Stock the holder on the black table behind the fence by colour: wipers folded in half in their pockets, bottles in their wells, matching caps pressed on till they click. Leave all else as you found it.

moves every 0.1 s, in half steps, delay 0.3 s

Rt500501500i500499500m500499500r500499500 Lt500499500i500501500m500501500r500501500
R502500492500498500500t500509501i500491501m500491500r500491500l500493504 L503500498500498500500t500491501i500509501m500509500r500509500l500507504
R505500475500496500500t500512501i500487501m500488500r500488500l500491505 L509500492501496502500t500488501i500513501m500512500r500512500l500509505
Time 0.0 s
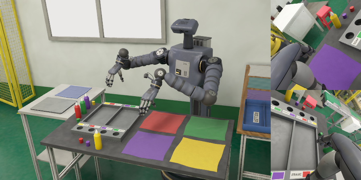C523 R455680720500600500427500432096t515488623i521606624m504606625r487607622l472604602e471673806 L507686619500600500573500569096t515512623i521394624m504394625r487393622l472396602e596673619

R507500454499494498500t500515501i500486501m500488500r500488500l501491504 L516500484501494502500t500485501i500514501m500512500r500512500l501509504
R511500434498492497500t500513500i500488500m500488500r500488500l501490504 L524502479501492502500t500487500i500512500m500512500r500512500l501510504
R514502415498488497500t500512500i500489500m500488500r500488500l500492502 L531502471502490503500t500488500i500511500m500512500r500512500l500508502
R517504401498486497500t500506500i500490500m500488500r500488500l500491502 L534502469503486505500t500494500i500510500m500512500r500512500l500509502
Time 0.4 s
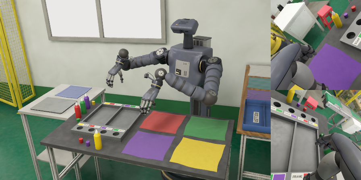C523 R456680716500600500429500430082t515498624i521594625m504596625r487596622l472597606e471674803 L509686618499600500571500570082t515502624i521406625m504404625r488403622l472403606e597673618

R518504395498486497500t500505500i500495500m500495500r500495500 L536502468502486503500t500495500i500505500m500505500r500505500
R517506398496486498500t500504500i500496500m500495500r500496500l500495500 L534504469502486503500t500496500i500504500m500505500r500505500l500505500
R518508403496488498500l500496500 L531504471502486503500l500504500
R517508405496488498500t500501500m500499500r500498500 L529506475502488503500t500499500m500501500
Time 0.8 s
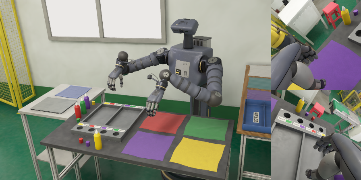C523 R459681700503600499434501425057t515510624i521582626m504583625r488583622l472587609e467678785 L514686613497600502566501575057t515490624i521418626m504417625r488417622l473413609e603675617

R517510408496488498500t500509499i500495499m500497499 L527508476502488503500t500491499i500505499m500503499
R516512414496488498500t500501500i500500499m500499500 L525508476502488503500t499500500i500501500m500501500
R515512417496490498500i500501500 L523510477502490503500t499500500i500499500
R516514421496490498500 L522510480501490502500t500503500
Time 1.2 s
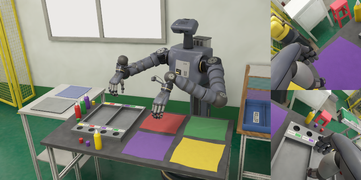C523 R463682675506600497443501418049t515514624i521578626m504579625r488579622l472581609e468679765 L522688606494600503557501582049t515486624i521422626m504421625r488421622l472419609e611676616

R515516424496490498500t500499500 L521510481501490502500
R515518427498492497500 L520512484501490502500i500499500
R515518431498492497500 L519514485501492502500
R515518434496492498500 L514514485502492503500
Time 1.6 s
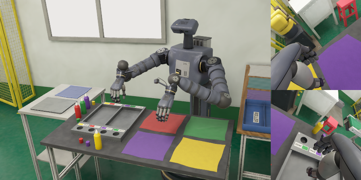C523 R467685656509600496451501413047t515515624i521578625m504578625r488579622l472581609e471678750 L527690601491600504550501587047t515484624i521422625m504422625r488421622l472419609e616677616

R516520438497494499500 L513516486502492503500
R515522441497494499500 L512516489501494502500e517500500
R517524444497494499500 L512516492500494500500
R517524447497496499500 L509518492501496502500
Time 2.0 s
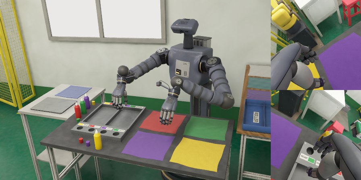C523 R470689642511599496456501410047t515516624i521578625m504578625r488579622l472581609e477677738 L531692598489599505544501590048t515485624i521422625m504422625r488421622l472419609e621679616

R516524453497496499500 L507520493501496502500
R515526455 L507520495
R518528459499498498500 L505522497500498500500
R519528460499498498500 L502522496500496500500
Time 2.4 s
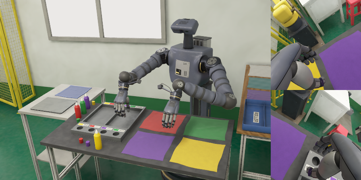C523 R475695628512599495460501408047t515516624i521578625m504578625r488579622l472581609e482676728 L533697595487599505540501592048t515485624i521422625m504422625r488421622l472419609e624680616

R518530466 L503524498
R518532470 L500528500
R518544473e519506485 L493540497
R518558473498498501500e514504488 L485556496
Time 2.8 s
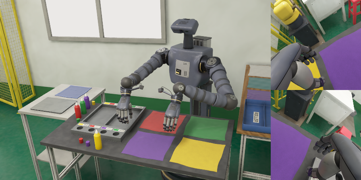C523 R479701619513599495462501408047t515516624i521578625m504578625r488579622l472581609e488676721 L534702594487599505538500593048t515485624i521422625m504422625r488421622l472419609e626682617

R514566478e509502492 L479564495
R511564485e505500494 L479564495
R508550490e505500494 L483552497
R505532494e505500497 L487536499
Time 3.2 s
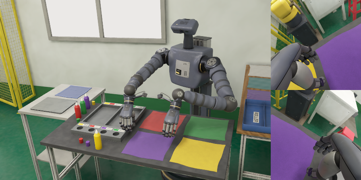C523 R483712613513599495463500407047t515516624i521578625m504578625r488579622l472581609e493677717 L532712593487599505538500593048t515485624i521422625m504422625r488421622l472419609e626685618

R503518498e502500499 L494520499
hold
hold
hold
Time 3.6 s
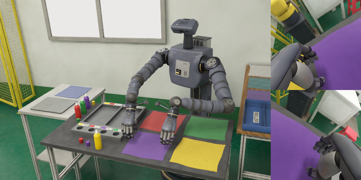C523 R484722611513599495463500407047t515516624i521578625m504578625r488579622l472581609e494676716 L528722593487599505538500593048t515485624i521422625m504422625r488421622l472419609e624690620

hold
R500500500 L500500500
R500504500 L500504500
R500510500 L498508501
R500516500e499496498 L498516501
R500520500e497494499 L500520500
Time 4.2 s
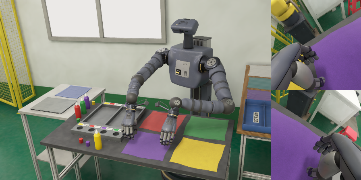C523 R484723611513599495463500407047t515516624i521578625m504578625r488579622l472581609e494677716 L528723593487599505538500593048t515485624i521422625m504422625r488421622l472419609e624690621

R498522501 L500522500
R500522500 L500522500
R500520500e502498499 L501520502
R501516502e497494499 L501516502
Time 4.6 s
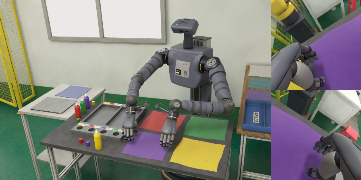C523 R484727611513599495463500407047t515516624i521578625m504578625r488579622l472581609e494676716 L528727593487599505538500593048t515485624i521422625m504422625r488421622l472419609e624691621

R500510500e499496498 L500512500
R500508500e501496497 L500508500
hold
hold
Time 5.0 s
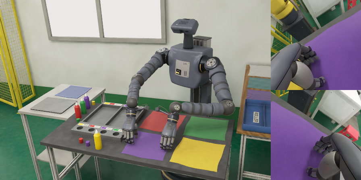C523 R484731611513599495463500407047t515516624i521578625m504578625r488579622l472581609e494676716 L528731593487599505538500593048t515485624i521422625m504422625r488421622l472419609e624693622

Lm500499500
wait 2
R500502500 L500504500
R500504500
R500504500 L500504500
hold
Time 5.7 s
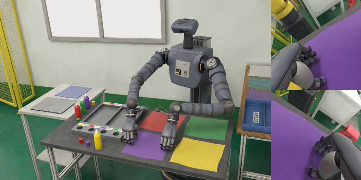C523 R484732611513599495463500407047t515516624i521578625m504578625r488579622l472581609e494676715 L528731593487599505538501593048t515485624i521422625m504422625r488421622l472419609e625693622

Rm500501500
Lm499499501
Rt500504500i500496500m500496500r500496500l500497500 Lt500496500i500504500m500503501r500504500l500503500
R500502500501502504500t500512500i500488500m500489500r500488500l500489500e494490502 L498504501498500497500t500488500i500512500m500511500r500512500l500511500
R501504502498502508500i500488500m500488500r500488500e488490504 L499506503495500496500i500512500m500512500r500512500l500511500
R501504502499500506500t500509500i500495500m500489500r500494500l500490500 L499506503496500498500t500497500i500501500m500505500r500505500l500506500
Rt500503500i500497500m500501500r500496500 Lt501490498i500505499m500505499r500504500l500505500
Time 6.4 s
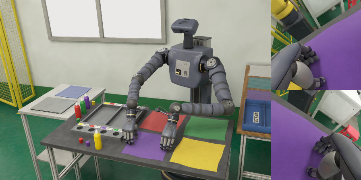C523 R484732611513599494463499407046t515516624i521577625m504578625r488578622l472580609e495676715 L528732593487599504538501593047t515484624i521423625m504422625r488422622l472420609e625693623

Rt500505499i500496499m500498499r500495500l500494500 Lt502475492i500513496m500509497r500503500l500505500
Rt502520494i500487497m500493498r500494500 L501504502t504463484i499522493m500513496
Rt504532487i499481494m500489497 Li499517494m500512496r500503500l500503500
Rt503529487i499484494m500488497r500497500l500498500 Lt502486493m500508498r500504500l500504500
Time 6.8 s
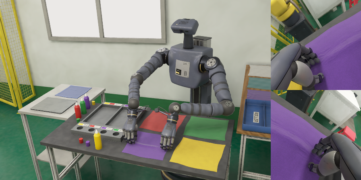C523 R484732610508599493462497407026t515528624i521567625m504570626r488567622l472568610e493675716 L528732592488599501538504593029t515474624i521431625m504428626r488433622l472430610e624693623

Rt498484505i500510503m500499501r500503500l500503500 Lt499522509i500492503m500495503r500499500l500498500
Rr500504500 Lm500493504
Rr500504499 Lm500494503
Rm500504502r500503500 Lm500496502
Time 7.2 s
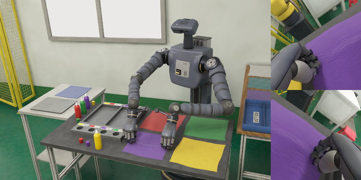C523 R484732611509599494462497407000t516548618i521556623m504561623r488562622l472564610e493675716 L528732593489599501538503593000t516449616i520443623m504442621r488436622l472436610e624693623

Rt500496501r500501500 Lt500506501
Rt500496501r500499500 Lm500496502
R500502500498500501500t500504501i500494500m500497501r500495500l500494500 L500502500498500501500t500497501i500505500m500503501r500505500l500506500
R498504501494500502500t500504500 L498504501494500502500
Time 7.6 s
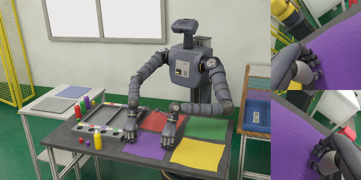C523 R484732611509599494462497407018t515531624i521565626m504563625r488566621l472567610e493675716 L528732593489599501538503593017t515468624i521435625m504437624r488435622l472433610e624693623

R498504501492500503500t500506500i500493500m500495500r500495500l500494500 L499506503493500500500i500506500m500505500r500505500l500506500
Rt500507499i500493499m500494499r500495500l500494500 L500508500496500501500t500493499i500506500m500506500r500506500l500506500
Ri500493500m500494500r500495500l500494500 Lt500493499i500506500m500505500r500505500l500506500
Rt500501499i500494500m500495500r500495500l501493499 Lt500497499i500506500m500505500r500506500l501506500
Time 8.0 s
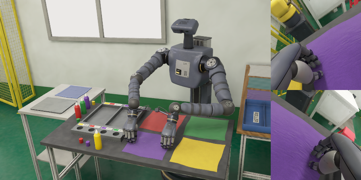C523 R484732611508599491462494408014t515532625i521560626m504561626r488562622l472562610e492675717 L528731593488599499538506592014t515468625i521439626m504439626r488439622l472438610e624694623

Ri500494499m500495500r500495500l501493499 Li500506500m500506500r500506500l501507499
Ri500493498m500495500r500495500l500494500 Li500506499m500506500r500506500l500506499
Rm500495500r500495500l500496500 Li500506498m500506499r500506500l500505500
Rr500495500 Lt500497499i500502499m500501499
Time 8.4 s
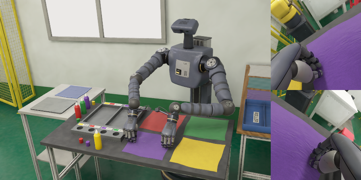C523 R484732611507599490462493408004t515534624i521552626m504554626r488556622l472554609e491676718 L528731593487599498538507592006t515466625i521446626m504446626r488445622l472445610e625694623

Rt500505499m500499499r500495500 Lt501492498i500503499m500501499
Rt501511497i499497499m500497498 Lt501487496i500505498m500502498
Rt501515496i499495498m500496498 Lt501486495i500507497m500504498
Rm500496498 Li499507497
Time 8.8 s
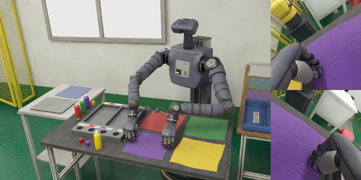C523 R484732610507599489462493408000t515534624i521547624m504551626r487550622l472549609e491675718 L528732593487599497538508592000t515464624i521452625m504450625r487452622l472451610e625694623

Rt502511496i500493497 Lr500501500
Ri500492497m500496499
hold
Rt502510497
R499504503t502511497i498491497
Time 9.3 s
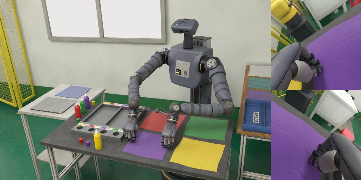C523 R484732610507599490462493408000t514540623i521549625m504549625r487547622l472549609e491676718 L528732592487599497538508592000t514459623i521451625m504451624r488453622l472451610e625694623

Rm501496498
R499502503 L499500503
R501494502t502511496 L501494502
R501486502 L500486500
R500480500 L500480500
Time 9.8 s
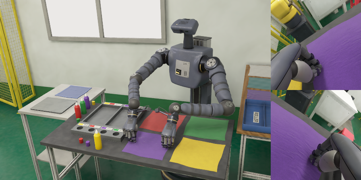C523 R484732611507599490462493408000t514541623i521549625m504548625r487547622l472549609e491676718 L528732593488599497538507592000t514459623i521451625m504451624r487453622l472451610e625694623

R500480500 L500480500
R500480500 L500482500
R500484500i499494497m500499499r500504500l500503500 L500484500i500507498r500496500l500496500
Rl500504500
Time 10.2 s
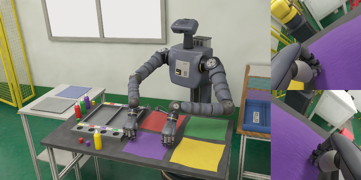C523 R484729611507599490462493408000t514541623i521549625m504548625r487547622l472549609e491675718 L528729593488599497538507592000t514459623i521451625m504452624r488453622l472451610e625693622

R498498501 Lt502492498i499506498m500501500
Rt502504499i499496499m500500499 Lt501500500i499501499m500499501
Rt501500500i500498499m500501500 Lt501500500
Rt501497500i500501500m500503501r500502500l500502501 Lt501502500i501498500m500497501r500497500l499498500
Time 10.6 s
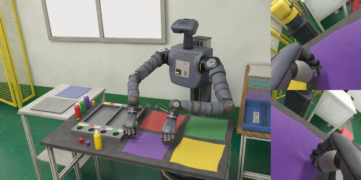C523 R484727611507599490462493408000t514542623i521550625m504549625r488550622l472552609e490673719 L528726593488599497538507592000t514459623i522451625m504452624r488450622l472448609e624692622

Rt500484502i501517503m499517503r499511502l497514503 Lt500514502i501482504m500484503r499483503l496486502
R500502500t500467502i501538503m500535503r499531503l497532501 Lt500531502i501461503m500466503r499464502l497471502
Rt500461500i501545500m500536500r499540500l499534498 L500502500502500499500t500538500i500457501m500458499r500462499l501462497
Rt501472499i499529498r501530498l503527495 Lt501527499i499467497m500470498r501475498l503472495
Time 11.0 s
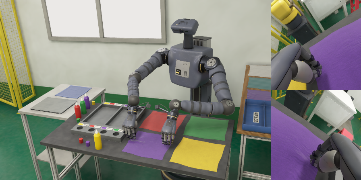C523 R484726611507599490462493408000t514538624i521549625m504551625r487552622l472554610e490673719 L528726593488599497538507592000t514463624i521452625m504449625r487448622l472446610e624692622

R499502503503500501500i499517496m500515497l503514495 L500502500501500497500r501488498
R499504503i500512497m500508499r501506498l502507497 L501502502i500492497r500494499l501494497
R498502501501500502500 L501502502l501497499
R499502503501500502500i500502499l500501500 L500504500501500497500r500498499
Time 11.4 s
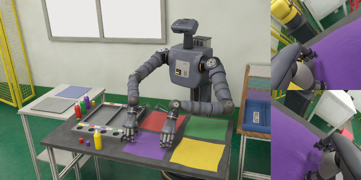C523 R484727611507599490462493408071t515501625i521587629m504588627r487590623l470590609e490673719 L528727593488599498538506592073t514498625i521412629m504408626r487409623l471409609e624692622

R501502502503500501500r500501500 L500504500
R498504501
R498502501501500502500 L503502501502500499500
R501502502501500502500
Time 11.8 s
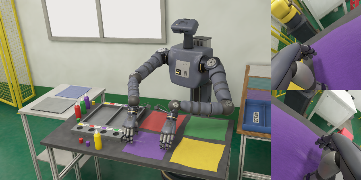C523 R484727611506599492462495408084t515497625i521597626m504596626r487596621l472597606e490673718 L528728593490600498538505592083t515502625i521404626m504405626r487404622l472403606e623692622

R501502502 L500502500501500497500
R499502503503500501500 L500502500
R499504503 L500502500
L501502502502500499500
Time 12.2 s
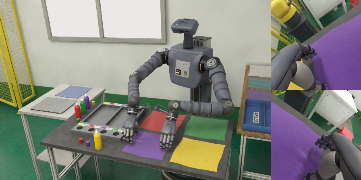C523 R484728612505600493462495408084t515497625i521596626m504596626r487596621l472597606e490673718 L529728593491600499538504592083t515502625i521404626m504405626r487403621l472403606e623692622

R501502502501500502500 L501504502501500497500
R498502501503500501500
R498502501503500501500 L500502500
R499502503 L500502500502500499500
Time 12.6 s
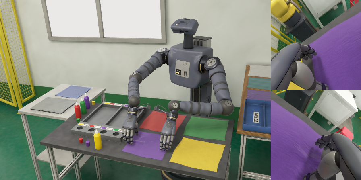C523 R484729612505600494462496407084t515497625i521596626m504596626r487596621l472597606e491673718 L529729593493600500538503592083t515502625i521404626m504405626r487403621l472403606e623692622

R501502502
R498502501 L501502502
R498502501501500502500 L501502502501500497500
R500502500 L500502500
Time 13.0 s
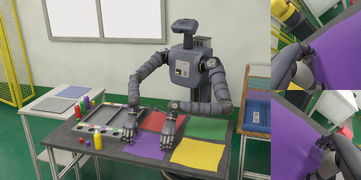C523 R484729612504600496462498407084t515497625i521596626m504596626r487596621l472597606e491673717 L529730593494600500538502592083t515502625i521404626m504405626r487403621l472403606e622692622

R500506500 L498504501500500500500
R501508502 L500508500
R501510502 L500510500
R500510500 L500510500
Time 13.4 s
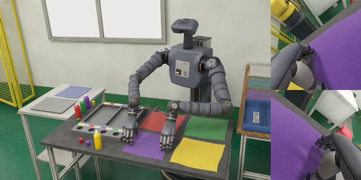C523 R483730613504600496462498407084t515497625i521596626m504596626r487596621l472597606e491673717 L529730593495600501538501592083t515502625i521404626m504405626r487403621l472403606e622692622

R500510500 L499510503
R500508500 L501508502
Rt500503500m500499500r500495500l500496502
R500506500502500499500t500509501i500496501m500497500 L500508500m501500500
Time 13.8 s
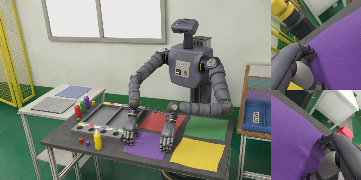C523 R483732613504600496462498407084t515497625i521596626m504596626r487596621l472597606e492674717 L529732593494600500538502592083t515502625i521404626m504405626r487403621l472403606e622693622

Rt500516501i500493501m501496500
Rt500514501r500498500
Rt500510501i500498500
Rt500505500r500498500l500498501
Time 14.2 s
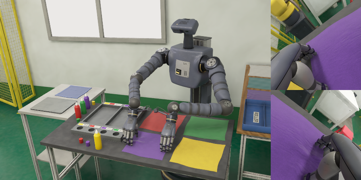C523 R483732613504600496462498407081t515499625i521594626m503596625r487592621l472593608e492675717 L529732593494600500538502592083t515502625i521404626m504404625r487403621l472403606e622693623

Rt500502500i500502499 Lt500501499
Rt501509500i500498500m500497500 Lt500496500i500504500m500505500r500505500l500502501
Rt501525499i500489500m500492500r500498500
Rt503541494i500481499m500488499l500499500 L500508500500500500500t500494500i500504500m500505500r500505500l500503501
R497508499t503541492i500481498m500487499r500497500l500497500 L500508500i500504500m500505500r500505500l500504502
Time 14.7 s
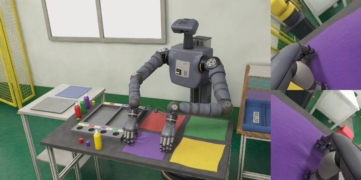C523 R484732613504600497462499407074t515502625i521591626m504593625r488590621l472591609e492674717 L529732593494600500538502593083t515502624i521404626m504404625r487404621l472403606e622693623

R496510498498500501500t503538486i500478494m500481497r500490500l500491500 Lt500494500i500504500m500505500r500505500
Rt502522489i500480494m500479497r500483500l500484500 Lt500496501i500504500r500505500l500508502
Rt501512494i499485495m500480497r500482500l500483500 Lt500497501i500504500m500505501r500505500l500508501
Rt501507498i499487497m500487498r500486500l500486500 Li500504500r500505500
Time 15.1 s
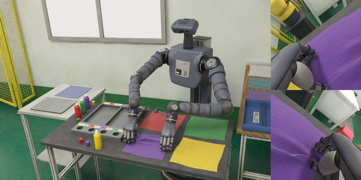C523 R484732613504600496462498407020t517541619i521570625m504582624r488587621l472588609e492675717 L529732593494600500538502593078t515501624i521410626m504407625r487411621l472407608e622694623

Rt501508497i499486496m500492499r500490500l500491500 Lt500498500i500504500m500505500r500505500l500504500
Rt501510496i500484496m500494500r500492500l500493500 L501510502t500499500i500504500r500505500l500505500
Rt502512494i500483494m500494499r500494500l501495500 Li500504500r500505500l500505500
Rt502514493i499482493m500493498r500495500l501495500 Li500505500m500505500r500505500l500505500
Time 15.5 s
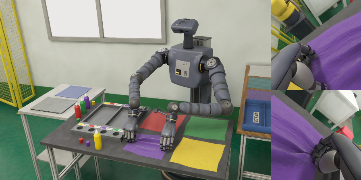C523 R484733613504600496463498407000t517551615i520562623m504560622r487567622l472568609e492675717 L529732593494600500538502593075t515501624i521415626m504408626r487417621l472416609e622693623

Rt502515492i499482493m500492498r500495500l500496500 Li500505500m500505500r500505500l500505500
Rt502516492l500497500 Li500505500r500505500l500505500
R498506501500500500500m501492497r500497500l500498500 L501510502499500498500i500505500m500505500r500505500l500505500
Rt502518490i498481492m501491497r500497500l500497500 Li500506500m500505500r500505500l500505500
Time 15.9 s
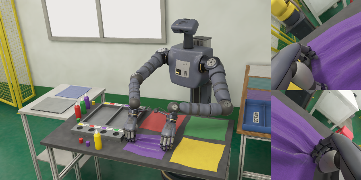C523 R484732613504600496463498407000t517551617i520560624m504558623r487559622l473561609e492675717 L529732593494600500538502593071t514501624i521420626m504410625r487423621l472422609e622694623

R500506500499502498500i498480492 L501510502498500501500i500506500m500505500r500505500l500505500
Rl500498500 Li500506500m500505500r500505500l500505500
R500508500500500500500t503519489i500479491m500490496r500498500l500498500 Li500506500m500505500r500505500l500505500
Rt503520489 Li500506500m500505500r500505500l500505500
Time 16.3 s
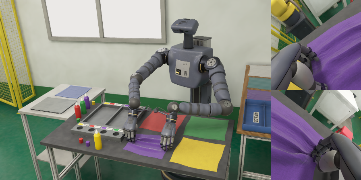C523 R483732613503600495462497407000t516551617i520560625m504557624r487556622l472557609e492675717 L529732593494600499538503592066t514501624i521427626m504414625r488430621l472429609e622694623

R500508500500500500500i500479491 Li500506500m500505500r500505500l500505500
Rt504520488i501478491m501489496r500498500l500499500 Li500506500m500505500r500505500l501506500
R499508498t504520488 Li500506500m500505500r500505500l501505500
Rt504518489r500498499l500498500 Li500506499m500505500r500505500l500505500
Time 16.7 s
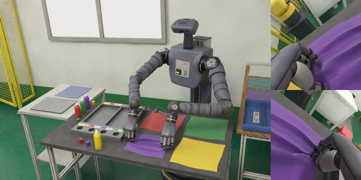C523 R484732613503600494462496407000t516551618i519559625m503557624r487554622l472555609e491675718 L529732593493600499538503592059t514501624i521435626m504419625r488436621l472435609e622694623

Rt500484508i497505503m500503503r500497500 Li500507500m500505500r500505500l500505500
Rt500487508i497501503m500499503r500495500l500495500 Li500506500m500505500r500505500l500505500
Rt500489507i497499501m500499502 L501510502499500498500i500505500m500506500r500505500l500505500
Rt500493505i498494499m500497501 Li500507499m500506500r500505500l500505500
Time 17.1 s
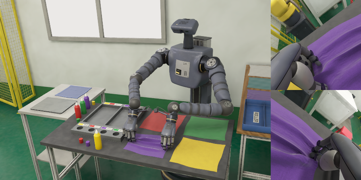C523 R483733613503600494462496408000t515556617i524552623m504551623r487552622l472554609e492675718 L529732593493600499538503592054t514501624i521442625m504423626r487442622l472442609e622694623

Rt501495503i499491498m500501500 Li500506499m500506500r500505500l500505500
Li500506498m500506499r500505500
Rt502500499i498490496m501497499 Lt501483500i499507497m500505498r500495500l500494500
Rt503515492i497483493m501492497 Lt502467498i499512494m500509497
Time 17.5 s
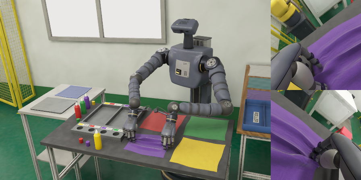C523 R483732612503600494462495408000t514552622i522556627m503550625r487547622l472549609e491675718 L529732593494600499538504592049t515501624i521449626m504426626r487448622l472448609e622694623

Rt505527483i496475488m501489495 Lt504452492i498517491m500510496r500495500l500495500
Rt506529482i497475488m501488494 Lt504453489i498516492m500514497r500504500l500504500
Rt506527482 Lt503465488i499509495m501514498r500508500l500508500
R498508501500500500500t507524484 Lt503467487m501512498
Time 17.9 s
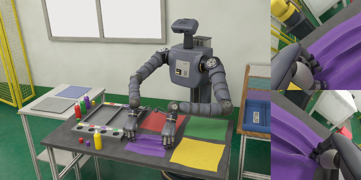C523 R483732613503600494462495408000t514553621i522554627m503550625r487547622l472549609e491675718 L529732594494600499538503592027t515489624i520461621m504434624r487445622l472444609e622694623

L499510496496500501500t504465486m500509499
Lt504463485m500507499
Lm500506500
R499502498500500500500 L499502498500500500500t504462484m500505499
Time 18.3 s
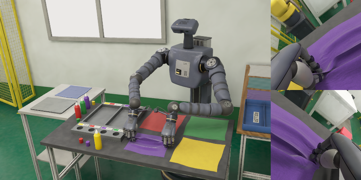C523 R484732612503600493463495407000t513557619i521550625m502549625r487547622l472549609e491675718 L529732594494600499538504592004t515476624i520463620m505450621r487452622l472451610e622694623

Lm500504499
Lt504463484m500504499
Li498513492
hold
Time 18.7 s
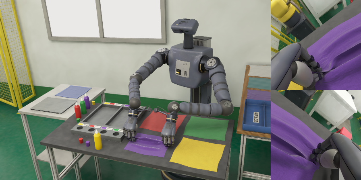C523 R484732612503600493463495407000t513557619i521550625m502549625r487547622l472549609e491675718 L529732594493600498538504592000t515473623i520461621m504456621r487453622l472452609e623694623

L501504497t504463483m501504498
Li498513492
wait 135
R499494498499500498500t506519487i498483491m502492495r500502500l500501500 L502500499498498501500t504466486i499510494m501501499r500498500l500498500
R500486500496500498500t504500498i499498498m502502499r500508500l499507501 L502496499497498502500t502479494i500495501m500492502r500492500l499491501
R502482499496500498500t503478504i500511501m501512500r499515500l499517501 L502494499497500502500t500495500i501482504m499485502r499484501l499485501
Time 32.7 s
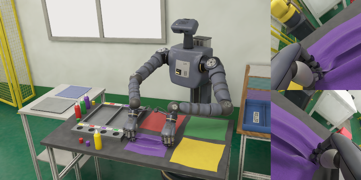C523 R483732612503600493463495407000t513557619i521550625m502549625r487547622l472549609e491675718 L529732594493600498538505592000t515472623i520460621m504457622r487453622l472452609e622694623

R503484501498500497500t502471506i500516501m501515502l500519500 L500494500499500503500t500503501i501473504m500482502r500481501l500484500
R506488498498500497500t502470507i500513501m500511501r500513500l501512499 L500496500t500508502i501478502m501484502r500488500l501490499
R506494498498500497500i499513501m500511501l501505499 L500498500501500502500t500507501i500489500m501489501l501494499
R506500501499500496500m501506500 L500498500499500503500t500502501m500495501l501496499
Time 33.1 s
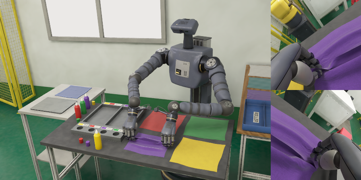C523 R484730612504600491462493408000t513556617i521552625m503552624r487555622l471557610e490675719 L529731594492600496538507592001t515466623i520452624m504449623r487445622l471443610e623694623

R506504501 L500498500499500503500i500501500
R506504501499500498500 Li500501500
R503506501
R501508502 L500502500
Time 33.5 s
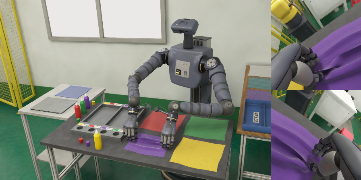C523 R485729612507599490462494408024t515527624i521566625m504565625r487568622l472569609e489675720 L529730594490599496538507592026t515474625i521432625m504433625r487433622l473431609e624694623

R501508502 L500504500t500500499
R500510500 L501508502
R500512500 L501508502
R500510500 L500508500
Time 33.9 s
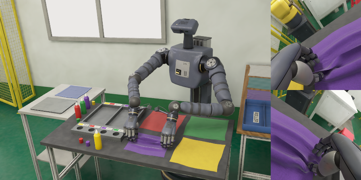C523 R486730612507599490462493408025t516527624i521567625m504567625r487568622l472569609e489676720 L529730593490599496537507592026t515473625i521433625m504433625r487433622l473430609e624694623

R500508500 L500508500
R500510500t499500500 L500510500
R500510500 Lt500500501
hold
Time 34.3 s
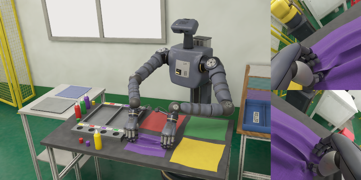C523 R486731612507599490462493408025t516527624i521567625m504567625r487568622l472569609e490677720 L529732594489599496538507592026t515473624i521433625m504433625r487433622l473430609e624694623

Rt499498501
L501512497
Rt499497501 Lt500501500
Rt499492501i500504501m500505500r500504500l500505500
R499500498t499481500i500513500m500513500r500512500l500513500 Lt500501500
R499494498t500473499i500517500m500517500r501513500l500517500
R500488500t500475498r500513500
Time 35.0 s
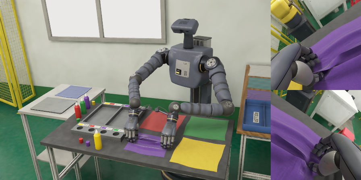C523 R486732612507599490462493408023t515529624i521567625m504567625r487568622l472569609e490677720 L529731594489599497538507592025t515473624i521433625m504433625r487433622l473430609e624695623

R500484500502500499500t500490499r500507500
R500488500t500503500
R502494499503500501500t500507501
R500498500503500501500t500506501
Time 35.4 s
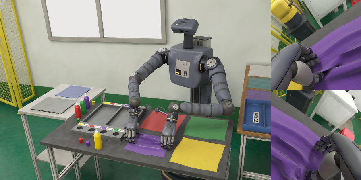C523 R486730613507599490462493408063t515505624i521583625m504583625r488581622l472586609e490676720 L529732594489599497538507592026t515473624i521433625m504433625r487433622l473430609e624695623

R500500500503500498500
R499504498
R499506498
R499508498
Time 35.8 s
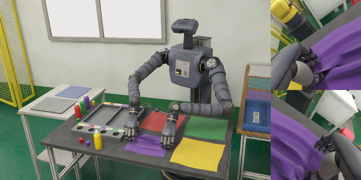C523 R486728613507599492462495408062t515508624i521584625m504585625r487585622l472587609e489675720 L529732594489599497538507592026t515473624i521433625m504433625r487433622l473430609e624695623

R499512498
R499514498
R499514498
R499514498 Lt499501501
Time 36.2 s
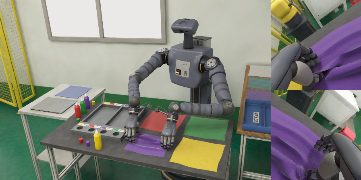C523 R486729613508599493462496408060t515509625i521584625m504585625r487585622l472587609e490675719 L529732594489599497538507592026t515473624i521433625m504433625r487433622l473430609e624695623

R499512498
hold
hold
Rt501495500i500505500m500505500r500505500l501502500 L500512500502500499500t499505500i500497500m500497500r500496500l500497500
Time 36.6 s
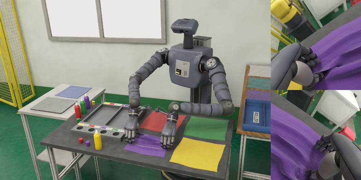C523 R486732613508599492462496407061t515509625i521584625m504585625r487585622l472587609e491677719 L529732594489599497538507592026t515473624i521433625m504433625r487433622l473430609e624695623

R499508498502500499500t501485499i500513500m500513500r500513500l501509497 Lt500515500i500488500m500488500r500489500l500490500
Rt501475497i500516500m500519500r500519500l501513495 Lt500527499i500480500m500480500r501485500l500480500
Rt501473495l499512494 Lt500539498i500476500m500481501r501479500l500480499
Rt500477493i500505500m500508500 L502510503502500499500t500542496i500483500m500483500r500483500l500487498
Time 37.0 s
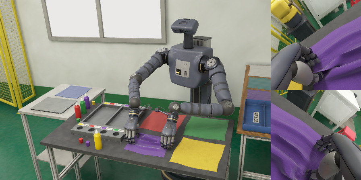C523 R486732613508599493462496407062t515509625i521586625m504586625r487586622l472588609e491677719 L529731594489599497537507592026t515473625i521432625m504432625r487432622l473430609e624694623

Ri500503499m500506499 Lt500539494r500487499l500493498
Rt500493496 Lt500529492l500496498
Rt501500500r500501500 L499508503502500499500t500514495
Rt501505503m500503500 Lt500490503m500501500r500505500l500502501
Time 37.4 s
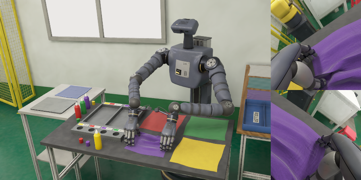C523 R486732613509599493462497407096t516487622i521602625m504603626r487604622l473600605e491677718 L529731593489599498537506593073t515496625i521407626m504410626r488410622l472407608e624694623

Rt501508504m500503500 Lt500477507i500503500m500502500
R499502498503500501500t500510504 L498506501502502499500t500474507i500504501m500503500
Rt500511503 L500506500t500480504
Rt499510503 L501506497502500499500t500484503i500502500m500503500
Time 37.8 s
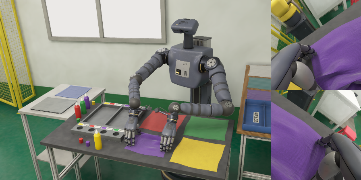C523 R486732613509599493462497407096t516481620i521600626m504605625r487605622l472600605e491677719 L529732593490599499537505593096t515521619i521405626m504405625r488405621l473407608e624695623

Rt499509502m500499500 Lt500486502
Rt499508502m500498501 Li500501500
R499504498t499507501 Lt500489501r500501500l500501500
Rt499504500m500498500 L499508496500500500500t500491501
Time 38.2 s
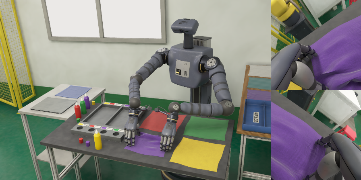C523 R486732613508599494462498407096t517489623i521600626m504607625r487606622l472600605e492676718 L529732594490600500538504592084t515507624i521408627m504407625r488409621l473408608e624694623

Rt499502500 Lt500493501i500499500
Rt498500500 L499508496499500498500t500495500r500501500
Rt498501500 Lt500496500i500498499
Lt500497500i500498499
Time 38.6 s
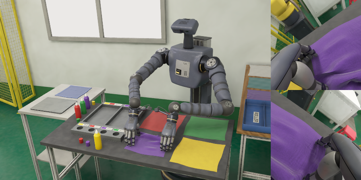C523 R486732613509599494462498407094t516494624i521600626m504606625r487606622l472600605e491676718 L529732594491600501538502593079t515502625i521409626m504407625r488410621l473409608e623694623

Li500499499r500501500l500501501
Rt498501500 Lr500502500l500502501
hold
hold
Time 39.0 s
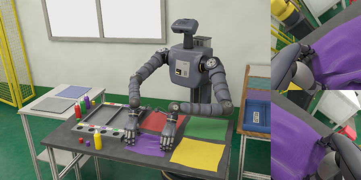C523 R486732613509599494462498407095t516493623i521600626m504605625r487606622l472600604e491676718 L529732594491600501538503593081t516503624i521407626m504408625r488411621l473409608e623694623

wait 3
Lt499497500
Rm500499501
Lm500501500r500501500l500501500
Li500501500
hold
Lt500496501
L500506500r500501500
hold
hold
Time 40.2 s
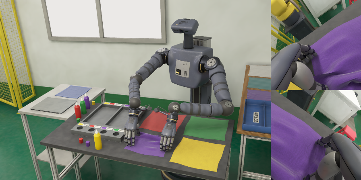C523 R486732613508599494462498407094t516493623i521600626m504605626r487606622l472601604e491676718 L529732594491600501538503593080t516503624i521408625m504409625r488414621l473412609e623694623

hold
hold
Rm500500499
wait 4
Rl500502499
hold
Rl500502499
hold
Rt498501500
hold
hold
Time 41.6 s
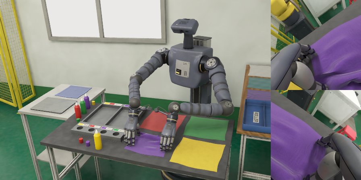C523 R486732613509599495462498407095t515493623i521600626m504605625r487606622l472603603e491676718 L529732594491600501538502593080t516503624i521408625m504408625r488414621l473412609e623694623

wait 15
R501496502500498500500t498503502i500502500m500497501r500499500l500499501 L500500500
R502490503501496502500t499515502i500494500m500489501r500491500l500493504 L499494503499504498500t500491501i500503500m500503500
R503492505499496503500t500514501i500491500m500487501r500489500l500492504 L499492503t500483501i500507501m500505500
R505496507498496501500t501507499i500490499m500489499r500489500l500492504 L501494504497504499500t500477500i500511501m500507500l500501500
R505498507498496501500i500491499m500489499r500489500l501492503 L501498504t500478498i500512500m500507500r500502500l500503500
R503500505i500490500m500488500r500489500l501491502 L501500504500504500500t499503499i500503499m500506500r500508500l500507500
R503502505501496502500t500501498i500488500m500488500r500489500l500489501 L499500503500504500500t499502499i500508499m500512500r500512500l500512500
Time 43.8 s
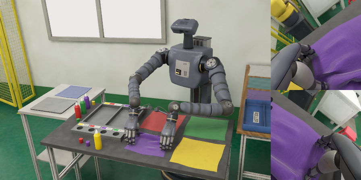C523 R487731614508600495464498407077t514502625i521595626m504595626r487598622l472598606e490676719 L529731594492600501539502592068t516494625i521411625m504411625r488414621l473412609e623694623

R503500505501496502500t500509499i500495500m500495500r500490500l500494500 L499500503t499499500i500505500m500512500r500512500l500512500
R503500505498496501500t500511500i500495500m500496500r500495500l500495500 L501500504499504498500t500497500m500510500r500505500l500504500
R503500505498496501500t500503500r500493500l500493500e492494506 L502500506t500497500i500505500r500505500l500504500
R503500505t500500501i500499500m500499500r500496500l500495500 L501500504500502500500t500497500i500505500l500502500
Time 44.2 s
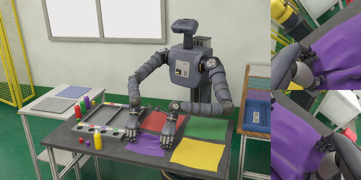C523 R487731615507600495467498406062t515504625i521582626m504581625r487584622l473585609e489676721 L529731595492600500542503591048t515483624i521421625m504421625r488421622l473420609e624694623

R502498503501498502500t500502500i500499500 L499500503500502500500
Rt501513498i500494499m500497499r500497500l500497500 Lt501495500i500503500m500502500
R500500500500500500500t500504499i501500500m500499500r500503500l500502500 Lt501500500i500501500m500500501
Rm500500501r500501500l500502500 Lt500499500m500499500
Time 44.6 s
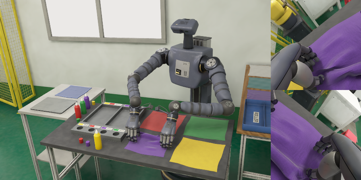C523 R488731616506600494469497405051t515512625i521577625m504577625r487575622l473577609e488676722 L529731596493600500544503590034t515479624i521429625m504431625r488430622l473427609e624694623

Rm500502501r500504500l500504500 Li500499500m500499500
R502498503499498503500i500501500m500501500
R506494505498494504500l500501500 L498500501497502499500
R506496508
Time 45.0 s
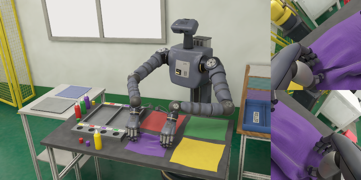C523 R488731616506600495469497405044t515518624i521576625m504576625r487576622l473578609e488676722 L529731596493600500544503589030t515476624i521432625m504431626r488430621l473428609e624694623

R505500514
R504506512 L500502500
R502508506 L500504500
R501510502 L500508500
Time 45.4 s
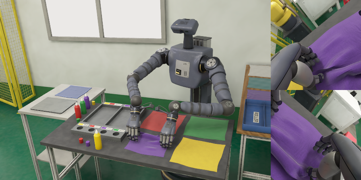C523 R489730617504600494472495404046t515516624i521577625m504577625r487578622l473580609e486676723 L529731596493600499545504589030t515476624i521431625m504431625r488430621l473428609e624694623

R500510500 L500508500
Rt500500501 L501506502
hold
hold
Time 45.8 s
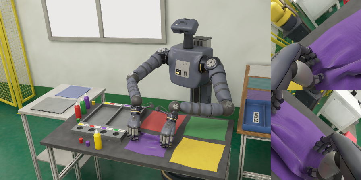C523 R490732619504600494472495404046t515516624i521577625m504577625r487578622l473580609e485677725 L529732596493600499545505589030t515476624i521431625m504431625r488430621l473428609e624694623

R500508500 Lt500501501
Rt501503500i500498500m500498500r500498500l500498500
Rt502512501i501496501m499495502r499495501l499491500 Lt500502501
Rt501511501i501496501m499495501r498496501l499492501
Rt501511500i501496501m499495501r498496501l499493501
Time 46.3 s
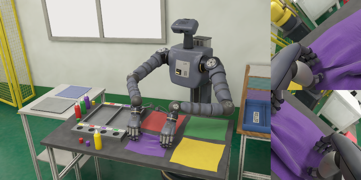C523 R490732619504600494472496404045t514517625i521577625m504577625r487578622l473580609e486677724 L529732596493600499545505589029t515475624i521431625m504431625r488430621l473428609e624694623

Rt502514499i500496500m500495501r499495501l499494501 L499508498t501503500
Rt502515499i500496501m500495501r500495501l500493500
Rt502514499i500496501m500495501r501494500l500493500 Lt501503500
Rt502513498i500496500m500494500r501493499l500493499
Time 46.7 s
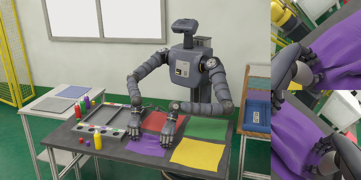C523 R490731619504600494472496404035t515522626i522572626m503571627r485573623l471571610e486677724 L529732596493600498545505589029t515474625i521431625m504431625r488430621l473428609e624694623

Ri500496500m500493499r501493499l501493499 Lt501503500
Ri499495500m501493499r501494499l502494499
Ri499496500m501493499r501494499
Ri499494499m501493498r501494499 Lt501502501
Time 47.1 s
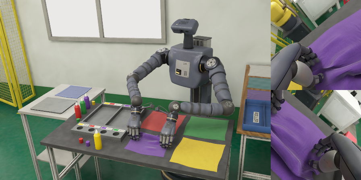C523 R490732618504600494472495404015t517536625i522567627m503566628r486565623l471561610e486677724 L529732596493600499545505589030t515476624i521431625m504431625r488430621l473428609e624694623

Ri500493499m500493498r501495499
Ri500494499m500493498
Ri500494499m500493499
hold
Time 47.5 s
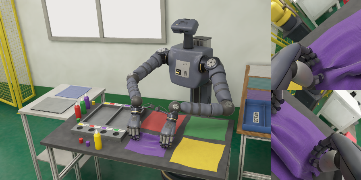C523 R490732618504600493472495404009t518539624i521562627m504562627r487558622l473557609e486677724 L529732596493600499545504589031t515476624i521431625m504431625r488430621l473428609e624694623

hold
hold
R498498501t497491500i500509500m501506498r500509500l500508500 L501506502t500496500i500505500m500505500r499505500l500505500
R498490501500504500500t498483500i500519500m501518498r500515500l500513501 L501506502502500499500
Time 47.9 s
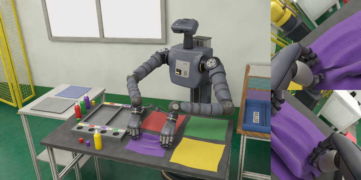C523 R490732618504600493472495404002t518539624i521554626m504557627r488555622l473557609e486677724 L529732596493600499545504589030t515476624i521431625m504431625r488430621l473428609e624694623

R497488499497504502500t498480500m501517498r500519500l500520500 Lt500495500i500505500m500505500r500505500l500505500
R499492498i500514500m500514500l499514500 Lt500495500i500505500m500505500r500505500l500505500
R499496498496500501500m500505501r500508500l500509499 Lt501495500i500505500m500505500r500505500l500505500
R499496496 Lt501494500i500506500m500505500r500505500l500505500
Lt501498500i500506500m500505500r500505500l500505500
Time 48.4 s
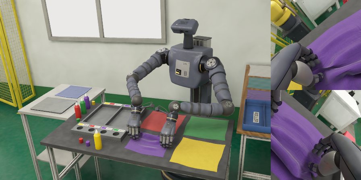C523 R490730619503600493471494405025t515527624i521567626m504568625r488566622l473567610e485676725 L529732596493600499545504589024t514474624i521435625m504435625r487435622l472432609e624694623

Lt501498499i500506500m500505500r500505500l500505500
R499502498 Li500506500m500505500r500505500l500506500
R499502498 L501506497i500506500m500506500r500505500l500506500
R499502498 Li500506499m500506500r500505500l500506500
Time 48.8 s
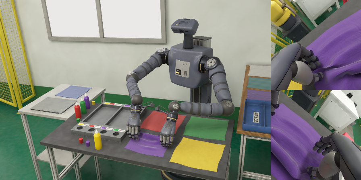C523 R489729618503600490471492405044t515517624i521576626m504577626r488577622l472579609e485676725 L529732597493600500545503589016t514473625i521442626m504441626r487442622l472439609e624694623

R499504498 Li500506498m500506499r500505500l500506500
R500504500 Lt500496500i500502499m500502499r500505500
R500506500498500501500 Lt500492498i500503499m500502498
R500508500 Lt501488497i499504498m500503498
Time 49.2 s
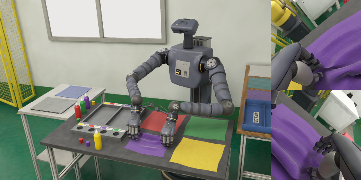C523 R489729618503600491471492405044t515517624i521576626m504577626r488577622l473579609e485676725 L529732596493600499545504589009t515472624i521449626m504447626r487448622l472446610e624694623

R500510500 Lt501487497i499506498
R500508500
R500506500
Lt501489497i499507497m501504499
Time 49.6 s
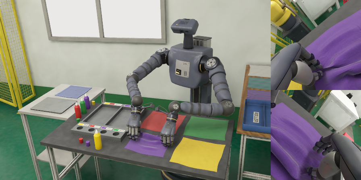C523 R489730618502599490471491405044t515517624i521576626m504577626r488577622l473579609e485677725 L529732596493600499545504589003t515469624i521452625m504449625r487452622l472450609e624694623

hold
hold
Lt501489497m500502499
hold
R498504497
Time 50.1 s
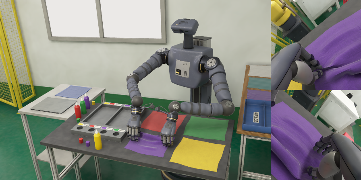C523 R489731618502599490471491405044t515517624i521576626m504577626r488577622l473579609e485678725 L529732596493600499545504589000t516467624i520452625m505451625r487453622l472450609e624694623

R497504495
R496504491t501499501
R494504487
R493504486t501502500
R494506485t500505500
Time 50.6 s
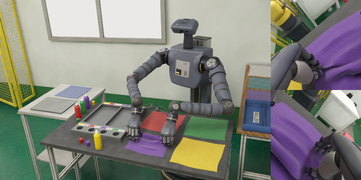C523 R489731617502599490471491405046t515515624i521576626m504577626r488577622l473579609e486678725 L529732596493600499545504589000t516467624i520452625m504451625r487453622l472450609e624694623

R493506483t500507499
R492506481t500509499
R492506481t500510499
R491504484t500509499
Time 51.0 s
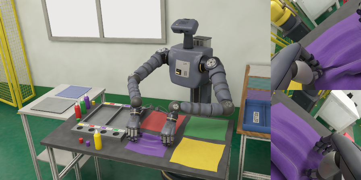C523 R488731615503599490471492405051t516511625i521576626m504577626r488577622l473579609e488677722 L529732596493600499545504589000t515467624i520452625m504451625r487453622l472450609e624694623

R493504483t499509499
R494504485
R496504491
hold
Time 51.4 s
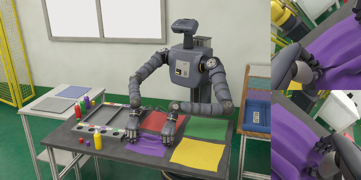C523 R487732611503600490471492405044t516517624i521576626m504577626r488577622l473579609e491677719 L529732596493600499545504589000t516467624i520452625m504451625r487453622l472450609e624694623

Rt500503500
Rt500502500
Rt500501501
R499500498
R498492501t499500500
R501488504t500499500
R504488509t500497500
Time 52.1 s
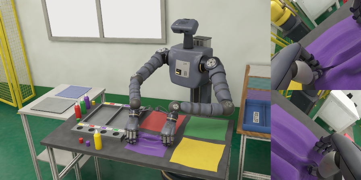C523 R486732610502599490471491405042t515520624i521576626m504577626r488577622l473579609e492676717 L529732596493600499545504589000t516467624i520452625m504451625r487453622l472450609e624694623

R507494514
R508498519e479494519
R508502519
R506504515t500499500
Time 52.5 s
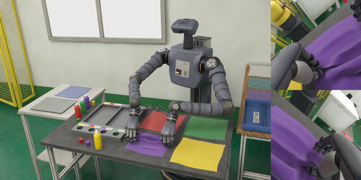C523 R487729611502599490471491405042t515519625i521576626m504577626r488577622l473579609e490676719 L529732596493600499545503589000t515467624i520452625m504451624r487453622l472450609e624694623

R505508511
R502510506
R501512502
R500510500
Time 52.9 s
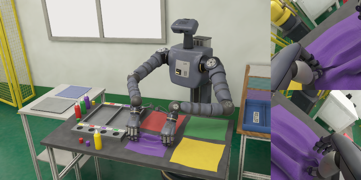C523 R488729615502599490471491405044t515518625i521576626m504576626r488577622l473579609e487676723 L529732596493600499545503589000t515467624i520452625m504451624r487453622l472450609e624694623

R499508498
R498506494
R496506491
R494506487
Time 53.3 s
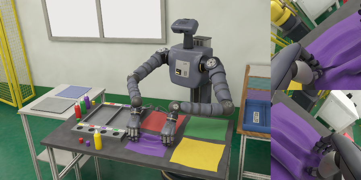C523 R488731616502599490471491405044t515517625i521576626m504576626r488577622l473579609e486677724 L529732596493600499545503589000t516467624i520452625m504451624r487453622l472450609e624694623

R493506483
R492506481t500506500
R492506481t500508500
R492506481t500509499
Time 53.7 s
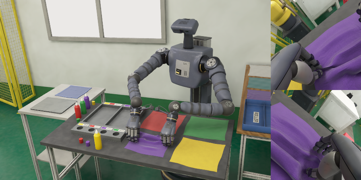C523 R488731614502599490471491405049t515512625i521576626m504576626r488577622l473579609e488676722 L529732596493600499545504589000t516466624i520452625m504451625r487453622l472451609e624694623

R491506484t500509499
R493506486t500509499
Rt500508499
R497504495t500508499
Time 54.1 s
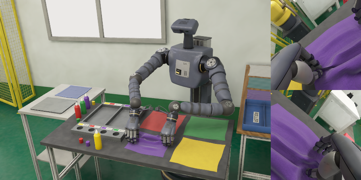C523 R487731611503600490471492405049t515512625i521576626m504576626r488577622l473579609e491676718 L529732596493600499545504589000t516466624i520452625m504451625r487453622l472450609e624694623

hold
R498504497
Rt500503500
Rt500502500
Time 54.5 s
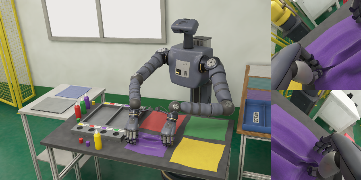C523 R486732609503600490471492405043t515519624i521576626m504576626r488577622l473579609e493676717 L529732596493600499545504589000t516466624i520452625m504451624r487453622l472451609e624694623

Rt500505501i500494500m500494500r500495500l500494500
R501504502t500504501
R501504504t500504500i500494500m500494500r500495500l500494500
R501504504t500506500i500494500m500494500r500495500l500494500
R501504504i500494500m500494500r500495500
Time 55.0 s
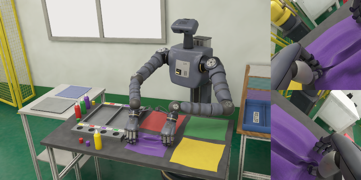C523 R486731609502599490471491405038t515521625i521573626m504573626r488575622l472576609e493676717 L529732596493600499545504589000t516466624i520452625m504451624r487453622l472450609e624694623

R502504503t500505500i500494500m500494500r500495500l500495500
R502504503t500506500i500494500m500494500r500495500l500495500
R502504503t500506500i500494500m500494500r500495500l500495500
R501504504t500506500i500494500m499494500r500495500l500495500
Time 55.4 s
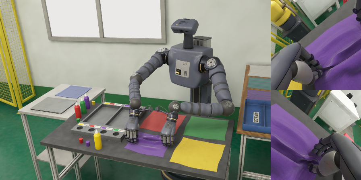C523 R486731610502599490471491405027t515525625i521567626m504567626r488569622l472569609e491676718 L529732596493600499545504589000t516466624i520452625m504451624r487453622l472451609e624694623

R501504504t501507499i500493499m499494499r500495500l500495500
Rt500508499i500493499m500494499r500495500l500496500
R501504502i500494500m500494500r500495500l500496500
Rt500506499i500496500m500495500r500495500l500496500
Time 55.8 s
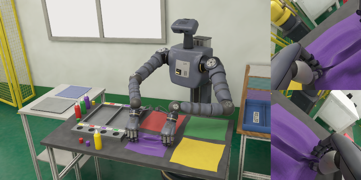C523 R487732612502599490471491405013t515530625i521558626m504558626r488562622l472563609e490676719 L529732596493600499545504589000t516467624i520452625m504451624r487453622l472450609e624694623

Rt500505500i500495500m500495500r500495500l500496500
R500502500t500506500i499494499m500494500r500495500l500495500
Rt500507499r500495500l500495500
Rt501506499i499496499m500497499r500493500l501494500
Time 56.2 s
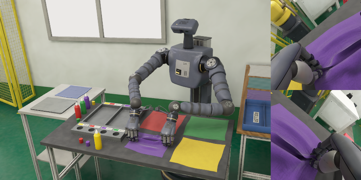C523 R487732612502599490471491405002t515535625i522553626m504552626r488556622l472557609e490676720 L529732596493600499545504589000t516467624i520452625m504451624r487453622l472450609e624694623

Rt501512497i499494498m501495498
Rt502517495i499491497m501494497
Rt502518494i499490496l500499500
hold
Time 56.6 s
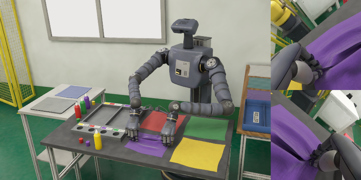C523 R487731612502599490471491405001t514535626i521551626m503550627r488549622l472551609e490676720 L529732596493600499545503589000t516467624i520452625m504451624r487453622l472450609e624694623

hold
hold
R500500500502500499500t502521492i499487495m501493496 L499500498t501485495i500509496m500503498
R500494500t502522492 L499494498t501484495i500510496
R500486500i499486495m501493496 L499484498m500504499
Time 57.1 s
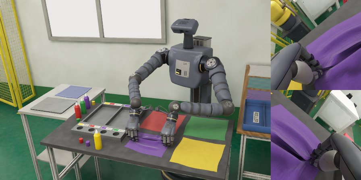C523 R487732612502599490471491405000t514537625i521552626m504550627r488547622l472549609e490676720 L529732596493600499545503589000t516467624i520452625m504451624r487453622l472450609e624694623

R501478502502500499500t502522492 L500476500
R501474502 L501474502498500501500t501483494m500505498
R500474500503500501500m500492496 L500476500t501482494m501506498
R500476500 L500478500
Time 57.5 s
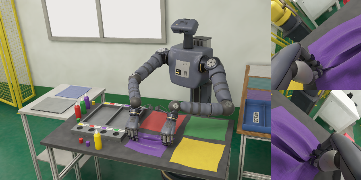C523 R487730612503600491471492405000t515537625i523550626m504550626r488547622l472549609e489676720 L529730596494600499545503589000t516466624i522453624m504451625r487453622l472450609e624693623

R500478500502500499500 L498478501
R498480501502500499500 L498478501497500499500
R499482503 L500482500
R501488502 L500488500
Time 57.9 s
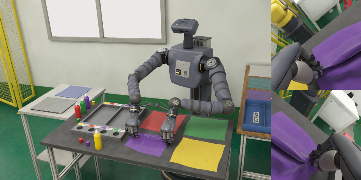C523 R487724612503600492470494405000t515537626i524550625m503550627r488547622l472549609e489673720 L529725596493600499545504589000t516467624i522454624m505452626r487453622l472451609e624692622

R500492500 L500492500
hold
L500498500
hold
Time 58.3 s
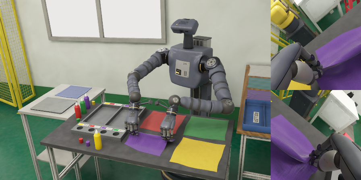C523 R487721613503600493471494405000t515537625i524550625m503550627r488547622l472549609e488671720 L529721596493600498545505589000t516467624i522454624m505452626r487453622l472451609e623691621

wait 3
R501492502502500499500 L501492502
R501480502 L502482503
R502468503e491476501 L502470503502500499500
R502460506503500501500 L501460504
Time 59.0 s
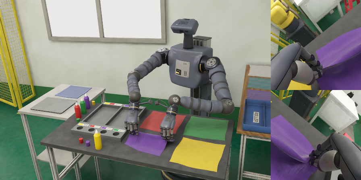C523 R487721613503600493471494405000t515537625i524550625m503550627r488547622l472549609e488671720 L529721596493600498545505589000t516466624i522454624m505452626r487453622l472451609e623691621

R502456506 L501456504503500501500
R503456505503500498500 L502458506504502499500
R501458504 L502456503
R502456503502500499500 L501456504502500499500
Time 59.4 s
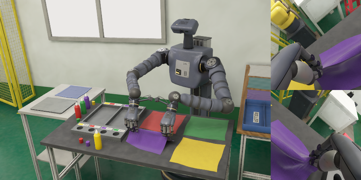C523 R487715613504600494470496405000t515537625i524550625m503550627r488547622l472549609e487667720 L529715597494600498545504589000t516466624i522454624m505452626r487453622l472451609e622688620

R502458506503500501500 L501456504503500498500e490476490
R502458506503500501500 L501458504
R502462503 L502462503
R502468503502500499500 L502470503502500499500
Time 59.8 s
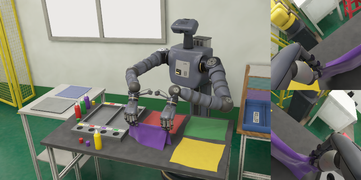C523 R488705614505600496470498405000t515537625i524550625m503550627r488547622l472549609e486662720 L529705598494600501546502589000t516466624i522454624m505452626r487453622l472451609e620685618

R501478502 L501478502
R501486502502498499500 L501484502t501482494
hold
R500496500
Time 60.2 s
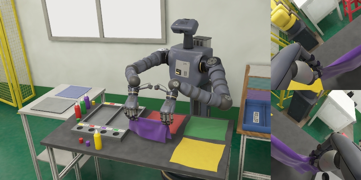C523 R488697615505600498470499405000t515537625i524550625m503550627r488547622l472549609e485658719 L530697599495600502546500589000t516466624i523453624m505452626r487453622l472451609e618681617

hold
hold
hold
hold
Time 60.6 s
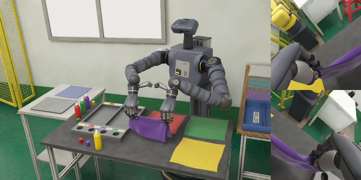C523 R488695616505600498471500404000t515537625i524550625m503550627r488547622l472549609e485657719 L530695599495600502546500589000t516466624i523453624m505452626r487453622l472451609e618680616

hold
hold
hold
hold
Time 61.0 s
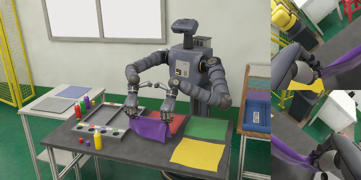C523 R488695615505600498471500404000t515537625i524550625m503550627r488547622l472549609e485657719 L530695599495600502546500589000t516466624i523453624m505452626r487453622l472451609e618680616

hold
hold
hold
hold
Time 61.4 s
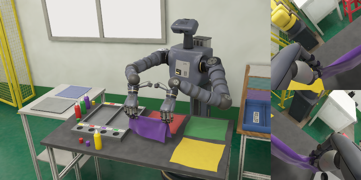C523 R488695615505600498471500404000t515537625i524550625m503550627r488547622l472549609e485657719 L530695599495600502546500589000t516466624i523453624m505452626r487453622l472451609e618680616

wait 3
B500500499
B500500491
B500500477
R495500503500502500500 L497498502 B500500462
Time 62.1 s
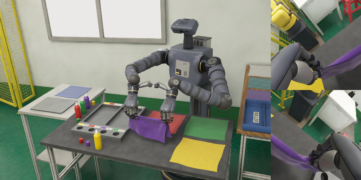C523 R488695615505600498471500404000t515537625i524550625m503550627r488547622l472549609e485657719 L530695599495600502546500589000t516466624i523453624m505452626r487453622l472451609e618680616

L493498505 B500500449
R496500505 B500500439
B500500433
B500500431
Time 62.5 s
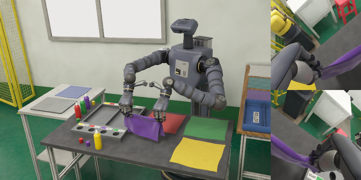C523 R478695625505600498462500407000t515537625i524550625m503550627r488547622l472549609e484657726 L518695605495600503553500585000t516466624i523453624m505452626r487453622l472451609e609680615

Lt501482494 B500500431
B500500435
B500500442
B500500453
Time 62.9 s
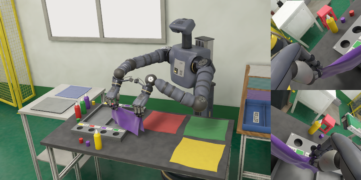C523 R455695653504600497444500417000t515537625i524550625m503550627r488547622l472549609e482657750 L490695625496600504570500572000t516466624i523453624m505452626r487453622l472451609e582680616

B500500466
B500500480
R502500496 L502500496
R502500496 L502500496
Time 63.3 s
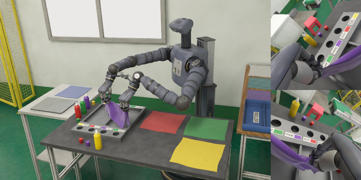C523 R441695678504600496431500428000t515537625i524550625m503550627r488547622l472549609e484657770 L471695644497600504580500559000t516466624i523453625m505452626r487453622l472451609e559680621

hold
hold
hold
hold
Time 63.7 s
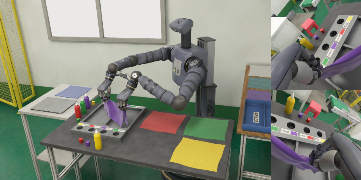C523 R440695681504600496429500429000t515537625i524550625m503550627r488547622l472549609e485657774 L469695647497600504582500557000t516466624i523453625m505452626r487453622l472451609e554680622

hold
hold
hold
hold
R507500503500504500500 L503500498500504500500
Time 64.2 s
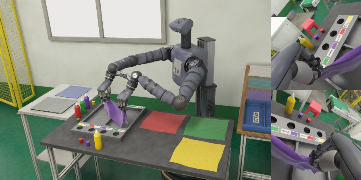C523 R440695681504600496429500429000t515537625i524550625m503550627r488547622l472549609e485657774 L469695647497600504582500558000t516465624i523453625m505452626r487453622l472451609e555680622

R515500504500508500500 L507500495500508500500
R526500506500512500500 L509500492500512500500
R535500508500518500500 L512500489500518500500
R543500509500524500500 L515500490500524500500
R550498509500526500500 L515498490500526500500
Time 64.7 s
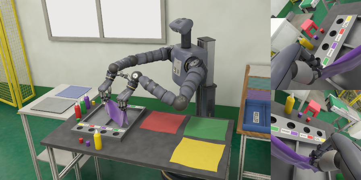C523 R441695681504600496427500431000t515537625i524550625m503550627r488547622l472549609e485657775 L469695646497600504583500555000t516465624i523453625m505452626r487453622l472451609e556680621

R556500510500528500500 L515498490500528500500
R556500510502528499500 L515500490500528500500
R555500509502528499500e501490494 L514500493500528500500
R555500509502528499500 L514502495500528500500
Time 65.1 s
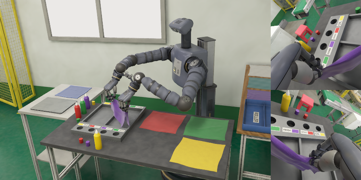C523 R449695683503600495418500442000t515537625i524550625m503550627r488547622l472549609e484657778 L472695644498600504590500543000t516465624i523453625m505452626r487453622l472451609e562680618

R555502509502528499500 L512502496502528499500
R555502509500528500500 L512500496502528499500
R556502507500526500500 L512500499501528502500
R555502506502526499500 L511502502501528502500
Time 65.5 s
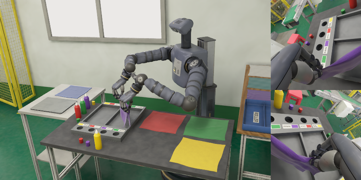C523 R463695685502600495407500464000t515537625i524550625m503550626r488547622l472549609e484656778 L475695642499600505598500519000t515465624i523453625m505452626r487453622l472451609e568679615

R555502506502528499500e508496473 L511502505500528500500
R555504506502528499500e508486473 L510504508500528500500
R553506507502528499500e510480469 L511506509500528500500
R553506507502528499500e511474466 L511506509500526500500
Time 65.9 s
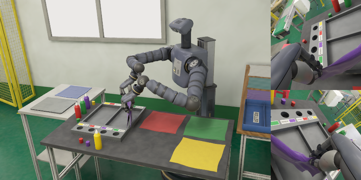C523 R475695687500600494401499485000t515537625i524550625m503550626r488547622l472549609e485657773 L478695642500600505600500498000t515465624i523453625m505452626r487453622l472451609e572678613

R555508506500528500500e512476465 L511508512500526500500
R554510504500526500500e517480464 L511510516500528500500
R547508504502524499500e517476464 L509508516500526500500
R538508505502520499500e513478474 L507508514502520499500
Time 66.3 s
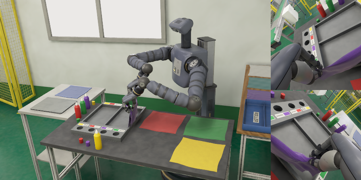C523 R487696688499600495400500507000t515537625i524550625m503550626r488547622l472549609e488653766 L480696644501600505597500476000t515465624i523453624m505452626r487453622l472451609e574678613

R527504503500516500500e511482480 L505504511502514499500
R518502502500510500500e508484487 L505502507500510500500
R508500502
hold
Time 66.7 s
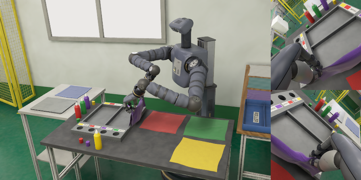C523 R497699689498600495403500525000t515537625i524550625m503550627r488547622l472549609e491648759 L482699647502600505591500459000t515465624i523453625m505452626r487453622l472451609e574679613

hold
hold
hold
hold
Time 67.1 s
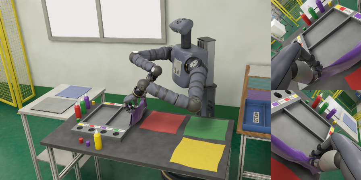C523 R500699690498600495404499529000t515537625i524550625m503550627r488547622l472549609e492646757 L483699648502600505589500454000t515465624i523453624m505452626r487453622l472451609e573680613

R498504501 L497504502
R494508502501502497500 L495508503
R491512504 L491512504499500498500
R489514505499500498500 L489514505498500497500
R486518507498498497500 L486518507
R481520508498500497500 L481520508498500497500
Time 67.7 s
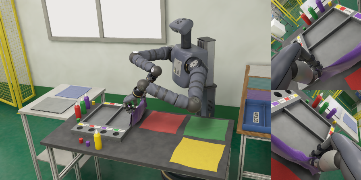C523 R500700690498600495404500529000t515537625i524550625m503550627r488547622l472549609e492647758 L483699648502600505589500455000t515465624i523453624m505452626r487453622l472451609e573680613

R480518509498500497500 L480520509498500494500
R478516510498500494500 L478516510498500494500
R476516511498500494500 L476514511497500495500
R475514510495500493500 L475512510497500495500
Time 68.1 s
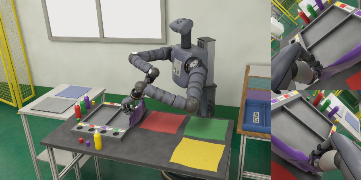C523 R496704691501600494404503529000t515537625i524550625m503550627r488547622l472549609e490649760 L479704649505600503589497455000t515465624i523453624m505452626r487453622l472451609e569682615

R474512511497500492500 L475512513497500492500
R472510512496500491500t502523492 L474510511496500491500
R475510513496500491500 L474510511494500492500
R475510513496500491500 L472510512494500492500
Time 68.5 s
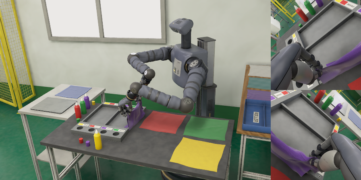C523 R491707693506600492405508529000t515537625i524550625m503550627r488547622l472549609e488651766 L474707651510600502589492455000t515465624i523453624m505452626r487453622l472451609e562683618

R474510511496500491500 L475512513496500491500
R474512511496500491500 L476512511496500491500
R475516510496500491500 L475514510497500492500
R478516510496500491500 L475516510497500492500
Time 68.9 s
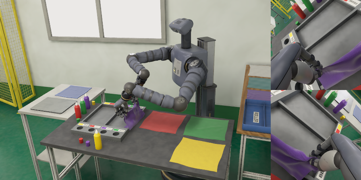C523 R486709695512599490405514529000t515537626i524550625m503550627r488547622l472549609e486654772 L469709654516599499588486455000t515465624i523453625m505452626r487453622l472451609e554682623

R476516511497500492500e496508522 L477518509496500491500
R478518510497500492500e496506519 L478516510494500492500m500505497
R478520510494500492500e496510519 L478518510495500493500
R477518509494500492500 L478520510497500492500
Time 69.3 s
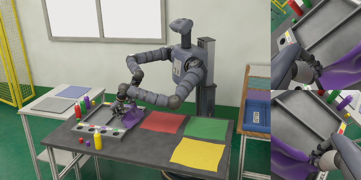C523 R480713698520597486407523528000t514537626i524550625m503550627r488547622l472549609e484657777 L463713656524597496587477456000t515465624i523453625m505452626r487453622l472451609e546681628

R477516509496500491500 L477516509496500491500
R480520509496500491500 L480518509496500491500
R480520509497500492500 L480520509495500493500
R478520510497502492500 L480522509495500493500
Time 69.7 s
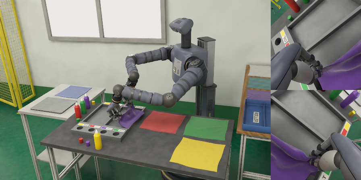C523 R476716699525595484408529528000t514537626i524550625m503550627r488547622l472549609e484659781 L459716658529595494585471456000t515465624i523453625m504452625r487453622l472451609e539680634

R480520509497500492500 L480520509497502492500
R481520508497500492500 L480518509497500492500
R483518507497500495500 L481518508497500495500
R486514507498500497500 L485516506498500497500
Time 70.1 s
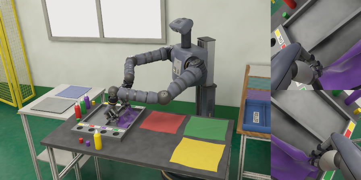C523 R471721701532593482411536527000t514537626i524550625m503550627r488547622l472549609e483662785 L454721660536593491583464457000t515465624i523453625m504453625r487453622l472451609e533678641

R491510504 L491510504
R494506502499500498500 L494506502
R498504501
hold
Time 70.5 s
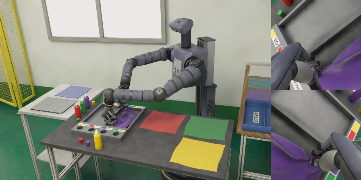C523 R467725703537591479413541526000t514537626i524550625m503550627r488547622l472549609e484665787 L450725661541591489581458458000t515465624i523453625m504453625r487453622l472451609e527676648

hold
hold
hold
L501500502499500498500
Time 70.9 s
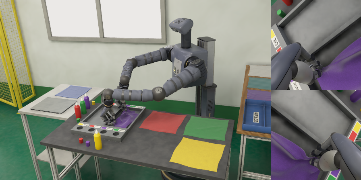C523 R466726703538590479413542526000t514537626i524550625m503550627r488547622l472549609e484666787 L449726662541591489581458458000t515465624i523453625m504453625r487453622l472451609e526676649

hold
R500498500t502518493i497492497m501496497r499504501l499503501 Lt501486495i498506497m500502498r500498500l500498500
Rt501500498i499508501m500512500r499514502l496514503 L500498500t500498498i499492501m499489500r500492500l498490501
R500498500t501479500i500527502m500527501r499531502l498531502 Lt500513500i501478502m499475502r499476501l499478501
R500498500t501471500i500531501m501528500r500531500l501532499 L500498500t500517501i501473502m500473501r500474500l500477500
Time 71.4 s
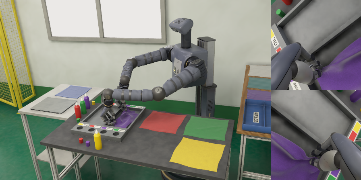C523 R466726703538590479413542526000t514537626i524550625m503550627r488547622l472549609e484666787 L449726662542590489580458458000t515465624i523453625m504453625r487453622l472450609e526675650

R500496500t500473500i499527498m501518499r501520498l503522497 L500496500t500517501i499478500m500483500l501484499
R494498502t500487499i498515498m501515499r501511498l503511498 L498496501i498487498m501488499r501491499l501491499
R489500505m500517498r501509499 L492500503t500503500m500490500r501495500l501495499
R487500506i499502499m500519498r501512499 L491498504m500490500r500496500
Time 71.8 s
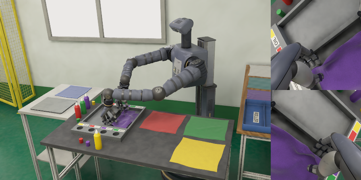C523 R467725703538590479413542526042t515516626i523575627m504571626r487574623l471581611e484665787 L450725661542590489580458458031t515478624i523431627m504433625r487429622l471428610e526675650

R486498507m500520499r500513499l500502499 L492494506501502502500m500489501r500495500
R484494509501502502500m500521500l500500499 L490490507m500489501
R486490507503500505500m500516500r499507499 L489486505503500505500m500490502r500501500
R487484506504500509500m499512501l500501500 L491480504504500509500m500496501
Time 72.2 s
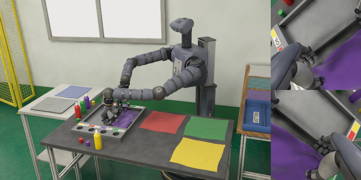C523 R467724703537590479413542525059t515508625i521585626m504578623r488585622l472588610e484665787 L450724661541590489581458458043t515483625i521423625m504427624r488423622l472421609e526675650

R489474505505500514500r499504500l500501500 L494472499506500513500m500503501
R497466502507500517500m499498501r500497501e497466492 L497464499507500517500m500506500
R500462500509500520500m500490501r500494501l499502499 L500462500508500522500
R503462498510500525500m500489501 L503464501511500524500e534510457
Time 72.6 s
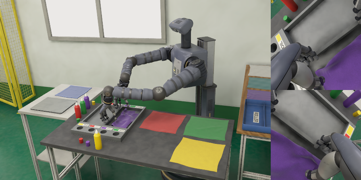C523 R464720704532593481411536527068t515508625i521585625m504597624r487592620l473586610e483662787 L447720663536593491582464457048t515483625i521423625m504417626r488422622l472421609e526675648

R505468497510500525500r500497500l500501499 L506470498511500524500
R508474497510500522500l500501500 L509476496510500522500
R508484497508500519500l500501500 L509482496508500519500m500501500
R508488497506500515500m500499500 L507488495506500515500
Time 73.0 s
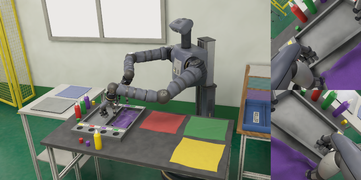C523 R464712704516598487406519529064t515508625i521585625m504588625r487587622l473585610e483655784 L447712663520598497587481455046t515483625i521423625m504422626r488423622l472421609e532677640

R506494498504500509500l499502499 L503494498504500509500
hold
hold
Rl500501500
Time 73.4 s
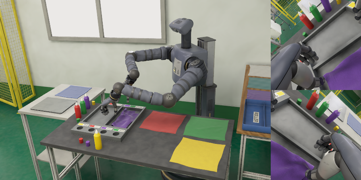C523 R465709704503600493405505530063t515508625i521585625m504586625r487587621l473585610e483651780 L448709662507600502589495454045t515483625i521423625m504423626r488423622l472421609e540680634

Rl500501500
R501500502501500502500t500491500i500509500m500508500r500508500l499510497
R503502505503502505500t500483499i500517500m500517500r500513500l500514495
R505506511506504508500t500481498m500519500r500516500l499517492
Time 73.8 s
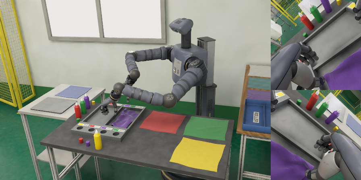C523 R465709704502600493405504530062t515508625i521585625m504586625r487587621l473584611e484651780 L448709662506600503589496454045t515483625i521423625m504423626r488423622l472421609e540681633

R509510516508504512500
R512512521509506513500t500495499i500505499r500507500l499507496
R513514523509506516500r500504500
R512520521510506518500
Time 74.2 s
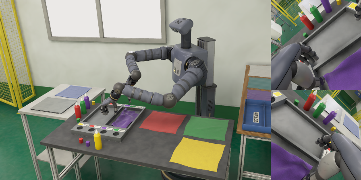C523 R465710706497600496405498532096t515490623i521602625m504604626r487602622l473599605e484651779 L448709662506600503589496454045t515483625i521423625m504423626r488423622l472421609e540681633

R511522519511506516500
R510522515509506513500
R510524510508504512500
R508524509505502511500
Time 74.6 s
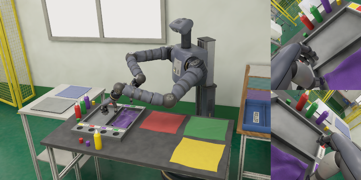C523 R468714711485599504408484535096t515488623i521606624m504606625r487607622l472601604e484652777 L448709662506600503589496454045t515483625i521423625m504423626r488423622l472421609e540681633

R506524505505500511500
R507528503504500509500e506512481
R506530501503500508500e506514484
R503528501e503514491
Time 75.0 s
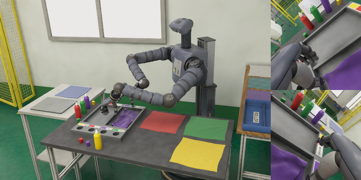C523 R469719713476597509411474536096t515488623i521606624m504606625r487607622l472601604e485655774 L448709662506600503589496454045t515483625i521423625m504423626r488423622l472421609e540681633

R501524502
R500518500
R500512500
R500508500
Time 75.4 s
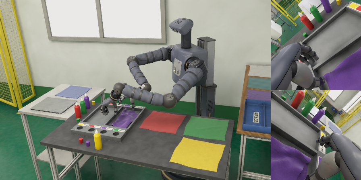C523 R470725713471595511412469536096t515488623i521606624m504606625r487607622l472601604e486658771 L448709662506600503589496454045t515483625i521423625m504423626r488423622l472421609e540681633

hold
hold
R503502501
R506502498
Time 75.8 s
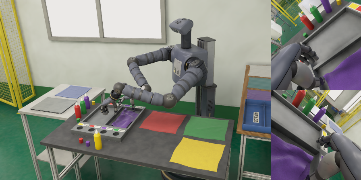C523 R470727713471595511412469536096t515488623i521606624m504606625r487607622l472601604e486660771 L448709662506600503589496454045t515483625i521423625m504423626r488423622l472421609e540681633

R509502496
R511504495
R514504493t501498500
R518504490
R516504489
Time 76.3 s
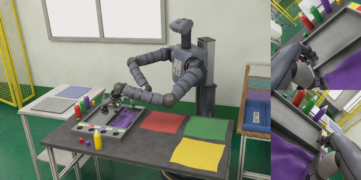C523 R470727713472595511412470536096t515489623i521606624m504606625r487607622l472602604e487660770 L448709662506600503589496454045t515483625i521423625m504423626r488423622l472421609e540681633

R516504489e506514488
R516504489t501497499e508522490
R518504490e508524490
R518504490e508524490
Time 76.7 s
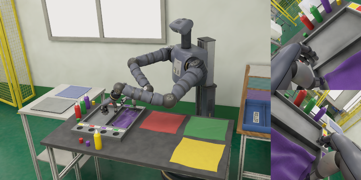C523 R474727711472595511412470536096t515489623i521606624m504606625r487607622l472602604e487661768 L448709662506600503589496454045t515483625i521423625m504423626r488423622l472421609e540681633

R516504489e508518487 L500500500
R514504488
R513504491
R510504493
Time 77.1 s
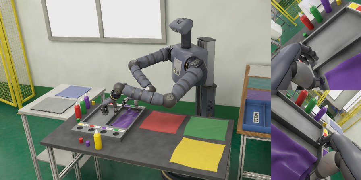C523 R477727709472595511412470536096t515488623i521606624m504606625r487607622l472602604e489666767 L448709662506600503589496454045t515483625i521423625m504423626r488423622l472421609e540681633

R507504495 L500500500
hold
hold
hold
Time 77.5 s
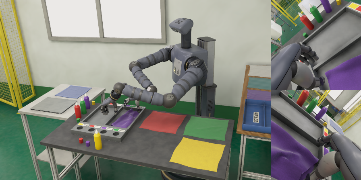C523 R480727707472595511412470536096t515488623i521606624m504606625r487607622l472602604e490667764 L448709662506600503589496454045t515483625i521423625m504423626r488423622l472421609e540681633

R500496500e502490492
R498488501e500484493
R494482502e497484499
R487480502t500501500
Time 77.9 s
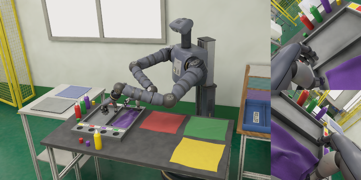C523 R480727707472595511412470536096t515488623i521606624m504606625r487607622l472602603e490667764 L448709662506600503589496454045t515483625i521423625m504423626r488423622l472421609e540681633

R477484501e495496511
R468490503t499502501e496508512
R463498503e496510515
R465504502e497504509
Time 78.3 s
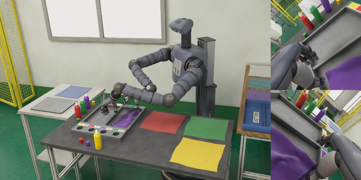C523 R478723707471595511412469535096t516486622i521606624m504606625r487607622l472603603e489663764 L448709662506600503589496454045t515483625i521423625m504423626r488423622l472421609e540681633

R476512500
R484516499
R494516499
R500514500
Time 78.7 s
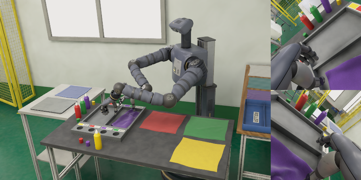C523 R471724707472595511412469536096t515488623i521606624m504606625r487607622l472603603e488665767 L448709662506600503589496454045t515483625i521423625m504423626r488423622l472421609e540680633

R500508500
R498502501
R495502503e499494498
R491502504t501500500e497486499
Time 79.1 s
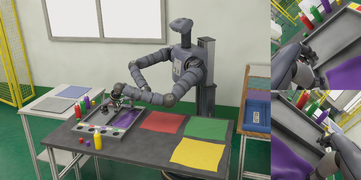C523 R469727707472595511412469536096t515488623i521606624m504606625r487607622l472603603e488666768 L448709662506600503589496454045t515483625i521423625m504423626r488423622l472421609e540680633

R487500506t501500500e497488502
R487500506
R489502505
R491500504
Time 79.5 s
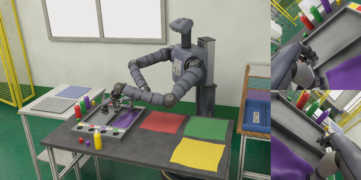C523 R468727707472595511412470536096t515487623i521606624m504606625r487607622l472603603e488665768 L448709662506600503589496454045t515483625i521423625m504423626r488423622l472421609e540681633

Rt500502501
hold
hold
hold
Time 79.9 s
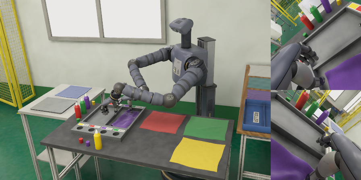C523 R466727708472595511412470536096t515487623i521606624m504606625r487607622l472603603e488664769 L448709662506600503589496454045t515483625i521423625m504423626r488423622l472421609e540681633

R503498501502500499500t500508501i500492501m500492500r500491500l500493504
R506492498502498499500t500511501i500488501m500488500r500488500l500490505
R511486498502496496500t500513501i500487501m500488500r500488500l500490505
R515484497503494493500t500512500i500488500m500488500r500488500l500489503
R518488497503494493500t500512500i500488500m500488500r500488500l500489501
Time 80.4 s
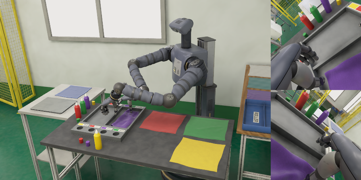C523 R466727708472595512412470535096t515490624i521603625m504604625r487605622l472601604e488664769 L448709662506600503589496454045t515483625i521423625m504423626r488423622l472421609e540681633

R521494495503492493500t500512500i500489500m500488500r500488500l500487500
R524498493504492492500t500512500i500489500m500488500r500488500l500489500
R524498493507492493500t500511500i500488500m500488500r500488500l500494500
R526498492507490493500t500509500i500489500m500488500r500489500l500494500
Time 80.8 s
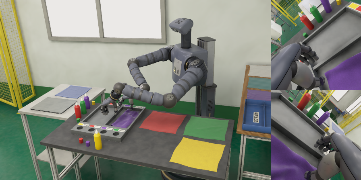C523 R469724708475596512409473531065t515506624i521586626m504588625r487588622l472585609e487662769 L448709662506600503589496454045t515483625i521423625m504423626r488423622l472421609e540681633

R524498493504492492500t500508500i500494500m500495500r500495500
R523500494504492492500t500503500i500497500m500496500r500497500
R523502494505492494500t500499500m500499500
R522500492505490494500t500504499i500496499m500497499e502510499
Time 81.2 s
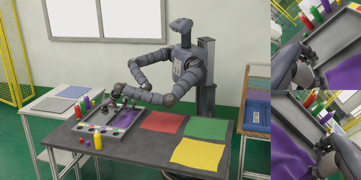C523 R475724706480597515406477524037t515520625i521571626m504572626r487573622l472574609e488662768 L448709662506600503589496454045t515483625i521423625m504423626r488423622l472421609e540681633

R518500495504490492500t500502500i501500500m500499500r500499500e501516504
R512500496504492492500i500501500
R511502498504492492500m500501500
R509502496504492492500
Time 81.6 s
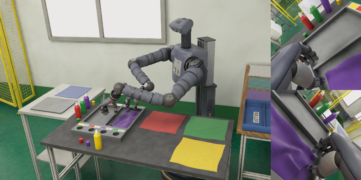C523 R480724705484597517403481517030t515523624i521568625m504569625r487570622l472572609e488663767 L448709662506600503589496454045t515483625i521423625m504423626r488423622l472421609e540681633

R508504497505490494500
R506508498505490494500
R504510499504492492500
R502510499504494492500
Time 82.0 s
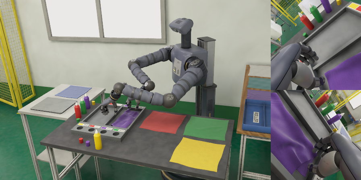C523 R482724704489597520401487510029t515525625i521569625m504569625r487569622l472572609e488664767 L448709662506600503589496454045t515483625i521423625m504423626r488423622l472421609e540681633

R502508499504494495500
R502506499502494496500
R500506500
R500508500
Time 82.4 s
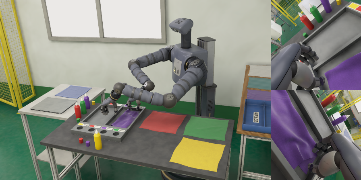C523 R484726704493597523400492503029t515525625i521569625m504569625r487569622l472572609e488664767 L448709662506600503589496454045t515483625i521423625m504423626r488423622l472421609e540681633

R500512500500500500500
R500516500
R500516500
R501512502
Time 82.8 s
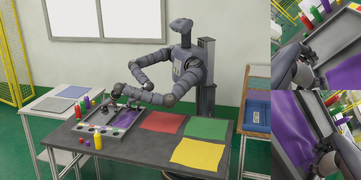C523 R484727704494597524400493500029t515525625i521569625m504569625r487569622l472572609e488665767 L448709662506600503589496454045t515483625i521423625m504423626r488423622l472421609e540681633

R501510502
R500508500
R498510501
hold
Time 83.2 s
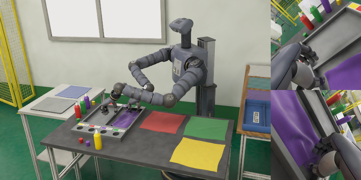C523 R484731704494597524400493500029t515525624i521569625m504569625r487569622l472572609e489666767 L448709662506600503589496454045t515483625i521423625m504423626r488423622l472421609e540681633

hold
R498510504502504499500t502494500i500504500m500504500r500504500l500504500
R495508503502510499500t502484500i500513500m500513500r500512500l501511500e505518497
R495508503500512500500t502472499i500520500m500518500r500520500l500519499e506524498
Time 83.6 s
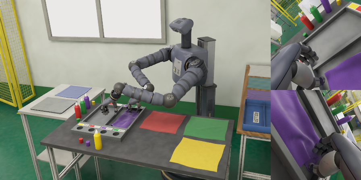C523 R484731703494597524400494500028t514526624i521569625m504569625r487569622l472572609e489667767 L448709662506600503589496454045t515483625i521423625m504423626r488423622l472421609e540681633

R497508502500510500500t503469499i500518500m500517500r500518500l500516499e506524498
R498508501500510500500t504472498i500510500e506522498
R500508500500512500500t505481498m500505500e508522494
R497506499500512500500t505491498l500501500e507516493
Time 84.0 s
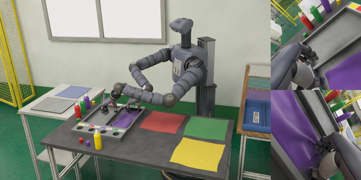C523 R483731704497597524400495507058t513511624i521585626m504584625r487585622l472587609e489669767 L448709662506600503589496454045t515483625i521423625m504423626r488423622l472421609e540681633

R497506499500512500500t503506502i500499500m500498500r500494500l501495501
R499504498500512500500t502518502i500495500m500496500
R498504501500512500500t502525502i500492500m500494500
R497506502500512500500t503522501l499501499
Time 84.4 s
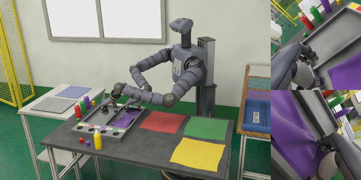C523 R482731704499597524401496514083t513492623i521590626m504591625r487592622l472592608e490673766 L448709662506600503589496454045t515483625i521423625m504423626r488423622l472421609e540681633

R494506502502512499500t503515500i500495500m500496500r500496500l499500499
R494506502502512499500t503508500i500496500m500495500r500493500l499497499
R494506502500512500500t503504500i500496500m500494500r500491500l499495498
Ri500496500m500494500r500492500l499494498
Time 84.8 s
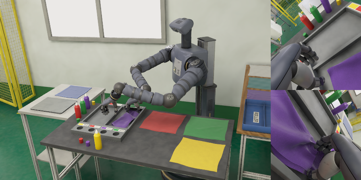C523 R482731704503597524403497524057t512512625i521583626m504585625r487586622l474584611e491674765 L448709662506600503589496454045t515483625i521423625m504423626r488423622l472421609e540681633

Rt502501500i500496500m500495500r500494500l499495499
Rm500496500r500495500l500496500
Rr500496500l500497500
Ri500497500m500498500r500497500l500497500
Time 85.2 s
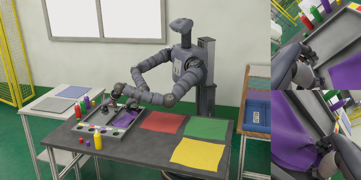C523 R481731704504597524405497530048t513516625i521579626m504578625r487576622l473577609e492674764 L448709662506600503589496454045t515483625i521423625m504423626r488423622l472421609e540681633

Rr500498500
hold
R500498500r500501500l500501500
R500488500i501499500m500502500r500505500l500505500
R500472500r500507500l500507500
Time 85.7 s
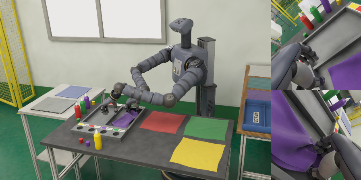C523 R481731704504597524405497530045t513516624i520577626m504574625r487570622l472572609e492674764 L448709662506600503589496454045t515483625i521423625m504423626r488423622l472421609e540681633

R498458501m500502500e491466501
R497454502496498501500e487462509
R494454502491494501500e485468520
R487456502484488501500e479462534
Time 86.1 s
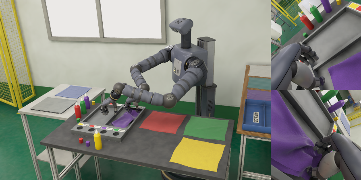C523 R481727704505597524405497530044t515517624i521576626m504576625r487576622l472578609e492673764 L448709662506600503589496454045t515483625i521423625m504423626r488423622l472421609e540681633

R482458503480484502500e478456542
R483462504480484502500e480454545
R485468503481484501500e484456543
R488478501484488501500e488468535
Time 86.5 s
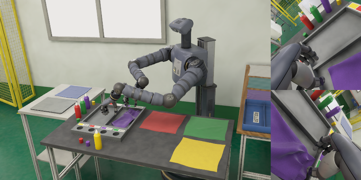C523 R478717704502599515403498524045t515517624i521576626m504576625r487577622l472579609e488665768 L448709662506600503589496454045t515483625i521423625m504423626r488423622l472421609e540681633

R491486501488492501500e494490526
R496492501e497500514
R498498501497498499500e499500506
Re500502500
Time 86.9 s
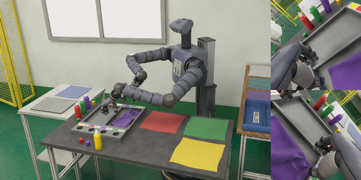C523 R475711703500600502401499514045t515517624i521576626m504576625r487577622l472579609e484656777 L448709662506600503589496454045t515483625i521423625m504423626r488423622l472421609e540681633

hold
R500498500 L500498500
R500490500 L500490500
R500474500e499474498 L500474500e500480500
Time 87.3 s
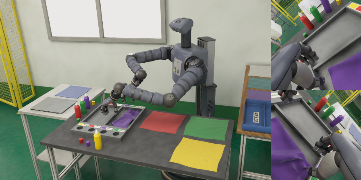C523 R475710704500600500401500512045t515517624i521576626m504576625r487577622l472579609e484656780 L448709662506600503589496454045t515483625i521423625m504423626r488423622l472421609e540680633

R501458502e499456498 L501458502e500464500
R503450501e499454498 L501448502e500456500
R501456502e500460500 L503456501e500460500
R500460500e502462499 L500462500e502460499
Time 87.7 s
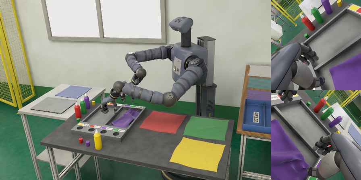C523 R475706703500600500401500512045t515517624i521576626m504576625r487577622l472579609e484653780 L448705662506600503589496454045t515483625i521423625m504423626r488423622l472421609e540678633

R500466500e501464497 L499466498e502462499
R500478500e501468497 L500474500e503468501
R500492500
hold
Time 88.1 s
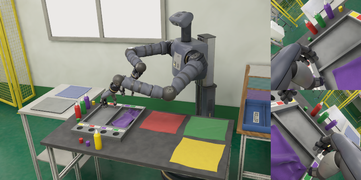C523 R475696704500600500401500512045t515517624i521576626m504576625r487577622l472579609e484643780 L448695662506600503589496454045t515483625i521423625m504423626r488423622l472421609e540669633

hold
hold
L500498500
B500500502
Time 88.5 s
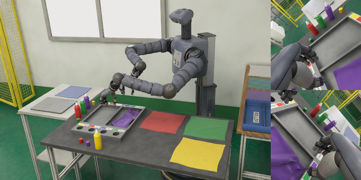C523 R475694704500600500401500512045t515517624i521576626m504576625r487577622l472579609e484639779 L448693662506600503589496454045t515483625i521423625m504423626r488423622l472421609e540665633

B500500509
B500500522
L502500496 B500500535
R504498495 B500500547
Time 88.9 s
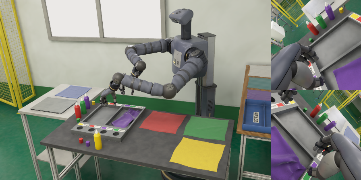C523 R475694703500600500401500512045t515517624i521576626m504576625r487577622l472579609e484639779 L448693662506600503589496454045t515483625i521423625m504423626r488423622l472421609e541665633

L504500495 B500500556
L503500498501498502500 B500500564
B500500569
R502500499 L500498500 B500500573
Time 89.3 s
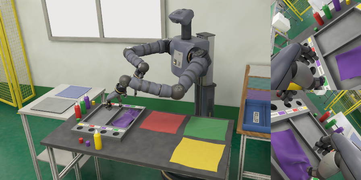C523 R480694692500600500400500502045t515517624i521576626m504576625r487577622l472579609e481639768 L457693648506600503593496463045t515483625i521423625m504423626r488423622l472421609e552665628

B500500574
B500500573
B500500570
B500500564
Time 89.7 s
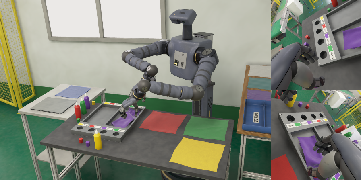C523 R497694665500600500402500478045t515517624i521576626m504576625r487577622l472579609e479639743 L485693617504600505599497487045t515483625i521423625m504423626r488423622l472421609e579665621

B500500556
B500500546
R497500502 B500500535
L497500502 B500500523
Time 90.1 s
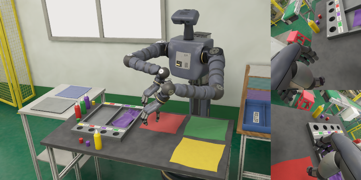C523 R516694646500600500409500458045t515517624i521576626m504576625r487577622l472579609e483639718 L515693596503600506600497508045t515483625i521423625m504423626r488423622l472421609e606665620

B500500511
R497500502 L495500503
hold
hold
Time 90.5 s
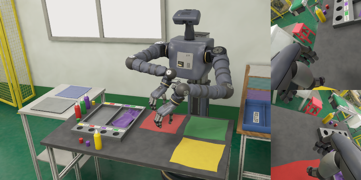C523 R526694639500600500413500450045t515517624i521576626m504576625r487577622l472579609e487639705 L529693589502600506598497518045t515483625i521423625m504423626r488423622l472421609e620665622

hold
hold
R495500506500496500500 L506502508500496500500
R487502516498492501500 L511504519498490501500
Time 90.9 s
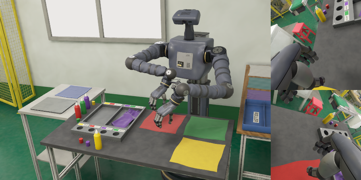C523 R526694639500600500414500450045t515517624i521576626m504576625r487577622l472579609e487639705 L529693590502600506598497518045t515483625i521423625m504423626r488423622l472421609e621665622

R478506528497486499500 L518506534499484503500
R473508535497482499500 L525508546499480503500
R469510543496478501500 L531512559498474504500
R466514550494474499500 L535516565498470504500
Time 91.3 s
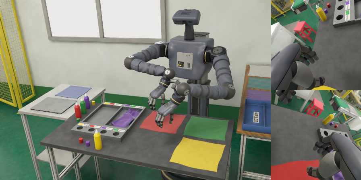C523 R524695641500600499416499446045t515517624i521576626m504576625r487577622l472579609e485639707 L531694592501600505597498523045t515483625i521423625m504423626r488423622l472421609e623666622

R468516552497474499500e451500570 L535518568499470506500
R470516548497474499500e457498571 L533520569501470504500
R475518544496476501500e461504571 L531522569499472503500
R480522541497476499500e469506565 L529522567498472501500
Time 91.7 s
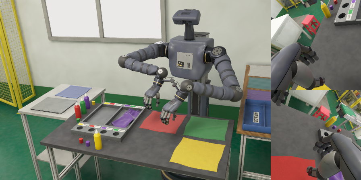C523 R518697649500600496425498434045t515517624i521576626m504576625r487577622l472579609e474640719 L537696603497600504592501540045t515483625i521423625m504423626r488423622l472421609e635672625

R485524537497478499500e477506558 L528524568498474501500
R486522536497480499500 L526526569498474501500
R491522536498478501500 L524526573498472501500
R495524535498478501500 L522524577499472503500
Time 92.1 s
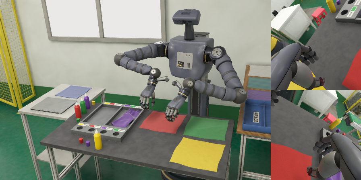C523 R511702660501600494441496419045t515517624i521576626m504576625r487577622l472579609e466641734 L544701621493600501579505561045t515483625i521423625m504423626r488423622l472421609e644678629

R501526536496480501500 L522528582498472501500
R505528535496480501500 L520530586499472498500
R507532534498480501500 L517532581499474498500e466544536
R506536533498482501500 L514536573498478501500
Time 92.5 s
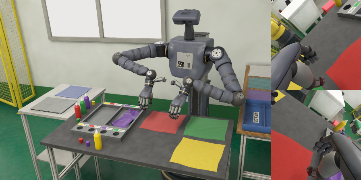C523 R510707668502600492455493411045t515517624i521576626m504576625r487577622l472579609e462643746 L550707637491600498564507577045t515483625i521423625m504423626r488423622l472421609e644686634

R507540527498488501500 L513540557498484501500
R508544522500494500500 L510544542499490498500
R506546513500496500500e502522506 L505548525
R503548508e503522501 L505550514
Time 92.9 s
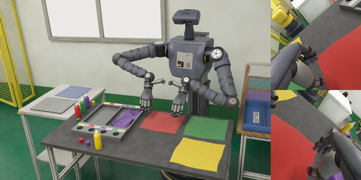C523 R511715675502599490468491406045t515517624i521576626m504576625r487577622l472579609e460646756 L553715654490599495548509587045t515483625i521423625m504423626r488423622l472421609e638696643

R503540505 L503542505
R502530503 L501528502
R501514502 L500514500
hold
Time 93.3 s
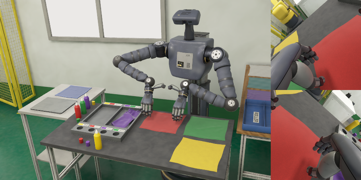C523 R512725678502599490471491405045t515517624i521576626m504576625r487577622l472579609e461652758 L555725659492599494546509589045t515483625i521423625m504423626r488423622l472421609e639701648

hold
R500500500
R500502500
R500508500 L500508500
R500514500 L500514500
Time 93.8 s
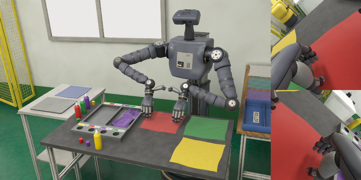C523 R512728679502599490471491405045t515517624i521576626m504576625r487577622l472579609e461654758 L555728659492599494546509588045t515483625i521423625m504423626r488423622l472421609e641702649

R500516500 L500516500
R500514500 L500516500
R500512500 L502512499
R500508500 L502506499e502496496
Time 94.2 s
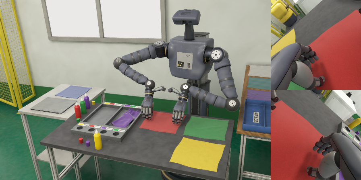C523 R512730678502599490471491405045t515517624i521576626m504576625r487577622l472579609e462656758 L555730659492599494546509589045t515483625i521423625m504423626r488423622l472421609e642702650

R499506498 L499506498e501496494
R497506495 L498506494
R493506490 L496506488
R493504486 L494506485
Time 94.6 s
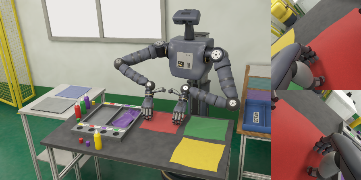C523 R513731679502599490471491405044t515517624i521576626m504576625r487577622l472579609e462657757 L555731659492599494546509588045t515483624i521423625m504423626r488423622l472421609e642702650

R493506483t500503500 L493506483
R491506480t500506500 L492506478t500495500
R488506479t500509500 L493506476t501492499
R489506476t500511499e501496487 L492506474t501490499
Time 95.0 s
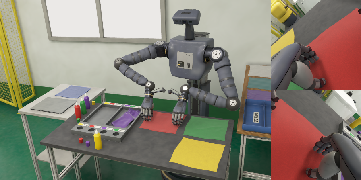C523 R512731677502600491471492405050t515511625i521576626m504576625r487577622l472579609e462656757 L554731658492600495546508588050t515488625i521423625m504423626r488423622l472421609e642701649

R490506478t500513499 L492506474t501488499
R488506479t500514499 L491506477t500489499
R488504479t500515499 L492506478t500488499
R491504480t500513499 L492506478t500489499
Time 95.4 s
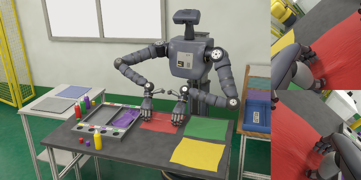C523 R510731673502600491471492405051t515511625i521576626m504576625r487577622l472579609e462656754 L552731654492600495546508588050t515488624i521423625m504423626r488423622l472421609e642700648

R493504483 L494506480
R494504487 L496506483t500491500
R496504491t500503500 L496506488
R497504492t500501500 L498506489
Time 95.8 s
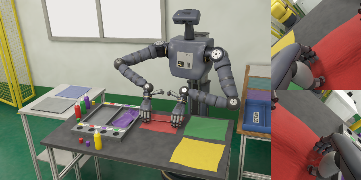C523 R509732670502600490471492405039t515522624i521576626m504576625r487577622l472579609e462655752 L551731651492600495546508588046t515484624i521423625m504423626r488423622l472421609e642699647

Rt500501500
Rt500500499
Rt500499500
Rt500499500 Lt499491499
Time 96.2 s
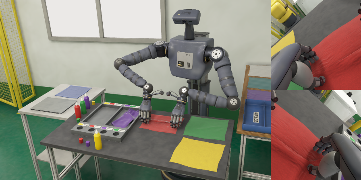C523 R508732668502599490471491405040t515521624i521576626m504576625r487577622l472579609e463655751 L551731649492600495546508588045t515483625i521423625m504423626r488423622l472421609e642699646

R499502498t500499501 L498506494
R501498502t500498501 L499500496
R501492504t499498500 L502494499
R504490509t499497500 L505492507
R507492514 L506492515t500503500
R507498517t500499500 L507498517t500507501
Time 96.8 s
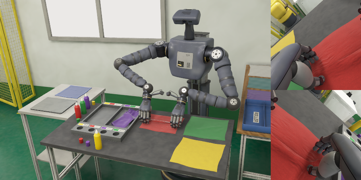C523 R508731668502599490471491405041t516520624i521576626m504576625r487577622l472579609e463655751 L551731649492600495546508589041t515479624i521423625m504423626r488423622l472421609e641699646

R505504514 L506504515t500507501
R504508509 L504508509
R503510505 L501510504e501500497
R501508502e499498496 L501508502
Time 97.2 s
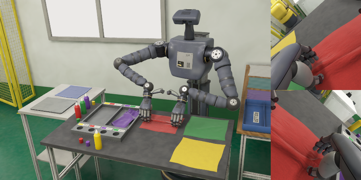C523 R509730671502599490471491405044t515517624i521576626m504576625r487577622l472579609e462655753 L552730651492599494546509588040t515478624i521423625m504423626r488423622l472421609e642699647

R501504502 Lt501501500
R502504503 L502506503
R504504509 L504506509t501502500
R505504514 L506506515t501503500
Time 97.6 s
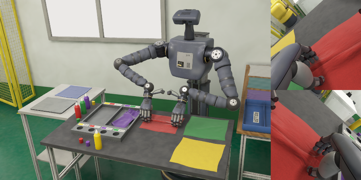C523 R510731672502599490471491405044t515518624i521576626m504576625r487577622l472579609e462656754 L552731653491599494546509588044t514482625i521423625m504423626r488423622l472421609e642700647

R507504517t501496501 L508504519t501506500
R509502520t501494501 L509504520
R509502523t501493501 L508504522t501508500i500501500
R508504522t501492501 L509504523t501506500
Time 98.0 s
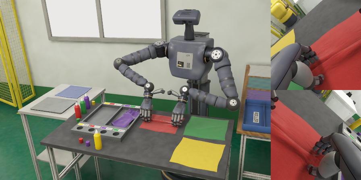C523 R510732674502599490471491405040t515521624i521576626m504576625r487577622l472579609e462656754 L553731654491599494546509589040t515478624i521423625m504423626r488423622l472421609e642700648

R509504520 L510504522t500506501
R509504520t500492500 L508504519
R508504519t500492500 L508504519t500507501
R506504515t500491500 L507504517t500508501
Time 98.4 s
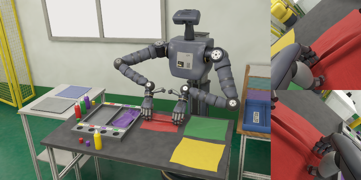C523 R512731678502599490471491405041t516520624i521576626m504576625r487577622l472579609e462657757 L554731658491599494546509588043t516482623i521423625m504423626r488423622l472421609e642701650

R504504512 L505504514t500509501
hold
R502504506t499494501 Lt500509501
hold
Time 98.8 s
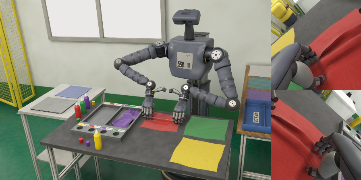C523 R513731681502599490471491405045t516517624i521576626m504577625r487577622l472579609e462657759 L556731661491599494546509589043t516481624i521424625m504423626r488423622l472421609e643703651

hold
R499494503t499494500 L502494503t499509501
R500484500 L501484502t499509500
R497476492t499500500e497482492 L497478495t499502500
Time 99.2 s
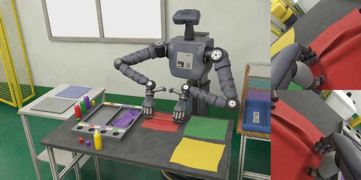C523 R514731682502599490471491405045t515517625i521576626m504577625r487577622l472579609e462657760 L556731662491599494546509589044t515482624i521424625m504423626r488423622l472421609e643703652

R493476483t500505500 L493478486t500493499i500501500m500501499r500505500l500505500
R486484466 L487482467t501485498i500505500m500503499e492484478
R479490449 L480488450t500497500i500500501m500499500r500499500l500498500e493480473
R473494433 L473496436t500501500i500498500e496480473
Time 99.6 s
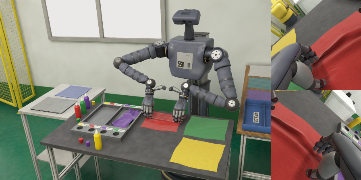C523 R513728681502599490471491405049t514512625i521576626m504577625r487577622l472579609e461655759 L556728662492599494546509588051t514490625i521424625m504423626r488423622l472421609e642703651

R468498425t500501500 L470500428t500503500i500497500e497478475
R467504423 L469502424e497480478
R470508426 L472508427e496484481
R475512439 L477514443e497488485
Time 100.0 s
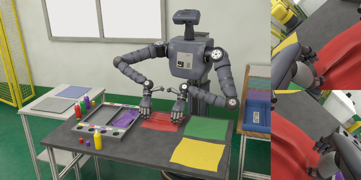C523 R508726669502600490471491405045t515516625i521576626m504577625r487577622l472579609e461652753 L551726650492600494546509588045t515483624i521424625m504423625r488424622l472421609e640699646

R482516456 L484516460
R489518476 L491518477
R495518489 L495518489
R498514497 L498514497
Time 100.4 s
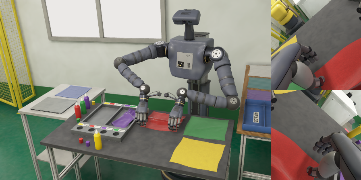C523 R502728654502600491471492405045t515516625i521576626m504577625r487577622l472579609e464651743 L545728635492600495546508588045t515483624i521424625m504423625r488423622l472420609e639695642

R500510500 L500510500
R499504498 L499504498
R498504494 L497504492t500500501
R495504489 L494504485
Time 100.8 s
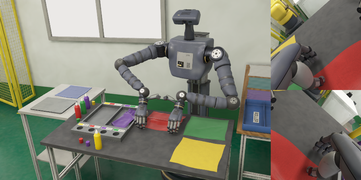C523 R501731651502599490471491405045t515516625i521576626m504577625r487577622l472579609e465653741 L544731633492599494546509588045t515483624i521424625m504423625r488423622l472420609e639695642

R493504486t501502499 L494506480
R492506481t501504499 L491506477
R491504480t500505499 L491506472t500491500
R490504478t501507500 L490506471t500489499
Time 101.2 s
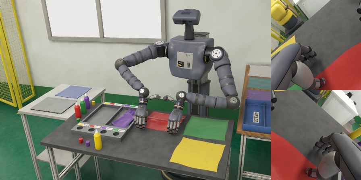C523 R501731650502599490471491405048t515513625i521576626m504577625r487577622l472579609e465653740 L543731631491599495546509588051t515489625i521424625m504423625r488423622l472420609e639695641

R491504480t500506500e504496488 L490506471t500488499
R493504483t500507500e504496488 L491506477t500488499
R494504487e503500493 L494506480t500489499
R495504489t500508500e502502496 L494506485t500489499
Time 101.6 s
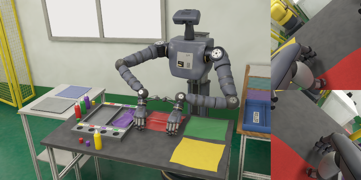C523 R499731646502600490471491405048t515514624i521576626m504577625r487577622l472579609e466653737 L541731627492600495546508588050t515488625i521424625m504423625r488423622l472420609e637694640

Rt500507499e502502496 L496506488
R497504495
Rt500506499
Rt500503500
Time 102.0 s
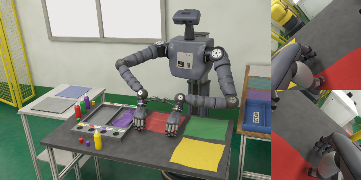C523 R498731644502600490471491405045t515517625i521576626m504577625r487577622l472579609e467652735 L540731624492600495546508588045t515483624i521424625m504423625r488423622l472420609e636693640

hold
Rt500502500
R500502500 L501502497t501496499
R502492503t499501500 L504494502
R505482511t499500500 L505484511t500499500
R509480523500502500500t500498500 L509480523t500504501
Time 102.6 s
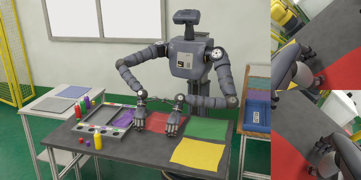C523 R498731643502599490471491405042t515519624i521576626m504577625r487577622l472579609e467652735 L540731623492600495546508588043t515481624i521424625m504423625r488423622l472420609e636693640

R513486537t500497500 L514484534500502500500t499505501e509498499
R518492544500504500500 L517492542500504500500t500505501e513498501
R520498547500508500500 L516498545500508500500t500503500
R521500551500510500500 L517502546502510499500
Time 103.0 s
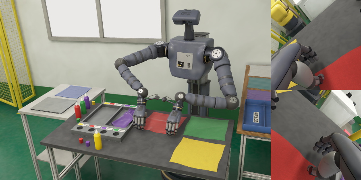C523 R499729646502600490470491405042t515520624i521576626m504577625r487577622l472579609e466651737 L541729626492599494546509589040t515478624i521424625m504423625r488423622l472420609e637693640

R523500555500510500500e494508526 L520500547500510500500
R525500553501508502500 L520498550500508500500
R522502550501506502500 L521502548501506497500
R520506542 L518504541
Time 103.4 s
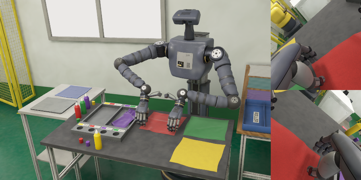C523 R503728656501599490465491407044t515518624i521576626m504577625r487577622l472579609e464653744 L545728635491600495550509586045t515483624i521424625m504423625r488423622l472420609e640694641

R517508535 L516508533
R513510523 L511510524
R509510516 L509510516
R505510507 L505510507
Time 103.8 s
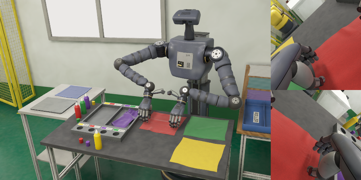C523 R508728667500599490461491408044t515518624i521576626m504577625r487577622l472579609e463655749 L549728646492600495554509584045t515483624i521424625m504423625r488423622l472420609e643696643

R501512502 L501512502
R500512500 L500512500
R500508500e499498496 L500508500
R499504498 L499504498
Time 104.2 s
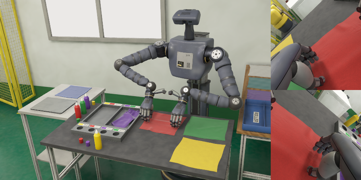C523 R510730671500600490461491408044t515518624i521576626m504577625r487577622l472579609e463657751 L551730649492600495554508584045t515483624i521424625m504423625r488423622l472420609e644697645

R498504497 L499504496
R495504493t501499501 L497504492e501492494
R495504489 L495504489e500492493
R493504486 L493504486
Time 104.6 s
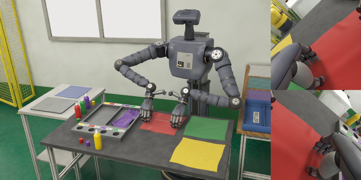C523 R510731671500600490461491408044t514517624i521576626m504577625r487577622l472579609e463657750 L551731649492600495554508584045t515483624i521424625m504423625r488423622l472420609e644698645

R491504487t501503500 L491504484t500496500
R490506485t501506500 L491504484498500501500t500494500
R490506482 L493504483t500493500
R490504485t501511499 L494506485t500492500
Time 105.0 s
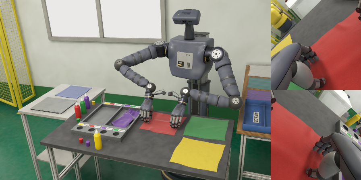C523 R509731670501600491461492408049t514512625i521576626m504577625r487577622l472579609e463656749 L550731648492600496554508584049t515487624i521424625m504423625r488423622l472420609e644696644

R491504487t501513499 L494506485t500492500
R492504488t501512499 L495506486t500490500
R494504492t500509499 L495506489t500489499
R495504493 Lt500488499
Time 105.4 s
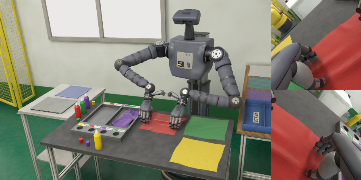C523 R508731668501600491461492408050t515512625i521576626m504577625r487577622l472579609e463656748 L549731646492600496555508583050t515488625i521424625m504423625r488423622l472420609e643696644

Lt501488499
Lt501489499
Rt499503500 Lt501489499
Rt499502500
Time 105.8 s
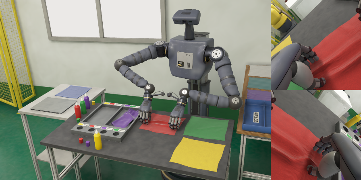C523 R507732666501600491461491408042t516520624i521576626m504577625r487577622l472579609e464656748 L548731645492600496554508583048t515486625i521424625m504423625r488423622l472420609e643696643

Rt499501500
hold
Rt499500500 Lt500494499
Rt499500500 L499504496t500495499
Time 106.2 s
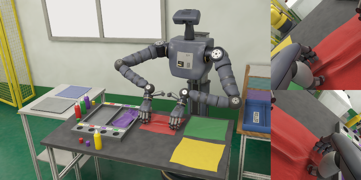C523 R507732666500600490461491408041t515520624i521576626m504577625r487577622l472579609e464656747 L548731644492600496554508583042t515480624i521424625m504423625r488423622l472420609e643696643

R500502500497500502500t499499500 L501502497497500502500t500496499
R501502504492500503500t499499500 L503500501493500505500t500498499
R503502508491500504500t499498500 L505500507489500505500t500499500
R505502511490500507500 L505500511489500505500t500501500
R507502514492500506500 L507498514491500504500t500505501
R508502519494500502500t499495501 L507498514493500505500t500507501
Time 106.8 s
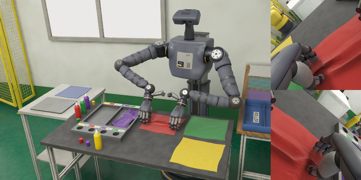C523 R507731666499599488461488409042t515520624i521576626m504577625r487577622l472579609e464657749 L549731644490599493554511583039t515477624i521424625m504423625r488423622l472420609e644696644

R508502519496500501500t499494501 L507500514497500502500t500507501
R509502516t500493501 L509502516t500506501
R507504514t500492501 L507502514t500507501
R506504513t500492501e500498500 L505502511t500508501
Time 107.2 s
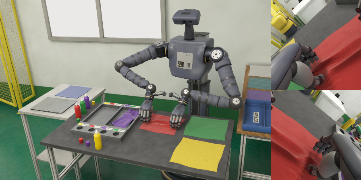C523 R509731668496598482462482410040t515522624i521576626m504577625r487577622l472579609e464660751 L550731647486598486554519582041t515479624i521424625m504423625r488423622l472420609e646697646

R506504513t500491501 L504502509
R507504510t500490501 L503502508t499508500
Rt500490500 L503504505t499508500
L502504503t499508500
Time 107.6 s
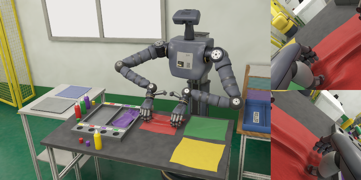C523 R510731671496598480462480410041t515521624i521576626m504577625r487577622l472579609e464660753 L551731649486598486554519582042t515480624i521424625m504423625r488423622l472420609e646698647

Rt500490500
Rt500490500
Lt500508501
Li500507500m500507500r500507500l500507500
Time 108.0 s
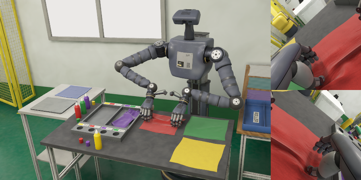C523 R510731672496598480461480410043t515519624i521576626m504577625r487577622l472579609e464660753 L551731650486598486554519582044t515482624i521424625m504423625r488423622l472420609e647698647

Li502505501m499506502r498505502l499509501
Rt501491501 Li502505501m499506501r498505502l499509501
Li501505500m499506501r499505501l499507501
Li500505500m500506501r500507500l500508500
Li499505500m500506500r501508500l500508500
Li499505500m500507499r501508499l501508499
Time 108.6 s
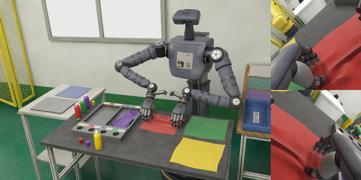C523 R510731672496598480461480410045t515517624i521576626m504577625r487577622l472579609e464660753 L551730650486598486554519582039t515482624i522429626m504429627r486428623l471429610e646698647

Rt501492501 Li499505500m500508499r501508499l502507499
Li500505500m501508499r501508498
Li500505500m501506499
Li500505500
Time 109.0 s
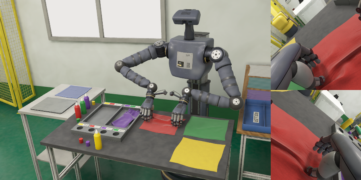C523 R510731672496598480462480410045t515517624i521576626m504577625r487577622l472579609e464660753 L551730650486598486554519582032t515482625i522435626m503437627r487437623l471439610e646698647

Li499506499
hold
Ri500494500m500493500r500493500l500494500 Lt499508500
Rt501492500i501495501m499494502r498495502l499490501 Li500501500
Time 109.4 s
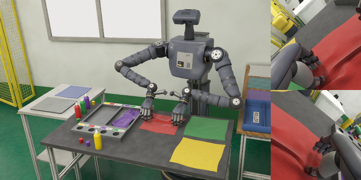C523 R510730672496598481462480410044t515517625i521576626m504577625r487577622l472579609e464660753 L551730650486598486554519582024t515482625i522441626m504445626r488445621l473443609e646698647

Ri501495501m499494502r498495502
Ri500495501m500494501r499494501l499492500
Ri500495501m500494501r500492500l500491500
Ri500495500m501493500r501492499l500492500
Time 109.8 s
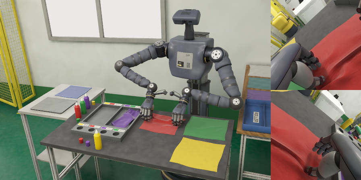C523 R510730672496598481462480410040t515517625i522572626m504572626r487573622l472573610e463660753 L551730650486598486554519582022t515482625i521446625m504445626r488445621l473443609e646698647

Ri500494500m500492499r501492499l501493499
Ri499493499m501491498r501492498l502494499
Ri499493499m500492498r501493499
Ri499492498r501495499l501498500
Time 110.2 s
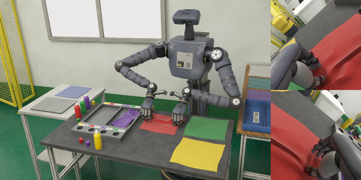C523 R510731672496598481462480410034t515517625i522567627m503565628r486565623l471562610e464660753 L551730650486598486554519582022t515482624i521446626m504445626r488445621l473443609e646698647

hold
hold
hold
R501508502508500497500 L502506499507500495500
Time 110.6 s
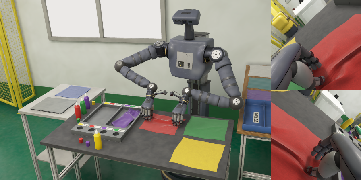C523 R510731672496598481462480410024t515517625i521558626m504555625r487556622l473557609e464660753 L551730650486598486554519582022t515482624i521446626m504445626r488445621l473443609e646698647

R500510500514500493500 L499508496514500493500e492492488
R499512498516500491500 L499510496516500491500
R500512500514500493500t500491500 L499510496513500491500
R501510502511500495500 L499508498510500493500
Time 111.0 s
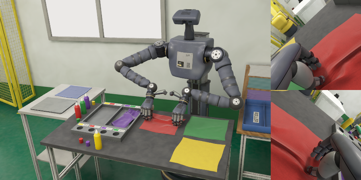C523 R510731672497598483461483409022t515518624i521555625m504554625r488555622l473557609e463659752 L552731650487598488554517583022t515482624i521446626m504445626r488445621l473443609e646698647

hold
R502508503 L501506502
hold
hold
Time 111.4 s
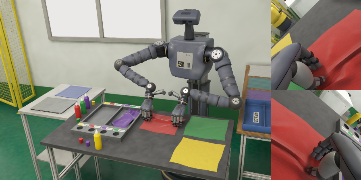C523 R510732671502600493461494408022t515517624i521555625m504554625r488555622l473557609e463657750 L551732650493600498554506584023t515483624i521446626m504445626r488445621l473443609e644697645

Lt501488501
Lt501487501
Lt501486500
L501508497500500500500t502482499
Lt503481498
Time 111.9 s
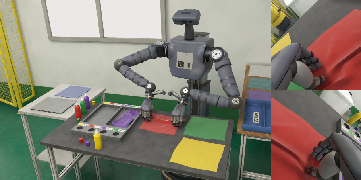C523 R510732671502600493461494408022t515517624i521555625m504554625r488555622l473557609e463657750 L551731650493600498554505584021t515481625i521446626m504445626r488445621l473443609e644697645

R501508502502500499500 Lt503480497
L497508492t503480496
hold
hold
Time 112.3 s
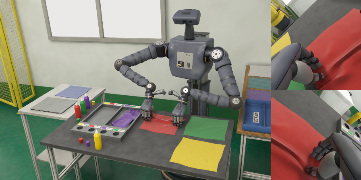C523 R510732672502600493461494408022t515517624i521555625m504554625r488555622l473557609e463657750 L552731651494600499555504584013t516473627i521446626m504445626r488445621l473443609e644697645

hold
hold
Rt502511500
Rt502512501 L499502498
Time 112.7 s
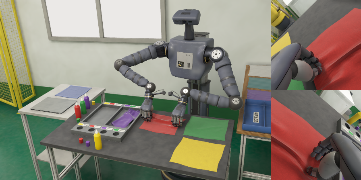C523 R510732671502600494461495408023t515516624i521555625m504554625r488555622l473557609e463656749 L551732650493600499555505584000t518458623i521446626m504447625r488445621l473443609e644697645

Rt502512501
Rt503514500
Rt503516499
R497508495498500501500t504518498
Rt504520497
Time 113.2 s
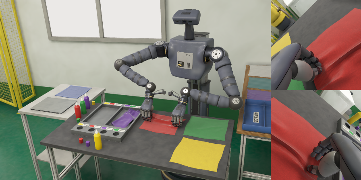C523 R511732672503600494461496408018t515521625i521555625m504554625r488555622l473557609e463656750 L552732650493600498555505584000t518457623i521445626m504447625r488445621l473443609e644697645

Rt504519496
hold
hold
hold
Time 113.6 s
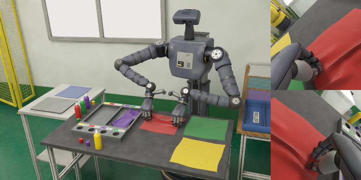C523 R511732672503600494461496408010t516530626i521555625m504554625r488555622l473557609e463656750 L552732650493600498555505584000t518457623i521445626m504447625r488445621l473443609e644697645

R500504500
hold
R500502500t495491501i500505500m500507501r500506500l500506500 L499500498t497508501i500496500m500494501r500495500l500495500
R500490500495498503500t494480501i500513500m501516500r500514500l500510500 L497488499495498503500t497516501i500485500m500484500r500491500l500490500
R498476497491496504500t494469500i500519500m501527500r500517500l500516500 L494476499490496507500t498523501i500477499m500472500r500481500l500485501
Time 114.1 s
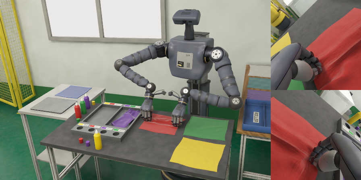C523 R510732672502600493461495408000t519542623i521555625m504553625r488555622l473557609e463657750 L551732650493600498555505584000t518457623i521445626m504447625r488445621l473443609e644697645

R494472487492498503500t498479500i500517500m501519500l500516500 L493472493492498503500t499519500i500482499m500481500r500486500l499484500
R487474475t501492500i500510500m500508500r500510500l500512500 L488474479i500491500m500491500r500489500l500488500
R480482453t502501500e501478473 L479482456r500494500l500493499
R473490433e504478461 L474490438m500501500
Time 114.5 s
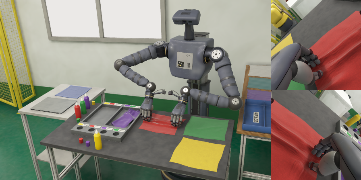C523 R510731671501600491462492408020t515529624i521563625m504564625r488564622l473564609e463656751 L551730650492600496553508584017t515468624i521436626m504437625r488439621l473436609e644697645

R468496425l500501500e509488457 L470498428l500499500
R468502425e510494459 L467504428
R473510436e513498459 L471510440
R478518450 L478518454
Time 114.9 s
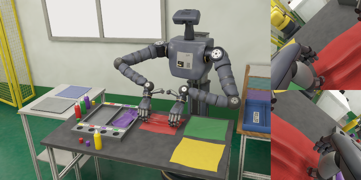C523 R507726664500599489462489408046t515516624i521577625m504577625r488577622l472578609e463653746 L547725643491599493553510584045t515483624i521423625m504422625r488424621l472422609e641695642

R486520469 L488522472
R494520485 L495520486
R498516497 L498516497
R500512500 L499512498
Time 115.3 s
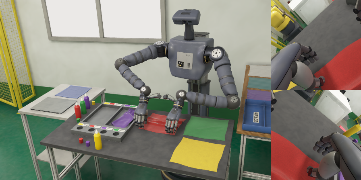C523 R499728647500599489462490408045t515516624i521577625m504577625r488577622l472579609e466652737 L540728627492599494553510584046t515483624i521423626m504423625r488423621l472421609e638692639

R499506498 L498506497
R497504495 L497504492
R495504489 L495504486
R493504486t500502500 L492504481t500497500e496492491
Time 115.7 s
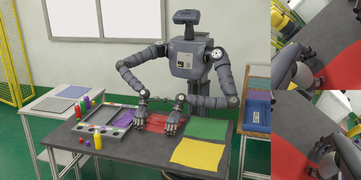C523 R499731645500599489462489408046t515516624i521577625m504577625r488577622l472579609e467654736 L540731625491599494553510584046t515484624i521423626m504423625r488423621l472421609e638693639

R492504481t500505500 L489504476
R491504480 L490504475t500494500
R489506481t500507500 L491504477
R491506484t501508500 L492504481t500493500
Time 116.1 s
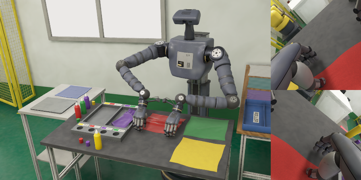C523 R498731643500599489463490408049t515513624i521577625m504577625r488577622l472579609e467654735 L539731623491599494553510584049t515487624i521423626m504423625r488423621l472421609e637692638

R494506487t501510500 L493504486t500493500
R493506490t501510500 L495504489
Rt501510500
Rt501510500
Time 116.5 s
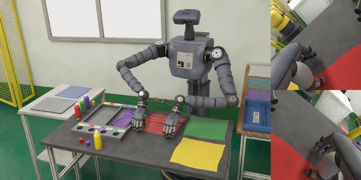C523 R497731640500599489463490408050t515512624i521577625m504577625r488577622l472579609e468654733 L537731619491599494553510584047t515485625i521423626m504423625r488423621l472421609e635691637

hold
hold
R499494503t500508499 L502492503
R502484511 L505482511
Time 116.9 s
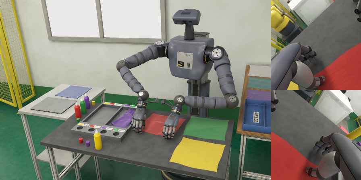C523 R496731639500599489463490408046t515516625i521577625m504577625r488577622l472579609e469654732 L536731618491599494553510584045t515482625i521423626m504423625r488423621l472421609e635691637

R510482525t500499499e490486517 L510480525t500501500
R518486541t500494500e489488520 L517486539t500503500
R521492551500502500500 L523492547500502500500t500504500
R522496553502502499500t500496500 L525498551
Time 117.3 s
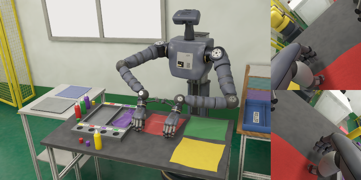C523 R496730640500599489462490408038t515524624i521577625m504577625r488577622l472579609e468653733 L537729619491599494553510584042t515479625i521423626m504423625r488423621l472421609e635691637

R524498556502502499500 L526500552502502499500
R527500559502502499500 L529500556503504498500
R527500559502502499500e492504527 L529500556e517504507
R526500555503502501500e493502525 L528500554
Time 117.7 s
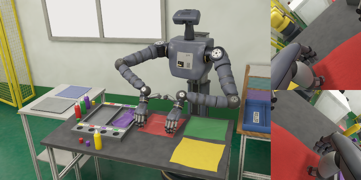C523 R501727650500599489462490408044t515518624i521577625m504577625r488577622l472579609e465652739 L541727629491599494554510584045t515483625i521423626m504423625r488423621l472421609e639692639

R523506547e496508519 L525504546
R521510537e497510517 L521508537
R515510526e498508511 L513510525
R511510516 L509510516
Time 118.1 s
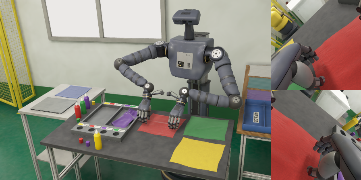C523 R506727663500599490460491409045t515517624i521577625m504577625r488577622l472579609e463654746 L547727641491599495555509583045t515483624i521423626m504423625r488423621l472421609e643694641

R506512508 L504512509
R501514502 L502514503
R499512498 L500512500
R500508500 L499508498
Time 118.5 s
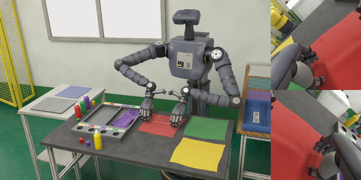C523 R510729669500600490460491409045t515517624i521577625m504577625r488577622l472579609e463656748 L551729647492600495555509583045t515483624i521423626m504423625r488423621l472421609e645696643

R499504498 L499504498
R498504497 L498504497
R494504492 L496504491
R492504488 L494504487
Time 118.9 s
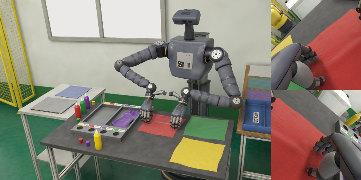C523 R510732670500600490460491409045t515517624i521577625m504577625r488577622l472579609e464657749 L551731647492600495555509583046t515483624i521423626m504423625r488423621l472421609e645696644

R491504484 L491504484t500498500
R490504482 L490504482t500495500
R487504482t499506500 L491504480
R487504482t499508500 L492504481t500493499
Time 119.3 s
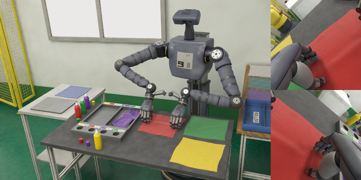C523 R510731669500600491460492409048t515513624i521577625m504577625r488577622l472579609e464657748 L550731646492600495555508583049t515487625i521423626m504423625r488423621l472421609e645696644

R490504485t499509500 L493504483t500492499
R491506487t499510500 L493504486t500491499
R492506488t500510500 L494504487
R492506491t500512500
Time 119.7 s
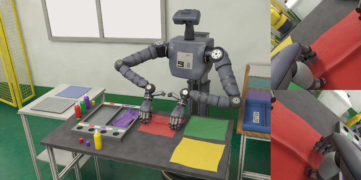C523 R508731666501600491460492409050t515512624i521577625m504577625r488577622l472579609e464657747 L549731644492600496555508583050t515487625i521423626m504423625r488423621l472421609e644696643

hold
Rt500510499 L498502494
Rt500509499
hold
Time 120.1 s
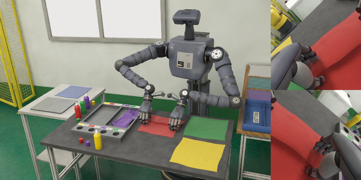C523 R507731664501600491460492409047t515515625i521577625m504577625r488577622l472579609e464657746 L548731642492600495555508583045t515482624i521423626m504423625r488423621l472421609e643695643

Lt500498500
Rt500507499
Lt500500501
R497504495
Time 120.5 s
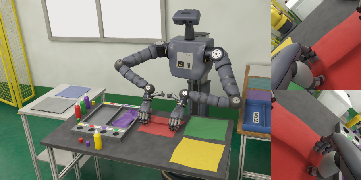C523 R507731664501600491460492409044t515518625i521577625m504577625r488577622l472579609e464657746 L548731641492600495555509583042t515480624i521423626m504423625r488423621l472421609e643695643

R497498495502500499500t500505499e500490493 L500496500503500498500t500501500
R496492498505500497500 L499492503508500497500t500501500
R501490502508500494500t500497500 L502490506509502496500t500502500
R506490508510500493500t500494500 L506492513511502495500t500502500
R506496513513500494500 L506496513512500492500
R506500513511500495500 L505500511510500493500
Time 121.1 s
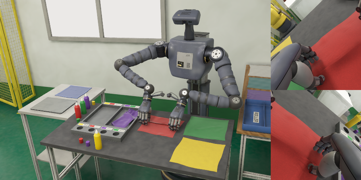C523 R506731663502600493460494409038t515524624i521577625m504577625r488577622l472579609e464655745 L548730641493600498555506583043t515481624i521423626m504423625r488423621l472421609e643695642

R506506508507500495500 L505504507508500497500
R503510505 L503510505
R501510502 L502510503
R501506502 L501508502
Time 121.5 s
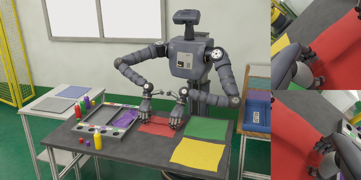C523 R508730666506600501460504409044t515518624i521577625m504577625r488577622l472579609e463652744 L549730644498600506556496583045t515483625i521423626m504423625r488423621l472421609e642694641

R501504504 L501504502
R502502506 L503502505
R504502509 L506502508
R506502513t500499501m499499501 L506502513e502498499
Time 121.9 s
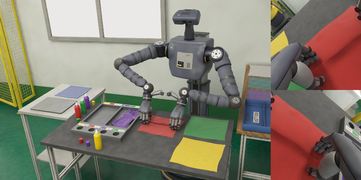C523 R508732667507600502460505409044t515518624i521577625m504577625r488577622l472579609e464653744 L550731645498600508556495583045t515483624i521423626m504423625r488423621l472421609e643695642

R509502513m499498501 L509502516
R510502515 L509502516m499503501
R509502516m500495500 L507502514
R506504513 L506502513m500504500
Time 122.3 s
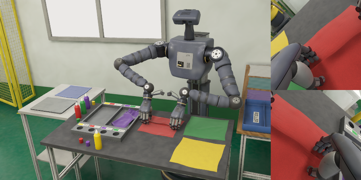C523 R509732668507600502460505409045t515517624i521577625m504579625r488577622l472579609e463653746 L550731646498600507556495583046t515483624i521423626m504421625r488423621l472421609e643695642

R505504511m501495499 L507504510m500506500
R506504508e501496497 L506504508m500506499
Rm501495499 Lm500506499
R502502503
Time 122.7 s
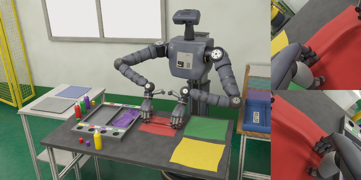C523 R510731671507600502460504409046t515517625i521577625m503579626r488577622l472579609e463654747 L552731649498600507556495583047t515483624i521423626m503420626r488423621l472421609e644695643

Rm500497500
hold
hold
Lm501503500
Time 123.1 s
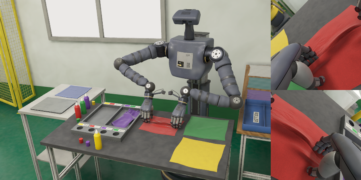C523 R511732672507600502460505409045t515517625i521577625m504576625r488577622l472579609e463653747 L552731650498600507556495583045t515483624i521423626m504424625r488423621l472421609e644695643

Rt500505500i500496500m500494500r500496500l500497500 Lt500496500i500504500m501506500r500504500l500504500
R500502500500500500500t500506500r500495500l500496500 L500502500500500500500t500495500i500505500m500505500r500505500
R500502500498500501500t500506500i500495500r500495500l500496500 L499502498498500501500t500495500i500505500m500505500l500504500
R500502500497500502500t500505499i500496500m500494499r500495500l500496500 L499502498497500502500t500495500i500505500m500505500r500504500l500505500
R499502498t500505499i500496500r500495500l500496500 Lt500496500i500506500m500505500r500504500l500505500
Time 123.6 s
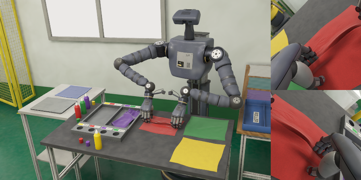C523 R511732672507600502460505408041t515519625i521575625m504574626r488575622l472577609e463653747 L552731650498600507556495583041t515481624i521425626m504426625r488425621l472423609e644695643

R499502498498500501500t500505500i500496500m500495500r500495500l500495500 L499500498497498499500t500496500i500506500m500505500r500504500l500505500
R499500498497500502500i500496500m500496500r500495500l500495500 L499502498496498501500t500495500i500506500m500506500r500504500l500505500
R499500498t500503500i500496500m500495500r500495500l500495500 L498500497497500502500t500495500i500506500m500506500r500504500l500505500
R499500498497502502500t500504500i500496500m500495500r500495500l500495500 L499500498t500495500i500506500m500506500r500504500l500505500
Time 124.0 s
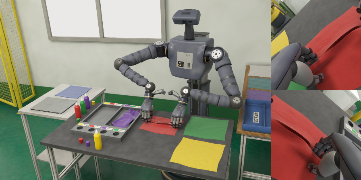C523 R511732671506600500460502408029t515525624i521570625m504569625r488568622l472572609e463654747 L552731649497600505556497583029t515475625i521432626m504430626r488431621l472429609e645695643

R499500498t500505500i500496500m500495500r500495500l500494500 L499502498497500502500t500495500i500506500m500506500r500504500l500506500
R499500498497500502500i500495500m500495500r500495500l500494500 L499500498t500495500i500506500m500506500r500504500l500506500
Rt500505500i500495500m500495500r500495500l500494500 L499500498497500502500t500495500i500506500m500506500r500504500l500506500
R499500498496500501500t500505500i500495500m500495500r500495500l500494500 Lt500495500i500506500m500507499r500504500l500506500
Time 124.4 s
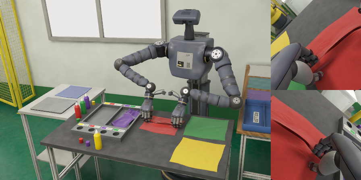C523 R511732671504600498459500409020t515530624i521565625m504564625r488562622l472566609e463655747 L552732649496600503556500583017t515470625i521439626m504437626r488435621l472435609e644696644

Rt500506500i500495500m500495500r500495500l500494500 L501502497497500502500t500495499i500507499m500507499r500504500l501506500
R499502498497500502500t500506500i500495500m500495500r500495500l501494500 L499502496t500495500i500507499m500506499r500504500l501506500
Rt500507500i500495500m500495500r500495500l501494500 Lt500494500i500507499m500506500r500504500l500506500
R499502498t500503499i500495500m500495500r500495500l500494500 Lt500497499m500506499r500505500l500505500
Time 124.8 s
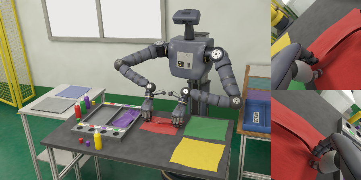C523 R510732670503600495460497409009t515534625i521559625m504558626r488556622l472558610e463656748 L551732648494600500556503583004t515464625i521446626m504444626r488440621l472443609e645696644

Ri500494500m500494500r500495500 Lt499498499i500503499m500506499r500505500
Rt500501499i500494499m500494500 Lt500490497i499505498m500502498r500508500
Rt500505499i500496499m500499499 Lt500485496i499507497m500502498
Rt500510498m500499499 Lt501481495i499508497m500502498
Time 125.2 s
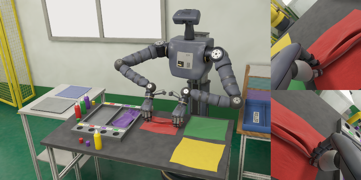C523 R510732670502600494460496409001t515537625i521553626m504552626r488550622l472550610e463656748 L551731648493600499555504583001t516465626i522449626m504449626r488446621l472450610e645696644

Rt501515496i499495498m500498498 Li499508497
Rt501517495i499493497m500496498
Lt501482494
hold
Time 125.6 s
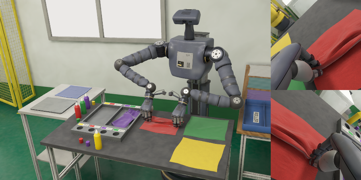C523 R510732670502600494460495409000t515537625i521551626m504550626r488547622l472549610e463656748 L551731648493600499555504583000t516464626i521450626m504448626r487453622l472451610e645696644

R499502498498500501500 L500502500497500499500t501483494
R500502500489500505500t501508497i500499499m500502499r499506501l499506501 L499502503487500506500t500489496i500503499m500499499r500495501l499495500
R501502502481500511500t500494499i500512501m500512500r499517501l498515501 L501500504479500512500t500501498i500490501m500491499r499485501l499487501
R501500502479500512500t500484499i500518501m500516500r499524500l500521500 L501498502479500512500t500508499i500484501m500488499r500483500l499479501
R501500497482500510500t500481500i500515499m500518500r500520500l502520499 L499500498484500509500t500510499i500483500m500487500r501489499l500485500
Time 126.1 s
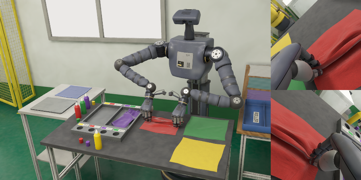C523 R510732670502600493460495409000t515538625i521552626m504551626r488547622l472549610e464656748 L551731648493600499555505583000t515464626i521449626m504448626r487453622l472451610e645696644

R499500496489500505500t500483500i500512499m500512500r501511499 L496500498492500506500i500489499r501492499l501493499
R499502496t500486500i500506499 L495500496i500495499r500495500l501498499
R498502497502500499500t500487500 L497500495t500504501i500499499
R498502497503500498500t500488500e498488489 L497500495502500499500m500498501
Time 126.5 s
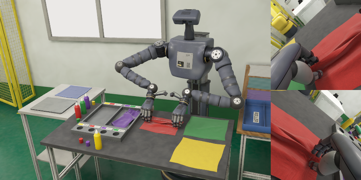C523 R510731670495598480461479410023t515529624i521567626m504566626r486570622l471570610e464661751 L551731648486598485554521581017t515469624i521437627m504437625r487437622l471432610e647697646

R498504494503500498500e499490488 L497500495503500498500t500502501
R498504494506500498500e500496493 L498502497505500497500
R498504494508500497500t500494501e500496493 L498502497507500495500m500501500
R498502494507500495500t500496501e500492490 L499504498507500495500
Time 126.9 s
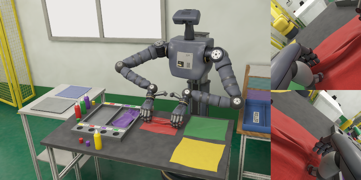C523 R509731668494598479461478411038t515519623i521573625m504573626r487574622l473575610e464660750 L550731647485598484554522581027t515474624i521433625m504432625r488432622l472430609e647697646

R498504494507500495500t500498502 L499504498508500497500
R498504497509500496500 L501504497509500496500t501500500
R499506498511500495500t500501501 L499504496510500493500e493492490
R498506497510500493500t500501501 L498504497512500492500t501500500
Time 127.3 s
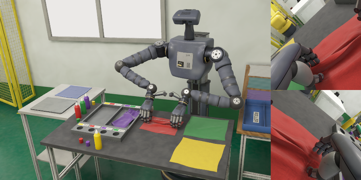C523 R509731667496598483460483410042t515516623i521573625m504573626r487574622l473575610e464659748 L550731646488599488555517582028t515475625i521433625m504432626r488432622l472430609e646697645

R498504497514500493500t500502500 L498502497514500493500
R498502497518500490500t500503500 L499500496518500490500
R498502497514500493500 L499500496514500493500
R498500497508500494500t500502500 L498500497509500496500t500499500
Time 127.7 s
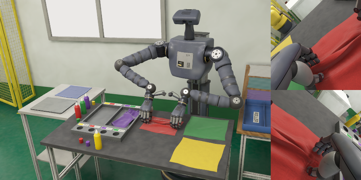C523 R509731667501600491459492409041t515516625i521573625m504573626r487574622l473575610e464656747 L550731646492600496556507583027t515475625i521433625m504433625r488432622l472430609e644696644

R500500500505500497500t500502500m500501500 L499502498505500497500
L500502500m500499500
hold
hold
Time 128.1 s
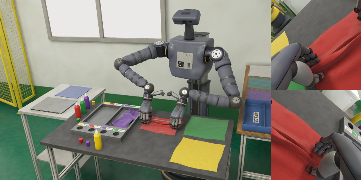C523 R509732667507600501459504409038t515519625i521573625m504572625r487574622l473575610e464653744 L550731646497600507556496583027t515474625i521433625m504433625r488432622l472430609e643695642

R501502502t500507499i500496500m500496500r500495500l500496500 L501502502t500494500i500504500m500504500r500505500l500505500
R502502503 L502502503
R503502505i500496500m500495500r500495500l500496500 L503502505t500495500i500504500r500505500l500506500
R505502507t500504500i500496500m500495500r500495500l500496500 L505502507t500495500i500504500m500504500r500505500l500506500
R503502508i500496500m500495500r500495500l500495500 L505502507t499495500i500504500m500504500r500505500l500506500
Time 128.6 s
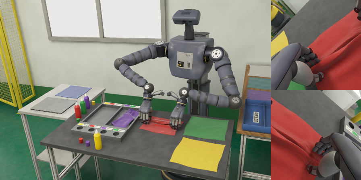C523 R509732667507600502459505409036t515522625i521572625m504573625r487573622l473574610e464653744 L550731646498600507556495583024t515472625i521433625m504433625r488433622l472431610e642695642

R503502508t500503500i500496500m500495500r500495500l500495500 L503502505t499495500i500505500m500505500r500505500l500506500
R505502507t500503500i500496500m500495500r500495500l500495500 L503502505t500495500i500505500m500505500r500505500l501506500
R505502507t500503500i500496500m500495500r500495500l500494500 L503502505t500495500i500505500m500505500r500505500l501506500
R505502507t500503500i500495500m500494500r500495500l500494500 L503502505t500495500i500505500m500505500r500506500l500506500
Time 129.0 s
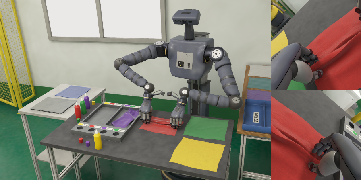C523 R509732668507600502459505409025t515528624i521567625m504569625r487566622l473570610e464653744 L550732647498600507556495583014t515466625i521438625m504437625r487439622l472438610e643695643

R503502508t500504500i500495500m500494500r500494500l500494500 Lt500494500i500505500m500505500r500506500l500506499
R503502508t500504500i500495500m500494500r500494500l500494500 L502502503t500494500i500506500m500505500r500506500
R505504507t500504500i500494500m500494499r500494500l500494500 Lt500493499i500507499m500501500r500505500
Rt500504500i500494499m500494499r500494500l500494500 Lt500496498m500503499l500501500
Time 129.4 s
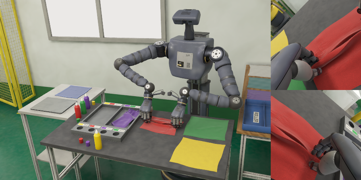C523 R510732669507600502460505409016t515532624i521562625m504564626r487559622l472561610e464653745 L551732648498600507556495583002t515460625i521444626m504442625r487446622l472447610e643695643

R502502503t500504500i500493500m500494500r500494500l500494500 Lt500488496i499508497m500505498
R502502503t500505500i500493499m500495500r500495500l500495499 Lt501483495i499510497m501507498
Rt500506500i500498499m500495500 Lt501480494i498511496
Rt500507499m500494499
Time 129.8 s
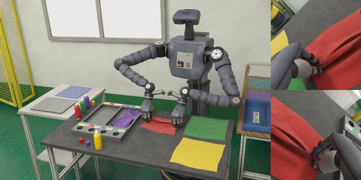C523 R510732670507600502459505409006t515536624i521557626m504557625r487552622l472554610e464654746 L551731648498600507556495583001t515461626i522446627m504443626r487452622l472451609e643695643

Rt500503499m500494499 Lm500506498
Rt500506498i499495499m500498499 L500504500
Rt501510497i499492498m501497498
Rt501515495i499491497m501497498 Lt501482494
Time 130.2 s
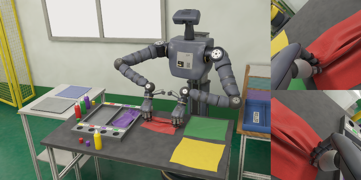C523 R511732670507600502459505409002t515538625i522557626m504553626r487547622l472549609e463654746 L551731648498600507556495583000t515459626i521445627m504445626r487453622l472451609e643695643

Rt501516495i499490497m501496498
hold
hold
hold
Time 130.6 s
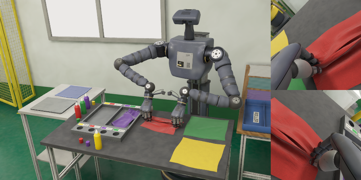C523 R511732670507600502459505409001t515538625i521555626m504552626r487547622l472549609e463654746 L551731648498600507556495583000t515459626i521445627m504446626r487453622l472451609e643695643

R500500500t502517494i500491496m500495497 L500500500t501480493i499514495m501506497
R500496500t502520493i499490496m500494497 L500496500t502477492i499516495m501507497
R500490500t502520492e498488497 L500490500t502476491i499516494
R500482500i499489496 L500482500
R502478499 L502480499
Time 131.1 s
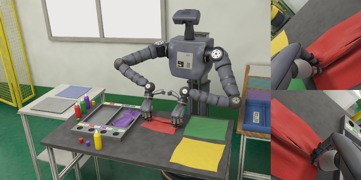C523 R511731670507600502459505409000t515539625i521553626m504552626r487547622l472549609e463654746 L551731648498600507556495583000t515459626i521445627m504446626r487453622l472451609e643695643

R500480500 L500480500e496490491
R500480500 L500480500
R500480500 L500480500
R500480500 L500480500
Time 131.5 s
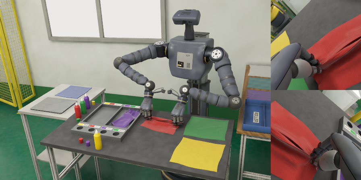C523 R511728670507600502459505409000t515540625i521554626m504552626r487547622l472549609e463651746 L551728648498600507556495583000t515459626i521446627m504447626r487453622l472451609e642695642

R498482501 L500480500
R500484500 L500484500
R500486500 L500486500
R500490500 L500490500
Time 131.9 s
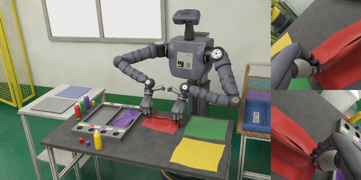C523 R511724670507600502459505409000t515540625i522554626m504552626r487547622l472549609e462649746 L551724648498600507556495583000t515459626i521446627m504447626r487453622l472451609e641693640

R500494500 L500494500
R500496500 L500496500
hold
hold
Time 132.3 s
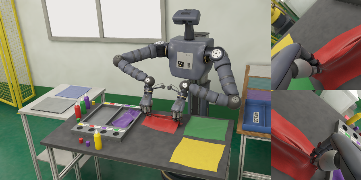C523 R511721670507600502459505409000t515540625i522554626m504552626r487547622l472549609e462647747 L551721648498600507556495583000t515459626i521446627m504447626r487453622l472451609e640693640

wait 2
R500496500 L502496499
R498490501 L502490499
R498482501498500501500 L500484500498500501500
R500478500 L500478500
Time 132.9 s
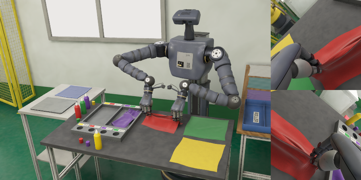C523 R511720670507600502459505409000t515540625i522554626m504552626r487547622l472549609e462647747 L551720648498600507556495583000t515459626i521446627m504447626r487453622l472451609e640693640

R499472498498498501500e498482501 L501472497497500502500
R499468498497498502500e498478501 L501468497
R499466498e498482504 L501468497497500499500
R499468498498500501500e496480505 L498468497497500499500
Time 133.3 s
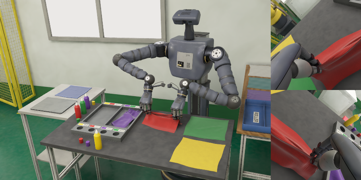C523 R511717670507600501459504409000t515540625i522554626m504552626r487547622l472549609e462645747 L551717648498600507556496583000t515459626i521446627m504447626r487453622l472451609e639692639

R497468495 L497466495498500501500
R497468495498500501500 L498466494498500501500
R497466492 L500468493
R497468492 L497468492498500501500
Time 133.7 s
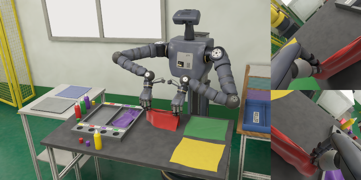C523 R510710670505600499460502408000t515540625i522554626m504552626r487547622l472549609e461641748 L551710647497600504556498583000t515459626i521446627m504447626r487453622l472451609e636690637

R497472492498500501500 L497472492
R497476492 L497476492
R497482495 L498484494
R498488497 L499490496
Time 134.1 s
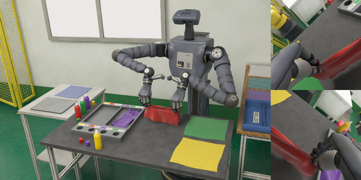C523 R510703668505600499460501408000t515540625i522554626m504552626r487547622l472549609e461637748 L551703646496600504556499583000t515459626i521446627m504447626r487453622l472451609e634688635

L499494498
hold
hold
hold
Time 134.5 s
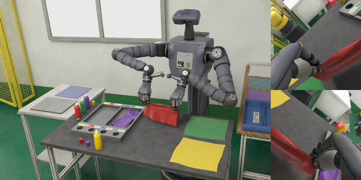C523 R509698667505600498460500408000t515540625i522554626m504552626r487547622l472549609e461635748 L550698645496600503556500583000t515459626i521446627m504447626r487453622l472451609e632687634

hold
R500500500
hold
hold
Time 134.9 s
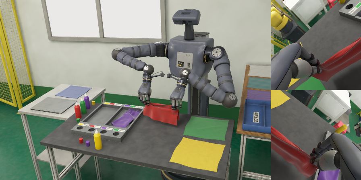C523 R509698667505600498460500408000t515540625i522554626m504552626r487547622l472549609e461635748 L550698645496600503556500583000t515459626i521446627m504447626r487453622l472451609e631687634

hold
hold
hold
hold
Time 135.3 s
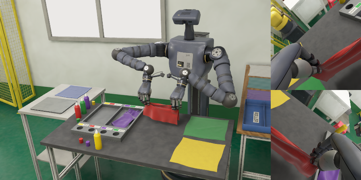C523 R509698667505600498460500408000t515540625i522554626m504552626r487547622l472549609e461635748 L550698645496600503556500583000t515459626i521446627m504447626r487453622l472451609e631687634

hold
hold
hold
hold
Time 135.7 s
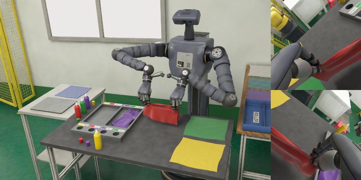C523 R509698667505600498460500408000t515540625i522554626m504552626r487547622l472549609e461635748 L550698645496600503556500583000t515459626i521446627m504447626r487453622l472451609e631687634

hold
hold
hold
hold
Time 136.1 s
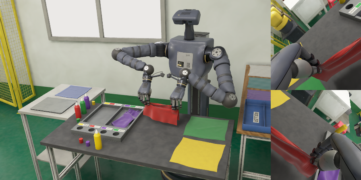C523 R509698667505600498460500408000t515540625i522554626m504552626r487547622l472549609e461635748 L550698644496600503556500583000t515459626i521446627m504447626r487453622l472451609e631687634

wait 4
R499498498500502500500 L499496496498502501500
R501496497498504501500 L496494491498504501500
R499492496498508501500 L494492485498506501500e506486488
R498488494498510501500 L492490478498510501500
R497486492498510501500 L490488478498510501500
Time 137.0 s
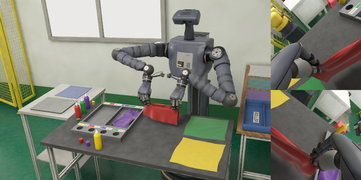C523 R509698666504600498459500409000t515540625i522554626m504552626r487547622l472549609e461635748 L549698644495600503557501582000t515459626i521446627m504447626r487453622l472451609e632687634

R500488493498510501500 L491488480498510501500
R500490493498510501500 L492490481498510501500
R498492494498508501500e505492487 L493490483497508502500
R499494496498506501500e503490491 L494492487498506501500
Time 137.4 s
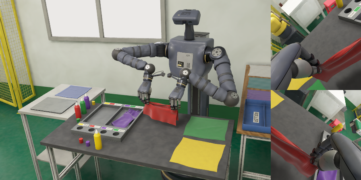C523 R509696665504600496453498412000t515540625i522554626m504552626r487547622l472549609e461634746 L548696640495600502561502579000t515459626i521446627m504447626r487453622l472451609e633684631

R499494498 L495496493
hold
L500498500
hold
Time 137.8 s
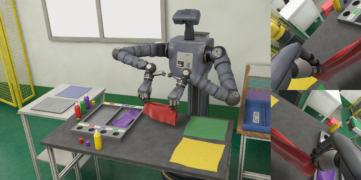C523 R509694664502600495448497415000t515540625i522554626m504552626r487547622l472549609e462633743 L546694636495600501566503575000t515459626i521446627m504447626r487453622l472451609e634681630

hold
hold
hold
hold
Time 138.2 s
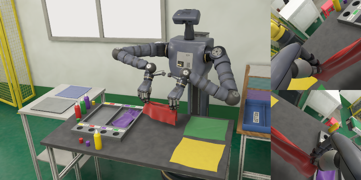C523 R508694664502600495448497415000t515540625i522554626m504552626r487547622l472549609e462633743 L546694636494600501566503575000t515459626i521446627m504447626r487453622l472451609e634681630

hold
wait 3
B500500496
B500500486
L500500500 B500500475
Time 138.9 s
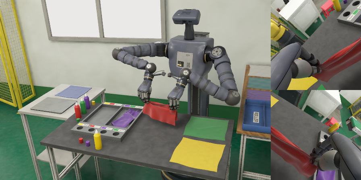C523 R508694664502600495448497415000t515540625i522554626m504552626r487547622l472549609e462633743 L546694636494600501566503575000t515459626i521446627m504447626r487453622l472451609e634681630

L498500501498502501500 B500500464
L497500502 B500500455
R499500503 L498500501500500500500 B500500447
R499500503 B500500440
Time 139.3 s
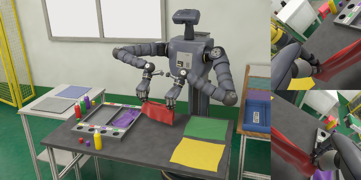C523 R504694668502600495443497418000t515540625i522554626m504552626r487547622l472549609e462633748 L540694639494600501570503571000t515459626i521446627m504447626r487453622l472451609e630681629

R499500503500502500500 B500500433
L499498503 B500500428
B500500425
B500500424
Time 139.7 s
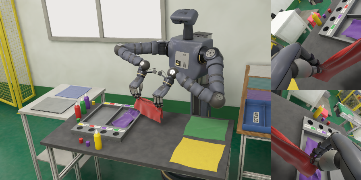C523 R492694685501600494430497429000t515540625i522554626m504552626r487547622l472549609e464633770 L522694650494600502582504558000t515459626i521446627m504447626r487453622l472451609e611681625

B500500423
B500500423
Lm500506497 B500500425
B500500430
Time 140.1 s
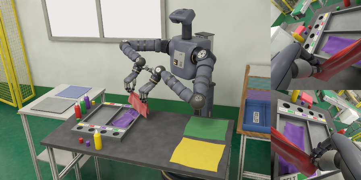C523 R481694712500600494415497448000t515540625i522554626m504552626r487547622l472549609e473633799 L501694670495600503593504537000t515459626i521446627m504447626r487453622l472451609e582681625

B500500435
B500500442
B500500449
L501500497 B500500458
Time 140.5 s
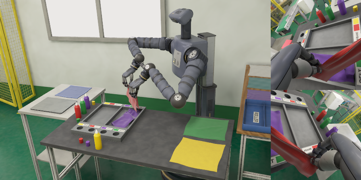C523 R476694739498600494405497468000t515541625i522554626m504553626r487547622l472549609e488633826 L487694694496600504599503515000t515459626i521446627m504447626r487453622l472451609e555681632

B500500468
R499500498 B500500478
B500500488
R501500497 L502500496
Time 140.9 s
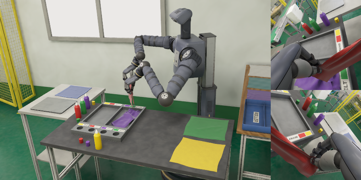C523 R476694757498600494402497482000t515541625i522554626m504553626r487547622l472549609e502633843 L480694711496600505600504501000t515459626i521446627m504447626r487453622l472451609e537681640

hold
hold
hold
hold
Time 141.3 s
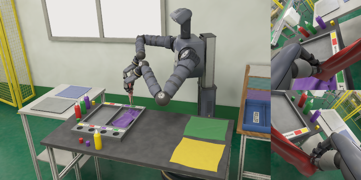C523 R476694760497600495401497486000t515541625i522554626m504553626r487547622l472549609e507633847 L479694714497600505600504497000t515459626i521446627m504447626r487453622l472451609e532681643

R495500496 L491500497500502500500
R486500490499502503500 L479500490
R476500483499506503500 L465500481499506503500
R466500479499508503500 L452500477501510504500
R457500474501510504500 L440500473501512504500
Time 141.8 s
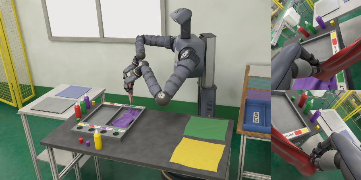C523 R476694760497600495401497486000t515541625i522554626m504553626r487547622l472549609e506633846 L478694714497600505600504497000t515459626i521446627m504447626r487453622l472451609e532681642

R451500468502514506500 L431500467499512506500
R448500468500514507500e476500448 L426500466500512507500
R448500468499512506500e480502453 L425500469502514506500
R450500469499512506500e483500454 L428500470502514506500
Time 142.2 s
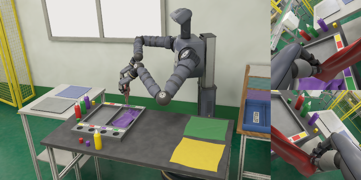C523 R468694755494600495401494491000t515541625i522554626m504553626r487547622l472549609e502634840 L468694709495600505599506491000t515459626i521446627m504447626r487453622l472451609e533679640

R448502470500512507500 L426500471501512509500
R445500470502512506500 L426500471501512509500
R445500470502512506500 L425500472502512506500
R447502469500512507500 L425502472502512506500
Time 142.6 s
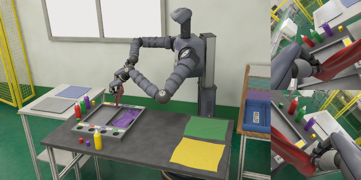C523 R457694748490599496401490501000t515541625i522554626m504553626r487547622l472549609e498634829 L452694702492599506598509481000t515459626i521446627m504447626r487453622l472451609e532676638

R445502470500512507500 L426502474500512507500
R445502473502512506500 L426502474501510509500
R443504471502512506500e495506443 L426504474503510508500
R443506471503510508500e497504439 L425504476503510508500
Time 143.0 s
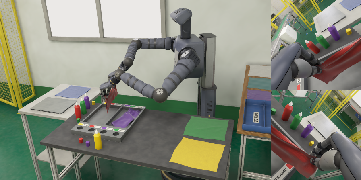C523 R444694741485599498402486511000t515541625i522554626m504553626r487547622l472549609e495636817 L435694695488599508595514472000t515459626i521446627m504447626r487453622l472451609e527673641

R442506472501510509500e498510438 L424504477501510509500
R442508472500510507500e502516436 L424506477500510507500
R443508474502510506500 L425508476502510506500
R448506478503508508500 L433506481502508506500
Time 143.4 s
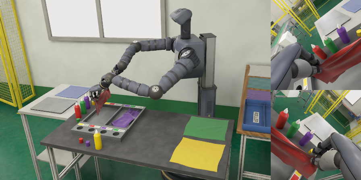C523 R431695734481598501404481519000t515541625i522554626m504553626r487547622l472549609e493638804 L419695690484598511592519464000t515459626i521446627m504447626r487453622l472451609e521670647

R456506482502506506500e510530444 L445508484502506506500
R469506487501506504500e511530456 L459504490502506506500
R480504492e508520470 L474502494
R491502497 L489502498
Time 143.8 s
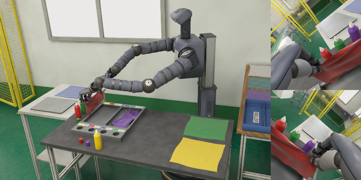C523 R419697728477597503406476526000t515541625i522554626m504553626r487547622l472549609e495641789 L403697685481597513588523458000t515459626i521446627m504447626r487453622l472451609e511663659

R498500501501500502500 L497500499498500501500
hold
L500500500498500501500
hold
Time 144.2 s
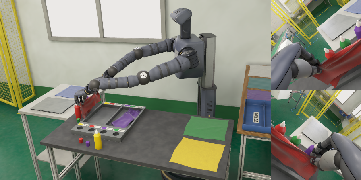C523 R414698726475597504407475528000t515541625i522554626m504553626r487547622l472549609e496646782 L396698683479597515586526456000t515459626i521446627m504448626r487453622l472451609e504654669

hold
R500500500
hold
hold
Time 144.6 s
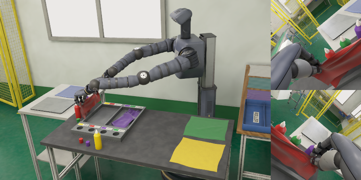C523 R414698726475597505408474528000t515541625i522554626m504553626r487547622l472549609e496646782 L396698683478597514586526455000t515459626i521446627m504447626r487453622l472451609e505654669

hold
hold
hold
hold
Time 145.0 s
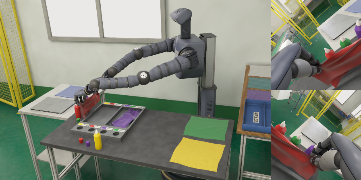C523 R414698726475597505407474528000t515541625i522554626m504553626r487547622l472549609e497646782 L396698683478597514586526455000t515459626i521446627m504448626r487453622l472451609e505654669

hold
hold
R504500499 L503498498
R508500497 L508500494
R514502495501500502500e499514503 L513502491501500502500
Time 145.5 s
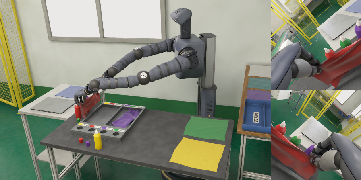C523 R414698726475597505407474528000t515541625i522554626m504553626r487547622l472549609e497646782 L396698683478597514586526455000t515459626i521446627m504448626r487453622l472451609e505654669

R517504493e502518506 L516502491
R517506493501500502500 L519506492501500502500
R517508493501500504500 L519510492501500504500
R517514493501500504500 L517516493
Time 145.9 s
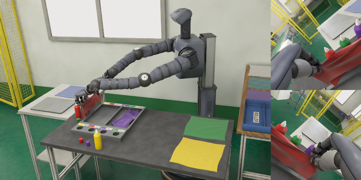C523 R415698725474596505408474528000t515541625i522554626m504553626r487547622l472549609e497647782 L398698682478596514586526456000t515459626i521446627m504447626r487453622l472451609e507658665

R515520494 L514520493502500503500
R511524495502498503500 L514522493502498503500
R511526495 L515524494
R513524494501500502500e507526500 L514522493502500503500
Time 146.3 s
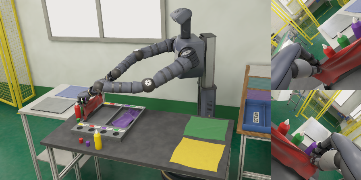C523 R418700724472596505408472528000t515541625i522554626m504553626r487547622l472549609e497649783 L401700681476596515585528456000t515459626i521446627m504448626r487453622l472451609e511664659

R515520494502500503500e507528500 L514520493502500503500
R515520494 L517520493
R515518494501498504500 L517518493501498504500
R515516494 L514516493
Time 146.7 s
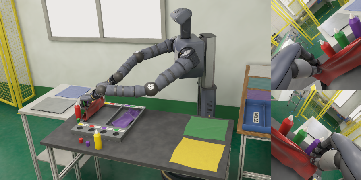C523 R421705722470595506409469527000t515541625i522554626m504553626r487547622l472549609e498654783 L404705679473595516585531457000t515459626i521446627m504448626r487453622l472451609e516670655

R512514496501500502500 L513516494501500502500
R508510497501500502500 L509510496
R506506498 L505506497
Re503510501 L503502498
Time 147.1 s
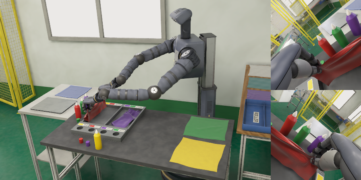C523 R425710721467594507409467526000t515541625i522554626m504553626r487547622l472549609e499657783 L408710678471594516584533458000t515459626i521446627m504448626r487453622l472451609e520675652

hold
hold
R500500500
hold
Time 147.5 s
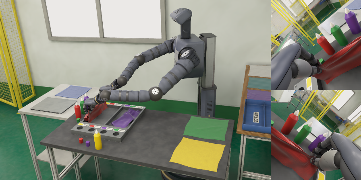C523 R426711720467594507409466525000t515541625i522554626m504553626r487547622l472549609e499659782 L409711677471594517584534458000t515459626i521446627m504448626r487453622l472451609e522676651

L500500500
hold
hold
hold
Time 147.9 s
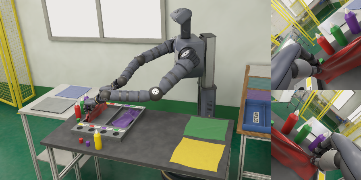C523 R426711720467594507410466526000t515541625i522554626m504553626r487547622l472549609e499660782 L409711677471594517584534458000t515459626i521446627m504448626r487453622l472451609e522676651

R498496501 L498496501
R498492501 L498492501501500502500
R497486502 L497486502
R495482503501500502500 L494484502
R493484505 L492484503
R492486506 L491486504499502503500
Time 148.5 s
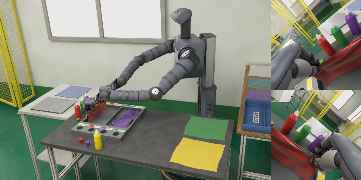C523 R426710720467594507409466526000t515541625i522554626m504553626r487547622l472549609e499659782 L409710677470594517584534458000t515459626i521446627m504448626r487453622l472451609e521676651

R491490504501502502500 L489488505
R491492504 L489490505
R491494504 L488494504501500502500
R489496505499500503500 L488496504
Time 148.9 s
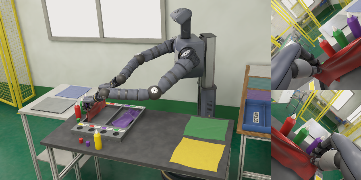C523 R424707721466594508410465526000t515541625i522554626m504553626r487547622l472549609e499658783 L407707678469594517583535458000t515459626i521446627m504448626r487453622l472451609e520674652

R489498505 L487496506501502502500
R490498507501502502500 L489498505
R492498503 L492500503499500503500
R496498501 L494498502
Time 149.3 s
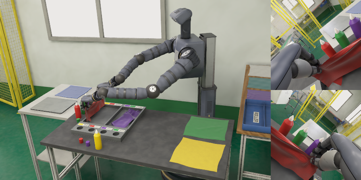C523 R421706722464593509411464526000t515541625i522554626m504553626r487547622l472549609e499657782 L404706679469593518583536457000t515459626i521446627m504448626r487453622l472451609e518672654

R498498501
hold
hold
hold
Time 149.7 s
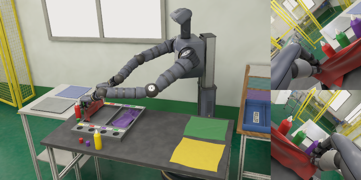C523 R420706722464593509411463527000t515541625i522554626m504553626r487547622l472549609e499657782 L403706680468593518582537457000t515459626i521446627m504448626r487453622l472451609e516672657

hold
hold
R501500502
hold
hold
R501500502
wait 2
R501504502 L502504499
R503508501 L502508499
R506512498 L505512497
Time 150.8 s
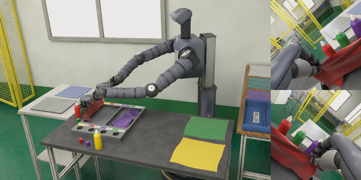C523 R420705723464593509411463527000t515541625i522554626m504553626r487547622l472549609e499657782 L402705680467593518582537457000t515459626i521446627m504447626r487453622l472451609e516671657

R508516497 L508514497
R514516495501500502500 L513516494
R518514495 L519516492501500502500e517514479
R522512492499498503500 L523512491
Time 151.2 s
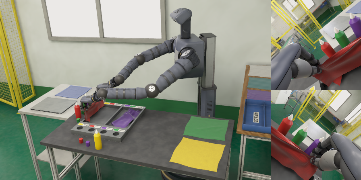C523 R421708723464593509411463527000t515541625i522554626m504553626r487547622l472549609e499658782 L403708680467593518582537457000t515459626i521446627m504447626r487453622l472451609e516672657

R522510492 L525510490501500502500
R523508491501500502500 L525508490501498502500
R523508491 L524508489
R523510491 L524508489
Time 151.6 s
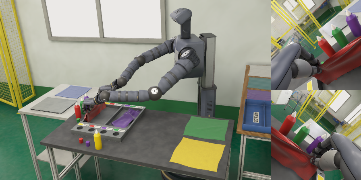C523 R425711721463592509411462526000t515541625i522554626m504553626r487547622l472549609e500660782 L407711678467592519582538457000t515459626i521446627m504448626r487453622l472451609e520676653

R522510492500498500500e506520501 L523508491
R522512492e507520503 L523512491
R520514494 L522514492501500502500
R519516492501498502500 L520516491501498502500
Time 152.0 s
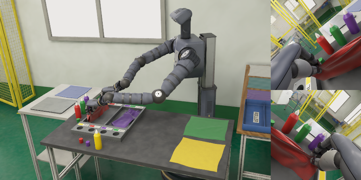C523 R430713719462592509412461526000t515541625i522554626m504553626r487547622l472549609e500662782 L413713676466592519582539458000t515459626i521446627m504448626r487453622l472451609e526679648

R520518494 L520516491501498502500
R520518494501500502500 L520516491501500502500
R520516494 L520518491501500502500
R518518495501500502500e512524496 L519518492
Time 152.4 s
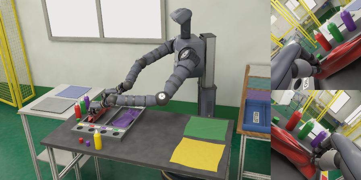C523 R433716717461592509412460524000t515541625i522554626m504553626r487547622l472549609e502666782 L417716674465592519582540459000t515459626i521446627m504448626r487453622l472451609e531682644

R517520493501498502500e515528497 L519518492499500503500
R517518493 L519518492
R518516495499500503500 L519518492501498502500
R520518494 L519518492
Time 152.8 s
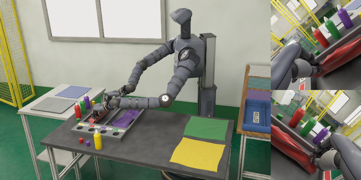C523 R438720716460591510412459524000t515541625i522554626m504553626r487547622l472549609e504669781 L422720672464591519582541460000t515459626i521446627m504447626r487453622l472451609e536685642

R520518494 L519516492
R517512493 L517512493
R515510494502498499500 L515510494
R511508498 L511508495
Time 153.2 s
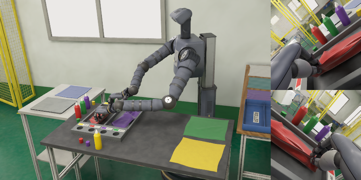C523 R442724714459591510412458524000t515541625i522554626m504553626r487547622l472549609e506673780 L426724670462591519582542461000t515459626i521446627m504447626r487453622l472451609e541687640

R506506498 L508504497
hold
L502502499
R501500502
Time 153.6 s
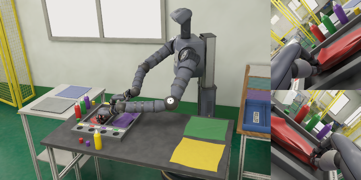C523 R445726713459591510412458523000t515541625i522554626m504553626r487547622l472549609e507675779 L429726669462591519582542461000t515459626i521446627m504447626r487453622l472451609e544688639

hold
hold
hold
R500492500499500498500 L500492500499500498500
R500484500498500497500 L498484501498500497500
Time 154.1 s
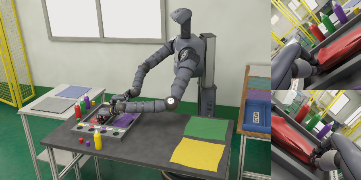C523 R445727713459591510412458523000t515541625i522554626m504553626r487547622l472549609e507675779 L429727669462591519582542461000t515459626i521446627m504447626r487453622l472451609e544688639

R501476502498502494500 L497476499497500492500
R501468502496502491500 L499468498496502491500
R502460499495502489500 L500458500495502489500
R503454501495502486500e484476509 L500454500495502486500
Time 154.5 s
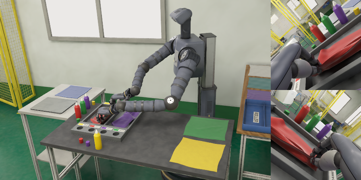C523 R445724713461592509411460523000t515541625i522554626m504553626r487547622l472549609e507674779 L429725669464592518582540460000t515459626i521446627m504447626r487453622l472451609e544687638

R504452499495502486500e484472509 L502452499495502486500
R506452498495502486500e487474509 L503450498495502486500
R511450498494502485500e485468506 L507448495494502485500
R512448496494502485500e482458503 L511448495494502485500
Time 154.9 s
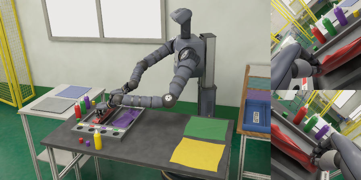C523 R446715712470595506409469526000t515541625i522554626m504553626r487547622l472549609e504671781 L429716669473595516585531458000t515459626i521446627m504447626r487453622l472451609e540682636

R515452494495500486500e483454500 L514452495494502487500
R520458494495500486500e486456500 L517458493494502487500
R523466491495500486500e488460501 L522466490495500486500
R525474490495500486500e490464500 L525472490495500486500
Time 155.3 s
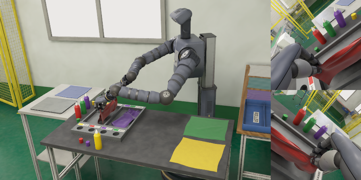C523 R449704711480598502406481528000t515541625i522554626m504553626r487547622l472549609e501663782 L432705668484598512587520456000t515459626i521446627m504447626r487453622l472451609e536675634

R533480487495500489500e492468496 L531478488494500487500
R536482485495500489500e494468499 L536482485494500487500
R537486487496500488500e495468493 L537488484496502488500
R534492486499500491500e498474494 L536492485497502492500
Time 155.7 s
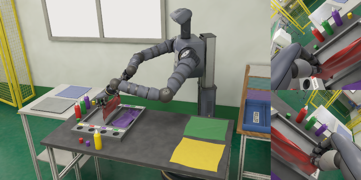C523 R454698709490600499405491529000t515541625i522554626m504553626r487547622l472549609e498654782 L437698666494599508589509455000t515459626i521446627m504447626r487453622l472451609e535670631

R526496489498500494500e500488493 L528496488498500494500
R518498495e501498497 L519498492499500496500
R509500499499500498500 L508500497
hold
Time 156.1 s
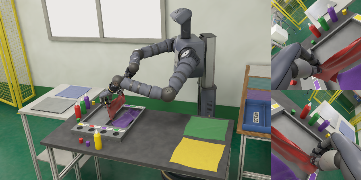C523 R462695706496600496404498529000t515541625i522554626m504553626r487547622l472549609e497648781 L444695663500600505589502454000t515459626i521446627m504447626r487453622l472451609e539667627

hold
hold
hold
hold
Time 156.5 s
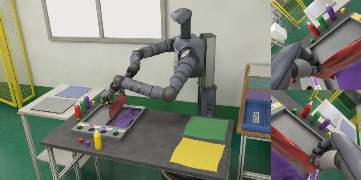C523 R464695705498600495404500529000t515541625i522554626m504553626r487547622l472549609e497648781 L447695662502600505589500454000t515459626i521446627m504447626r487453622l472451609e540667626

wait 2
L502500499
R503500501 L504500499 B501500499
R507500500 L507498500 B503500499
R510500500 L507500500 B504500500
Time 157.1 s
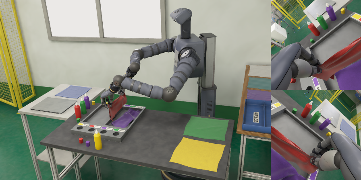C523 R464695705498600495404500529000t515541625i522554626m504553626r487547622l472549609e497648781 L447695662502600505589500454000t515459626i521446627m504447626r487453622l472451609e540667626

R511500502 L510502500499500498500 B506500500
R514500503 L516500501 B508500500
R518500502 L517500500 B509500500
R521500502 L520500501 B510500500
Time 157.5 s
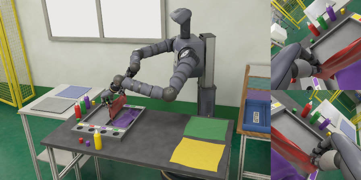C523 R464695705498600495404500529000t515541625i522554626m504553626r487547622l472549609e496648781 L447695662502600505589500454000t515459626i521446627m504447626r487453622l472451609e540667625

R523498501 L523500501 B511500500
R526500502 L524500500 B512500500
R528500502 L527500501 B513500500
R528500502 L528500502 B515500500
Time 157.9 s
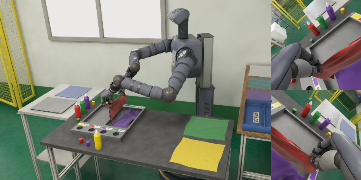C523 R464695705498600495404499529000t515541625i522554626m504553626r487547622l472549609e492649781 L447695662502600504589500454000t515459626i521446627m504447626r487453622l472451609e539667623

R528500502e500500500 L530500501 B515500500
R531500503e500500500 L530500501 B515500500
R533500502 L532498500 B516500500
R533500502 L533498502 B516500500
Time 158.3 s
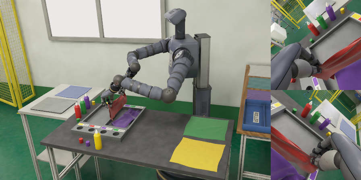C523 R464695705498600495404499529000t515541625i522554626m504553626r487547622l472549609e487650781 L447695662502600504589500454000t515459626i521446627m504447626r487453622l472451609e538666620

R531500503 L533500502 B516500500
R532500504 L533500502 B516500500
R531500503 L532500500 B516500500
R530500501e501498494 L530500501 B515500500
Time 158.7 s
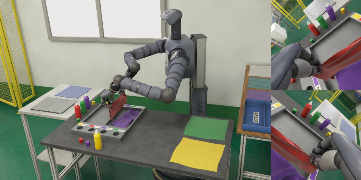C523 R464695705498600495404499529000t515541625i522554626m504553626r487547622l472549609e480650780 L447695662502600504589500454000t515459626i521446627m504447626r487453622l472451609e537664616

R530498501 L529498500e526478485 B515500500
R528498502 L527498501 B514500500
R526500502 L526500502 B513500500
R524500503 L523500501 B511500500
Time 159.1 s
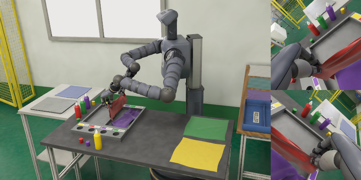C523 R464695705498600495404499529000t515541625i522554626m504553626r487547622l472549609e473651779 L447695662502600504589500454000t515459626i521446627m504447626r487453622l472451609e536662613

R522500504 L523500501 B510500500
R520500501 L520498501 B509500500
R516500501 L516498499 B508500500
R513500501e501498497 L513500501 B507500500
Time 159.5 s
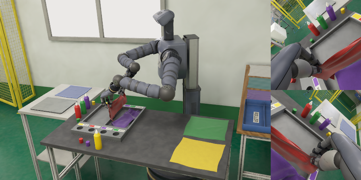C523 R464695705498600495404499529000t515541625i522554626m504553626r487547622l472549609e468652777 L446695662502600504589500454000t515459626i521446627m504447626r487453622l472451609e536658610

R511500502e499492498 L510500500 B505500500
R507498503e499492498 L507500500 B503500500
hold
R503498501
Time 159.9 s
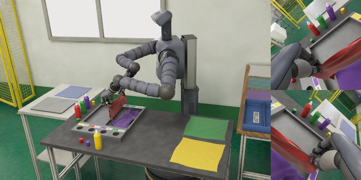C523 R464695705498600495404500529000t515541625i522554626m504553626r487547622l472549609e465653776 L447695662502600504589500454000t515459626i521446627m504447626r487453622l472451609e535655609

hold
hold
hold
hold
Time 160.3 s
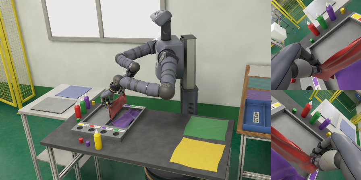C523 R464695705498600495404500529000t515541625i522554626m504553626r487547622l472549609e464652776 L447695662503600504589500454000t515459626i521446627m504447626r487453622l472451609e535654608

hold
hold
hold
hold
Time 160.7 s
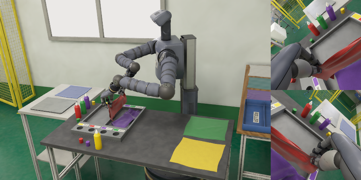C523 R464695705498600495404500529000t515541625i522554626m504553626r487547622l472549609e464652776 L447695662503600504589500454000t515459626i521446627m504447626r487453622l472451609e535654608

hold
hold
hold
hold
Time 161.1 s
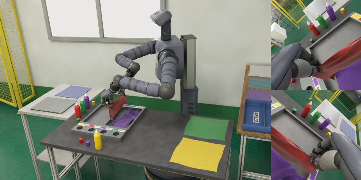C523 R464695705498600495404500529000t515541625i522554626m504553626r487547622l472549609e464652776 L447695662503600504589500454000t515459626i521446627m504447626r487453622l472451609e535654608

hold
R500504500 L500504500
R500510500e498494501 L500510500
R500518500499500498500e498494504 L500516500
R498522501 L498522501
R495528503498500497500 L494528502499500498500
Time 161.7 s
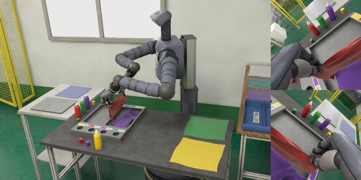C523 R464695705498600495404500529000t515541625i522554626m504553626r487547622l472549609e464652776 L447695662503600504589500454000t515459626i521446627m504447626r487453622l472451609e535654608

R493532505499500496500 L492532503498500497500
R492532506499500496500 L492530503498500494500
R489528505498500494500 L491528504498500494500
R486526507497500492500 L485528506495500493500
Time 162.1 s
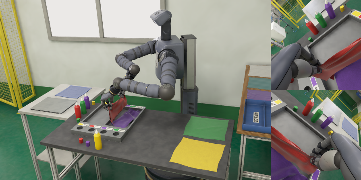C523 R464700705499600494404501529000t515541625i522554626m504553626r487547622l472549609e464653777 L446700662503600504589499454000t515459626i521446627m504447626r487453622l472451609e535656609

R481526511496500491500 L478526510496500491500
R475522513496500491500 L474520511496500491500
R472518512496500491500 L474518511496500491500
R472514512496500491500 L472514512496500491500
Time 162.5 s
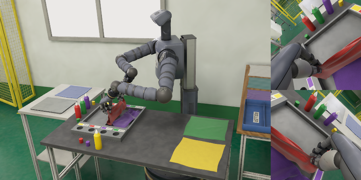C523 R461707706504600493405506529000t515541625i522554626m504553626r487547622l472549609e464656780 L444707663508600502589494454000t515459626i521446627m504447626r487453622l472451609e530662611

R470510513495500489500 L469510512494500492500
R469510514495500489500e495500528 L469510512494500492500
R469512514496500491500e495498525 L469512514496500491500
R470512513496500491500 L470512513496500491500
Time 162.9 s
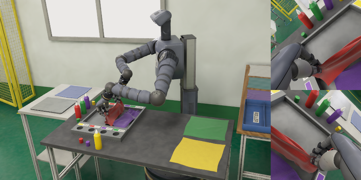C523 R456711708512599490405514529000t515541625i522554626m504553626r487547622l472549609e463659786 L438711666516599500588486455000t515459626i521446627m504447626r487453622l472451609e521668617

R470512513494500492500 L471512510496500491500
R470514513495500493500 L472514512496500491500
R470514513497500492500 L470514513495500493500
R472514512497500492500 L470516513495500493500
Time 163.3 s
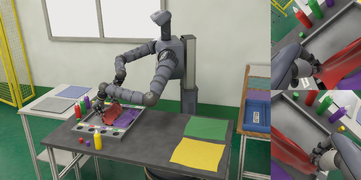C523 R450714711519597487407521529000t515541625i522554626m504553626r487547622l472549609e462659791 L432714668522597497587479455000t515459626i521446627m504447626r487453622l472451609e511671623

R472516512497500492500 L471516510497500492500
R472516512497500492500 L474516511497500492500
R472518512496500491500 L474516511495500493500
R473518514496500491500 L472516512495500493500
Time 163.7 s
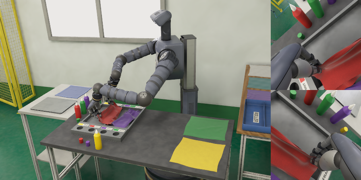C523 R443717713525595484408529528000t515541625i522554626m504553626r487547622l472549609e463661795 L425717671529595494585471456000t515459626i521446627m504447626r487453622l472451609e503673629

R473518514495500493500 L472518512497500492500
R472516512497500495500 L474518511497500492500
R474516511498500494500 L474516511497500495500
R478514510498500494500 L475514510497500495500
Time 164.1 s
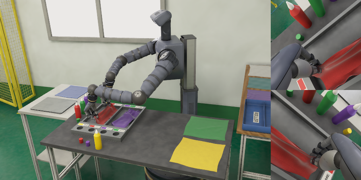C523 R437721716532593482411536527000t515541625i522554626m504553626r487547622l472549609e463662797 L419721673535593491583464457000t515458626i521446627m504447626r487453622l472451609e495674637

R481512508498500497500 L478512508
R486508507 L485508506499500498500
R492504506499500498500 L491504504
R495502503
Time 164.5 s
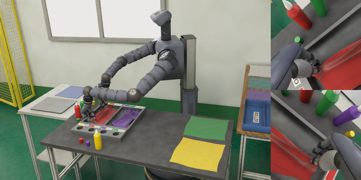C523 R431725718537591480413541526000t515541625i522554626m504553626r487547622l472549609e464664798 L413725676540591489581459458000t515458626i521446627m504447626r487453622l472451609e488673644

hold
hold
hold
R497500502t502515494i499492496m501496497r500503500l500502501 L496502501t502480493i499512496m500503498r500497500l499497501
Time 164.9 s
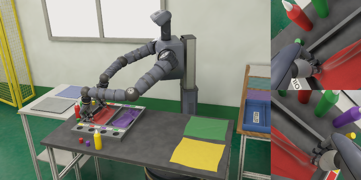C523 R429726719538590479413542526000t515541625i522554626m504553626r487547622l472549609e464664798 L411726677541590489580458458000t515458626i521446627m504447626r487453622l472451609e485672647

R492500503t501500498i499504499m500508499r499511501l498512502e497492499 L492502503t500498498i500498499m500492499r499489501l498488502
R492500503t500483500i499515500m500515500r499522502l499524501 L491500504t500518499i500484500m500485499r499479501l499476501
R492498503t500476501i499517500m500518500r500522500l500524500 L492498503t500524499i499480500m500481500r500477500l500474500
R492496503t500478501i500519500m500515500r501514499 L492498503t500524499i499480499m500485500r501485499l500481499
R491494504t500489500i500511500m500511500r501508498l502509499 L492494503i499490498m500489500r501491499l500490499
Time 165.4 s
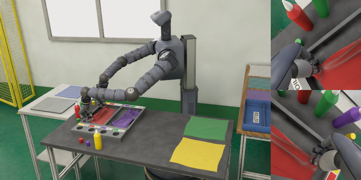C523 R428726720538590479413542526000t515541624i522555626m504555625r487551622l471553610e464664798 L410726677541590489580458458000t515458626i522445627m504445626r487449622l472448610e485672648

R489494505501500502500m500511501r500506499 L489492505501500502500t500505500i500497499m500488501r500494499l501491498
R487494506502502503500i500501500m500511501 L487492506t500501500m500488501l500496499
R487492506502502503500m500511501r500503500 L487492506502500503500m500488501r500496500l499500500
R489490505502500503500m500511501 L490490507503500505500m500488501l499503501
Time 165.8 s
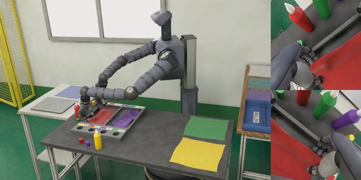C523 R427725720538590479413542525040t515518625i521576626m504570624r487572622l472577610e463663798 L409725677541591489581458458040t515482624i521424626m504431624r487427622l473422610e484671649

R492486503503500508500 L493486505503502508500m500492501
R496480501504500512500 L495480503505502511500
R500474500505500514500m500499500 L498474501506500513500m500500501
R503470501507500517500m500495500 L503470501506500515500m500505500r500501500
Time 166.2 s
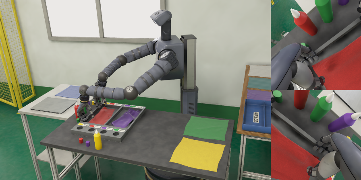C523 R425723721535591480412540527046t515517625i521577626m504578625r487577622l473579609e463661798 L407723678539592490582461458045t515483624i521424626m504423625r487423621l472419609e483671649

R503466498508498519500m500494500 L504466499508500519500m500506500
R505464497508500519500 L506464498509500520500
R508466497509500520500 L507464495509500520500
R509466496509500520500e494474492 L509466496509500520500
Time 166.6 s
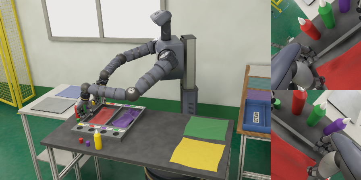C523 R423718722524596484408528528047t515517625i521577626m504581626r487577622l473579609e462659799 L406718679529596493585471456047t515483624i521424626m504419626r487422622l472421609e487672645

R511470495508500519500e495476493 L509470496508500519500m500501500
R512474496507500517500e496482491 L509476496507500517500
R508482497506500513500 L509484496506500513500e523500477
R506490498504500509500 L506488498505500507500e517496483
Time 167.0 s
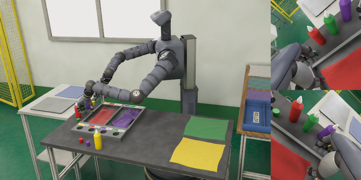C523 R424710721509599490405512529045t515517625i521577626m504577626r487577622l473579609e461654798 L407710678513599500588489454045t515483624i521424626m504423626r487423622l472421609e494673637

R503496498 L503494501502500503500
L501500502
hold
hold
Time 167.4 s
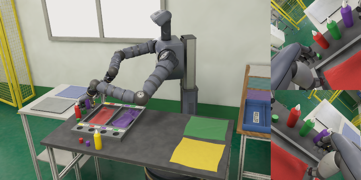C523 R426706720499600495405500530045t515517625i521577626m504577626r487577622l473579609e460651796 L408706677503600504589499454045t515483624i521424626m504423626r487423622l472421609e499673632

hold
hold
hold
hold
hold
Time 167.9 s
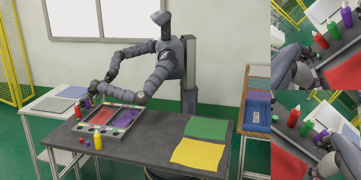C523 R426706720498600495404500530045t515517625i521577626m504577626r487577622l473579609e460651796 L408706678502600505589500454045t515483624i521424626m504423626r487423622l472421609e499673632

R512502506500498500500 L515502507501498502500
R525506515501496502500 L531506513501494502500
R540510526502492503500 L551508521499492503500
R552512532502490503500 L565510528501492504500
R557512536501490504500 L572512530502490503500
R557512536499490503500e503502539 L572514530502490503500
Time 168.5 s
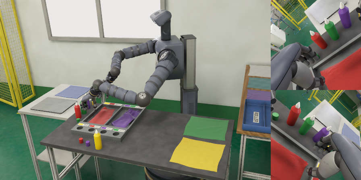C523 R429707722498600495404499527045t515517625i521577626m504577626r487577622l473579609e460651798 L413707679501600505590501457045t515483624i521424626m504423626r487423622l472421609e502674631

R554514536501490502500 L570514532502490503500
R554514536502490503500 L570514532501490502500
R557514536502490503500 L572514530499490503500
R554514536502490503500 L570514532499490503500
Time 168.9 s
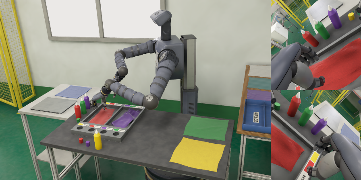C523 R442709730495600495402496520045t515517625i521577626m504577626r487577622l473579609e461653807 L428710686497600506593505464045t515483624i521424626m504423626r487423622l472421609e513677625

R548512530502492503500 L563512527501492502500
R540510526501492502500e505504518 L552510522501494502500
R530508518e503502515 L537508515501496502500
R518506512500496500500e503500508 L524506510500496500500
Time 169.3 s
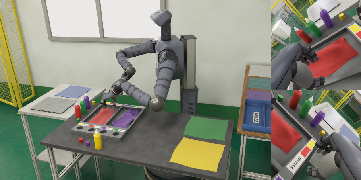C523 R453713738492600496401492512045t515517625i521577626m504577626r487577622l473579609e462655814 L444712693494600506595508471045t515483624i521424626m504423626r487423622l472421609e522680623

R509502506 L512502506500498500500
hold
R500500500
hold
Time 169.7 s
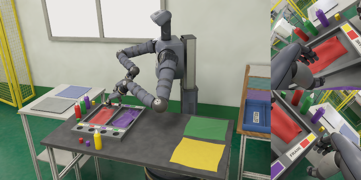C523 R459714742491600496401492508045t515517625i521577626m504577626r487577622l473579609e463656817 L451714696492600506596509475045t515483624i521424626m504423626r487423622l472421609e526682623

B499500500
L500500500 B491500500
B477500500
B463500500
B453500500
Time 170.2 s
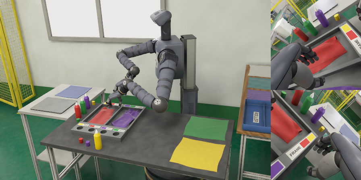C523 R459714742491600496401492508045t515517625i521577626m504577626r487577622l473579609e463656818 L451714696493600506596509475045t515483624i521424626m504423626r487423622l472421609e526682623

B448500500
B449500500
B457500500
B469500500
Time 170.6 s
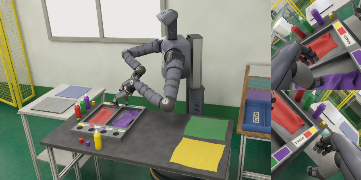C523 R474714743492600496401492508045t515517625i521577626m504577626r487577622l473579609e478656818 L466714697493600507596509474045t515483624i521424626m504423626r487423622l472421609e541682624

B484500500
B496500502
B501500508
B501500517
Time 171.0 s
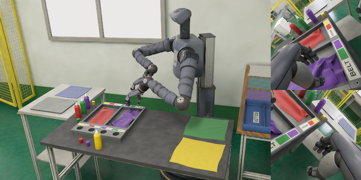C523 R494714744491600496401491508045t515517625i521577626m504577626r487577622l473579609e497656819 L486713698492599506596509474045t515483624i521424626m504423626r487423622l472421609e560682625

B500500525
L506498498 B500500532
B500500538
R499500498 B500500545
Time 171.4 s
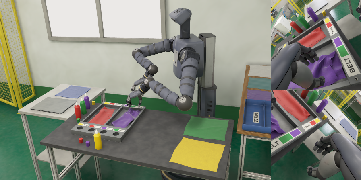C523 R494714742492600496400492506045t515517625i521577626m504577626r487577622l473579609e496656817 L487714696493600506597509477045t515483624i521424626m504423626r487423622l472421609e564682624

L499500498 B500500551
R502500499 B500500557
B500500562
R502500499 L502500499 B500500567
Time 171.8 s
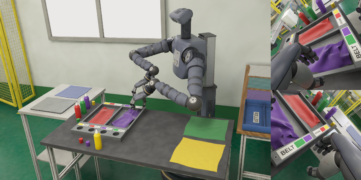C523 R495714730492600495401492494045t515517625i521577626m504577626r487577622l473579609e489656805 L494714683492600505599509488045t515483624i521424626m504423626r487423622l472421609e579682621

B500500571
B500500574
B500500577
B500500579
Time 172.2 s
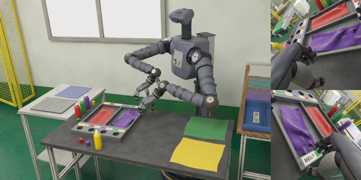C523 R501714711493600494403492475045t515517625i521577626m504577626r487577622l473579609e480656783 L508714665491600504599509507045t515483624i521424626m504423626r487423622l472421609e603682620

B500500581
B500500582
B500500582
B500500581
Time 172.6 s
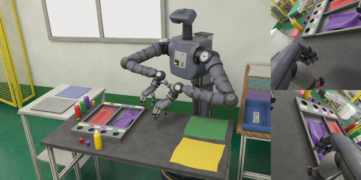C523 R512714689495600492412492453045t515517625i521577626m504577626r487577622l473579609e474656754 L530714646490600501595509530045t515483624i521424626m504423626r487423622l472421609e633682625

B500500579
B500500577
B500500574
B500500570
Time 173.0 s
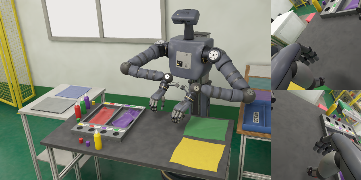C523 R529714669497600491427492433045t515517625i521577626m504577626r487577622l473579609e476656724 L557714633490600499584509553045t515483624i521424626m504423626r487423622l472421609e662682638

B500500566
B500500562
B500500556
B500500550
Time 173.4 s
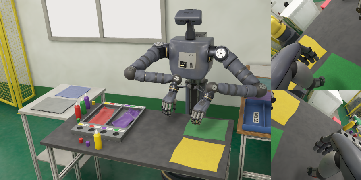C523 R549714656499600491444492418045t515517625i521577626m504577626r487577622l473579609e485656697 L585714627491600497570509571045t515483624i521424626m504423626r487423622l472421609e686682656

B500500543
L498500501 B500500537
R498500501 B500500530
L497500499 B500500523
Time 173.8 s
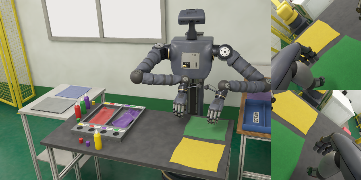C523 R566714649501600491459492409045t515517625i521577626m504577626r487577622l473579609e496656678 L606714626491599495556509582045t515483624i521424626m504423626r487423622l472421609e700682673

B500500515
R497500499 B500500507
hold
hold
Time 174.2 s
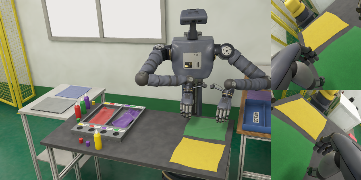C523 R575714647502600491468492406045t515517625i521577626m504577626r487577622l473579609e503656668 L617714628492599494548509587045t515483624i521424626m504423626r487423622l472421609e707682683

hold
hold
R500506500 L501506502
R502512499 L501512502
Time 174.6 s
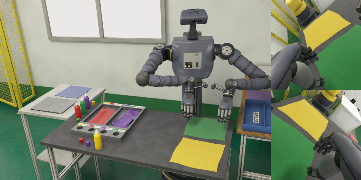C523 R576714646502600491470492405045t515517625i521577626m504577626r487577622l473579609e504656667 L619714628492600494547509588045t515483624i521424626m504423626r487423622l472421609e707682685

R503520501500498500500 L504520502500498500500
R503526501 L507526503
R503530501500498500500 L505528504500498500500
R503530501 L504528502500498500500
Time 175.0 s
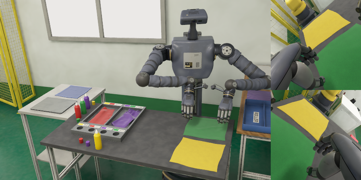C523 R576716646502600491470492405045t515517625i521577626m504577626r487577622l473579609e504657667 L619716628492600494547509588045t515483624i521424626m504423626r487423622l472421609e707683685

R503530501 L504530502500498500500
R503528501498498501500e506512501 L502530503
R503530501e504508499 L502530503
R500528500e504510502 L501528502
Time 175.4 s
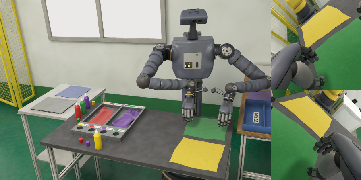C523 R577723646502600491471492405045t515517625i521577626m504577626r487577622l473579609e504660668 L620722629492600494545509589045t515483624i521424626m504423626r487423622l472421609e708684688

R500526500e502512503 L500524500
R500522500 L500520500500498500500
R498516501 L500516500
R500510500 L500510500500500500500
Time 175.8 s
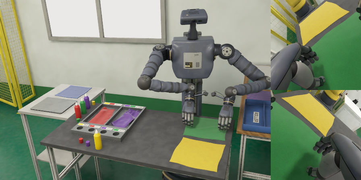C523 R577728646501600490472491404045t515517625i521577626m504577626r487577622l473579609e506663669 L621728629492600494545509589045t515483624i521424626m504423626r487423622l472421609e708686691

hold
L501504497
R497506495500500500500 L498504494
R494506492 L497504492
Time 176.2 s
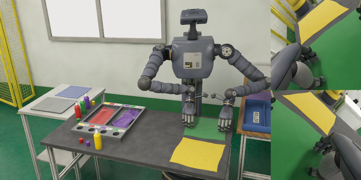C523 R577731646502600490472491404045t514517624i521577626m504577626r487577622l473579609e506665669 L621731629492600494544509589045t515483624i521424626m504423626r487423622l472421609e707687691

R493506490t501500500 L496504491
R495506489 L498504489
R494506487t501503500 L496504488t500496501
R494506487t501505500 L496504488t500494500
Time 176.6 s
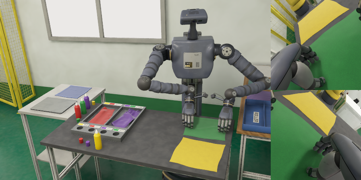C523 R577731646502600491472492404047t515515624i521577626m504577626r487577622l473579609e505664669 L620731629492600494544509589047t515486624i521424626m504423626r487423622l472421609e707687691

R494506487t500508500 L496504488t500492500
R494506487t500510500 L496506488t500490500
R495506489t500512500 L496506491t500490499
Rt500513499 Lt500488499
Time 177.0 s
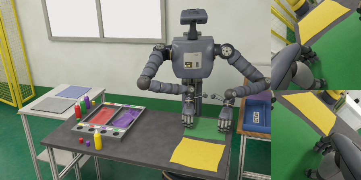C523 R576731644502600491472492404052t515510625i521577626m504577626r487577622l473579609e505664670 L620731627492600495544508589050t515489625i521424626m504423626r487423622l472421609e706688690

Rt500514499 Lt500488499
R495506493t500514499 Lt500490499
Rt500512499
Rt500511498
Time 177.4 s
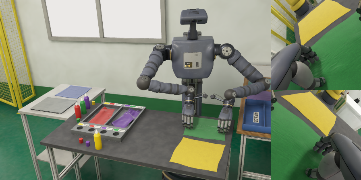C523 R576731643502600491472492404049t515513625i521577626m504577626r487577622l473579609e504664670 L619731626492600495544508589046t515485625i521424626m504423626r487423622l472421609e705688689

hold
Lt501496499
Rt500502500 L502504496
Rt499500500 Lt501497500
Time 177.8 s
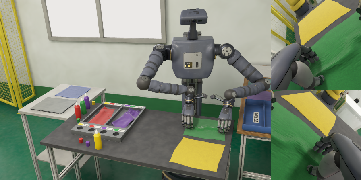C523 R576732643502600491472492404039t515522624i521577626m504577626r487577622l473579609e504664670 L619731626492600495545508589042t515480624i521424626m504423626r487423622l472421609e705688689

Rt499502501i500497500m500498500r500498500 Lt500496500i500502500m500502500r500502500l500501500
Ri500489500m500489500r500490500l500491500 L500502500i500511500m500511500r500510500l500509500
Rt500502501i500494500r500489500l500489500 L501502502i500506500m500508500r500510500l500511500
Rt500503500i500493499m500494499r500495500 L503502501498500501500i500506499m500506499r500505500l500505500
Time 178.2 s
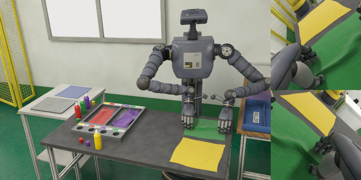C523 R576732643502600491472491404038t515523623i521577626m504577626r487577622l473579609e504664670 L619731626492600494544508589041t516479624i521424626m504424626r487423622l472421609e705688689

R499504498498500501500t500504500m500498500r500497500 L503504501t500497500i500503499m500503499r500503500l500504500
Ri500497500m500499500 L502504503i500503500m500502500
Rt500502499i500499500r500494500l500495500 L502504503t499497500
R497506499498500501500t500502500r500497500l500497500 L502504503497500499500t499496500
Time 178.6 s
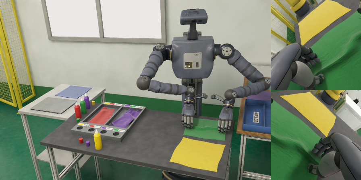C523 R576732643502600491472491404029t515524624i521569626m504567625r487567622l472569610e504664670 L619731626492599494544509589031t516477624i521431625m504432625r487432622l472430609e705688690

Rt500505500i500499500m500499500r500496500l500496500 L502504503t500497500i500501500m500501500r500505500l500505500
R499506498498500501500t500510498i500496499m500498499r500497500l500497500 Lt499501500r500503500l500503500
Rt499502500i500500501m499500500r500501500l500500499 Lt500499500i500502500r500504500l500504500
R498506497t500503499i500501500m500501500r500504500l500504500 Lt499501501i500499500r500501500l500501500
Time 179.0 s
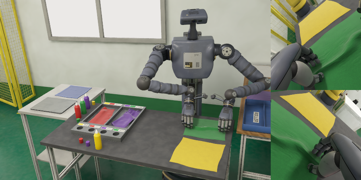C523 R576732643501599490472490404027t516524624i521566625m504566625r487563622l472565610e504664670 L620731627492599493544510589024t516473624i521434625m504434625r487434622l472432610e706688691

Rt500503500l500505500 Lt499498500i500501500m500501500r500502500l500502500
Lt499500500i500499500m500499500r500496500l500496500
R496506498r500501500 Lm500499500
Rt499505500i500499500m500499500r500498500l500498500 Lt499499500i500502500m500502500r500501500l500501500
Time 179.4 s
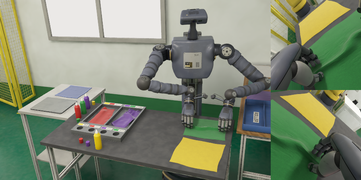C523 R576732643501599489472490404025t515526624i521565625m504565625r487564622l472566609e505664670 L620731627492599492544510589023t516472624i521435625m504435625r487438622l472436610e706688691

R497506495498500501500t499503500i500496500m500495500r500494500l500495500 L501504497498500501500t499496500i500505500m500505500r500505500l500506500
R497506495496500501500l500495500 L502504499497500502500m500505500
R495506493494500502500t499503499i500496500m500495500r500494500l500495500 L502504499497500502500t499495500i500505500m500505500r500506500l500506500
R494508492495502503500i500496500m500495500r500494500l500495500 L501504497496500501500t499495500i500505500m500505500r500505500l500506500
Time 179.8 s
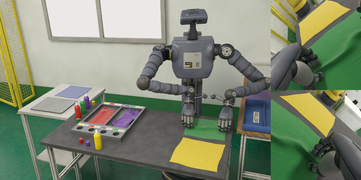C523 R576731643501599489472490404024t516526625i521565625m504565625r487565622l472567609e504664670 L620731628492599492544511589021t516472624i521436625m504436625r487437622l472435610e706688691

R494508492495502503500i500496500m500495500r500494500l500494500 L501506497496500501500t499495500i500505500m500505500r500506500l500506500
R493510493495500503500i500496500m500495500r500494500l500494500 L501506497496500501500t499498500i500506500m500505500r500506500l500506499
R492510491495500503500t499505499i500496500m500495500r500494500l501494500e503498498 L502506496496500501500i500506500m500505500r500506500l500506499
R492510488495500503500i500495500m500495500r500494500l501494500 L502508496497500502500i500506500m500505500r500506500l500505500
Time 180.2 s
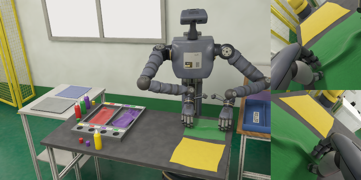C523 R576731642501599486472487405021t515523625i521560625m504558625r487556622l472560609e505664670 L620731628490599489544514589013t515470625i521443626m504442626r487444622l472443610e707687692

Ri500495500m500495500r500495499l500494500 L501508497497500502500i500506499m500506500
R493512490i500495500m500495500 Li500505498m500506499
Ri500495500m500495500 Lt500492498m500501499
R492512491497502502500i500495499 Lt500487497i499505498m500500499
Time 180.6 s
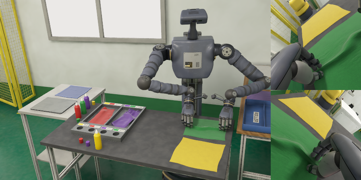C523 R575731642500599484472484405018t516520625i521554625m504552626r487549622l473552610e505664669 L620731628489598487544517588006t516469625i521449626m504449626r487451622l472450609e708687694

Rt499513499i500498499m500499499 Lt501482495i499507498m500501499
Rt500519497i500496498m500498498
Rt500524495i500496498m500497498
Rt500521495i500497499m500496499 Lt501484495i499507497m500502499
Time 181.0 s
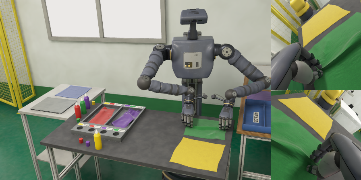C523 R575731642500599483472484405013t516519625i521547625m504547626r487547621l472549609e505664669 L620731628489598486544518588000t516467625i521451625m504451625r487453622l473451609e708688695

Li499507497
Lm500502499
Rt500516496i499497498m500499499
Ri499496498
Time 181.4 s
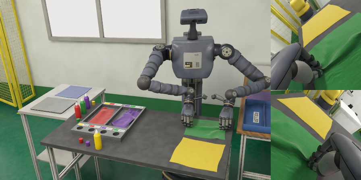C523 R575731641500598483472483405000t516529624i521544623m504544624r487547621l472549609e505664669 L620731628489598486544518588000t516466625i521453624m504452625r487453622l473451609e708687695

hold
hold
R497506495t501517495i499493497m501498499 L501506497t501482494i499508497m500503499
R497502495t501518495i499492497m501497499 L501502497t501480493i499509496
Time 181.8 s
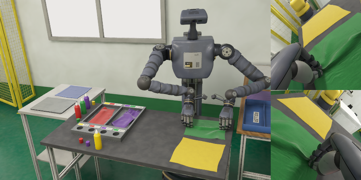C523 R575731641499598482472483406000t516532624i521546624m504545624r487547621l472549609e505664669 L620731628489598486544518588000t516466625i521453624m504452624r487453622l473451609e708687695

R498498497t501518494 L499498498
R499492498t501518494 L499492498t501480493
R500484500t501518494i499491496m500497498 L502486499
R501480502 L503482501
R501480502 L501480502m501503498
R500482500 L501480502
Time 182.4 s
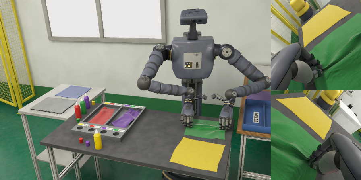C523 R574731641499598482472483406000t516533624i521547624m505545625r487547621l472549609e505664669 L620730628489598486544517588000t516464624i522451625m504453625r487453622l473451609e708687694

R500482500 L501482502
R499482503e499486496 L501484502
R499482503e501484494 L500482500
R501482502 L500482500
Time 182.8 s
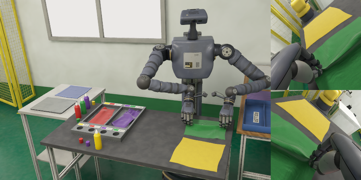C523 R574726641499598482472482406000t516533624i521547625m504545624r487547621l472549609e504662669 L621726628489598486544518588000t516464624i522451625m504453624r487453622l473451609e709686693

R501484502 L501484502
R500486500 L501486502
R498490501 L498490501
R498494501 L497494499
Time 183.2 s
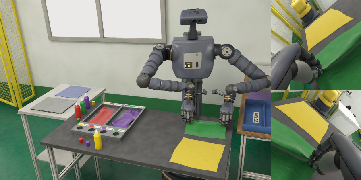C523 R575722641499598482472482406000t516533624i521547625m504545624r487547621l472549609e504659668 L621722628489598486544518588000t516464624i522451625m504453624r487453622l473451609e710684692

hold
L500498500
hold
hold
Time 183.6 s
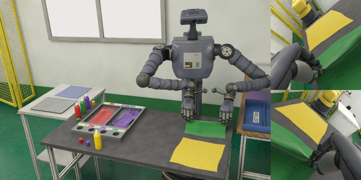C523 R575720641499598482472483406000t516533624i521547625m504545624r487547621l472549609e504658668 L621720628489598486544518588000t516464624i522451625m504453624r487453622l473451609e710684692

R501494502500498500500 L500496500500498500500
R501488502502496499500 L500490500502496499500
R501480504502496499500 L500480500502496499500
R501472504503494501500 L500472500502494499500
R501464502503492501500 L500464500502494499500
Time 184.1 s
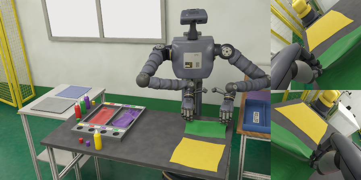C523 R575719641499598482472483405000t516533624i521547625m504545624r487547621l472549609e504658668 L621719628489598486544517588000t516464624i522451625m504453624r487453622l473451609e710684692

R502460503502492499500e489470498 L500462500503494498500
R501458502503496498500e491468497 L500460500503494498500
R500460500504498499500 L499460498e496488476
R499460498 L498460497503500501500
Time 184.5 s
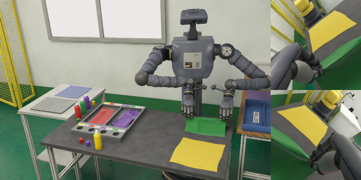C523 R575714642500599484477484404000t516533624i521547625m504545624r487547621l472549609e502654668 L621713628490599487540516590000t516464624i522451625m504453624r487453622l473451609e709684689

R496460498502500499500 L494460495504500499500
R494462495 L492462491
R492462491503502501500 L489462488502502499500
R490462490 L489462484502504499500
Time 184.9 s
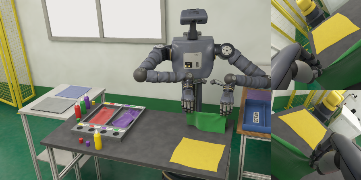C523 R575705642501599486479486403000t516533624i521547625m504545624r487547621l472549609e500648667 L621706628491599488538514592000t516464624i522451625m504453624r487453622l473451609e707681684

R489462488502504499500 L487462482502504499500
R489468488502504499500e492474503 L487468482503504501500
R489474488502504499500 L489474484502504499500
R492480491502504499500 L492480488502504499500
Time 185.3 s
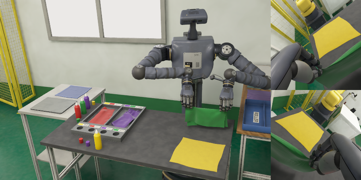C523 R573696641501599488478488403000t516533624i521547625m504545624r487547621l472549609e498644668 L618696625492599491539512591000t516464624i522451625m504453624r487453622l473451609e704680677

R494488495 L494486492
R498494497500502500500 L497494495500502500500
hold
hold
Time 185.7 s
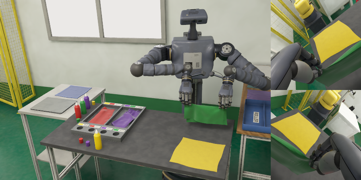C523 R571690638502599489475490404000t516533624i521547625m504545624r487547621l472549609e496639668 L616690622492599493542510590000t516464624i522451625m504453624r487453622l473451609e700679671

hold
hold
hold
hold
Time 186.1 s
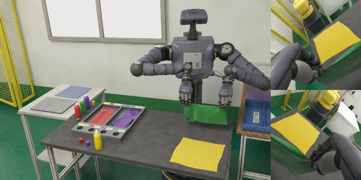C523 R571689638502599489474490404000t516533624i521547625m504545624r487547621l472549609e496639669 L616689621492599493543510590000t516464624i522451625m504453624r487453622l473451609e699679670

hold
B500500499
B500500493
B500500484
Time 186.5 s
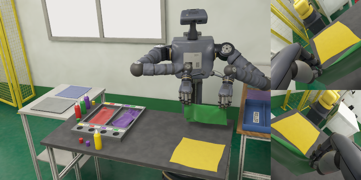C523 R571689638502599489474490404000t516533624i521547625m504545624r487547621l472549609e496639669 L616689621492599493543510590000t516464624i522451625m504453624r487453622l473451609e699679670

B500500474
B500500464
R497500502 B500500455
L497498499 B500500448
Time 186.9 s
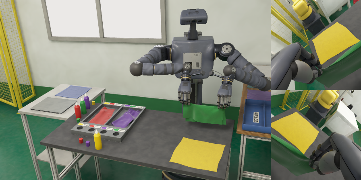C523 R569689638501599489472490405000t516533624i521547625m504545624r487547621l472549609e494639671 L613689621492599493545510589000t516464624i522451625m504453624r487453622l473451609e697679668

B500500441
R497498499 L498500501 B500500435
B500500430
R498500501 B500500427
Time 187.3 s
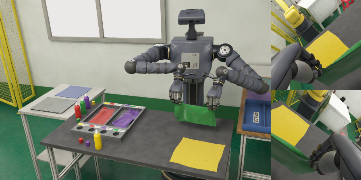C523 R555689643500599489459490409000t516533624i521547625m504545624r487547621l472549609e485639685 L596689620491599494556510582000t516464624i522451625m504453624r487453622l473451609e686679655

B500500424
B500500421
B500500421
B500500422
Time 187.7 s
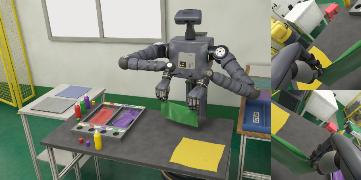C523 R533689654498599489441490420000t516533624i521547625m504545624r487547621l472549609e474639710 L569689623490599496572510569000t516464624i522451625m504453624r487453622l473451609e664679639

B500500424
B500500427
B500500431
B500500436
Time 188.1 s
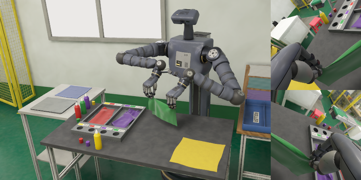C523 R513689673495599490423490437000t516533624i521547625m504545624r487547621l472549609e469639741 L540689633489599499587510549000t516464624i522451625m504453624r487453622l473451609e636679625

B500500443
B500500451
B500500459
R502498499 B500500467
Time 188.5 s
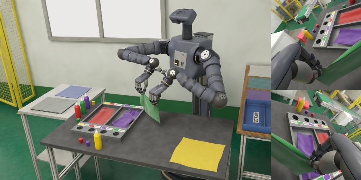C523 R499689692493599491412490454000t516533624i521547625m504545624r487547621l472549609e471639769 L517689648489599501595510529000t516464624i522451625m504453624r487453622l473451609e609679620

B500500476
R502500499 L502500499 B500500485
R501500497 L503500498
hold
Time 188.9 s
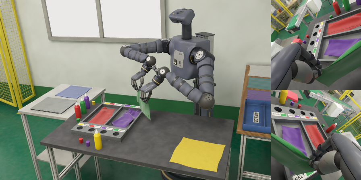C523 R492689706492599492406490467000t516533624i521547625m504545624r487547621l472549609e475639785 L504689660489599502598510517000t516464624i522451625m504453624r487453622l473451609e592679619

R502500499
hold
hold
hold
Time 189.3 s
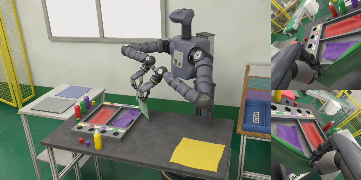C523 R491689708492599492405490469000t516533624i521547625m504545624r487547621l472549609e476639788 L502689662489599502599510514000t516464624i522451625m504453624r487453622l473451609e589679619

hold
hold
hold
hold
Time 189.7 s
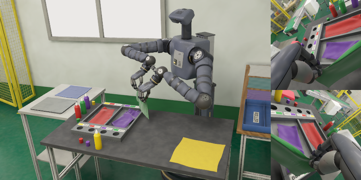C523 R491689708492599492405490469000t516533624i521547625m504545624r487547621l472549609e476639788 L502689662489599503599510514000t516464624i522451625m504453624r487453622l473451609e589679619

hold
hold
R496500501500502500500 L492500498500502500500
R491500501500506500500 L482500498500506500500
R484500501500510500500 L467498498500510500500
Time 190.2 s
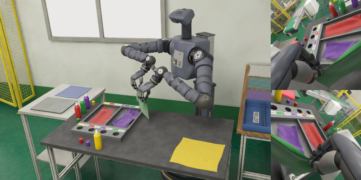C523 R492689708492599492405490469000t516533624i521547625m504545624r487547621l472549609e476639788 L502689662489599503598510514000t516464624i522451625m504453624r487453622l473451609e589679619

R477500501502512499500 L456498499500512500500
R470498502502516499500 L443500498500516500500
R466498504500520500500 L436500498502518499500
R463500503500520500500 L432498501500520500500
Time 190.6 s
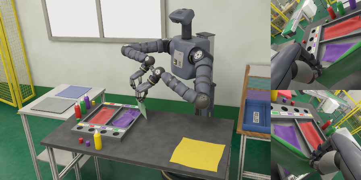C523 R489689708491599493404490474000t516533624i521547625m504545624r487547621l472549609e476639788 L497689662490599503599510509000t516464624i522451625m504453624r487453622l473451609e587679620

R463500503500518500500 L432498501500520500500
R465500502500518500500 L433500502500518500500
R463500503500518500500 L433500502500518500500
R462500502499518498500e501494497 L435500504500518500500
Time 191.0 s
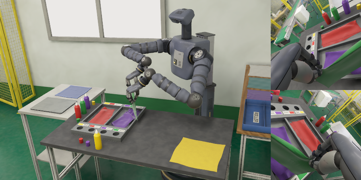C523 R481689709491599495401491488000t516533624i521547625m504545624r487547621l472549609e476640788 L483689661491600505599509494000t516464624i522451625m504453624r487453622l473451609e576678623

R462500502500518500500 L433500505498516501500
R462500502500516500500 L434500507499516503500
R461500503500516500500 L434500507501516502500
R459500504500518500500 L431500509501518502500
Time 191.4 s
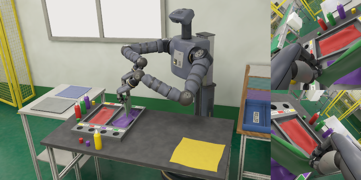C523 R474689709491600496400491501000t516533624i521547625m504545624r487547621l472549609e476640787 L470689662493600506598508482000t516464624i522451625m504453624r487453622l473451609e564675627

R458502502500518500500 L426500510498518501500
R456502504500518500500 L426502510498516501500
R457504505498516501500 L430504512501516502500
R460506506499514503500 L438506512501514502500
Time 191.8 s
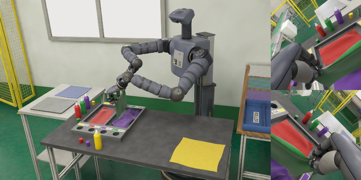C523 R464689710491600497402492515000t516534624i521547625m504545624r487547621l472549609e476640787 L452689664494600507594508467000t515464624i522451625m504453624r487453622l473451609e552671634

R465508505501510502500 L448508509498510501500
R473516504500506500500e500502500 L462516509498506501500
R481524504500504500500e500504500 L477524506
R488522504 L487524502
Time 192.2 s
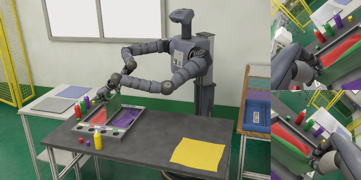C523 R454690711490600498404491527000t516534624i521547625m504545624r487547621l472549609e476641785 L437690666495600508590508457000t515464624i522451625m504453624r487453622l473451609e539664645

R494518502 L491520501
R497512502
hold
L502500499
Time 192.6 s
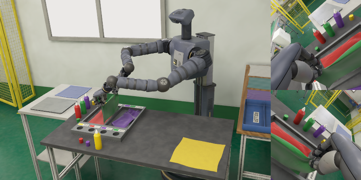C523 R450695711491600499405491529000t516534624i521547625m504545624r487547621l472549609e476642785 L432695667495600508589508455000t515464624i522451625m504453624r487453622l473451609e534661651

hold
hold
hold
hold
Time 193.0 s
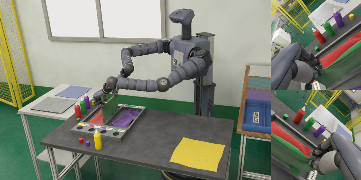C523 R450696712490600498405491529000t516534624i521547625m504545624r487547621l472549609e476643786 L432696668495600508589509455000t515464624i522451625m504453624r487453622l473451609e533661652

hold
hold
hold
hold
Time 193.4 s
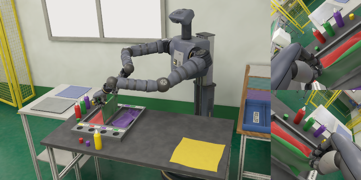C523 R450696712490600498405491529000t516534624i521547625m504545624r487547621l472549609e476643786 L432696668494600508589509455000t515464624i522451625m504453624r487453622l473451609e533661652

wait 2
R498496501 L498496501
R497494502 L495494503
R493492505 L492492506
R490490507 L490490507
R488492508 L490492507
R488496508 L490498507
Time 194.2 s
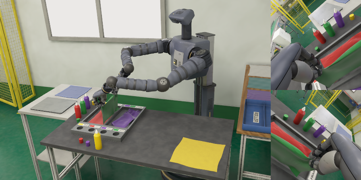C523 R450696712490600499405491529000t516534624i521547625m504545624r487547621l472549609e476643786 L432696668494600508589509455000t515464624i522451625m504453624r487453622l473451609e533661652

R488502508 L488502508
R488504508 L488504508
R495508506 L492508506
R499510503 L498510501499500503500
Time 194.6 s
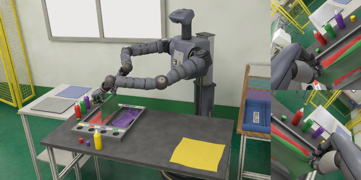C523 R447694713491600499405491529000t516534624i521547625m504545624r487547621l472549609e476642787 L429694669495600508589508455000t515464624i522451625m504453624r487453622l473451609e531658655

R503512501501500502500 L502510499
R503512498 L503512498501500502500
R503510498499500503500 L504510499
R503506501 L503506498
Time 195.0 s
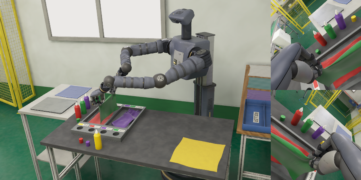C523 R446696715490600498405491529000t516534624i521547625m504545624r487547621l472549609e476643789 L428696671494599508589509455000t515464624i522451625m504453624r487453622l473451609e529657657

L502502499
hold
hold
hold
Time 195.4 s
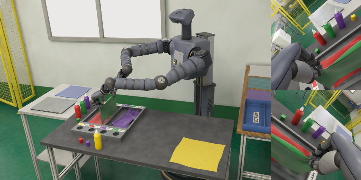C523 R446698714489599498405490529000t516534624i521547625m504545624r487547621l472549609e476644788 L428698670493599508589510455000t515464624i522451625m504453624r487453622l473451609e530659656

hold
hold
hold
hold
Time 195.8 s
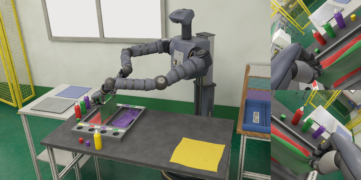C523 R446698714489599498405490529000t516534624i521547625m504545624r487547621l472549609e476644788 L428698670493599508589510455000t515464624i522451625m504453624r487453622l473451609e530660656

hold
hold
hold
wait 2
R504504499 L503502498
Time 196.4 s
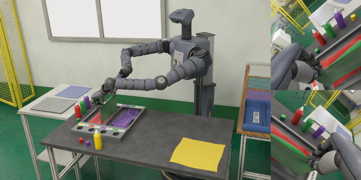C523 R446698714489599498405490529000t516534624i521547625m504545624r487547621l472549609e476644788 L428698670493599508589510455000t515464624i522451625m504453624r487453622l473451609e531660656

R508506497 L508506497
R513508494 L511510495
R517510493 L515510494
R522512492 L523510491501502502500
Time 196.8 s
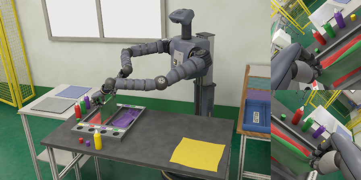C523 R447699714489599498405490529000t516534624i521547625m504545624r487547621l472549609e476644788 L429699670493599508589510455000t515464624i522451625m504453624r487453622l473451609e531660656

R526510489501500502500 L528510488
R530508487e502502482 L528508488501500502500
R529506490501500502500e502500482 L528506488
R529508490501500502500e502502482 L529508490501500502500
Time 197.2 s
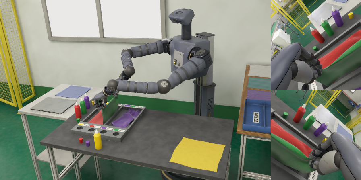C523 R451701713489599499405490529000t516534624i521547625m504545624r487547621l472549609e476646787 L433701669492599509588511454000t515464624i522451625m504453624r487453622l473451609e534664652

R529512490501500502500e504510481 L528510491501500502500
R526512489501500502500e503508483 L526512489501500502500
R526512489e505512482 L526514489501500502500
R526512489501500502500e505512482 L526514489501500502500
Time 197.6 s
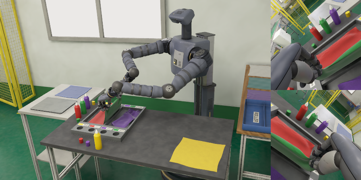C523 R457703710487599500405488529000t516534624i521547625m504545624r487547621l472549609e477647782 L439703666491599509588512455000t515464624i522451625m504453624r487453622l473451609e541670646

R526514489 L526514489
R525516490 L526516489
R525516490501500502500 L524516489501500502500
R525516490 L525518490
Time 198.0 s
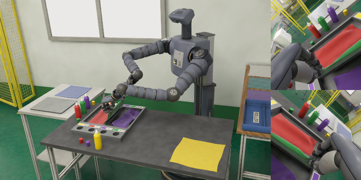C523 R463706707486599500405486529000t516534624i521547625m504545624r487547621l472549609e478649779 L445706664489599510588514455000t515463624i522451625m504453624r487453622l473451609e547675642

R525518490 L525516490
R525518490501500502500 L525516490501500502500e526510482
R525518490 L525518490
R525518490501500502500 L525520490501500502500
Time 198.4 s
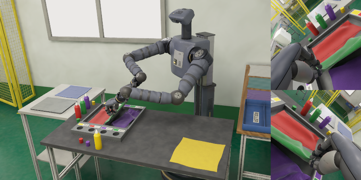C523 R468709705485599501405485529000t516534624i521547625m504545624r487547621l472549609e479652775 L451710661489599510588515455000t515463624i522451625m504453624r487453622l473451609e553679639

R523518491499500503500 L523518491
R524518493501500504500 L522518490502502503500
R526518492 L523518491
R525518490501500502500 L525520490499500503500
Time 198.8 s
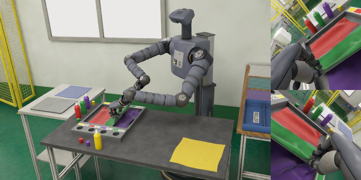C523 R474714703483599501406484529000t516534624i521547625m504545624r487547621l472549609e481655771 L456714659487599511588516455000t515463624i522451625m504453624r487453622l473451609e559682635

R522518490502500503500e510508476 L525520490
R523520491 L524518489501500502500
R523518491501500502500 L522518490502500503500
R525518490 L523518491
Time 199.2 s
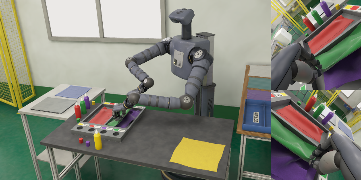C523 R479718701481598502406481529000t516534624i521547625m504545624r487547621l472549609e483659767 L461718657485598511587519455000t515463624i522451625m504453624r487453622l473451609e566685633

R525518490499500503500 L525516490501500502500
R522516492 L523514491501500502500
R518512495501500502500 L519512492501500502500
R514508495501500502500 L514510495501500502500
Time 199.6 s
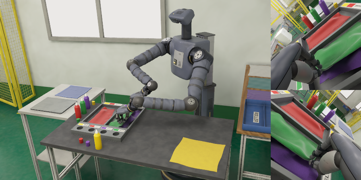C523 R484722699480598503406480529000t516534624i521547625m504545624r487547621l472549609e486662762 L466722655483598512587521455000t515463624i522451625m504453624r487453622l473451609e572687632

R509504496501500502500 L508506497
hold
hold
L500500500
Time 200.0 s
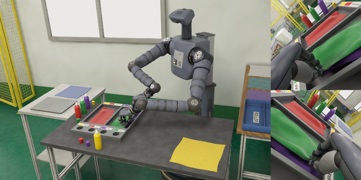C523 R488724698478597503407478529000t516534624i521547625m504545624r487547621l472549609e488664759 L470724654482597513587522455000t515463624i522451625m504453624r487453622l473451609e577689631

hold
Lt501483494m500503499
R503502501t500509496i500499499m499505500r500507502l498507501 L502500499t501491497i499502499m500495501r499493501l498493501
R504502499t500495499i501519503m499519502r499518502l498518501 L503502498t500507499i500487501m500484501r499483501l498481501
R504502499t499484500i500524502m500530503r499524501l500525500 L506502498t500518500i500477501m500474501r499475501l500474500
R503500498t499481501i500525500m500522500r500523500 L504498499t500522501i499475500m500480500r500477500l501479499
R503496498499500498500m501514499r501512499 L503494501t500514501m500486500r501487499
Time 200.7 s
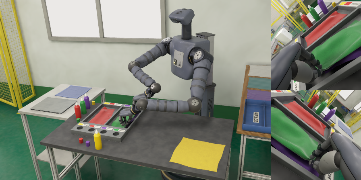C523 R488725697478597503407478529000t516534624i521548625m504546624r487548622l472550610e489665758 L470725653482597513587522455000t515463624i522451625m504452625r487451622l472449610e577689631

R503492498498500497500r501506499l501507499 L502494499498500497500t499509500i500493499r501494498l501495499
R503488501499500496500t500492501m500503500 L503490498497500495500t500508501r501498499
R502484499499500496500t500493501 L502486499499500496500t499509501
R500480500498500497500t500499501 L498480501499500496500t500502500
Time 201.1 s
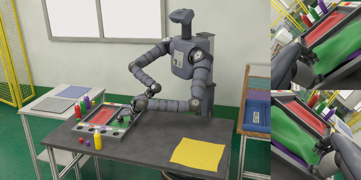C523 R489724697478598503407478529036t515523623i521574626m504574625r487575623l471575610e489665758 L471724653482597513587522455036t515477624i521425626m504427625r487425623l472423610e578689630

R497478502498500497500t500501500e490480507 L497478502499500496500t500499500
R494474502497500495500t500502500e486466505 L495474503498500497500t500498500
R492472503e485460503 L493472505497500495500t500498500
R491470504499498496500e483452504 L492468503t500499500
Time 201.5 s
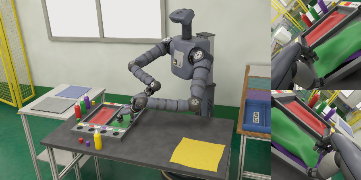C523 R489721697481598502406481529047t515515625i521576625m504577625r487577622l472579609e488664759 L471721653485598512588518455047t515486625i521424625m504424626r488423622l473421609e577687629

R488468504499498496500e485450506 L492468503499498496500
R485470503499498496500e486462512 L489470502499498496500
R485476503498498494500e491476511 L487474502499498496500
R485482503e491488516 L488482501497498495500
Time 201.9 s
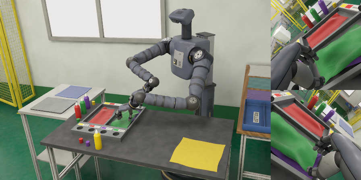C523 R488715697484599500405485529045t515517625i521576625m504577625r487577622l472580609e484655760 L470715653488599510588515455045t515483625i521424625m504424626r488423622l473421609e574684628

R487486502498498497500e493492515 L491488501498498497500
L496494501
hold
hold
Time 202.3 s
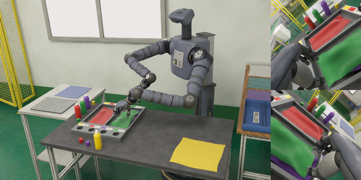C523 R485710698488599499405488528045t515517625i521576625m504577625r487577622l472580609e482649762 L468710654492599509589511456045t515483625i521424625m504424626r488423622l473421609e569681628

R487500495500494500500 L495500493500494500500
R470502489502488499500 L488502486499488498500
R449504482502482499500 L481504479499482498500
R434506475499476498500 L476506473500476500500
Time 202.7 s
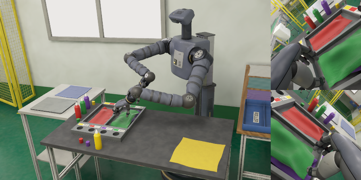C523 R484709698489599498404489527045t515517625i521576625m504577625r487577622l472580609e482648764 L467709654492599509590511457045t515483625i521424625m504424626r488423622l473421609e568681629

R429506474497472499500e492486520 L474506469500472500500
R430506473498472501500e493482517 L474504469500472500500
R429506474500472500500 L474506469500472500500
R427506472499472498500 L476506468499472498500
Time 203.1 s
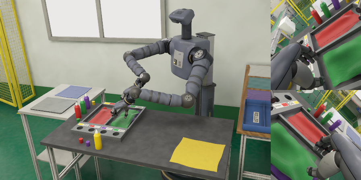C523 R474710694490599498401490514045t515517625i521576625m504577625r487577622l472580609e480647767 L463710649492599507595510469045t515483625i521424625m504424626r488423622l473421609e567681629

R427506472497472499500 L474506469499472498500
R430506473498472501500e499498506 L475506471500474500500
R438506477500476500500e501498497 L477504474500476500500
R449504479499480498500e502504499 L482504478498480501500
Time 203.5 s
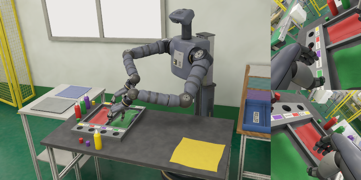C523 R458711688491600496401491492045t515517625i521576625m504577625r487577622l472580609e479644770 L458711642491599506599509491045t515483625i521424625m504424626r488423622l473421609e563680631

R463504485497484499500e501504497 L487504485497486499500
R476502490498490501500 L492502488499490498500
R489500495 L497500495
hold
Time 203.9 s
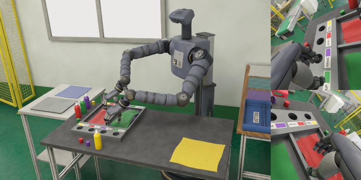C523 R444713682493600494404492474045t515517625i521576625m504577625r487577622l472580609e479645770 L452712636491599504599509509045t515483625i521424625m504424626r488423622l473421609e560680633

hold
hold
B500500505
B500500514
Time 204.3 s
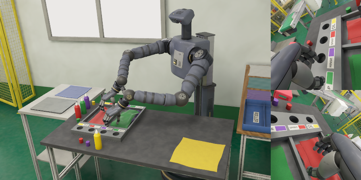C523 R441713681493600493405491470045t515517625i521576625m504577625r487577622l472580609e479645769 L451713634491600503599508513045t515483625i521424625m504424626r488423622l473421609e559679634

L500500500 B500500525
R502500496500498500500 L502500496 B500500536
B500500545
L503500498501498502500 B500500553
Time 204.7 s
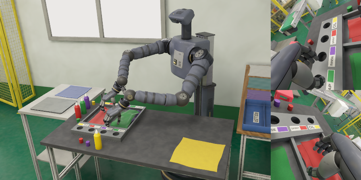C523 R442713678493600493406491468045t515517625i521576625m504577625r487577622l472580609e479645767 L453713632491600503599508515045t515483625i521424625m504424626r488423622l473421609e561679633

R502498499 B500500559
L502498499 B500500566
R502498499 L502498499 B500500571
B500500575
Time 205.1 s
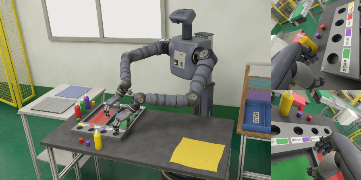C523 R452713658494600492411491455045t515517625i521576625m504577625r487577622l472580609e477645751 L470713613490600502596509528045t515483625i521424625m504424626r488423622l473421609e576679629

R502500499 B500500577
B500500578
B500500577
B500500575
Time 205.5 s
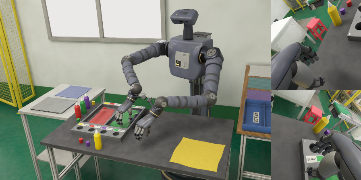C523 R475713629496600491423491437045t515517625i521576625m504577625r487577622l472580609e479645725 L502713589490600500587509549045t515483625i521424625m504424626r488423622l473421609e602680628

B500500572
B500500568
B500500562
B500500555
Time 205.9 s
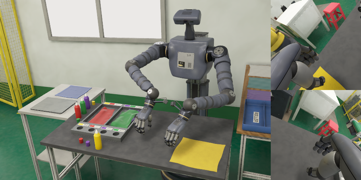C523 R507713603499600490440491421045t515517625i521576625m504577625r487577622l472580609e488645698 L542713571490599498573509568045t515483625i521424625m504424626r488423622l473421609e630680632

B500500547
B500500538
R497498502 B500500528
L496498501 B500500518
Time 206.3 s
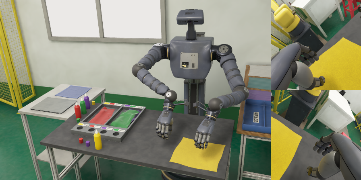C523 R536713588500600490456491410045t515517625i521576625m504577625r487577622l472580609e499645678 L577713564491599496559509581045t515483625i521424625m504424626r488423622l473421609e652680641

R496500501 B500500508
R496500501 L496500501
hold
hold
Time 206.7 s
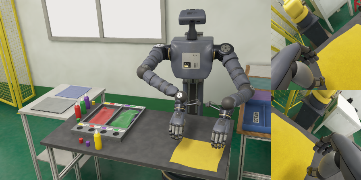C523 R551713584501600490465491407045t515517625i521576625m504577625r487577622l472580609e506645669 L594713563491599495551509586045t515483625i521424625m504424626r488423622l473421609e661680647

hold
R500506500 L500506500
R500514500 L500512500
R500522500 L500522500
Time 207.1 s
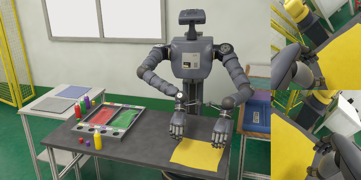C523 R551713584501600490465491407045t515517625i521576625m504577625r487577622l472580609e506645669 L594713563491599495551509586045t515483625i521424625m504424626r488423622l473421609e661680647

R500528500 L500528500
R503532501 L500532500
R503532501 L500532500
R500530500 L501532502
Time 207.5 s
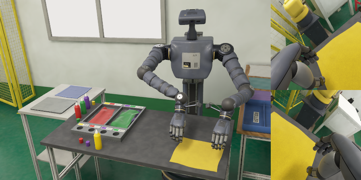C523 R551716584501600490465491407045t515517625i521576625m504577625r487577622l472580609e506647669 L594715563491599495551509586045t515483625i521424625m504424626r488423622l473421609e661680647

R498532501 L500530500499502498500
R500530500 L500530500
R501530502500502500500e510514500 L500530500500500500500
R501526502e511508498 L501528502
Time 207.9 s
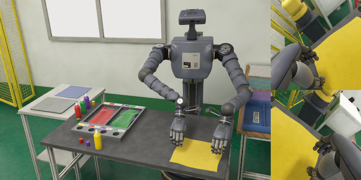C523 R551722584501600490465491407045t515517625i521576625m504577625r487577622l472580609e508651669 L594722563491600495551509586045t515483625i521424625m504424626r488423622l473421609e660683649

R500522500 L501522502
R500516500 L500516500
R500510500 L500510500
hold
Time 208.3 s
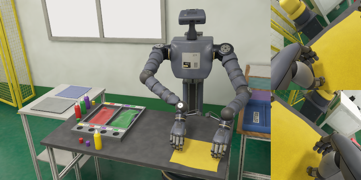C523 R551729584501600490464491407045t515517625i521576625m504577625r487577622l472580609e510654669 L594729563492600495551509585045t515483625i521424625m504424626r488423622l473421609e659684650

R498504501 L500504500
hold
hold
R498504497 L499504498
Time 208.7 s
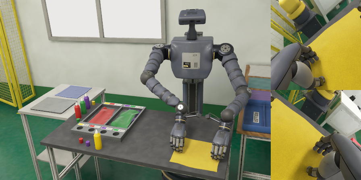C523 R551731584501600490464491407045t515517624i521576625m504577625r487577622l472580609e511656669 L594731563492600495551509585044t515483624i521424625m504424626r488423622l473421609e658685650

R497504495 L498504497
R495504493 L497504492
R496504491 L496504491
R495504489 L495504489
R493504490t499504500 L495504489t500496499
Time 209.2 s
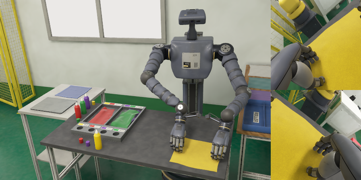C523 R551731583501600490464492407046t515516625i521576625m504577625r487577622l472580609e511656669 L594731563492600495551508585045t515484624i521424625m504424626r488423622l473421609e658685650

R493504490t499505499 L495504489
R493504490 L495504489t500494499
R495504489t499506499 L495504489t500494500
R495504489t500505500 L496504491t500494500
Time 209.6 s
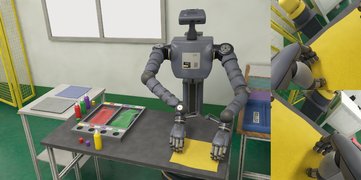C523 R551731582502600491464492407048t515513625i521576625m504577625r487577622l472580609e512656669 L593731561492600495551508585048t515487625i521424625m504424626r488423622l473421609e656684649

L495504493
Lt500494500
Lt500494500
hold
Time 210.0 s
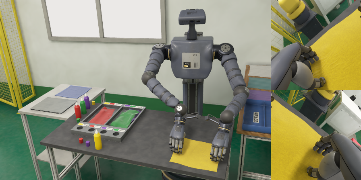C523 R550732580502600491464492407045t514516624i521576625m504577625r487577622l472580609e513656669 L592731559492600495551508586047t515485624i521424625m504424626r488423622l473421609e654683648

hold
R499500498t501505500
R498496501
R502496506t501502500
R505498511t500497500 Lt501494499
R507500510
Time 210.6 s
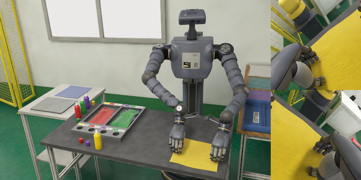C523 R550731580502600491464492407045t515517624i521576625m504577625r487577622l472580609e513656669 L592731559492600495551508585045t515483625i521424625m504424626r488423622l473421609e653683648

R505502507
R502506503
R500510500t500499500
L499504498t500497500
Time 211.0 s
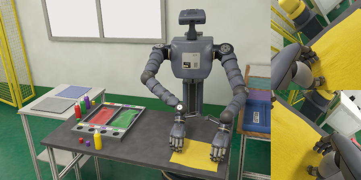C523 R550731582501600490464491407043t515519624i521576625m504577625r487577622l472580609e511656669 L592731559492600495551508586043t515482624i521424625m504424626r488423622l473421609e653683648

R499506498 L498504497t500498500
R498506494 L498504494
R497506492 L497504492t500498500
R496506491 L496506491t500498500
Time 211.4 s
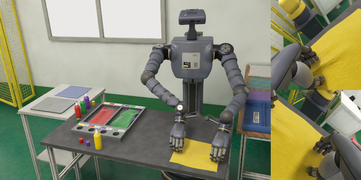C523 R551731583501600490464491407044t515517624i521576625m504577625r487577622l472580609e511656669 L592731559492600495551508585042t515481624i521424625m504424626r488423622l473421609e653683648

R494506487 L496506491
R493506486t501503500 L496506491
R493506486t501505500 L496506491
R492506488 L496506491t500494500
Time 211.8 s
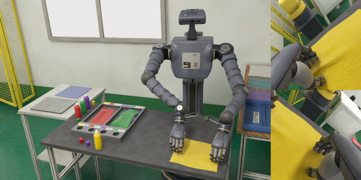C523 R550731582501600490464492407047t515514624i521576625m504577625r487577622l472580609e512657669 L592731558492600495551508585045t515484624i521424625m504424626r488423622l473421609e652682647

R493506490t500507500 L496506491
R494506492
Rt500507499 Lt499493499
Rt500507499
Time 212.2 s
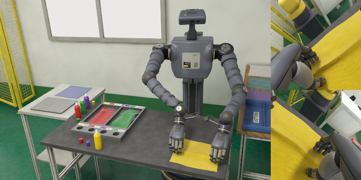C523 R549731579502600491464492407048t515513625i521576625m504577625r487577622l472580609e513657669 L591731557492600495551508586047t515485625i521424625m504424626r488423622l473421609e650681646

hold
Rt499505500 Lt500494499
hold
R499504498t499506500i500496500m500496500r500495500l501495500 Lt500498500i500504500m500505500r500504500l500504500
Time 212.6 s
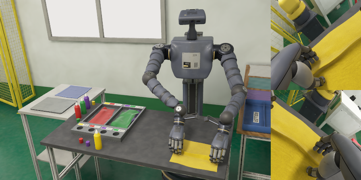C523 R549731579502600491464492407045t516516624i521576625m504577625r487577622l472580609e514657669 L591731556492600495551508585045t515484625i521424625m504424626r488423622l473421609e650681646

R500502500i500495500m500495500r500494500 L498502501t500501500r500505500l500505500
R500500500498500501500i500495500m500495500r500494500l500495500 L498498504i500504500m500506499r500505500l500505500
Rt500505500i500495500m500495500r500494500l500495500 L499498503498500501500i500504500m500506499r500505500l500505500
R499500503498500501500i500495500m500495500r500494500l500495500 L501498504i500504500m500505500r500505500l500505500
Rt500505500i500495500m500495500r500494500l500495500 L502500503i500504500m500504500r500505500l500505500
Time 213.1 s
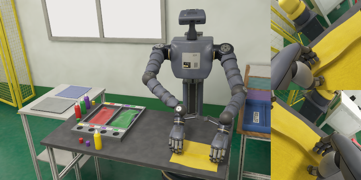C523 R549731579501600491464492407038t515520625i521573625m504573625r487573622l473576609e514657669 L591731556492600495551509585040t514481624i521427625m504427626r488426622l473424609e650681646

R503500501t500505500i500495500m500495500r500494500l500495500 L504500502498500501500i500504500m500504500r500505500l500505500
R503500501498500501500t500505500i500495500m500495500r500494500l500495500e503494498 L504500502i500504500m500505500r500505500l500505500
Rt500505500i500495500m500495500r500494500l500495500 Li500504500r500505500l500505500
R501500502t500506500i500495500m500495500r500494500l500495500 L502500503i500504500m500505500r500505500l500505500
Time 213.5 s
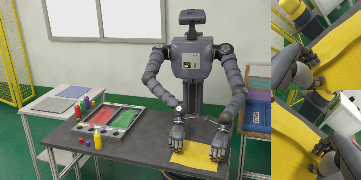C523 R549731579501599489464490407026t515526625i521566625m504567625r487565622l472569609e513657669 L591731557492599494551510585034t515482624i521432625m504434625r488433622l473431609e651682647

R499502503t500505500i500495500m500495500r500494500l500495500 L502502503498500501500i500504500m500505500r500505500l500505500
R499502503498500501500t500505500i500494500m500495500r500494499l500495500 Li500504500m500505500r500505500l500505500
R499500503t500506500i500494500m500494500r500494499l500495500 L501500504i500504500m500505500r500505500l500505500
Rt500506500i500494500m500494500r500494500l500495500 L501502504i500505500m500505500r500505500l500505500
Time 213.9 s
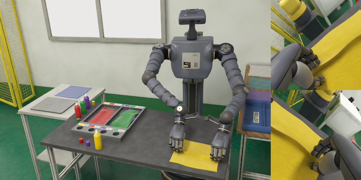C523 R549731579500599489464490407013t515532625i521560626m504560626r487557622l472563609e513656669 L591731558491599493551510585029t515482624i521437625m504440625r488439622l473437609e653682648

Rt500506500i500494500m500494500r500495500l500495500 L502502503498500501500i500505500m500505500r500505500l500505500
Rt500506500i500494499m500494500l500495500 Li500505500m500505500r500506500l500505500
R501502502498500501500t500508499i500494498m500494499l500495500 L502502503i500505500m500505500r500506500l500505500
Rt500509499m500495499l501495500 Li500505500m500505500r500505500l500505500
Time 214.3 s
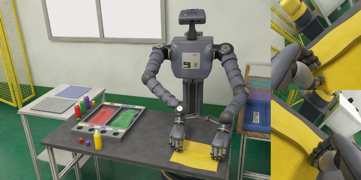C523 R549732580500599488464489407001t515538625i521553626m504553626r487550622l472556609e513656669 L592731558491599493551511585022t515481624i521442625m504446625r488445622l473444609e654683648

Rt500508497m500497498 Li500505500
Rt501513495i499492497m501496497 Li500505499
Rt501519494i498487496m501493497 Lt500493500i499502499m500501499
Rt501520494 Lt501488499i499503498m500503498
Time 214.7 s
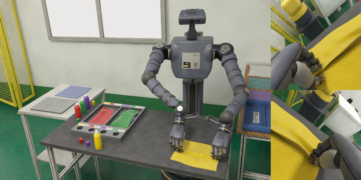C523 R549731580499599487464488407000t515539626i522552626m503550627r487547621l472551609e513656669 L592731559490599492551512585016t515480624i521447626m504451626r487451622l473449609e655684649

Lt501483498i499505498m500504498
Lt501485497i500506498
hold
Lt500494499i500505498
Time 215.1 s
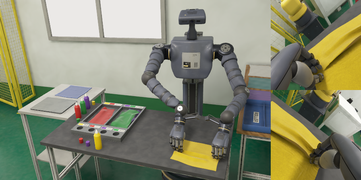C523 R549731580499599487464488407000t515540626i522552626m504550627r487547621l473549609e513656669 L592731559490599492551512585004t515472623i520453624m504454624r488453622l473451609e655684649

Lt499499502i500499501m500497502
R500502500t501518494 Lt499501502i500491502m500485502r500489500l499494500
R499498503t500509496i499495498m500501498r500506501l498506501 L501496502t500509501i500480501m500473503r499477501l500479500
R500496507t500493499i499510500m500514499r499515501l498514501 L502494503t500515500i500476501m501471500r500480500l499477501
R502496506t500481499i499514499m501519500r499522501l499521501 L503496505m500484499r501489499l500484500
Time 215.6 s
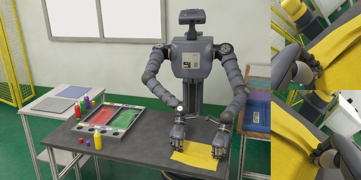C523 R549731580499599487464488407000t515540626i522552626m503550627r487547621l473549609e513656669 L592731559490599492551512585000t515465623i521454624m504456624r488453622l473451609e655684649

R502496503t500479499i499519500m501521500r500515500l501520499 L503496505t500507500i500490500r501493499l501491499
R503496505502500499500t500485499i500514499m500512499r501509499 L502498503
R503498505t500495499m500505499r501506499l501506499 L502500503502500499500
R502500503t500499500i500503500 L501500504l500499500
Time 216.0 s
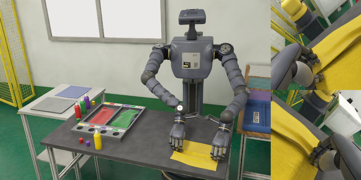C523 R549731581499599487464488407011t515534625i521559626m504561626r486561622l471562611e512656669 L592731559490599492551512585034t515477624i521431626m504427625r487432622l472429610e656684649

R502500503 L501498504
R502498506
R503498505 L501498504
R502500503
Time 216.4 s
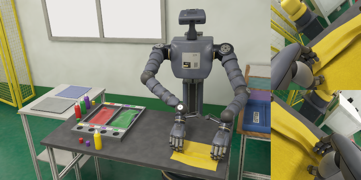C523 R550731582500599488464489407037t515520624i521573625m504573625r487572622l472575609e511656669 L593730560491599493551511585038t515480624i521427625m504427625r488427622l473425609e656684649

R503500505502500499500 L502500503
R502502506 L502502503502500499500
R501502504 L501502504
R499506503 L499504503
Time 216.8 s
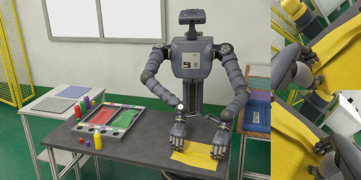C523 R551730583500599488464489407038t515520624i521574626m504573625r487573621l472575609e511655669 L593730561491599493551511585038t515480624i521427625m504427625r488427622l473424609e657685650

R500506500 L500508500
R500506500 L500506500
R500506500 L500506500
hold
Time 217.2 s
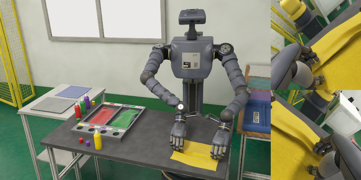C523 R551731584500599489464489407038t515520624i521574626m504573625r487573621l472575609e510656669 L593731562491599493551510585038t515480624i521427625m504427625r488427622l473424609e657685650

R499506498 L499506498
R498506494 L497506495
R496506491 L496506491
R495506489 L495506489
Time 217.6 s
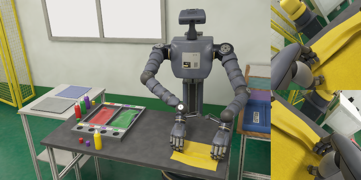C523 R551731584500599489464489407038t515521624i521574626m504573625r487573621l472575609e511656669 L593731562491599493551510585038t515480624i521427625m504427625r488427622l473424609e657685650

R494506487t501503500 L494506487t501497500
R494506487t501505500 L494506487t501495500
R494506487t501506500 L494506487t500493500
R493508486t501507499 L493506486
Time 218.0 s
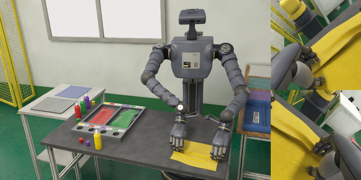C523 R551731582500599489464490407041t515517625i521574626m504573625r487573621l472575609e512656669 L593731561491599494551510585042t515483625i521427625m504427625r488427622l473424609e655684649

R493508486t500507499 L493508486t500491499
R494506487t500508499 L494506487
R494506487t500508499 L496506488t500492499
R495506489 L495506489t500494499
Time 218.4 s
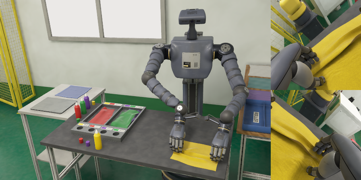C523 R550731580500599489465490407042t515517625i521574626m504573625r487573621l472575609e513657669 L592731559491599494551510585041t515483625i521427625m504427625r488427622l473424609e653683648

R494506492 L496506491
hold
hold
Lt500497500
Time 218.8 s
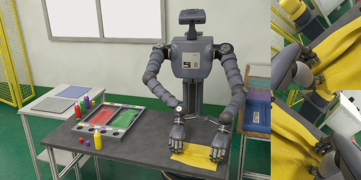C523 R549731578500599489464490407037t515521624i521574626m504573625r487573621l472575609e514657669 L591731557491599494551510585037t515478624i521427625m504427625r488427622l473424609e650681647

hold
Rt499503500 Lt500498500
hold
R498504497t499506500i500495500m500496500r500496500l500496500 L501504497t500495500i500504500m500503500r500504500l500504500
R499494498t500504499i500497499m500499500r500494500l500494500 L502494499t500496500i500505500m500504500l500505500
R501484502t500509498i500495499m500498500r500494500l500494500e490482500 L504484502t500497500m500504500
R506474508t501512497i500493498m500497499r500495500l500495500e488476496 L507474510t500498499i500501500m500500501r500505500l500505500
R510472518i500494499m500496499 L511470519t501493499i500503500m500501500r500505500l500505500
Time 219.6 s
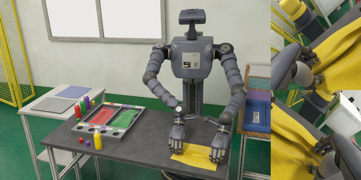C523 R548731578500599489464490407035t515522625i521572626m504572625r487572621l472574609e514657669 L590731556491599493551510585035t515477624i521428625m504427625r488428622l473425609e650681646

R514482527 L517480527t500501500i499500500m500502500r499500500l499500500
R517494532t499493502i500504501m500501501r500499500 L519496535m500502500
R521502537t499489503m500501501r500504500l500504500 L521502541i500499500r500497500l500497500e549514522
R521504541r500504500 L521502544
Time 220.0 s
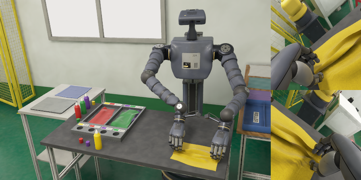C523 R549727580500599489464490407017t516535622i521565624m504568624r487565622l472567609e511653668 L592726558491599493551510585026t515472624i521432625m504430625r488434622l473432609e655682647

R520504540i500501501 L520504542
R516508533 L518508536
R510518522 L511518524
R509528513 L506528513
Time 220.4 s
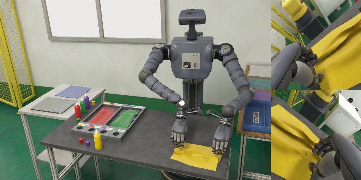C523 R554726588500599488464489407026t515527624i521568625m504568625r487568622l472570609e508653670 L596726567491599493551511585028t515475624i521432625m504432625r488431622l473430609e665686652

R505524507 L502526506
R501516502e504502499 L501518502
R501508502 L501506502
R501506504 L501506504
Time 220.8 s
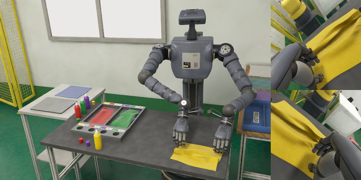C523 R556730593500599489464489407028t515526624i521568626m504568625r487569622l472571609e507655670 L599730573491599493551511585028t515475624i521432625m504432625r488431622l473429609e669689656

R503506508 L503506508
R506506513 L505506511
R509504520t500496501 L509504516t501503501
R511504524 L511504519t501505502
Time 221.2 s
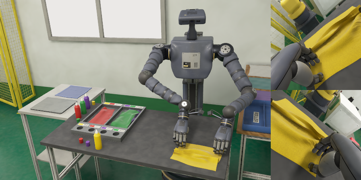C523 R557732594500599489464489407026t515527624i521568626m504568625r487569622l472571609e508655670 L599731573491599493551511585026t514473624i521432625m504432625r488431622l473429609e670689657

R513504525t500493502 L512504521t501506502
R510504522t500492502 L510504518t500507502
Rt500491502 L507504510t500509502
Rt500490501 Lt500510501
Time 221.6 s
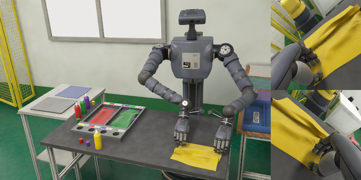C523 R558732597500599488464489407023t515530623i521568626m504568625r487569622l472571609e507656671 L601732576491599493551511585023t515470624i521432625m504432625r488431622l473429609e672690659

Rt500490501
R500500500500500500500t500490501 L500500500500500500500t500510501
Rt500490501
Rt500492501 Lt500508501
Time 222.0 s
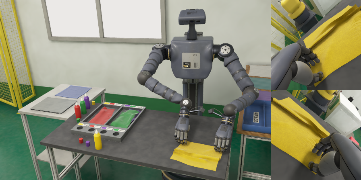C523 R559732599500599488464489407024t515529624i521568626m504568625r487569622l472571609e506656671 L602731578491599493551511585024t515471624i521432625m504432625r488431622l473429609e674690660

hold
hold
Rt500496501 Lt500504501
R501504502 L500504500
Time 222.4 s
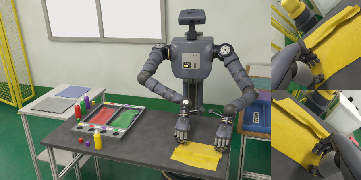C523 R559731599500599488464489407030t515523625i521568626m504568625r487569622l472571609e506656671 L602731578491599493551511585030t515477625i521432625m504432625r488431622l473429609e674690660

R501508502t500497500 L500508500t500503500
R501512502t500497500 L501510502
R501512502503498501500t500498500 Lt499502500
R502510503 L502510503
R505510507500500500500 L503508505t500502501
R505510511 L506508508
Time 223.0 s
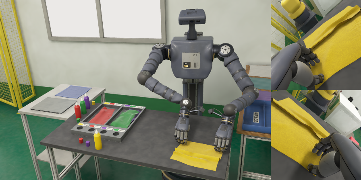C523 R559731599500599488464489407030t515524624i521568626m504568625r487569622l472571609e506656671 L602731578491599493551511585029t515476624i521432625m504432625r488431622l473429609e674690660

R506508515t500496501 L507508510
R508508519t500493502 L508508512
R512508521 L509508516t500508501
R510506522t500490502 L510506518
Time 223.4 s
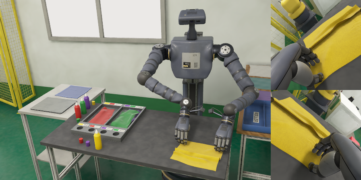C523 R560732601501599489464489407025t515528624i521568626m504568625r487569622l472571609e506656671 L602731579491599493551511585026t515473624i521432625m504432625r488431622l473429609e675691661

R511506524t500488502 L511506519t500510501
R511508524t500487502 L510506518t500510501
R511508524t500487502e502500499 L510506518t501510502
R510508522t500486502 L509506516t501510502
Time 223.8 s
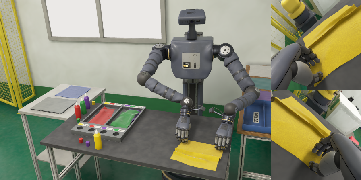C523 R561732603500599488464489407022t515531624i521568626m504568625r487569622l472571609e505657672 L603731581491599493551511585023t515470624i521432625m504432625r488431622l473429609e678691662

R510508522t499485502 L509508516t501510502
R509508520 L507508514
R510508518t499485502 L506508513t500511501
R507510514t499485502 L505508511
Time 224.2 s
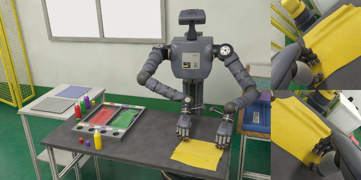C523 R564732608500599488464489407024t515529624i521568626m504568625r487569622l472571609e505657672 L605731585491599492551511585026t515473624i521432625m504432625r488431622l473429609e680692665

R505510511t499485501 L506508508t500512501
R504510509t500484501
hold
hold
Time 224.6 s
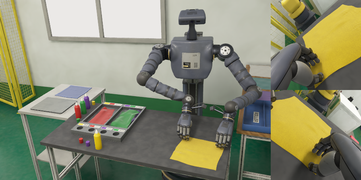C523 R565731611500599488464489407026t515528624i521568626m504568625r487569622l472571609e505657672 L606731587491599492551511585026t515473624i521432625m504432625r488431622l473429609e682692666

hold
R502500503 L502498499
R501492497 L500490493502500499500
R493490483t499490501 L493488483t500506501
R484490470500502500500t500504500 L485490471500502500500t500496500
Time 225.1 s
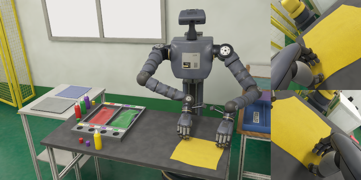C523 R565731611500599488464489407028t515526624i521568626m504568625r487569622l472571609e505657672 L606731587491599493551511585028t515475624i521432625m504432625r488431622l473429609e682692666

R478492462503504498500t500511499e502488496 L481494465502504499500t500492499
R476496458505504497500t500512499e504488495 L478496462503504498500t500492499
R475498457505504497500e505494497 L478498457506504498500t500495499
R475498457505504497500e507494495 L478500457508504497500t500497500
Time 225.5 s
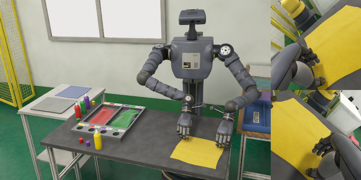C523 R564730608500599489464490407040t515513626i521568626m504568625r487569622l472571609e505656672 L605729584491599494552510585036t515483625i521432625m504432625r488431622l473429609e680691663

R474498455508502497500t500502500 L476498458507502495500
R475502457508502497500 L475500461507502495500
R481506465507502495500 L479506466507502495500
R487512475507500495500 L486512473507500495500
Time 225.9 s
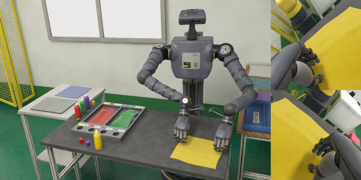C523 R558729598503600493461495408029t515524625i521568626m504568625r487569622l472571609e506654671 L600729575493600499555505584028t515475624i521432625m504432625r488431622l473429609e670687655

R493514486 L494514487
R498514497 L498512497
R501508502 L501508502
R502504503 L502506503
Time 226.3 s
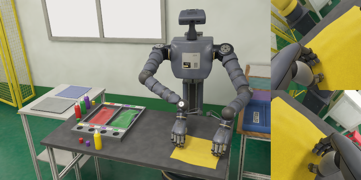C523 R554731591506600500460502408028t515525625i521568626m504568625r487569622l472571609e509655670 L596731567496600505556498583027t515474625i521432625m504432625r488431622l473429609e659683649

R503504505 L503506505
R504504509 L506506508
R505504511 L507506510
R507504510 L505506511
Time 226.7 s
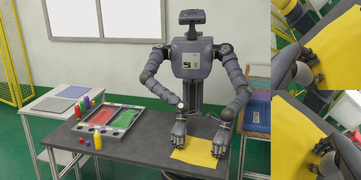C523 R554732590505600499460502408028t515526625i521568626m504569625r487569622l472571609e509656670 L596732567496600504555499583028t515474625i521432625m504432625r488431622l473429609e659683649

R506506508m500496500 L504506509
L505506507m501504500
R503506505m500495500
Lm500505499
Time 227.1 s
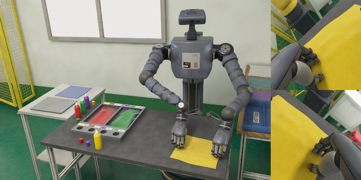C523 R554732591505600499460501408029t515526625i521568626m504571625r487569622l472571609e509656670 L596731568496600504555499583029t515474625i521432625m504429626r488431622l473429609e660684650

Rm500494500 Lm500505499
Rm500494499 Lm500505499
Rm500493499
Lm500504499
R501506504m500495499
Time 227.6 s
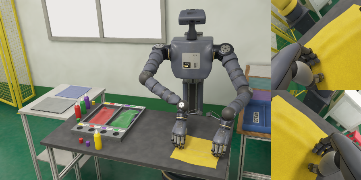C523 R554732592505600499460501408029t515526625i521568626m504571626r487569622l472571609e509656670 L596732569496600504555499583028t515474625i521432625m504431626r488431622l473429609e661684650

R499500503 L503500501
R500496500m501496499 L501496497503500498500
R494496492m501498499 L496494491
R490496485502500499500m500502500 L490496485m500499500
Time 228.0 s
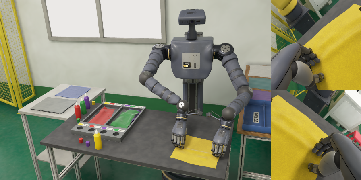C523 R555732592505600499460501408027t515526625i521568626m504568626r487569622l472571609e509656670 L597732569496600504556499583027t515474625i521432625m504433625r488431622l473429609e661684650

R491500484m500504501 L490500485m500497501
R493502486 L493502486
R497504492m500502500 L496504491
R499506498 L499508498
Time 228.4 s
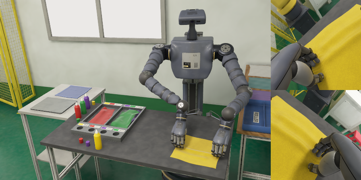C523 R554731590506600500460502408026t515526625i521568626m504564625r487569622l472571609e509656670 L596731567497600506555497583026t515474625i521432625m504435625r488431622l473429609e658683648

R501506502
R502506503 L501506504
R503504505 L502506506m500498501
R504504509e499494498 L504506509
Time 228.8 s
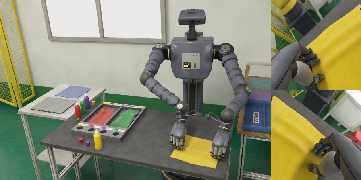C523 R553732588506600500460503408027t515526625i521568626m504568625r487569622l472571609e510657670 L595732565497600505555497583027t515474625i521432625m504433625r488431622l473429609e656682647

R505504511 L505506511
R505506511 L505506511
R504506509 L505506511
R505506511m500496500 L505508511m500503499
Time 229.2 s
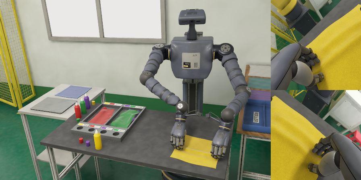C523 R553732589506600500460502408029t515526625i521569626m504570625r487569622l472571609e510656670 L595732566497600505555498583028t515474625i521432625m504431625r488431622l473429609e657682648

R507506510 L507508510m500504499
R506506508m500494500 L506508508m500505499
Lm500505499
Rm500494500 L503506505m500505499
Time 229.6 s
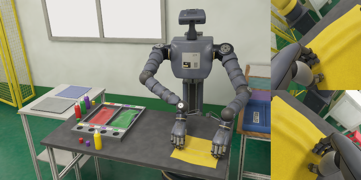C523 R554732590506600500461502408029t515526625i521568626m504571626r487569622l472571609e509656670 L596731567497600504556498583029t515474625i521432625m504428626r488431622l473429609e659683649

Rm500494499 Lm500505499
hold
Rm500494498
hold
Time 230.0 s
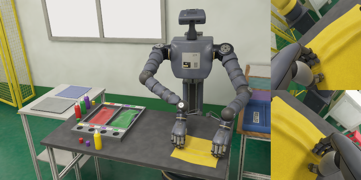C523 R554732591505600499460502408029t515526625i521568626m504570626r487569622l472571609e509656670 L596732568497600505556498583028t515474625i521432625m504431625r488431622l473429609e659684649

hold
hold
L502500499m501502500
Rm500498500 L499494496
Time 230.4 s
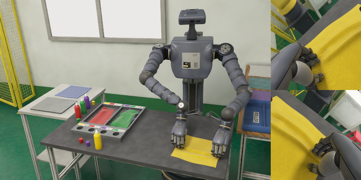C523 R554732591506600500460502408027t515526625i521568626m504567625r487569622l472571609e509656670 L596732568497600505556498583027t515474625i521432625m504432625r488431622l473429609e660684649

Rm500499500 L495494489503500501500
L491496484m500499501
Rm499500500 L491498484m499498501
Rm500501500 L494502487m499498500
Ri500499499 L495508493
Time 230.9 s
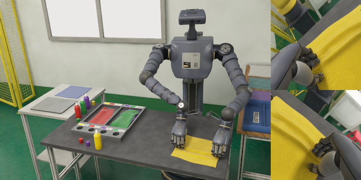C523 R554732591506600500460502408027t515526625i521569626m504566625r487569622l472571609e509656670 L596731567497600506556497583026t515474625i521432625m505434625r488431622l473429609e658683648

L498510497
hold
Rm500501501 L501506502i500499500m500498501
Ri500500501 L503506505m500497501
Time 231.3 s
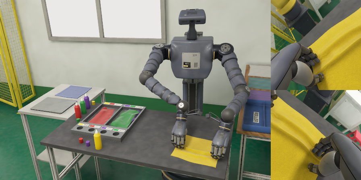C523 R554732591506600500460502408027t515526625i521569625m504566625r487569622l472571609e509656670 L594732565497600506556496583027t515474625i521432625m504433625r488431622l473429609e655681647

L505506507
Rm500501501 L507506510m500498502
Rm500502501 L506506513
Ri500501500 L506508513m501500501
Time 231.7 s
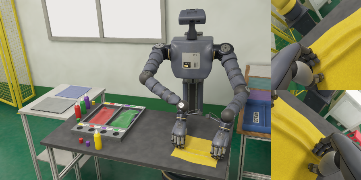C523 R554732591506600500460502408027t515526625i521568625m504567625r487569622l472571609e509656670 L594732565497600506556497583027t515474625i521432625m504433624r488431622l473429609e655682647

L506510513m501502500
L505510511m501504499
L506510508m501506499
Lm500506499
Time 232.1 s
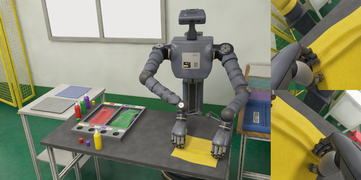C523 R554732591506600500460502408027t515526625i521568626m504567625r487569622l472571609e509656670 L595731566497600505556498583030t515474625i521432625m504427627r488431622l473429609e657683648

Rm500502502 Lm500507499
hold
Rm500503502 Lm500506499
Rm500503501 Lm500505499
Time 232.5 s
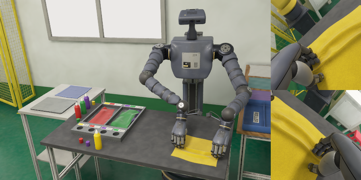C523 R554732591506600500460502408027t515526625i521568626m504567625r487569622l472571609e509656670 L596731567497600505556498583029t515474625i521432625m505429626r488431622l473429609e658683649

Rt500505500i500495500m500497501r500496500l500495500 Lt500495500i500504500m500503499r500504500l500504500
Rt500506500i500494500m500495500r500495500 Lt500494500m499500500r500505500l500505500
R500506500500500500500t500506500i500494500m500495500r500495500l501494500 L501506502i500504500m500499500r500505500l500505500
Rt500506500i500494500m500499500r500495500l501494500 Lt500495500i500504500r500505500l500505500
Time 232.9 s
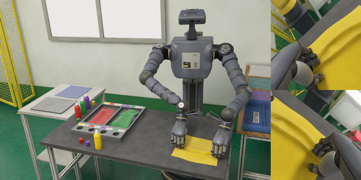C523 R554732591506600500460502408027t515526625i521568626m504567625r487569622l472571609e509656670 L596732567497600505556497583028t515474625i521432625m504432626r488431622l473429609e658683649

R502506503500500500500t500505500i500494500r500495500l500494500 L503506501500500500500t500495500i500504500r500505500l500505500
Rt500505500i500494500r500495500l500494500 L502506503498500501500t500495500i500505500r500505500l500505500
R502506503498500501500t500506500i500493500r500495500l500494500 L503506505t500495500i500505500r500505500l500505500
R503506505t500506500i500493500r500495500l500494500 L503506505498498501500t500494500i500506500r500505500l500505500
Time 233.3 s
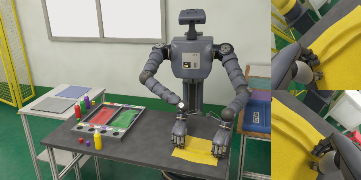C523 R554732591505600499460501408017t515532625i521562626m504565626r487564622l472565609e509656670 L596732568497600506556497583020t515469625i521436625m504433625r488436622l473434609e658683649

R502506506498500501500t500506500i500492499r500495500l500494500 L503506505496500501500t500494500i500506500r500505500l500505500
R501506504497500502500t500507500i500495499r500495500l500494500 L503508505496500501500t500493499i500506500r500505500l500505500
R501508502497500502500t500508499i500497499r500495500l500495500 L502508503497500502500t500492499i500507499r500505500l500505500
R502510503498500501500t500506498i499493498m500498499l501500500 Lt500494499i500507499m500499500r500506500l500505500
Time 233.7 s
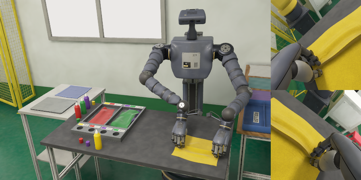C523 R555732591505600498460500408006t515539625i521555627m504565626r487557622l472556610e509656670 L596732568496600504555499583012t515463625i521442626m504431625r488444622l473442609e660684650

R501508504498500501500t501512496i499489496m500495499r500496500l501499499 L504508502498500501500t500496499i499504499m499500500r500498500l499501500
Rt502517494i499487495m500494498 Lt501491497i499507498m500502500l500496500
Rt502518494i499486495m500495499 Lt501485494i499509496m500504499l500496500
Lt502482493i499510496m500505499r500499500
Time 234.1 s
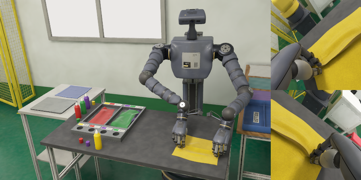C523 R555732592503600495460496408004t515540626i521554627m504565626r487551622l472550610e509656670 L596732569494600501556503583007t515461626i522445627m504432625r488450622l473448609e661685651

hold
hold
R501508502 Lt502482494
hold
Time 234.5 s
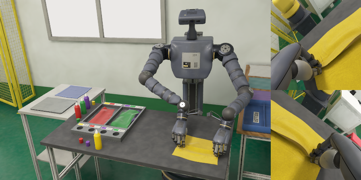C523 R555732592503600494460495408000t515542625i523553627m504558624r487548622l473550609e508656670 L596732569494600500555504583004t514461625i521448626m504435624r488447622l473445609e662686652

hold
Lr500501500l500501500
Rt502519493i497486494 Lt502480493i499511496m500501500
R501506502t502520492i496485494m500499499 L503506501t502478492
R502502503t502520492 L503504501i499512496
R499498503 L503498501
R497494502 L503492501t502478492m500501500
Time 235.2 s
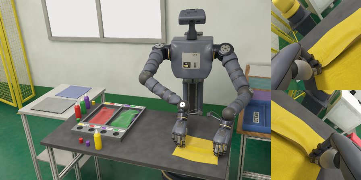C523 R555732592503600494460496408000t515543625i524553627m504558624r487548622l473550609e508656670 L596732569494600500555504583003t514460625i521448626m504438624r488448622l473446609e662686652

R499486503 L501486502
R499480503 L499482503
R498480501 L501480502r500501500
R500482500 L501480502i498515495
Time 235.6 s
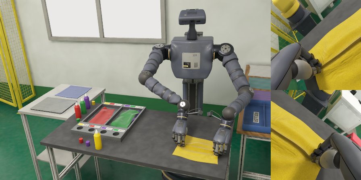C523 R555731592503600494460496408000t512545624i519555627m504558623r487548622l473550609e508656670 L597730569494600500555503583000t514457625i522446627m504438624r488448622l473446609e663686651

R501482502 L501482502l500501500
R501482502 L503482501
R498482501e498484497 L503480501
R498482501 L501482502
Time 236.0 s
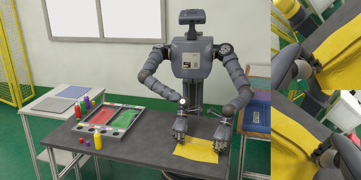C523 R555726592503600494460496408000t512545624i519555627m504558623r487548622l473550609e507654670 L597726569494600500555503583000t513456625i521446627m504439624r488448622l473446609e663685651

R501484502 L500484500
R501486502 L500486500
R498490501 L500490500e507492495
R498494501 L500494500
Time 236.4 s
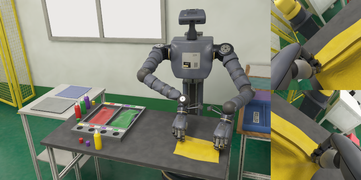C523 R555722593503600494460496408000t512545624i519555627m504558623r487548622l473550609e506651670 L597722570494600500555503583000t513456625i521446627m504439624r488449622l473447609e664684650

R500496500 L500496500
hold
hold
hold
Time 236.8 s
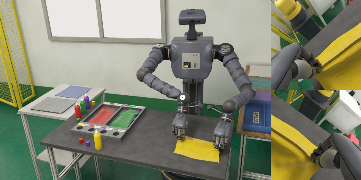C523 R555720593503600494460496408000t512545624i519555627m504558623r487548622l473550609e505650670 L597720569494600500555503583000t513456625i521446627m504439624r488449622l473447609e665682650

R499494503 L501494502498500501500
R501488504498500501500 L502488503
R501480504 L503480505
R502472506 L501472504498500501500
R502464506498502501500 L501464504498502501500
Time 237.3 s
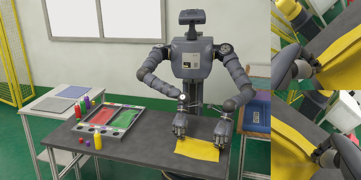C523 R555720593503600494460496408000t512545624i519555627m504558623r487548622l473550609e505649670 L597720569494600500555504583000t513456625i521446627m504439624r488449622l473447609e666682650

R503458505e496472498 L501460504498502501500
R502458503498502501500 L501458502497502502500
R501458502497504502500 L501458502497502502500
R501458502 L501456497496504501500
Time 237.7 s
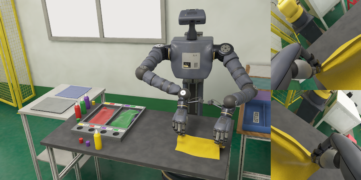C523 R556713594502600493459494409000t512545624i519555627m504558623r487548622l473550609e504646670 L597713571493600499556505583000t513456625i521446627m504439624r488449622l473447609e667681649

R500456500498502501500 L498458497
R499458498497504502500 L497460495498504501500
R501458497497504502500 L496458491497504502500
R502460496497504502500e507474495 L496458488495506503500
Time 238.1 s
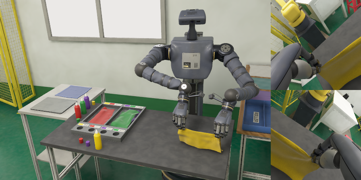C523 R556703594501600491458492410000t512545624i519555627m504558623r487548622l473550609e503641670 L597703570492600496558508581000t512456625i521446627m504439624r488449622l473447609e669678648

R502460496498506504500 L496460488
R501464497498506504500 L496464488497504502500
R499470496497504502500 L495470489497506502500
R499478496497504502500 L496478491
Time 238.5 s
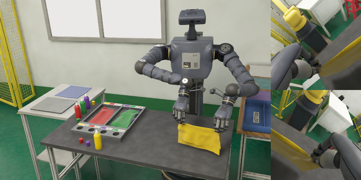C523 R556694593499599488455489411000t512545624i519555627m504558623r487548622l473550609e503636670 L596694568490599493560511579000t512456625i521446627m504439624r488449622l473447609e668675646

R499486496 L497486492498502501500
L499492496
hold
hold
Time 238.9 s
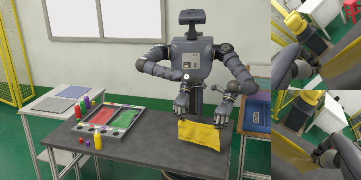C523 R556688592497599486452486413000t512545624i519555627m504558623r487548622l473550609e505633669 L595688566488599492563513577000t512456625i521446627m504439624r488449622l473447609e666672644

hold
hold
hold
hold
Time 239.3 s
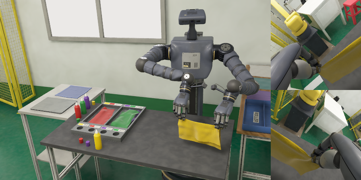C523 R556688592497599486452486413000t512545624i519554627m504558623r487548622l473550609e505633669 L595688565488599492563514577000t512456625i521446627m504439624r488449622l473447609e666671643

hold
B500500498
B500500492
B500500483
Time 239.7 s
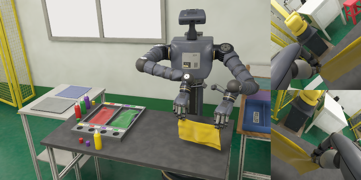C523 R556688592496599486452486413000t512545624i519554627m504558623r487548622l473550609e505633669 L595688565488599492563514577000t512456625i521446627m504439624r488449622l473447609e666671643

B500500475
R495498503 L496498501 B500500468
B500500461
L497500502 B500500453
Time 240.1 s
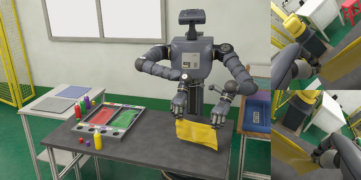C523 R551688594496599487449486415000t512545624i519554627m504558623r487548622l473550609e503633671 L589688565488599492565514574000t512456625i521446627m504439624r488449622l473447609e664671642

R498500501 L498500501 B500500447
B500500442
L498498501 B500500437
R498500501 B500500431
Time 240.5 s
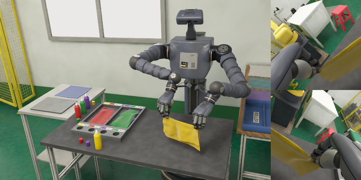C523 R531687601494599487438486422000t512545624i519555627m504558623r487548622l473550609e494632683 L565688568487599494574514565000t512456625i521446627m504439624r488449622l473447609e650671634

L498498501 B500500427
B500500424
L498500501 B500500422
B500500420
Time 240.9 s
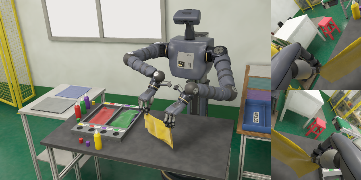C523 R503688617492599489424486436000t512545624i519555627m504558624r487548622l473550609e484632704 L530688578486599497586514549000t512456624i521446627m504439624r488449622l473447609e628671626

Ri500482493 B500500419
R499498503 B500500419
B500500420
B500500421
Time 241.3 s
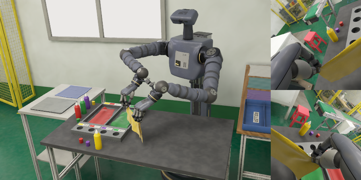C523 R474688644489599491411487457000t512545624i519555627m504558624r487548622l473550609e477633732 L491688599486599500595514527000t512456624i521446626m504439624r488449622l473447609e597671622

B500500423
B500500427
B500500431
R502500499 B500500435
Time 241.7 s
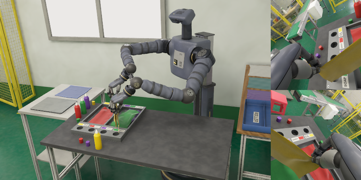C523 R452688678488599494403487480000t512545624i518555627m504558624r487548622l473550609e477632763 L458688630486599504599514502000t512456624i521447626m504439624r488449622l473447609e567671626

B500500440
B500500446
L503500498 B500500452
B500500459
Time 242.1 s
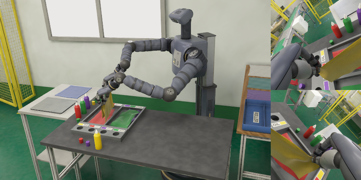C523 R441688709487599496401487501000t512545624i518555627m504558624r487548622l473550609e483633788 L436688662487599507597514482000t511456624i521447626m504439624r488449622l473447609e541671635

B500500467
R501500497 L501498497 B500500474
B500500482
R501498497 B500500490
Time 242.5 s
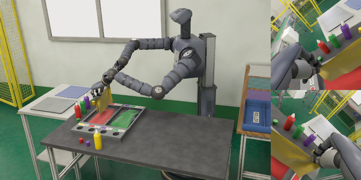C523 R438688730486599498402487513000t512544624i518555627m504558624r487548622l473550609e491633805 L427688683488599508594514469000t511456624i521447626m504439624r488449622l473447609e525671645

R502498496 L502500496
hold
hold
hold
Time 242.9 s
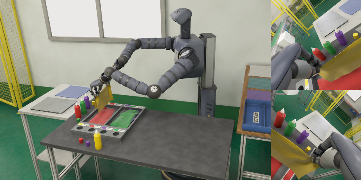C523 R437688739486599499403487519000t512544624i518555627m504558624r487548622l473550609e494633811 L423688693489599509592514464000t511456624i521447626m504439624r488449622l473447609e519671649

R499500503
hold
hold
hold
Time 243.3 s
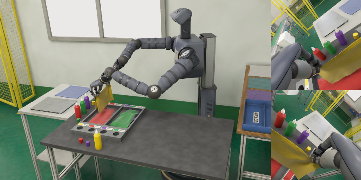C523 R437688738486599499403486519000t512544624i518555627m504558624r487548622l473550609e494633810 L423688692489599509592514464000t511456624i521447626m504439624r488449622l473447609e519671649

hold
hold
hold
hold
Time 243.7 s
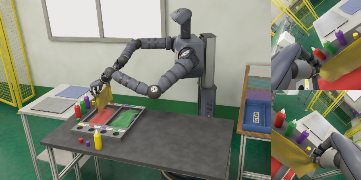C523 R437688738486599499403486519000t512544624i518555627m504558624r487548622l473550609e494633810 L424688692489599509592514464000t511456624i521447626m504439624r488449622l473447609e519671649

hold
hold
hold
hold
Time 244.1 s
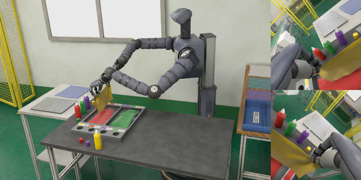C523 R437688738486599499403486519000t512544624i518555627m504558624r487548622l473550609e494633810 L424688692489599509592514464000t511456624i521447626m504439624r488449622l473447609e519671649

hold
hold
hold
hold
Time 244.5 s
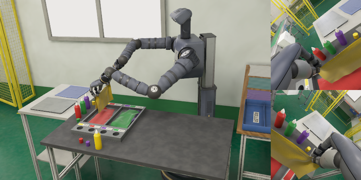C523 R437688738486599499403486519000t512544624i518555627m504558624r487548622l473550609e494633810 L424688692489599509592514464000t511456624i521447626m504439624r488449622l473447609e519671649

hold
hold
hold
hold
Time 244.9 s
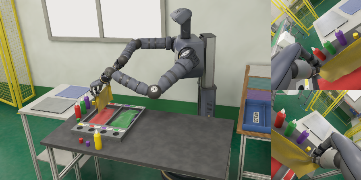C523 R437688738486599499403486519000t512544624i518555627m504558624r487548622l473550609e494633810 L424688692489599509592514464000t511456624i521447626m504439624r488449622l473447609e519671649

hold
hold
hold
R497500495 L494500495
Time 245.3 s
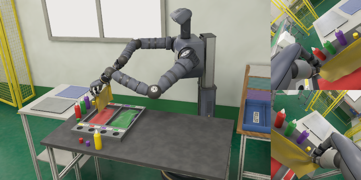C523 R437688738486599499403486519000t512544624i518555627m504558624r487548622l473550609e494633810 L424688692489599509592514464000t511456624i521447626m504439624r488449622l473447609e519671649

R489500488499502503500 L485500489501502502500
R481500479499506503500 L473500482501504502500
R475500474499506503500 L465500478499506503500
R472502473502506503500 L461498476501506504500
R473502475502506503500 L464500476501504504500
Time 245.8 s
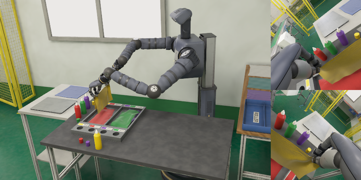C523 R435688737485599499403485520000t512544624i518555627m504558624r487548622l473550609e494633809 L421688691488599509592515463000t511456624i521447626m504439624r488449622l473447609e519671649

R474500477501506504500 L465500478501504504500
R472500478501504504500 L466502479502504503500
R474504479501504504500 L468502481502504503500
R475506481501504504500 L470506484501504504500
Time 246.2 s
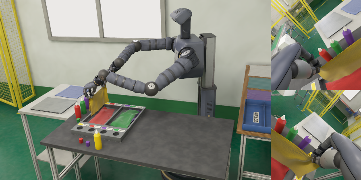C523 R429688731483599501405483525000t512544624i518555627m504558624r487548622l473550609e494634799 L413688686486598510590517459000t511456624i521447626m504439624r488449622l473447609e515667652

R479512483e504526468 L473512485
R484516487502502503500e506536474 L478518489499502503500
R488516494t505519493e504530478 L485516493
R492512496499502503500e503516486 L491510497
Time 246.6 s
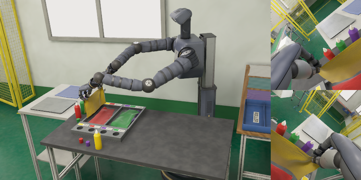C523 R423689726480598502406481527000t512544624i518555627m504558624r487548622l473550609e495636790 L406689682484598512588520456000t511456624i521447626m504439624r488449622l473447609e511663657

R496506498e502508496
Re501508497 L499500498
hold
hold
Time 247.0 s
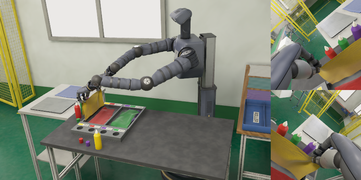C523 R420692724479598503406479529000t512544625i518554627m504558624r487548622l473550609e496642786 L403692680484598512587520456000t511456624i521447626m504439624r488449622l473447609e509661660

hold
hold
hold
L500500500501502502500
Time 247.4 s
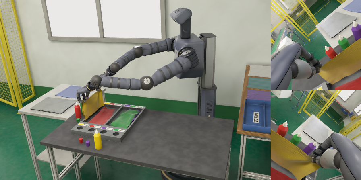C523 R420692724479598503407479529000t512544625i518555627m504558624r487548622l473550609e496643785 L402692680483598512587520456000t511456624i521447626m504439624r488449622l473447609e509660660

hold
R500502500 L498500501500500500500
R498504501 L498502501
R495506503 L497506502
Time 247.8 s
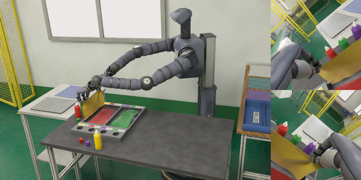C523 R420692724479598503407479529000t512544625i518555627m504558624r487548622l473550609e496643785 L402692680483598513587521455000t511456624i521447626m504439624r488449622l473447609e509660660

R493508505 L493510505
R493512505 L493512505
R495516503 L494516502
R498518501 L497518499
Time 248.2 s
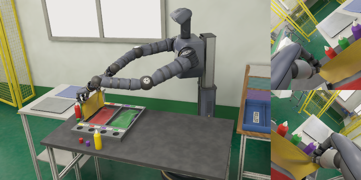C523 R420693725479598503406479529000t512544625i518555627m504558624r487548622l473550609e496644785 L402693680483598513587521455000t511456624i521447626m504439624r488449622l473447609e508660661

R502518499 L502516499
R504516499 L506516498
R508512497 L508512497
R512508496 L511508495
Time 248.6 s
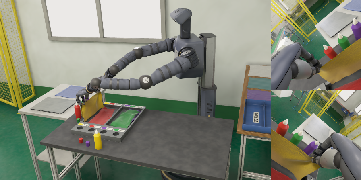C523 R419697725479598503406479529000t512544625i518555627m504558624r487548622l473550609e496646785 L401697681483598513587521455000t511456624i521447626m504439624r488449622l473447609e507660663

R518506495 L517504493
R520506494 L519506492
R517506493 L519506492
R514506495 L515506494
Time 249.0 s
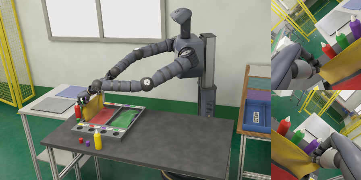C523 R421700724479598503407479529000t512544625i518555627m504558624r487548622l473550609e497647785 L403700680483598512587521455000t511456624i521447626m504439624r488449622l473447609e509663662

R512506496 L512506496
R509506496 L509506496
R508504497e501512497
Re502512503 L503502498
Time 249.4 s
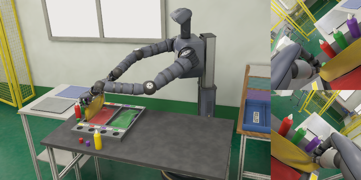C523 R424701723479598503407479529000t512544625i518555627m504558624r487548622l473550609e497648785 L406701679483598513587521455000t511456624i521447626m504439624r488449622l473447609e513667658

hold
hold
hold
hold
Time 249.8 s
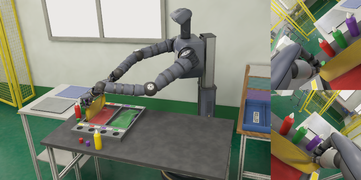C523 R426702722479598503407479529000t512544625i518555627m504558624r487548622l473550609e497650785 L407702678483598512587521455000t511456624i521447626m504439624r488449622l473447609e514669656

hold
R498502501 L498500501
R497502502 L497502502
R495504503 L495504503
R493508505 L492508503
R491510504 L491510504
R489510505 L491510504
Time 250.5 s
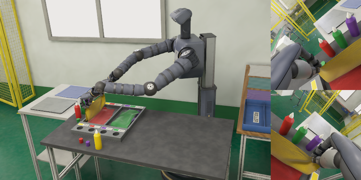C523 R425702723479598503406479529000t512544625i518555627m504558624r487548622l473550609e497651785 L407702678483598513587521455000t511456624i521447626m504439624r488449622l473447609e514669657

R489512505 L489512505
R491514504 L489514505
R493514505 L494514502
R498514501 L498514501
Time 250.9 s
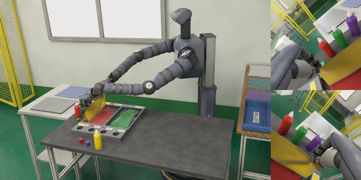C523 R423704723479598503406479529000t512544625i518555627m504558624r487548622l473550609e497652785 L405705679483598513587521455000t511456624i521447626m504439624r488449622l473447609e512668659

R506512498 L505512497
R511512495 L511512495
R514512495 L513512494
R514510495 L514510495
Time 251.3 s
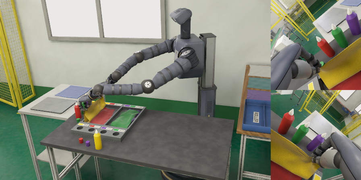C523 R422708724479598503406479529000t511544625i518555627m504558624r487548622l473550609e498653784 L404708680483598513587521455000t511456624i521447626m504439624r488449622l473447609e510667662

R512508496 L514510495
R514510495 L513508494
R511508495501500502500 L511508495501500502500
R509506496 L511506495
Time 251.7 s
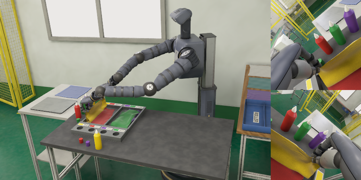C523 R425710723479598503407479529000t511544625i518555627m504558624r487548622l473550609e498655784 L407710679483598512587521455000t511456624i521447626m504439624r488449622l473447609e513670659

R509504496 L509504496501500502500
R506504498 L506504498
R503502501501500502500
hold
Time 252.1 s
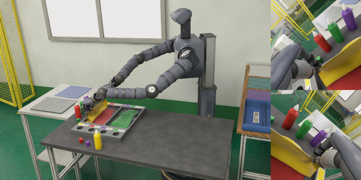C523 R427712722478598503407478528000t511544625i518554627m504558624r487548622l473550609e499656784 L409712677482598513587522455000t511456624i521447626m504439624r488449622l473447609e516673657

hold
hold
R503500501 L502500499
R506504498 L506502498
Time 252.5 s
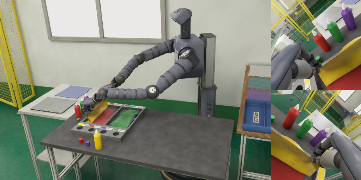C523 R427712721477597504407477528000t511544625i518554627m504558624r487548622l473550609e499657784 L409712677482597513587522455000t511456624i521447626m504439624r488449622l473447609e517674656

R509508496 L509506496
R513510494 L513510494
R515512494e504516499 L514512493501500502500
R517514493501500502500e507522500 L517514493
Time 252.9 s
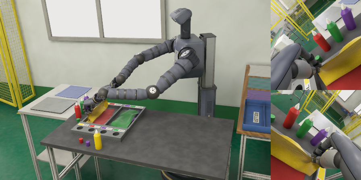C523 R428713721477597504407477528000t511544625i518554627m504558624r487548622l473550609e499657784 L410713677482597513587522455000t511456624i521447626m504439624r488449622l473447609e517675656

R518514495 L520516494501500502500
R519514492501500502500 L519516492499500503500
R519516492501500502500 L519516492499500503500
R519516492501500504500 L517516493502500503500
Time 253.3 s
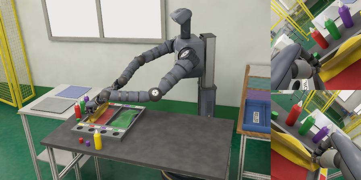C523 R432716720477597504407477528000t511544625i518554627m504558624r487548622l473550609e500660784 L414716676481597514586523456000t511456624i521447626m504439624r488449622l473447609e521678653

R518516495 L517514493502500503500
R518516495502500503500e509520496 L519516492502500503500e522510482
R517516493502500503500e511524495 L517516493502500503500
R519516492502500503500e511522495 L519516492501500504500
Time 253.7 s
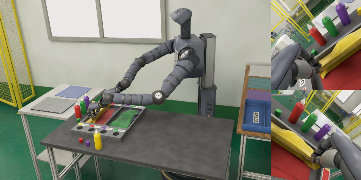C523 R435719718474597504408474528000t511544625i518554627m504558624r487548622l473550609e501663783 L417719674478597514586526456000t511456624i521447626m504439624r488449622l473447609e526682650

R515514494501500504500 L515514494501500504500
R514510495501500504500 L513510494502500503500
R511508498 L509508496
R506506498501500502500 L506506498501500502500
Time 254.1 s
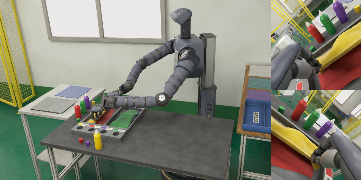C523 R439723716472596506408471528000t511544625i518554627m504558624r487548622l473550609e503667782 L421723672475596515585529456000t511456624i521447626m504439624r488449622l473447609e531685647

hold
L502500499
R500500500
hold
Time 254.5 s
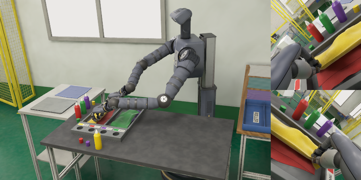C523 R441724716470595506409469527000t511544625i518554627m504558624r487548622l473550609e504669781 L423724672474595516585531457000t511456624i521447626m504439624r488449622l473447609e534687646

hold
hold
hold
R499494503 L498496501
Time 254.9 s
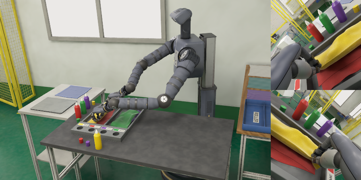C523 R441724716470595506409469527000t511544625i518554627m504558624r487548622l473550609e504669781 L423724672474595516585531456000t511456624i521447626m504439624r488449622l473447609e534687646

R497490502 L497490502499500498500
R492482503499500498500 L492482503
R491476504499500496500 L491476504498500497500
R490474507499500496500 L489474505
R490476507498500497500 L489474505499500496500
R487476506498502497500 L489476505499500496500
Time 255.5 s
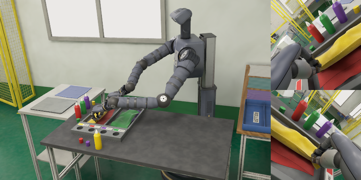C523 R440722716470595506409470527000t511544625i518554627m504558624r487548622l473550609e503668782 L422722672475595516585530456000t511456624i521447626m504439624r488449622l473447609e533686646

R488474504498502494500 L488474504498500497500
R489474505 L488476504498500497500
R487476506498500497500 L487476506498500497500
R487480506 L487478506498500497500
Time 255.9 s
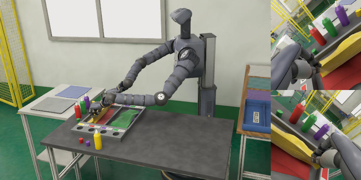C523 R438717717473596505408473528000t511544625i518554627m504558624r487548622l473550609e502665783 L420717673478596515586527456000t511456624i521447626m504439624r488449622l473447609e529682647

R489482505499500498500 L491482504498500497500
R493488505501500497500 L492486503
R497492502501500497500 L496492501
R500496500 L500496500
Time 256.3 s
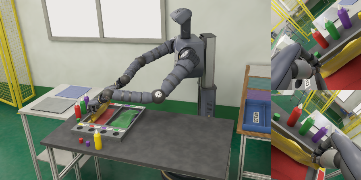C523 R435712718476597504407476529000t511544625i518554627m504558624r487548622l473550609e500663784 L417712674480597513586524455000t511456624i521447626m504439624r488449622l473447609e525679648

R506500498 L506500498
R511506498499500503500 L511506495
R514508495e500500500 L513508494501500502500
R515510494501500502500 L515510494
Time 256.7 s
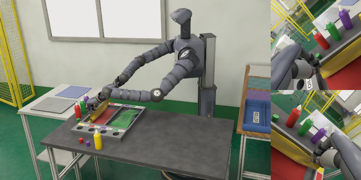C523 R434710719478597504407478529000t511544625i518554627m504558624r487548622l473550609e500661784 L416710674481597513586523455000t511456624i521447626m504439624r488449622l473447609e523677649

R517512493 L517512493501500502500
R517516493501500502500 L517514493
R517516493 L517516493501500502500
R515518494501500502500 L515518494
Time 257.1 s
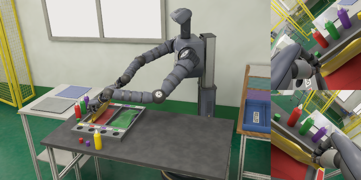C523 R437711718476597504407476529000t511544625i518554627m504558624r487548622l473550609e500662784 L419712673480597513586524455000t511456624i521447626m504439624r488449622l473447609e526679647

R515518494 L515518494501500502500
R515518494501500502500 L515518494
R515518494502500503500 L514516493502500503500
R515518494501500504500 L514518493501500504500
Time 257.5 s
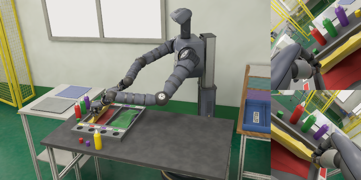C523 R440715716475597505408475528000t511544625i518554627m504558624r487548622l473550609e501664783 L422715672479597514586525456000t511456624i521447626m504439624r488449622l473447609e531682645

R515518494501500504500 L514518495501500504500
R514518495 L514520495502500503500
R511518498501500502500 L511520495502500503500
R508518497502500503500i502483494 L508518497
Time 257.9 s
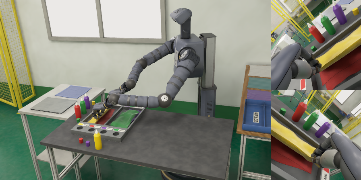C523 R444719715473596505408472528000t511544625i518554627m504558624r487548622l473550609e503667782 L426719670477596515586527456000t511456624i521447626m504439624r488449622l473447609e535685643

R508516497 L506514498
R506512498e508516497 L503510498501500502500
R503508501e509518499 L503508498
hold
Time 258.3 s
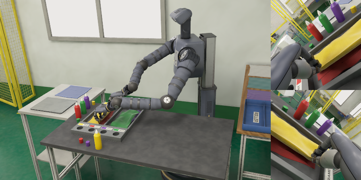C523 R446723714470595506409470528000t512544625i519554627m504558624r487548622l473550609e504670781 L428723670475595516585530456000t511456624i521447626m504439624r488449622l473447609e538687642

hold
hold
hold
R498504501 L498504501
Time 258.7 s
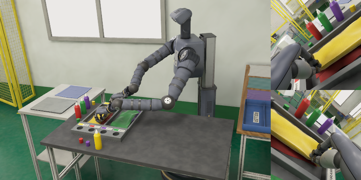C523 R447725714470595507409470528000t513545624i523552626m504558624r487548622l473550609e506672780 L429725669474595517585531456000t511456624i521447626m504439624r488449622l473447609e539688642

R497508502 L497508502
R495508503 L493508505499502498500
R493506505499502498500 L491506504498502497500
R493504505498502497500 L489502505498502497500
R492502503497502495500 L488502504498502497500
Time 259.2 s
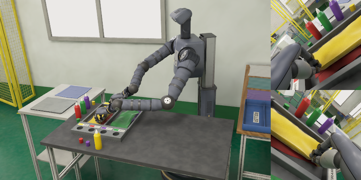C523 R446726714470595507409470528000t512545624i523551626m504558624r487548622l473550609e506673780 L428726670474595517585531456000t511456624i521447626m504439624r488449622l473447609e539688643

R494500502498502494500 L491500504498502497500
R497500502499502496500 L494500502498502497500
hold
L498500501
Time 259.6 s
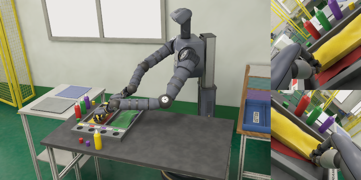C523 R445727714473596505408473530000t512545624i523551626m504558624r487548622l473550609e506673780 L426727670477596516585528454000t511456624i521447626m504439624r488449622l473447609e535687645

hold
L500500500
hold
hold
Rt504514495i497490496m501500500r500503500l499503501 Lt506486495i500510496m500499500r500498500l499498500
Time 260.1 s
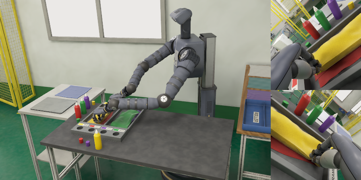C523 R444727715475597505408474530000t512545624i523551626m504558624r487548622l473550609e506673780 L425727671478596515585526453000t511456624i521447626m504439624r488449622l473447609e534686646

Rt503497499i499504500m500507501r500508500l498510502 Lt505502500i501494501m500493501r499488501l499492501
Rt503478501i499520501m500515502r499524501l498523501 Lt504521501i500480501m500487501r500483501l499481501
Rt504476500i499523500m500516501r499526500l500522500 Lt504526500i499480499m500486501r500481500l500479500
Rt502475500i499521499r501519499 Lt502524499i499480497
Rt500487499i499511498m500505500l501509499 Lt500512499i500490498r500491499l501491499
Rt500495499l501505499 Lm500499500
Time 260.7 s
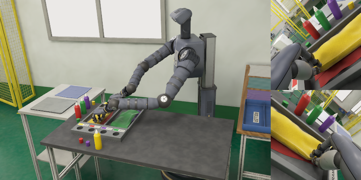C523 R444727715475597506408474530006t513540624i522556627m504566625r487558622l471561611e506673780 L425727671478596515585526453009t514460625i522442628m504432625r487438623l472438610e534686646

Rt500499500r500501500
hold
hold
R500498500499500498500 L500498500501500497500
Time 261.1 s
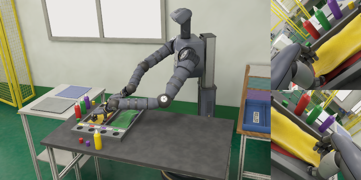C523 R444727715475597506408474530045t515517624i521576625m504576625r488577621l472578609e506673780 L425727671478596515585526454045t515483624i521424625m504423625r487424622l473421610e534686646

R500498500498500497500 L500498500499500496500
R498496501498500497500 L498496501498500497500
R498492501498500497500 L499494503498500497500
R498488501499500496500 L500490500498498497500
R498486501499500496500 L500486500498498497500
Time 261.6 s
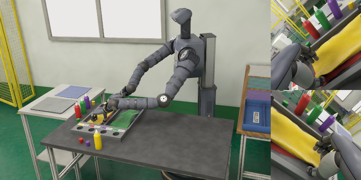C523 R444727715476597505408475530045t515516624i521577625m504577625r488577621l472579609e506673780 L425727671480597515585525453046t515484624i521423625m504423625r487423622l473421609e533686646

R498484501498498497500 L498482501498500494500
R498480501498498497500 L498478501498500494500
R497476502498500494500 L497476502
R495472503 L497472502498498497500
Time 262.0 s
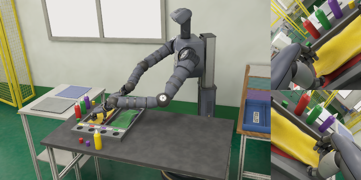C523 R444725715479598504407478531045t515516624i521577625m504577625r488577621l472579609e505671781 L425725671482598513586522454046t515484624i521423625m504423625r487423622l473421609e532685645

R492466503498498497500 L497466502498498497500
R492464503498496497500e486474515 L497464502499498496500
R493466505499498496500e482464510 L494464502498498494500
R492468503498500494500e486464507 L494466502
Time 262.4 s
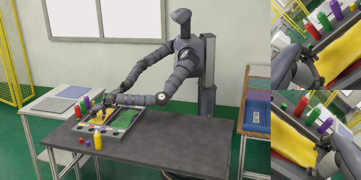C523 R443720715482598502406482530045t515516625i521577625m504577625r488577621l472579609e504669782 L425720671486598512587518454046t515484624i521423625m504423625r487423622l473421609e530682645

R492472503 L495472503498500497500
R495478503 L497480502499500498500
R498486501 L497486502
hold
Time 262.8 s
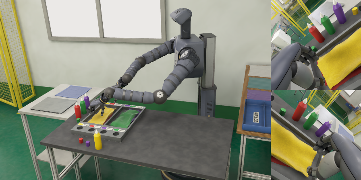C523 R442712716485599501405486529045t515516625i521577625m504577625r488577621l472579609e500663784 L424712671489599510588515455046t515484624i521423625m504423625r487423622l473421609e527678645

hold
hold
Li500498500
Lt500506502i500491502m500495501r500505498l500502500
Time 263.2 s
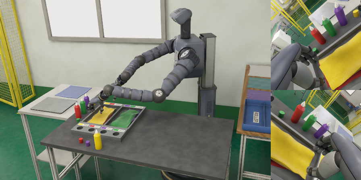C523 R441709716486599500405486529045t515516625i521577625m504577625r488577621l472579609e500661785 L423709672489599510588514455046t515484624i521423625m504423625r487423622l473421609e526677645

Lt500517501i501483501m501486501r501520487l502516497
Lt500524499i502476499m502477500r502536465l506535482
Lt500522497i502483498m502477499r502528456l506537460
Li502489498r501513461l502521457
Lm501493499l500504472
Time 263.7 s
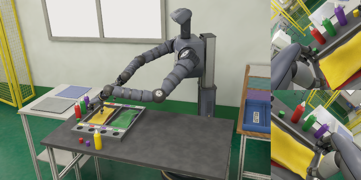C523 R441709716486599500405486529045t515516625i521577625m504577625r488577621l472579609e500661785 L423709672489599510588514455060t515491626i521414627m504417626r488432618l473426609e526677645

Lr501500492l500499489
Ll501500496
Lr500500499l501500498
hold
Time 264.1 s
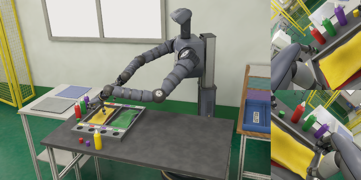C523 R441709716486599500405486529045t515516625i521577625m504577625r488577621l472579609e500661785 L423709672489599510588514455096t515512623i524395624m506395625r489460569l478461564e526677645

hold
hold
R504496512 L505494494500498500500t500492501i500506501m500504500
R510494525500498500500 L513488484499496498500t500483501i500514501m500512500
R516490537 L523482470499492498500t500484501i500514500m500512500
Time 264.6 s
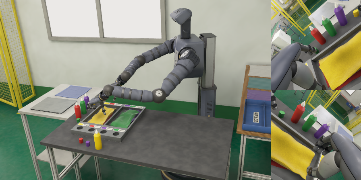C523 R441709716486599500405486529045t515516625i521577625m504577625r488577621l472579609e500661785 L423709672489599510588514455096t515512623i524394624m506394625r490460566l479461560e526677645

R521486551503498501500 L530476460499490498500t500487500i500511500m500512500
R525484565504498499500 L536470451496488498500i500505500m500511500
R531484576503496498500e496496583 L543466443496486498500i500505500m500505500
R531484580502496499500e500492588 L546468439498484497500m500505500
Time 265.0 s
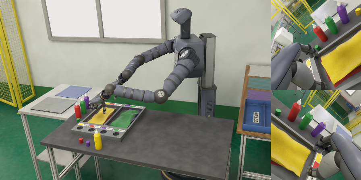C523 R443707722485599500405486528045t515516625i521577625m504577625r488577621l472579609e499662791 L427706667490599509590513459074t515496624i524409625m506405625r490460566l479461560e529677642

R531484580502496499500e506492586 L546470439498484497500t500494500m500501500r500500499l500500499
R531486580503496498500e512494584 L544474440497486495500t500499500i500501500m500502500
R531490580503496498500e516494583 L546478439497486495500t500501500
R531494580502496499500e522494585 L546482439498484497500e548478460
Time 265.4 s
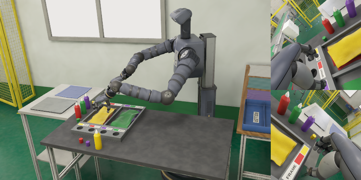C523 R449704737485599502405485526045t515516625i521577625m504577625r488577621l472579609e498661809 L435700655491599506594511468063t515491624i524415625m506413625r490460566l479461560e537675632

R531494580501494497500 L546486439498484497500l501500501
R531496580501494497500 L544488438498486497500r500500501
R531498580502496499500 L546492439498486497500
R531500580502494499500 L544492438498486497500
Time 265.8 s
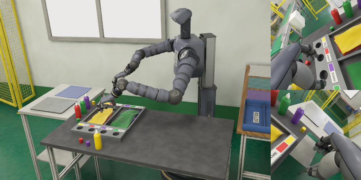C523 R457702757486599503403485522045t515516625i521577625m504577625r488577621l472579609e502660828 L446695640493600502598508480061t515491624i524415625m506415625r490460566l478461559e548670623

R531502580499494498500e552484583 L544494438498486497500
R530500582498494497500e560478583 L546494439499486496500
R531500583498494497500e567476580 L546494439501486497500
R532500582499494498500 L544494438501484497500
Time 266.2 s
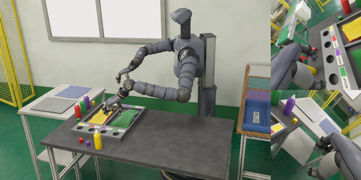C523 R464701775486599503402486517045t515516625i521577625m504577625r488577621l472579609e511659847 L456693626495600500599505491061t515491624i524415625m506415625r490460566l479461560e559665616

R533500579501494497500 L544496438501486494500
R526500569501494497500 L539498444501488494500
R521500558499494498500 L531500454501490497500
R515500543499496498500 L523500467501492497500
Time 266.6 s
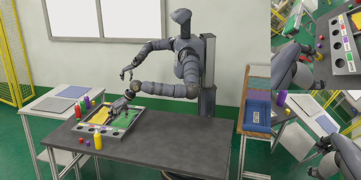C523 R471701793488599501402488513045t515516625i521577625m504577625r488577621l472579609e526654865 L467692613497600500600503503061t515491624i524415625m506415625r490460567l479461560e570657611

R510500529499498498500 L517500479501494497500
R506500515 L508500490
hold
hold
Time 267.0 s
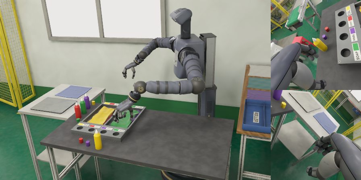C523 R475701805489599500401489509045t515516625i521577625m504577625r488577621l472579609e540649875 L473691603500600500600500510061t515491624i524415625m506415625r490460567l479461560e577649608

hold
L500500500 B504500500
B515500500
B530500500
B543500499
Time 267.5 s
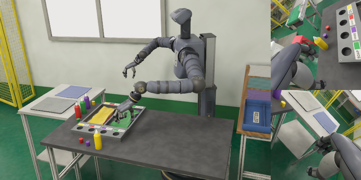C523 R476701806489599500401490509045t515516625i521577625m504577625r488577621l472579609e542648876 L474691603500600500599500510061t515491624i524415625m506415625r490460567l479461560e577647608

B551500499
B554500500
B551500500
B543500499
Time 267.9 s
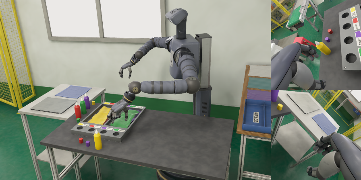C523 R465701806489599500401489509045t515516625i521577625m504577625r488577621l472579609e531648876 L462691602500600500599500510061t515491624i524415625m506415625r490460567l479461560e565647608

B530500500
B515500500
hold
hold
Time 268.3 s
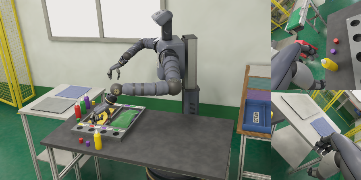C523 R443702805490599500401490509045t515516625i521577625m504577625r488577621l472579609e509648875 L441692601501600500599499510061t515491624i524415625m506415625r490460567l479461560e543647607

hold
hold
hold
hold
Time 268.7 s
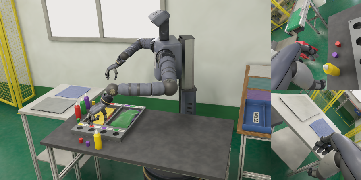C523 R438701805489599500401489509045t515516625i521577625m504577625r488577621l472579609e505648875 L436691601500600500599500510061t515491624i524415625m506415625r490460567l479461560e539647606

hold
hold
hold
L494508499t500498500i500502500m500502500
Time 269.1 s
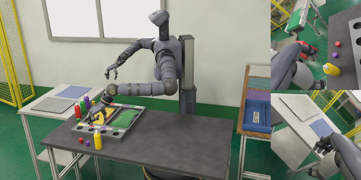C523 R438701805490599500401490509045t515516625i521577625m504577625r488577621l472579609e505648875 L435692601500600500599500510061t515491624i524415625m506415625r490460567l479461560e539647606

L492516498t500496500r500500499l500500499
L487526499t501487499i499506500m500506499r500500498l500500498
L483534497t500496500i500502500m500502500r500500499l500500499
L486540497t500502500r500500501l500500501
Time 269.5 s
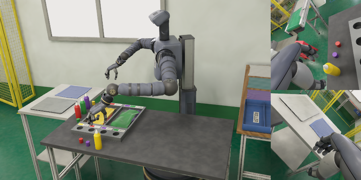C523 R438701805489599500401490509045t515516625i521577625m504577625r488577621l472579609e505648875 L435692601500600500599500510060t515491624i524416625m506415625r490460567l479461560e539648607

L489540498r500500501l500500501
L494540499
L500540500
L501542502
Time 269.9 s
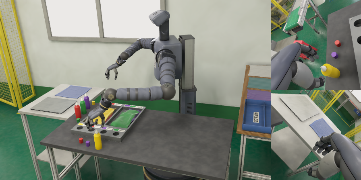C523 R438701805489599500401490509045t515516625i521577625m504577625r488577621l472579609e505648875 L432699601501600500599499510051t515484624i524419625m506419625r490460565l479461559e536655608

L500540500
L500536500
L500530500
L500522500
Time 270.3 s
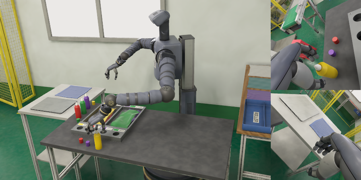C523 R438701805489599500401490509045t515516625i521577625m504577625r488577621l472579609e505648875 L432708601500600500599500510054t515488624i524419625m506419625r490460566l478461560e535659610

L500514500
hold
hold
L500500500
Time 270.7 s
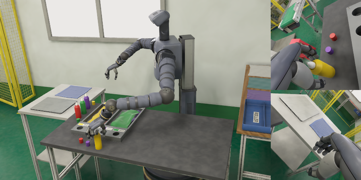C523 R438701805489599500401490509045t515516625i521577625m504577625r488577621l472579609e505648875 L432715600500600500599500510054t515488624i524419625m506419625r490460566l478461560e535662611

hold
Lt500495500i500504500m500504500
Lt500494500i500505500m500505500
Li500505500m500505500
Lt500496500i500505500m500505500
Lt500497500i500505500m500505500
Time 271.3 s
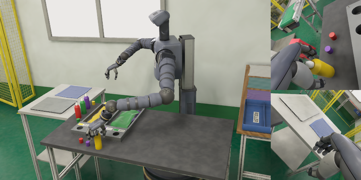C523 R438701805489599500401490509045t515516625i521577625m504577625r488577621l472579609e505648875 L432716600500600500599500510050t515486624i524421625m506421625r490460566l478461560e535663611

Lt500497500i500505500m500505500
Lt500497500i500505500m500505500
Lt500497500i499500500m500505500
Lt500501500i500499500m500505500
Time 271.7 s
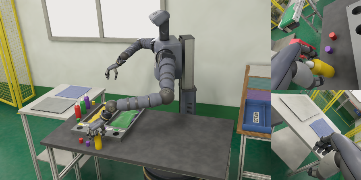C523 R438701805489599500401490509045t515516625i521577625m504577625r488577621l472579609e505648875 L432716600500600500599500510039t515481624i524427625m506427625r490460566l478461560e535663611

Lt500495499i500503499m500502499
Lt501484497i499509498m500506497r500500497l500500498
Lt501482496l501500497
Lt501482496i499509498m500508497r500500497
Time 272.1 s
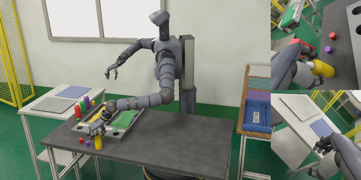C523 R438701805489599500401490509045t515516625i521577625m504577625r488577621l472579609e505648875 L431716600500600500599500510037t515481624i524428625m506431626r490460566l478461560e534663611

Lt501481496i499510498r500500497l501499497
Lm499509497r500500497
Lt502480495r500500497l500500498
Li499511498m500510497r500500497l500500498
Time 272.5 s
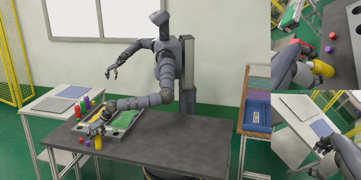C523 R438701805489599500401490509045t515516625i521577625m504577625r488577621l472579609e505648875 L432716600500600500599500510033t515478624i523429625m506431625r490460563l479461557e535663611

Lt502480495l500499498
Lt502479494i499512497r500499497l500499498
Ll500499498
hold
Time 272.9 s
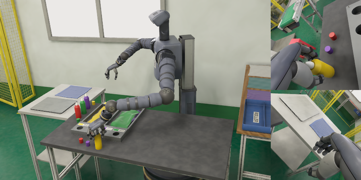C523 R438701805489599500401490509045t515516625i521577625m504577625r488577621l472579609e505648875 L432716600500600500599500510033t515478624i524430625m506431625r490460559l479460554e535663611

Lt502478494m499511496r500499499l500499499
Li498512497
Lt502477494r500498499
hold
L501498502t502476493i498513497m500511496
L501488502t502475493m500512496r499499500
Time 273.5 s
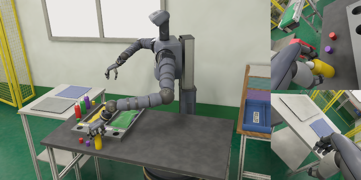C523 R438701805489599500401490509045t515516625i521577625m504577625r488577621l472579609e505648875 L431716600500600500599500510033t515478624i524430625m506431625r490459557l478458551e535663611

L499476503
L496464505t503474492i499514496
L492458513
L480458528
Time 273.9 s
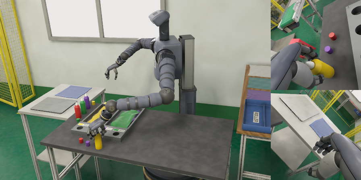C523 R438701805489599500401490509045t515516625i521577625m504577625r488577621l472579609e505648875 L432715601500600500599500510033t515478624i524430625m506431625r490457556l478458551e535662610

L468462542
L458470556
L451476566
L450486569
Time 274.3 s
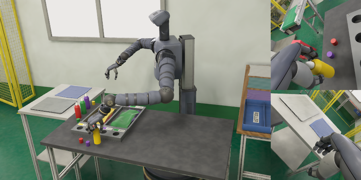C523 R438701805489599500401490509045t515516625i521577625m504577625r488577621l472579609e505648875 L429707604500600500599500510032t515478624i524430625m507431625r490457556l478458551e533661610

L452492567
L453496566
L453498566
L453502566
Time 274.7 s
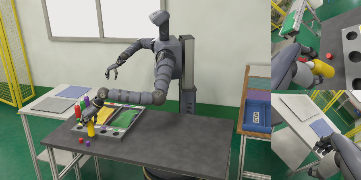C523 R438701805489599500401490509045t515516625i521577625m504577625r488577621l472579609e505648875 L420702615500600500599500510032t515478624i524430625m507431625r490457556l478458551e522667615

L453504566
L455504565
L458504558
L465506548
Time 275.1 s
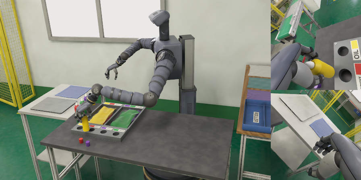C523 R438701805489599500401490509045t515516625i521577625m504577625r488577621l472579609e505648875 L408702632501600500599499510032t515478624i524430625m507431625r490457556l478458551e510672622

L472508537
L482512522
L489516512
L496510505
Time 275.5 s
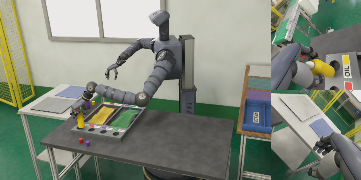C523 R438701805489599500401490509045t515516625i521577625m504577625r488577621l472579609e505648875 L399703645501600500599499510032t515478624i524430625m507431625r490457556l478458551e499674630

hold
L501500502
hold
hold
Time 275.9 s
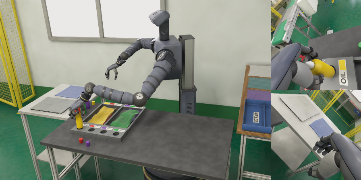C523 R438701805489599500401490509045t515516625i521577625m504577625r488577621l472579609e505648875 L396706648500600500599500510032t515478624i524430625m507431625r490457556l478458551e496676633

hold
L498500501
L497502502
L497502502
L498502501
L500502500
hold
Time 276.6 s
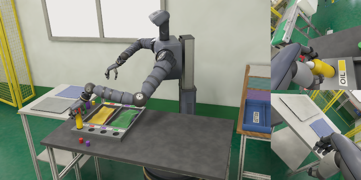C523 R438701805489599500401490509045t515516625i521577625m504577625r488577621l472579609e505648875 L396707649500600500599500510032t515478624i524430625m507431625r490457556l478458551e496676634

L500502500
hold
hold
hold
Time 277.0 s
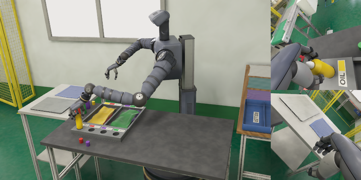C523 R438701805489599500401490509045t515516625i521577625m504577625r488577621l472579609e505648875 L395707649500600500599500510032t515478624i524430625m507431625r490457556l478458551e496676634

hold
L502500499
L502504499
L502506499
L500504500
L500504500t504474492i497515496m499512495
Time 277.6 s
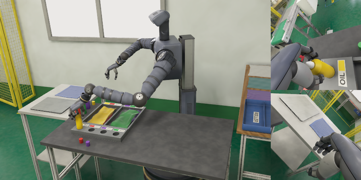C523 R438701805489599500401490509045t515516625i521577625m504577625r488577621l472579609e505648875 L395708649500600500599500510032t515478624i524430625m507431625r490457556l478458551e496676634

hold
hold
hold
L500502500
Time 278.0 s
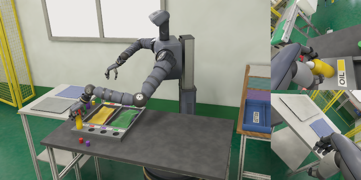C523 R438701805489599500401490509045t515516625i521577625m504577625r488577621l472579609e505648875 L395709649500600500599500510032t516478624i524430625m506431625r490457556l478458551e496677634

L500506500
L500510500
L500512500
L501512502t501474492m500511496
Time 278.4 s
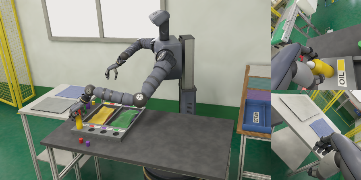C523 R438701805489599500401490509045t515516625i521577625m504577625r488577621l472579609e505648875 L395710649500600500599500510032t517478624i523430625m506432625r490457556l478458551e497677634

L503512501
L502512499
L500510500
L500506500
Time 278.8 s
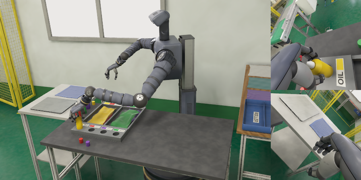C523 R438701805489599500401490509045t515516625i521577625m504577625r488577621l472579609e505648875 L395713649500600500599500510032t517478624i523430625m506432625r490457556l478458551e497678635

L500504500
hold
hold
hold
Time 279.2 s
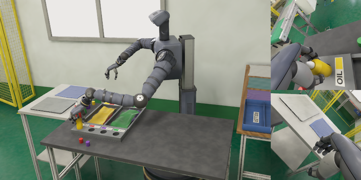C523 R438701805489599500401490509045t515516625i521577625m504577625r488577621l472579609e505648875 L395715649500600500599500510032t516478624i523430625m506432625r490457556l478458551e497679635

L501500502t500486497i499508498m500506498
L501502502t500501500i500501500m500501500
Lt500501500i500498500m500499500
Lt500502500i500497500m500497500
L500494500t500502500i500496500m500496500
L500480500t500507500i500493500m500491500r500501502l500501501
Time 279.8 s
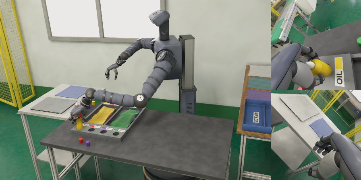C523 R438701805489599500401490509045t515516625i521577625m504577625r488577621l472579609e505648875 L395715649500600500599500510035t516480624i523429625m506431625r490457556l478458551e497679635

L500464500t500509500i500491500m500489500r500502505l500500503
L500454500t499506500r500501504l500501504
L500452500r501503504
L500452500r501502504l501503504
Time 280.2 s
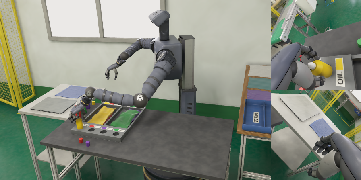C523 R438701805490599500401490509045t515516625i521577625m504577625r488577621l472579609e505648875 L395712649500600500599500510046t516484624i523423625m506424625r490457557l478459552e497678635

L500458500l501502503
L499464503r500500502l501501503
L499474503r499500502
L499482503
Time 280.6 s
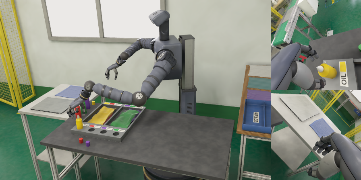C523 R438701805489599500401490509045t515516625i521577625m504577625r488577621l472579609e505648875 L395702649500600500599500510056t515489624i523418625m506417625r491461563l478461557e495675634

L499492503r500499501l500500501
Lr500499501
hold
hold
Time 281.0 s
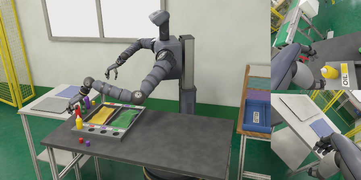C523 R438701805489599500401490509045t515516625i521577625m504577625r488577621l472579609e505648875 L395697649500600500599500510056t515489624i523418625m506417625r490461565l479461559e494673634

L498496508
L495492521
L492488537e484494511
L486486551
L484486565
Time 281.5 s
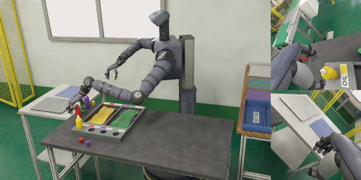C523 R438701805489599500401490509045t515516625i521577625m504577625r488577621l472579609e505648875 L395696651500600500599500510056t515489624i523418625m506417625r490460566l478461560e493673634

L482488573
L482492576
L480496577
L479500582
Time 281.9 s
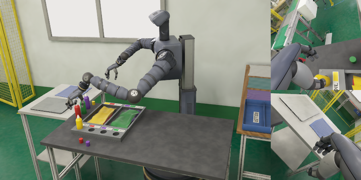C523 R438701805489599500401490509045t515516625i521577625m504577625r488577621l472579609e505648875 L392693663500600500599500510056t515489624i523418625m506417625r490460566l478461560e488672639

L478504588
L479510590
L479516585
L483520567
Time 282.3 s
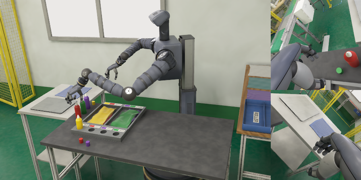C523 R438701805489599500401490509045t515516625i521577625m504577625r488577621l472579609e505648875 L387693681500600500599500510056t515489624i523418625m506417625r490460566l478461560e481672649

L489528547
L494550523
L498572508e512524506
L499572503e513522501
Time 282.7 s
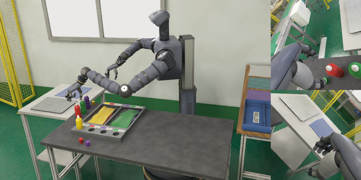C523 R438701805489599500401490509045t515516625i521577625m504577625r488577621l472579609e505648875 L383697698501600500599499510056t515489624i523418625m506417625r490460566l478461560e475672661

L500560500
L502542499
L502526499
L500512500
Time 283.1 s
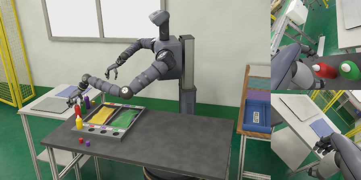C523 R438701805489599500401490509045t515516625i521577625m504577625r488577621l472579609e505648875 L382709700501600500599499510056t515489624i523418625m506417625r490460566l478461560e476676664

hold
hold
hold
L502500499t500495500i501505500m500505500
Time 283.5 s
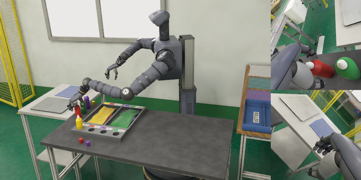C523 R438701805489599500401490509045t515516625i521577625m504577625r488577621l472579609e505648875 L382716700500600500599500510056t515489624i523418625m506417625r490460566l478461560e477679665

L503500498
Lt500495500i500505500m500505500
Lt500496500i500505500m500505500
Lt500496500i500505500m500505500
Lt500496500i500505500m500505500
Lt500496500i500505500m501505500
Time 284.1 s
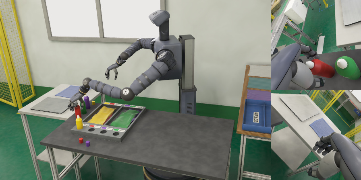C523 R438701805489599500401490509045t515516625i521577625m504577625r488577621l472579609e505648875 L383716700500600500599500510047t515484624i524422625m506422625r490460566l478461560e478679664

Lt500496500i500505500m501504500
Lt500499500i499500500m500505500
Li500501500m499500500
Lt501489498i499506499m500504499r500500499l500500499
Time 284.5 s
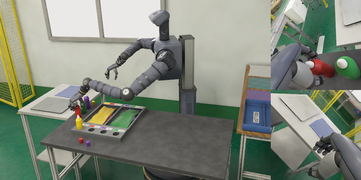C523 R438701805489599500401490509045t515516625i521577625m504577625r488577621l472579609e505648875 L383716700500600500599500510037t515480624i524428625m506428625r490460566l478461560e478679664

Lt502480495i499511497m500508497r500500497l501500497
Lt501480495i499511497m500509497
Lt501480495i499512497m500510497r500500497l501499497
L501496502r500500497l501499497
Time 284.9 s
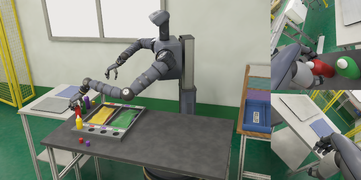C523 R438701805489599500401490509045t515516625i521577625m504577625r488577621l472579609e505648875 L383716700500600500599500510035t515479624i524429626m506430625r490460566l478461559e478679664

L500486500
L502472499m499509497r500500497l500500498
L504458495
L511452488t502479494i498512497r500499497l500500498
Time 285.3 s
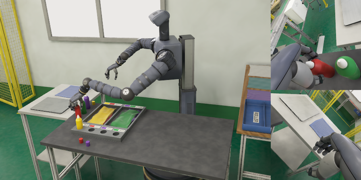C523 R438701805489599500401490509045t515516625i521577625m504577625r488577621l472579609e505648875 L383716700500600500599500510033t515478624i524430625m507431625r490460562l479460555e478679664

L533452467t503476494i498513497m500511496l500499498
L555458445t503473492i498515496m500512495r500499498
L561474434t503472492i498516496m500513495r500499498l500499499
L562490431l500499499
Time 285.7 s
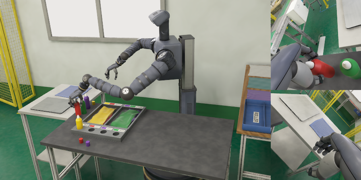C523 R438701805490599500401490509045t515516625i521577625m504577625r488577621l472579609e505648875 L384708699500600500599500510032t515478624i524430625m506431625r490460559l479460553e477677662

L558496429r499499499
L555498428
L554500426e558494433
L551498423
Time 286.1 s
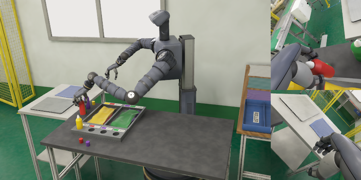C523 R438701805489599500401490509045t515516625i521577625m504577625r488577621l472579609e505648875 L396702685500600500599500510032t515478624i524430625m506432625r490458556l478459551e486679648

L546498422
L541500423
L534502416
L523506411
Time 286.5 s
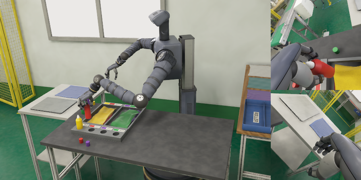C523 R438701805490599500401490509045t515516625i521577625m504577625r488577621l472579609e505648875 L408702669500600500599500510032t515478624i524430625m507432625r490458556l478458551e500679633

L511508422
L502510440
L497516463
L496518481
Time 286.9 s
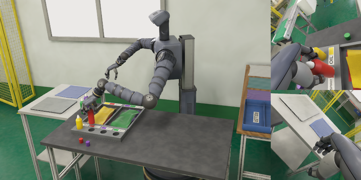C523 R438701805489599500401490509045t515516625i521577625m504577625r488577621l472579609e505648875 L416703650500600500599500510032t515478624i524430625m507432625r490458556l478458551e512675623

L499512491
hold
L500500500
hold
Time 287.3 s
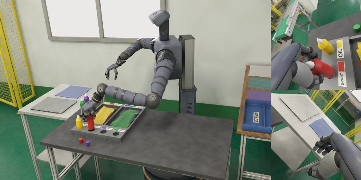C523 R438701805490599500401490509045t515516625i521577625m504577625r488577621l472579609e505648875 L416706641500600500599500510032t515478624i524430625m507432625r490458556l478458551e516674620

hold
L500500500
hold
L502504499t504471491r500499500
L500506500
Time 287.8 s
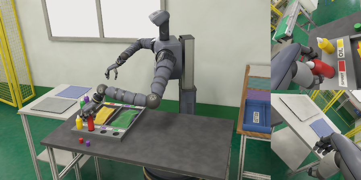C523 R438701805489599500401490509045t515516625i521577625m504577625r488577621l472579609e505648875 L416707641500600500599500510032t515478624i524430625m507432625r490458556l478458551e516674620

L500506500
L501506502
L501506502
L500504500
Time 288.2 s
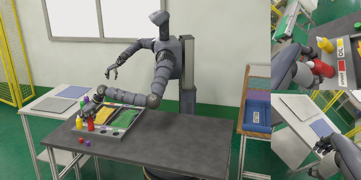C523 R438701805489599500401490509045t515516625i521577625m504577625r488577621l472579609e505648875 L416708640500600500599500510032t515478624i524430625m507432625r490457556l478458551e516674621

hold
L500500500
hold
hold
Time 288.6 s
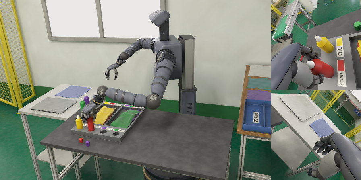C523 R438701805489599500401490509045t515516625i521577625m504577625r488577621l472579609e505648875 L416709640500600500599500510032t515478624i524430625m507432625r490457556l478458551e516674621

L500502500
L500506500
L501512502
L503514501
L502514499
L500514500
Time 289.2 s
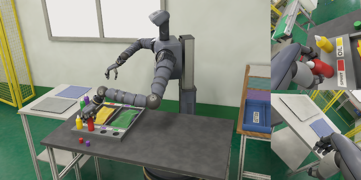C523 R438701805489599500401490509045t515516625i521577625m504577625r488577621l472579609e505648875 L415710640500600500599500510032t515478624i524430625m507432625r490457556l478458551e516675621

L498512501
L500510500
L500508500
L501506502
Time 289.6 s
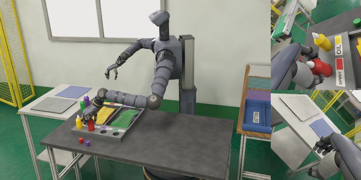C523 R438701805489599500401490509045t515516625i521577625m504577625r488577621l472579609e505648875 L416714640500600500599500510032t515478624i524430625m507432625r490457556l478458551e517676621

hold
hold
hold
Lt502485497i499508498m500506498
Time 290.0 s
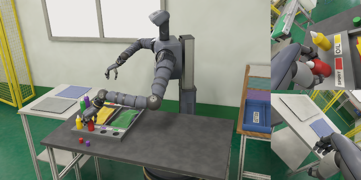C523 R438701805489599500401490509045t515516625i521577625m504577625r488577621l472579609e505648875 L415715640500600500599500510032t515478624i524430625m507432625r490457556l478458551e517677622

Lt501500500i500501500m500501500
Lt500501500i500498500m500499500
Lt500502500i500497500m500497500
Lt500503500i500496500m500496500
Lt500507500i500493500m500492500r500501502l500501501
Lt500509500i499491500m500489500r500502504l501503503
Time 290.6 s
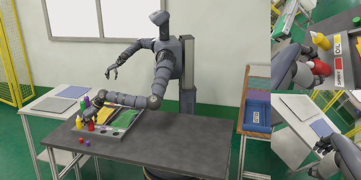C523 R438701805489599500401490509045t515516625i521577625m504577625r488577621l472579609e505648875 L416715641500600500599500510036t515480624i525428626m507430625r490457556l478458551e517677622

Lr500501503l501502505
Lt500503500r500501506l500501503
Ll500500502
Lr500501505l500499503
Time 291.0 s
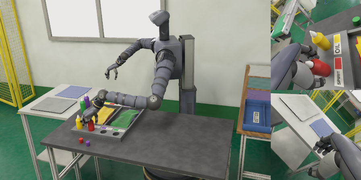C523 R438701805489599500401490509045t515516625i521577625m504577625r488577621l472579609e505648875 L416716641500600500599500510053t515487624i524420626m507420625r490459559l478461553e517677622

Lr500500502
L500494500r500500502l501500502
L500486500
L500472500l500500501
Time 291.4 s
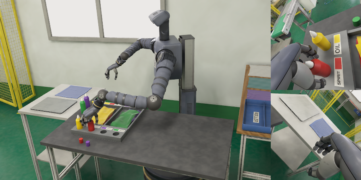C523 R438701805489599500401490509045t515516625i521577625m504577625r488577621l472579609e505648875 L416716641500600500599500510057t515489624i524418626m507417625r490460565l478460557e517677622

L502460499l500500501
L500452500
L500450500
L498452501
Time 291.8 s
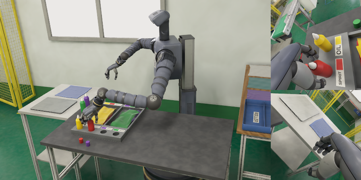C523 R438701805489599500401490509045t515516625i521577625m504577625r488577621l472579609e505648875 L416711641500600500599500510057t515489624i524418626m507417625r490460566l478461559e516676621

L499460503
L499470503
L499478503
L499486503
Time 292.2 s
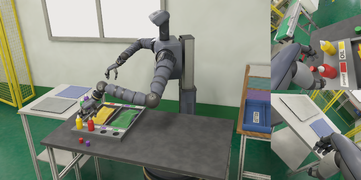C523 R438701805489599500401490509045t515516625i521577625m504577625r488577621l472579609e505648875 L415701641500600500599500510057t515489624i524418626m507417625r490460566l478461559e515672620

hold
hold
L497498509
L492496520
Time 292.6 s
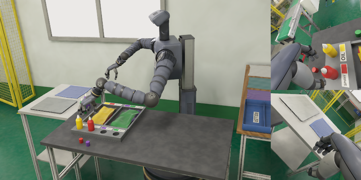C523 R438701805489599500401490509045t515516625i521577625m504577625r488577621l472579609e505648875 L416697641500600500599500510057t515489624i524418626m507417625r490460566l478461559e513671620

L488494535
L484492550
L478492564
L475490573
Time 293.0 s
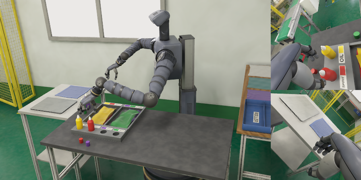C523 R438701805489599500401490509045t515516625i521577625m504577625r488577621l472579609e505648875 L414696644500600500599500510057t515489624i524418626m507417625r490460566l478461559e512671621

L475492576e452506536
L475494576
L476496575
L475498576
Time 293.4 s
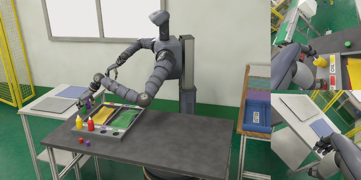C523 R438701805489599500401490509045t515516625i521577625m504577625r488577621l472579609e505648875 L409694659500600500599500510057t515489624i524418626m507417625r490460566l478461559e503674627

L475498576
L474500579
L471502585
L469502592
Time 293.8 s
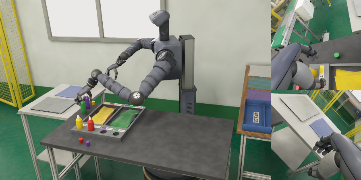C523 R438701805489599500401490509045t515516625i521577625m504577625r488577621l472579609e505648875 L404693676500600500599500510057t515489624i524418626m507417625r490460566l478461559e492675637

L467504593
L469506592
L473508584
L477510572
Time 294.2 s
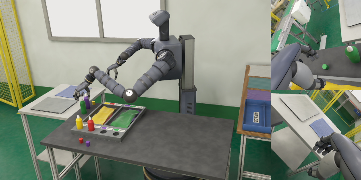C523 R438701805489599500401490509045t515516625i521577625m504577625r488577621l472579609e505648875 L397694695501600500599499510057t515489624i524418626m507417625r490460566l478461559e482676650

L483514553e484494540
L488520535e493498525
L493546517e504512512
L497570509
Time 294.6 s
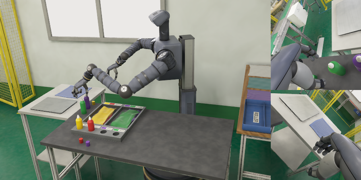C523 R438701805489599500401490509045t515516625i521577625m504577625r488577621l472579609e505648875 L391696713501600500599499510057t515489624i524418626m507417625r490460566l478461559e475675665

L499572503
L500560500
L502542499
L502526499
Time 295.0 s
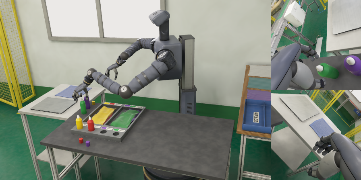C523 R438701805489599500401490509045t515516625i521577625m504577625r488577621l472579609e505648875 L389708717501600500599499510057t515489624i524418626m507417625r490460566l478461559e475677669

L502514499
hold
hold
hold
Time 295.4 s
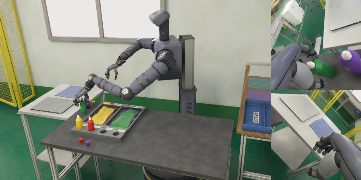C523 R438701805489599500401490509045t515516625i521577625m504577625r488577621l472579609e505648875 L389716716500600500599500510057t515489624i524418626m507417625r490460566l478461559e477681670

hold
Lt500496500i500504500m500504500
Lt500495500i500505500m500505500
Lt500495500i500505500m500505500
Lt500496500i500505500m500505500
Lt500496500i500505500m500505500
Lt500496500i500506500m500505500
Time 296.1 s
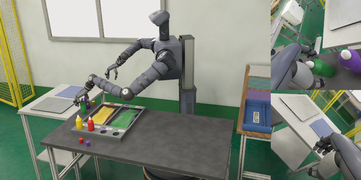C523 R438701805489599500401490509045t515516625i521577625m504577625r488577621l472579609e505648875 L389716717500600500599500510053t515487624i524420626m507419625r490460566l478461559e477681670

Lt500496500i500506500m500505500
Lt500496500i500506500m500505500
L500500500t499500500i500501500m500505500
Lm500505500
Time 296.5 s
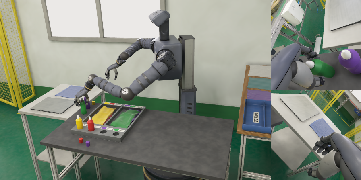C523 R438701805489599500401490509045t515516625i521577625m504577625r488577621l472579609e505648875 L389716716500600500599500510040t515481625i524427626m507427625r490460566l478461559e477681670

Lt500494499i500505499m500502499
Lt501482497i499510498m499506498r500500498l501500498
Lt502476494i499512497m499508497r500500497
Lt502478495l501500497
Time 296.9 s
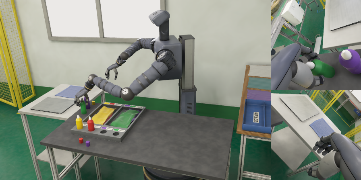C523 R438701805489599500401490509045t515516625i521577625m504577625r488577621l472579609e505648875 L389716716500600500599500510036t515481625i524429626m507431626r490460566l478461559e477681670

Li498513497m500509497r500500497
Lr500500497l501500498
Lr500500497l500500498
hold
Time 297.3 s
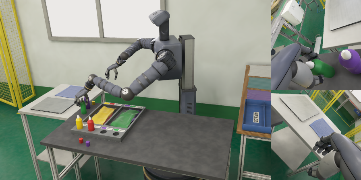C523 R438701805489599500401490509045t515516625i521577625m504577625r488577621l472579609e505648875 L389716717500600500599500510033t515478624i524430626m506432625r490460563l479461557e477681670

Lr500500497l500500498
hold
Lr500499497l500499498
hold
hold
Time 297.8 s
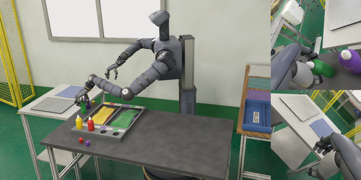C523 R438701805489599500401490509045t515516625i521577625m504577625r488577621l472579609e505648875 L389716717500600500599500510033t515479624i524430626m506432625r490460559l479460554e477681670

Lr500499499l500499499
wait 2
L500486500t503479495r499499499
L502470499
L508456494t503477494i498514497m500510497r500499499
L518452487
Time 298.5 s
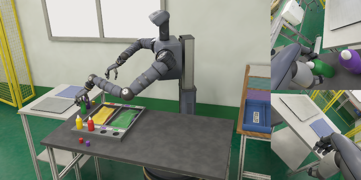C523 R438701805489599500401490509045t515516625i521577625m504577625r488577621l472579609e505648875 L389716717500600500599500510033t515479624i524430626m506432625r490459557l478459551e477681670

L542450469t502474493i498515496m500511496
L562456450t503471491i498517495m499512495
L568474436t503470491
L565488433e545508425
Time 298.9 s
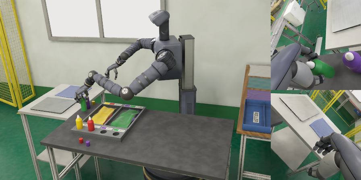C523 R438701805490599500401490509045t515516625i521577625m504577625r488577621l472579609e505648875 L391708715500600500599500510032t515479625i524431626m506432625r490458556l478459551e477679668

L563496432
L562498431
L563498430
L564498427
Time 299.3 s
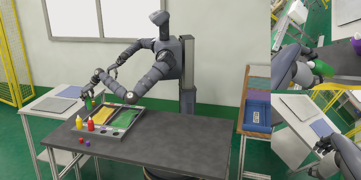C523 R438701805489599500401490509045t515516625i521577625m504577625r488577621l472579609e505648875 L404702704500600500599500510032t515478625i524431626m505433625r490457556l478459551e485682652

L563500425
L563500425
L560498425
L560498425e582460432
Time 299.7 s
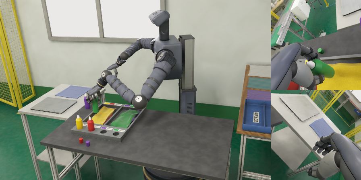C523 R438701805490599500401490509045t515516625i521577625m504577625r488577621l472579609e505648875 L419701687500600500599500510032t515478625i524431626m505433625r490457556l478459551e499682637

L558498426e585448434
L558500426e588434437
L556500423e591420442
L553500422e590396447
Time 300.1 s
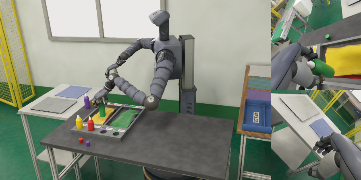C523 R438701805490599500401490509045t515516625i521577625m504577625r488577621l472579609e505648875 L433701670500600500599500510032t515478625i524431626m505433625r490457556l478459551e516676622

L547500424t502470491e577364457
L538502425
L533504424e525312495
L531506418e516338513
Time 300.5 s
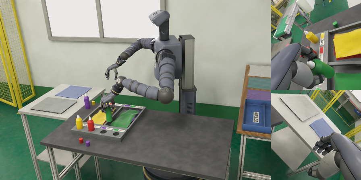C523 R438701805490599500401490509045t515516625i521577625m504577625r488577621l472579609e505648875 L445701653500600500599500510032t515478625i524431626m505433625r490457556l478459551e536658609

L526506419
L519508433
L512512450
L506518469
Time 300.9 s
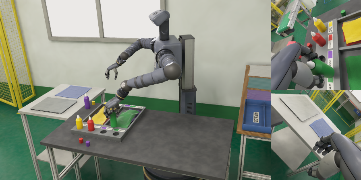C523 R438701805489599500401490509045t515516625i521577625m504577625r488577621l472579609e505648875 L453702638500600500600500510032t515478625i524431626m505433625r490457556l478459551e544621607

L501516484
L499508496
hold
hold
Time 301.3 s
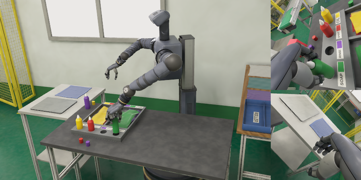C523 R438701805489599500401490509045t515516625i521577625m504577625r488577621l472579609e505648875 L457706625500600500599500510032t515478625i524431626m505433625r490457556l478459551e545613609

L500498500
hold
L500500500
L500502500
L500504500
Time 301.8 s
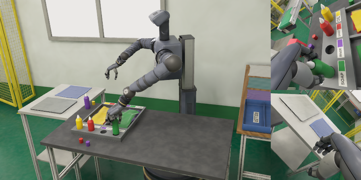C523 R438701805489599500401490509045t515516625i521577625m504577625r488577621l472579609e505648875 L456707624500600500599500510032t515478625i524431626m505433625r490457556l478459551e545614608

L498506501
L498508501
L500506500
L502504499t502471491i498518494m501511496
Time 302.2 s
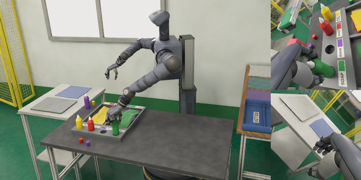C523 R438701805489599500401490509045t515516625i521577625m504577625r488577621l472579609e505648875 L456707624500600500599500510032t515478625i524431626m505433625r490457556l478459551e545615608

L500502500
hold
L500500500
hold
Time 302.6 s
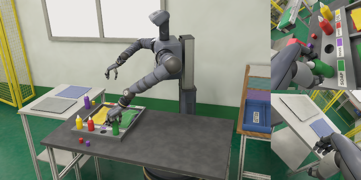C523 R438701805489599500401490509045t515516625i521577625m504577625r488577621l472579609e505648875 L456709624500600500599500510032t515479625i524431626m506433625r490457556l478459551e545616608

L501500502
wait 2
L500502500
L500506500
L500510500t504470491
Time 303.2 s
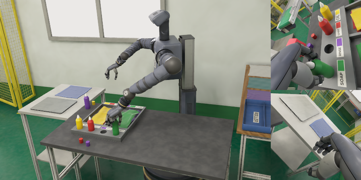C523 R438701805489599500401490509045t515516625i521577625m504577625r488577621l472579609e505648875 L456709624500600500599500510032t514479625i524431626m507433625r490457556l478459551e545617608

L500514500
L501516502
L501514502
L500512500
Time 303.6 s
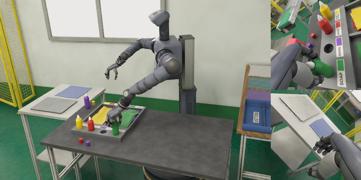C523 R438701805489599500401490509045t515516625i521577625m504577625r488577621l472579609e505648875 L456711624500600500599500510032t514479625i524431626m507433625r490457556l478459551e545618607

L500510500
L500508500
L500504500
L500502500
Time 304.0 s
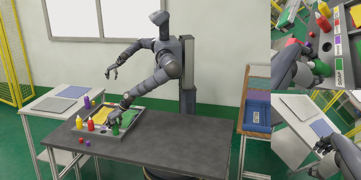C523 R438701805489599500401490509045t515516625i521577625m504577625r488577621l472579609e505648875 L456714624500600500599500510032t514479625i524431626m507433625r490457556l478459551e545622607

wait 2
Lt502484497i499509498m500506498
Lt501500500i500501500m500501500
Lt500502500i500499500m500499500
Lt500502500i500497500m500497500
Lt500503500i500496500m500496500
Lt500506500i500492500m500491500r500501502l500501501
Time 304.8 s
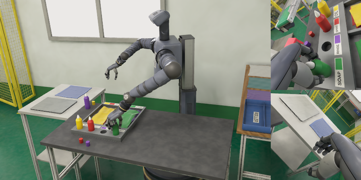C523 R438701805489599500401490509045t515516625i521577625m504577625r488577621l472579609e505648875 L456715624500600500599500510033t515480625i524431626m507432625r490457556l478459551e544623607

Lt500508500i499489500m500488500r500503503l501503503
Lr500502506l501502505
L500500500t501503500r500501504
Li500499500m499499500r500500503l500500502
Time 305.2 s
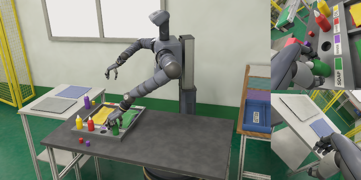C523 R438701805489599500401490509045t515516625i521577625m504577625r488577621l472579609e505648875 L456716624500600500599500510043t514484625i524426626m507427625r490458556l478459551e544623607

Lr500500502l500500502
Lt500499500r500500502
L500494500r500500502
L500484500r500500502l501500502
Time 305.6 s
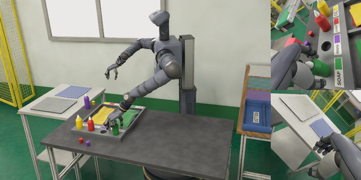C523 R438701805489599500401490509045t515516625i521577625m504577625r488577621l472579609e505648875 L456716624500600500599500510057t515490625i524417626m506417625r490460562l478461556e544623606

L501472502r500500502
L501460502
L500452500l500500501
L498450501
L499454503
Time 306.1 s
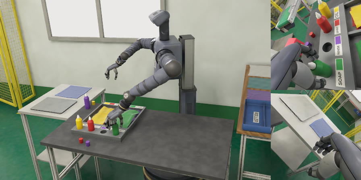C523 R438701805489599500401490509045t515516625i521577625m504577625r488577621l472579609e505648875 L456712624500600500599500510057t515489625i524417626m506418625r490460565l479461559e545620607

L499460503
L499470503e499464513
L498480501
L498488501
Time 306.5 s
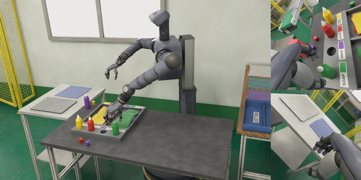C523 R438701805489599500401490509045t515516625i521577625m504577625r488577621l472579609e505648875 L456702624500600500599500510057t515489625i524417626m506418625r490460566l479461560e545610610

hold
hold
L502500499
hold
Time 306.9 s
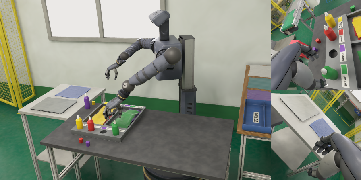C523 R438701805489599500401490509045t515516625i521577625m504577625r488577621l472579609e505648875 L456697625500600500599500510057t515489625i524417626m506418625r490460566l479461560e545604612

Le507510495
Le516528489
Le523538487
Le521540488
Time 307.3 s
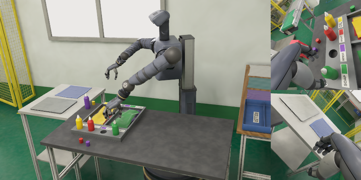C523 R438701805489599500401490509045t515516625i521577625m504577625r488577621l472579609e505648875 L456697624500600500599500510057t515489625i524417626m506418625r490460566l479461560e545604612

Le519538489
Le518538490
Le514534493
Le511528495
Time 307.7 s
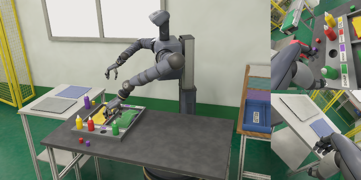C523 R438701805489599500401490509045t515516625i521577625m504577625r488577621l472579609e505648875 L456697624500600500599500510057t515489625i524417626m506418625r490460566l479461560e549611609

Le511528495
Le509526496
Le508522497
L497498507
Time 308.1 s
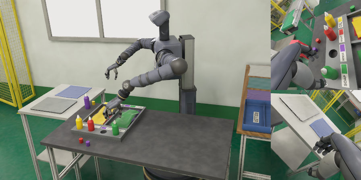C523 R438701805490599500401490509045t515516625i521577625m504577625r488577621l472579609e505648875 L456697624500600500599500510057t515489625i524417626m506418625r490460566l479461560e552619608

L491496516
L485498527
L478496542
L470494555
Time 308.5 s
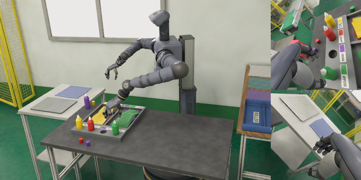C523 R438701805489599500401490509045t515516625i521577625m504577625r488577621l472579609e505648875 L455696625500600500599500510057t515489625i524417626m506418625r490460566l479461560e554623607

L462492565
L460494572
L461494573
L460494572
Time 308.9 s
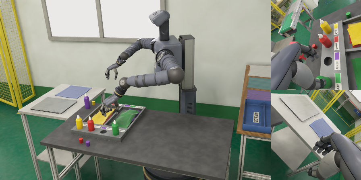C523 R438701805489599500401489509045t515516625i521577625m504577625r488577621l472579609e505648875 L450695636500600500599500510057t515489625i524417626m506418625r490460566l479461560e548630606

L460496572
L461498571e425558525
L461496571e424550531
L461498573e422542535
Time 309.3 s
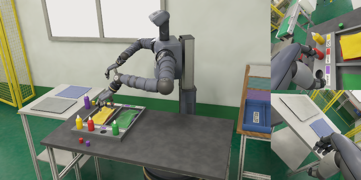C523 R438701805489599500401490509045t515516625i521577625m504577625r488577621l472579609e505648875 L441694652500600500599500510057t515489625i524417626m506418625r490460566l479461560e534646607

L461498573e422540542
L460498572
L462500572
L461500573
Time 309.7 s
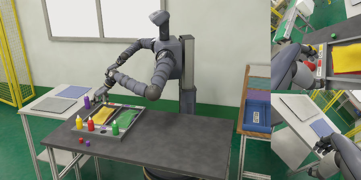C523 R438701805489599500401490509045t515516625i521577625m504577625r488577621l472579609e505648875 L432694668500600500599500510057t515489625i524417626m506418625r490460566l479461560e516657613

L459500577
L455500582
L451500587
L450502590e433504575
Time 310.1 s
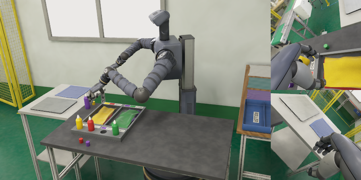C523 R438701805489599500401490509045t515516625i521577625m504577625r488577621l472579609e505648875 L423693684501600500599499510057t515489625i524417626m506418625r490460566l479461560e500665625

L452502592
L450502590
L451504587
L455506582
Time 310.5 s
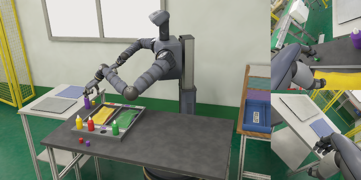C523 R438701805490599500401490509045t515516625i521577625m504577625r488577621l472579609e505648875 L412694703501600500599499510057t515489625i524417626m506418625r490460566l479461560e484668641

L459506577
L463506567
L469508558e477482555
L476508546e482480541
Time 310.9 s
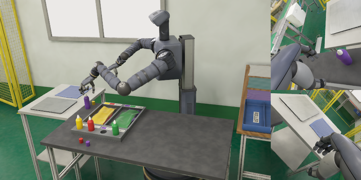C523 R438701805489599500401490509045t515516625i521577625m504577625r488577621l472579609e505648875 L401695723501600500599499510057t515489625i524417626m506418625r490460566l479461560e473667660

L481510532e490490531
L489532520e499508520
L494562509
L498574501
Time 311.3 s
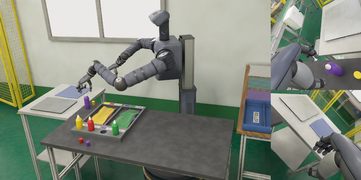C523 R438701805489599500401490509045t515516625i521577625m504577625r488577621l472579609e505648875 L395697735501600500599499510057t515489625i524417626m506418625r490460566l479461560e468664673

L500566500
L501550502
L501534502
L500518500
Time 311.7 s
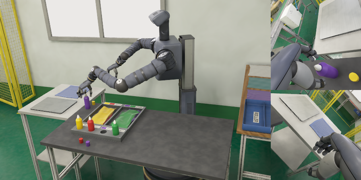C523 R438701805489599500401490509045t515516625i521577625m504577625r488577621l472579609e505648875 L393710736501600500599499510057t515489625i524417626m506418625r490460566l479461560e469668676

hold
L502502499
L502500499
Lm500501500
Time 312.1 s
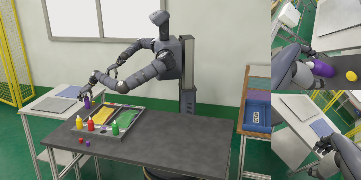C523 R438701805489599500401490509045t515516625i521577625m504577625r488577621l472579609e505648875 L393716737500600500599500510057t515489625i524417626m506418625r490460566l479461560e470672677

Lt500496500i500504500m500505500
hold
Lt500496500i500504500m500505500
Lt500496500i500506500m500505500
Lt500496500i500506500m500505500
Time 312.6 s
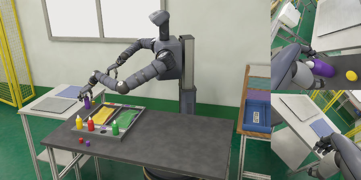C523 R438701805489599500401490509045t515516625i521577625m504577625r488577621l472579609e505648875 L393716737500600500599500510055t515488625i524418626m506419625r490460566l479461560e470672677

Lt500496500i500507500m500505500
Lt500495500i500507500m500505500
Lt500495500i500507500m500505500
L503500501t500498499i500502499m500505500
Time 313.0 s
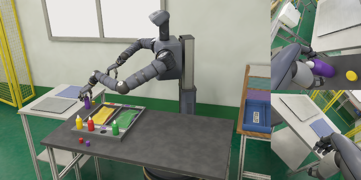C523 R438701805489599500401490509045t515516625i521577625m504577625r488577621l472579609e505648875 L393716737500600500599500510043t515483625i524425626m506426625r490460566l479461560e470672677

Lt500500499m500505500
Lt500491498i499507498m500502499
L500500500t501480496i499512498m500506497r500499498l500499498
Lt502475494i499513497m500508496r500500497l501500497
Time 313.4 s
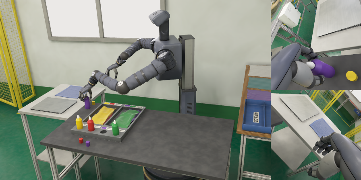C523 R438701805489599500401490509045t515516625i521577625m504577625r488577621l472579609e505648875 L394716737500600500599500510035t515481625i524430626m506431626r490460566l479461560e471672677

Lt502477495l501500497
Li498514497r500500497l501500497
L500490500r500500497
L500478500l500500498
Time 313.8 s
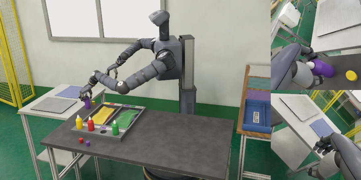C523 R438701805489599500401490509045t515516625i521577625m504577625r488577621l472579609e505648875 L394716737500600500599500510032t515479624i524431626m506433625r490459564l479461558e471672677

L502466496r500500497l500500498
L504456492
L515452475t503475494i498515496m500509497r499499497l500499498e497480468
L531452450t504472492i498516495m500511496e507484437
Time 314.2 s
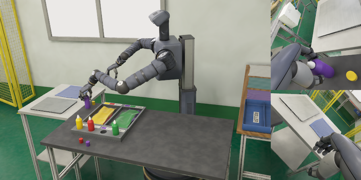C523 R438701805490599500401490509045t515516625i521577625m504577625r488577621l472579609e505648875 L394714737500600500599500510032t515479624i524431626m506433625r491460561l479461555e470671677

L543464429t504470490i497518494m500512495
L548478421m499512495r500499499l500499499
L548490421t504470491
L545496425r500499499l500499499
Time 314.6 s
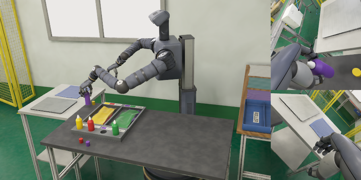C523 R438701805490599499401490509045t515516625i521577625m504577625r488577621l472579609e505648875 L397704731500600500599500510032t515479624i525431626m506433625r490459557l479460552e470668669

L545498428
L544498426e545494428
L544500423i498518495r500498499
L544500423
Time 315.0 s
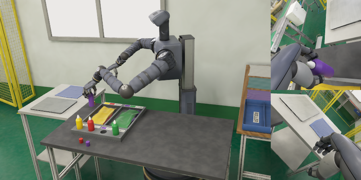C523 R438701805490599500401490509045t515516625i521577625m504577625r488577621l472579609e505648875 L408701714500600500599500510032t515478624i524431626m506433625r490458557l478459551e478670651

L544498423
L544498423
L541498423
L540500421
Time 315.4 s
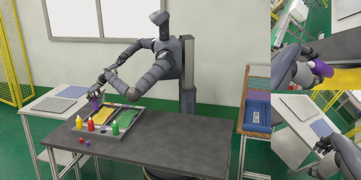C523 R438701805489599500401490509045t515516625i521577625m504577625r488577621l472579609e505648875 L417701697500600500599500510032t515478624i524431626m506433625r490457556l478458551e490668635

L538500421
L536498422e570460449
L533498421e570454454
L532500420
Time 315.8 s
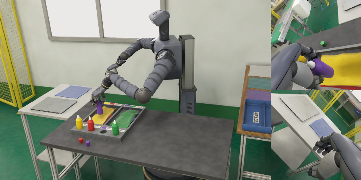C523 R438701805490599500401490509045t515516625i521577625m504577625r488577621l472579609e505648875 L427701680500600500599500510032t515478624i524431626m506433625r490457556l478458551e504665622

L528502417
L524502415
L516504414
L507506415
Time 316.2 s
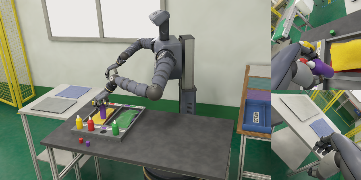C523 R438701805489599500401490509045t515516625i521577625m504577625r488577621l472579609e505648875 L434701662500600500599500510032t515478624i524431626m506433625r490457556l478458551e521655611

L498508423
L490512436
L490516454
L492520471
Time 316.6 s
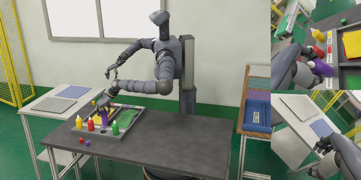C523 R438701805489599500401490509045t515516625i521577625m504577625r488577621l472579609e505648875 L438702643500600500599500510032t515478624i524431626m506433625r490457556l478458551e533646607

L496514488
L499506498
hold
hold
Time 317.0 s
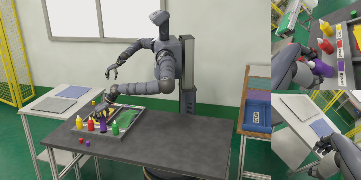C523 R438701805489599500401490509045t515516625i521577625m504577625r488577621l472579609e505648875 L436706632500600500599500510032t515478624i524431626m506433625r490457556l478458551e535645606

hold
L501500497502500499500
L499500498504500499500
L499502498506500498500
L499506498504500499500
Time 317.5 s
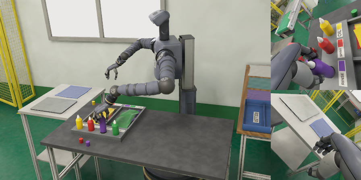C523 R438701805489599500401490509045t515516625i521577625m504577625r488577621l472579609e505648875 L436707632500600500599500510032t515478624i524431626m506433625r490457556l478458551e535645607

L500506500503500501500
L500506500
L500506500
L500504500
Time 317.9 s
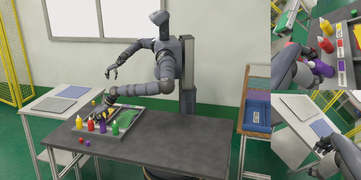C523 R438701805489599500401490509045t515516625i521577625m504577625r488577621l472579609e505648875 L436708632501600504599498510032t515478624i524431626m506433625r490457556l478458551e535645607

L500502500
hold
L501500502
hold
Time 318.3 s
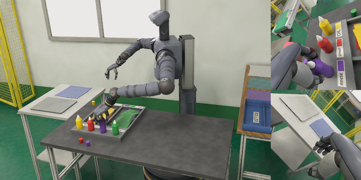C523 R438701805489599500401490509045t515516625i521577625m504577625r488577621l472579609e505648875 L436709632501600504599498510032t515478624i524431626m506433625r490457556l478458551e535645607

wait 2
L500502500
L500506500
L500510500
L500514500
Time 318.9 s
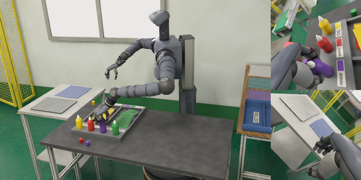C523 R438701805489599500401490509045t515516625i521577625m504577625r488577621l472579609e505648875 L436709632501600504599498510032t515478624i524431626m506433625r490457556l478458551e535646607

L500516500
L500514500
L501512502
L501510502
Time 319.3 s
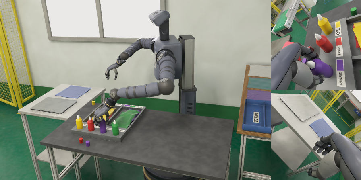C523 R438701805489599500401490509045t515516625i521577625m504577625r488577621l472579609e505648875 L436712632501600504599499510032t515478624i524431626m506433625r490457556l478458551e534646607

L500508500
L500504500
hold
hold
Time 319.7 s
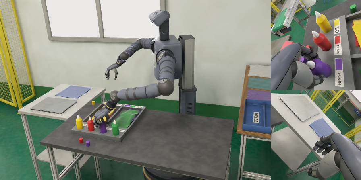C523 R438701805489599500401490509045t515516625i521577625m504577625r488577621l472579609e505648875 L436715632501600504599498510032t515478624i524431626m506433625r490457556l478458551e534647607

L502502499t502484497i498510498m500506499
Lt500501500i500501500m500501500
Lt500502500i500499500m500499500
Lt500502500i500497500m500497500
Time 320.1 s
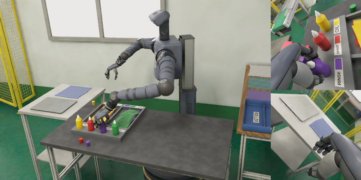C523 R438701805489599500401490509045t515516625i521577625m504577625r488577621l472579609e505648875 L436715632501600504599499510032t515478624i524431626m506433625r490457556l478458551e534648607

L500502500t500502500i500496500m500496500
Lt500506500i500491500m500492500r500501502l500501501
Lt500509500i500490499m500489500r500504504l501503503
Lt500506500r500501505l501502505
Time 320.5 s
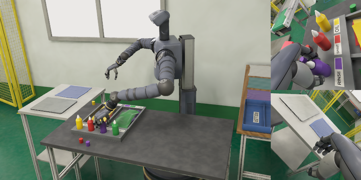C523 R438701805489599500401490509045t515516625i521577625m504577625r488577621l472579609e505648875 L436715632501600504599499510036t515481625i524429626m506431625r490457556l478458551e534648607

Lm501495500r500501503
Lr500499505l500500502
Lt500499500l500500502
Lt500499500i500501500
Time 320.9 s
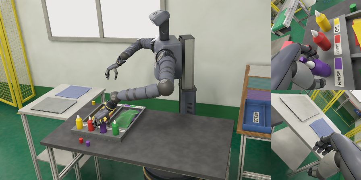C523 R438701805489599500401490509045t515516625i521577625m504577625r488577621l472579609e505648875 L436716632501600504599498510055t515489625i524418625m506419625r490459560l479461555e534648607

L500494500r500500502l500500502
L500484500
L500472500r500501501l501500502
L500460500r500501501
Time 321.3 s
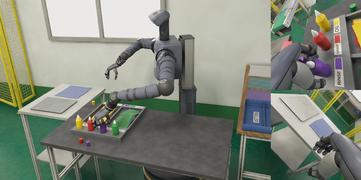C523 R438701805489599500401490509045t515516625i521577625m504577625r488577621l472579609e505648875 L436716632501600504599498510055t515488625i524418625m507419625r490459564l478461557e534648607

L500452500
L500450500
L499454498
L499462498
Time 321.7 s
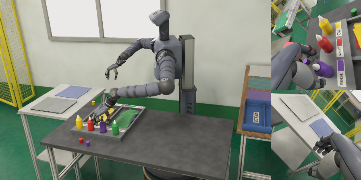C523 R438701805489599500401490509045t515516625i521577625m504577625r488577621l472579609e505648875 L436708632501600504599499510055t515488625i524418625m507419625r490460566l479461559e535646607

L497468499
L499478498
L499488498
hold
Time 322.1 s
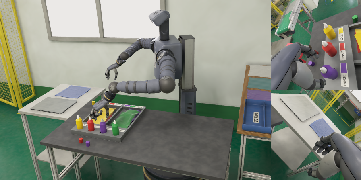C523 R438701805489599500401490509045t515516625i521577625m504577625r488577621l472579609e505648875 L436700631501600504599499510055t515488625i524418625m507419625r490460566l479461560e536643606

hold
hold
L494500495t500495500i500505500m500505500
L487500485497500499500
L479500476496500501500t500495500
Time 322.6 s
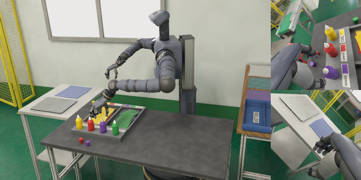C523 R438701805489599500401490509045t515516625i521577625m504577625r488577621l472579609e505648875 L435697631501600504599499510055t515488625i524418625m507419625r490460566l479461560e536643606

L470502467496500501500t500494499i499503500m500503499
L464506462496500501500t500499500i500501500m500501500
L459510458497500502500
L459520458
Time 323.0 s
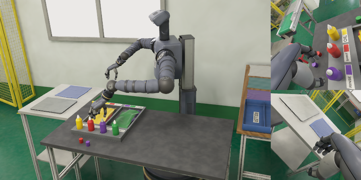C523 R438701805489599500401490509045t515516625i521577625m504577625r488577621l472579609e505648875 L433697628501600502599499510046t515484625i524423625m507423625r490460566l479461560e534644607

L462532458e468518510
L467544462
L469550466
L475558474
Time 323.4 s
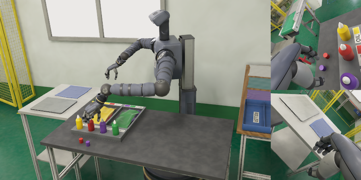C523 R438701805489599500401490509045t515516625i521577625m504577625r488577621l472579609e505648875 L424699619500600501599500510043t515482625i524424625m507424625r490460566l479461560e527649608

L480560478
L486562483
L490562490
L497556495
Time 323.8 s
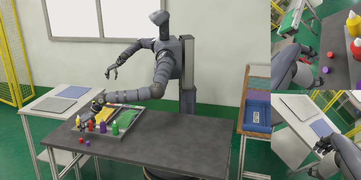C523 R438701805489599500401490509045t515516625i521577625m504577625r488577621l472579609e505648875 L417710611500600501600500510044t515483625i524424625m507424625r490460566l479461560e520655611

L499548498
L500534500
L500522500
L500510500
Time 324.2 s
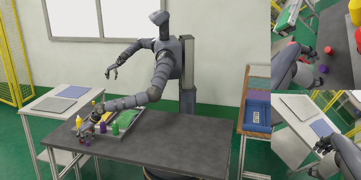C523 R438701805489599500401490509045t515516625i521577625m504577625r488577621l472579609e505648875 L415724609500600501600499510044t515483625i524424625m507424625r490460566l479461560e517661614

hold
hold
hold
L500500500
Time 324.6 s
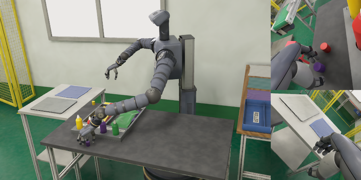C523 R438701805489599500401490509045t515516625i521577625m504577625r488577621l472579609e505648875 L414729609500600500599500510044t515483625i524424625m507424625r490460566l479461560e516663615

Lt500495500i500505500m500505500
L499500503
Lt500495500i500505500m500505500
L498500501t500495500i500505500m500505500
Lt500495500i500505500m500505500
Lt500495500i500505500m500505500
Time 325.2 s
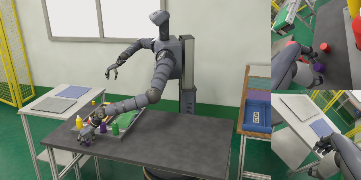C523 R438701805489599500401490509045t515516625i521577625m504577625r488577621l472579609e505648875 L414729609500600500599500510035t515479625i524428625m506429625r490460566l479461560e516663615

Lt500495500i500505500m500505500
Lt500495500i500505500m500505500
Lt500495500i500505500m500505500
Lt500500499i500501500m500505500
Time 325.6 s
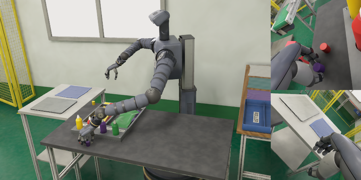C523 R438701805489599500401490509045t515516625i521577625m504577625r488577621l472579609e505648875 L414730609500600500599500510024t515473625i524434625m506435625r490460566l479461560e516663616

Lt501485495i498507498m499506497r500500499l500500499
Lt503470488i497513495m499512494r500500497l500500497
Lt505459480i497519492m499517490
Lt505462482i497520492r500500497l501500497
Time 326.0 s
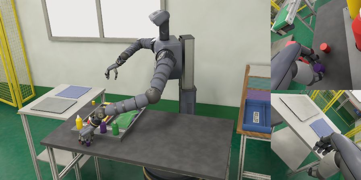C523 R438701805489599500401490509045t515516625i521577625m504577625r488577621l472579609e505648875 L414729609500600500599500510019t515472625i524438626m507439626r490460566l479461559e516663616

Lm499518491r500500497l501499497
L500494500
L500486500r500500497l500500498
L501472502r499500497l500500498
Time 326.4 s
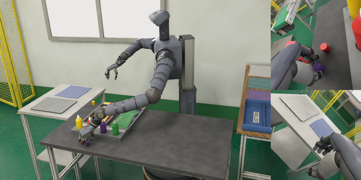C523 R438701805489599500401490509045t515516625i521577625m504577625r488577621l472579609e505648875 L414730609500600500599500510015t515468624i524438625m507439625r491460562l479461556e516663616

L501460502
L504446502498500501500
L508434504498500504500t504463482r500499498l500499499
L512430511500500507500
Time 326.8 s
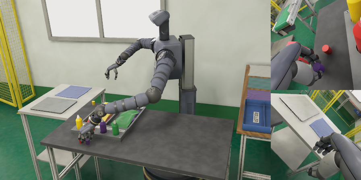C523 R438701805489599500401490509045t515516625i521577625m504577625r488577621l472579609e505648875 L414725609500600500599500510015t515468624i523438625m506439625r490460559l479460553e516662615

L516430516500500510500
L521436520501500509500r500499499l500499499
L524444525502500506500
L532454532
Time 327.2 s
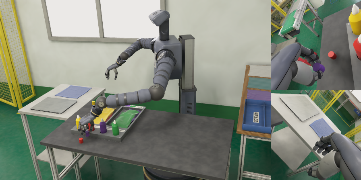C523 R438701805490599500401490509045t515516625i521577625m504577625r488577621l472579609e505648875 L416711611496600499599504510015t515468624i523438625m506439625r490459557l478459552e521656612

L540460540m499518490r500498499
L545468547
L549480549
L546492549i497521491m502517491
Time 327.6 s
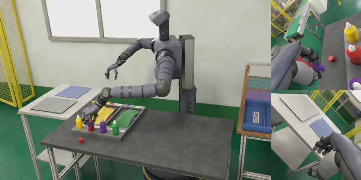C523 R438701805490599500401490509045t515516625i521577625m504577625r488577621l472579609e505648875 L422699617491600499599509510015t515468624i523438625m506439625r490458556l478458551e529649608

L538502542
L527508532
L519508524
L512506514
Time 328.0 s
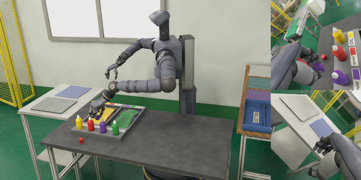C523 R438701805489599500401490509045t515516625i521577625m504577625r488577621l472579609e505648875 L431695626491600499599509510013t514467624i524438626m503441624r490457556l478458551e537642606

L506502505
L501500502
hold
hold
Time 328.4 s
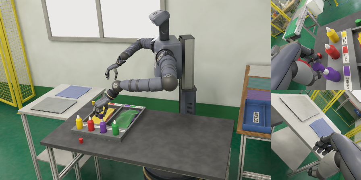C523 R438701805489599500401490509045t515516625i521577625m504577625r488577621l472579609e505648875 L436697632492600500599508510013t514467624i525438625m503440624r490457556l478458551e539640606

L500502500
L503506501i495522491
L503510501
L501512502
L501514502
L500514500
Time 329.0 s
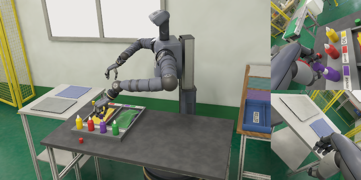C523 R438701805489599500401490509045t515516625i521577625m504577625r488577621l472579609e505648875 L436697632492600500599508510013t514467624i524438625m503440624r490457556l478458551e539640606

L500512500
L500512500
L500512500
L500510500
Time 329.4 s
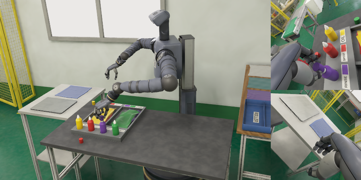C523 R438701805489599500401490509045t515516625i521577625m504577625r488577621l472579609e505648875 L436700632492600500599508510014t514467624i522437626m503440624r490457556l478458551e539641606

L500508500
L502508499
Lt505465483i498524490m502516492
L499508498
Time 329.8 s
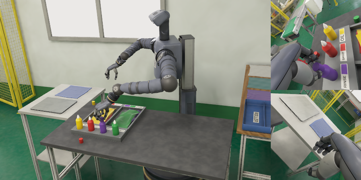C523 R438701805489599500401490509045t515516625i521577625m504577625r488577621l472579609e505648875 L436702632492600500599508510014t514467624i522437626m503440624r490457556l478458551e539642606

L499508498
hold
Lt510465483
hold
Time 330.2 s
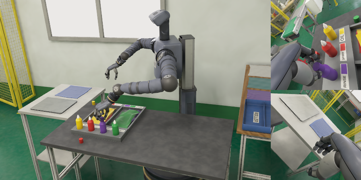C523 R438701805489599500401489509045t515516625i521577625m504577625r488577621l472579609e505648875 L436702632491600500599509510012t512467623i529441625m505440624r490457556l478458551e539642606

L500508500t514466484i490519490m499518491
hold
L502510499t515466484i490520489
L501512497
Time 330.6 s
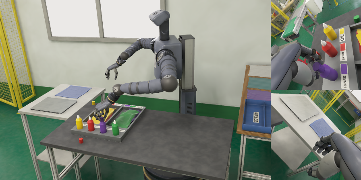C523 R438701805489599500401490509045t515516625i521577625m504577625r488577621l472579609e505648875 L436703632491600500599509510009t508465622i530443624m506439625r490457556l478458551e539642606

Lt516466483i491522489
L500514500
Lt516465483i491523488
hold
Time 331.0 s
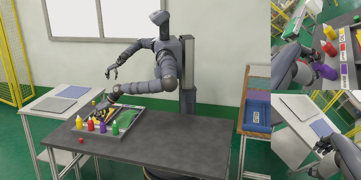C523 R438701805489599500401489509045t515516625i521577625m504577625r488577621l472579609e505648875 L436703632491600499599509510010t509466623i529442624m505440625r490457556l478458551e539642606

Lt516465483i492524488
Li495525489m501515492
Lt509464482i495527487
L500512500t503465482m501510494
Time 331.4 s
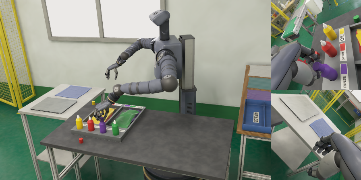C523 R438701805489599500401489509045t515516625i521577625m504577625r488577621l472579609e505648875 L436703632491600499599509510012t511466623i526439625m504441624r490457556l478458551e538642606

Lt493468484i501528488m501503498
Lt491468484i498530486m500499501
Lt490468485i499530487m500497502
Lt489469485i503529488
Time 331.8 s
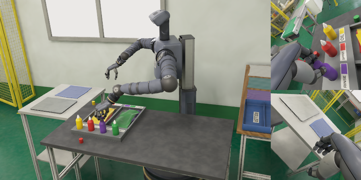C523 R438701805489599500401489509045t515516625i521577625m504577625r488577621l472579609e505648875 L436703632491600500599509510007t529465623i522435626m505451620r490457556l478458551e538642606

Lt488472487i501525491m501496502
Lt488478491i498523492m501496503
L503508501t492483493i498521493m501495503
L504506499t494486495i499520494m501494503
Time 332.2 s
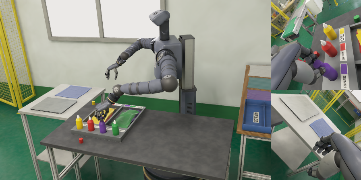C523 R438701805489599500401489509045t515516625i521577625m504577625r488577621l472579609e505648875 L436703632491600500599509510008t525464623i522433626m505449621r490457556l478458551e539642606

L504506499t497488496i499518495
L504502499t503492498
L504498499t506492498i498514496m500499501
L504496499i498513495
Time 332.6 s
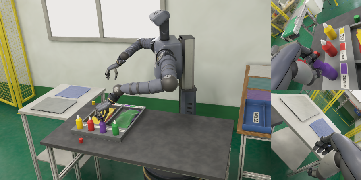C523 R438701805489599500401490509045t515516625i521577625m504577625r488577621l472579609e505648875 L437703632491600500599509510008t511463622i523434626m506446622r490457556l478458551e539641606

L503494501i497513495
L500494500t506495499i498509497m500501499
L500492500t506497500i499505499m500499500
L500494500r499500501
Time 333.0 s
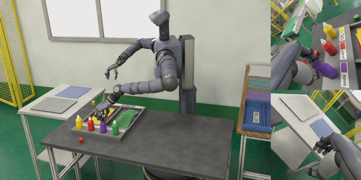C523 R438701805489599500401490509045t515516625i521577625m504577625r488577621l472579609e505648875 L437703632492600500599508510011t510466623i524437626m506442624r490457556l478458551e540641606

L500496500t503495499m500498500r500501501l500500501
Lr500501501
hold
hold
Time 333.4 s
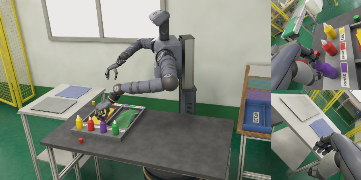C523 R438701805489599500401490509045t515516625i521577625m504577625r488577621l472579609e505648875 L438702632492600500599508510015t514469625i524437626m506442624r490457556l478458551e540640606

L500498500
L500496500
L500496500
L500494500
L498494501
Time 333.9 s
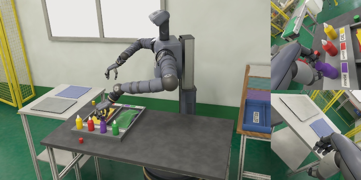C523 R438701805489599500401490509045t515516625i521577625m504577625r488577621l472579609e505648875 L437702632492600500599508510015t515469625i524437626m506441624r490458557l478458552e540640606

L497494499
L499494498
hold
L500496500r500500501l501501501
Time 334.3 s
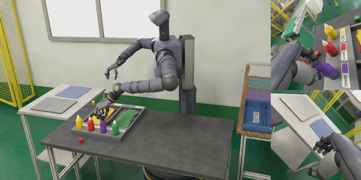C523 R438701805489599500401490509045t515516625i521577625m504577625r488577621l472579609e505648875 L437701632492600500599508510015t515469625i524437626m506441624r490458557l478458552e540640606

L498496501t501493498i499507498m500501500l501500500
Lt501491498m500502500r500499499
Lt501490497i499508497m500502499
Lt502489497i499509497m500502499l500500499
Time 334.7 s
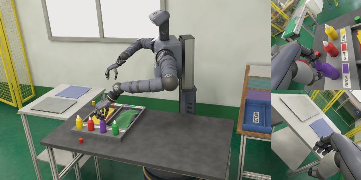C523 R438701805489599500401490509045t515516625i521577625m504577625r488577621l472579609e505648875 L437700631492600500599508510015t515469625i524437626m506441624r490458557l478459552e540640606

Lt503488497i498510497m500502499
hold
Lt504488497i498512497m500502500
L500500500m500502500
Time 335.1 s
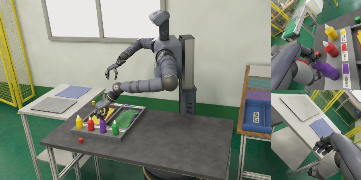C523 R438701805489599500401490509045t515516625i521577625m504577625r488577621l472579609e505648875 L437700631492600500599508510012t513468624i524437625m506443623r490457556l478459551e539640606

L500502500
L500506500
L500510500
L500510500
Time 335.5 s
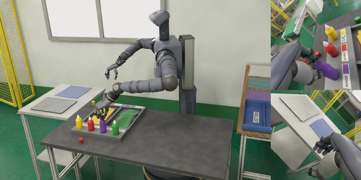C523 R438701805489599500401490509045t515516625i521577625m504577625r488577621l472579609e505648875 L437700631492600500599508510011t514467624i524437626m506446623r490457556l478459551e539640606

L500508500
L500508500
L500506500
L502504499
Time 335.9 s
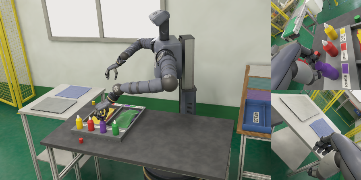C523 R438701805489599500401490509045t515516625i521577625m504577625r488577621l472579609e505648875 L437702631492600500599508510011t514467624i524437626m506446623r490457556l478459551e539641606

L502504499
Lt505488497i498513496
L500504500
hold
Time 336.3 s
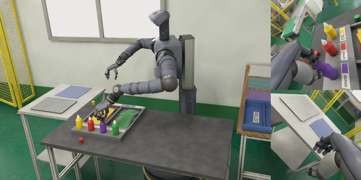C523 R438701805489599500401490509045t515516625i521577625m504577625r488577621l472579609e505648875 L437703631492600500599508510011t514467624i524437626m506446623r490457556l478459551e539641606

hold
Lt503491498i498510497
L500502500t501497499i499503499
Lt500501500i500499500m500499500
Lt500502500i500498500m500498500
Lt500503500i500497500m500496500
Lt501504500i500496500m500495500
Lt501511500i500490500m500485502r500502503l500500503
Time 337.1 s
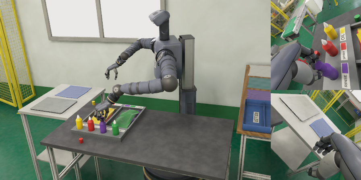C523 R438701805489599500401490509045t515516625i521577625m504577625r488577621l472579609e505648875 L436703631492600500599508510013t513468624i525435626m506446623r490457556l478459551e539641606

L500494500t501513500i499489499m500482502r500501503l500501503
L497470499i499493499r500502507l501502506
L496450498m500493501r500500504
L497462499r500500504l500500503
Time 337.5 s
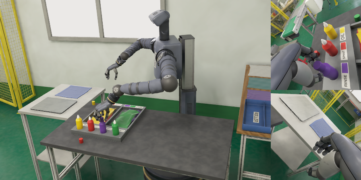C523 R438701805489599500401490509045t515516625i521577625m504577625r488577621l472579609e505648875 L437703631492600500599508510030t514476625i525428626m506434624r490458558l478459553e539641606

Lm500499500r500500502l500500502
Lm500499500
Lr500500502
L499500498t500499500i500501500r500501501l500500501
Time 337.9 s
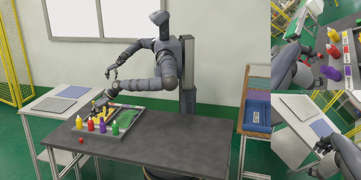C523 R438701805489599500401490509045t515516625i521577625m504577625r488577621l472579609e505648875 L436696631492600499599508510045t515483624i524423625m506424625r490459563l478460558e539640606

L492500496499500498500r500501501
L483500493499500496500
L470502484501500494500
L459502480500500493500e459524507
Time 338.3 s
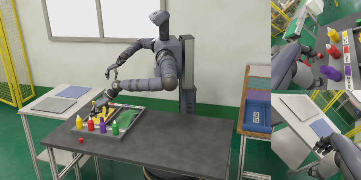C523 R438701805489599500401490509045t515516625i521577625m504577625r488577621l472579609e505648875 L436696631492600499599508510045t515483624i524424625m506423625r490459565l478461559e539640606

L451504478500500493500e449530511
L444504478500500493500
L445512480
L445514480
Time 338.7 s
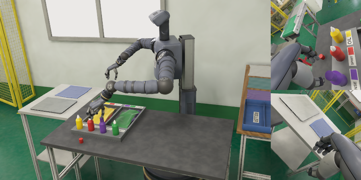C523 R438701805489599500401490509045t515516625i521577625m504577625r488577621l472579609e505648875 L428696627497600500599503510044t515483624i524424625m506423625r490460566l478461559e533645607

L448526480500500500500
L447536483
L452546487
L460550488
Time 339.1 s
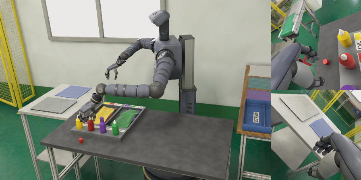C523 R438701805489599500401490509045t515516625i521577625m504577625r488577621l472579609e505648875 L416699622500600500599500510044t515483624i524424625m506423625r490460566l478461559e521652611

L468552488
L474554491
L483560493
L489562495
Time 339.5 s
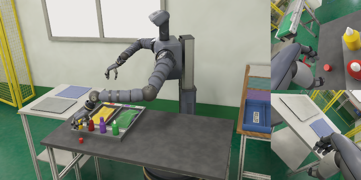C523 R438701805489599500401490509045t515516625i521577625m504577625r488577621l472579609e505648875 L406710619501600501599499510044t515483624i524424625m506423625r490460566l478461559e511659616

L494556499
L497546499
L502534499
L503520501
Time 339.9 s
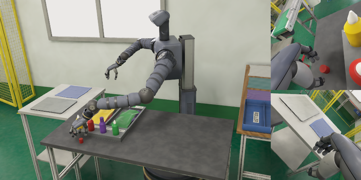C523 R438701805489599500401490509045t515516625i521577625m504577625r488577621l472579609e505648875 L402723618501600500599499510044t515483624i524424625m506423625r490460566l478461559e506664621

L500510500
hold
hold
hold
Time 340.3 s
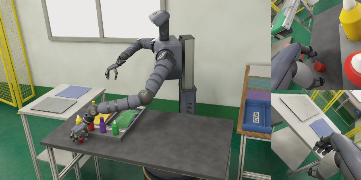C523 R438701805489599500401490509045t515516625i521577625m504577625r488577621l472579609e505648875 L402729618500600500599500510044t515483624i524424625m506423625r490460566l478461559e505668622

L501498502t500496500i500504500m500504500
Lt500495500i500505500m500505500
L499500503t500495500i500505500m500505500
Lt500495500i500505500m500505500
L500500500t500496500i500505500m500505500
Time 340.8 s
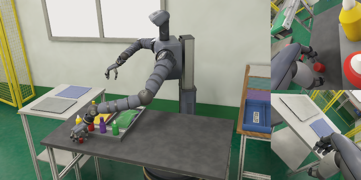C523 R438701805489599500401490509045t515516625i521577625m504577625r488577621l472579609e505648875 L402729618500600500599500510040t515481625i524426625m506425625r490460566l478461559e505668623

Lt500496500i500505500m500505500
Lt500495500i500505500m500505500
Lt500495500i500505500m500505500
Lt500495500i500505500m500505500
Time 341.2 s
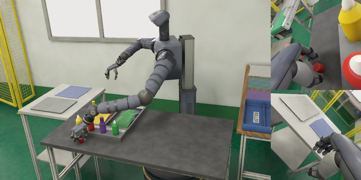C523 R438701805489599500401490509045t515516625i521577625m504577625r488577621l472579609e505648875 L402729618500600500599500510028t515475625i524433625m506432625r490460566l478461559e505668623

Lt500498500i500503500m500505500
Lt500500499i500500499m500505500
Lt501493498i499504499m500502499
Lt502485496i499507498m500504497r500500498l501500498
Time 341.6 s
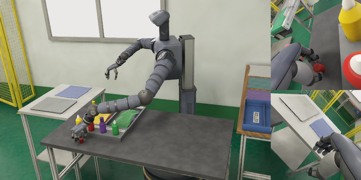C523 R438701805489599500401490509045t515516625i521577625m504577625r488577621l472579609e505648875 L402729618500600500599500510019t515471625i524437626m506438626r490460566l478461559e505668623

Lt502483495i499508498m499505497r500500497
L500498500t501484496l501500497
L500492500r500500497
L500482500i498509497m500506497r500500497l500500498
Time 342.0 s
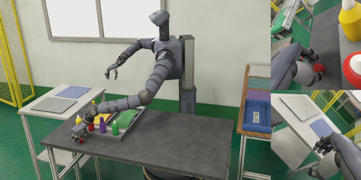C523 R438701805489599500401490509045t515516625i521577625m504577625r488577621l472579609e505648875 L402729618500600500599500510017t515470624i524438626m507439625r490460565l479461558e505668623

L501468502m500507497l500500498e503482491
L501456502t502484495r500500497l500499498e504476488
L502446503498500501500l500499498
L505438507497500502500r500499497l500499498
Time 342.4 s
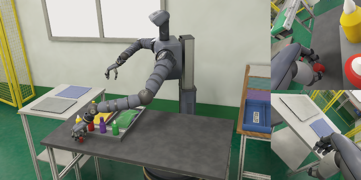C523 R438701805489599500401490509045t515516625i521577625m504577625r488577621l472579609e505648875 L402727618500600500599500510016t514470624i524438625m506439625r491460561l479461556e505667622

L507434510496500505500t502483495i499510497l500499498
L510434515496500505500m500507497l500499498
L513440518495500503500t502482494r499499499
L515446521497500502500t503481494m500508497
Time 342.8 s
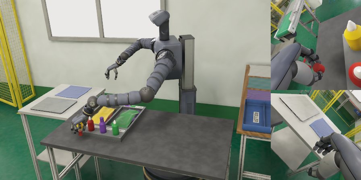C523 R438701805490599500401490509045t515516625i521577625m504577625r488577621l472579609e505648875 L403714619498600498599502510016t514469624i524438625m506439625r491459558l479459553e507662619

L519452531498500501500i498511497r499499499
L526458541t503480493i498511496r500499499
L530466547r500498499
L531478552
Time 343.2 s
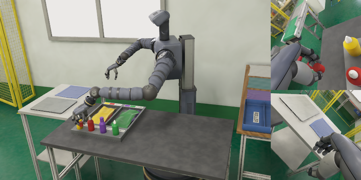C523 R438701805490599500401490509045t515516625i521577625m504577625r488577621l472579609e505648875 L406701624495600495599505510016t514469624i524438626m506439625r490459557l478458551e511658616

L526492548
L521504541
L515508529
L511506519
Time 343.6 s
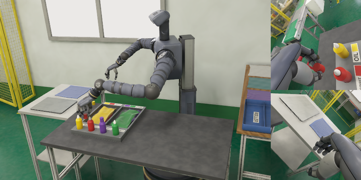C523 R438701805489599500401490509045t515516625i521577625m504577625r488577621l472579609e505648875 L412695634495600495599505510016t514469624i525438625m506439625r490457556l478458551e515655613

L507504510
L502502503
hold
hold
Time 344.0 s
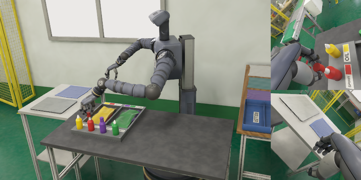C523 R438701805489599500401490509045t515516625i521577625m504577625r488577621l472579609e505648875 L415696640495600495599505510016t514469624i525438625m506439625r490457556l478458551e516656613

L501504502504500502500
L501510502505500504500
L503512501504500502500t504481494i497512496m499509496
L502512499
L500512500
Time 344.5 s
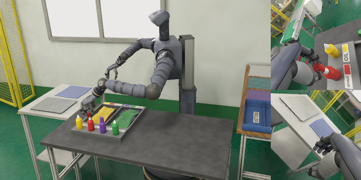C523 R438701805489599500401490509045t515516625i521577625m504577625r488577621l472579609e505648875 L415697641495600496599505510016t514469624i525438625m506439625r490457556l478458551e516656613

L500512500
L500512500
L500512500
L500512500
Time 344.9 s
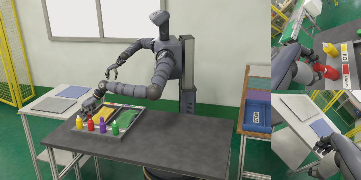C523 R438701805489599500401490509045t515516625i521577625m504577625r488577621l472579609e505648875 L416699641494600498599506510016t515469624i524438625m506439625r490457556l478458551e517656613

L500510500
L500508500t502481494m500508497
L500510500
L499512498
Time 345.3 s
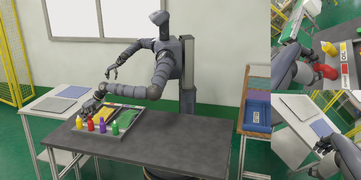C523 R438701805489599500401490509045t515516625i521577625m504577625r488577621l472579609e505648875 L416702641494600498599506510016t516469624i524438625m505439625r490457556l478458551e517657613

L501514497
L502516499
hold
L499514498
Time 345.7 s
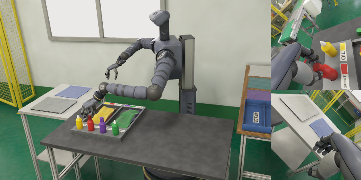C523 R438701805489599500401489509045t515516625i521577625m504577625r488577621l472579609e505648875 L415702641494600498599507510016t515469624i524438625m506439625r490457556l478458551e517658613

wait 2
L501512497
L501508497t501481494m500507497
L499504498
L499500498
L499498498
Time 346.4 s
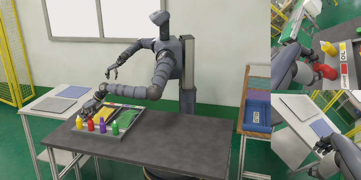C523 R438701805489599500401489509045t515516625i521577625m504577625r488577621l472579609e505648875 L416703641493600498599507510016t515469624i524438625m506439625r490457556l478458551e517658613

L501494497
L500490500e501490497
L500488500
hold
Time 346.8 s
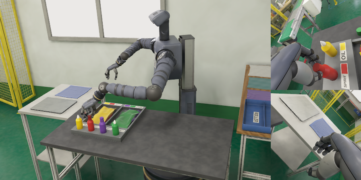C523 R438701805489599500401490509045t515516625i521577625m504577625r488577621l472579609e505648875 L416702641494600498599506510016t514469624i524439625m506439625r490457556l478458551e517658613

L501496502
hold
L500498500
hold
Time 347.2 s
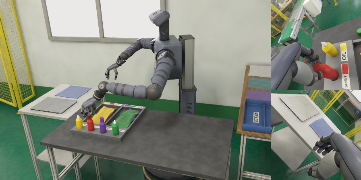C523 R438701805489599500401490509045t515516625i521577625m504577625r488577621l472579609e505648875 L416701641494600498599506510016t514469624i524439625m506439625r490457556l478458551e517656613

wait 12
Lt503481494i498513495
hold
hold
L500500500
L500504500
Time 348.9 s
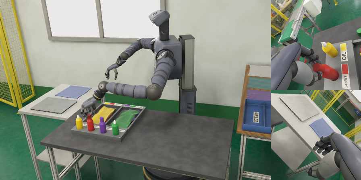C523 R438701805489599500401490509045t515516625i521577625m504577625r488577621l472579609e505648875 L416701641494600498599506510016t514469624i524439625m506439625r490457556l478458551e517656613

L500506500
L500506500
L500504500
L500504500
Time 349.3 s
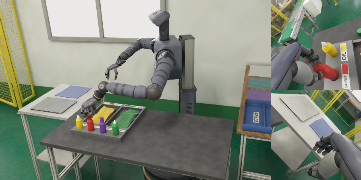C523 R438701805489599500401490509045t515516625i521577625m504577625r488577621l472579609e505648875 L415701641494600498599506510016t514469624i524439625m506439625r490457556l478458551e517656613

L500504500
hold
hold
hold
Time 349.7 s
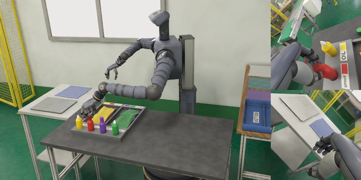C523 R438701805489599500401490509045t515516625i521577625m504577625r488577621l472579609e505648875 L415702641494600498599506510016t514469624i524439625m506439625r490457556l478458551e517657613

L502504499t502490498i499506498m500504499
Lt501500500i500501500m500501500
Lt500501500i500499500m500498500
L500504500t500502500i500497500m500497500
Lt500503500i500496500m500496500
Lt500507500i500492500m500492500r500501502l500501501
Lt501511500i500488500m500488500r500504503l500501504
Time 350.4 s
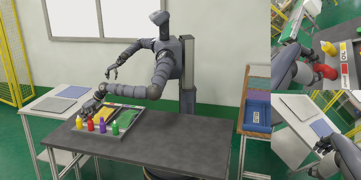C523 R438701805489599500401490509045t515516625i521577625m504577625r488577621l472579609e505648875 L416702641494600498599506510019t514471625i524438625m506438625r490457556l478458551e517657613

Li499490500r500501505l500501503
Lr500501503l501501505
Lr500499505l501501504
Ll501501504
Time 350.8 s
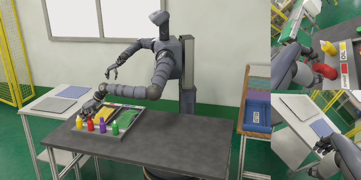C523 R438701805490599500401490509045t515516625i521577625m504577625r488577621l472579609e505648875 L416703641494600498599506510030t514476625i524432625m506431625r490458557l478459552e517657613

Ll500500502
Lr500500502l500500501
Ll500500501
hold
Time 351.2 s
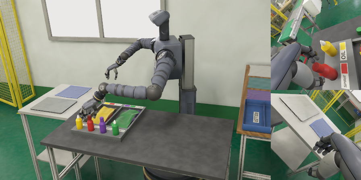C523 R438701805489599500401490509045t515516625i521577625m504577625r488577621l472579609e505648875 L416703641494600498599506510045t515483625i523424625m506424625r490459563l479461558e517657613

Lr500501501
L500496500
L500492500
L500484500
L501476502
L501474502
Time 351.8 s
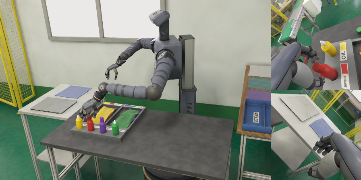C523 R438701805489599500401490509045t515516625i521577625m504577625r488577621l472579609e505648875 L415702641494600498599506510045t515484625i523424625m506424625r490460566l478461560e517657613

L499478503
L498484504
L498488504
L498492501
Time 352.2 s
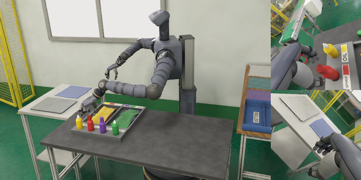C523 R438701805489599500401490509045t515516625i521577625m504577625r488577621l472579609e505648875 L416698641494600498599506510045t515484625i523424625m506424625r490460566l478461560e517656613

hold
hold
hold
L496500508500498500500t500498500i500501500m500501500
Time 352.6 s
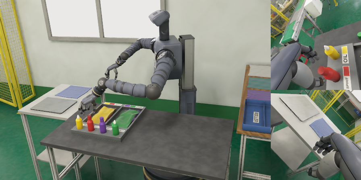C523 R438701805489599500401490509045t515516625i521577625m504577625r488577621l472579609e505648875 L415695641494600498599506510045t515484625i523424625m506424625r490460566l478461560e516655613

L491498518502494499500
L484498530502490496500t500499500
L478498539501486494500
L471498547501482494500
L468500552501480494500
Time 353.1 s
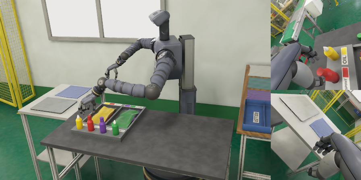C523 R438701805489599500401490509045t515516625i521577625m504577625r488577621l472579609e505648875 L415695642494600498599506512044t515483625i523424625m506424625r490460566l478461560e514656614

L467500554502480496500
L464500554501482497500
L463504552499482498500e443506547
L459510553500482500500
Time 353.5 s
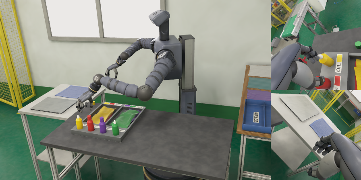C523 R438701805489599500401490509045t515516625i521577625m504577625r488577621l472579609e505648875 L408695653499600499597501525043t515482625i523425625m506425625r490460566l478461560e503660621

L457518554500480500500
L459526553500480500500
L461530549498484501500
L466534546498486501500
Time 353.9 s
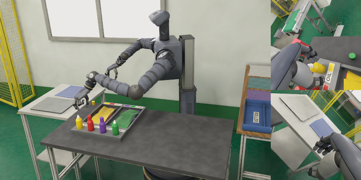C523 R438701805489599500401490509045t515516625i521577625m504577625r488577621l472579609e505648875 L400696665500600500592500539043t515482625i523425625m506425625r490460566l478461560e490662631

L470536538501490502500
L477540530
L484550523498498501500
L488560518
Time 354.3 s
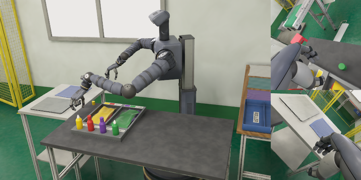C523 R438701805489599500401490509045t515516625i521577625m504577625r488577621l472579609e505648875 L391703676501600500586499551043t515482625i523425625m506425625r490460566l478461560e480665645

L491564511
L496564508e502518513
L498556504
L500546500
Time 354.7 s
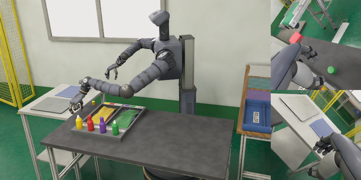C523 R438701805489599500401490509045t515516625i521577625m504577625r488577621l472579609e505648875 L387714682500600500585500553043t515482625i523425625m506425625r490460566l478461560e477670653

L502534499
L500522500
L500510500
hold
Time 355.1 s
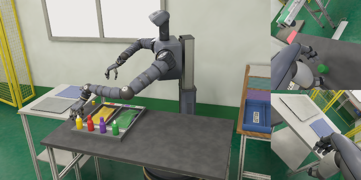C523 R438701805489599500401490509045t515516625i521577625m504577625r488577621l472579609e505648875 L386726683500600500585500553043t515482625i523425625m506425625r490460566l478461560e478674656

L500500500
hold
Lt500495500i500504500m500504500
L499500503i500505500m500505500
L497500507t500495500i500505500m500505500
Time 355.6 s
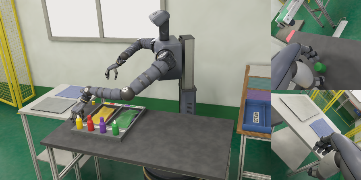C523 R438701805489599500401490509045t515516625i521577625m504577625r488577621l472579609e505648875 L386729682500600500585500553043t515482625i523425625m506425625r490460566l478461560e478675656

Lt500495500i500505500m500505500
Lt500495500i500505500m500505500
Lt500495500i500505500m500505500
Lt500495500i500505500m500505500
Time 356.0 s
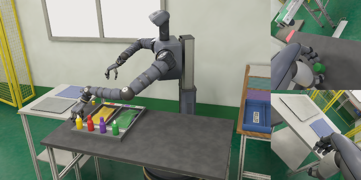C523 R438701805489599500401490509045t515516625i521577625m504577625r488577621l472579609e505648875 L386730683500600500585500553033t515477625i523430625m506430625r490460566l478461560e478675657

Lt500495500i500505500m500505500
Lt500495500i500505500m500505500
Lt500500499i500500499m500505500
Lt500494498i500503499m500502499
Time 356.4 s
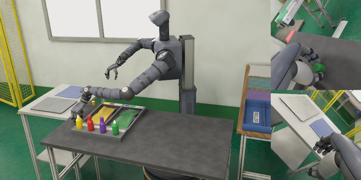C523 R438701805489599500401490509045t515516625i521577625m504577625r488577621l472579609e505648875 L386730683500600500585500553021t515472625i524436626m506436626r490460566l478461560e478675657

Lt501486496i499506498m500504497r500500498l501500498
Lt502479494i499509498m500507496r500500497
Lt502484496i499508498m500506497r500500497l501500497
Lr500500497
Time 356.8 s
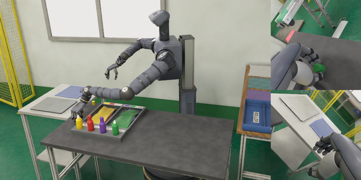C523 R438701805489599500401490509045t515516625i521577625m504577625r488577621l472579609e505648875 L386729683500600500585500553018t515471624i524437625m506439626r490460566l478461560e478675657

Lt502486496i498509497r500500497l501500497
Lr500500497
L501498502
L501488502r500499497l500500498
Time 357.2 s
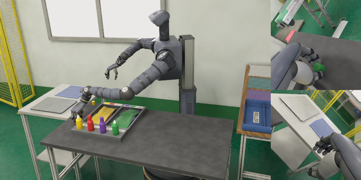C523 R438701805489599500401490509045t515516625i521577625m504577625r488577621l472579609e505648875 L386730683500600500585500553016t515469624i524437626m506439625r490460562l479461556e478675657

L502474499
L501458497
L502446499t502484495m500507497r499499498l500499498
L511434495500502500500
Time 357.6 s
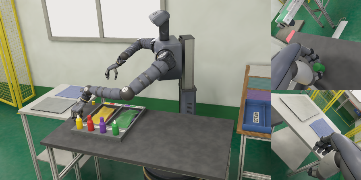C523 R438701805489599500401490509045t515516625i521577625m504577625r488577621l472579609e505648875 L386728684500600500585500553016t515469624i524437625m506439625r490460559l479461554e478675657

L524430486i498510497
L541430474502504499500t502482494m500508497r500498499l500499499e519474446
L554436465502506499500t503480494i498511497
L560448461500506500500t503480493i498512496m499509496
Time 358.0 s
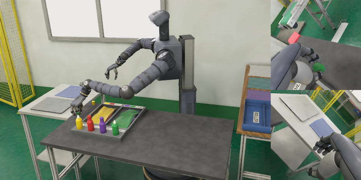C523 R438701805490599500401490509045t515516625i521577625m504577625r488577621l472579609e505648875 L387715682500600500585501552016t515469624i524437625m506439625r490459557l479460552e478671653

L560464461499508498500l500499500
L560474461499508498500
L564478458500508500500
L569482455498510501500
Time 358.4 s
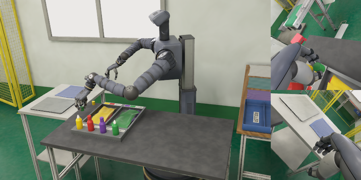C523 R438701805489599500401490509045t515516625i521577625m504577625r488577621l472579609e505648875 L399702675499600500587501549016t515469624i524437626m506439625r490457556l478459551e484667640

L569482452497510502500
L571486451496510505500e574470439
L571488451498510504500
L570488447497508502500t502483495i499511497m500507498
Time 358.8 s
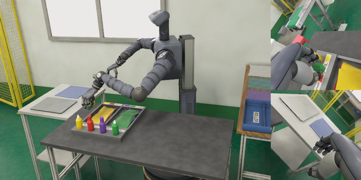C523 R438701805490599500401490509045t515516625i521577625m504577625r488577621l472579609e505648875 L412698667498600499590502543016t515469624i523437626m506439625r490457556l478458551e497665627

L569490445497508502500t501485495i499510497m500506498
L565494443498506501500t501486496i499509497m500505498
L562498442
L560500439500502500500
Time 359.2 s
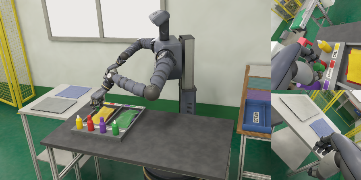C523 R438701805490599500401490509045t515516625i521577625m504577625r488577621l472579609e505648875 L429694654494600495593507536016t515469624i524437626m506439625r490457556l478458551e515657614

L558500436
L556500437
L554500438
L546502444
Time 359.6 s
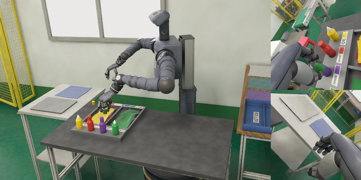C523 R438701805490599500401490509045t515516625i521577625m504577625r488577621l472579609e505648875 L443694641493600495594508533016t515469624i524437625m506439625r490457556l478458551e535644606

L534506454
L522512465t503484495i498509497m500506497
L513512476
L506508488
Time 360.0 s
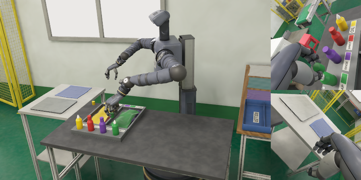C523 R438701805489599500401490509045t515516625i521577625m504577625r488577621l472579609e505648875 L454694628493600495594508533016t515469624i524437625m506439625r490457556l478458551e551627606

L502502496
hold
hold
L497504499506500498500
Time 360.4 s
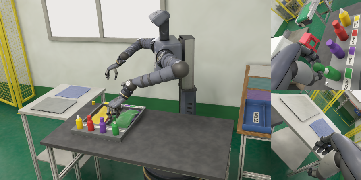C523 R438701805489599500401490509045t515516625i521577625m504577625r488577621l472579609e505648875 L457696624493600495594508533016t515469624i524437625m506439625r490457556l478458551e555623607

L496506498511500495500
L496506498513500494500
L497506499509500496500
L500508500
L500510500502500499500
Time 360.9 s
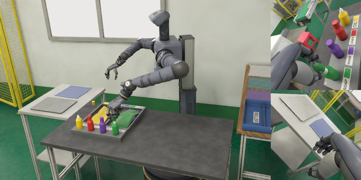C523 R438701805489599500401490509045t515516625i521577625m504577625r488577621l472579609e505648875 L457697623495600499594505534016t515469624i524437625m506439625r490457556l478458551e554623607

L500512500
L500512500
L500512500
L500512500
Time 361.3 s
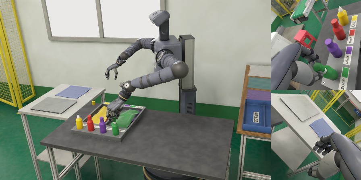C523 R438701805489599500401490509045t515516625i521577625m504577625r488577621l472579609e505648875 L456699623497600504594501534016t515469624i524437625m506439625r490457556l478458551e553624607

L500512500
L500510500t501484495i498510497m500505498
L500508500
L502510499t501482494i498511496m500506498
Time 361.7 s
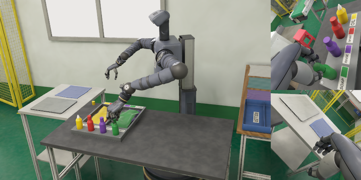C523 R438701805489599500401490509045t515516625i521577625m504577625r488577621l472579609e505648875 L456702623497600504594501534016t515469624i524437625m506439625r490457556l478458551e553625607

L501512497t502480493i499512496m500507498
L499512498
L500514500
hold
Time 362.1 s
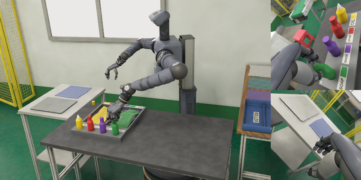C523 R438701805489599500401489509045t515516625i521577625m504577625r488577621l472579609e505648875 L456703624497600504594502534016t515469624i523437625m506440625r490457556l478458551e552625607

hold
hold
hold
L501510497
L501508497
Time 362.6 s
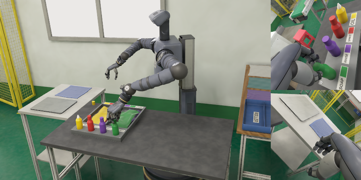C523 R438701805489599500401489509045t515516625i521577625m504577625r488577621l472579609e505648875 L456703624497600504594502534015t515469624i524438625m506440625r490457556l478458551e552625607

L499504498
L499500498
L500496500
L500494500
L500492500t503483495i498511497m500506498
L500490500t503486496i498509497m500504498
L500492500
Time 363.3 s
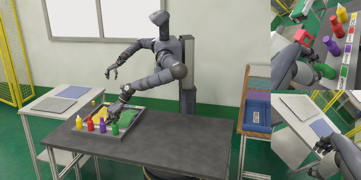C523 R438701805489599500401490509045t515516625i521577625m504577625r488577621l472579609e505648875 L456703624497600504594501534016t514469624i524438625m506440625r490457556l478458551e552625607

L500494500
Lm500505498
hold
hold
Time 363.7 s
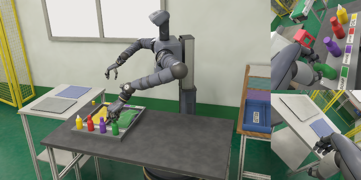C523 R438701805489599500401490509045t515516625i521577625m504577625r488577621l472579609e505648875 L456701623497600504594501534016t515469624i524437625m506439625r490457556l478458551e553624607

hold
L500502500
L500504500
L501506502
L501506502
L500506500
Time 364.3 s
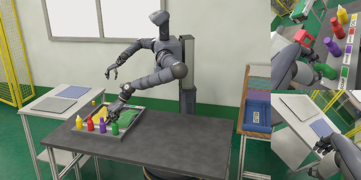C523 R438701805489599500401490509045t515516625i521577625m504577625r488577621l472579609e505648875 L456701623497600504594501534016t515469624i524437625m506439625r490457556l478458551e553624607

L500504500
L500504500
hold
L500504500
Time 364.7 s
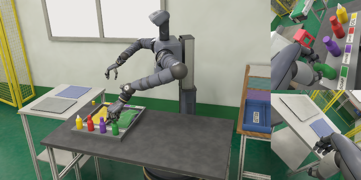C523 R438701805489599500401490509045t515516625i521577625m504577625r488577621l472579609e505648875 L456702623497600504594501534016t515469624i524437625m506439625r490457556l478458551e552625607

Lt502484495i498511497
Lt503481494i498512496m500506497
Lt503480493m500507497
hold
Lt502485495i498509497m500505498
Lt501495499i499503499m500502499
Lt500501500i500499500m500499500
Lt500502500i500498500m500498500
Lt500503500i500497500m500496500
Lt500504500i500496500m500495500
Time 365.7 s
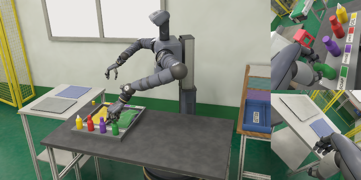C523 R438701805489599500401490509045t515516625i521577625m504577625r488577621l472579609e505648875 L456703624497600504594501534017t515470624i524437625m507439625r490457556l478458551e552625607

Lt500511500i500489500m500487500r500502503l501502502
Li500489500m500488501r500503504l500501503
Lr500501505l501502505
Li499497500r500501503l500501503
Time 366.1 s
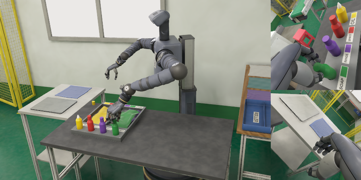C523 R438701805489599500401490509045t515516625i521577625m504577625r488577621l472579609e505648875 L456703623497600504594501534026t515474624i524433625m507434625r490457556l478458551e552625607

Lr500500502l501502503
Lr500500502l501501503
Lr500500502
Lr500500502
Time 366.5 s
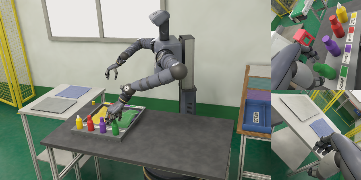C523 R438701805489599500401490509045t515516625i521577625m504577625r488577621l472579609e505648875 L456703623497600504594501534045t515483624i524423625m507424626r490460562l479461557e552625607

Lr500500502l500500501
Lr500500502l500500501
hold
L500494500r500500501
L500488500
L500480500
L501474502
L501474502
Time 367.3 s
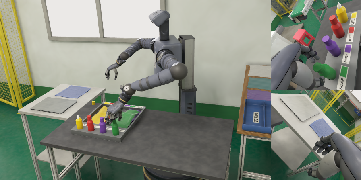C523 R438701805489599500401490509045t515516625i521577625m504577625r488577621l472579609e505648875 L456703623497600504594501534045t515483624i523423625m507424626r490460565l479461559e552625607

L499478503
L498484504
L499490503
hold
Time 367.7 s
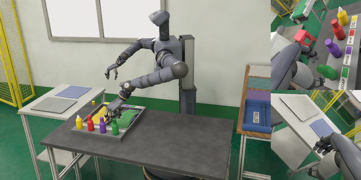C523 R438701805489599500401490509045t515516625i521577625m504577625r488577621l472579609e505648875 L456698624497600504594501534045t515483624i523423625m507424626r490460566l479461559e554623607

hold
L500500500
hold
L498500501t500499500i500501500
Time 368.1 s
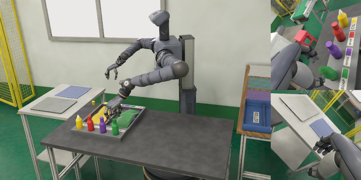C523 R438701805489599500401490509045t515516625i521577625m504577625r488577621l472579609e505648875 L456695624497600504594501534045t515483624i523423625m507424626r490460566l479461559e554623607

L495500511
L490498524497500499500
L485498542496502498500
L479498558498504497500
L471498571496504498500
L466498582496506498500
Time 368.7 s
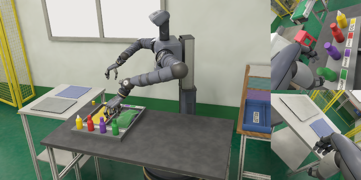C523 R438701805489599500401490509045t515516625i521577625m504577625r488577621l472579609e505648875 L455695627497600503594501534044t515483624i523424625m507424626r490460566l479461559e552625607

L465500587498506497500
L465500587499506498500e418576515
L464502585500506500500e417566524
L463502584498506501500e415566532
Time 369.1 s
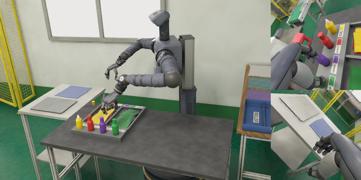C523 R438701805489599500401490509045t515516625i521577625m504577625r488577621l472579609e505648875 L449695642499600501595500531044t515483624i523424625m507424626r490460566l479461559e541638606

L463506584500506500500e415560539
L461506585500504500500e416552544
L460508583500504500500
L462510582500506500500
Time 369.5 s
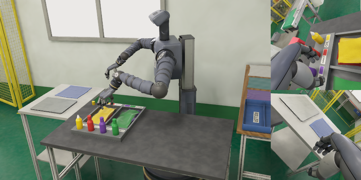C523 R438701805489599500401489509045t515516625i521577625m504577625r488577621l472579609e505648875 L441695661500600500596500526044t515483624i523424625m507424626r490460566l479461559e523654610

L462510582500506500500
L463510584500506500500
L463510584501506502500
L463512584
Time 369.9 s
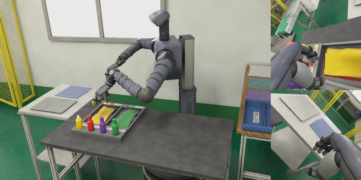C523 R438701805489599500401490509045t515516625i521577625m504577625r488577621l472579609e505648875 L432697679501600500597499523044t515483624i523424625m507424626r490460566l479461559e505665621

L465512583500504500500e445512567
L466512584498506501500e449506567
L465512587499506503500e452508572
L465514590501504502500e456508577
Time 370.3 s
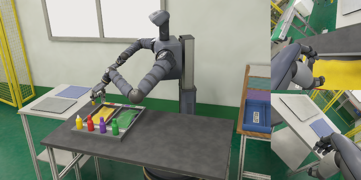C523 R438701805489599500401490509045t515516625i521577625m504577625r488577621l472579609e505648875 L424699698500600500598500519044t515483624i523424625m507424626r490460566l479461559e490671636

L466516592500504500500
L467518593500506500500
L469520589501506502500
L470522584501504502500
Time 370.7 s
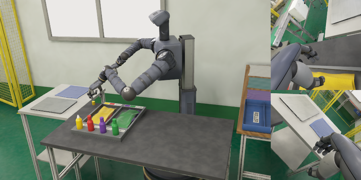C523 R438701805489599500401490509045t515516625i521577625m504577625r488577621l472579609e505648875 L416702717500600500599500515044t515483624i523424625m507424626r490460566l479461559e479672652

L472528575
L473536567501502502500
L477550558e495506557
L480564545e501510550
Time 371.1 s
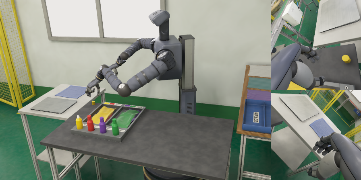C523 R438701805489599500401490509045t515516625i521577625m504577625r488577621l472579609e505648875 L408707737501600500599499511044t515483624i523424625m507424626r490460566l479461559e472673671

L487568526e508518533
L496564508
L499550498
L502534499
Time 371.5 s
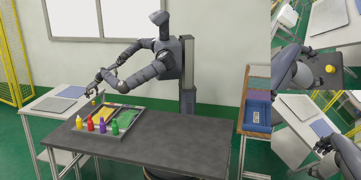C523 R438701805489599500401490509045t515516625i521577625m504577625r488577621l472579609e505648875 L403718751501600500599499510044t515483624i523424625m507424626r490460566l479461559e471675685

L502518499
hold
hold
hold
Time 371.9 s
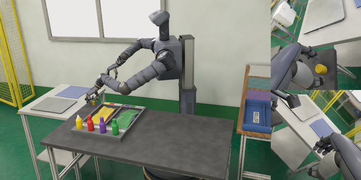C523 R438701805489599500401490509045t515516625i521577625m504577625r488577621l472579609e505648875 L402729752500600500599500510044t515483624i523424625m507424626r490460566l479461559e473679687

L504500502t500495500i500505500m500506500
L505500504
Lt500495500i500505500m500506500
L501498502t500496500i500505500m500506500
Lt500496500i500505500m500506500
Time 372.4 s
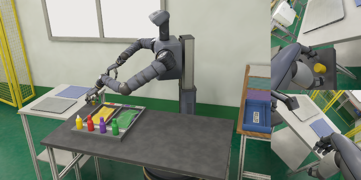C523 R438701805489599500401490509045t515516625i521577625m504577625r488577621l472579609e505648875 L403730752500600500599500510042t515482624i523425625m507425626r490460566l479461559e474679687

Lt500496500i500505500m500506500
Lt500496500i500505500m500506500
Lt500496500i500505500m500506500
Lt500495500i500505500m500506500
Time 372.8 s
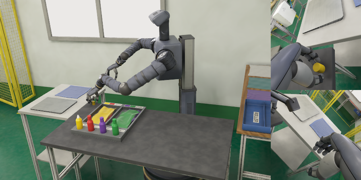C523 R438701805489599500401490509045t515516625i521577625m504577625r488577621l472579609e505648875 L403729752500600500599500510028t515476624i523432625m507433626r490460566l479461559e474679687

Lt499500500i500505500m500501499
Lt500496499i500502499m500503498
Lt501488497i499504498m499506497r500500498l500499499
Lt502480494i499506497m499509496r500500497l501500497
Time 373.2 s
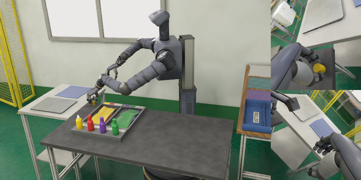C523 R438701805489599500401490509045t515516625i521577625m504577625r488577621l472579609e505648875 L403729752500600500599500510019t515472625i524438626m507439626r490460566l479461559e474679687

Lt502484495i499506498m499507497l501500497
Lt501486496r500500497l501500497
Li499507498m500508497r500500497l501500497
L500498500t501486496i499508498
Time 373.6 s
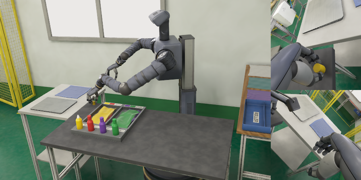C523 R438701805489599500401490509045t515516625i521577625m504577625r488577621l472579609e505648875 L403729752500600500599500510017t515471624i524439625m506440625r490459564l479461558e474679687

L500488500r500500497l500500498
L500472500t501485496l500499498
L501458497r500499497
L502446492t501484495
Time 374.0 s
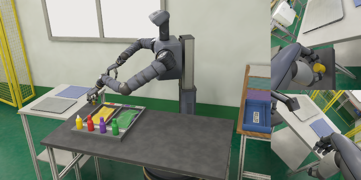C523 R438701805489599500401490509045t515516625i521577625m504577625r488577621l472579609e505648875 L403729752500600500599500510016t515470624i524439625m506440625r490460560l480461554e474679687

L499442477i498508497m500509496l500499499
L498444458t501483495r499499499e489476459
L496450435e493478441
L494454417t501481494i498509497r499499499l500499499e502482428
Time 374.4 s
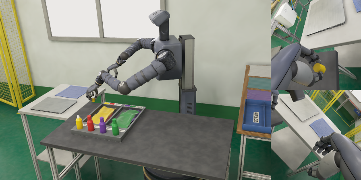C523 R438701805489599500401490509045t515516625i521577625m504577625r488577621l472579609e505648875 L403721752500600500599500510016t515471624i524439625m506441625r491459558l479460552e472677686

L494460407t501480494m499510496r500499499
L492466404l500499499
L492470408i499510497r500499499
L492474415
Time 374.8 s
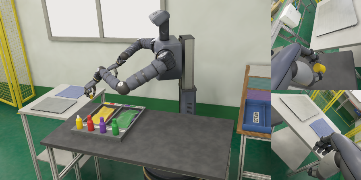C523 R438701805490599500401490509045t515516625i521577625m504577625r488577621l472579609e505648875 L402709738500600500599500510016t515471624i523439625m507440625r490458557l479459551e471672673

L494476417
L494478414498500501500e521482439
L494478414e524480440
L493480412
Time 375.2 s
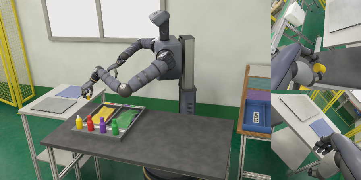C523 R438701805489599500401490509045t515516625i521577625m504577625r488577621l472579609e505648875 L401702718500600500599500510016t515470624i524439625m507440626r490457556l478458551e475670658

L495482411
L495484411
L493488412499500503500
L492492411
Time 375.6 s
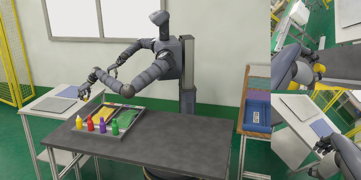C523 R438701805489599500401490509045t515516625i521577625m504577625r488577621l472579609e505648875 L399697699499600500599501510016t515470624i524439625m507440626r490457556l478458551e480666645

L493494410
L495496411e530482462
L495500411t503480494
L493500412
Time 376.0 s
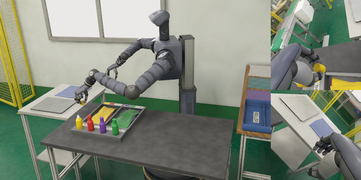C523 R438701805489599500401490509045t515516625i521577625m504577625r488577621l472579609e505648875 L398695679498600499599502510016t515470624i524439625m507440626r490457556l478458551e487664635

L494502424
L494502439
L494508456
L495512472
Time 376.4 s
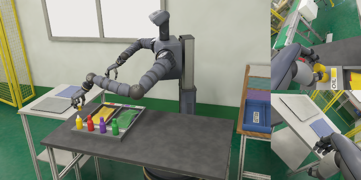C523 R438701805489599500401490509045t515516625i521577625m504577625r488577621l472579609e505648875 L396694659498600500599502510016t516470624i524439625m507441626r490457556l478458551e494661628

L498508487
hold
hold
L500504500
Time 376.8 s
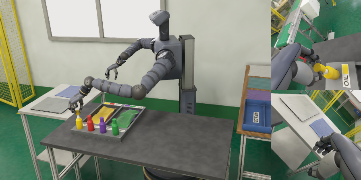C523 R438701805489599500401490509045t515516625i521577625m504577625r488577621l472579609e505648875 L395696649498600500599502510016t516470624i524439625m507441626r490457556l478458551e496660626

L500510500502500499500
L500514500
L500514500
L500512500
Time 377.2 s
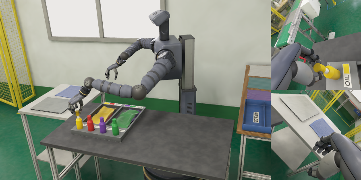C523 R438701805489599500401490509045t515516625i521577625m504577625r488577621l472579609e505648875 L395697648498600500599502510016t516470624i524439625m507441626r490457556l478458551e496661625

L500512500
L500512500
L500512500
L500510500
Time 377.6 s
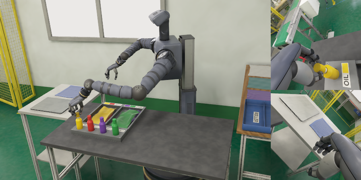C523 R438701805489599500401490509045t515516625i521577625m504577625r488577621l472579609e505648875 L395700648499600500599501510016t516470624i524439625m507441626r490457556l478458551e496662626

L500508500
L500510500
L500512500
L500514500
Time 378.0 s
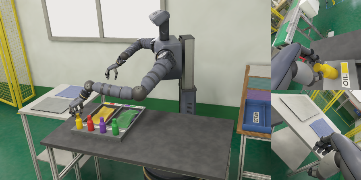C523 R438701805489599500401490509045t515516625i521577625m504577625r488577621l472579609e505648875 L395702648498600500599502510016t516470624i524439625m507441626r490457556l478458551e496663626

L499516498
hold
L502516499
hold
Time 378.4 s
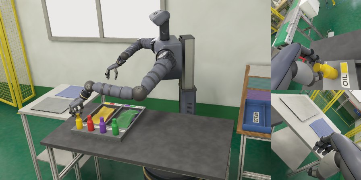C523 R438701805489599500401489509045t515516625i521577625m504577625r488577621l472579609e505648875 L395702648498600500599502510016t516470624i524439625m507441625r490457556l478458551e496663626

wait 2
L499512498
L499510498
L499506498
L501502497t501480493m499509496
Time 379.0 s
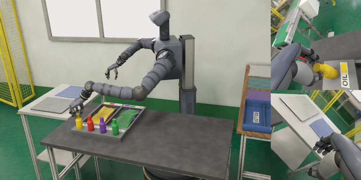C523 R438701805489599500401489509045t515516625i521577625m504577625r488577621l472579609e505648875 L395703648498600500599502510016t516470624i524439625m507441625r490457556l478458551e497663626

L499498498
L499494498
L500490500
L500488500
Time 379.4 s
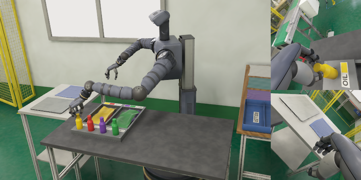C523 R438701805489599500401490509045t515516625i521577625m504577625r488577621l472579609e505648875 L395702648498600500599502510016t516470624i524439625m506441625r490457556l478458551e496663626

L501490502i497511496
hold
L500496500
hold
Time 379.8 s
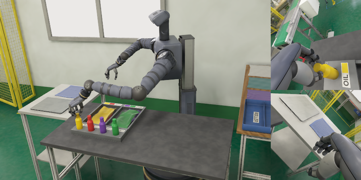C523 R438701805489599500401490509045t515516625i521577625m504577625r488577621l472579609e505648875 L395701648499600500599501510015t516470624i524439625m506441625r490457556l478458551e496662626

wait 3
L500500500
L500502500
L500504500
L502506499
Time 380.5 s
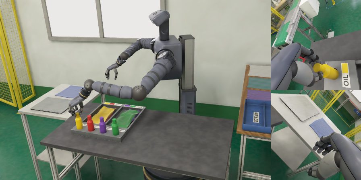C523 R438701805489599500401490509045t515516625i521577625m504577625r488577621l472579609e505648875 L395700648499600500599501510016t516470624i523439625m506441625r490457556l478458551e496662626

L502506499t500480494i499511496
L500506500
L501504502
L501504502
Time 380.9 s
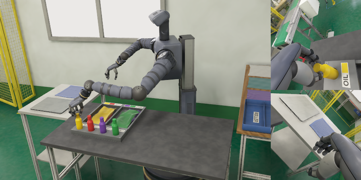C523 R438701805490599500401490509045t515516625i521577625m504577625r488577621l472579609e505648875 L395701648499600500599501510016t516470624i523439625m506441625r490457556l478458551e496662626

hold
hold
L500504500
hold
hold
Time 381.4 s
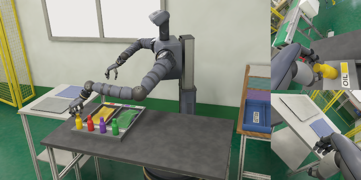C523 R438701805489599500401490509045t515516625i521577625m504577625r488577621l472579609e505648875 L395702648498600500599502510016t514471624i524439625m506441625r490457556l478458551e496663626

Lt502485496i498508498m500506498
Lt501495499i499503499m500502499
Lt500501500i500499500m500499500
Lt500502500i500498500m500498500
Lt500503500i500497500m500497500
Lt500504500i500496500m500496500
Lt500510500i500488500m500486500r500502504l500502504
Lt501509500i500488500m500486500r500501503l500501503
Lr500502507l501502505
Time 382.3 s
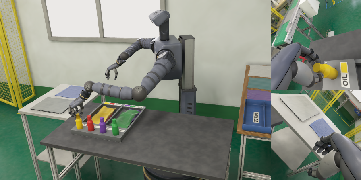C523 R438701805489599500401490509045t515516625i521577625m504577625r488577621l472579609e505648875 L395703648499600500599501510022t514474625i523436625m506438626r490457556l478458551e496663626

Lr500501504l500501502
hold
Lr500500502l500500502
Lr500500502
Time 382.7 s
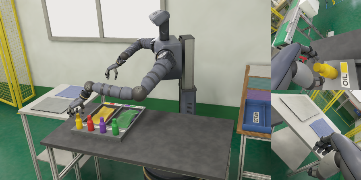C523 R438701805489599500401490509045t515516625i521577625m504577625r488577621l472579609e505648875 L395703648499600500599501510044t515483625i524424625m506424626r490459561l478460555e496663626

Lr500500502
Lr500500502l501500502
Lt500499500r500500502
L502494499
L504470499l500500501
L506450501e499476491
L503462501
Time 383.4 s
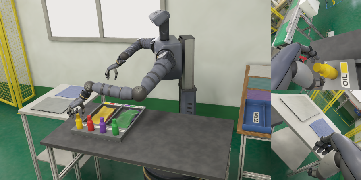C523 R438701805489599500401490509045t515516625i521577625m504577625r488577621l472579609e505648875 L395703648499600500599501510045t515483625i524424625m506423626r490460566l479461559e496663626

hold
L500500500
hold
L503498501t500504500i500496500m500496500
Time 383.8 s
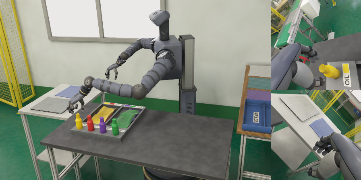C523 R438701805489599500401490509045t515516625i521577625m504577625r488577621l472579609e505648875 L396695648498600500599502510045t515483625i524424625m506423626r490460566l479461559e496660625

L511494502t500512500i500488500m500488500
L521488502t500520500i500480500m500480500
L537478504499500498500t500520500i500483501m500480500
L553470502i500490500
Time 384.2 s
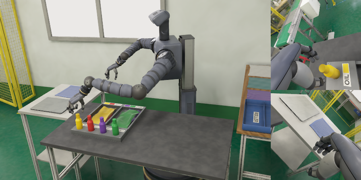C523 R438701805490599500401490509045t515516625i521577625m504577625r488577621l472579609e505648875 L396695648499600500599501510049t515485625i524421625m506421626r490460566l479461559e496660625

L566466501501500497500i500495499m500495499
L578466500i500497499
L583468496
L583472494
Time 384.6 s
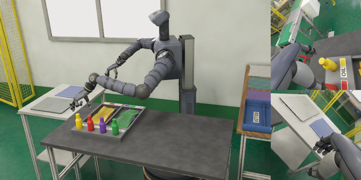C523 R438701805490599500401490509045t515516625i521577625m504577625r488577621l472579609e505648875 L406690649499600500599501510092t515507625i524402626m506399626r490460566l479461559e502658621

L585476492501498497500
L587476489502496499500
L586478484502494499500
L588482483501494497500
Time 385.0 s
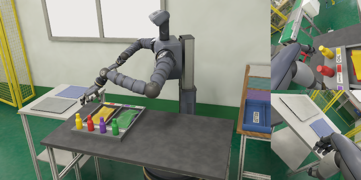C523 R438701805490599500401490509045t515516625i521577625m504577625r488577621l472579609e505648875 L421684648499600500599501510094t515507625i524399625m506399625r490460566l479461559e515653613

L588486480501494497500
L586488477500494500500
L585490475500494500500e602422503
L585494475502496499500
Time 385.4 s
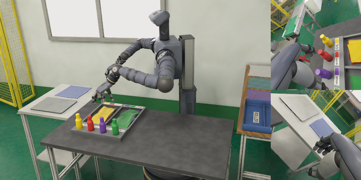C523 R438701805490599500401490509045t515516625i521577625m504577625r488577621l472579609e505648875 L441679645500600500599500514094t515507625i524399625m506399625r490460566l479461559e533642606

L583494472502496499500
L582496470502496499500
L573496472502496499500
L561498475500496500500
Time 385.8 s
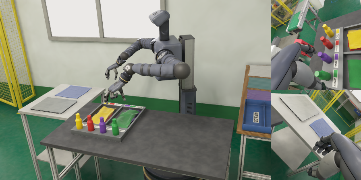C523 R438701805490599500401490509045t515516625i521577625m504577625r488577621l472579609e505648875 L462677639500600500598500519094t515507625i524399625m506399625r490460566l479461559e556625607

L544500482
L528500488e532490519
L513500494
L503500498
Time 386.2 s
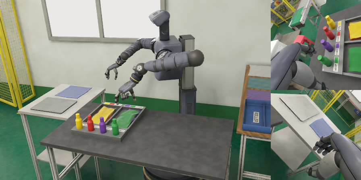C523 R438701805489599500401490509045t515516625i521577625m504577625r488577621l472579609e505648875 L477677634499600500598501522094t515507625i524399625m506399625r490460566l479461559e576611616

hold
hold
hold
hold
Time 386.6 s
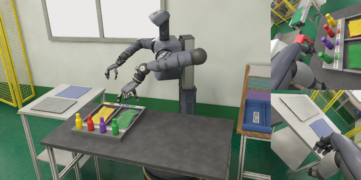C523 R438701805489599500401490509045t515516625i521577625m504577625r488577621l472579609e505648875 L480676633500600500598500522094t515507625i524399625m506399625r490460566l479461559e580610619

hold
hold
hold
hold
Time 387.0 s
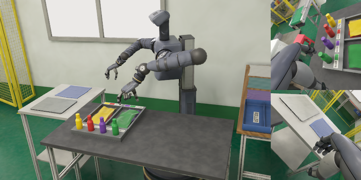C523 R438701805489599500401490509045t515516625i521577625m504577625r488577621l472579609e505648875 L480676633500600500598500522094t515507625i524399625m506399625r490460566l479461559e580610619

hold
hold
hold
hold
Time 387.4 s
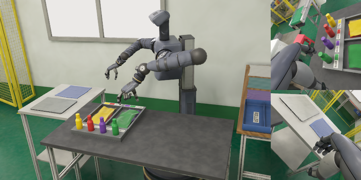C523 R438701805489599500401490509045t515516625i521577625m504577625r488577621l472579609e505648875 L480676633500600500598500522094t515507625i524399625m506399625r490460566l479461559e580610619

done
